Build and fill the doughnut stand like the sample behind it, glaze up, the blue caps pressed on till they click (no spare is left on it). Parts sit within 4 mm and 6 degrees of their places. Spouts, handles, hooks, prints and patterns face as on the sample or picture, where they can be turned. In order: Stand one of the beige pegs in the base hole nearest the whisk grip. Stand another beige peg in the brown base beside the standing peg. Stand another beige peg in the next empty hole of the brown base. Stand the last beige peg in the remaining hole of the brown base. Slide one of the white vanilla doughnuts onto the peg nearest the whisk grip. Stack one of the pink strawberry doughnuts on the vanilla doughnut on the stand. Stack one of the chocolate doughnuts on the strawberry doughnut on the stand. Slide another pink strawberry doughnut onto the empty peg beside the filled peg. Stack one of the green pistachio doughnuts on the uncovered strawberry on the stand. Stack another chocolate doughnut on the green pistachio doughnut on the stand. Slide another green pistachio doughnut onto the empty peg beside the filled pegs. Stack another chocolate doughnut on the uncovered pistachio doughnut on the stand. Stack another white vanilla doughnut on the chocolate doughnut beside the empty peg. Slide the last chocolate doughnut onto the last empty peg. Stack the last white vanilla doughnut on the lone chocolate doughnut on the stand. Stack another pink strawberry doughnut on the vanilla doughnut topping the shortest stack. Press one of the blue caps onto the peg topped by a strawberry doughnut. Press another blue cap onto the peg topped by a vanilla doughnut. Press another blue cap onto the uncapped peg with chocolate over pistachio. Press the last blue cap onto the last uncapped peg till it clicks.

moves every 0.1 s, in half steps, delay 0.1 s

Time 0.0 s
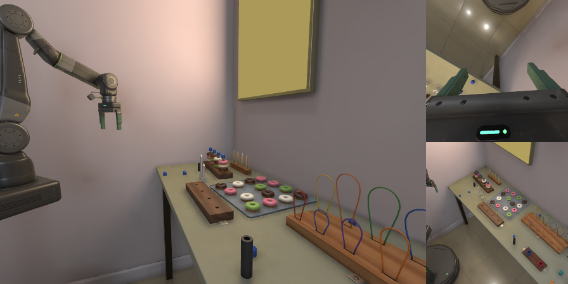C507 R368516514500600500411500545110e309411459

hold
B503499497
B509495488
B518490476
R504502502 B528485465
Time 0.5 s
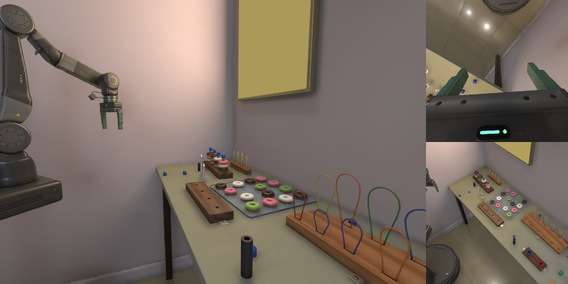C507 R374516513500600500413500549110e314411461

B536481454
B543477445
B548473437
B553470431
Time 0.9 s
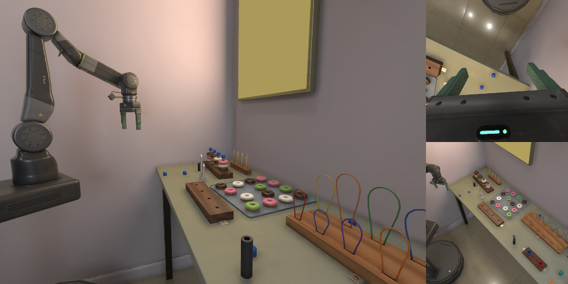C507 R403516511500600500422500562110e335411469

B556468427
B557467425
B557467424
B557467425
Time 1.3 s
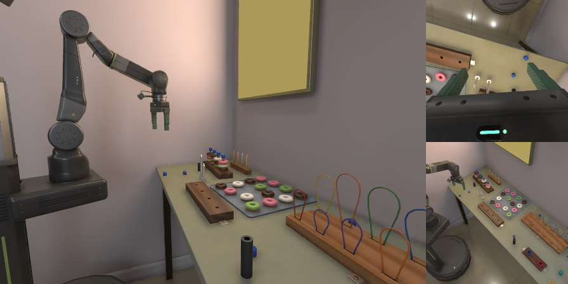C507 R443516498500600500438500578110e367411473

B554469429
B550471435
B545475441
B539479449
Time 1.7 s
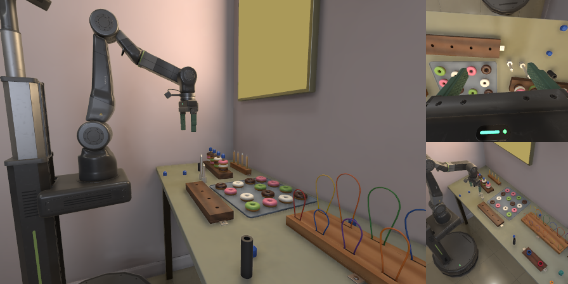C507 R475516480500600500455500589110e396411470

B531483460
B523488471
B514493482
hold
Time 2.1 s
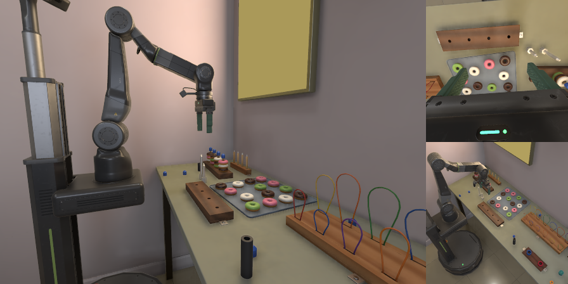C507 R489516469500600500464500593110e409411467

hold
R497496503 B500500500
R507488509
R517480522
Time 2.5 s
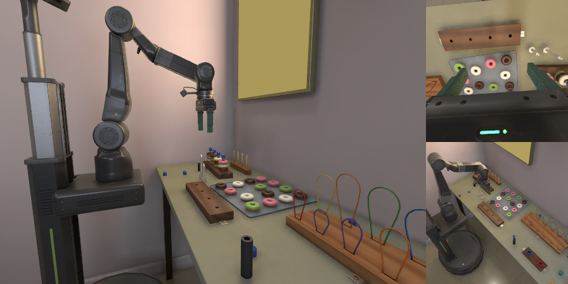C507 R489515469500600500464500593110e409411467

R531480547
R547486571500500500460
R557496584500500500460
R558502586500500500460
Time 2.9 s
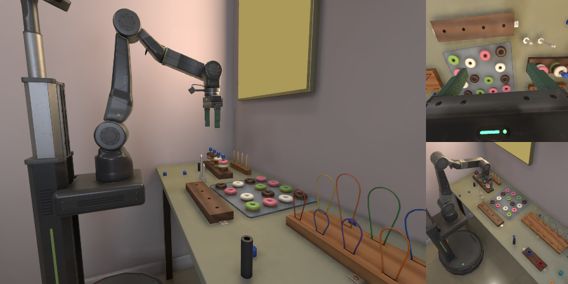C507 R499512483500600499464500593096e417412472

R558508586500500500460
R558510586503500499460
R558512586503500499500
R556514585
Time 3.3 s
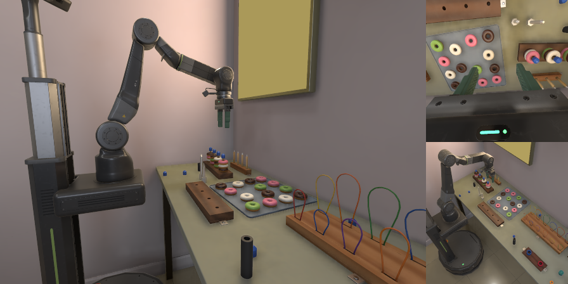C507 R512514502499600500464500593058e431418481

R556514585
R556514585
R555516583
R555520583
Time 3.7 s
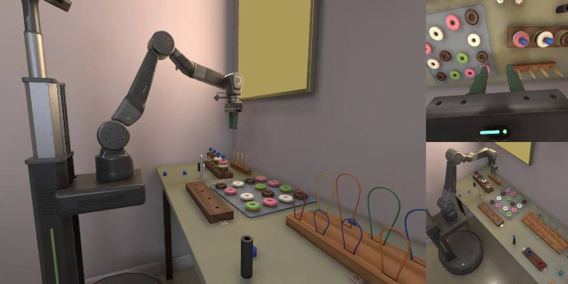C507 R525518521499600500464500593034e444426492

R553528582
R553536578
R550548572
R546560566
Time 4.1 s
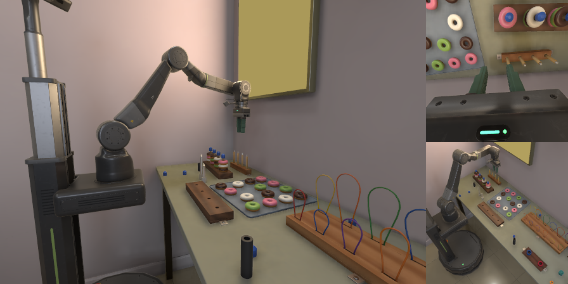C507 R537526538499600500464500593034e456439504

R538574556
R528584544
R517584526
R509576515
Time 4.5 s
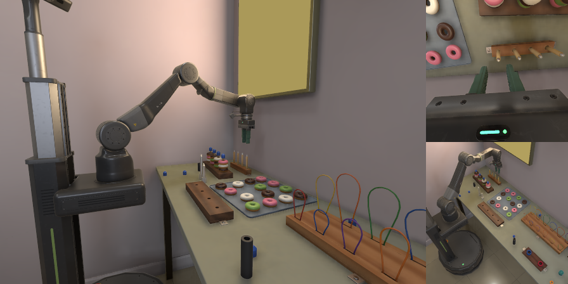C507 R544544548499600500464500593034e465453513

R504556506
R500536500
R499514497
R499504497
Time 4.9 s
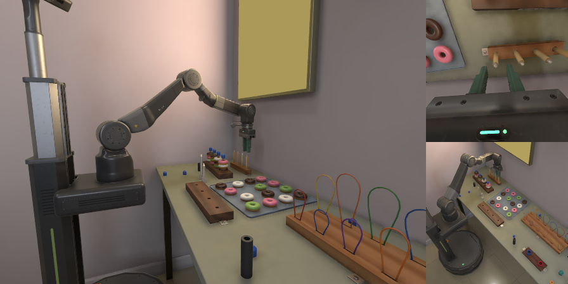C507 R545553549500600500464500593034e467457515

hold
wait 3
R496496498
R497496497
hold
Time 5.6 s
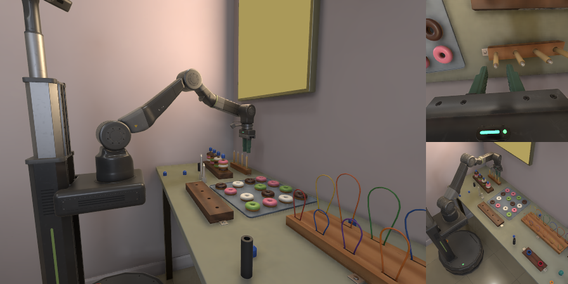C507 R544553549500600500464500593034e467456515

hold
R498498499
hold
R499508497
R502526496498500499500
R502550496
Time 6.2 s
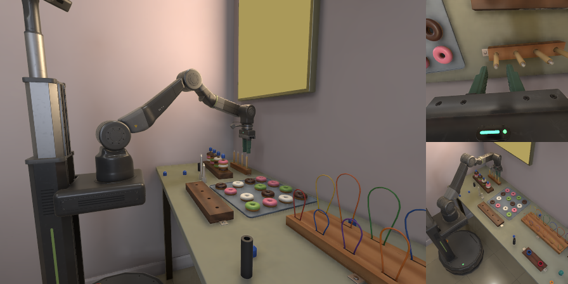C507 R545555549500600499464500593034e468458515

R501570498
R499572497
R498558499
R498536499
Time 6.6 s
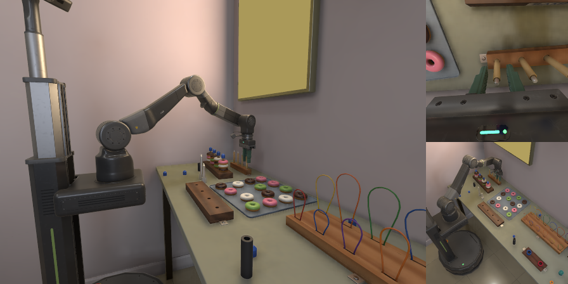C507 R545570549500600499464501593034e471465518

R498514499
hold
hold
R499498497500500500466
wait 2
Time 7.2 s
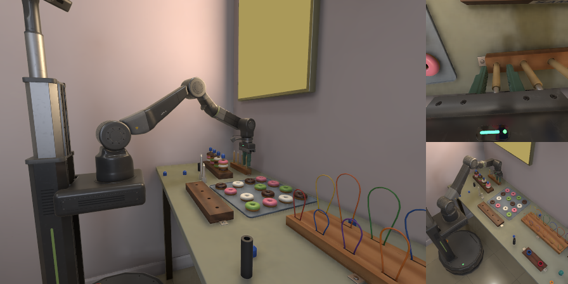C507 R545572549500600499464501593034e472466518

hold
hold
hold
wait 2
R498478499
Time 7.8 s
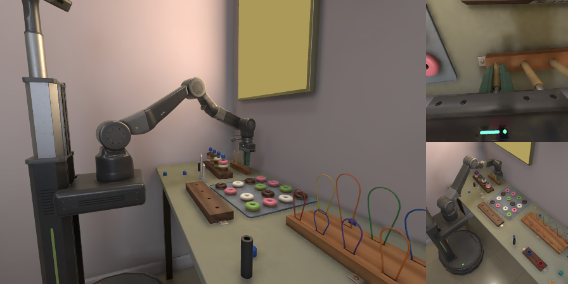C507 R545572549500600499464501593011e472466518

R497454497
R496426490
R491408475
R482410449
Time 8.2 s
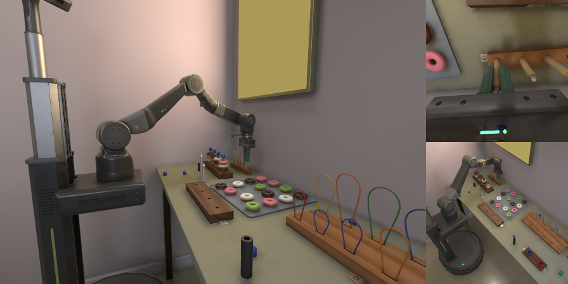C507 R544561548500600499464501593011e468457514

R473430424
R468456405
R464476397
R463492394
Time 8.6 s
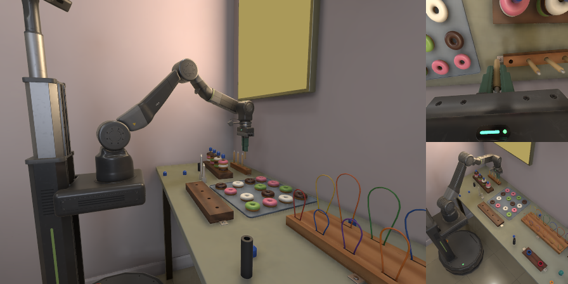C507 R538548530500600499464501593011e461442502

R461502394
R461508394
R463510394
R463514394
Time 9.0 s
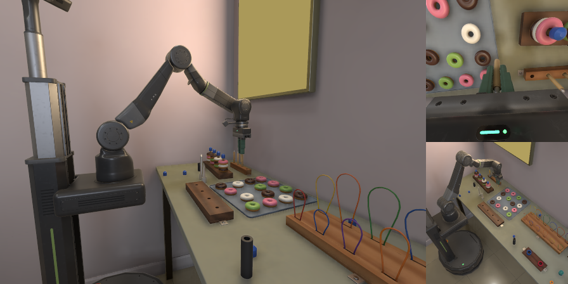C507 R530548507500600500464500593011e457434491

R463514394500500500500
R461512395
R461514395
R463514394
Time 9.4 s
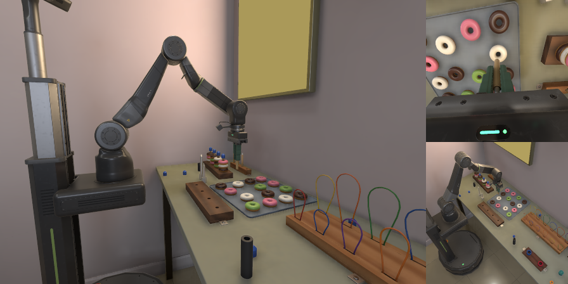C507 R522552484500600500464500593011e454429480

R463514394
R461512395
R461514395
R462514396
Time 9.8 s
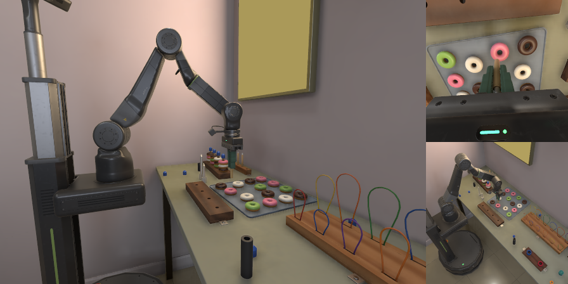C507 R514555461500600500464500593011e453427469

R462514396
R462514396
R462516398
R466518404
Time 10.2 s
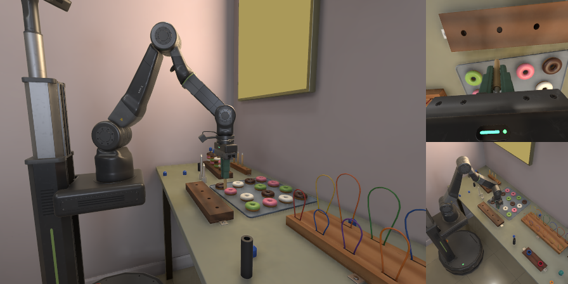C507 R506559438500600500464500593011e453427457

R468520415
R477518441
R486514466
R495508487
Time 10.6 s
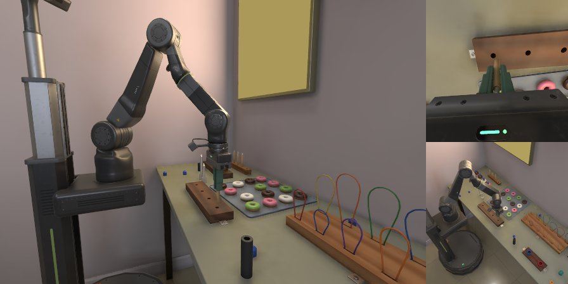C507 R500563422500600500464500593011e454429449

hold
hold
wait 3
R497498503
R498498504
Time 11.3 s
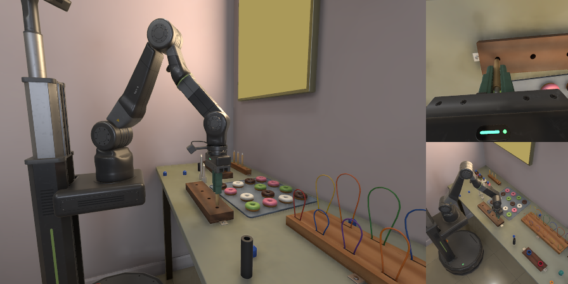C507 R500564421500600500464500593011e454429449

R498498504
hold
hold
hold
R497506501
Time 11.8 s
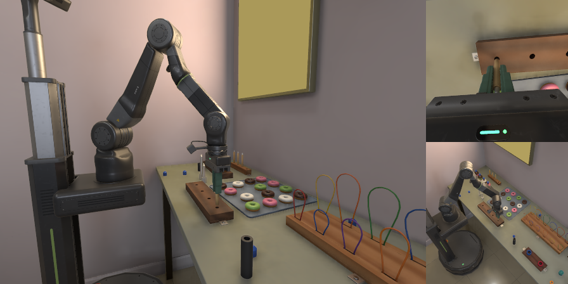C507 R500564421500600500464500593011e454429449

R497512501
R497514501
R497512501
R497518501
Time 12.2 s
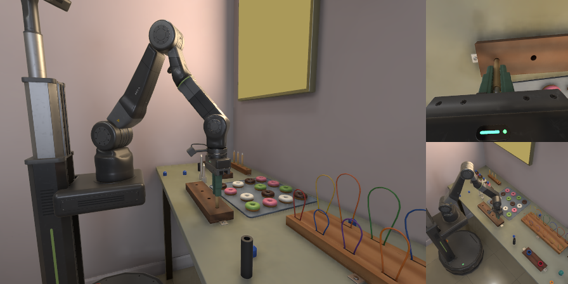C507 R500567421500600500464500593011e456431449

R497524501
R497530501
R497534501
R497532501
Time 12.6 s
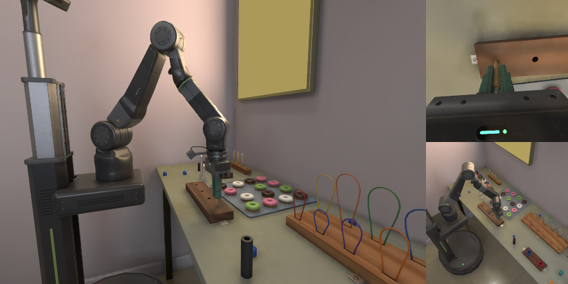C507 R500569421500600499464501593011e458432448

hold
hold
hold
R497532501
R497540501
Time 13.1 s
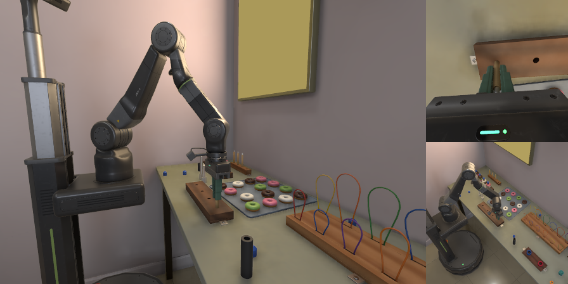C507 R500569421500600499464501593011e459433448

R497542501
R497538501
R497534503
hold
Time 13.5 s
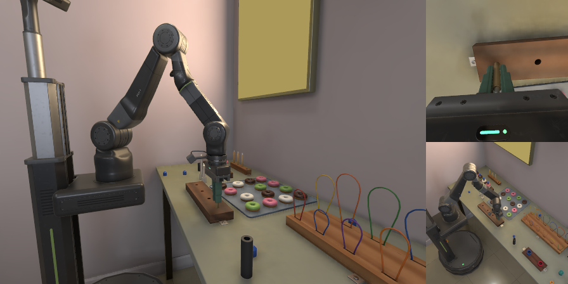C507 R500572421500600500464501593011e461434448

hold
R497518501
R497502501499500502523
R497498503
hold
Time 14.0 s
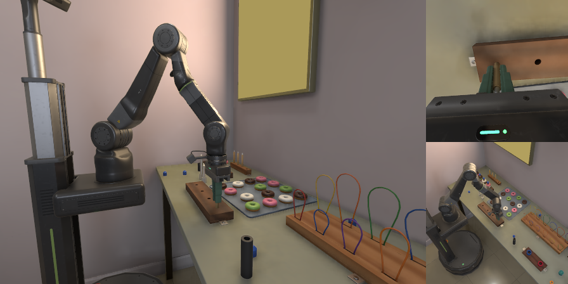C507 R500572421500600499464501593011e460434448

hold
hold
hold
R498496499
R498482499
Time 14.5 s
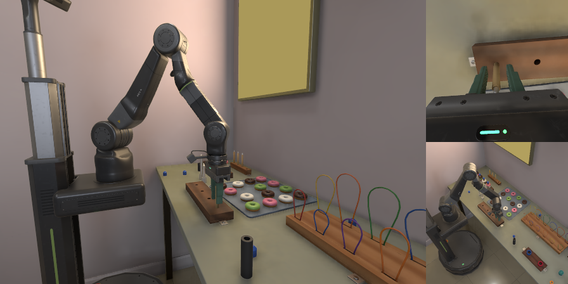C507 R500572421499600499464500593034e460433448

R499462502
R498432504
R500408506
R504404523
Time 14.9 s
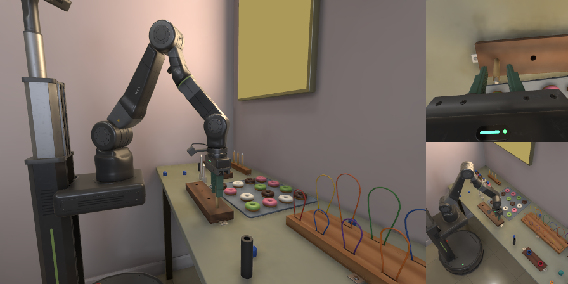C507 R500561422500600499464501593034e450426451

R510416545
R518442572
R525468592
R528488602
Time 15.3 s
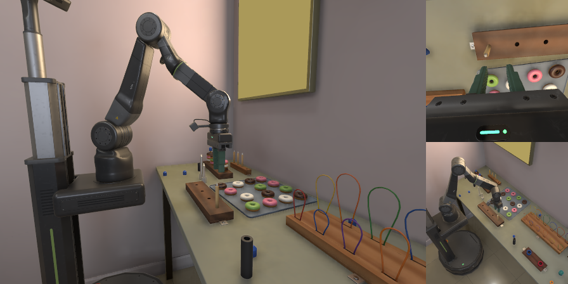C507 R503545433500600499464501593034e442421459

R527500604
R527506604
R527506604503500499500
R528504602
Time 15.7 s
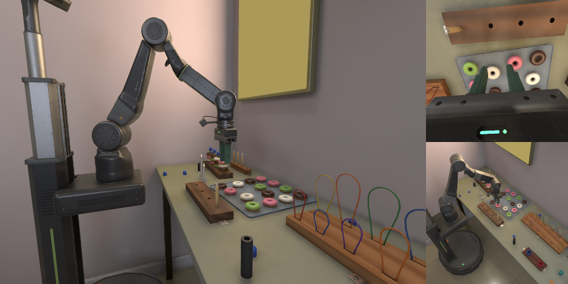C507 R510545456499600499464501593034e445422469

R526504601
R526506601
R525504603
R527504604
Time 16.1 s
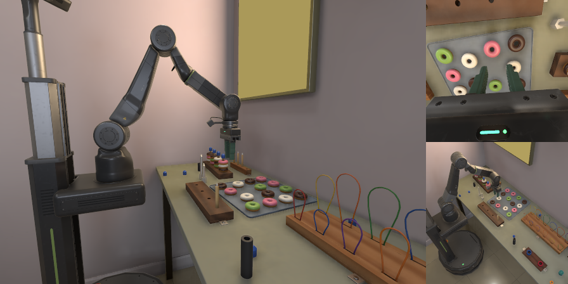C507 R516546478500600499464501593034e448426479

R528504602
R526504601
R526504601
R528504602
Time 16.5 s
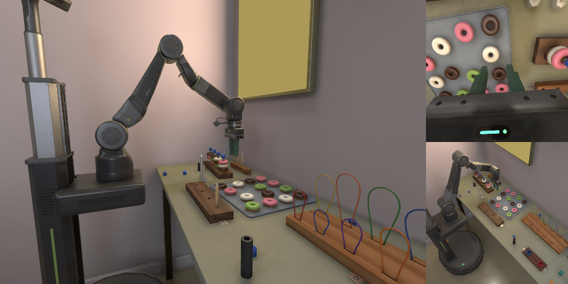C507 R522547501500600499464501593034e452431490

R528504600
R526504599
R526504601
R528506602
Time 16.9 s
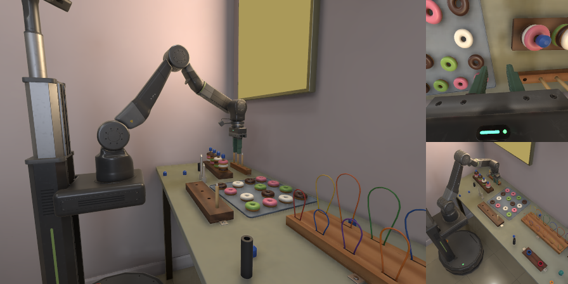C507 R529548523500600499464501593034e457438502

R528506602
R526506599
R526508599
R525510592
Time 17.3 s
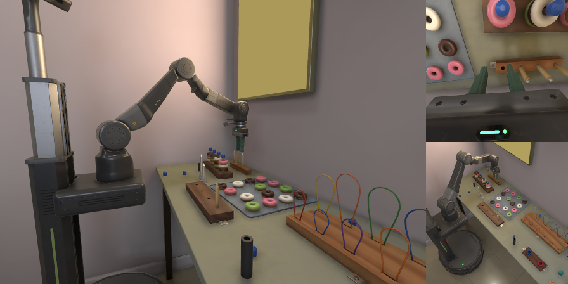C507 R535550546500600499464501593034e461450514

R522512578
R513512553
R508510529
R502504512
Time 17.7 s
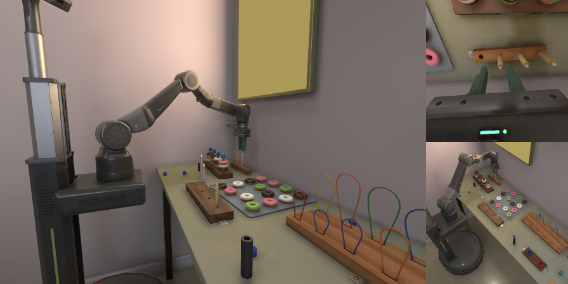C507 R540553561500600499464501593034e464459521

hold
hold
hold
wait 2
R500498496
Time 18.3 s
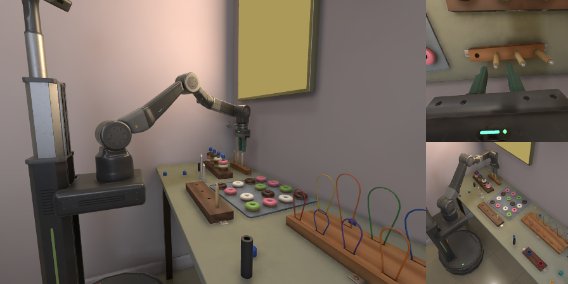C507 R540553562500600500464500593034e464459521

hold
R500498496
hold
hold
hold
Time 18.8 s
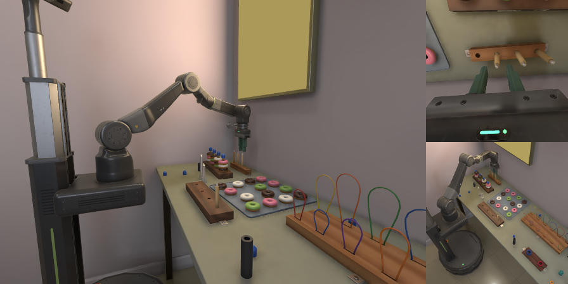C507 R540553562500600500464500593034e464459521

R499516497
R499538497
R498562499
R498572499
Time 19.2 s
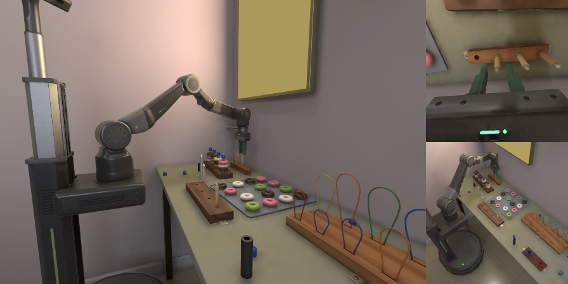C507 R540561562500600500464500593034e466463522

R499566497
R499546497
R499522497
hold
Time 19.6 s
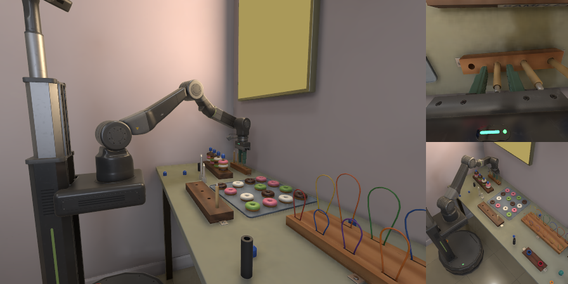C507 R540572562500600500464500593034e468468524

hold
R498498499500500500466
hold
hold
hold
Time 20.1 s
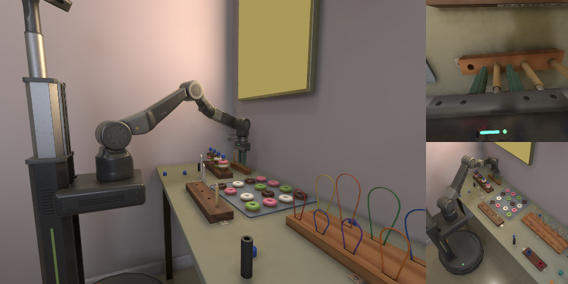C507 R540572562500600499464500593034e468468524

hold
hold
hold
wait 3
R499480497
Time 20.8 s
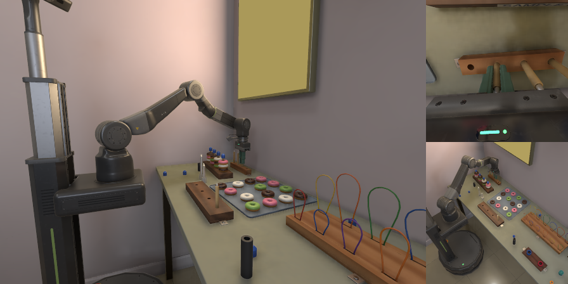C507 R540572562500600499464500593011e468468524

R499456497
R499426493
R493408484
R482416458
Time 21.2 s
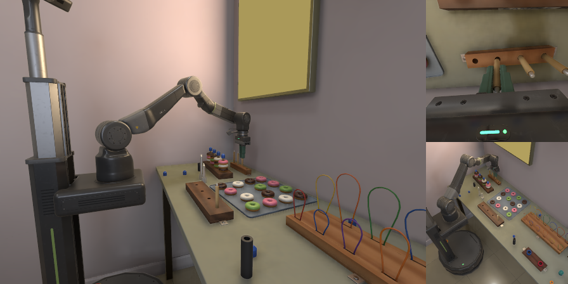C507 R540558560500600500464500593011e465460521

R472436430
R465466410
R461490400
R460504397
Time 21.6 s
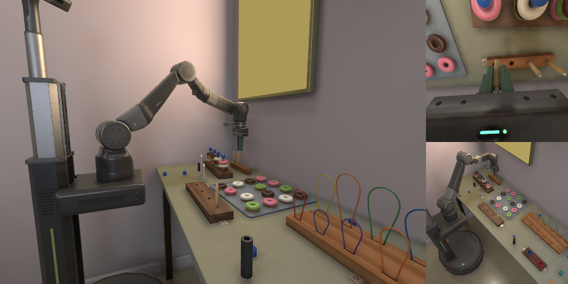C507 R533550543500600500464500593011e459445510

R460508397
R460510397
R459510399
R459510399
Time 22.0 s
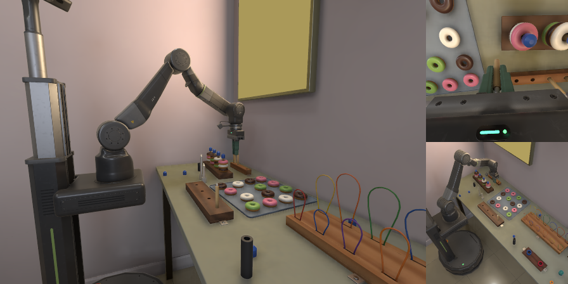C507 R524552520500600500464500593011e455436499

R460510397
R460508397
R459508399
R459510399
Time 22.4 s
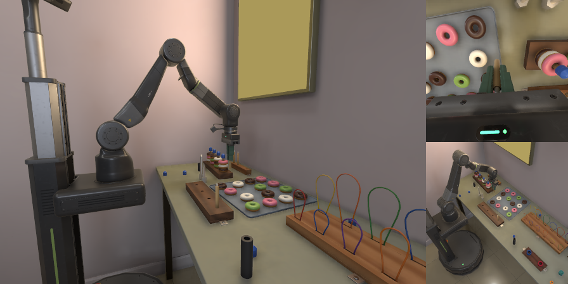C507 R515555498500600500464500593011e451429488

R461510400
R461510400
R459510399
R459510399
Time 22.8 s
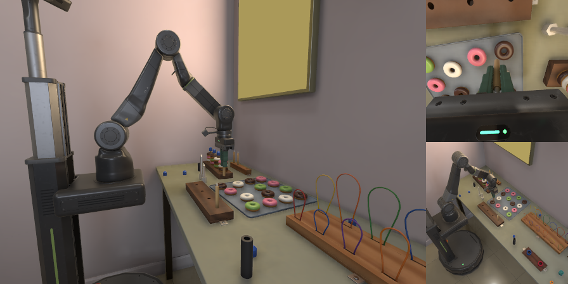C507 R507557476500600500464500593011e449426478

R459510399
R459512399
R458514401
R462516407
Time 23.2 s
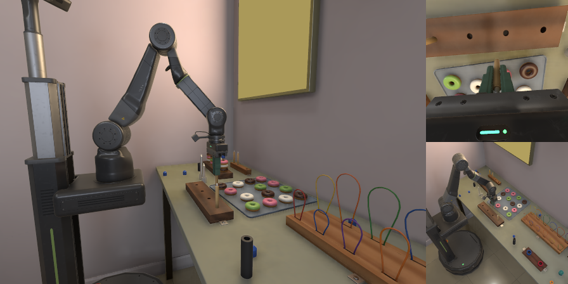C507 R498560454500600500464500593011e448424467

R468516420
R477516445
R487514469
R493506486
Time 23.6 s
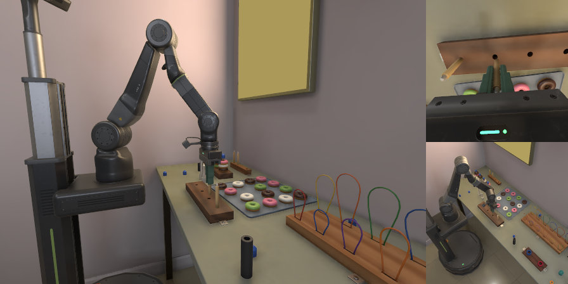C507 R493564441500600500464500593011e450425460

R497500497
hold
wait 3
R498500504
hold
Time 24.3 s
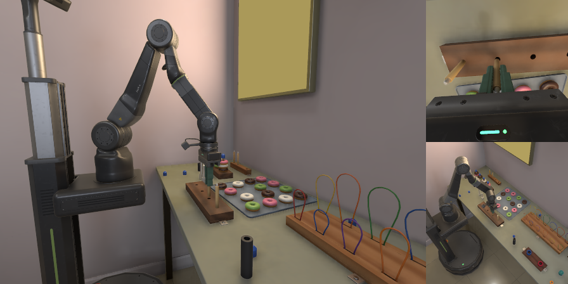C507 R493564440500600500464500593011e450425460

hold
R497498501
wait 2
R497506501
R497512501
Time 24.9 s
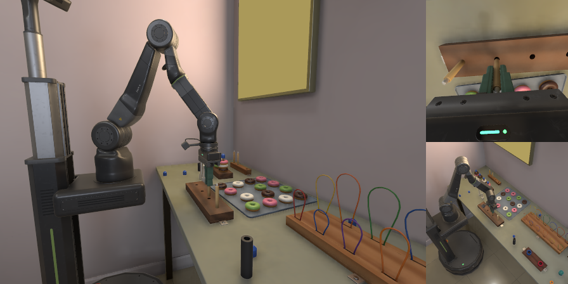C507 R493565441500600500464500593011e450426460

R497512501
R497512501
R497514501
R497518501
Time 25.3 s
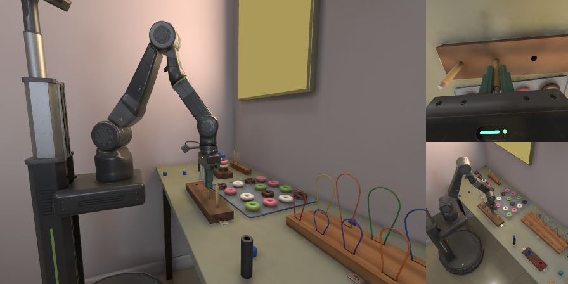C507 R492567441500600500464500593011e453427460

R497526501
R497532501
R497538501
R497542501
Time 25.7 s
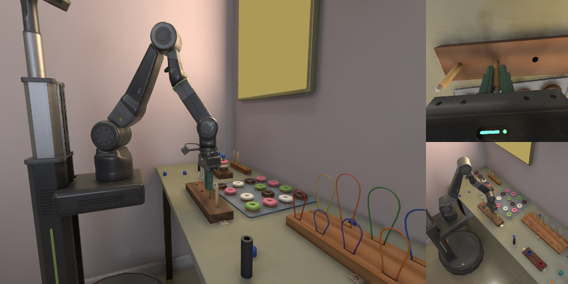C507 R492569441500600499463501593011e455428460

R499546502
R497546501
R497538501
hold
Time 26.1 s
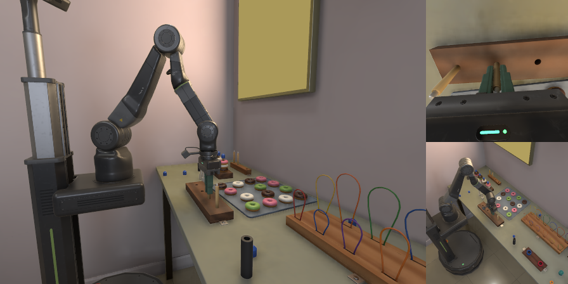C507 R493572441500600499463501593011e457430460

hold
R497518501
R497502501502502501523
R497498501
R497498501500500500500
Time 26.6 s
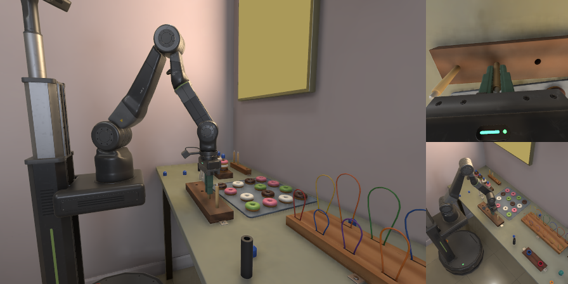C507 R493572441500600500464500593011e456430460

hold
hold
hold
R497496501
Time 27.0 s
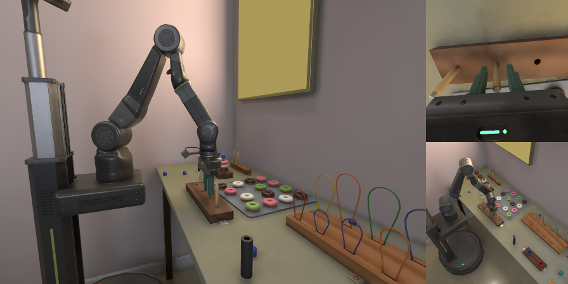C507 R492572441500600500464500593034e456430460

R497480501
R499460502
R499428502500500500500
R500406506
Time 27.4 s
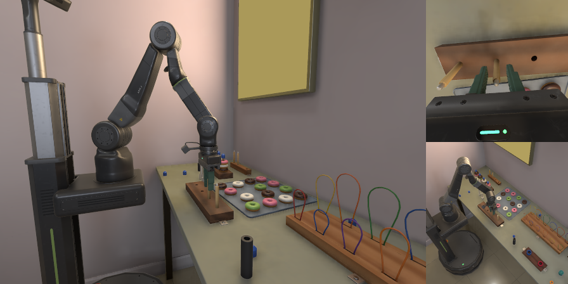C507 R493563441500600500464500593034e449425460

R507402526
R514416551
R522446578
R528474596
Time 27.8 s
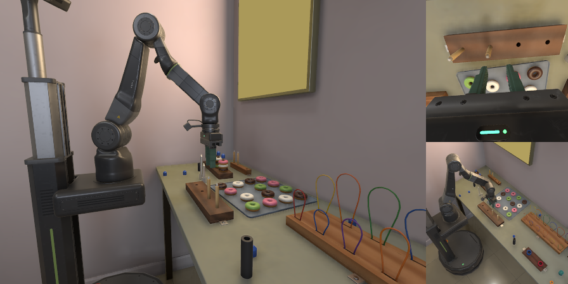C507 R496545451500600500464500593034e435418465

R533494604
R532502606
R532506606
R530506605
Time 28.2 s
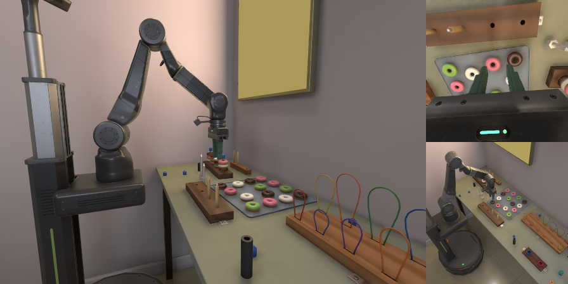C507 R503545474500600499464501593034e439420475

R530506605
R530506605
R530506605
R531506603
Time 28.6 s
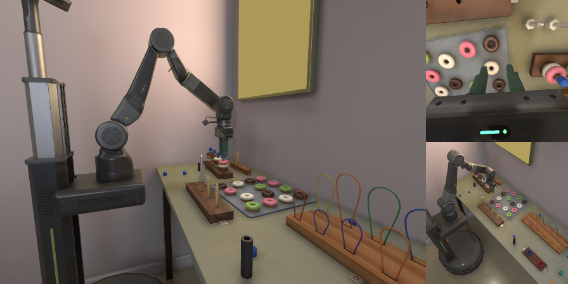C507 R510546498500600499464501593034e444424486

R531506603
R531504603
R531504603
R531504603
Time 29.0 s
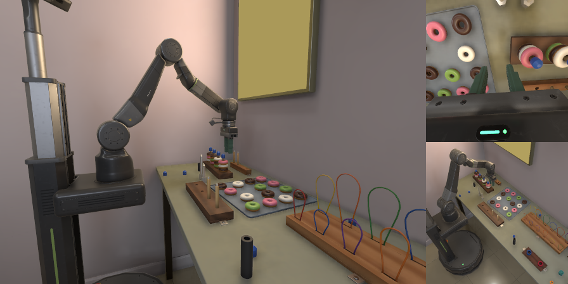C507 R518547521500600499464501593034e449431498

R531506603
R531504603
R531504603
R531506603
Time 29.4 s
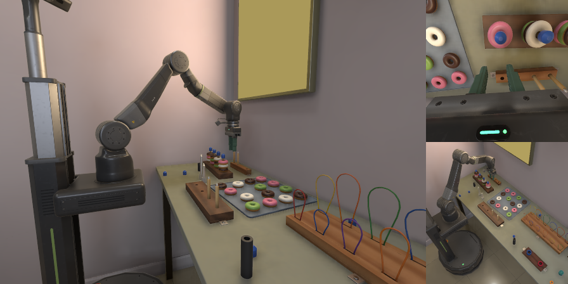C507 R524548541500600499464501593034e453438507

R531508603
R530508601
R529510594
R525512582
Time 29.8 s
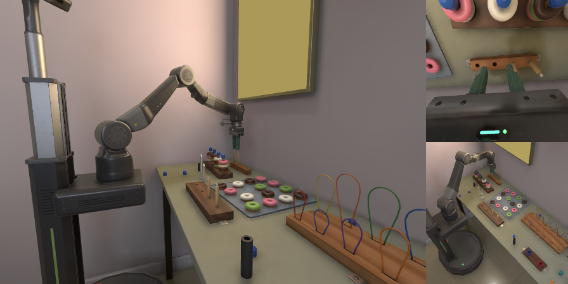C507 R532551566500600499464501593034e459455523

R516512556
R509510532
R504506512
hold
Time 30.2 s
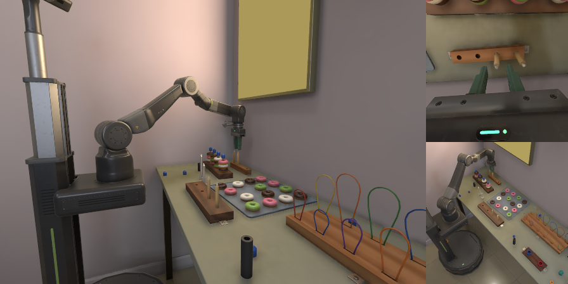C507 R535553575500600499464501593034e462463528

hold
hold
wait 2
R500496494
hold
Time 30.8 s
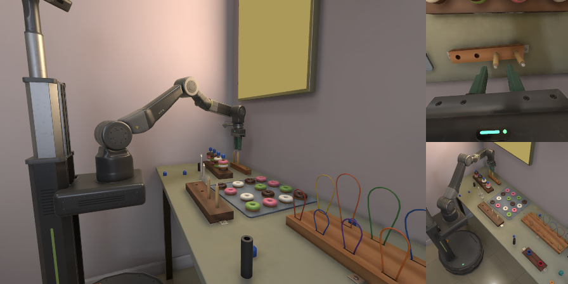C507 R535553575500600500464500593034e462463528

R498498495
hold
hold
R501516498
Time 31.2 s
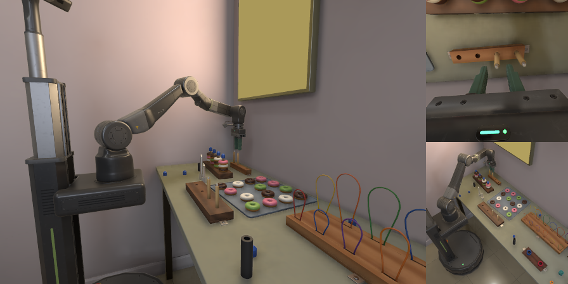C507 R535553575500600500464500593034e462463528

R501538498
R499560497
R499572497
R499564497
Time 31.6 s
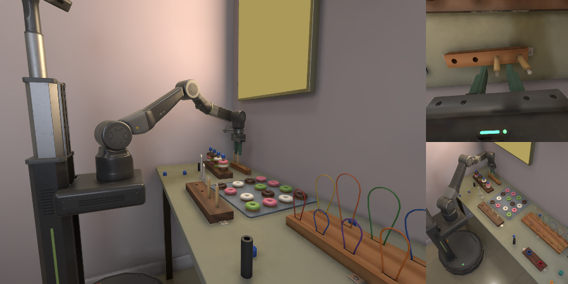C507 R535566575500600500464500593034e464468530

R499546497
R499522497
hold
hold
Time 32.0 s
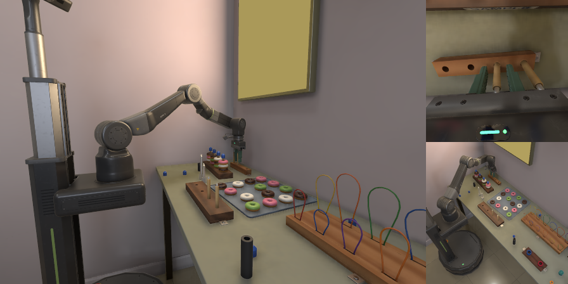C507 R535572575500600500464500593034e465471531

R499498497500500500466
hold
hold
hold
hold
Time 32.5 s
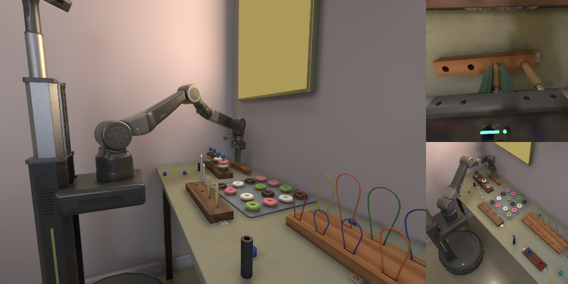C507 R535572574500600499464500593011e465471531

hold
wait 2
R498478499
R499456497
R498426495
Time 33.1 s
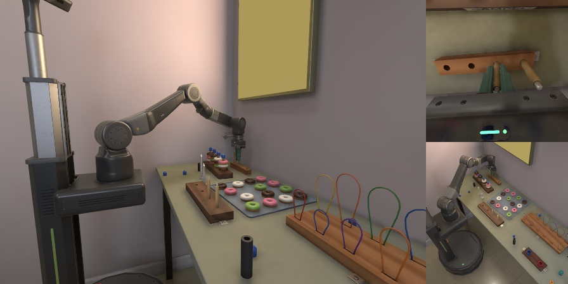C507 R535568575500600500464500593011e464469530

R496402490
R489394478
R482400460
R473414439
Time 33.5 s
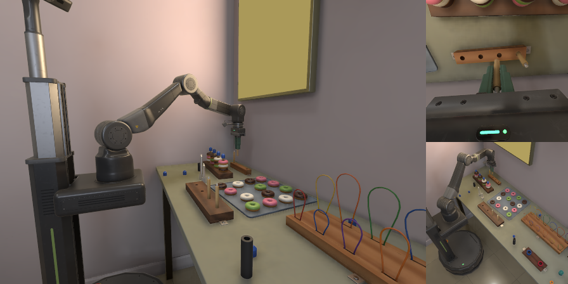C507 R533547570500600500464500593011e459456524

R465430421
R460452408
R458470401
R456486400
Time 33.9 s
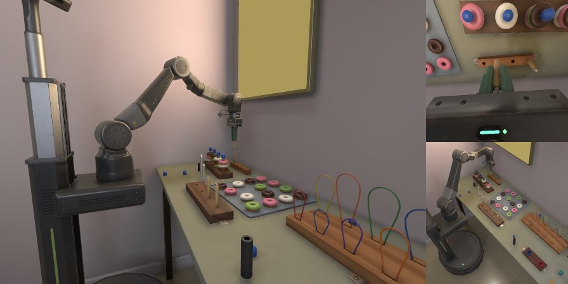C507 R525536551500600500464500593011e451439511

R455496398
R455502398
R455504398500500500500
R455504399
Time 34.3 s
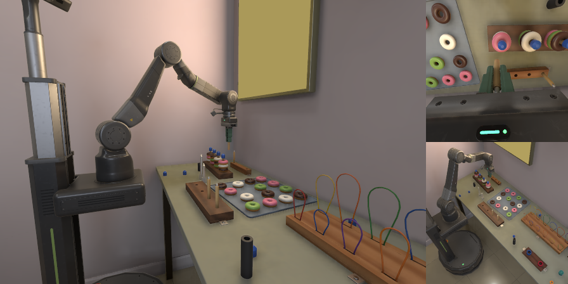C507 R515536529500600500464500593011e443428498

R455506398
R455506398
R455506398
R455506399
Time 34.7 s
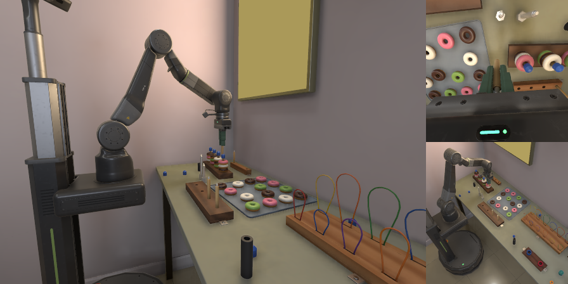C507 R506537507500600500464500593011e436421487

R455506399
R455510399
R455514399
R456522400
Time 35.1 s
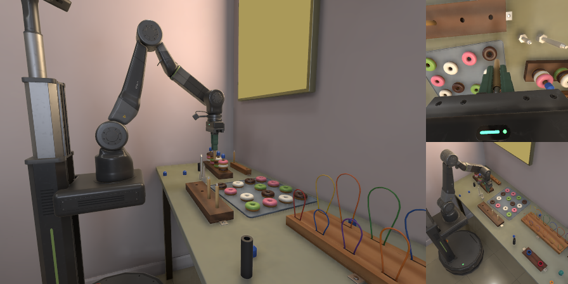C507 R496540485500600501464499593011e430417477

R459532404
R462546413
R464560423
R474572442
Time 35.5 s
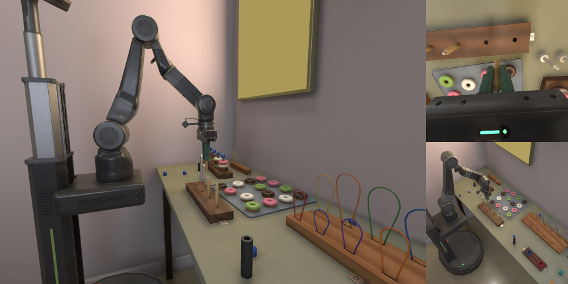C507 R487550466500600501464499593011e433417471

R483576463
R490560481
R496538494
R496516498
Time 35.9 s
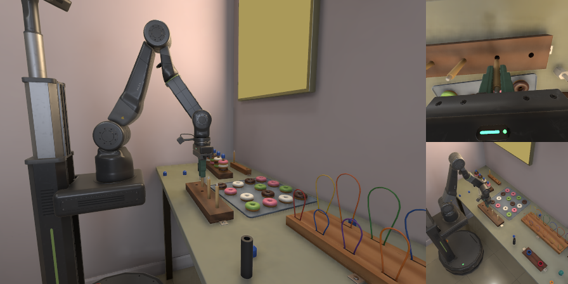C507 R485563460500600500464500593011e444422471

hold
hold
hold
R499500502
hold
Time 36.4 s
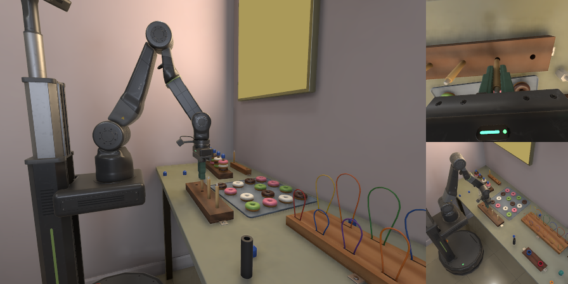C507 R485564460500600500464500593011e445422471

R500502500
R500508500
R497514501
R497514501
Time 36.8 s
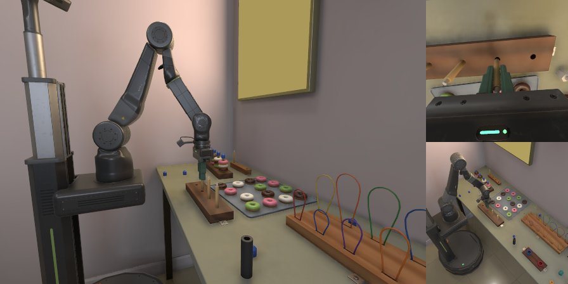C507 R485565460500600500464500593011e447424471

R499512502
R500516500
R498522499500500500500
R498528499
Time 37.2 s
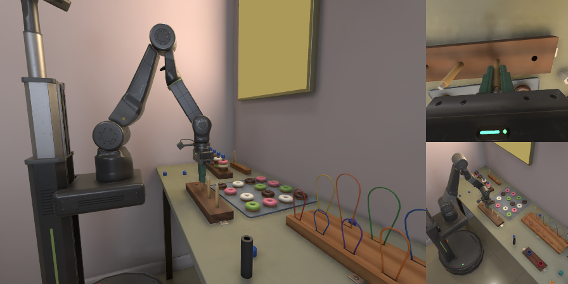C507 R485567460500600500464500593011e448425471

R498534499
R498538499
R500542500
R500544500
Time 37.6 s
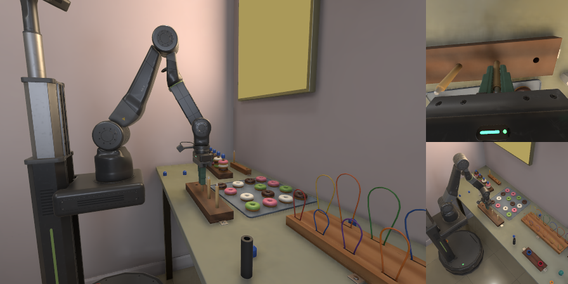C507 R485571460500600500464500593011e452427472

R498538499
R498534499
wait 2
R498518499
R498502499500500500523
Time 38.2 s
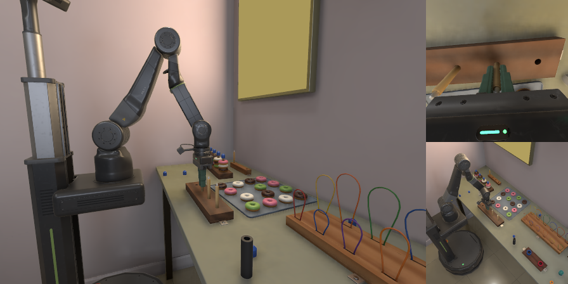C507 R485572460500600500464500593011e453427472

R498498499
hold
hold
hold
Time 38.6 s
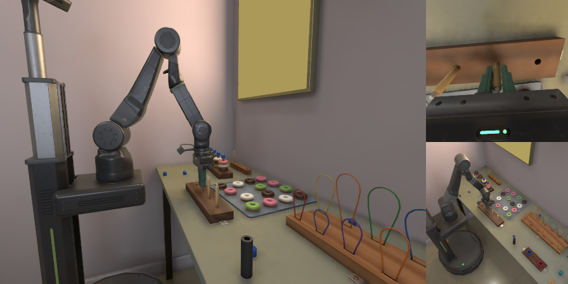C507 R485572460500600500464500593034e452427472

hold
R499496502
R499482502
R498462499
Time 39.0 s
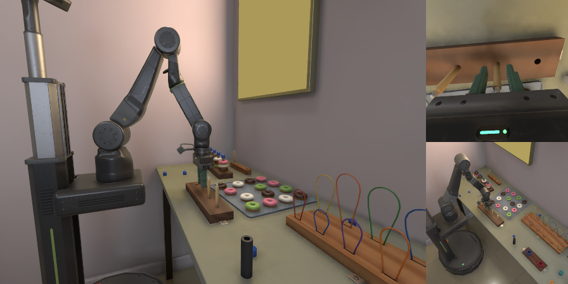C507 R485570460500600500464500593034e451426472

R498432499
R500408504
R505404524
R513416547
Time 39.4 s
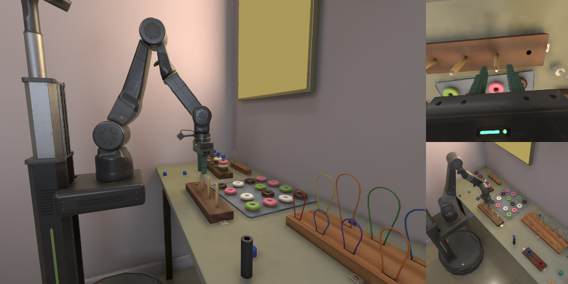C507 R486552462500600500464500593034e434417470

R523442572
R530468590
R535488599
R535500601
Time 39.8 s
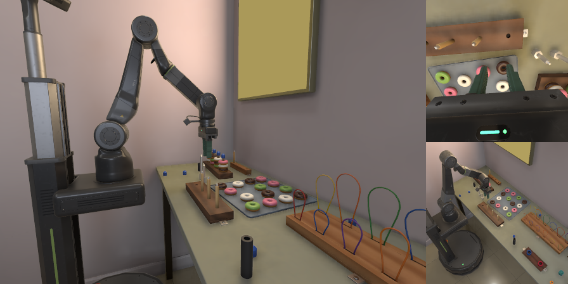C507 R492544481500600499464500593034e430417476

R534504602
R534504602
R535504601
R535504601
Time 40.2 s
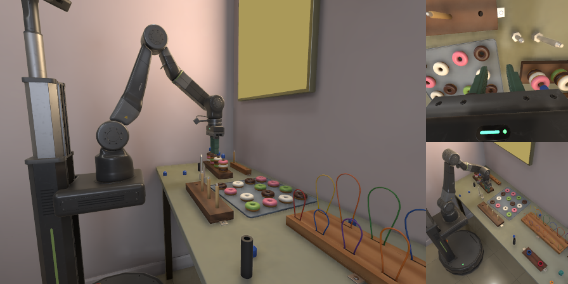C507 R500545503500600499464501593034e436421487

R535504601
R533504600
R533504600
R533502600
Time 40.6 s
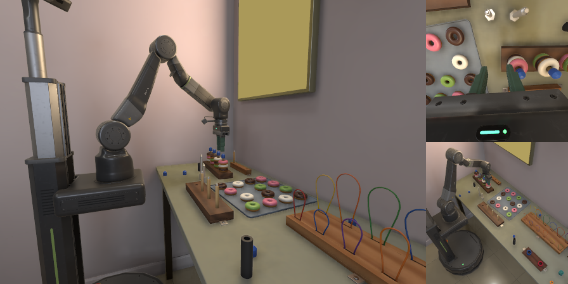C507 R508546525500600499464500593034e442428498

R535502599
R535502599
R533504600
R533504600
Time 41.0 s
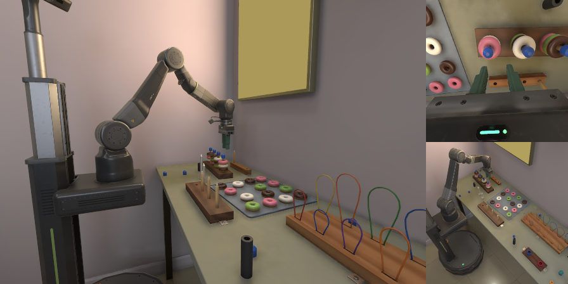C507 R516546548500600499464500593034e448437511

R534504598
R534504598
R534506598
R534510596
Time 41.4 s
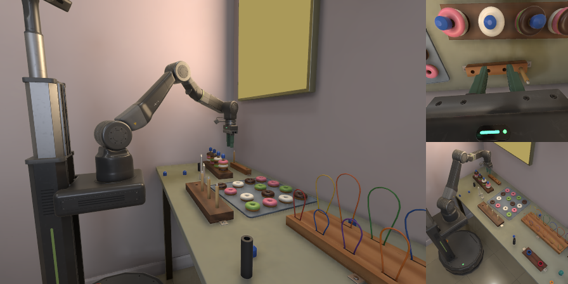C507 R524548570500600499464501593034e454450523

R531516588
R525520575
R516520550
R509516525
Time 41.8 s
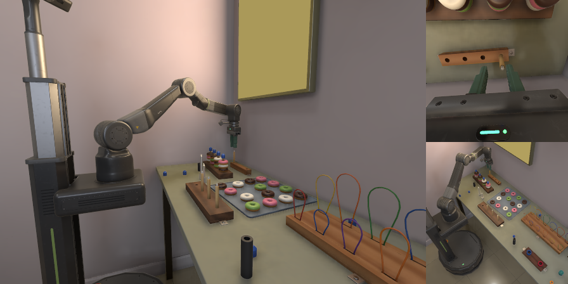C507 R530552586500600499464501593034e458466533

R503508508
hold
hold
hold
R500516496
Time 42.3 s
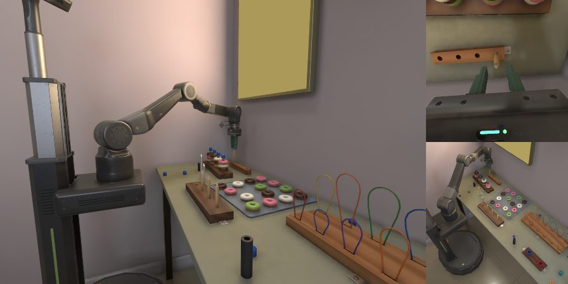C507 R530554588500600500464500593034e459468534

R500538496
R499560497
R501570498
R499564497
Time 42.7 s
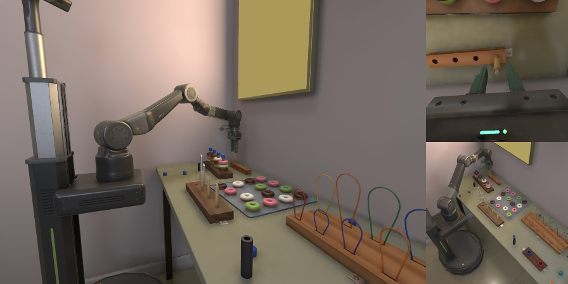C507 R530563588500600500464500593034e461473536

R499546497
R499522497
R499504497
hold
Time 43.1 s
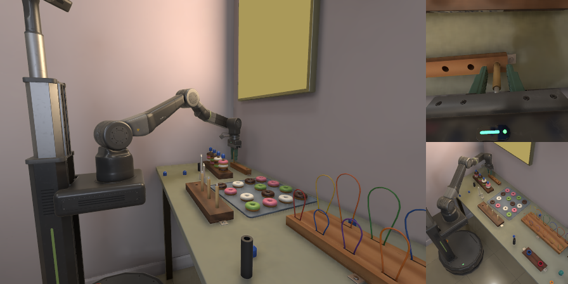C507 R530572587500600500464500593034e462476537

R499496497500500500466
hold
hold
hold
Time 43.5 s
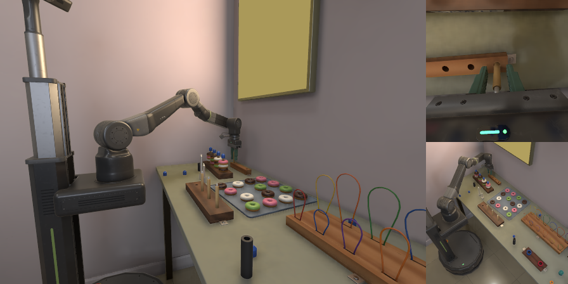C507 R530572587500600500464500593015e462476537

hold
hold
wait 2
R499480497
R499458497
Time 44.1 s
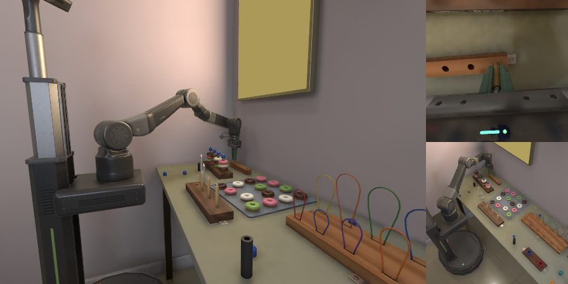C507 R530571587500600500464500593011e462476537

R496428494
R494408489
R487398473
R479404457
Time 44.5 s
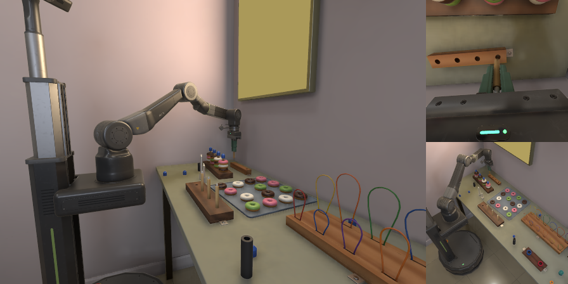C507 R529553585500600500464500593011e458464533

R469418438
R464434425
R457452414
R454466406
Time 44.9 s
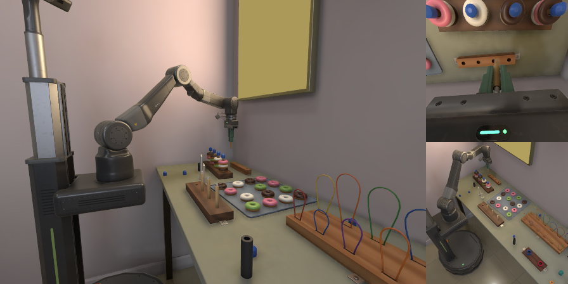C507 R521538570500600500464500593011e450445521

R453478403
R454488401
R452496401
R452498401
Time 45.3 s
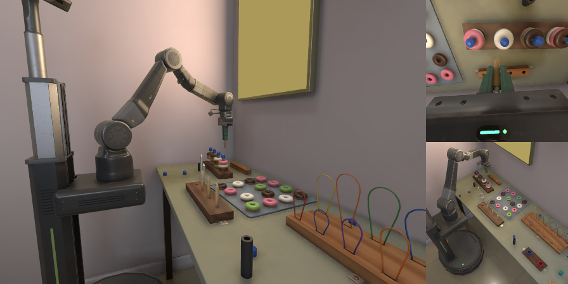C507 R511536548500600500464500593011e442431507

R451498402
R452498401
R451500402
R451500402
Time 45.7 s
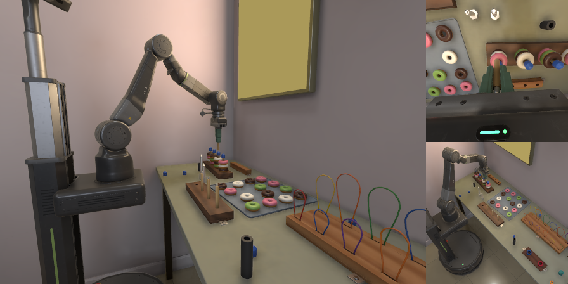C507 R501536527500600500464500593011e433422495

R451500402
R454502401
R453506403
R453514403
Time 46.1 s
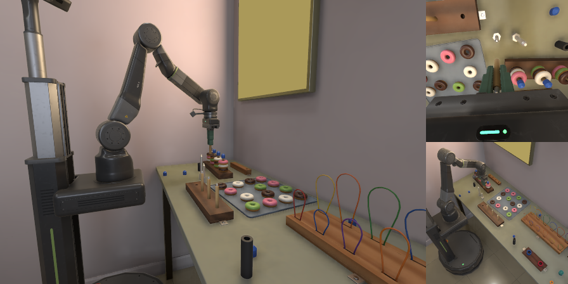C507 R490537506500600500464500593011e425416483

R454526406
R456540411
R460558423
R467574437
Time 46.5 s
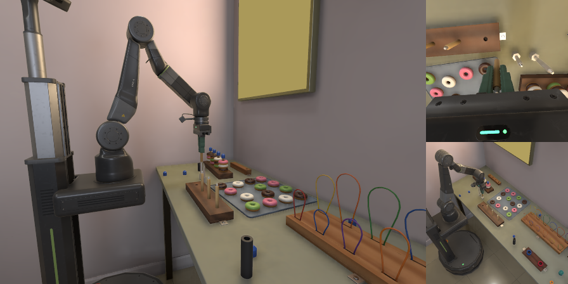C507 R481545487500600500464500593011e424415478

R479580457
R487578473
R495560487
R497536497
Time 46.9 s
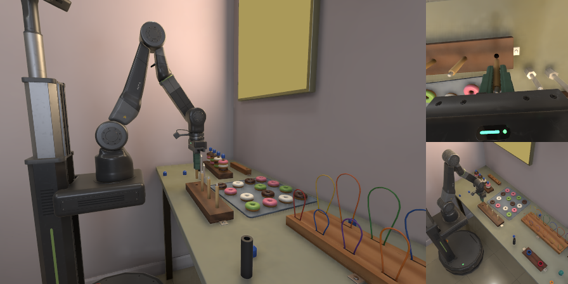C507 R478562480500600500464500593011e437420481

R498516499
R498504499
hold
hold
hold
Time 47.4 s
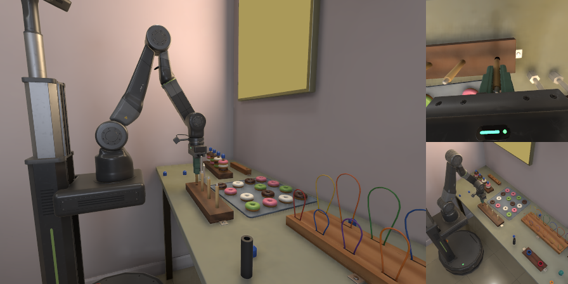C507 R478564480500600500464500593011e439421482

hold
R499500502
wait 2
R497498501
hold
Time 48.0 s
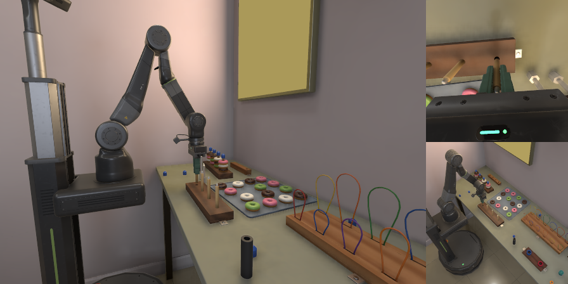C507 R478564480500600500464500593011e439421482

R498500499
R498506499
R498512499
R498512499
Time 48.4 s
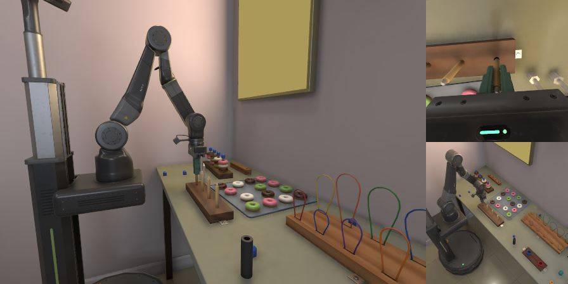C507 R478565480500600500464500593011e440422483

R500510500
R500514500
R498520499
R498526499
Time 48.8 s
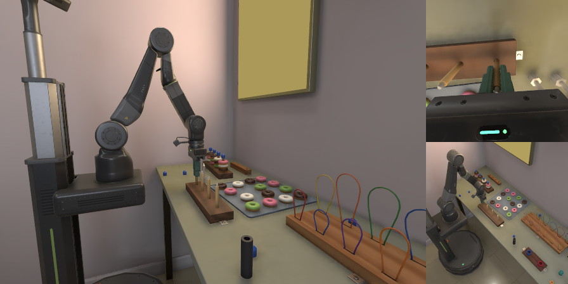C507 R478567480500600500464500593011e443423484

R498532499
R500538500
R500542500
R500546500
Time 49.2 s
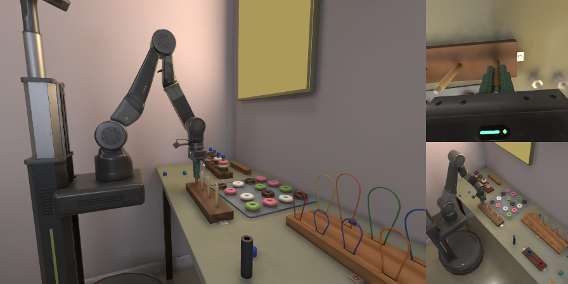C507 R478570480500600500464500593011e446425485

R498546499
hold
R502502501
hold
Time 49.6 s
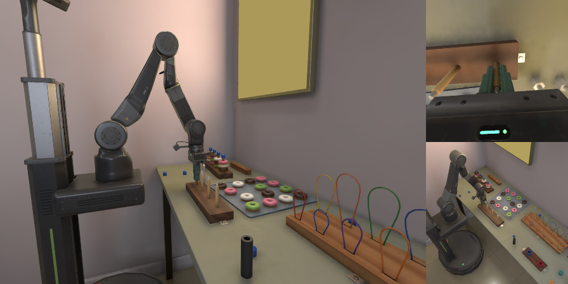C507 R478572480500600500464500593011e447426485

hold
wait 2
R502502501501500498523
hold
hold
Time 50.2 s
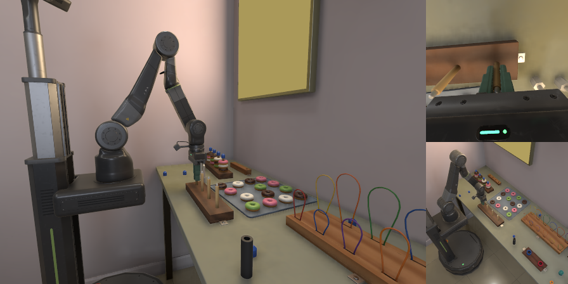C507 R478572480499600500464500593011e447426485

hold
hold
R498498499
hold
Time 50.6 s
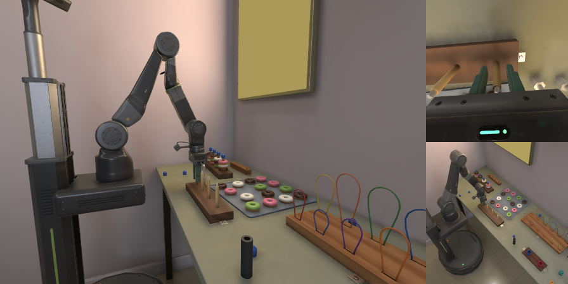C507 R478572480500600500464500593034e447426485

R498484499
R498464499
R498434499
R498410499
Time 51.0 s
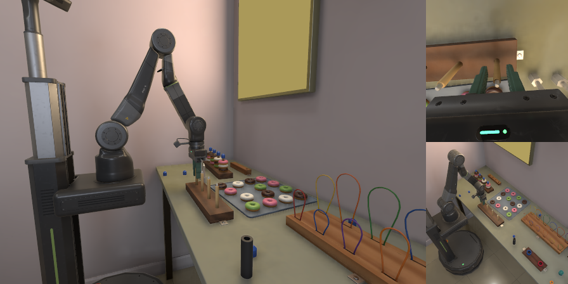C507 R478564480500600500464500593034e439421482

R498414499
R498440499
R500468500
hold
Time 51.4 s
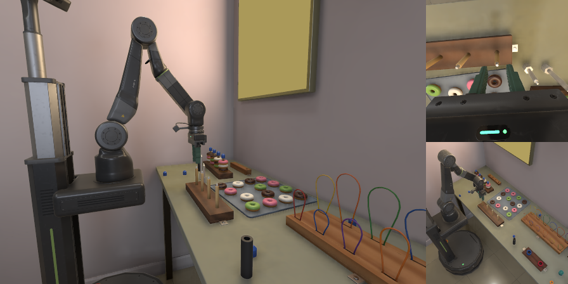C507 R478550480500600500464500593034e426415477

hold
hold
hold
B500499500
B500493500
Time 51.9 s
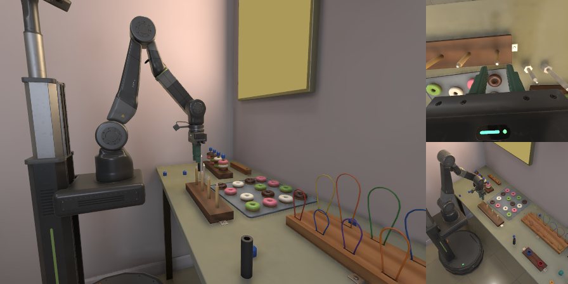C507 R478550480500600500464500593034e426415476

B500483500
B500472500
B500462500
B500452500
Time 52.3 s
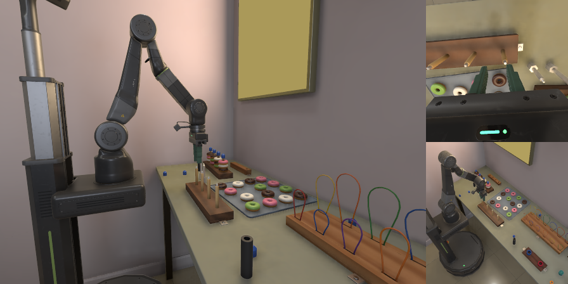C507 R481550472500600500464500593034e430415466

B499445500
B499440500
R498498499 B500436500
B500435501
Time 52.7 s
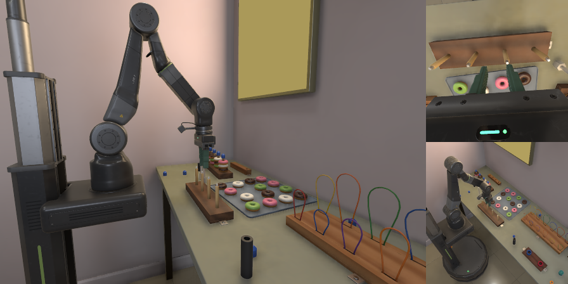C507 R490550449500600500464500593034e439415442

B500435501
B499438500
B499442500
B500448500
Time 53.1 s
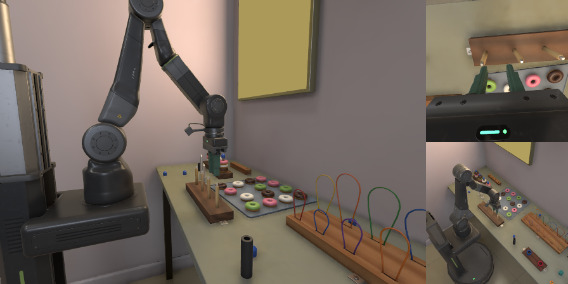C507 R500550422500600500464500593034e448415416

B500456500
B500465500
B500475500
B500486500
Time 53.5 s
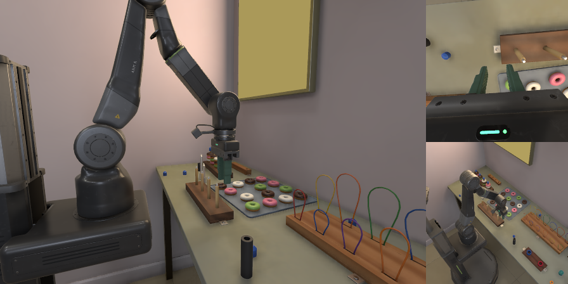C507 R507550406500600500464500593034e454415401

hold
hold
hold
hold
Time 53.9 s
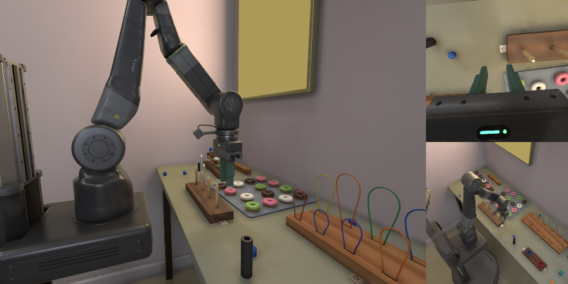C507 R507550404500600500463500593034e455415400

hold
R504490510
R511482526
R523486550
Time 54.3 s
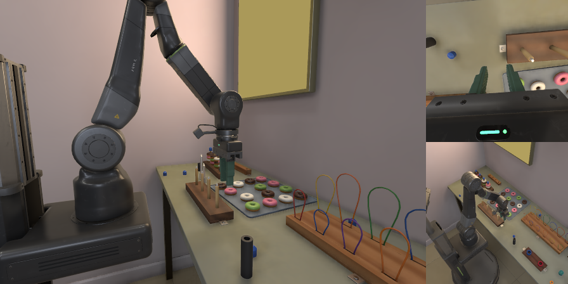C507 R508549406500600500464500593034e454415401

R534494575500500500531
R542502588
R543510591
R542516588
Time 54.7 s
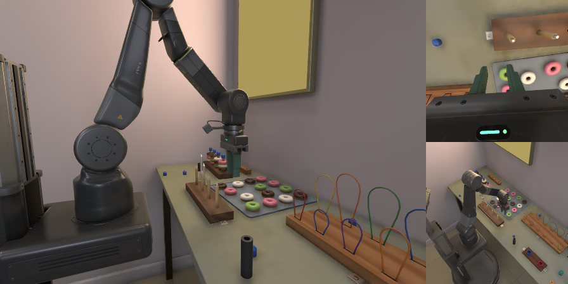C507 R516548422500600499464501593034e460419409

R541520586
R540530583
R537542580
R532560569
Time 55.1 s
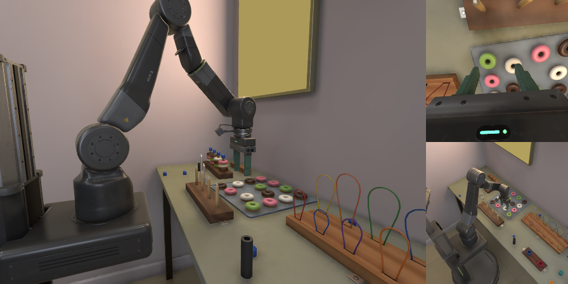C507 R525554441500600499464501593065e470426422

R526572554
R516576535
R510570519
R503552508
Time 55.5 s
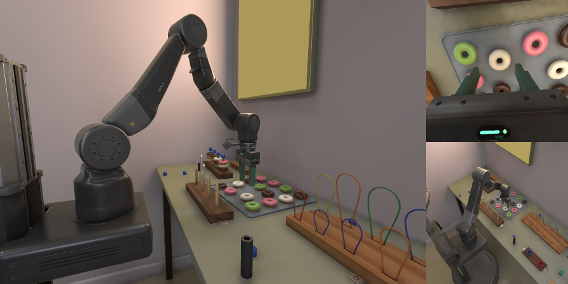C507 R530570451500600499464501593065e480438432

R499532502
hold
R499502497
hold
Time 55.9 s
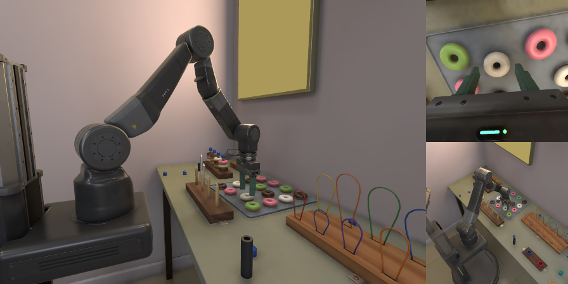C507 R531576452500600500464500593065e482440434

hold
R498516499
R496534498500500500497
R496536498
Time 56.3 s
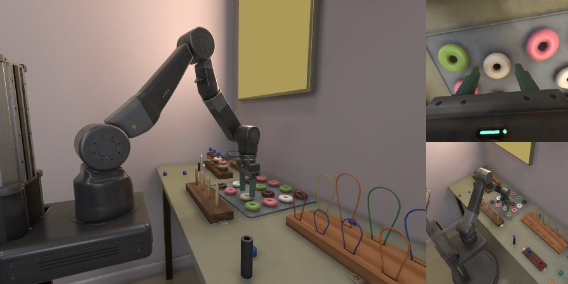C507 R531580452500600500464500593065e484443436

R498524499
R499512497500500500497
hold
R498498499502500501497
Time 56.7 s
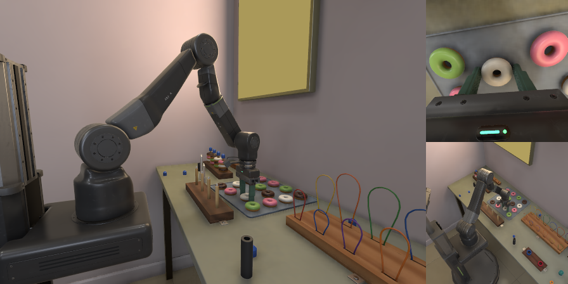C507 R531583452500600499464500593059e486445437

R498498499
R499498497500500500497
hold
hold
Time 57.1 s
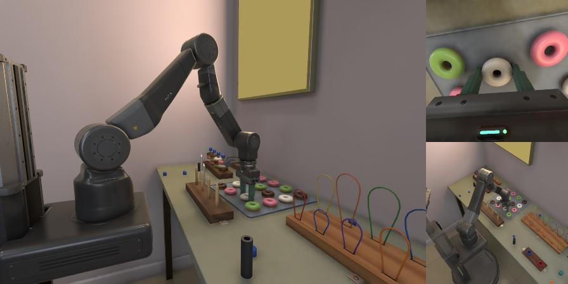C507 R530583452499600500464500593053e486445437

R498500499500500500497
hold
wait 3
R500498500500500500497
R500498500500500500496
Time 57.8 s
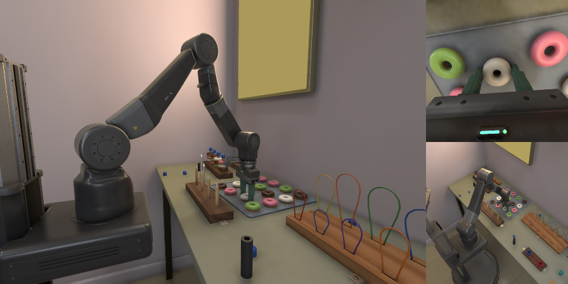C507 R530583452499600500464500593051e486445437

hold
hold
R499500497
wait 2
R498500499500500500496
R498500499500500500509
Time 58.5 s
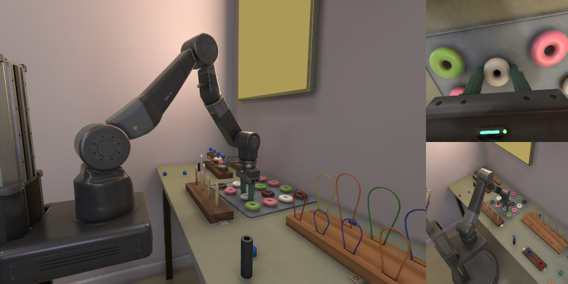C507 R531583452499600500464500593048e486445437

hold
hold
R499500497500500500497
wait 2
R498500499501500498509
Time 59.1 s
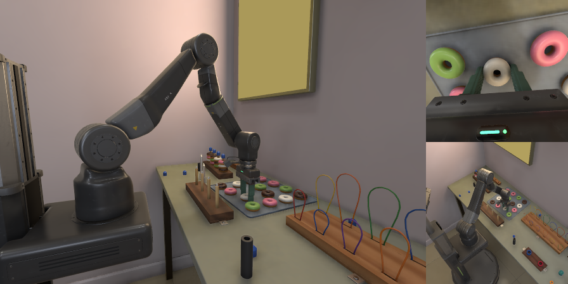C507 R531583452499600500464500593048e486445437

hold
R498500499500500500497
hold
hold
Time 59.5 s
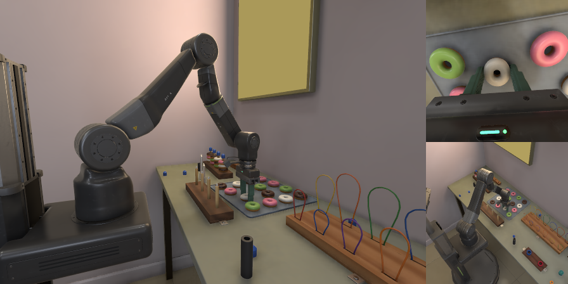C507 R530583452500600500464500593047e486445437

R499480497500500500509
R495460496500500500497
R483434482500500500496
R470418468500500500509
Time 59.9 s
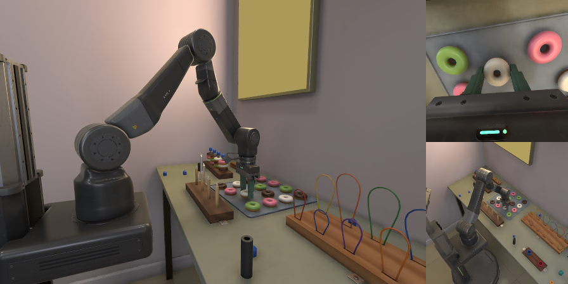C507 R529575451500600500464500593047e481439433

R456416454500500500509
R445426445500500500497
R439434438
R436440435
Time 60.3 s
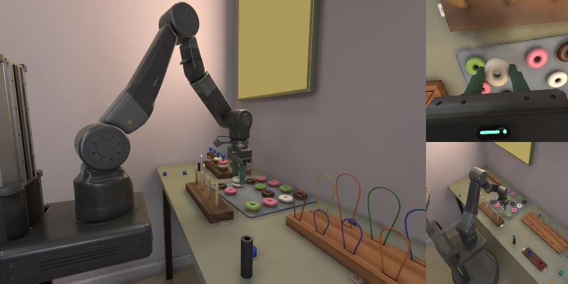C507 R518559440500600500464500593046e467425421

R435446432
R435456432
R439476438
R449498449499500502496
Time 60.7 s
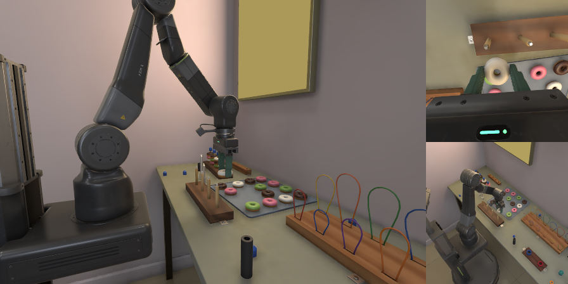C507 R504550425500600500464500593045e453416408

R469514470499500502509
R488522487
R497516497500500500497
R498506499500500500496
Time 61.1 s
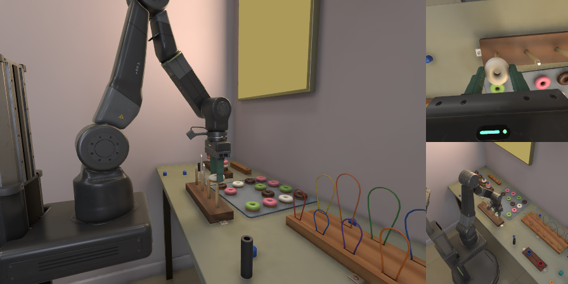C507 R500553421499600500464500593044e453416408

R498500499500500500509
R500498500500500500509
hold
hold
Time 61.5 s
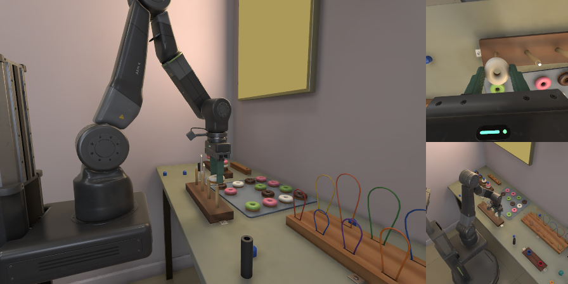C507 R500553421499600500464500593045e453416408

hold
R498504499500500500509
R498512499500500500509
R500522500501500498509
R501530498501500498509
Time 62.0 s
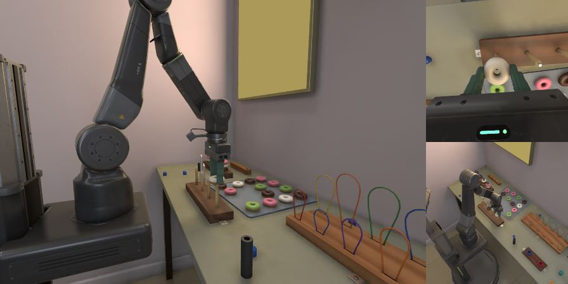C507 R500555421499600500464500593046e455417410

R499538497500500500509
R498544499500500500509
R500546500500500500509
R500546500500500500509
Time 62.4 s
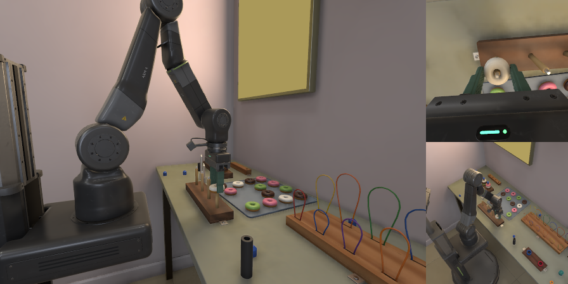C507 R500564421500600500464500593047e464422416

R498546499500500500509
R498544499500500500509
R498532499500500500509
R498520499501500498518
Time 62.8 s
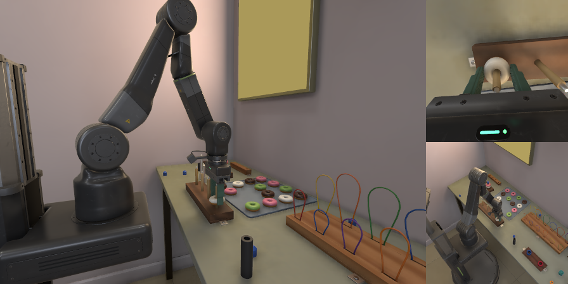C507 R500573421499600500464500593047e471427421

hold
R498500499500500500500
hold
hold
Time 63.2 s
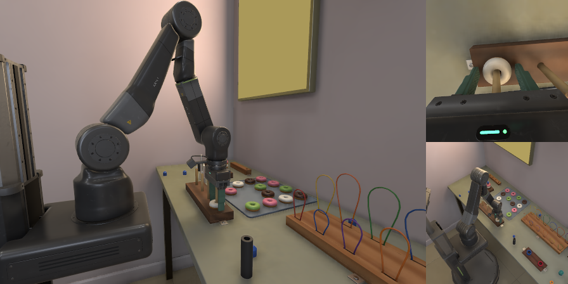C507 R500576421500600500464500593065e473428422

hold
R499484497
R500464500
R499438502
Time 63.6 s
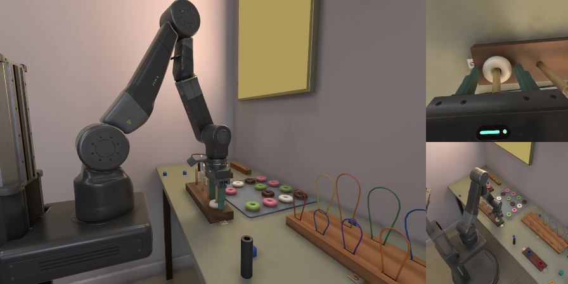C507 R500572421500600500464500593065e470426420

R500416506
R505408519
R512414535
R518442557
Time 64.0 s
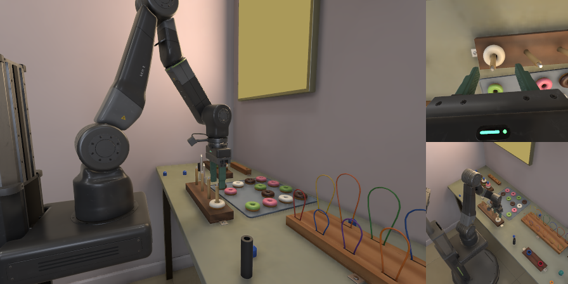C507 R501553426500600500464500593065e454417410

R525474577
R527508587
R528532589
R527544587
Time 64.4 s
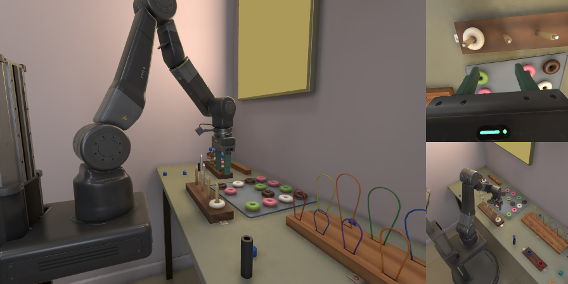C507 R507553444500600499464501593065e458421420

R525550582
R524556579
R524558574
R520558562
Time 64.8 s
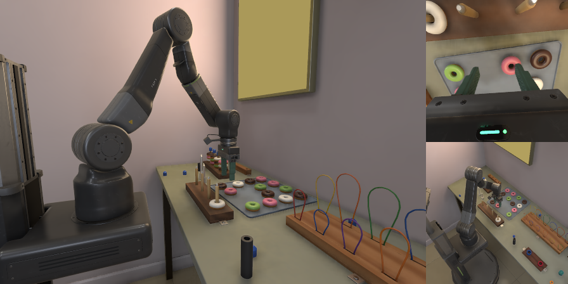C507 R513565461499600499464501593065e467431435

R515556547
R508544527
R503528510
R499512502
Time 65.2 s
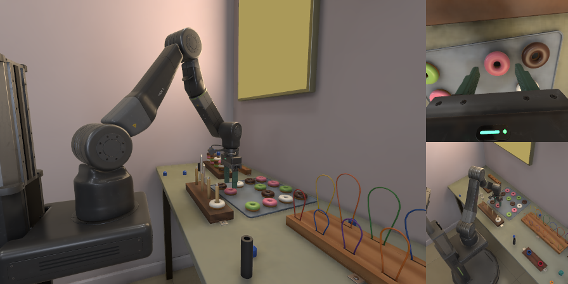C507 R515575469499600499464501593065e471438442

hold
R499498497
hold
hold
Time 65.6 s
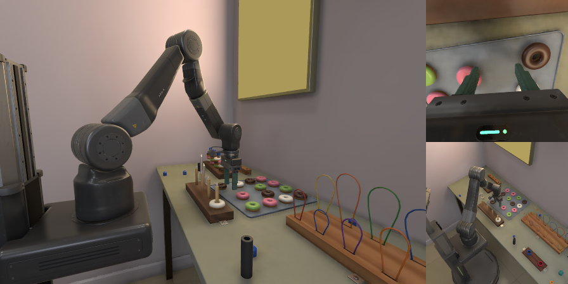C507 R515576469500600500464500593065e472439444

hold
hold
R506490491
R515484480
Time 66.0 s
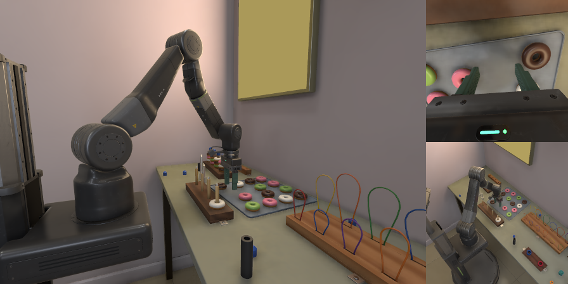C507 R516575468500600500464500593065e472439443

R533484462
R548490446
R551498443
R542506450
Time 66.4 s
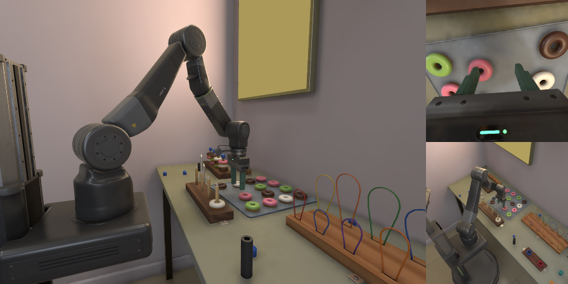C507 R525573458499600500464500593065e477438437

R526510467
R513512484
R505508493
hold
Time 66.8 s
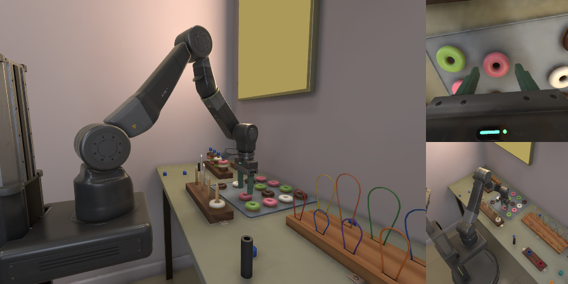C507 R529576454499600500464500593065e481440435

hold
hold
R498518499
R499534497501500498497
R499536497
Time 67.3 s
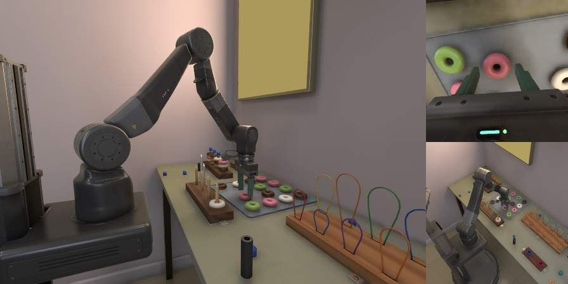C507 R529580454500600500464500593065e483443437

R498524499
R498512499
R498502499500500500497
hold
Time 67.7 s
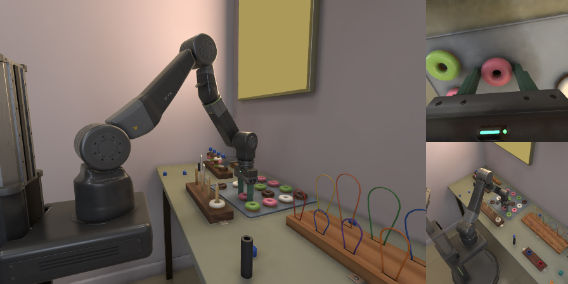C507 R529583454500600500464500593059e484445438

R501498498500500500497
hold
R499498497500500500497
hold
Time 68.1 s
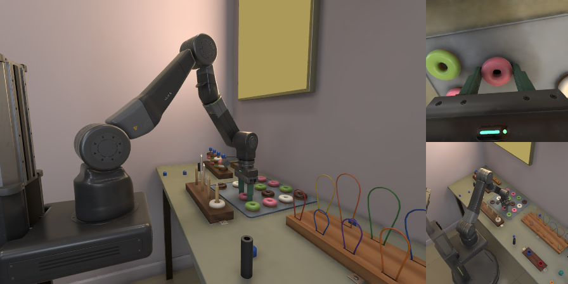C507 R529583454500600500464500593054e485445438

hold
R498500499500500500497
hold
hold
hold
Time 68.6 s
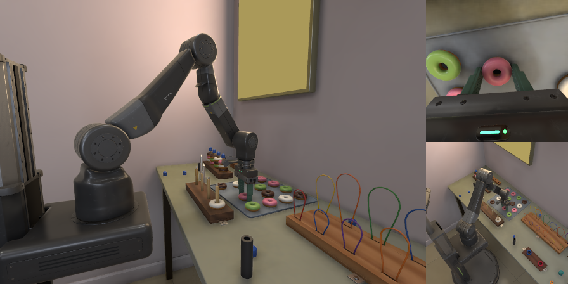C507 R529583454500600500464500593051e484445438

hold
R498500499500500500497
R498500499500500500496
R498500499500500500509
R501500498500500500497
hold
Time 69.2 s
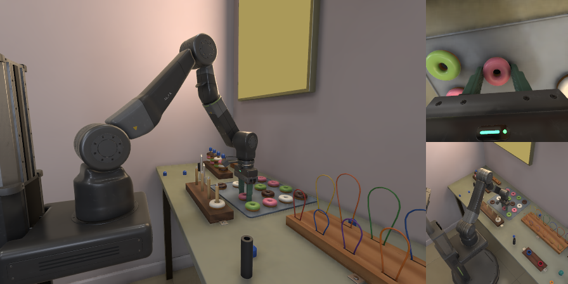C507 R529583454500600499464500593049e485445438

hold
R498500499500500500509
hold
R498498499501500498497
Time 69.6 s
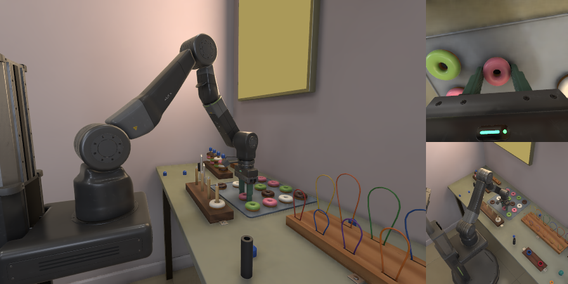C507 R529583454500600499464500593048e485445438

hold
hold
R499498497500500500509
R499498497500500500497
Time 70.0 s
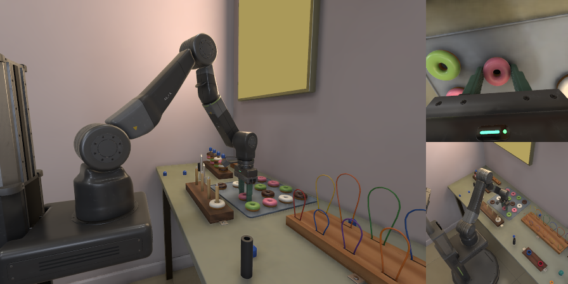C507 R529583454500600500464501593048e484445438

hold
hold
R500500500500500500509
hold
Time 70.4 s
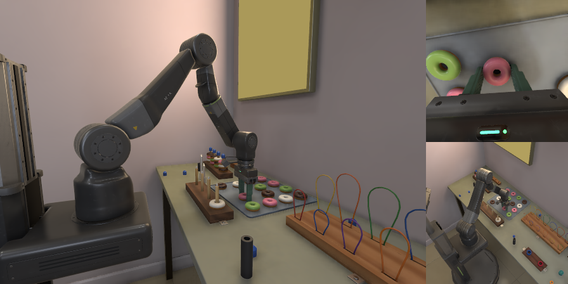C507 R529583454500600499464501593048e484445438

R498500499500500500509
hold
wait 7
R499500497502500501509
hold
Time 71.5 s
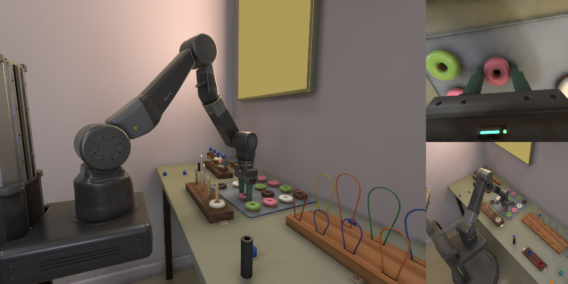C507 R529583454500600500464501593048e485445438

R498498499500500500509
hold
hold
hold
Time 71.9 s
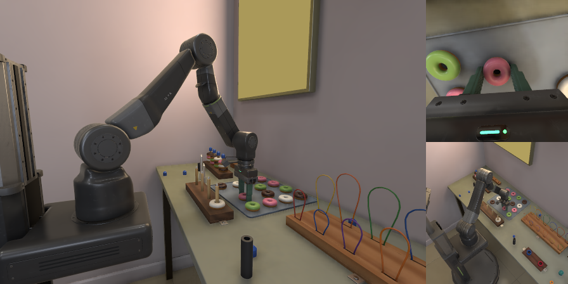C507 R529583454500600500464500593048e484445438

R501500498
hold
R499498497500500500509
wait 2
R498482499
R497460497
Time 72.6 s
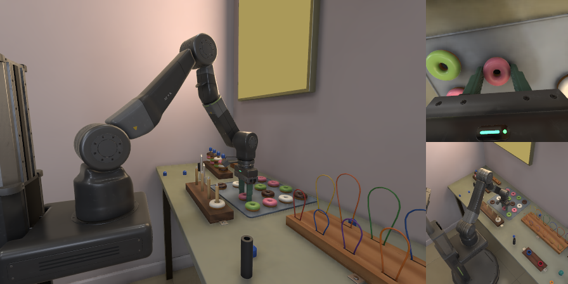C507 R529583454500600500464500593048e484444438

R483434482
R471420466
R456418450
R449426440
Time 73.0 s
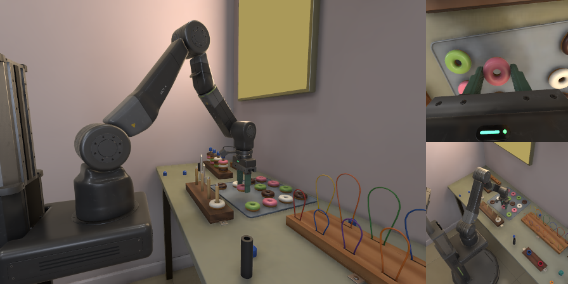C507 R525568449500600500463500593048e474431428

R442434435
R439440432
R436446429
R436454429
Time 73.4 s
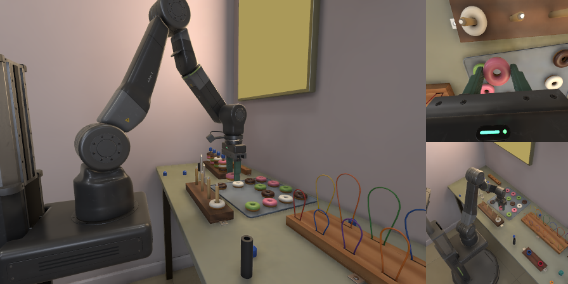C507 R512554435500600500463500593048e459419414

R442474435
R453498446
R472516469
R488522487
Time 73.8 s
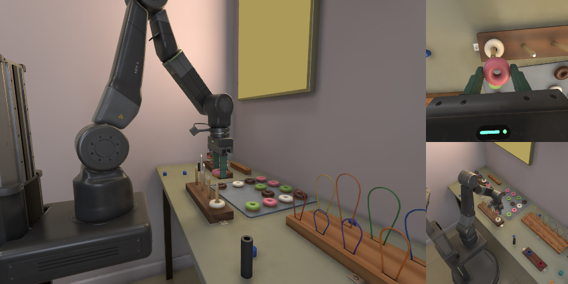C507 R501550422500600500463500593048e451415407

R497514497
hold
R498500499
hold
R500500500
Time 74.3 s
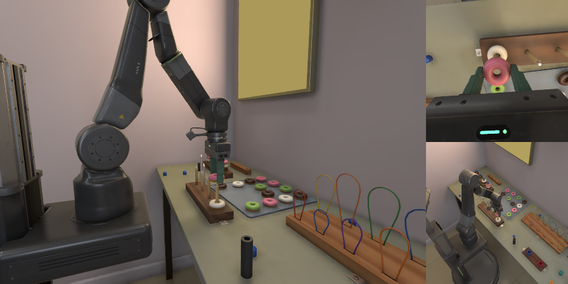C507 R500553421500600500463500593048e453416408

hold
R500504500
R500512500
R500522500
R500530500
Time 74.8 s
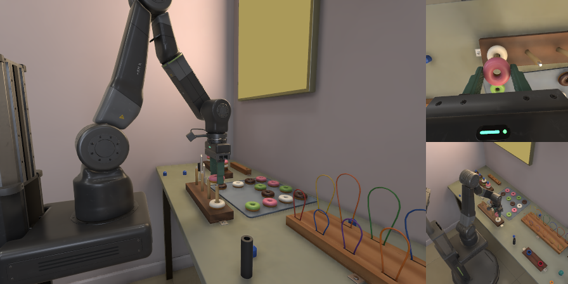C507 R500555421500600500463500593048e455417410

R500536500
R500540500
R499544497
R499546497
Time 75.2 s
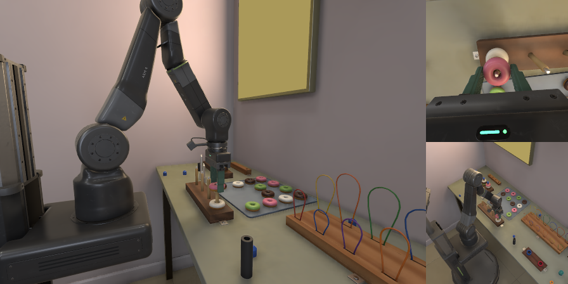C507 R500564421500600500463500593048e463421415

R498540499
R498526499
R498512499500500500517
R498504499
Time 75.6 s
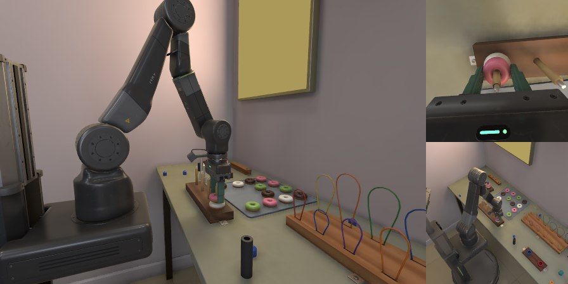C507 R500571421500600500463500593048e469425420

hold
hold
hold
hold
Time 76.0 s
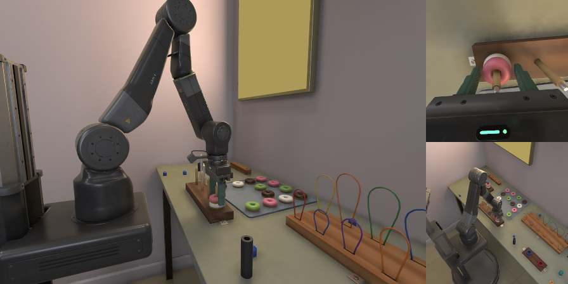C507 R500571421500600500464500593065e469426420

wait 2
R500480500
R500456500
R498426504
R500406515
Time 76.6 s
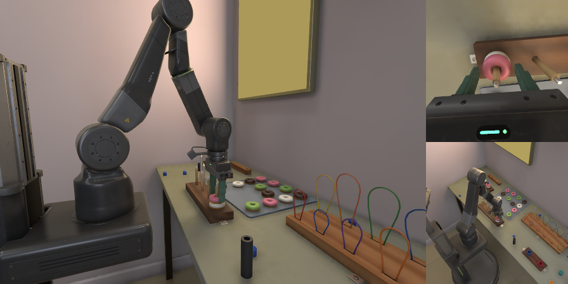C507 R500565421500600500464500593065e461420414

R501410539
R503430566
R507468589
R508504603
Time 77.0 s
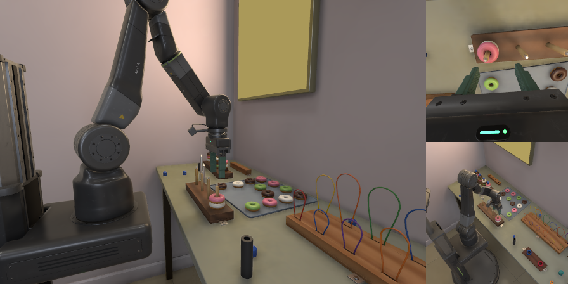C507 R501548432500600500464500593065e450416411

R509530605
R508544603
R508554598
R506556595
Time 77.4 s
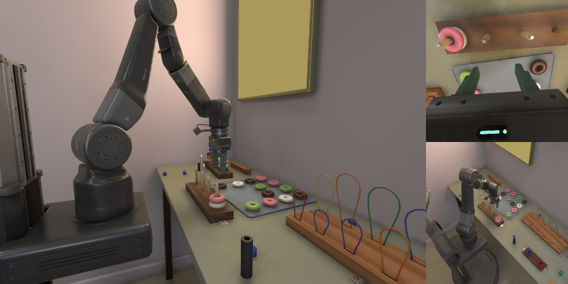C507 R503555455500600499463501593065e457424428

R506558595
R505558593
R506556585
R505552573
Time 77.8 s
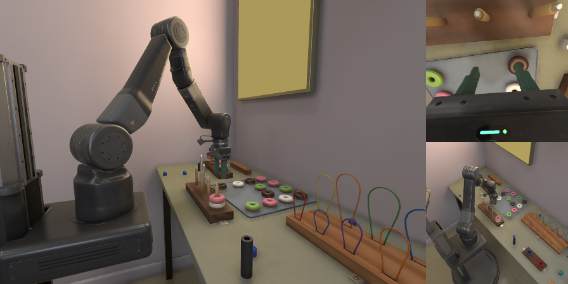C507 R505568476500600499464501593065e462435445

R504540549
R502526527
R501510509
R498502499
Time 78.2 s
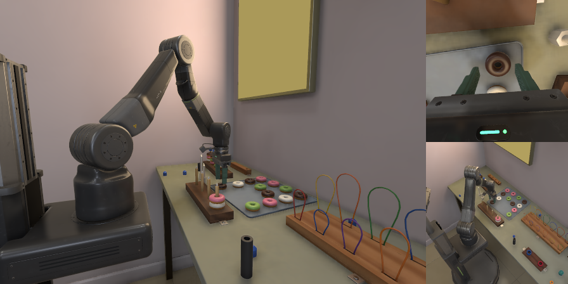C507 R505576486500600499464501593065e464442452

R499498497
hold
R499502497
R499516497
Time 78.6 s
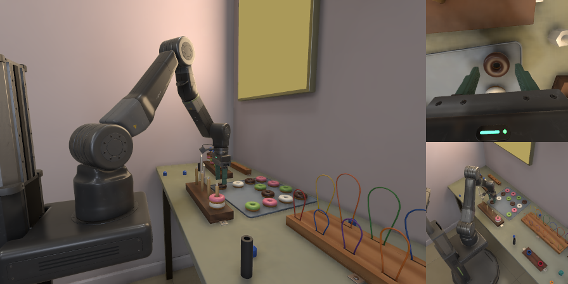C507 R505576486500600499464500593065e464442452

R499532497502500501497
R499532497
R500524496501500498500
R499512497
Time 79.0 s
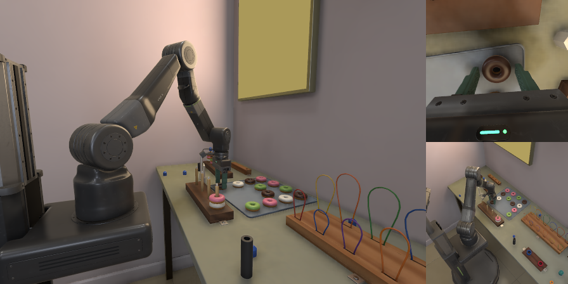C507 R506582486500600500464500593065e467446455

R499504497500500500497
hold
R499498497500500500497
hold
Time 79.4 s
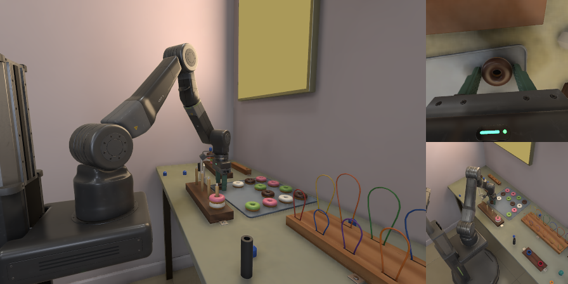C507 R506583486500600500463500593056e467446455

R498498499500500500497
hold
hold
R499498497500500500497
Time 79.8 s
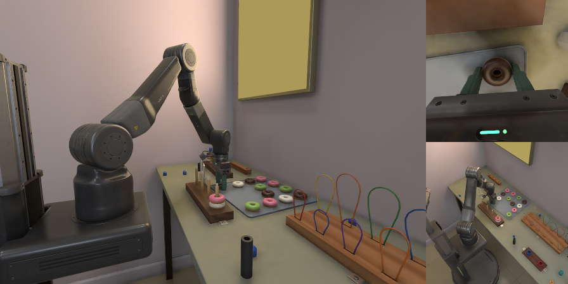C507 R505583486500600500463500593054e467446456

hold
hold
hold
R499498497501500498497
R499498497501500498496
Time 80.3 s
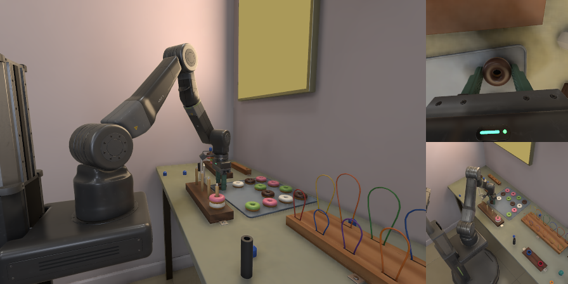C507 R505583486500600500464500593050e467446455

R499498497502500501509
R501498498502500501497
R501498498500500500500
R499498497
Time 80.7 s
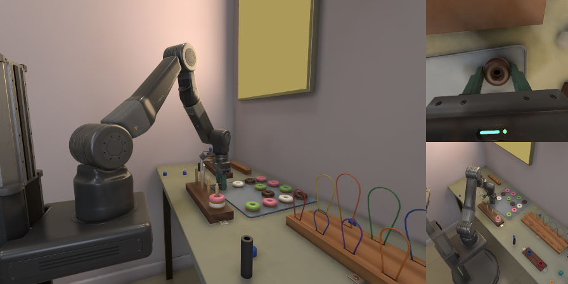C507 R506583486500600500463500593049e467446455

R497498497500500500496
R499498497500500500509
R499498497500500500497
R499500497500500500496
R499498497500500500509
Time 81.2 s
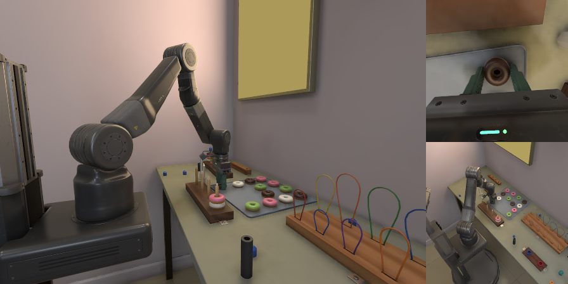C507 R506583486500600500463500593047e467446455

hold
R499498497500500500509
R499498497500500500509
R499498497500500500509
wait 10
R498482499
R500462496
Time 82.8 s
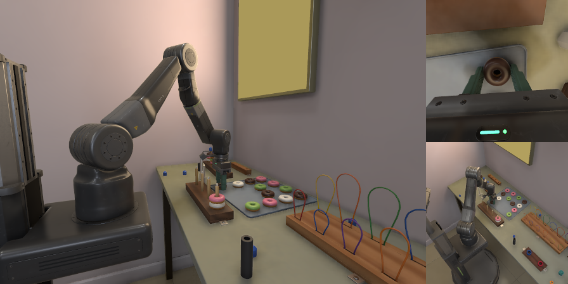C507 R506583486500600499463500593049e466445455

R498436480
R496420462
R494418439
R492428423500500500500
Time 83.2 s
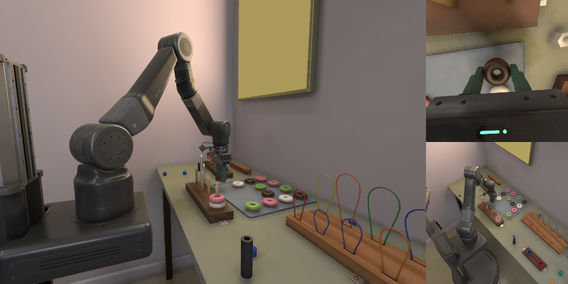C507 R505569480500600500463500593049e461434443

R492438413
R492448408
R492454404
R491458401
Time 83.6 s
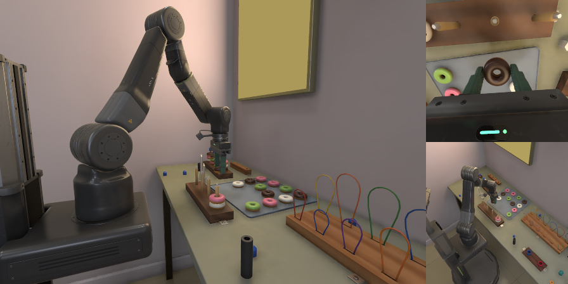C507 R503556461500600500463500593049e456423427

R491462401
R491468399
R492474397
R491484399
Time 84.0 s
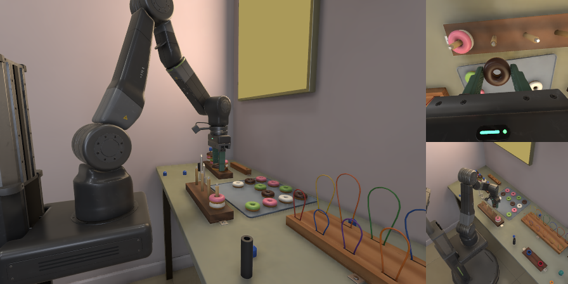C507 R502548440500600501463499593049e450416412

R491504412
R495524429
R498530458
R499526482
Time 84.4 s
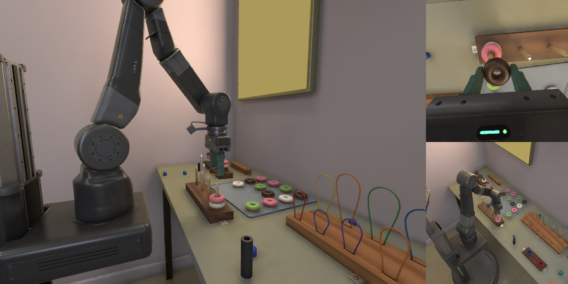C507 R500550422500600500463500593049e451415407

R500514496
R498506499
hold
hold
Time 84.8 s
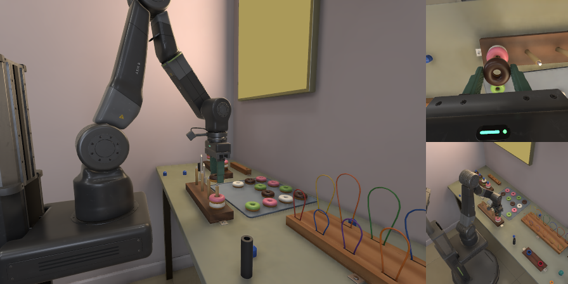C507 R500553421500600500463500593049e453416408

R500506500
R500516500
R500526500
R500532500
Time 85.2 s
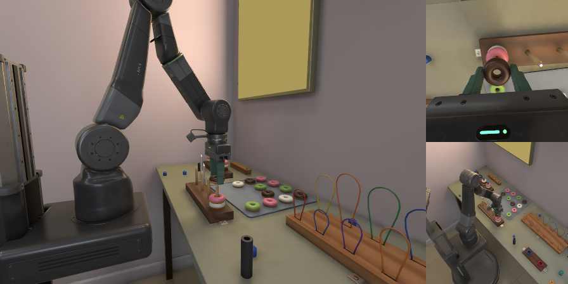C507 R500556421500600500463500593049e456417410

R498538499
R498542499
R500532500
R500520500500500500516
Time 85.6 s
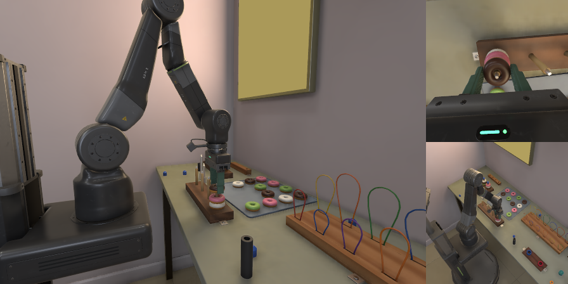C507 R500564421500600500463500593049e463421415

hold
hold
hold
hold
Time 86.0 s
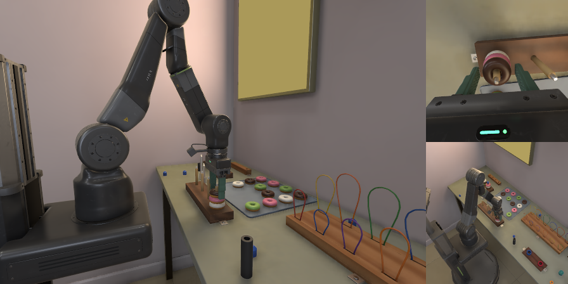C507 R500566421500600500463500593065e464422416

hold
R498484499
R502466501
R514452503
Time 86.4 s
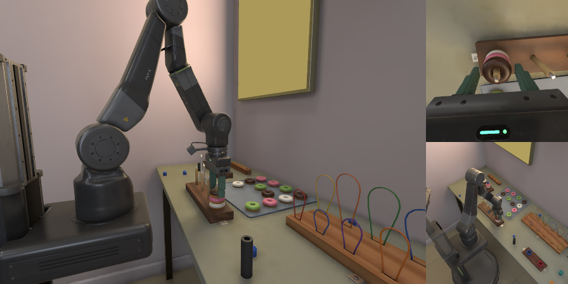C507 R500563421500600500463500593065e461420414

R532448511
R556466521
R579492528
R589516532
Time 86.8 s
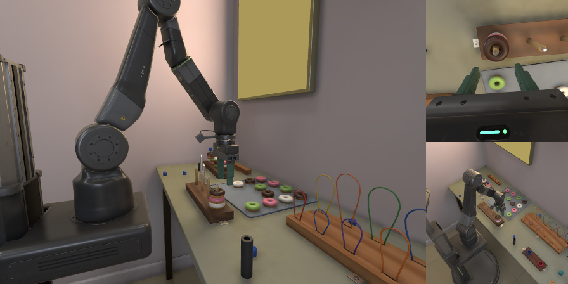C507 R512556426500600500463500593065e462420413

R589530532
R585538530
R582540531
R582542531
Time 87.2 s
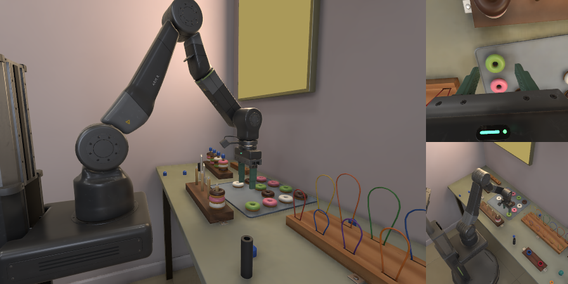C507 R531563433499600500463500593065e478430420

R581544529
R572542525
R558538522
R538530513
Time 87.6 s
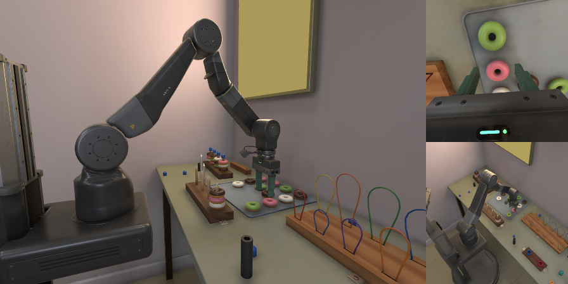C507 R547573438499600500463500593065e491442425

R519520506
R507508503
hold
R498500499
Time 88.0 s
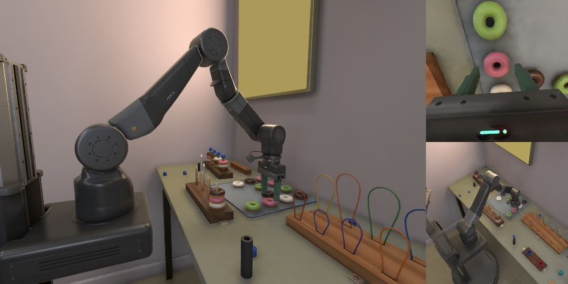C507 R550576440500600500463500593065e493445426

hold
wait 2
R498516499
R498534499500500500497
R499536497
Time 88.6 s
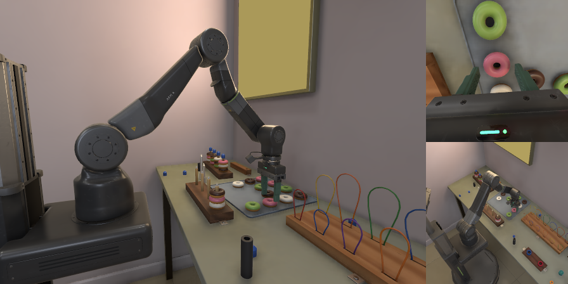C507 R550577439500600500463500593065e494446427

R499524497
R498512499501500498497
R498502499
R498498499500500500497
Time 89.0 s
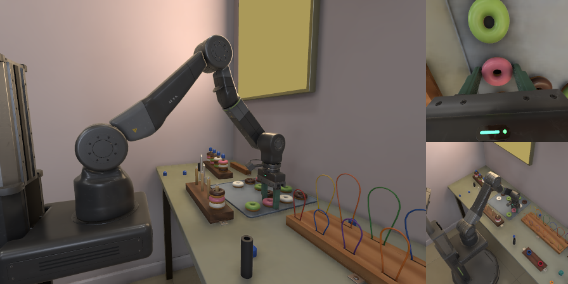C507 R550583439500600500463500593058e497450428

hold
R498498499500500500497
hold
hold
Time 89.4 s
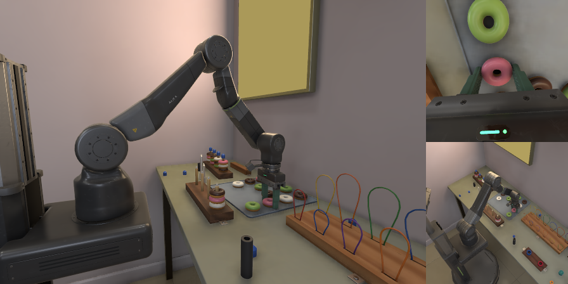C507 R550583439500600500463500593053e497450428

hold
R498498499500500500497
R498498499500500500496
hold
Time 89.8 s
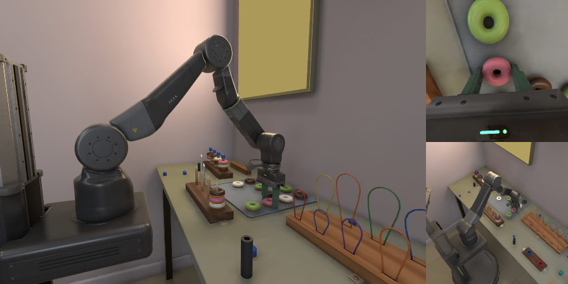C507 R550583439500600500463500593050e496450428

hold
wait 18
R498482499
R494464500
R470442499
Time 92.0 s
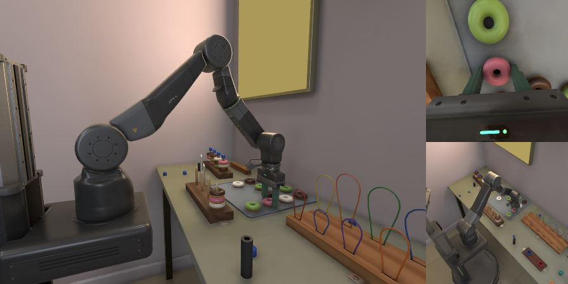C507 R550581439500600500463500593050e495447427

R444430499
R424430501
R415438502
R410444502
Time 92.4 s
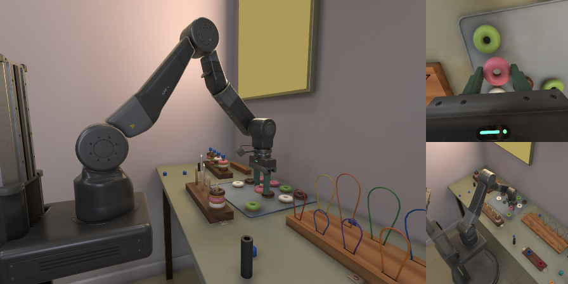C507 R537567440500600500463500593050e480433424

R407446501
R405450500
R405452500
R402458501
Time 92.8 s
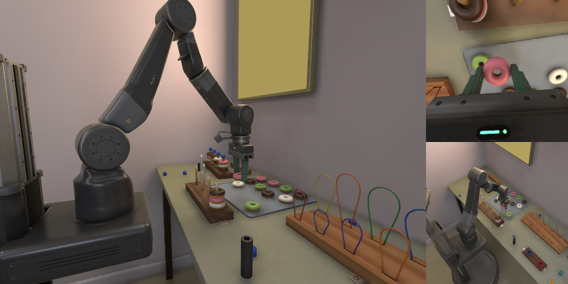C507 R517555440500600500463500593050e462422419

R402464501
R411482501
R424500501
R452516500
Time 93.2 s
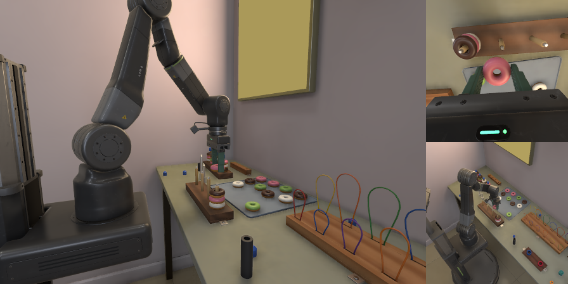C507 R497550441500600500463501593050e448416414

R478520500
R494514500
R500504500
hold
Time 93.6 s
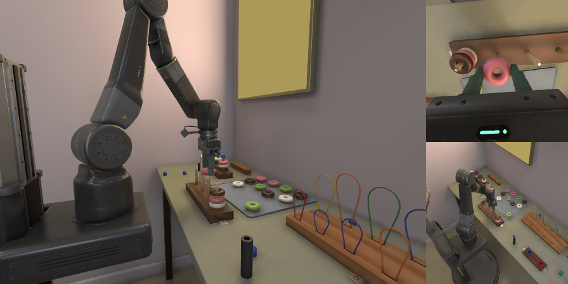C507 R492553441500600500463500593050e449417416

hold
R500508500
R500518500
R501528498
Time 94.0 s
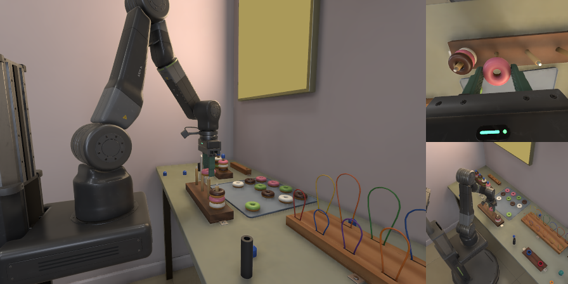C507 R493555441500600500463500593050e450418418

R501532498
R498538499
R498544499
R498546499
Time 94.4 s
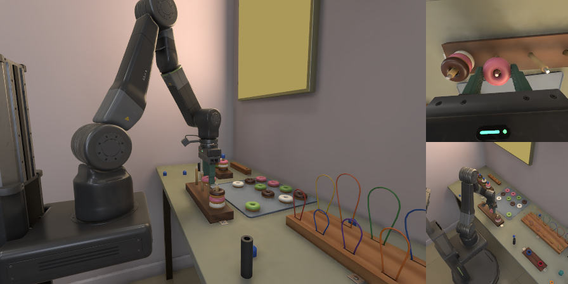C507 R493564441500600500463500593050e456422424

R501546498
R501546498
R498544499
R498532499
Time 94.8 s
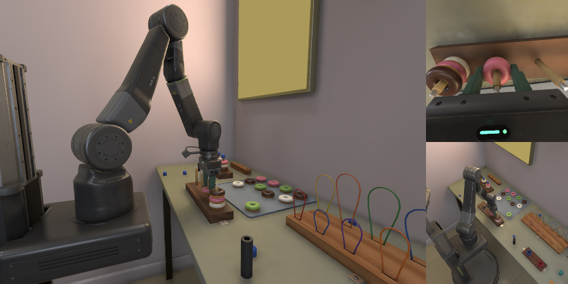C507 R493574441500600500463500593050e463428432

R498518499500500500515
R499508497
hold
hold
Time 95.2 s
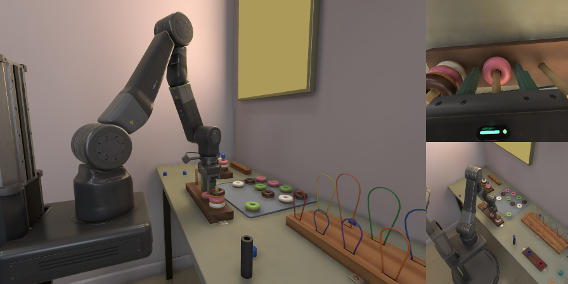C507 R493577441500600499463500593065e465430434

hold
R500498500
hold
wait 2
R499484497
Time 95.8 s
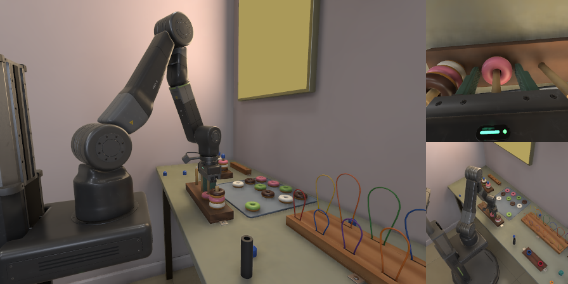C507 R493576441500600499463500593065e465430434

R499464497
R503436497
R508416497
R522414494
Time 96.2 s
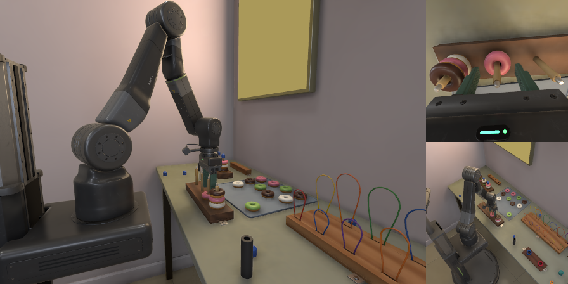C507 R494564441500600500463500593065e457422424

R539426488
R561460484
R575496481
R581530481500500500500
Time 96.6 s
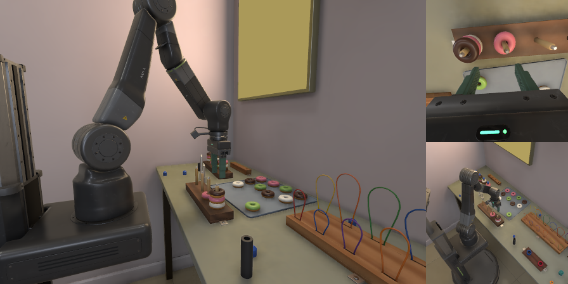C507 R506555438500600500463500593065e458420417

R582548479
R579558480
R577560482
R567558484
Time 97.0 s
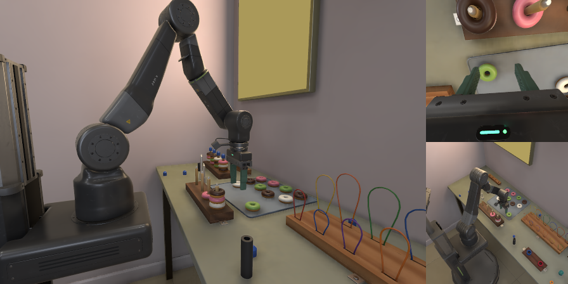C507 R524567434499600500463500593065e476430421

R554550485
R534536490
R517524494
R505512498
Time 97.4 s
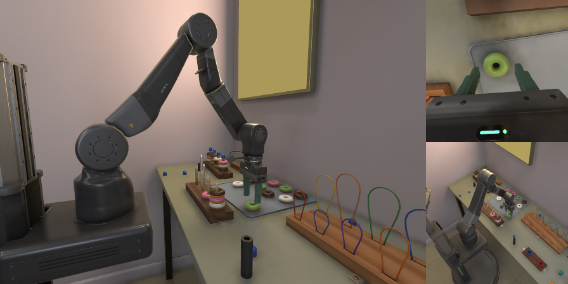C507 R532575431499600500463500593065e486437423

hold
hold
hold
hold
R498516499
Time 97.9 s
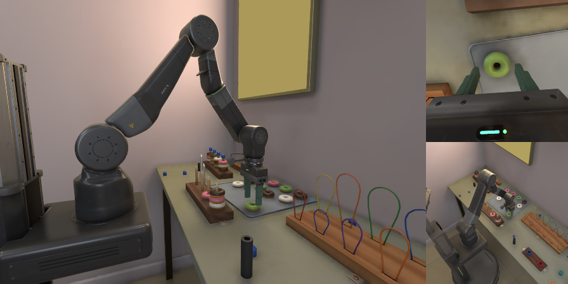C507 R532576431500600500463500593065e486438423

R498534499501500498497
R498536499
R498524499500500500500
R498512499
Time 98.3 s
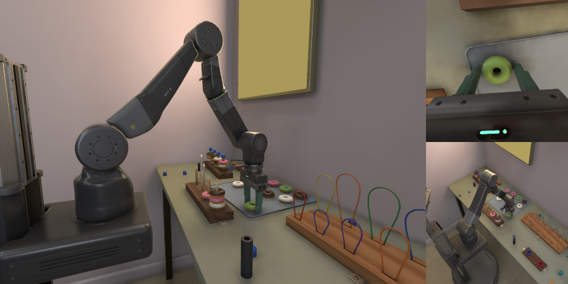C507 R532583431500600500463500593062e490442426

R500502500500500500497
hold
R498498499500500500497
hold
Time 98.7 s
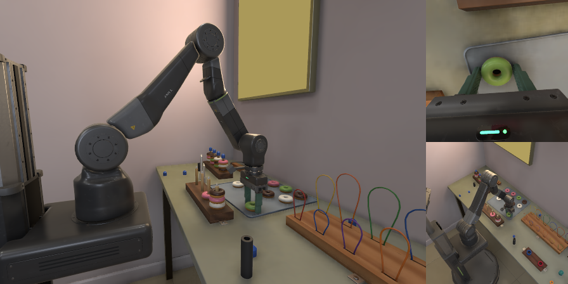C507 R532583431500600500463500593056e490442426

R499500497500500500497
hold
hold
hold
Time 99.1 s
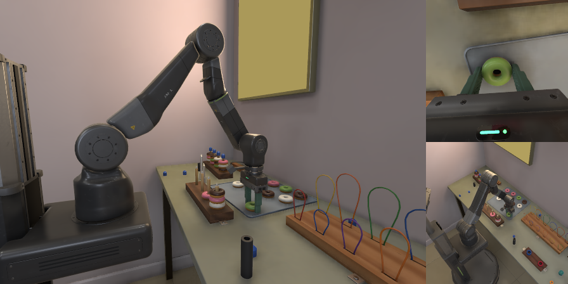C507 R533583431500600500463500593053e490442426

R498498499500500500497
R498498499500500500496
hold
R498500499
hold
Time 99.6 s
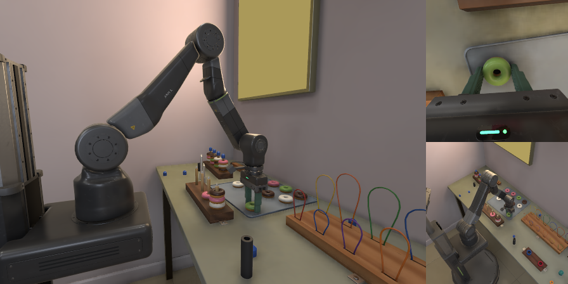C507 R532583431500600500463500593050e490442426

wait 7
R498482499
R493460501
R474436505
R453420509
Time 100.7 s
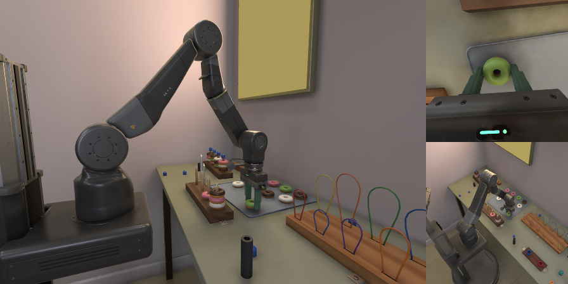C507 R531578432500600500463500593050e484436424

R436416515
R426422517
R422428518
R417432518
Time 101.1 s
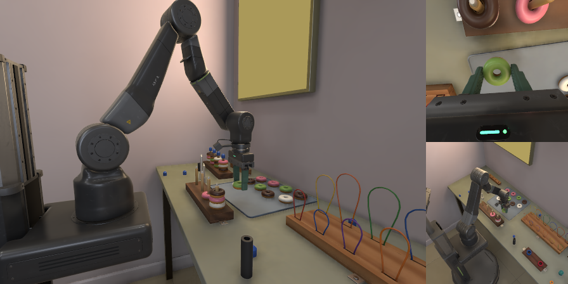C507 R517560435500600500463500593050e465423419

R413440518
R413452518
R424478517
R441506513
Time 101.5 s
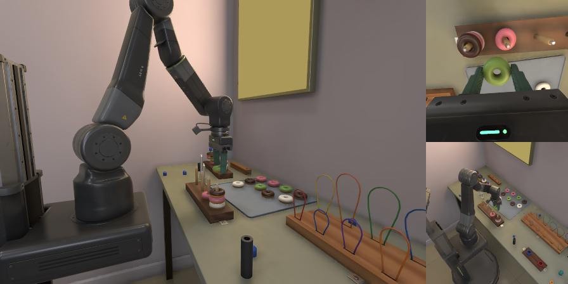C507 R499548439500600500463500593050e448416413

R467524508
R488526504
R498516499
hold
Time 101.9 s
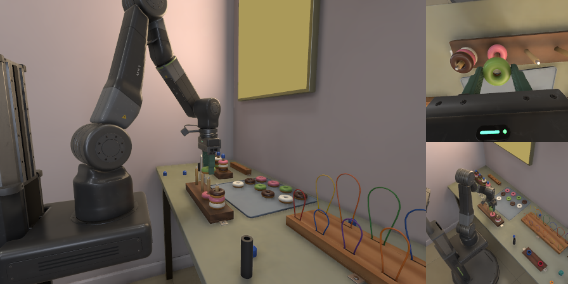C507 R492553441500600499463500593050e449417416

R499500497
hold
R500502500
R500508500
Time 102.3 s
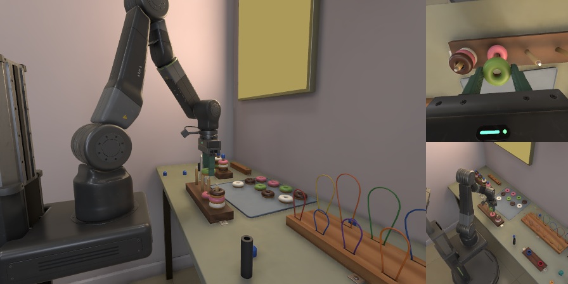C507 R493553441500600500463500593050e449417416

R500516500
R500526500
R500532500
R499538497
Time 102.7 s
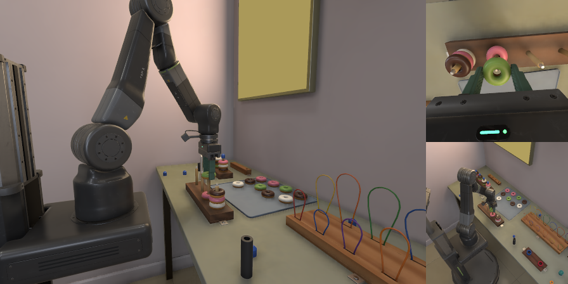C507 R493559441500600500463500593050e453419421

R499544497
R498546499
R498544499
R498532499
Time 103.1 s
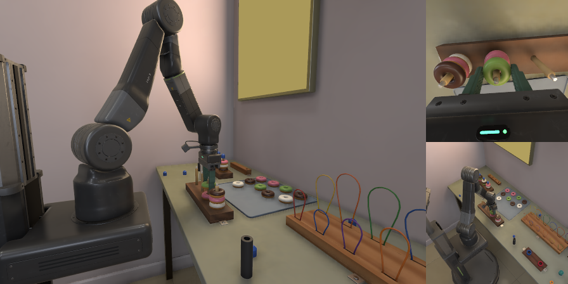C507 R493569441500600500463500593050e459425428

R501520498501500498515
hold
hold
hold
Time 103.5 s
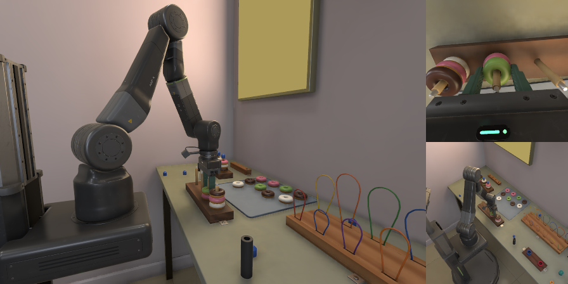C507 R493571441500600500463500593050e461426430

hold
hold
hold
R498500499
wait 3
R501480498
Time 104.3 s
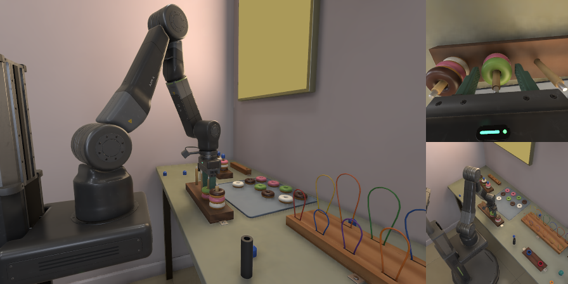C507 R493571441500600500463500593065e461426430

R504462500
R526452506
R550452516
R576470525
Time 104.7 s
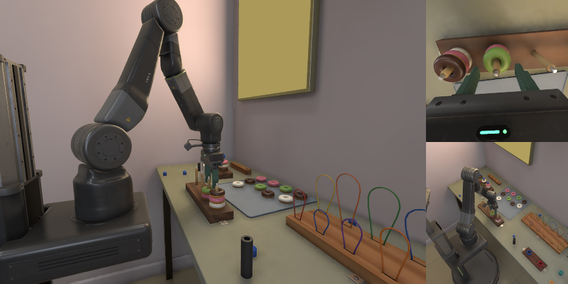C507 R498562443500600500463500593065e458422424

R593494531
R600512534
R601518533
R597524531
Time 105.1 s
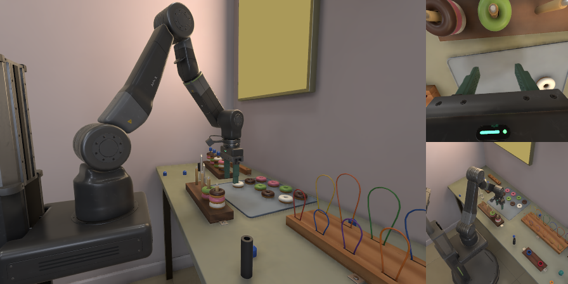C507 R520563450500600500463500593065e470429428

R597526531
R597528533
R593530531
R586530528
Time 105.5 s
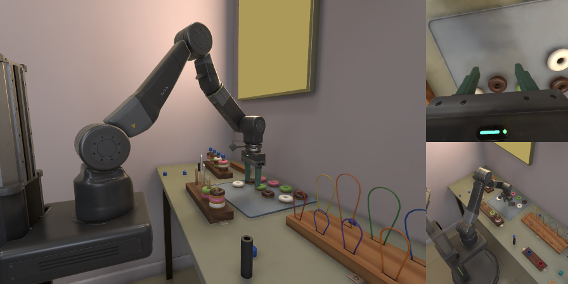C507 R541570457500600500463500593065e484442434

R574528524
R550524516
R527518507
R510508502
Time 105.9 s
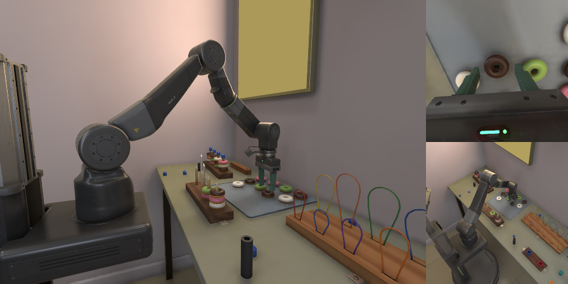C507 R553575461500600500463500593065e492451437

R502502501
hold
hold
R499516497
R499534497500500500497
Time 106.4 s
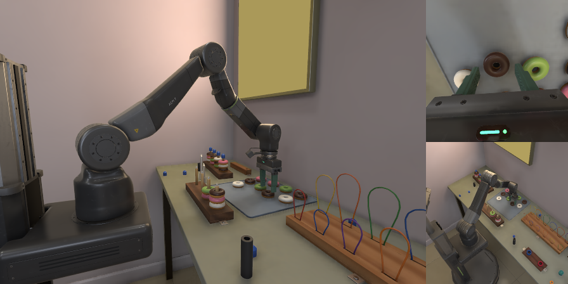C507 R554576461500600500463500593065e493452438

R499536497
R498524499
R498512499502500501496
hold
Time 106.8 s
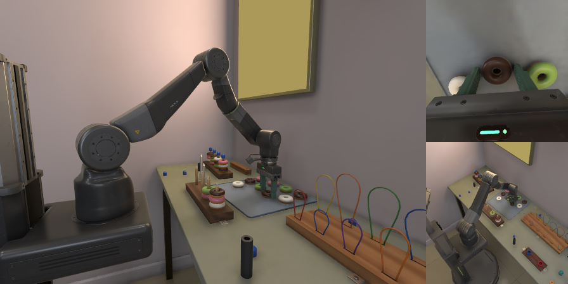C507 R554583461500600500463500593061e495456439

R499498497500500500497
hold
R498498499500500500497
hold
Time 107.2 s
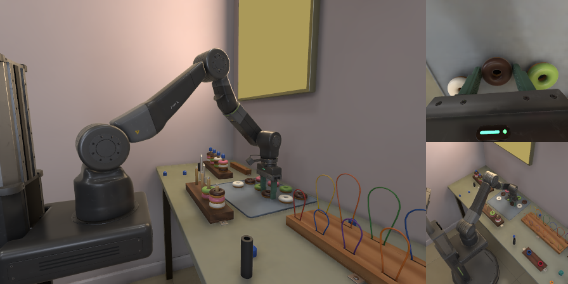C507 R554583461500600500463500593055e495456439

R498500499500500500497
hold
hold
R499498497
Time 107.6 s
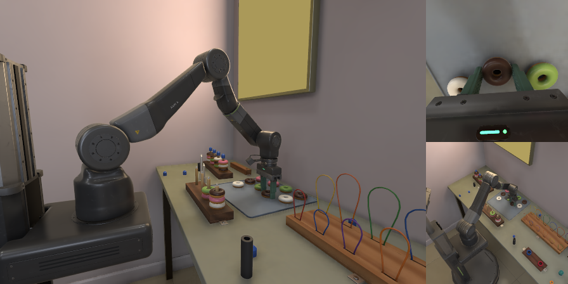C507 R554583461500600500463500593052e495456439

R499498497500500500497
R499498497500500500496
hold
hold
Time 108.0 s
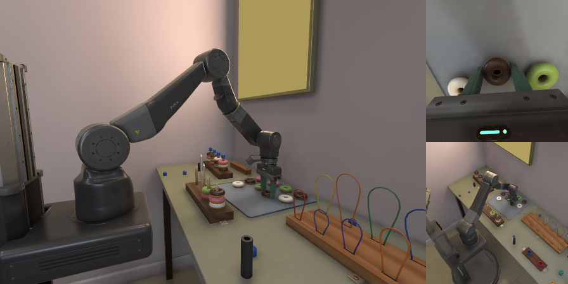C507 R554583461500600500463500593049e495456439

hold
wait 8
R498482499
R491464496
R466446488
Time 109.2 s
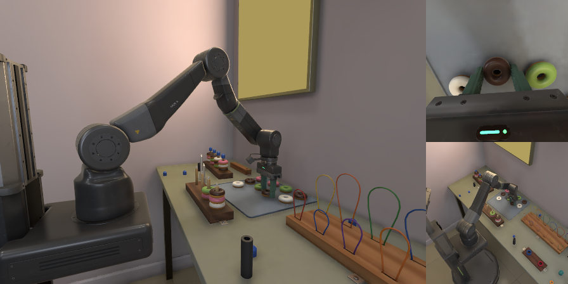C507 R553580461500600500463500593049e494453438

R437438479
R419436471
R410440467
R405444468
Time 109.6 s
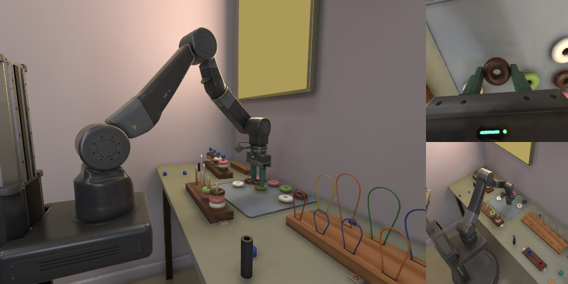C507 R537567456500600500463500593049e481438432

R405446468
R403448467
R401450466
R400454466
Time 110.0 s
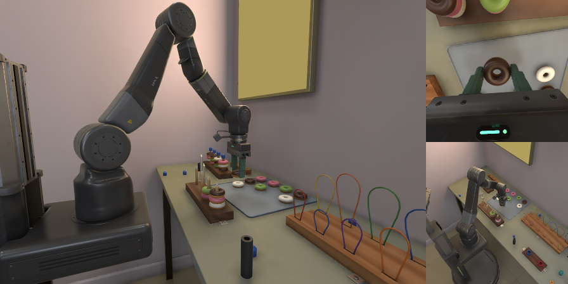C507 R516555449500600500463500593049e463424423

R400462466
R406478466
R417494470
R447510483
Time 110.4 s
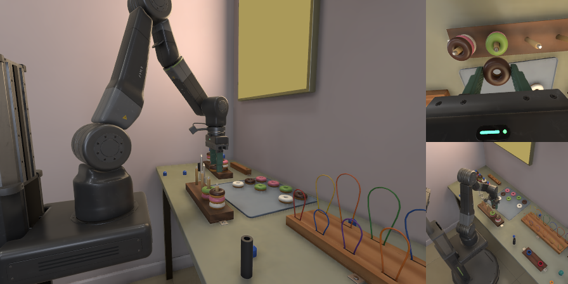C507 R495550442500600500463500593049e449416415

R475520492
R493516497
hold
hold
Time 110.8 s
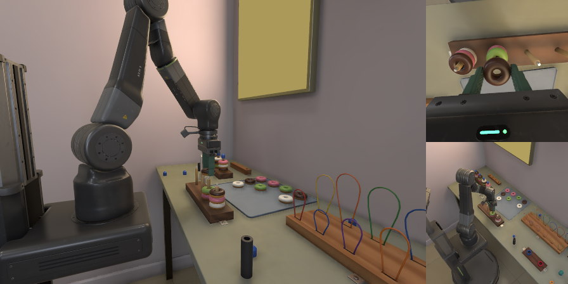C507 R492553441500600500463500593049e449417416

hold
R501508498
R503518499
R500528500
R500532500
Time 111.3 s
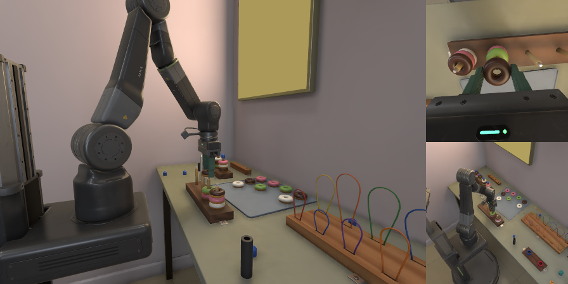C507 R493556441500600500463500593049e451418419

R498538499
R499540497
R501532498
R500520500500500500516
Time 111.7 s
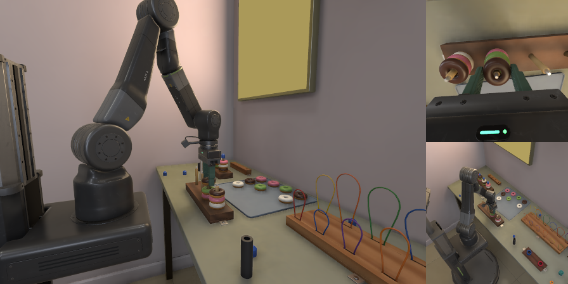C507 R493564441499600500463500593049e457422425

R498508499
hold
hold
hold
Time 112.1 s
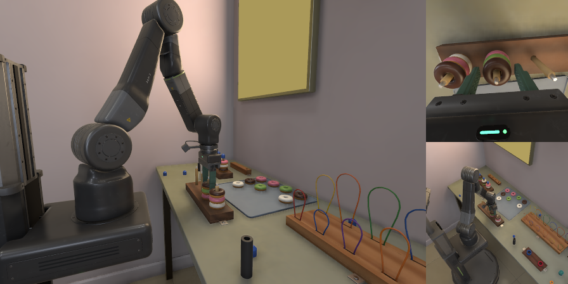C507 R493566441499600500463500593065e458423426

hold
R500482500
R504464502
R517450511
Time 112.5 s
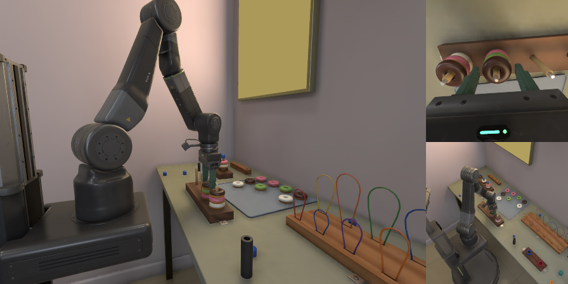C507 R493562441500600500463500593065e455421423

R536448523
R559466541
R576490553
R584510558
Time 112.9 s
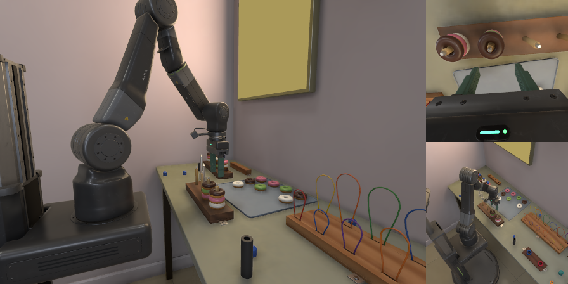C507 R505555449499600500463500593065e458422423

R582522557
R581528557501500498500
R579530556
R577532555
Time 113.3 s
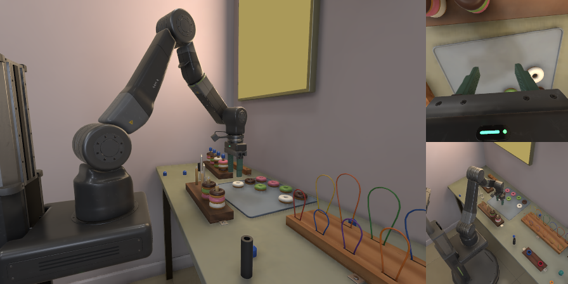C507 R523561462499600500463500593065e470432433

R577534555
R577536555
R576536553
R569536548
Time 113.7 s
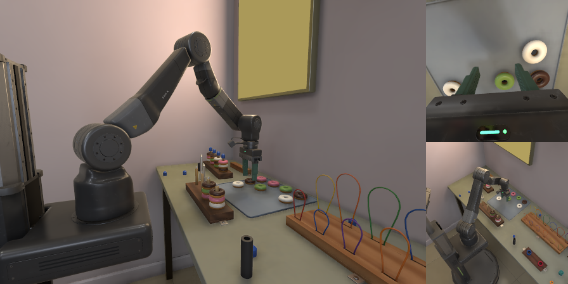C507 R540569475499600499463500593065e482446442

R559534541
R541526527
R521518513
R507508505
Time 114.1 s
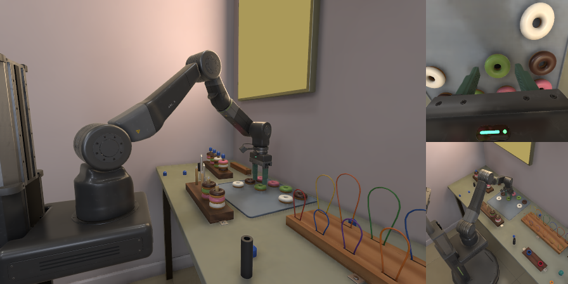C507 R550576481500600500463500593065e489456447

hold
hold
hold
R499518497
R500534496500500500497
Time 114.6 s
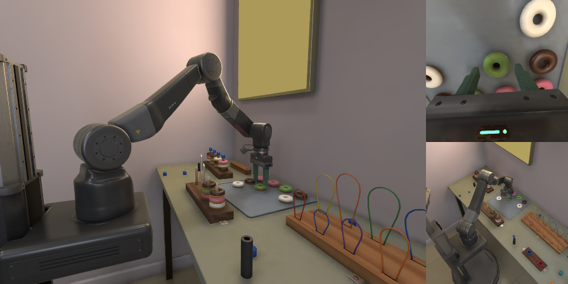C507 R550576482500600500463500593065e489457448

R500536496
R499524497
R498512499
R498502499500500500497
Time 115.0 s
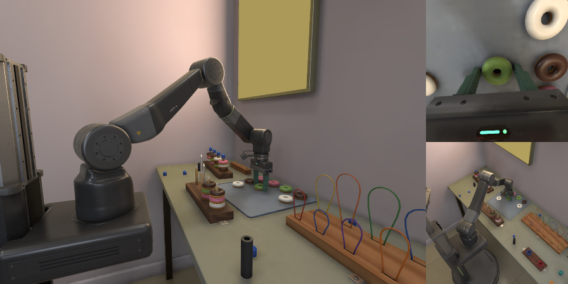C507 R550583481500600500463500593062e491461449

hold
R499498497500500500497
hold
R499498497500500500497
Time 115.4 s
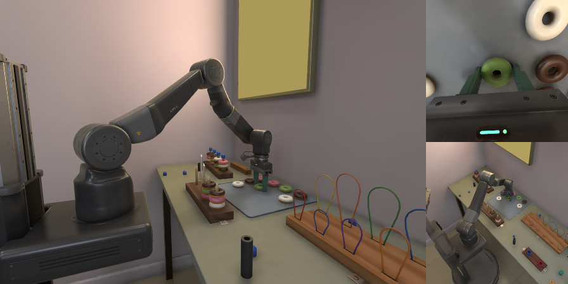C507 R550584481500600500463500593056e491461449

hold
hold
R498498499501500498497
hold
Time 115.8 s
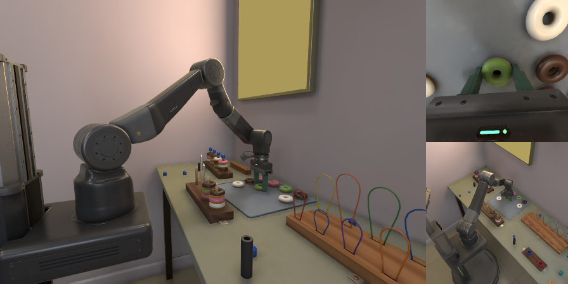C507 R550583481500600500463500593052e491461449

hold
R501498498
hold
R499498497502500501497
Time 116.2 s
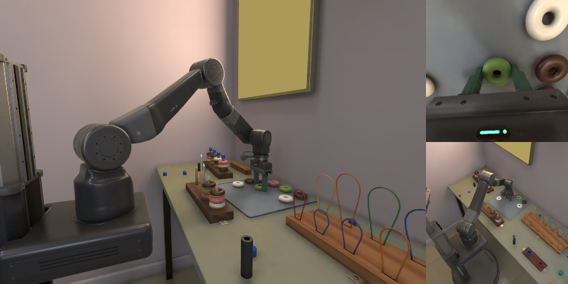C507 R550583481500600500463500593051e491461449

R499498497502500501496
R499498497500500500509
R498498499500500500497
hold
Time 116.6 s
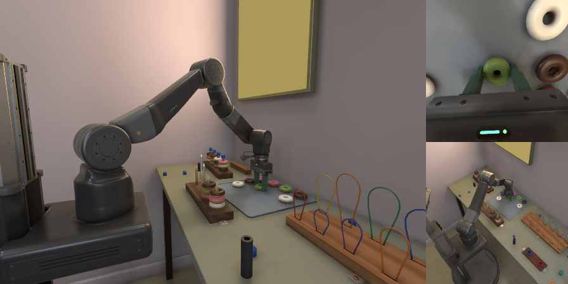C507 R550583481500600500463500593048e491461449

hold
R499498497500500500496
R499498497500500500509
R499498497500500500497
hold
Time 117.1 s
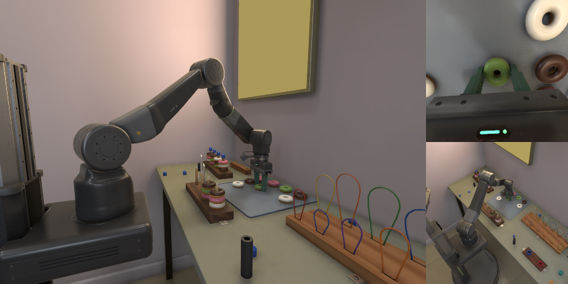C507 R550583481500600500463500593047e491461449

hold
R500498500500500500509
hold
R499498497500500500497
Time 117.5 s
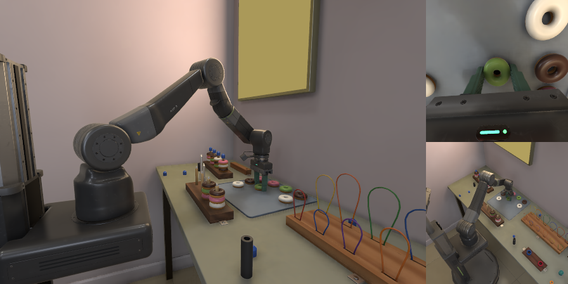C507 R550583481500600500463500593046e491461449

R499498497500500500496
R499498497500500500509
R498498499500500500509
R498498499500500500509
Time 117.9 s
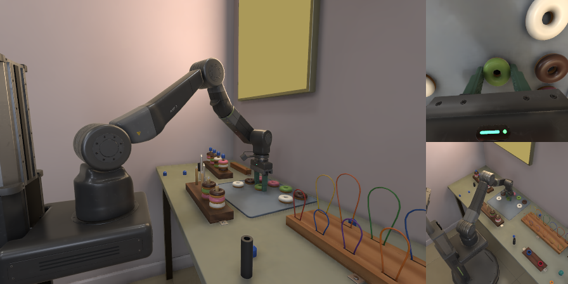C507 R550583481500600500463500593048e491461449

R499498497500500500509
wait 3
R498484499
R493468497
R472452489
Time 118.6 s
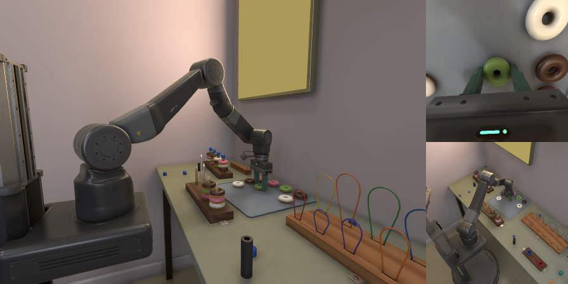C507 R550581481500600500463500593048e490459448

R449444481
R430442476
R416446472
R413448471
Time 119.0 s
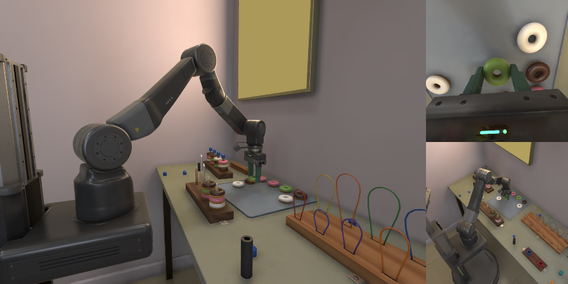C507 R538570477500600500463500593048e479444443

R411450470
R411454468
R410456467
R409456469
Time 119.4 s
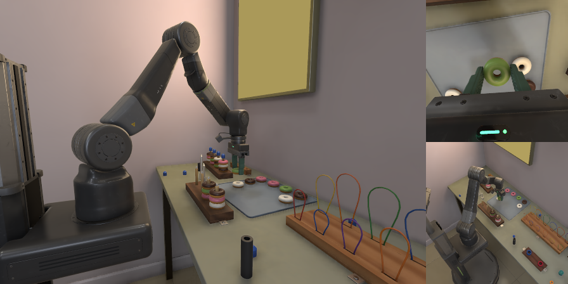C507 R519559471500600500463500593048e465430436

R409458469
R407462469
R407470469
R413486469
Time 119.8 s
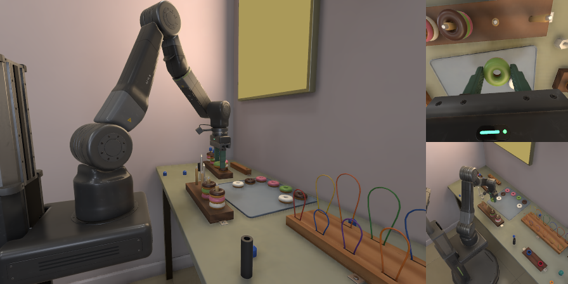C507 R499551465500600500463500593048e450421426

R426502474
R455514484
R480520492
hold
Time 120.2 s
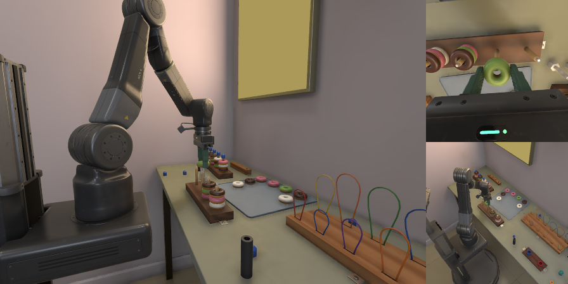C507 R485552460500600500463500593048e445419424

hold
hold
hold
R500510500
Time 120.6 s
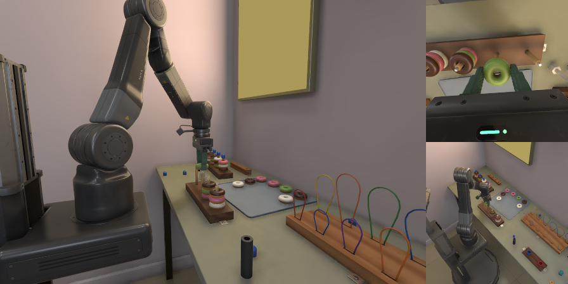C507 R485553460500600500463500593048e445419425

R500520500
R499526497
R499532497
R499538497
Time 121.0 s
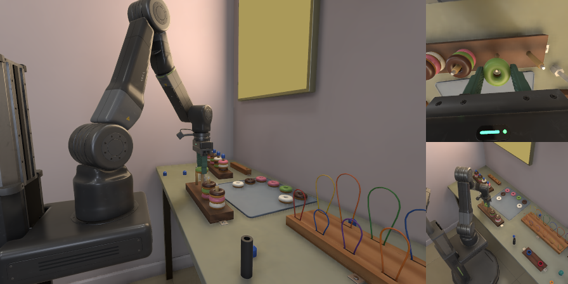C507 R485559460500600500463500593048e448421429

R500544500
R500546500
R498546499
R499546497
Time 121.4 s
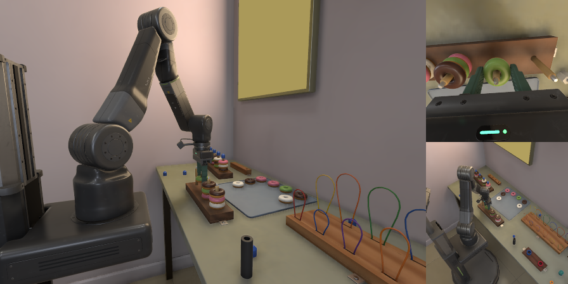C507 R485569460500600500463500593048e453427438

R499544497
R499532497
R498518499500500500517
hold
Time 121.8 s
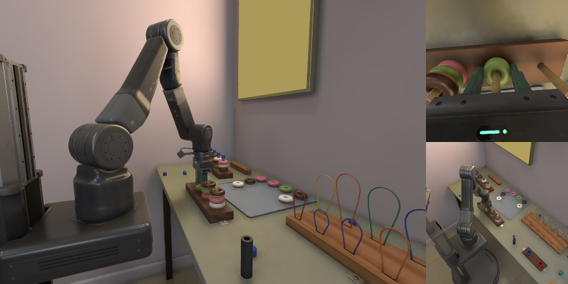C507 R485576460500600499463500593048e456432443

R501500498
hold
R499500497
hold
hold
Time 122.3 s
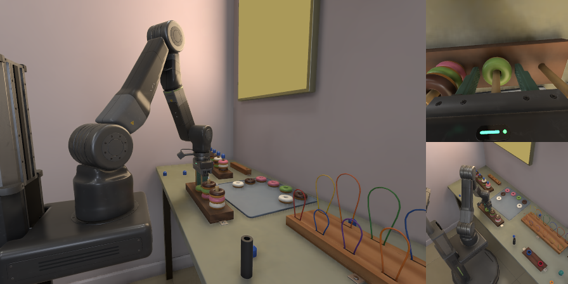C507 R485577460500600499463500593065e456432444

hold
R501482498
R502462501
R515440511
R533430524
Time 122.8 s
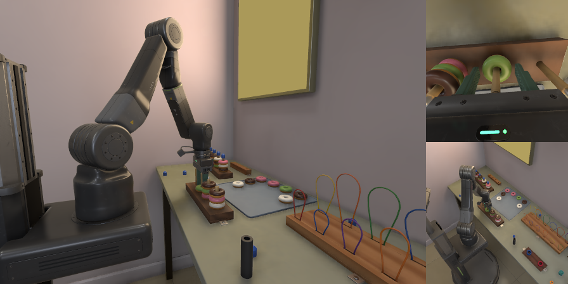C507 R486571461500600499463500593065e454427438

R555444540500498500500
R573468554
R581488561500498500500
R583502562
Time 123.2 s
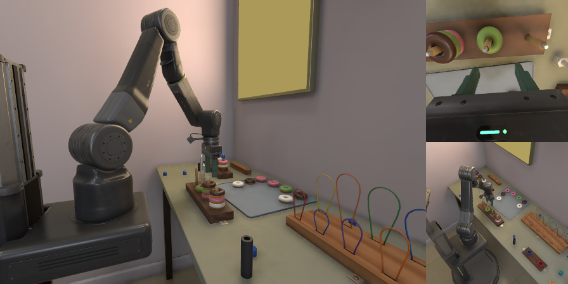C507 R499561471500600500462500593065e458429438

R583512562501498498500
R581516561501496498500
R581518561
R580522558
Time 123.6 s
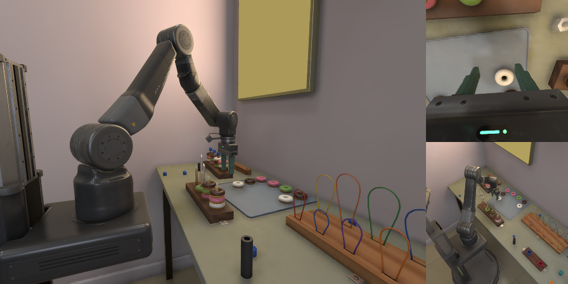C507 R517564485500600499460501592065e469440447

R580524558502498501500
R578526558
R569530552501498498500
R558532543501498498500
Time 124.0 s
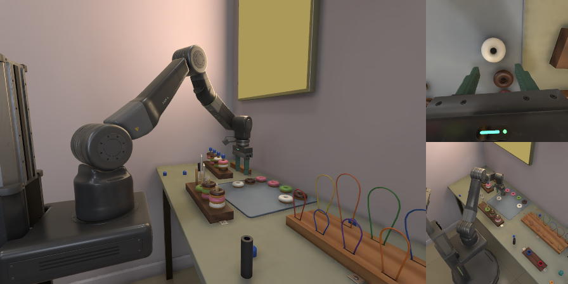C507 R535570498499600499459500591065e479455455

R537526526
R519520512
R505510504
hold
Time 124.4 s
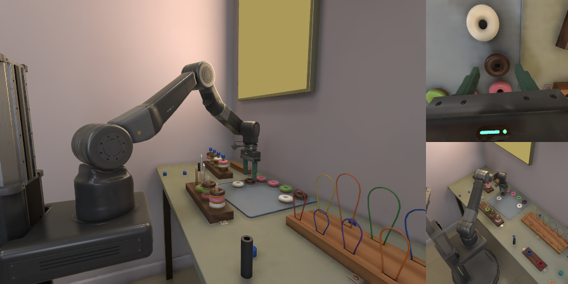C507 R542576503499600500459500591065e483462458

hold
R499498497
R499502497
R499516497
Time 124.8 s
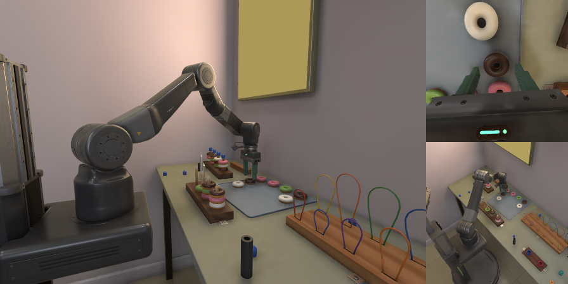C507 R542576504500600500459500591065e483462458

R499532497500498500497
R501532498
R501524498
R499512497
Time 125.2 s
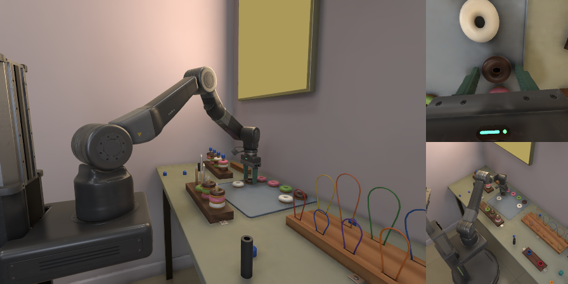C507 R542583504500600500458500591062e484466460

R497502497501500498497
hold
R499496497500500500497
R501498498
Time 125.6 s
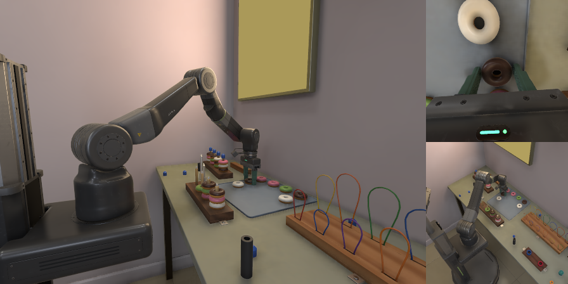C507 R542583503500600500458500591056e484466460

R501498498500500500497
hold
hold
hold
R498498499500500500497
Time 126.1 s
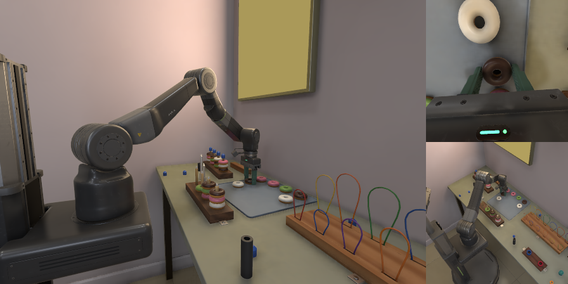C507 R542583503500600499458500591053e484466460

R498498499500500500496
hold
hold
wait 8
R499484497
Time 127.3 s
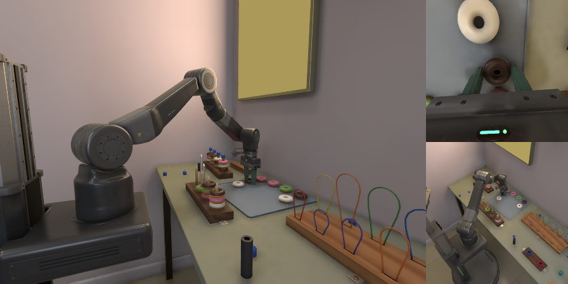C507 R542583504500600499458501591050e484466460

R494468493
R474450479
R452444463
R438442451
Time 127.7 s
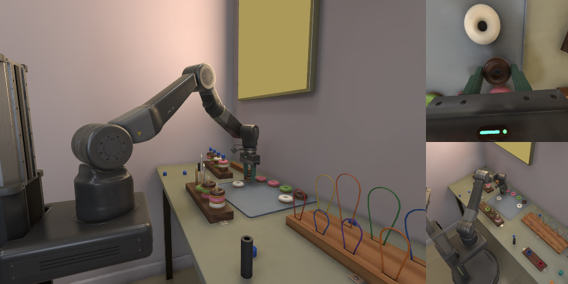C507 R539576501500600499458500591050e480456456

R430446443
R425448439
R423450440
R421452440
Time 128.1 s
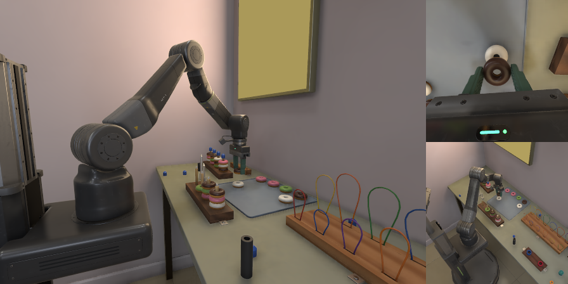C507 R523564489500600500458500591050e469439446

R422454438
R422456438
R421460440
R420464437
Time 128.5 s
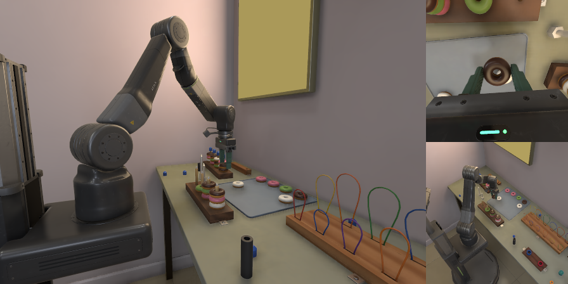C507 R506555476500600500458500591050e456426434

R420470437
R425484441
R436500450
R459514468
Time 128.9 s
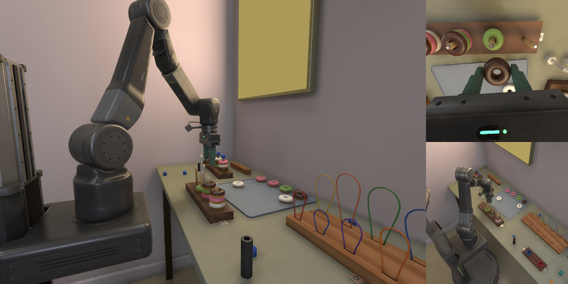C507 R489550463500600500458500591050e445419424

R481520484
R494514493
hold
hold
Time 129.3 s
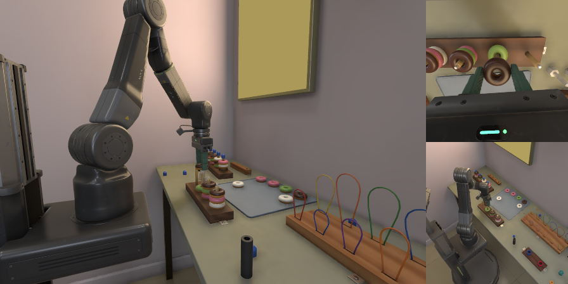C507 R485553460500600499458501591050e445419425

R500508500502500501500
R500518500
R500526500
R501532498
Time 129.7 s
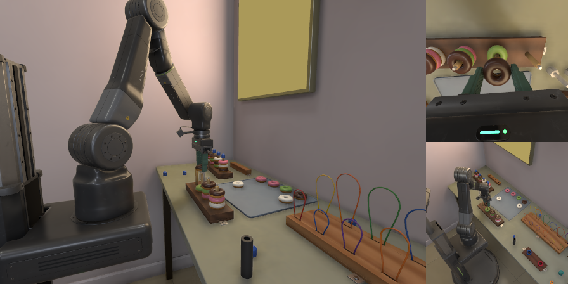C507 R485556460500600500458500591050e447420427

R501540498
R498544499
R498546499
R498544499
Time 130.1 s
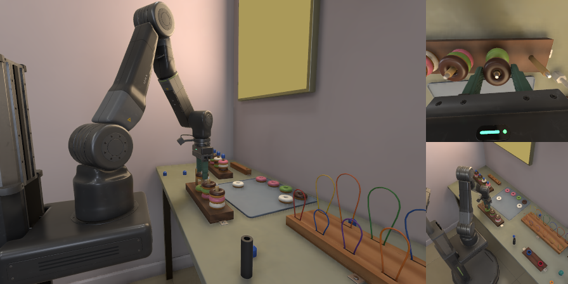C507 R485565460500600500458500591050e451425435

R501532498
R501518498500500500515
R499508497
hold
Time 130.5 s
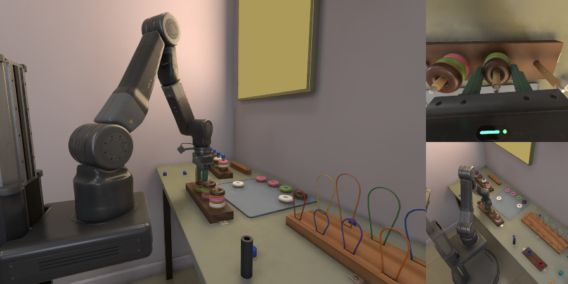C507 R485571460500600500458500591050e454428439

hold
hold
hold
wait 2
R501480498
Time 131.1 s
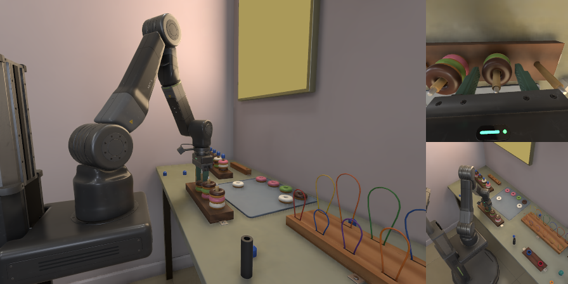C507 R485571460500600500458500591065e454428439

R504462502
R518450514
R538452528
R562472545
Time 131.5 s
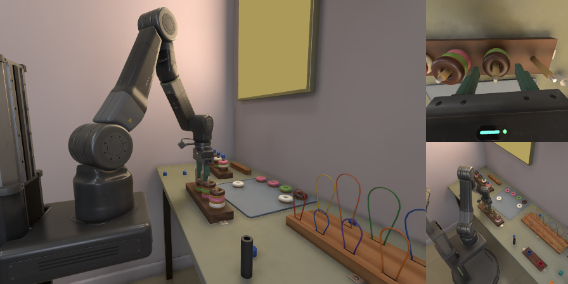C507 R488563463500600500458500591065e452424434

R578498558
R583518562
R583528562
R581534561
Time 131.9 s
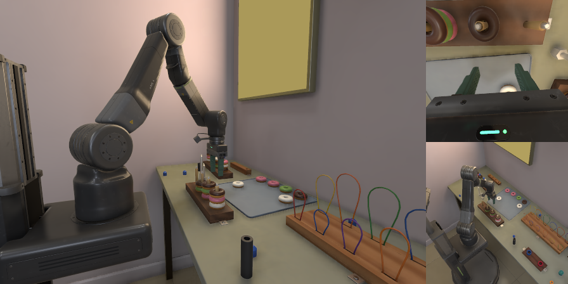C507 R505564475499600500458500591065e462433442

R578536558
R569536552
R559534546
R542528530
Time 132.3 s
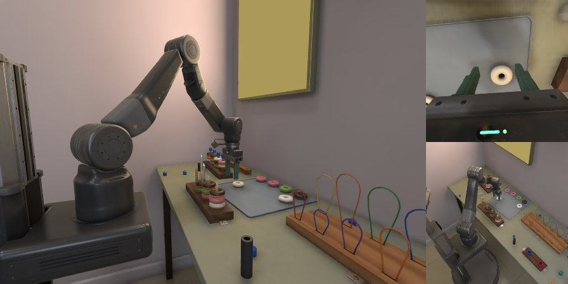C507 R521572488499600499458500591065e473446451

R522520515
R509508506
hold
hold
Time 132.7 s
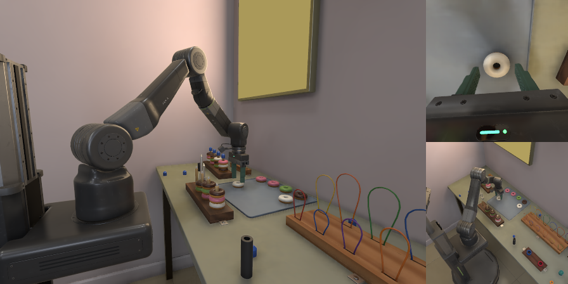C507 R526576492499600500458500591065e475450453

hold
hold
hold
R497498497
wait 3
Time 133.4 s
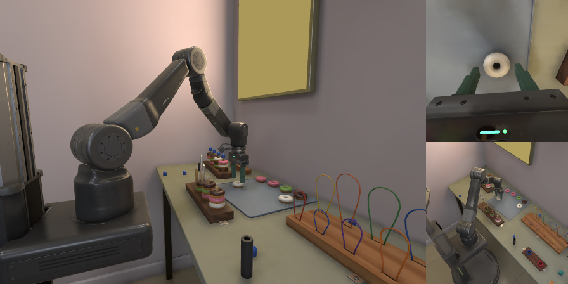C507 R526576491500600500458500591065e475450453

R499516497
R499534497500500500497
R499536497
R501524498
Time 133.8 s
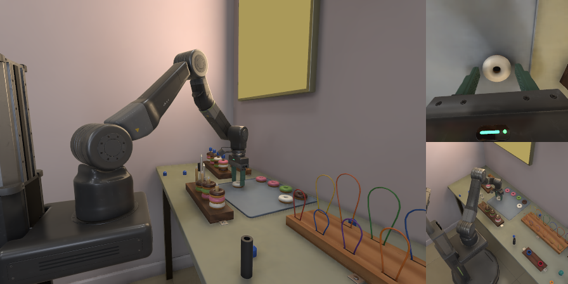C507 R526582491499600500458500591062e477453455

R499512497501500498497
hold
R499498497500500500497
hold
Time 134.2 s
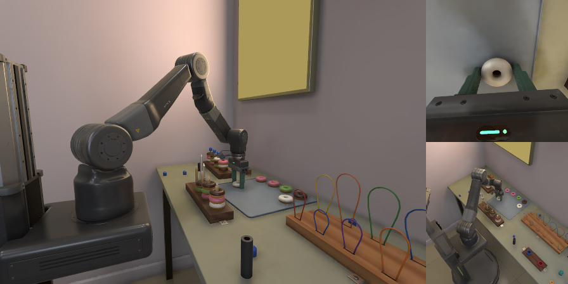C507 R526583491500600500458500591056e477454456

R499498497500500500497
hold
R498498499502500501497
hold
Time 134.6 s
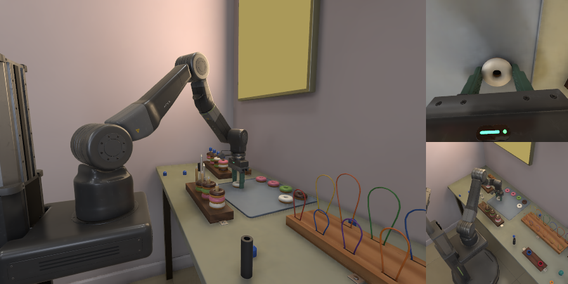C507 R526583491500600500458500591051e477454456

hold
hold
R499498497500500500497
R499498497500500500496
R501498498500500500509
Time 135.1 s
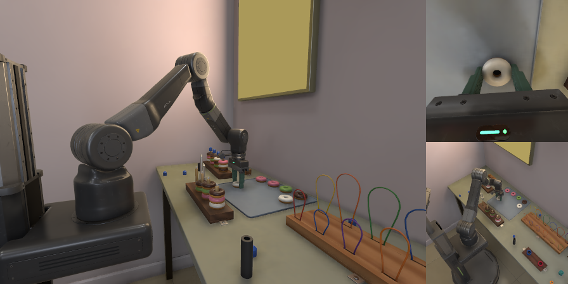C507 R526583491499600500458500591049e477454456

R501498498501500498497
R499498497501500498496
R499498497500500500509
R499498497500500500509
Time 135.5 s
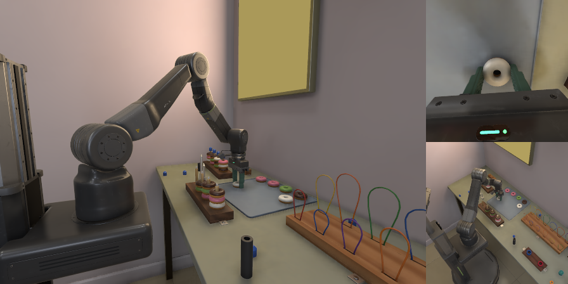C507 R526583491500600500458500591048e477454456

hold
R499500497500500500509
hold
hold
hold
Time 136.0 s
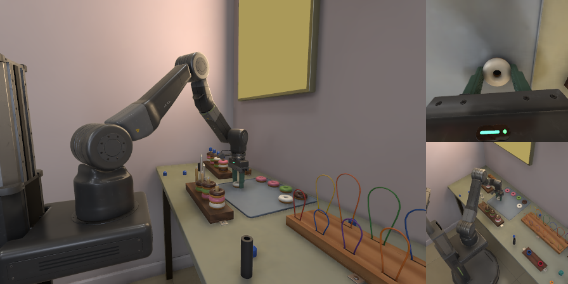C507 R526583491500600500458500591047e477454456

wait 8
R498486499
R495470496
R479454483
R461444469
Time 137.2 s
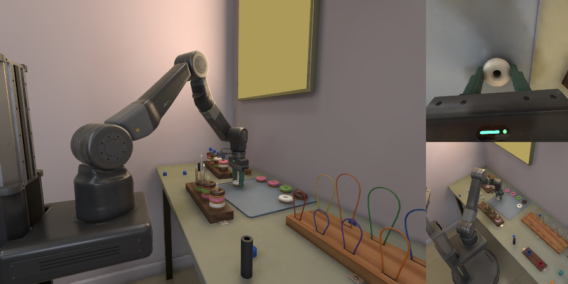C507 R525579491500600500458500591047e475449453

R446436458
R438434451
R433434447
R431436446
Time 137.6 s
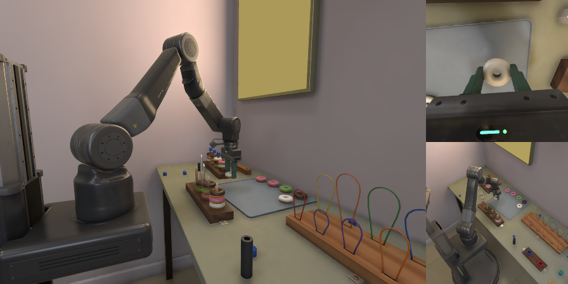C507 R513566482500600500458500591047e464434443

R431438446
R432440444
R428446443
R428456445
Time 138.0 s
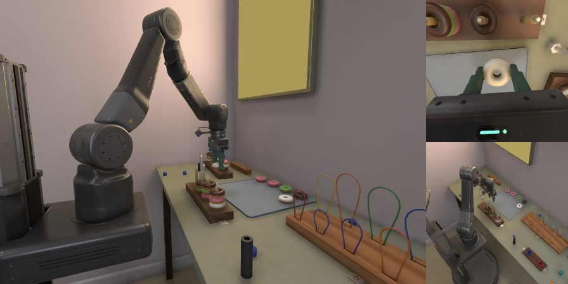C507 R498553470500600500458500591047e451422429

R438482451
R451506461
R472522478
R489524491
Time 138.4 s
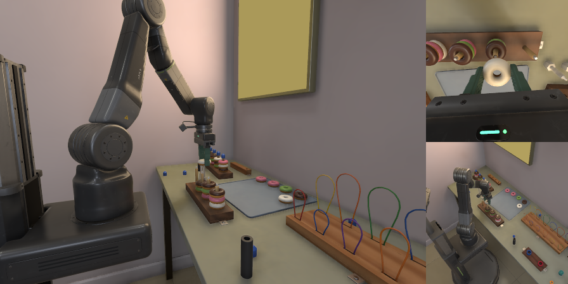C507 R486550461500600500458500591047e444418423

R497516497
hold
hold
hold
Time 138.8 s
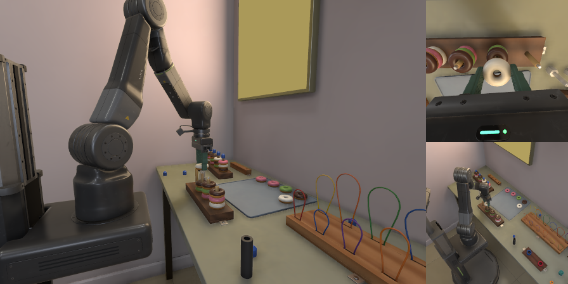C507 R485553460500600500458500591047e445419425

hold
hold
R500500500
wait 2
R501498498
hold
R501500498
R498508499
R498516499
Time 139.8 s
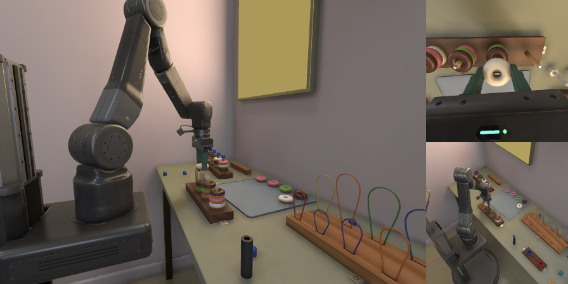C507 R485554460500600500458500591047e446419425

R499526497
R499532497
R499538497
R498542499
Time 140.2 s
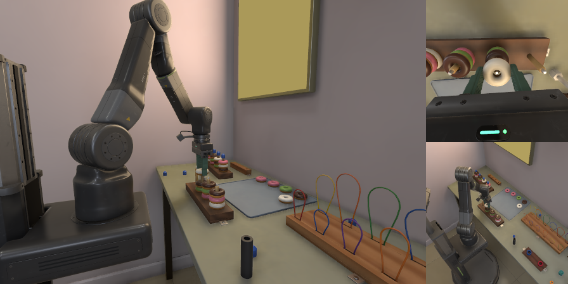C507 R485561460500600500458500591047e449422431

R500532500
R501518498500500500518
R499508497
hold
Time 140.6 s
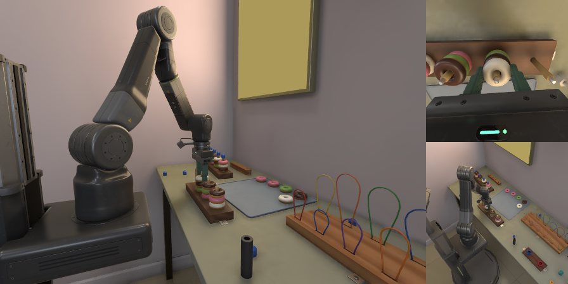C507 R485566460500600500458500591053e451425435

hold
hold
hold
R501480498
R505460498
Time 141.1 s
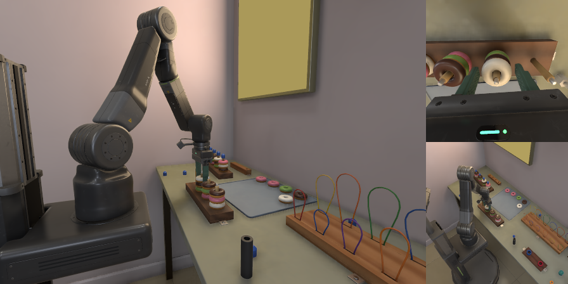C507 R485565460500600500458500591065e451424434

R528444496
R554442494
R582460495
R601482496
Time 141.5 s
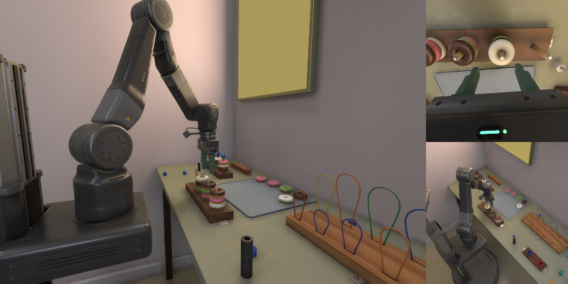C507 R496554460500600500458500591065e452421426

R610500495
R609510493
R606518494
R606522494
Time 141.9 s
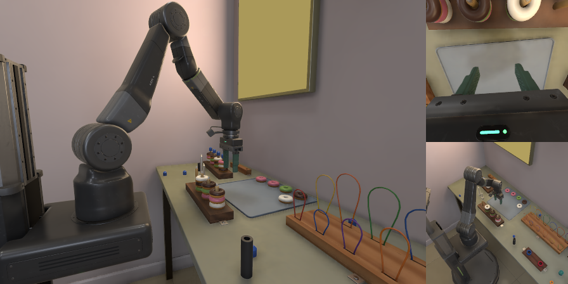C507 R520556459499600500458500591065e466428429

R606522494
R606522494
R604522495
R604524495
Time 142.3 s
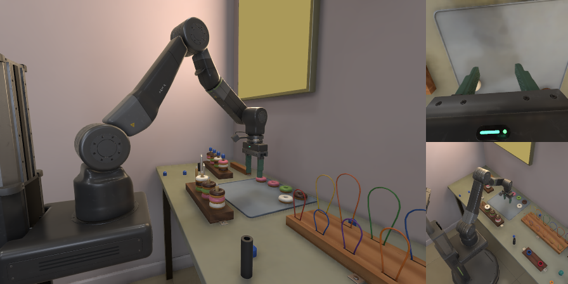C507 R544561458499600500458500591065e482439431

R604524495
R604524493
R604526493501502498500
R602530494
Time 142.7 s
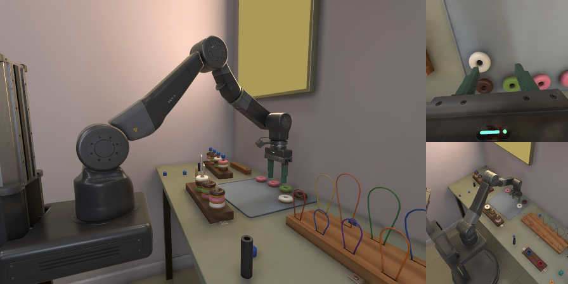C507 R567567456499600500458500591065e497453432

R592534497
R580534496
R553530498
R527522498
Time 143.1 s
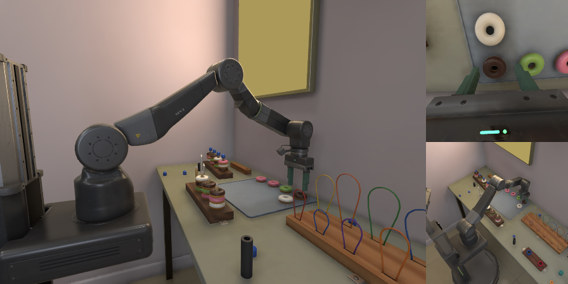C507 R585574456499600500459500591065e508468433

R507510499
hold
R498498499
hold
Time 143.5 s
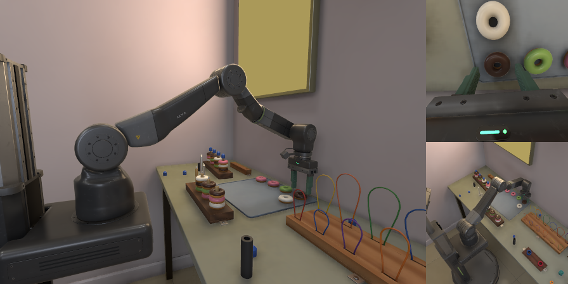C507 R586576456500600500459500591065e509470433

hold
hold
hold
R497498501
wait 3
R498516499
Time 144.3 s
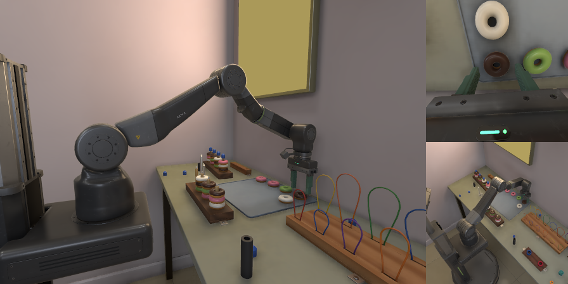C507 R586576456500600500459500591065e509470433

R496534498500500500497
R496536498500500500496
R498524499
R499512497
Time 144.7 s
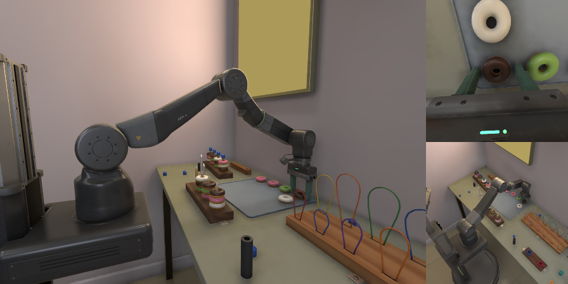C507 R585583456500600500459500591065e510474434

hold
R498498499500500500497
hold
R498498499500500500497
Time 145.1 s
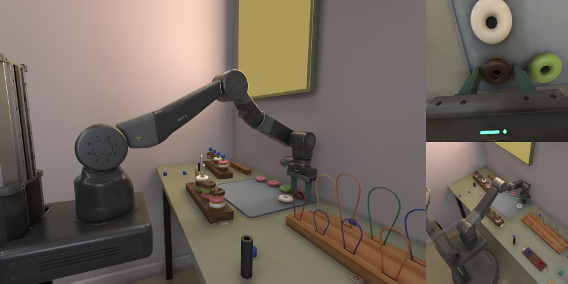C507 R585583456500600500459500591058e510474434

hold
R498498499500500500497
hold
hold
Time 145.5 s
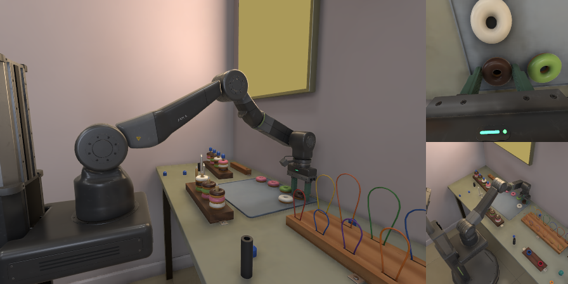C507 R585583456500600500459500591053e510474434

hold
R499500497500500500497
R499500497500500500496
hold
hold
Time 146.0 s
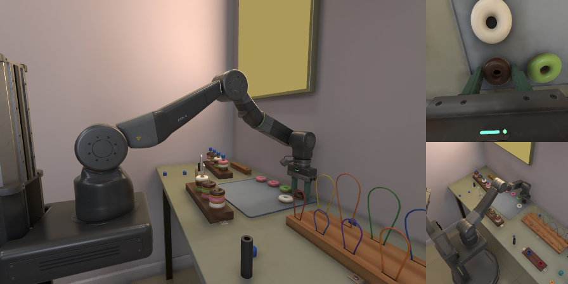C507 R585583456500600500458500591050e510474434

hold
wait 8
R498484499
R491466501
R467448508
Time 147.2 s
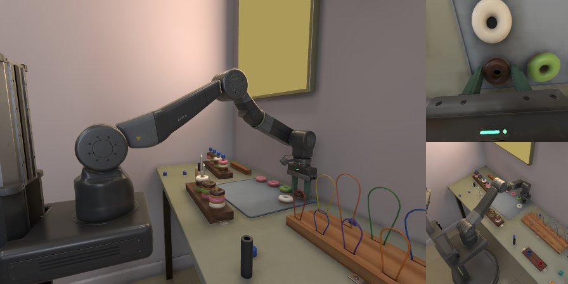C507 R585580456500600500459500591050e509472434

R438440514
R417446518
R406456520
R401464520
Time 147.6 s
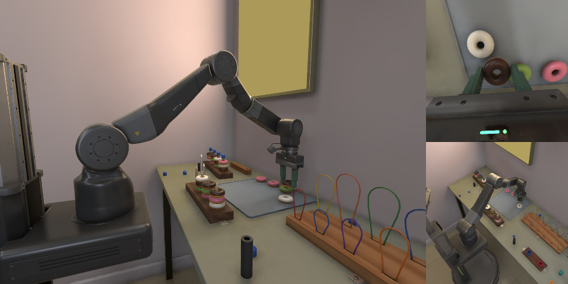C507 R568569460500600500459500591050e498455434

R398466521
R398470521
R398472521
R397472520
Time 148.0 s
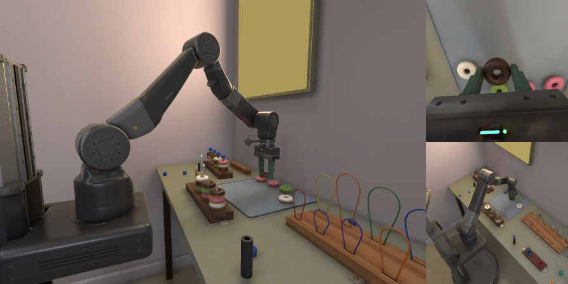C507 R546563465500600500458500591050e483442435

R397472520
R398474521
R398474521
R397472520
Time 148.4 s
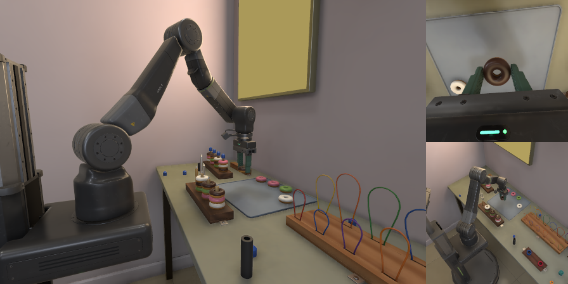C507 R524557470500600500459500591050e469432435

R397472520
R398474521
R397478520
R397480520
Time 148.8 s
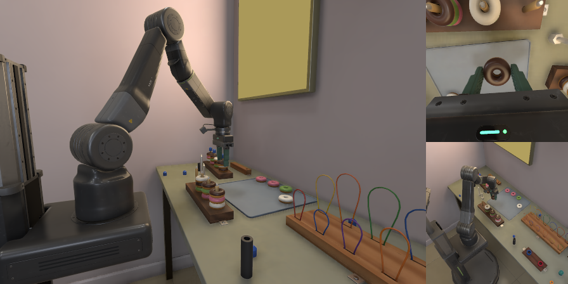C507 R501552475500600500459500591050e454425433

R397484519
R404494517
R418506516
R446514510
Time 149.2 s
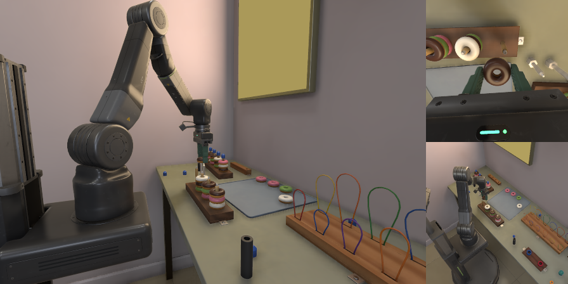C507 R481550479500600500459501591050e443422433

R474518505
R492512499
hold
hold
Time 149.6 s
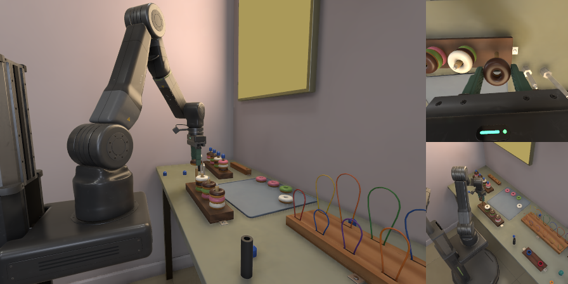C507 R478553480500600500459500591050e442422434

hold
hold
R501500498
hold
hold
R501498498
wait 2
R499508497
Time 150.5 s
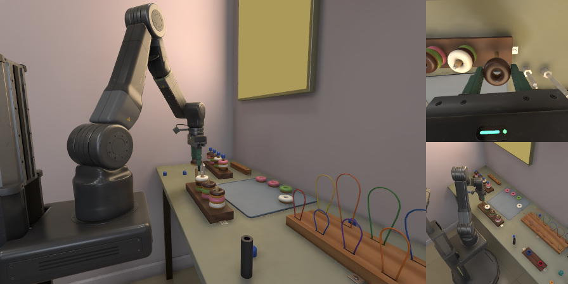C507 R478553480500600500459500591050e442422434

R500518496
R501526498
R501532498
R499538497
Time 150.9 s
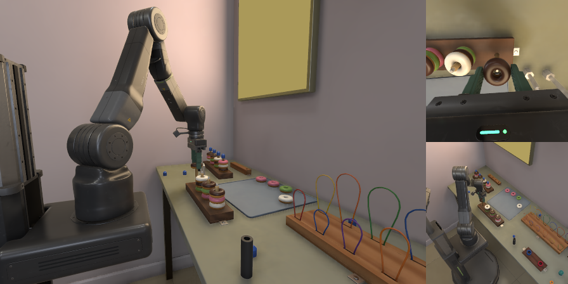C507 R478559480500600500459500591050e444425438

R499542497
R499544497
R499546497
R499546497
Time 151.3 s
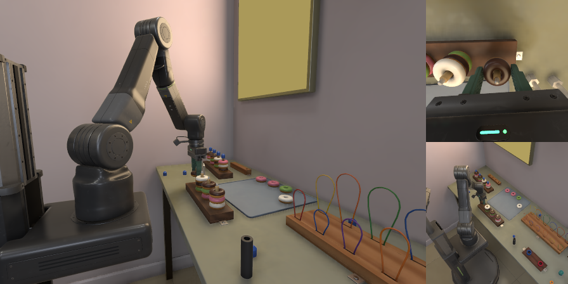C507 R478569480500600500459500591050e447430446

R500544500
R500532500
R499518497500500500515
R499508497
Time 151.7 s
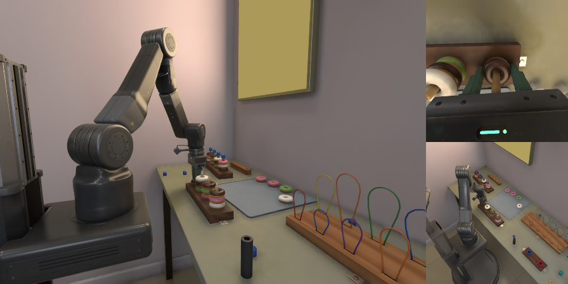C507 R478576480500600500458500591050e449434451

R499502497
hold
hold
hold
R499480497
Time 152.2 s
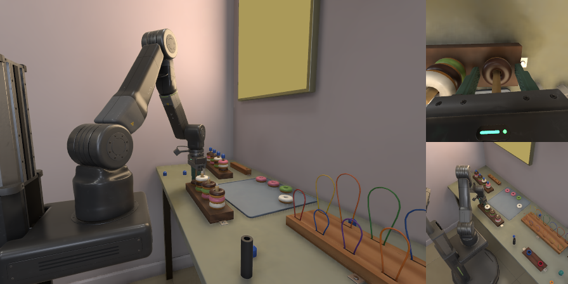C507 R478577480500600500458500591065e449435452

R501458498
R503430497
R509408495
R524400488
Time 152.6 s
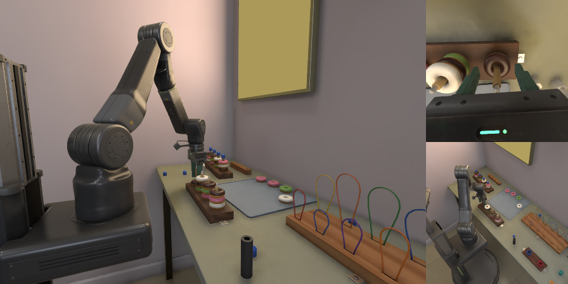C507 R478565480500600500458500591065e445427441

R542410481
R569436474
R588462469
R599488465
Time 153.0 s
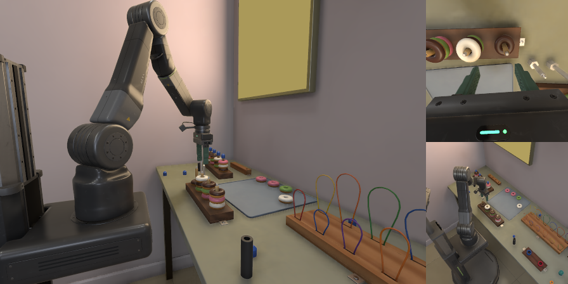C507 R490549476500600500458500591065e448422430

R599508463
R597524464
R595532463
R595534463
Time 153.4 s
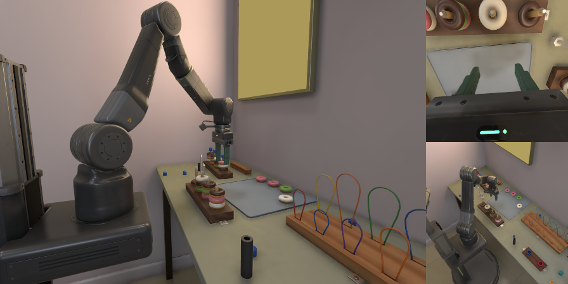C507 R511551468499600500458500591065e461427431

R594534465
R594536465
R594536465
R592536464
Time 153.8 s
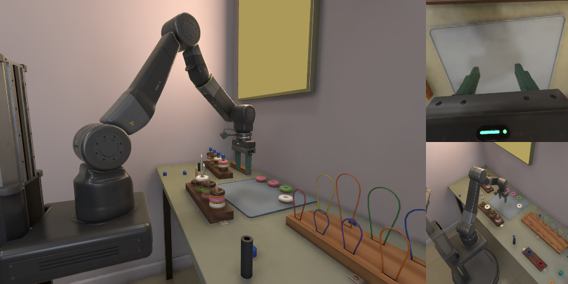C507 R533559460499600500458500591065e477435432

R592536464
R592538464
R592538466
R585536468
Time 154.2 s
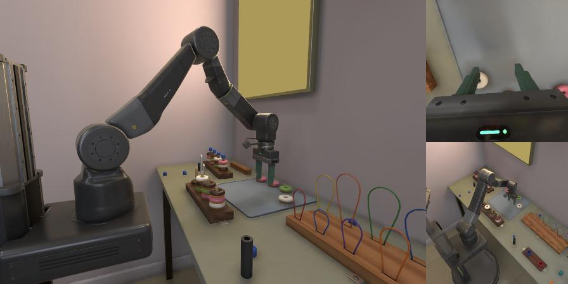C507 R553568453499600500458500591065e492447431

R571534473
R549528481
R526520489
R510510496
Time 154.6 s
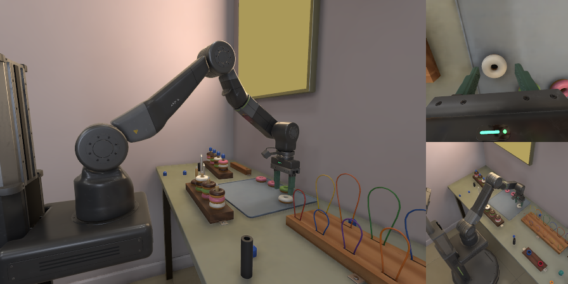C507 R567575448499600500458500591065e501455429

hold
hold
hold
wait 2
R496498498
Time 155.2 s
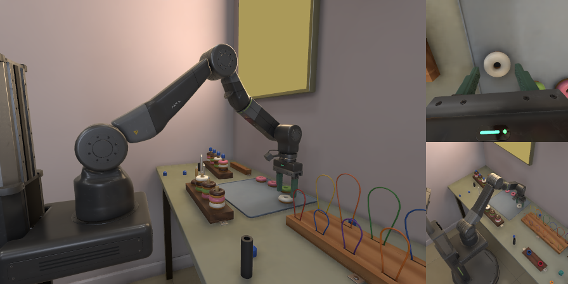C507 R568576448500600500459500591065e501456430

hold
R497498501
hold
R498498499
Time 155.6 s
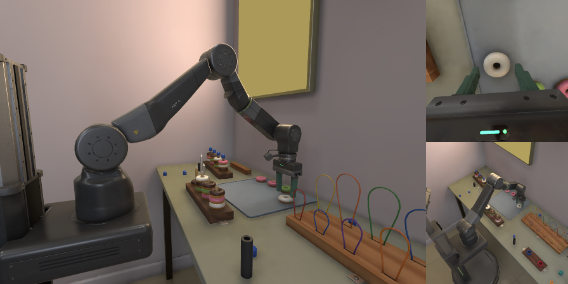C507 R568576448500600500458500591065e501456430

R499502497
R499516497
R498532499500500500497
R498534499500500500496
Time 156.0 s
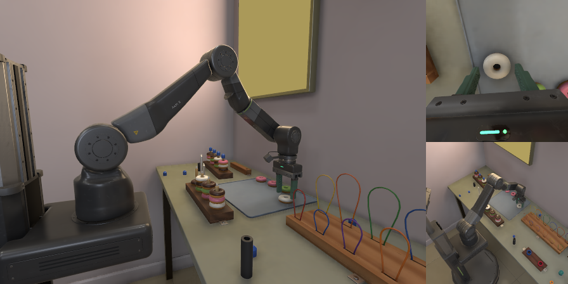C507 R568580448500600500459500591065e502458430

R498526499
R498512499500500500497
hold
R498498499501500498497
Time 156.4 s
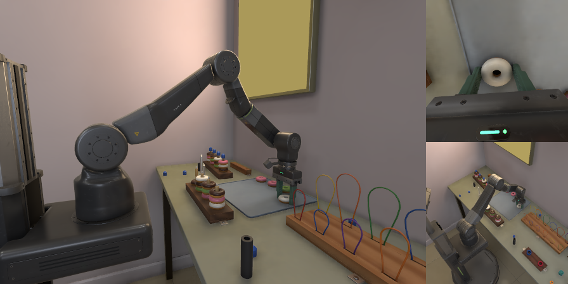C507 R568583448499600499458500591057e503460431

hold
R499498497500500500497
hold
hold
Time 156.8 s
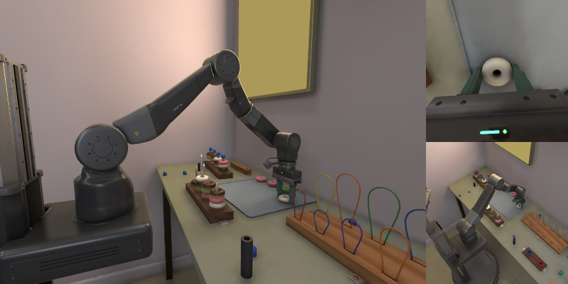C507 R568583447500600500459500591053e503460431

hold
R498500499500500500497
R498500499500500500496
hold
hold
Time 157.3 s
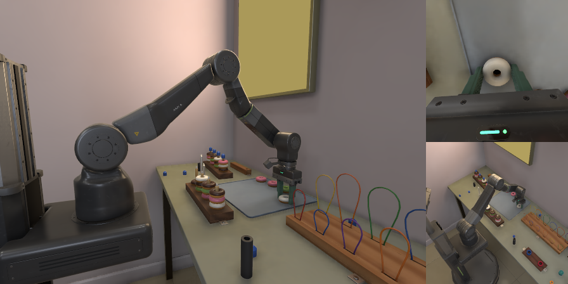C507 R568583447500600500459500591049e503460431

hold
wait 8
R498484499
R493468501
R470456509
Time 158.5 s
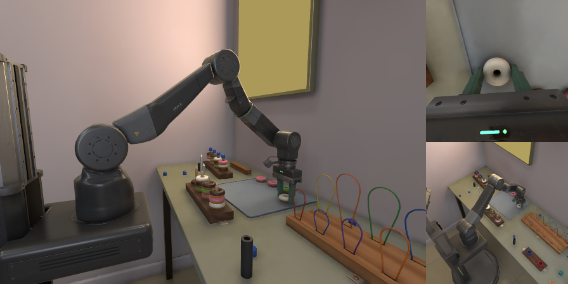C507 R567580448500600500458500591049e502458430

R445452519
R424452527
R412456531
R405460531
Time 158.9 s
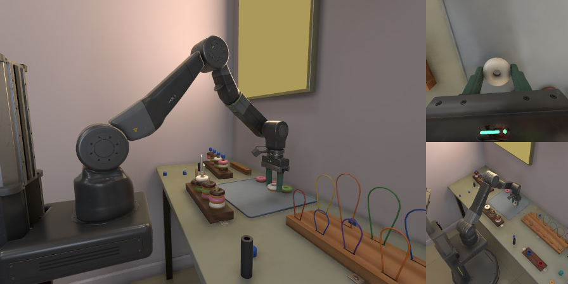C507 R555571452500600500458500591049e494449431

R405464532
R405466532
R405466532
R405466532
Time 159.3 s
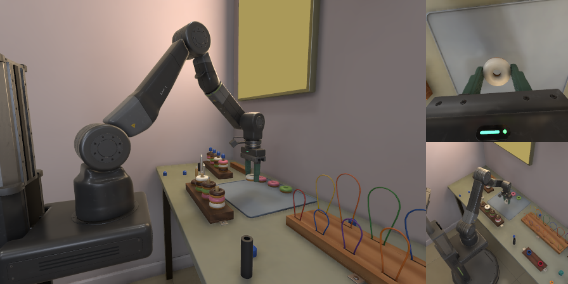C507 R531563461500600499459501591049e476435433

R405468532
R405468532
R403468532
R403470532
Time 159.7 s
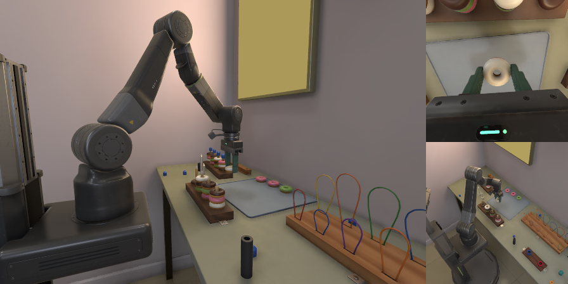C507 R511556468500600499459501591049e461427433

R405472532
R405474532
R403478532
R409490528
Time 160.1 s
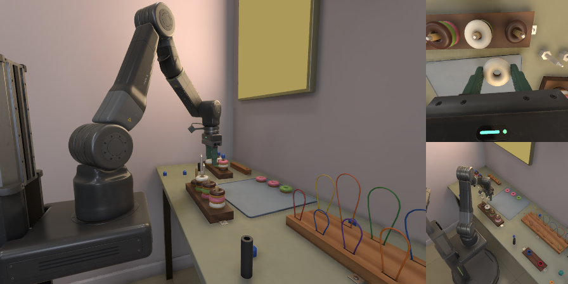C507 R490551476500600499459501591049e447422432

R423500525
R450510516
R475516507
R491512501
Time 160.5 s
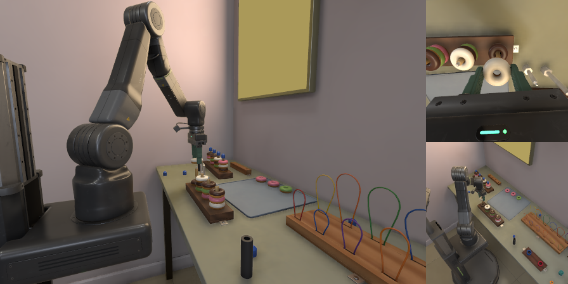C507 R478553480500600499459501591049e442422434

R498504499
hold
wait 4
R502500496
hold
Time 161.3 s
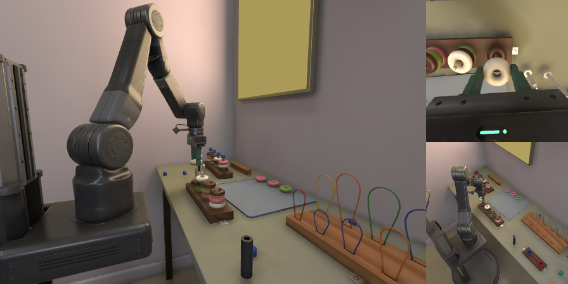C507 R478553480500600499459500591049e442422435

hold
hold
R501506498
R501516498
R501526498
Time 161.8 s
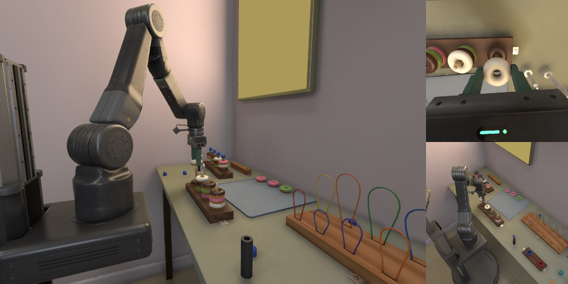C507 R478554480500600499459500591049e443423436

R499532497
R499538497
R499542497
R498544499
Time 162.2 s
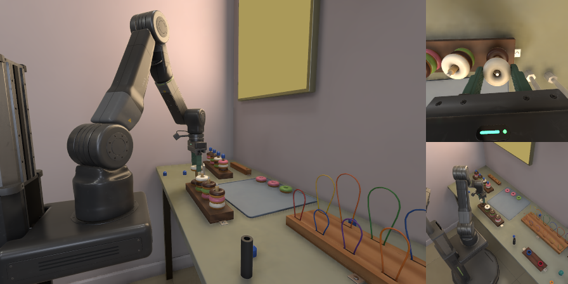C507 R478562480500600499459501591049e445427442

R498544499
R499532497
R501518498502500501516
R501508498
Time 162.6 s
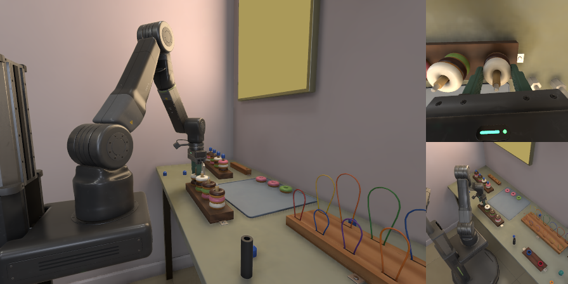C507 R478571480500600499458500591049e447431447

hold
R499498497
hold
hold
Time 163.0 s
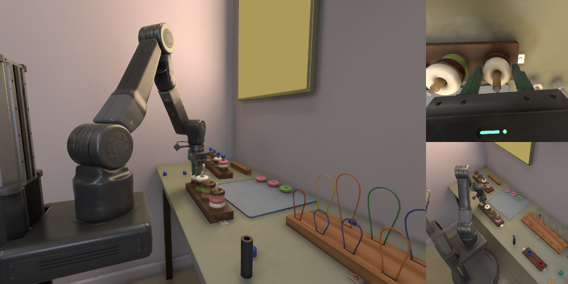C507 R478571480499600500459500591065e447431448

hold
hold
R501480498
R505460498
R528444501
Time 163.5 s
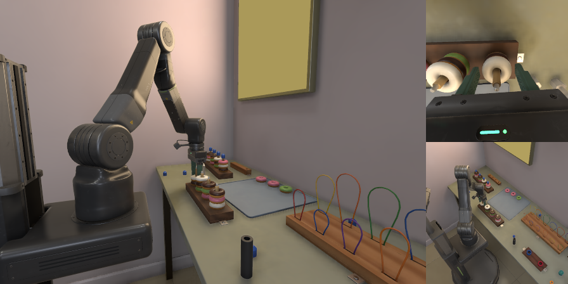C507 R478567480500600500458500591065e447429444

R556442506
R584458511
R602482514
R609500514
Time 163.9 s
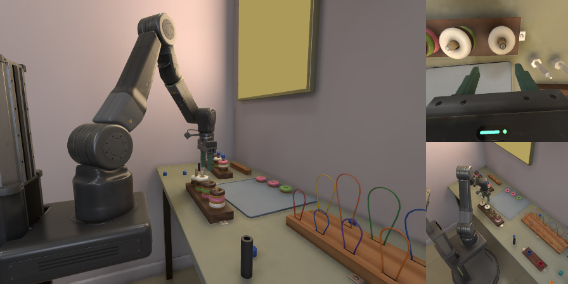C507 R492559482499600500458500591065e450427440

R609510514
R609516514
R607520513
R607522513
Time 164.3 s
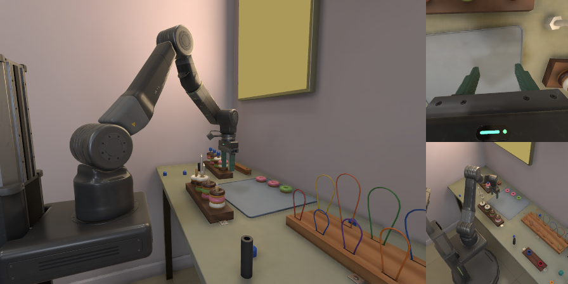C507 R519562486499600500458500591065e468438445

R606522515
R604522514
R605522513
R605524513
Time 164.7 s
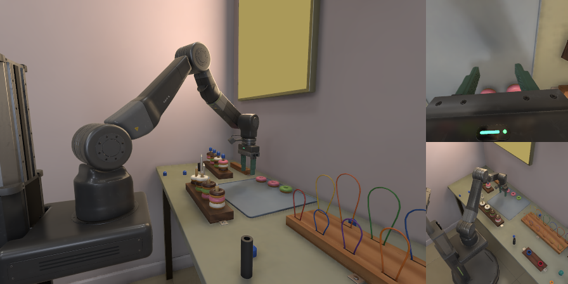C507 R543567489499600500458500591065e482452449

R602526514
R596526513
R584526511
R558522506
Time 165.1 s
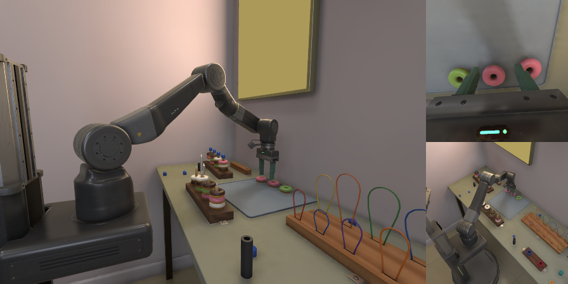C507 R564573492499600500458500591065e495469452

R533516503
R513506499
hold
R498498499
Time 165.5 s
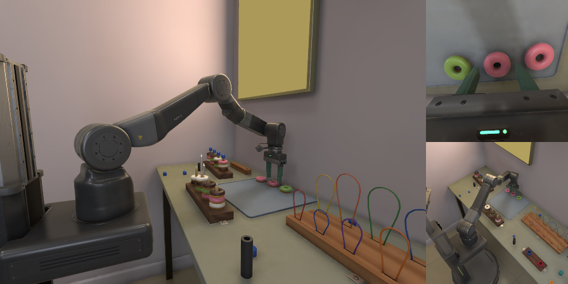C507 R569576493499600500459500591065e498474452

hold
R498502499
R499518497
R499532497499498497497
R498534499
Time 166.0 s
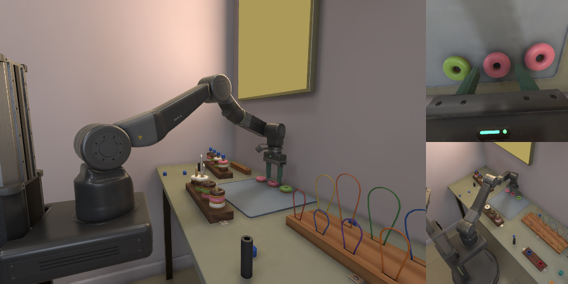C507 R569579493499600500458500591065e498476453

R498524499500500500500
R499512497
hold
R499498497500500500497
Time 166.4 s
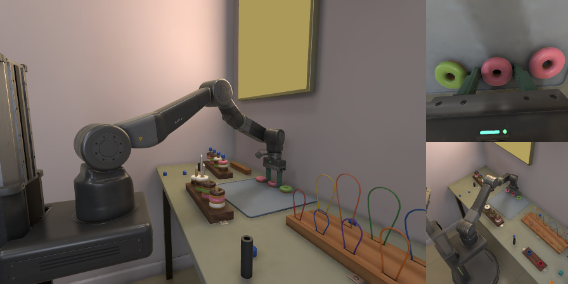C507 R569584493500600499458501591062e499478454

hold
R499498497500500500497
hold
R498496499501500498497
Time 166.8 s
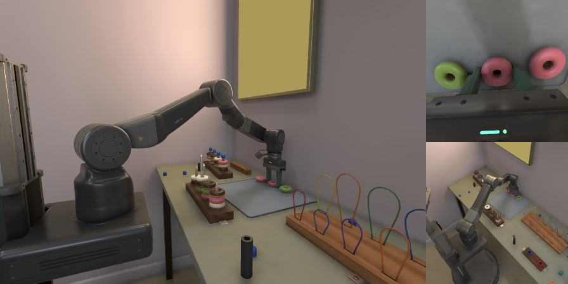C507 R569584493500600499458501591056e499478454

hold
hold
R499500497502500501497
hold
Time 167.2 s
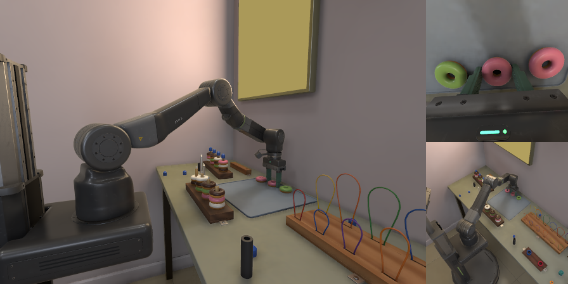C507 R569583493500600500458501591053e499478453

R499498497500500500500
hold
R499498497500500500497
R499498497500500500496
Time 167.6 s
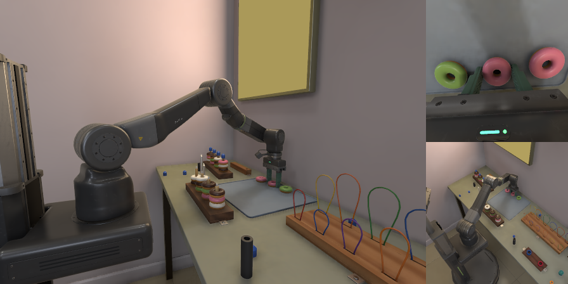C507 R569583493500600500458500591051e499478453

hold
hold
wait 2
R498498499500500500496
R498498499500500500509
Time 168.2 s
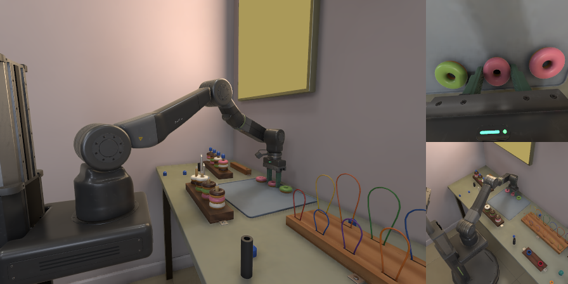C507 R569583493500600500458500591048e499478453

R499498497500500500497
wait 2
R499498497500500500496
R498498499500500500509
hold
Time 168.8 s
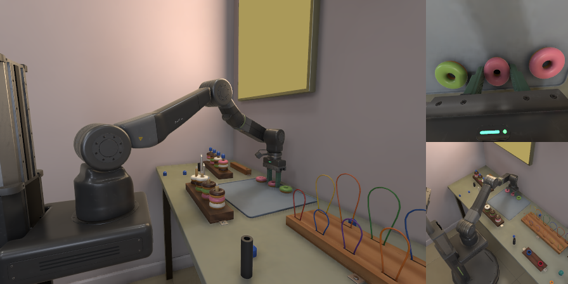C507 R569583493500600499458501591045e499478454

R499498497500500500497
hold
hold
R498498499500500500509
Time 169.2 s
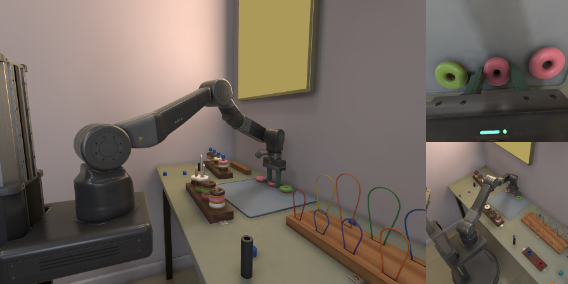C507 R569583493500600499458501591047e499478453

hold
R499500497500500500497
hold
hold
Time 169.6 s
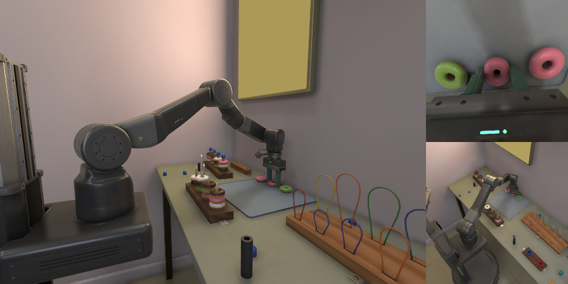C507 R568583493500600499458501591046e499478454

R499500497500500500509
hold
R498498499500500500497
hold
hold
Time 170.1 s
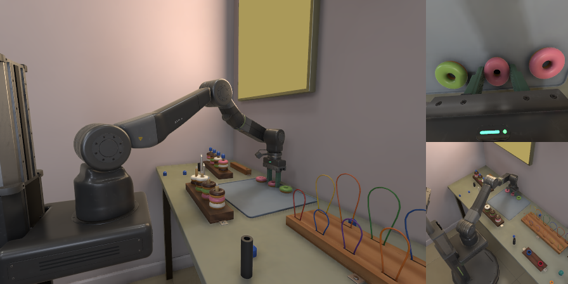C507 R568583493500600499458501591046e499478454

R499498497503500499509
R499498497503500499509
R501500498500500500500
R499500497500500500497
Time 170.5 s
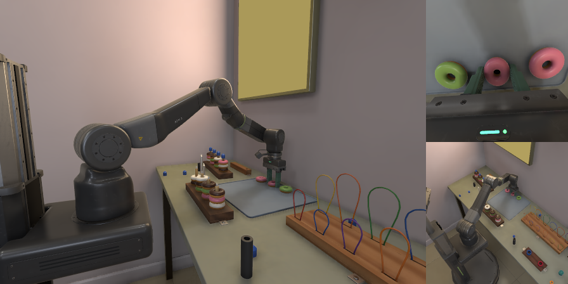C507 R569583493500600500458500591045e499478453

R498496499500500500500
R496480498
R490462498
R464446492
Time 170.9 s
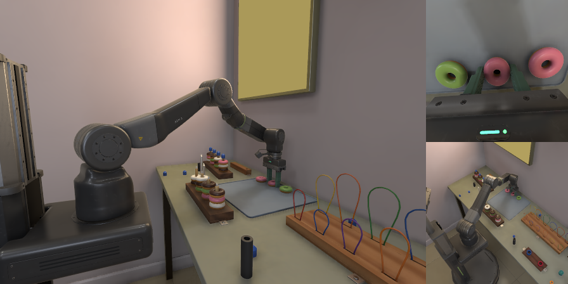C507 R568581493500600500458500591045e498475453

R434438488500500500496
R411440485500500500509
R401450483
R396458484
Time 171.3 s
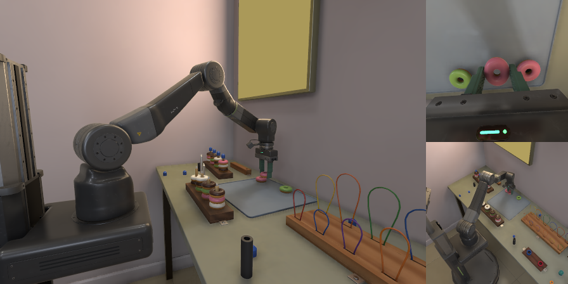C507 R553569491500600500458500591044e486455450

R395462483
R395464483500500500509
R395466483500500500509
R393466482499500502509
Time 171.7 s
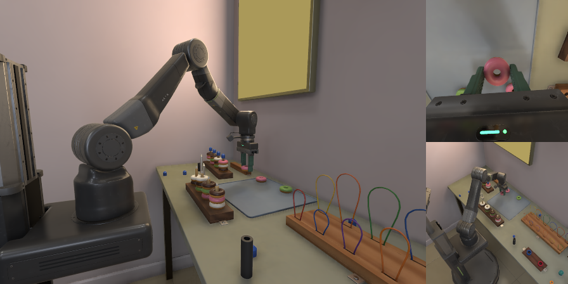C507 R530561488501600500458500591046e471440445

R393468482499500502509
R393468482500500500509
R393470482500500500509
R393472482499500502509
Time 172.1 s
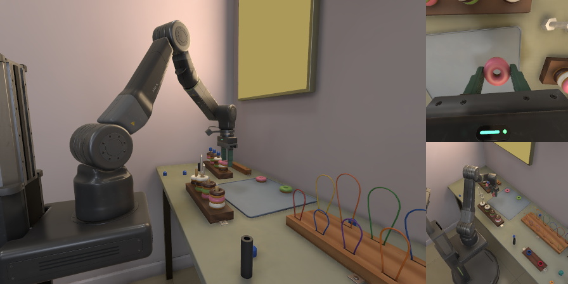C507 R507554484501600500458501591047e456429439

R393476482501500503509
R399486483502500501509
R409498485500500500509
R439512490499500502509
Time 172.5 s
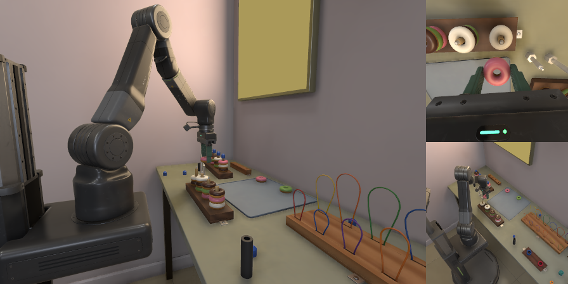C507 R484550481501600500458500591047e443422433

R470518494499500502509
R491512496
R499504497500500500509
R501500498
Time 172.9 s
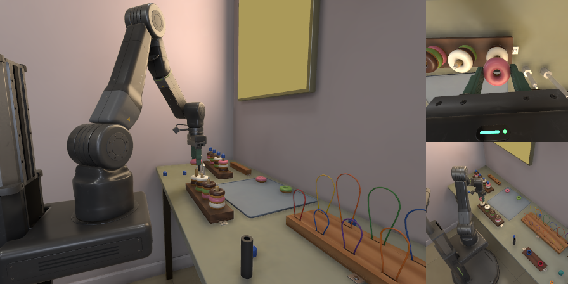C507 R478553480500600499458501591048e442422435

R501498498502500501509
hold
R499498497500500500509
hold
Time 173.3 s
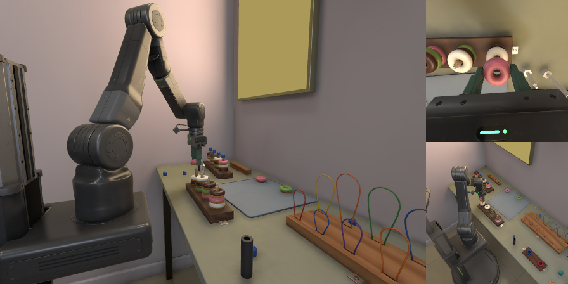C507 R478553480500600500458500591048e442422434

R501500498
R501508498500500500509
R501518498
R501526498
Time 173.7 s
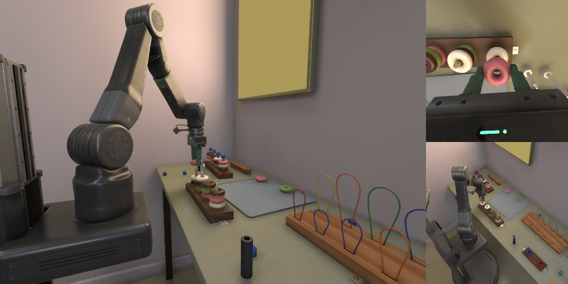C507 R478555480500600500458500591048e443423436

R501532498
R498538499500500500509
R498540499
R499532497
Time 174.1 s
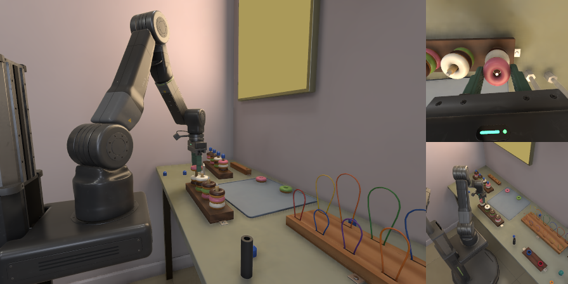C507 R478562480500600499458501591048e445427442

R501520498503500499517
hold
R499500497500500500500
hold
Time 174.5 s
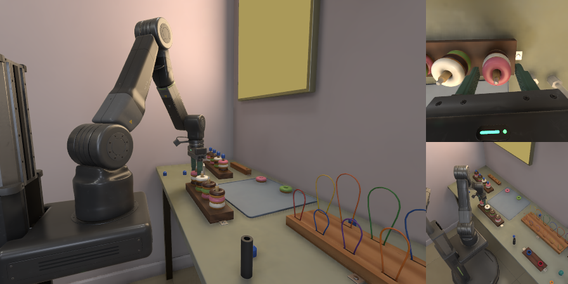C507 R478566480500600500458500591065e446429444

hold
hold
R500480496
R498456499
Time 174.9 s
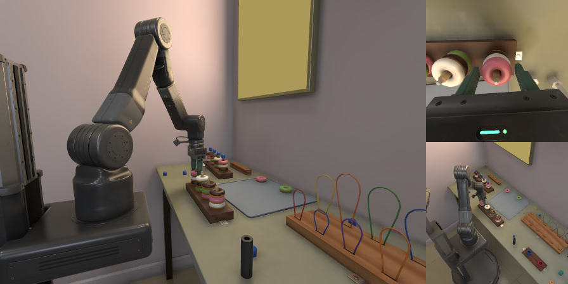C507 R478565480500600500458500591065e445428443

R495432511
R489422526
R479444556
R470476583500500500497
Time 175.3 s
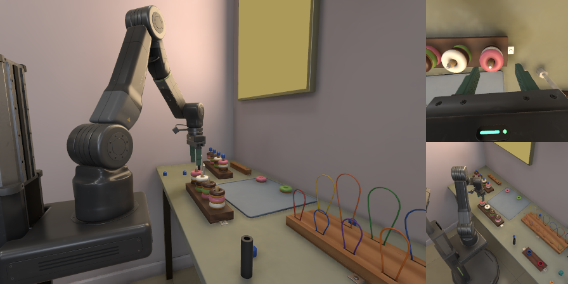C507 R475551487500600500458500591065e440423436

R464508598
R464524600500500500496
R464532598
R464534598502500501497
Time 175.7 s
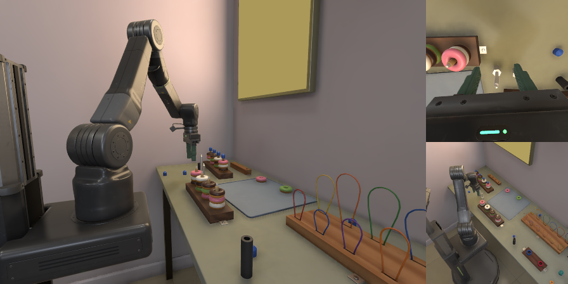C507 R468555509501600499458501591061e437431451

R464534598
R465536596502500501497
R465540596
R466542594502500501497
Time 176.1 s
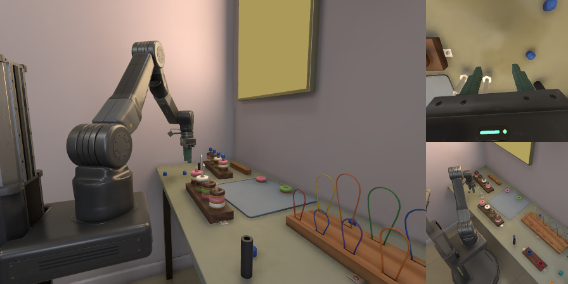C507 R460563531500600499458501591055e434444466

R470546583
R475550567502500501497
R483542543
R492530520502500501497
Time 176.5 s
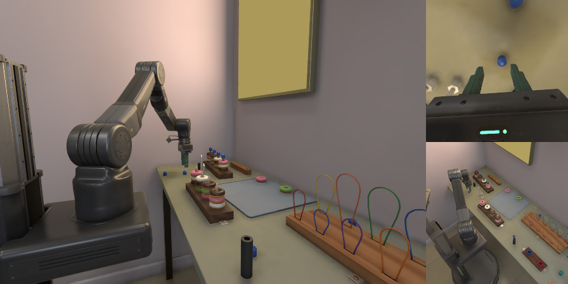C507 R455574546500600499458501591049e432458477

R498514504
R501502498500500500497
R499498497
R499498497500500500497
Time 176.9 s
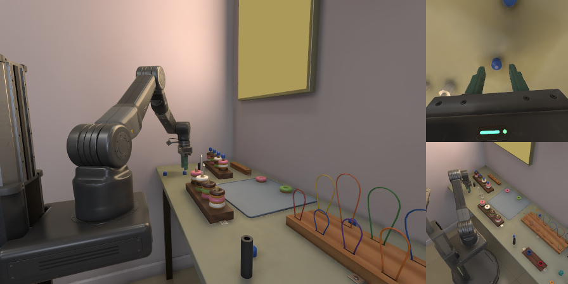C507 R455576547500600499458501591043e432460478

hold
hold
hold
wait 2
R499518497501498498503
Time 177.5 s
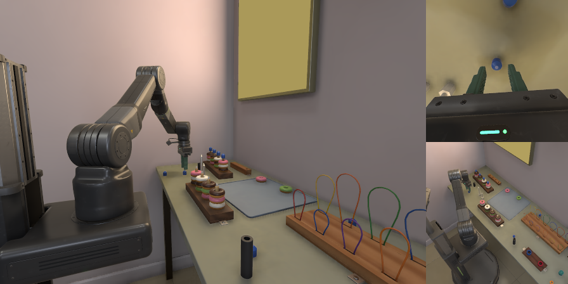C507 R455576547500600499458501591040e432459478

R499538497
R499540497502500501500
R501528498
R502514496
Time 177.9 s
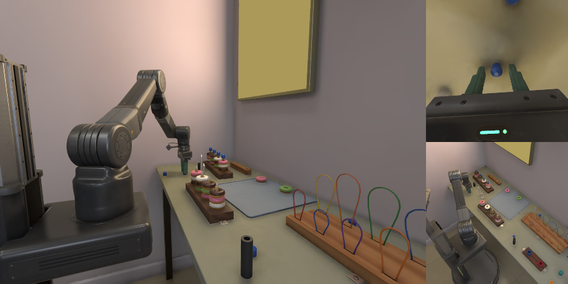C507 R455584547500600500458500591043e432464480

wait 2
R499498497500500500460
R498498499500500500460
R498498499500500500460
hold
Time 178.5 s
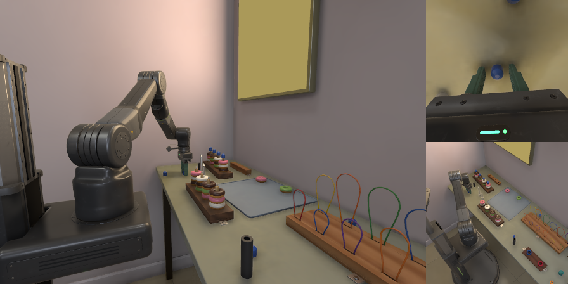C507 R455584547500600500458500591041e432464481

R501498498500500500469
hold
R501494498
R499482497
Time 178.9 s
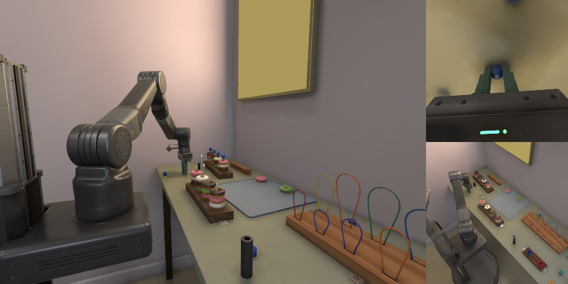C507 R455584547500600500458500591020e432464481

R501464492
R509446471
R518438445
R524438426
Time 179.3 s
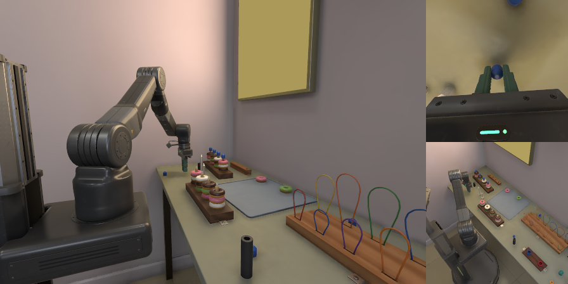C507 R456576543500600500458500591020e433454474

R528444416
R532450411
R530454411
R531456409
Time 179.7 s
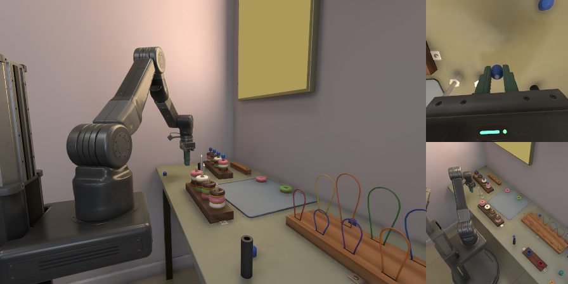C507 R462564525500600500458499591020e436440461

R531458407
R532460405
R531462407
R532466405
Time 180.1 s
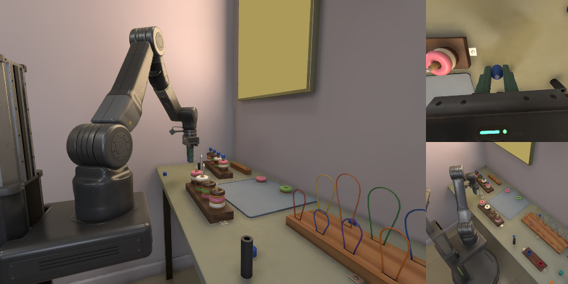C507 R469555504500600500458499591020e439428446

R532470405
R529480413
R527494424
R519508449
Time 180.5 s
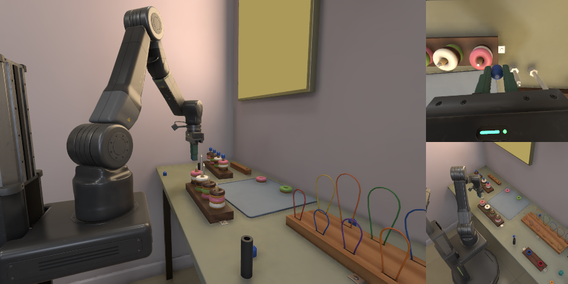C507 R476550485500600500458499591020e441422434

R509514473
R502510490
hold
hold
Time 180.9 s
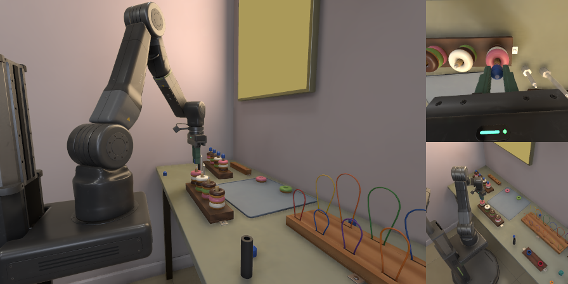C507 R478552480500600500458500591020e442422434

hold
hold
R500500500
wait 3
R499508497
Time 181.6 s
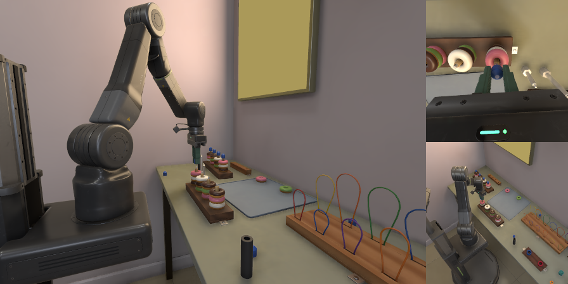C507 R478552480500600500458500591020e442422434

R499516497
R499518497
R499516497
R501514498
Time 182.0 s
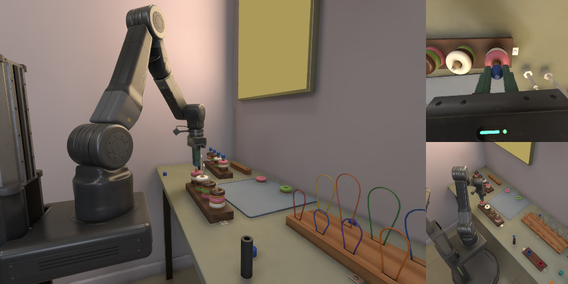C507 R478556480500600500458500591020e443424437

R501510498
R499506497
hold
hold
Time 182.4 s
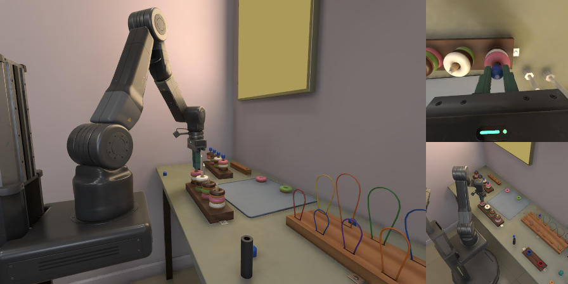C507 R478557480500600500458500591020e443424437

R499512497
R499520497
R501526498
R501532498
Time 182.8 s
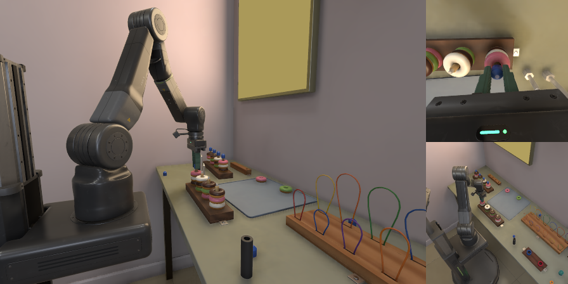C507 R478558480500600500458500591020e444424438

R501534498
hold
hold
R499516497
R499502497498500499522
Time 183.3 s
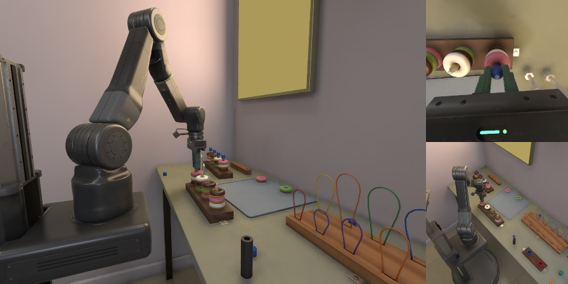C507 R478558480500600500458500591020e443424438

R501498498
R501498498500500500500
hold
hold
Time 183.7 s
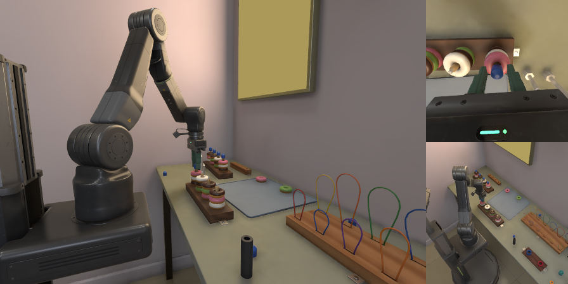C507 R478558480500600500458500591042e443424438

hold
R499496497
R498482499
R497462501
R488442513
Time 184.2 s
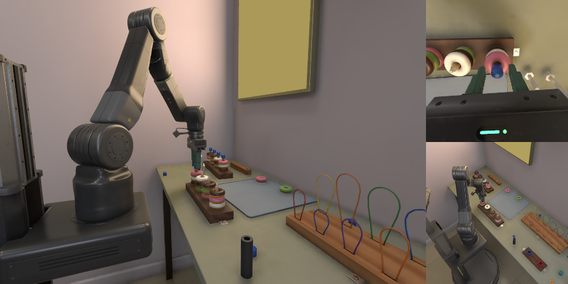C507 R478555480500600499458501591042e442422435

R473434528
R455454551
R441484571
R433510579
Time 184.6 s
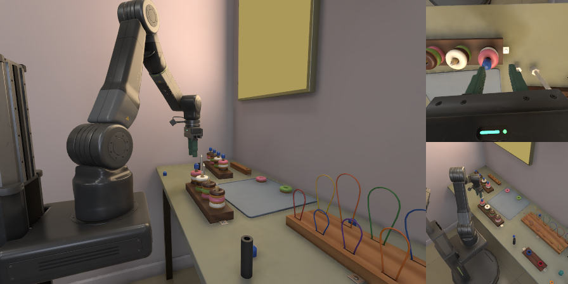C507 R470544489500600500458500591042e436421434

R433526579
R437538576
R437542574
R438544572
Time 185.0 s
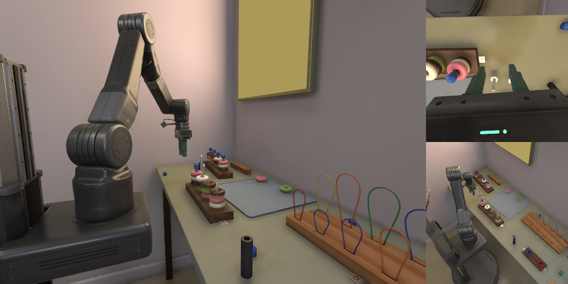C507 R456550506501600499458501591042e430428447

R438546572
R440548573
R440546573
R438546572
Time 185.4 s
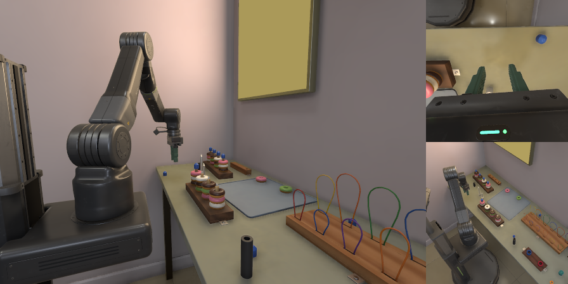C507 R443561523501600499458501591042e424439461

R439548570
R446548564
R454542555
R470532537
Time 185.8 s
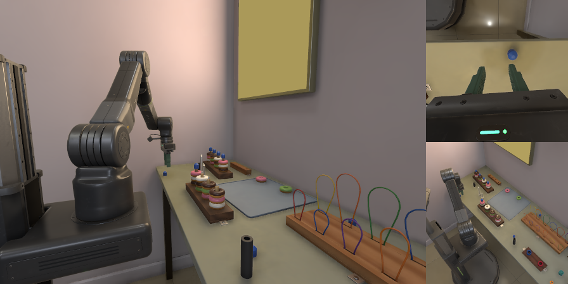C507 R430571538501600499458501591042e417451472

R484522519
R493510506
hold
hold
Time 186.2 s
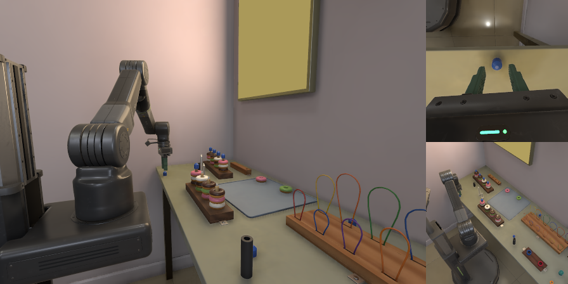C507 R427576542500600499458501591042e416454475

hold
hold
R501520498
R501540498
R501540498
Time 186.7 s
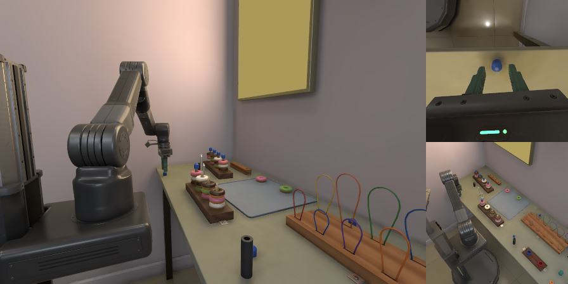C507 R427580542500600500458501591042e416457476

R501528498
R501514498
hold
hold
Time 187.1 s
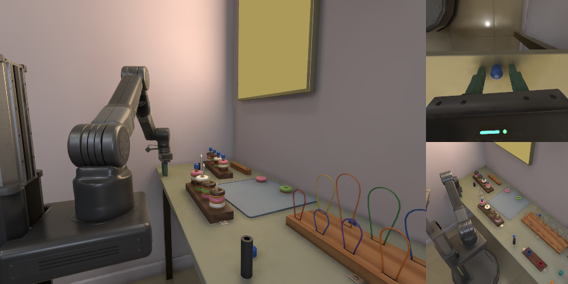C507 R427584542500600500458500591042e416459478

R501498498502500501460
R501498498502500501460
R501498498500500500460
R499500497500500500460
hold
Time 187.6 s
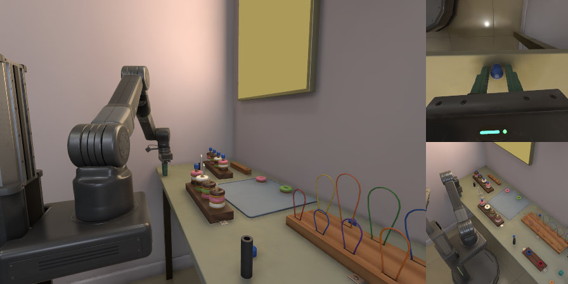C507 R427584542500600500458500591021e416459478

hold
R501496498
R501484498
R502464494
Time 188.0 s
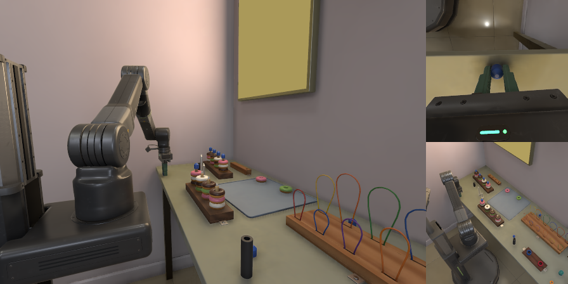C507 R427583542500600500458500591021e416458477

R516444476
R532432455
R545434438
R551442428
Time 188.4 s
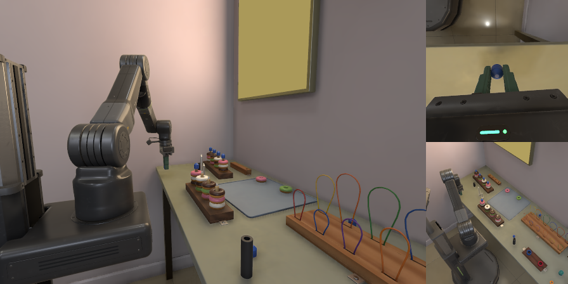C507 R433570534500600501458499591021e420446468

R555452423
R556458421
R556462421
R557462419
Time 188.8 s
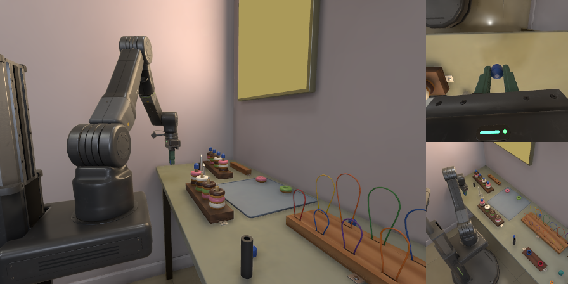C507 R445560517500600501458499591021e426434456

R557464418
R557466418
R557466418
R557466418
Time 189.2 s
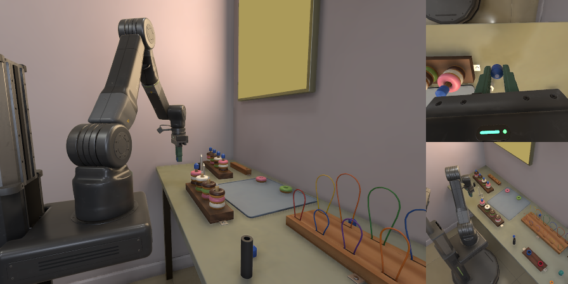C507 R457553499500600501458499591021e432425442

R557468418
R559468418
R559470418
R557476418
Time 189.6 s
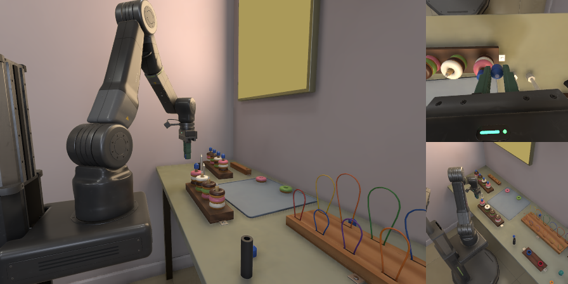C507 R470546481500600501458499591021e437419429

R558486416
R560496416
R550518430
R537536446
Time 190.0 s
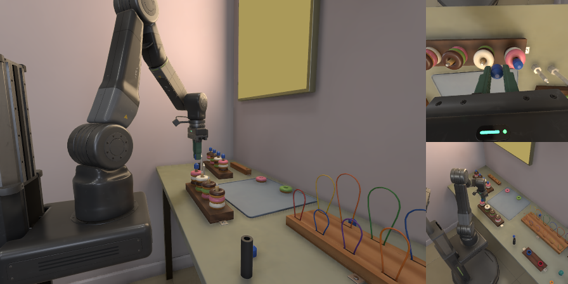C507 R482546464499600501458499591021e441417421

R521538470
R507528488
R502514496
hold
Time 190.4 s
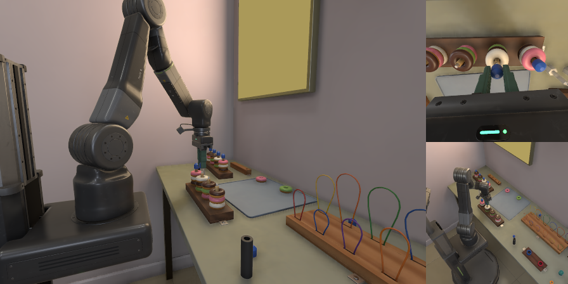C507 R485552460500600500458500591021e445418424

R500500500
hold
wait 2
R498508499
R498516499
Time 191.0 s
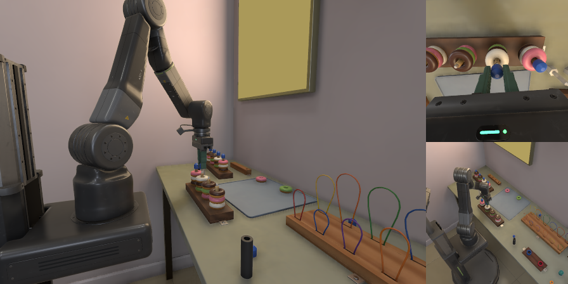C507 R485553460500600500458500591021e445419425

R501518498
R501516498
R499514497
R499510497
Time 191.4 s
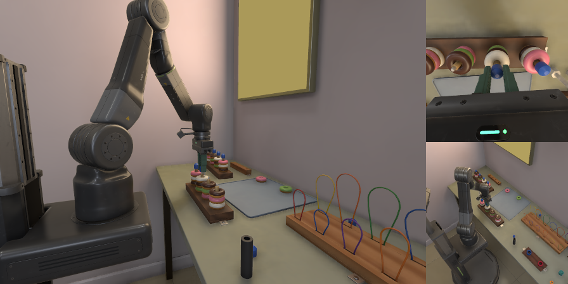C507 R485557460500600500458500591021e447420428

R499506497
hold
hold
R501512498
R501520498
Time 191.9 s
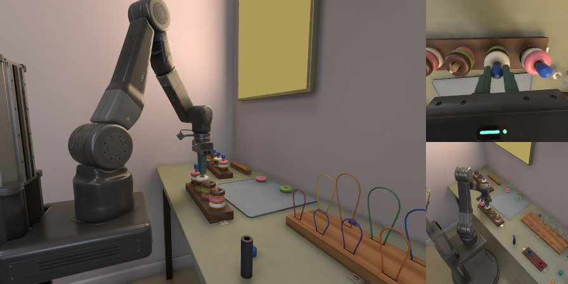C507 R485557460500600500458500591021e448421428

R500526500
R500534500
hold
hold
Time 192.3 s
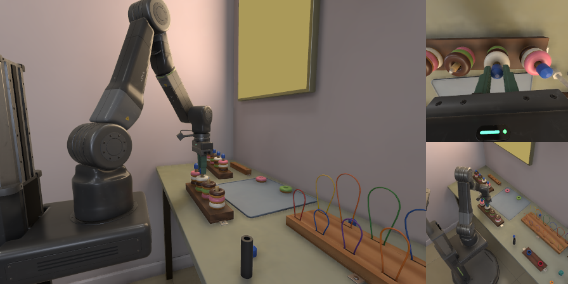C507 R485558460500600501458500591021e448421429

R499518497
R499502497497500501521
R501498498
hold
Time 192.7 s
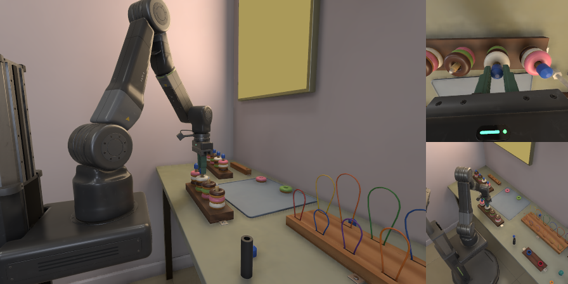C507 R485558460500600500458500591021e447421428

R499498497
hold
hold
R501496498
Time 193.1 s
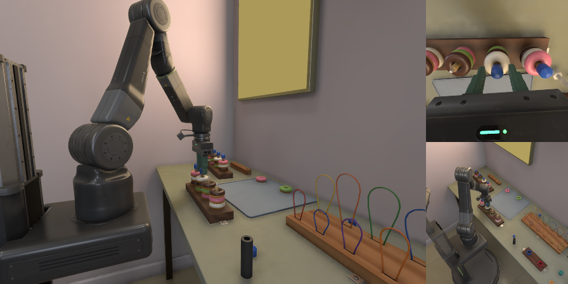C507 R485557460500600499458501591042e447421428

R501480498
R504462500502502501500
R528452501502506501500
R556454501500510500500
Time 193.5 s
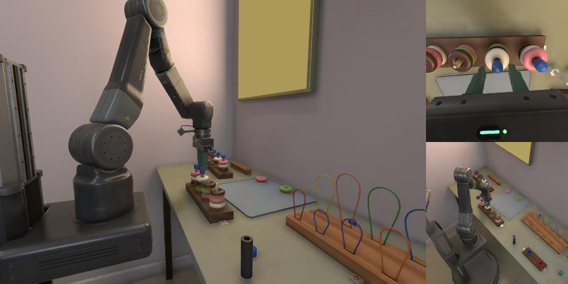C507 R488551460500600500460500591042e446418423

R575470501500522500500
R584488502500534500500
R585502502498538499500
R586508501499538497500
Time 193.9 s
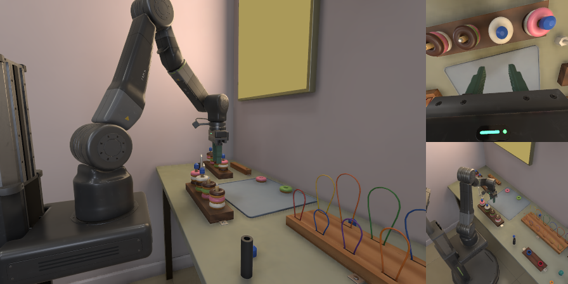C507 R505547461499600500481500598042e454421424

R587512499501538498500
R585516498500538500500
R586520496500538500500
R586522496501538498500
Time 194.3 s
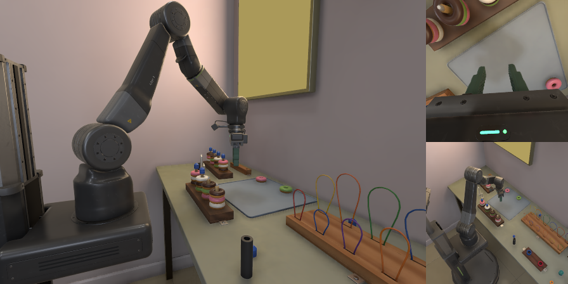C507 R525551461499600500510500600042e467428428

R585524494501538498500
R583526493501538498500
R584528491501538498500
R584530489500538500500
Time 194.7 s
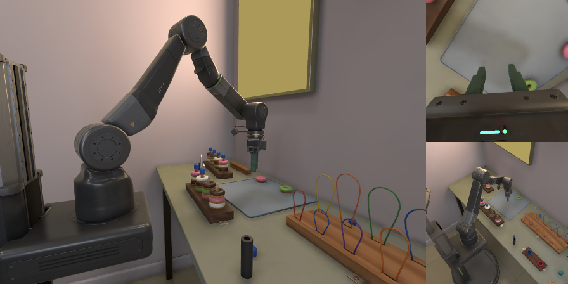C507 R544557460499600500538500592042e480437431

R583532486500538500500
R582532484501538498500
R581530481501538498500
R583528478501538498500
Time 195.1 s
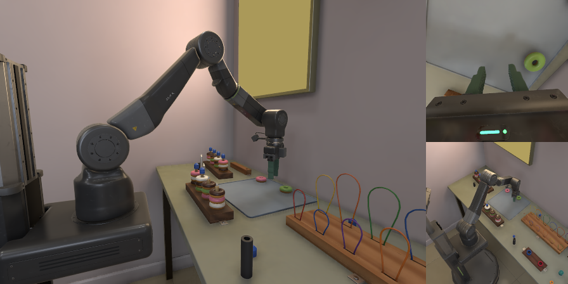C507 R562564456499600500563500577042e493448432

R582528473501538498500
R579528470500538500500
R575526464500538500500
R572524456499538497500
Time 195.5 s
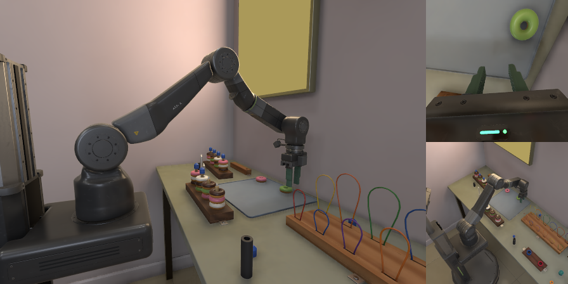C507 R580570450499600500583501556042e505461429

R567522447499536497500
R562520439500532500500
R554516421500520500500
R545512406
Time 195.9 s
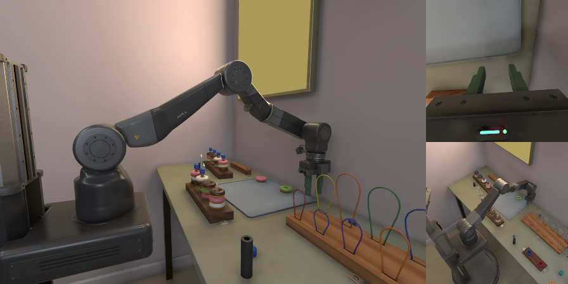C507 R594575436499600500594501535042e514471422

R541504400501500498500
R539500399
R536498402
R532500411
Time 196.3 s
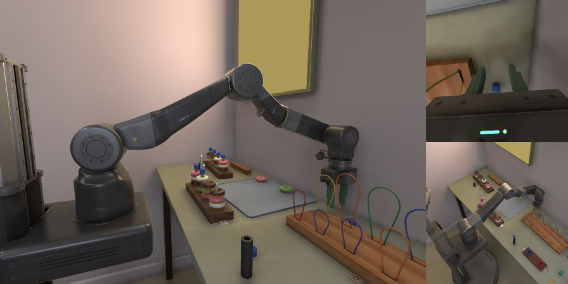C507 R603576414499600500594500535042e520475410

R522498436
R512498460
R505498483
hold
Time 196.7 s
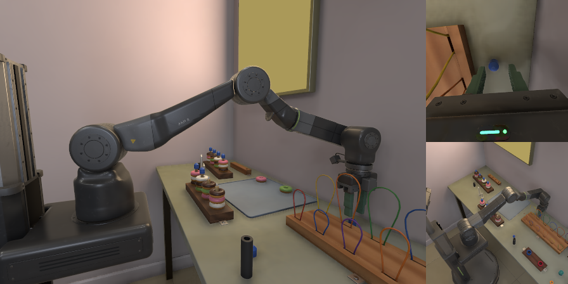C507 R607576404500600500594500535042e522478405

hold
hold
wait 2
R497498503
hold
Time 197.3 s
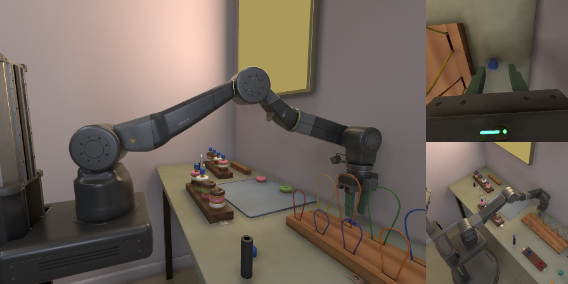C507 R607576404500600500594500535042e522478405

hold
hold
R494518500
R490538498
R493540497
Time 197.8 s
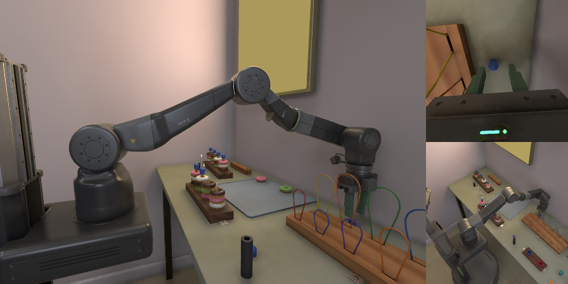C507 R606579404500600500594500535042e523480405

R496528498
R497514501
R497504501
hold
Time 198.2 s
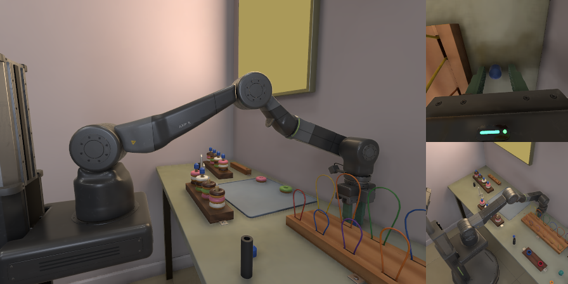C507 R605584404500600500594500535042e523482405

R498498499500500500460
R498496499500500500460
R497498501500500500460
R497498501
R497498501500500500464
hold
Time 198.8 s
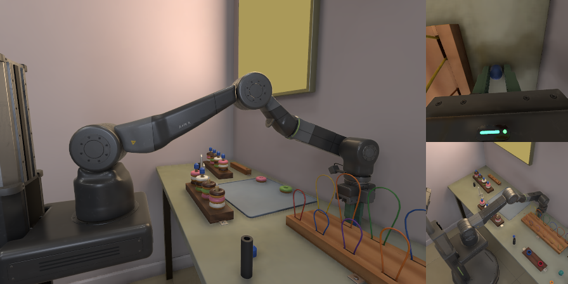C507 R605584404499600500594500535020e523482405

R499488502
R499472502
R494462519
R484460550
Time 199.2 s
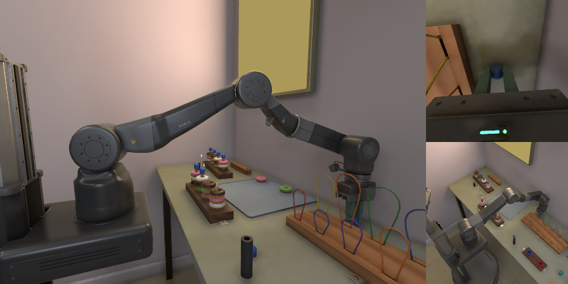C507 R606580404500600500594500535020e522479406

R473470576
R465484591
R460494598
R459494600
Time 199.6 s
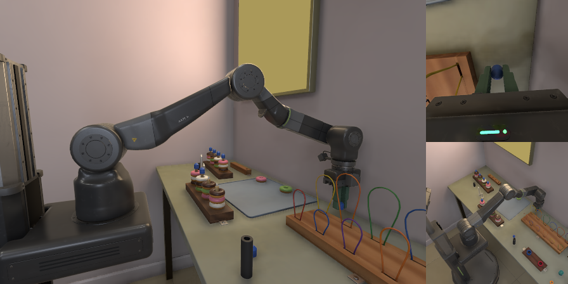C507 R600576422500600500594500535020e517473416

R454488596500498500500
R446482590500494500500
R432476576500486500500
R419470560502478501500
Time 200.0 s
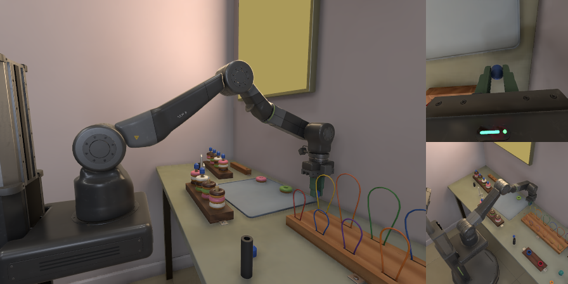C507 R589573442500600500592500539020e509466427

R409464543502474501500
R404462530500472500500
R400462518500472500500
R399460509500472500500
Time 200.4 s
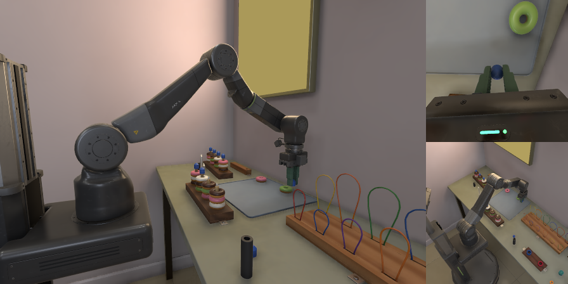C507 R569566451500600500583500556020e496450429

R400458502499472502500
R399458498499472502500
R399460493499472502500
R399460489500472500500
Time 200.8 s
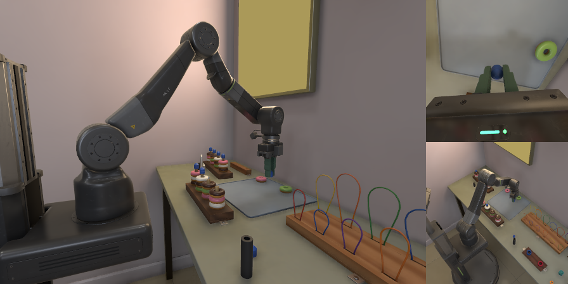C507 R547557452500600500569500573020e480435427

R400464485502472501500
R399466483501472503500
R398472480499472502500
R397476477500472500500
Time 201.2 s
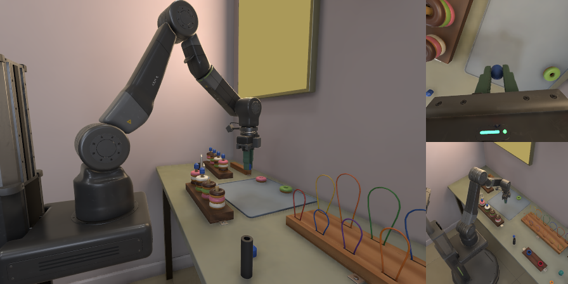C507 R525549449500600500551500586020e464423421

R395484477500472500500
R394490474499470502500
R402502475499474502500
R418514478500484500500
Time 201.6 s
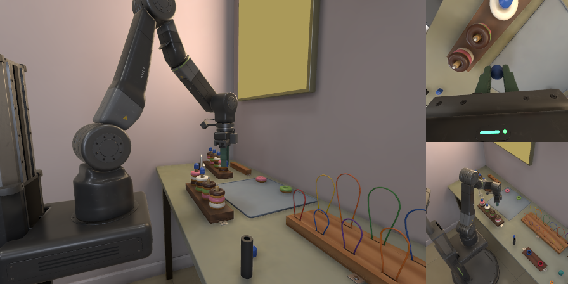C507 R503547444500600500531500595020e449416414

R444524484500492500500
R473526491
R493520497
hold
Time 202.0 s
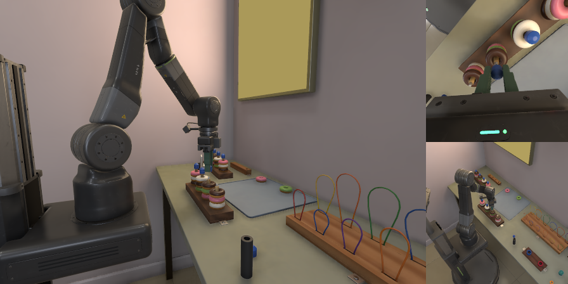C507 R492552441500600500526500597020e448416415

hold
hold
hold
R500500500
R501502498
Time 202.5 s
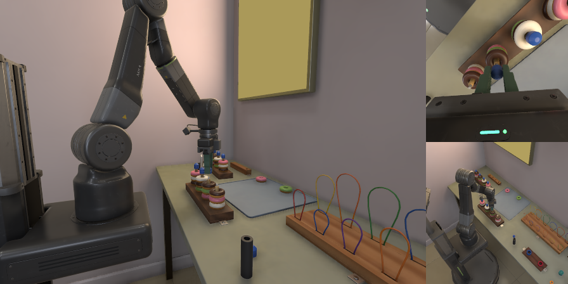C507 R492552441500600500526500597020e448416415

hold
R501500498
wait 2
R498508499
R498516499
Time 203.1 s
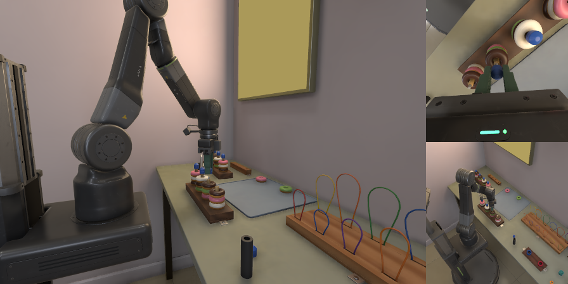C507 R493553441500600500526500597020e449417416

R498518499
R498516499
R499514497
R499512497
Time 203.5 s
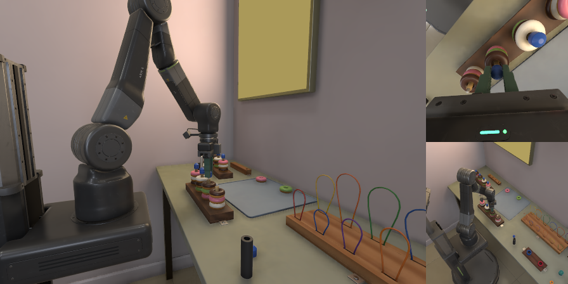C507 R493556441500600500526500597020e451418419

hold
hold
hold
hold
R500508500
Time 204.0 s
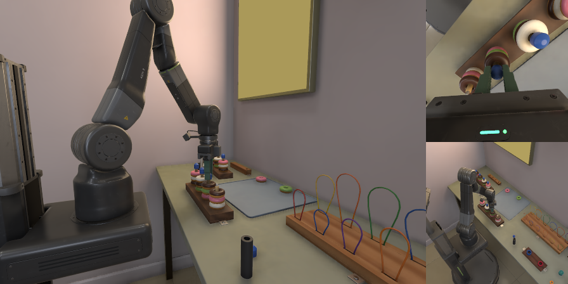C507 R492558441500600500526500597020e452419420

R500518500
R500526500
R501532498
R501534498
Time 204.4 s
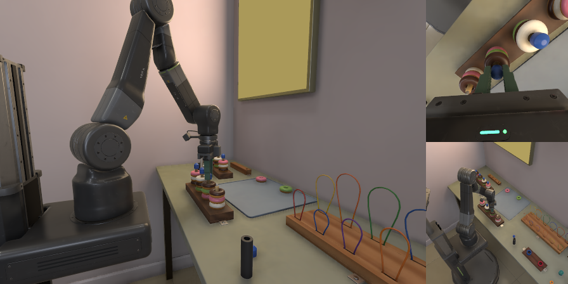C507 R492558441500600500526500597020e452419420

hold
R504502502
hold
R502502501
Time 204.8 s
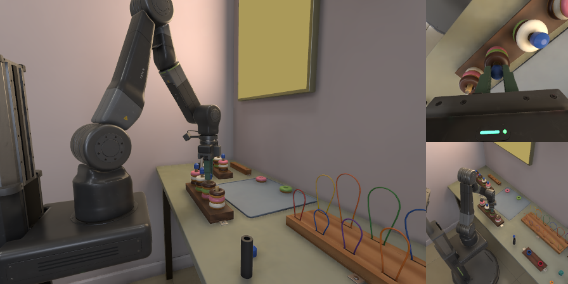C507 R493558441499600500526501597020e452419420

hold
hold
R500514500
R498528499
R498538499501500498500
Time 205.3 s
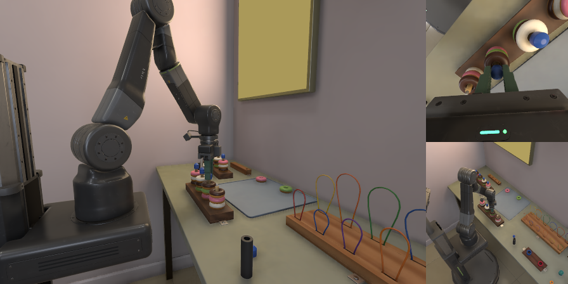C507 R493558441500600500526500597020e452419420

R500548500
R504502502
hold
hold
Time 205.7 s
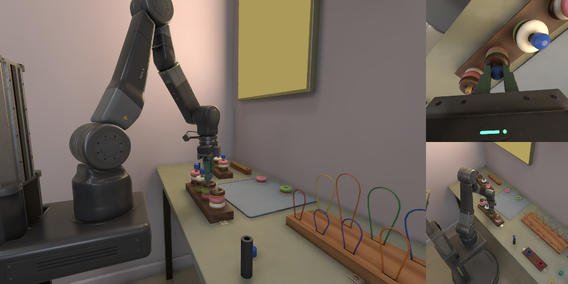C507 R493558441501600500526500597020e452419420

hold
hold
R498498499
R497498497501500498522
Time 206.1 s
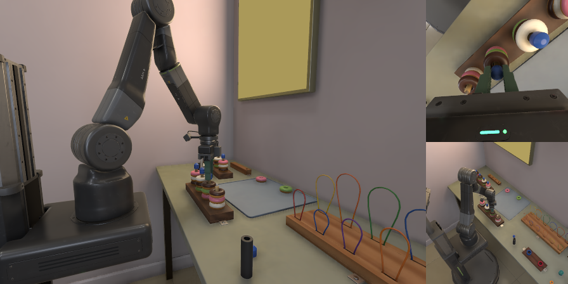C507 R493558441500600500526500597020e452419420

R497498497
R499498497502500501500
hold
hold
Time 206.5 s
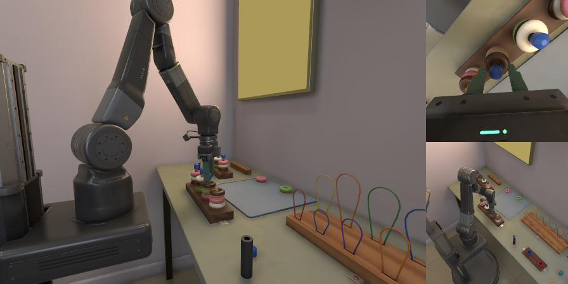C507 R493558441500600501526499597042e452419419

R498500499
R498498499
R498484499
R500466496
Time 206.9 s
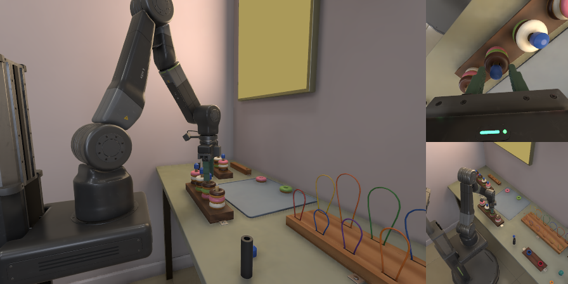C507 R493556441500600500526500597042e451418418

R506448481500494500500
R513442462500486500500
R526460437500478500500
R535486415498472499500
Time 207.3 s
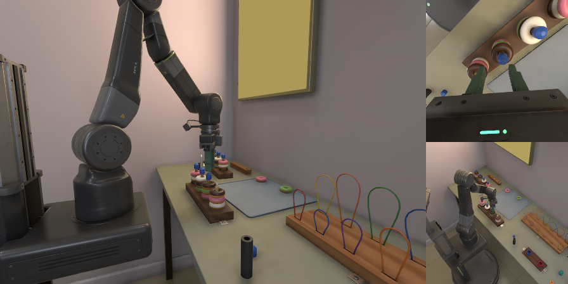C507 R496546433500600501516499599042e445414408

R538510407498470499500
R538524407500470500500
R538534407500470500500
R537538409498468499500
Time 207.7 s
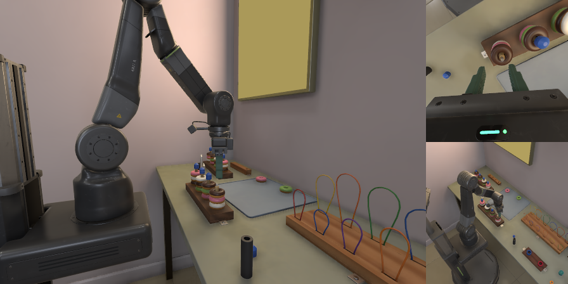C507 R504550413500600501494499600042e453415403

R535540409498470499500
R536542411498470499500
R536544411498470499500
R535546413498470499500
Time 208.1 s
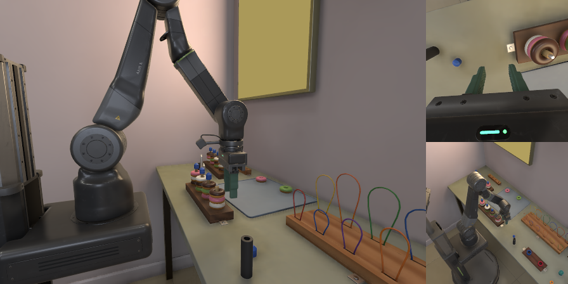C507 R512559394499600501471499596042e467420398

R535548413499470497500
R533550414499472497500
R529548423498476499500
R523546438498478499500
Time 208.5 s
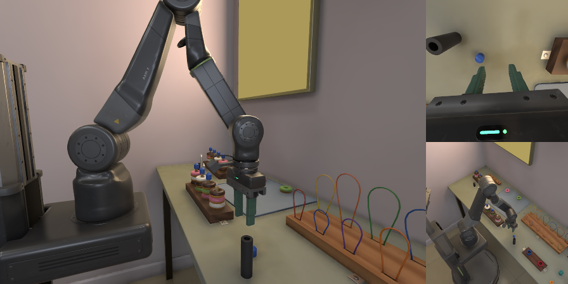C507 R519569376500600501452499588042e482427390

R516538461498486499500
R506528481498494499500
R500514494
hold
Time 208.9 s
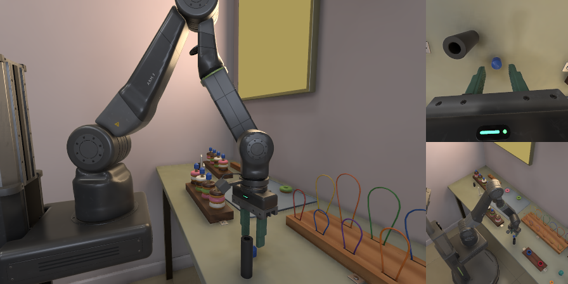C507 R521576370500600500446500584042e489432386

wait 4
R497498501
hold
hold
R498520499500498500500
R498540499
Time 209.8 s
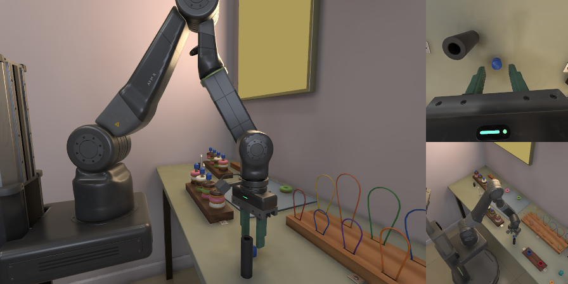C507 R521576370500600500446500584042e490433386

R498540499
R497528501
R497514501
R497504501
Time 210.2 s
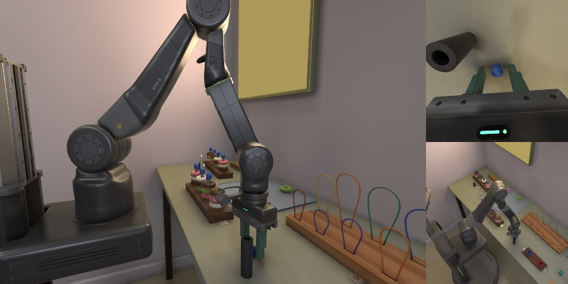C507 R521584370500600500445500584042e496438386

hold
R497498501500500500460
R500498500500500500460
R500498500500500500460
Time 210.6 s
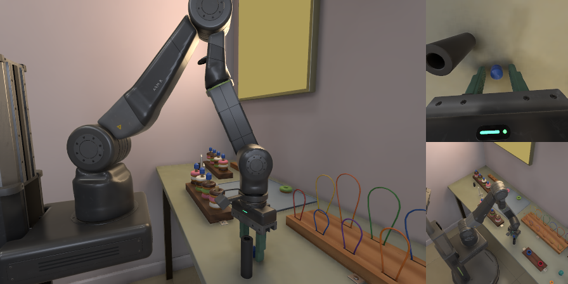C507 R521584370500600500445500584032e496438386

R497500501500500500468
hold
hold
R498496499
R497484501
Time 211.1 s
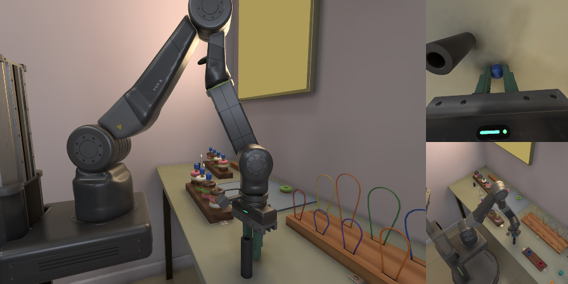C507 R521584370500600500445500584020e496438386

R496466505
R488446523
R479432546
R472432564
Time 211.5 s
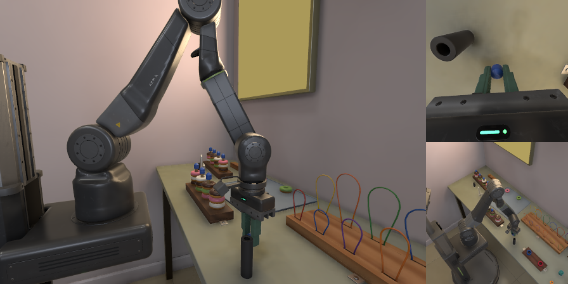C507 R519573375500600500445500584020e486430390

R467438575
R465444581
R464448583
R462452582
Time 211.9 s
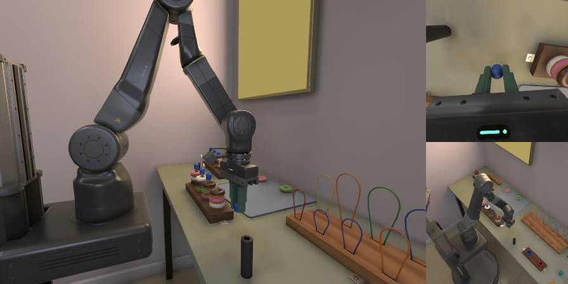C507 R512561392500600500445500584020e469420398

R463454584
R463456586
R465462587
R468476580
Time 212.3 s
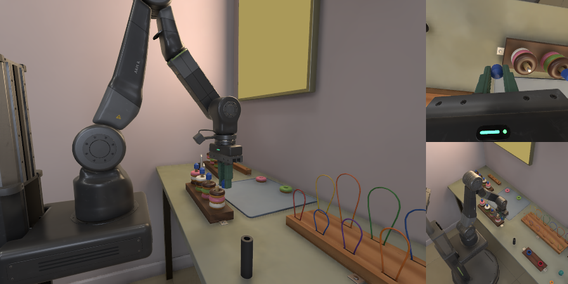C507 R504551411500600499445501584020e454415403

R472490569
R482504544
R491514522
R497512507
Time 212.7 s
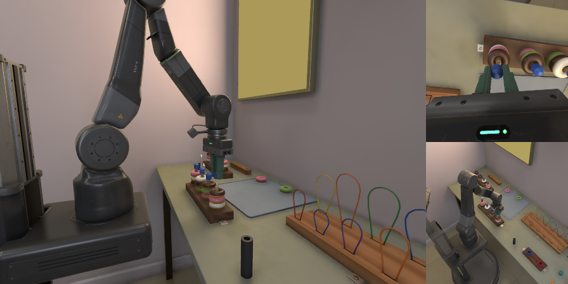C507 R500552421500600500445500584020e452415407

hold
hold
R499500497
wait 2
R501502498
hold
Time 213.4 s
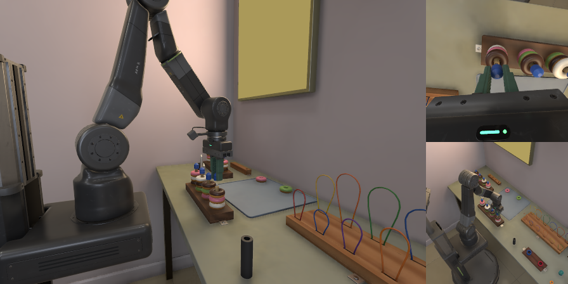C507 R500552421500600500445500584020e452416408

hold
hold
R498506499
R498516499
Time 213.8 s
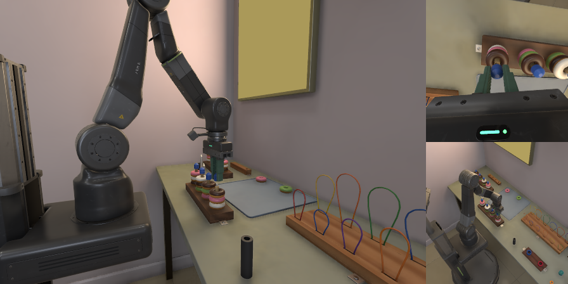C507 R500553421500600500445500584020e453416408

R498518499
R498516499
R501514498
R501512498
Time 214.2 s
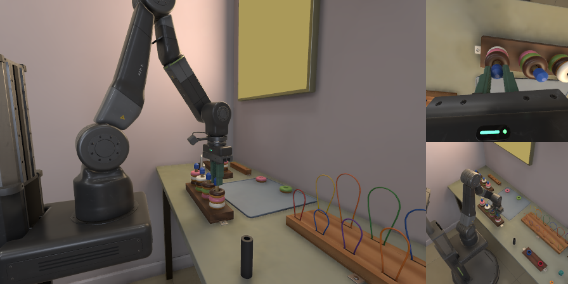C507 R500557421500600500445500584020e457418410

hold
R498502499
hold
hold
R500510500
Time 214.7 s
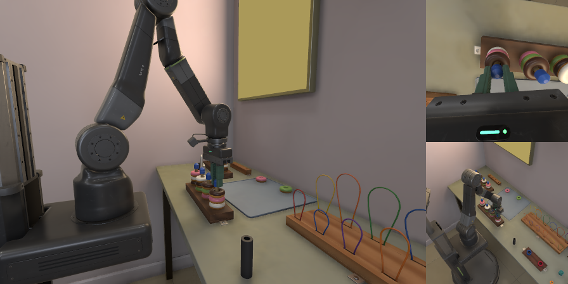C507 R500558421500600500445500584020e457418411

R498518499
R498526499
R498534499
hold
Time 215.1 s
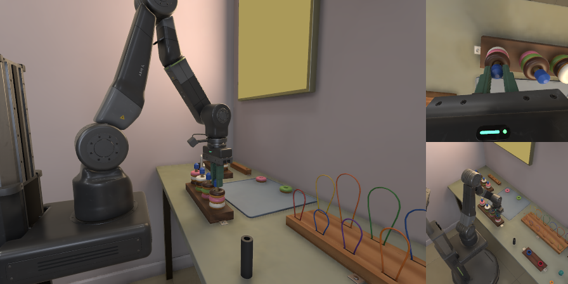C507 R500558421500600500445500584020e458418411

hold
R504502502500500500500
hold
R502502501
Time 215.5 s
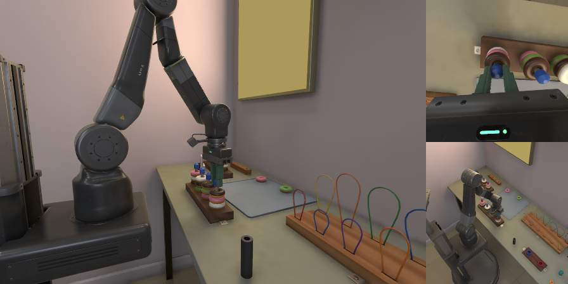C507 R500558421500600500445500584020e457418411

hold
hold
R500514500
R498528499
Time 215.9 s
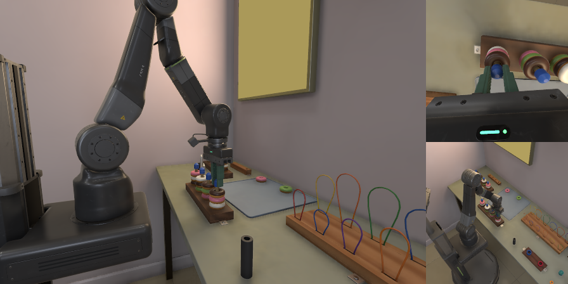C507 R500558421500600500445500584020e457418411

R498540499500502500500
R500548500
R504502502500500500500
hold
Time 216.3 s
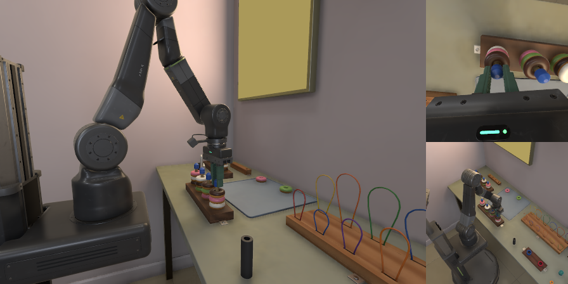C507 R500558421501600500446500584020e457418411

hold
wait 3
R498500499500500500522
hold
R498500499
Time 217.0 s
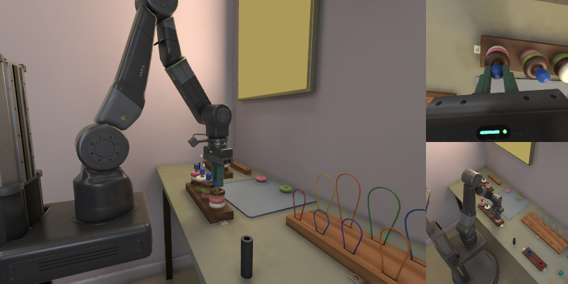C507 R501558421500600500446500584020e457418411

hold
hold
hold
R499496497
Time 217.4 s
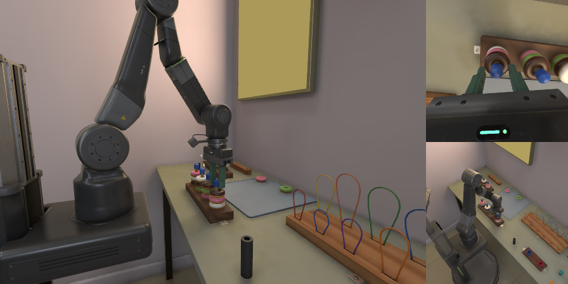C507 R500558421500600500446500584042e457418411

R499486497
R498470499
R500444500
R498426499
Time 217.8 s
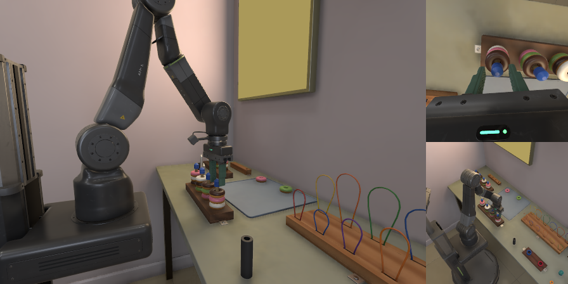C507 R500553421500600500446500584042e451415407

R498424499
R498432499
R500452500
R500472500
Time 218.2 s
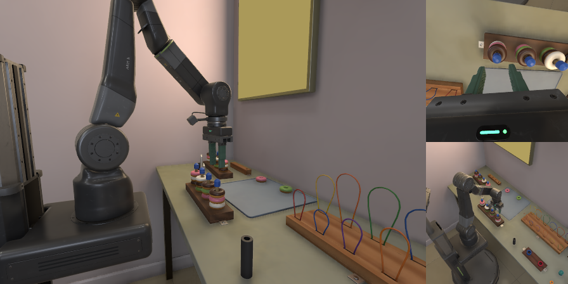C507 R500538421501600500446500584042e440412399

R500488500
hold
hold
hold
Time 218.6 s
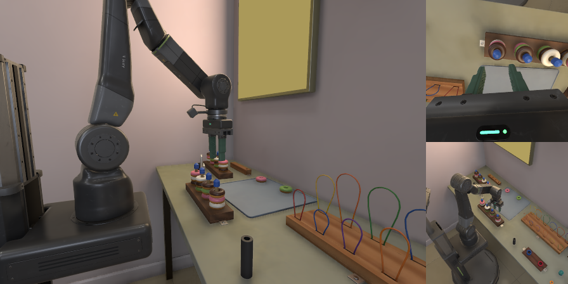C507 R500535421500600500446500584042e439411398

hold
hold
hold
hold
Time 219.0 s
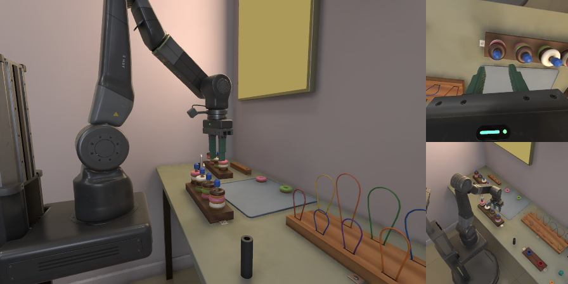C507 R500535421500600500446500584042e439411398

hold
hold
hold
hold
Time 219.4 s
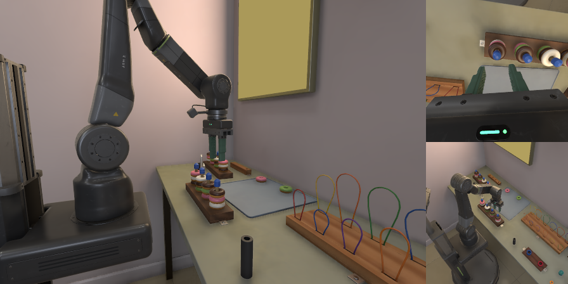C507 R500535421500600500446500584042e439411398

hold
hold
hold
hold
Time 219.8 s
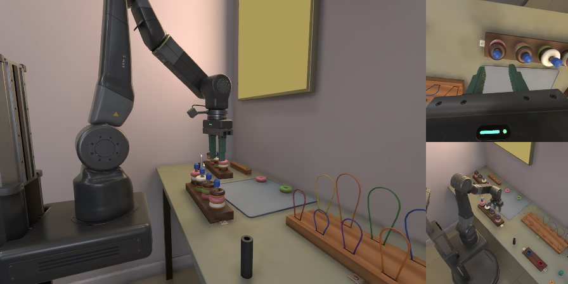C507 R500535421500600500446500584042e439411398

hold
hold
hold
hold
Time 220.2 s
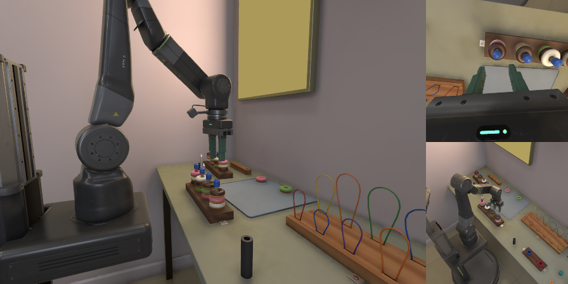C507 R500535421500600500446500584042e439411398

done
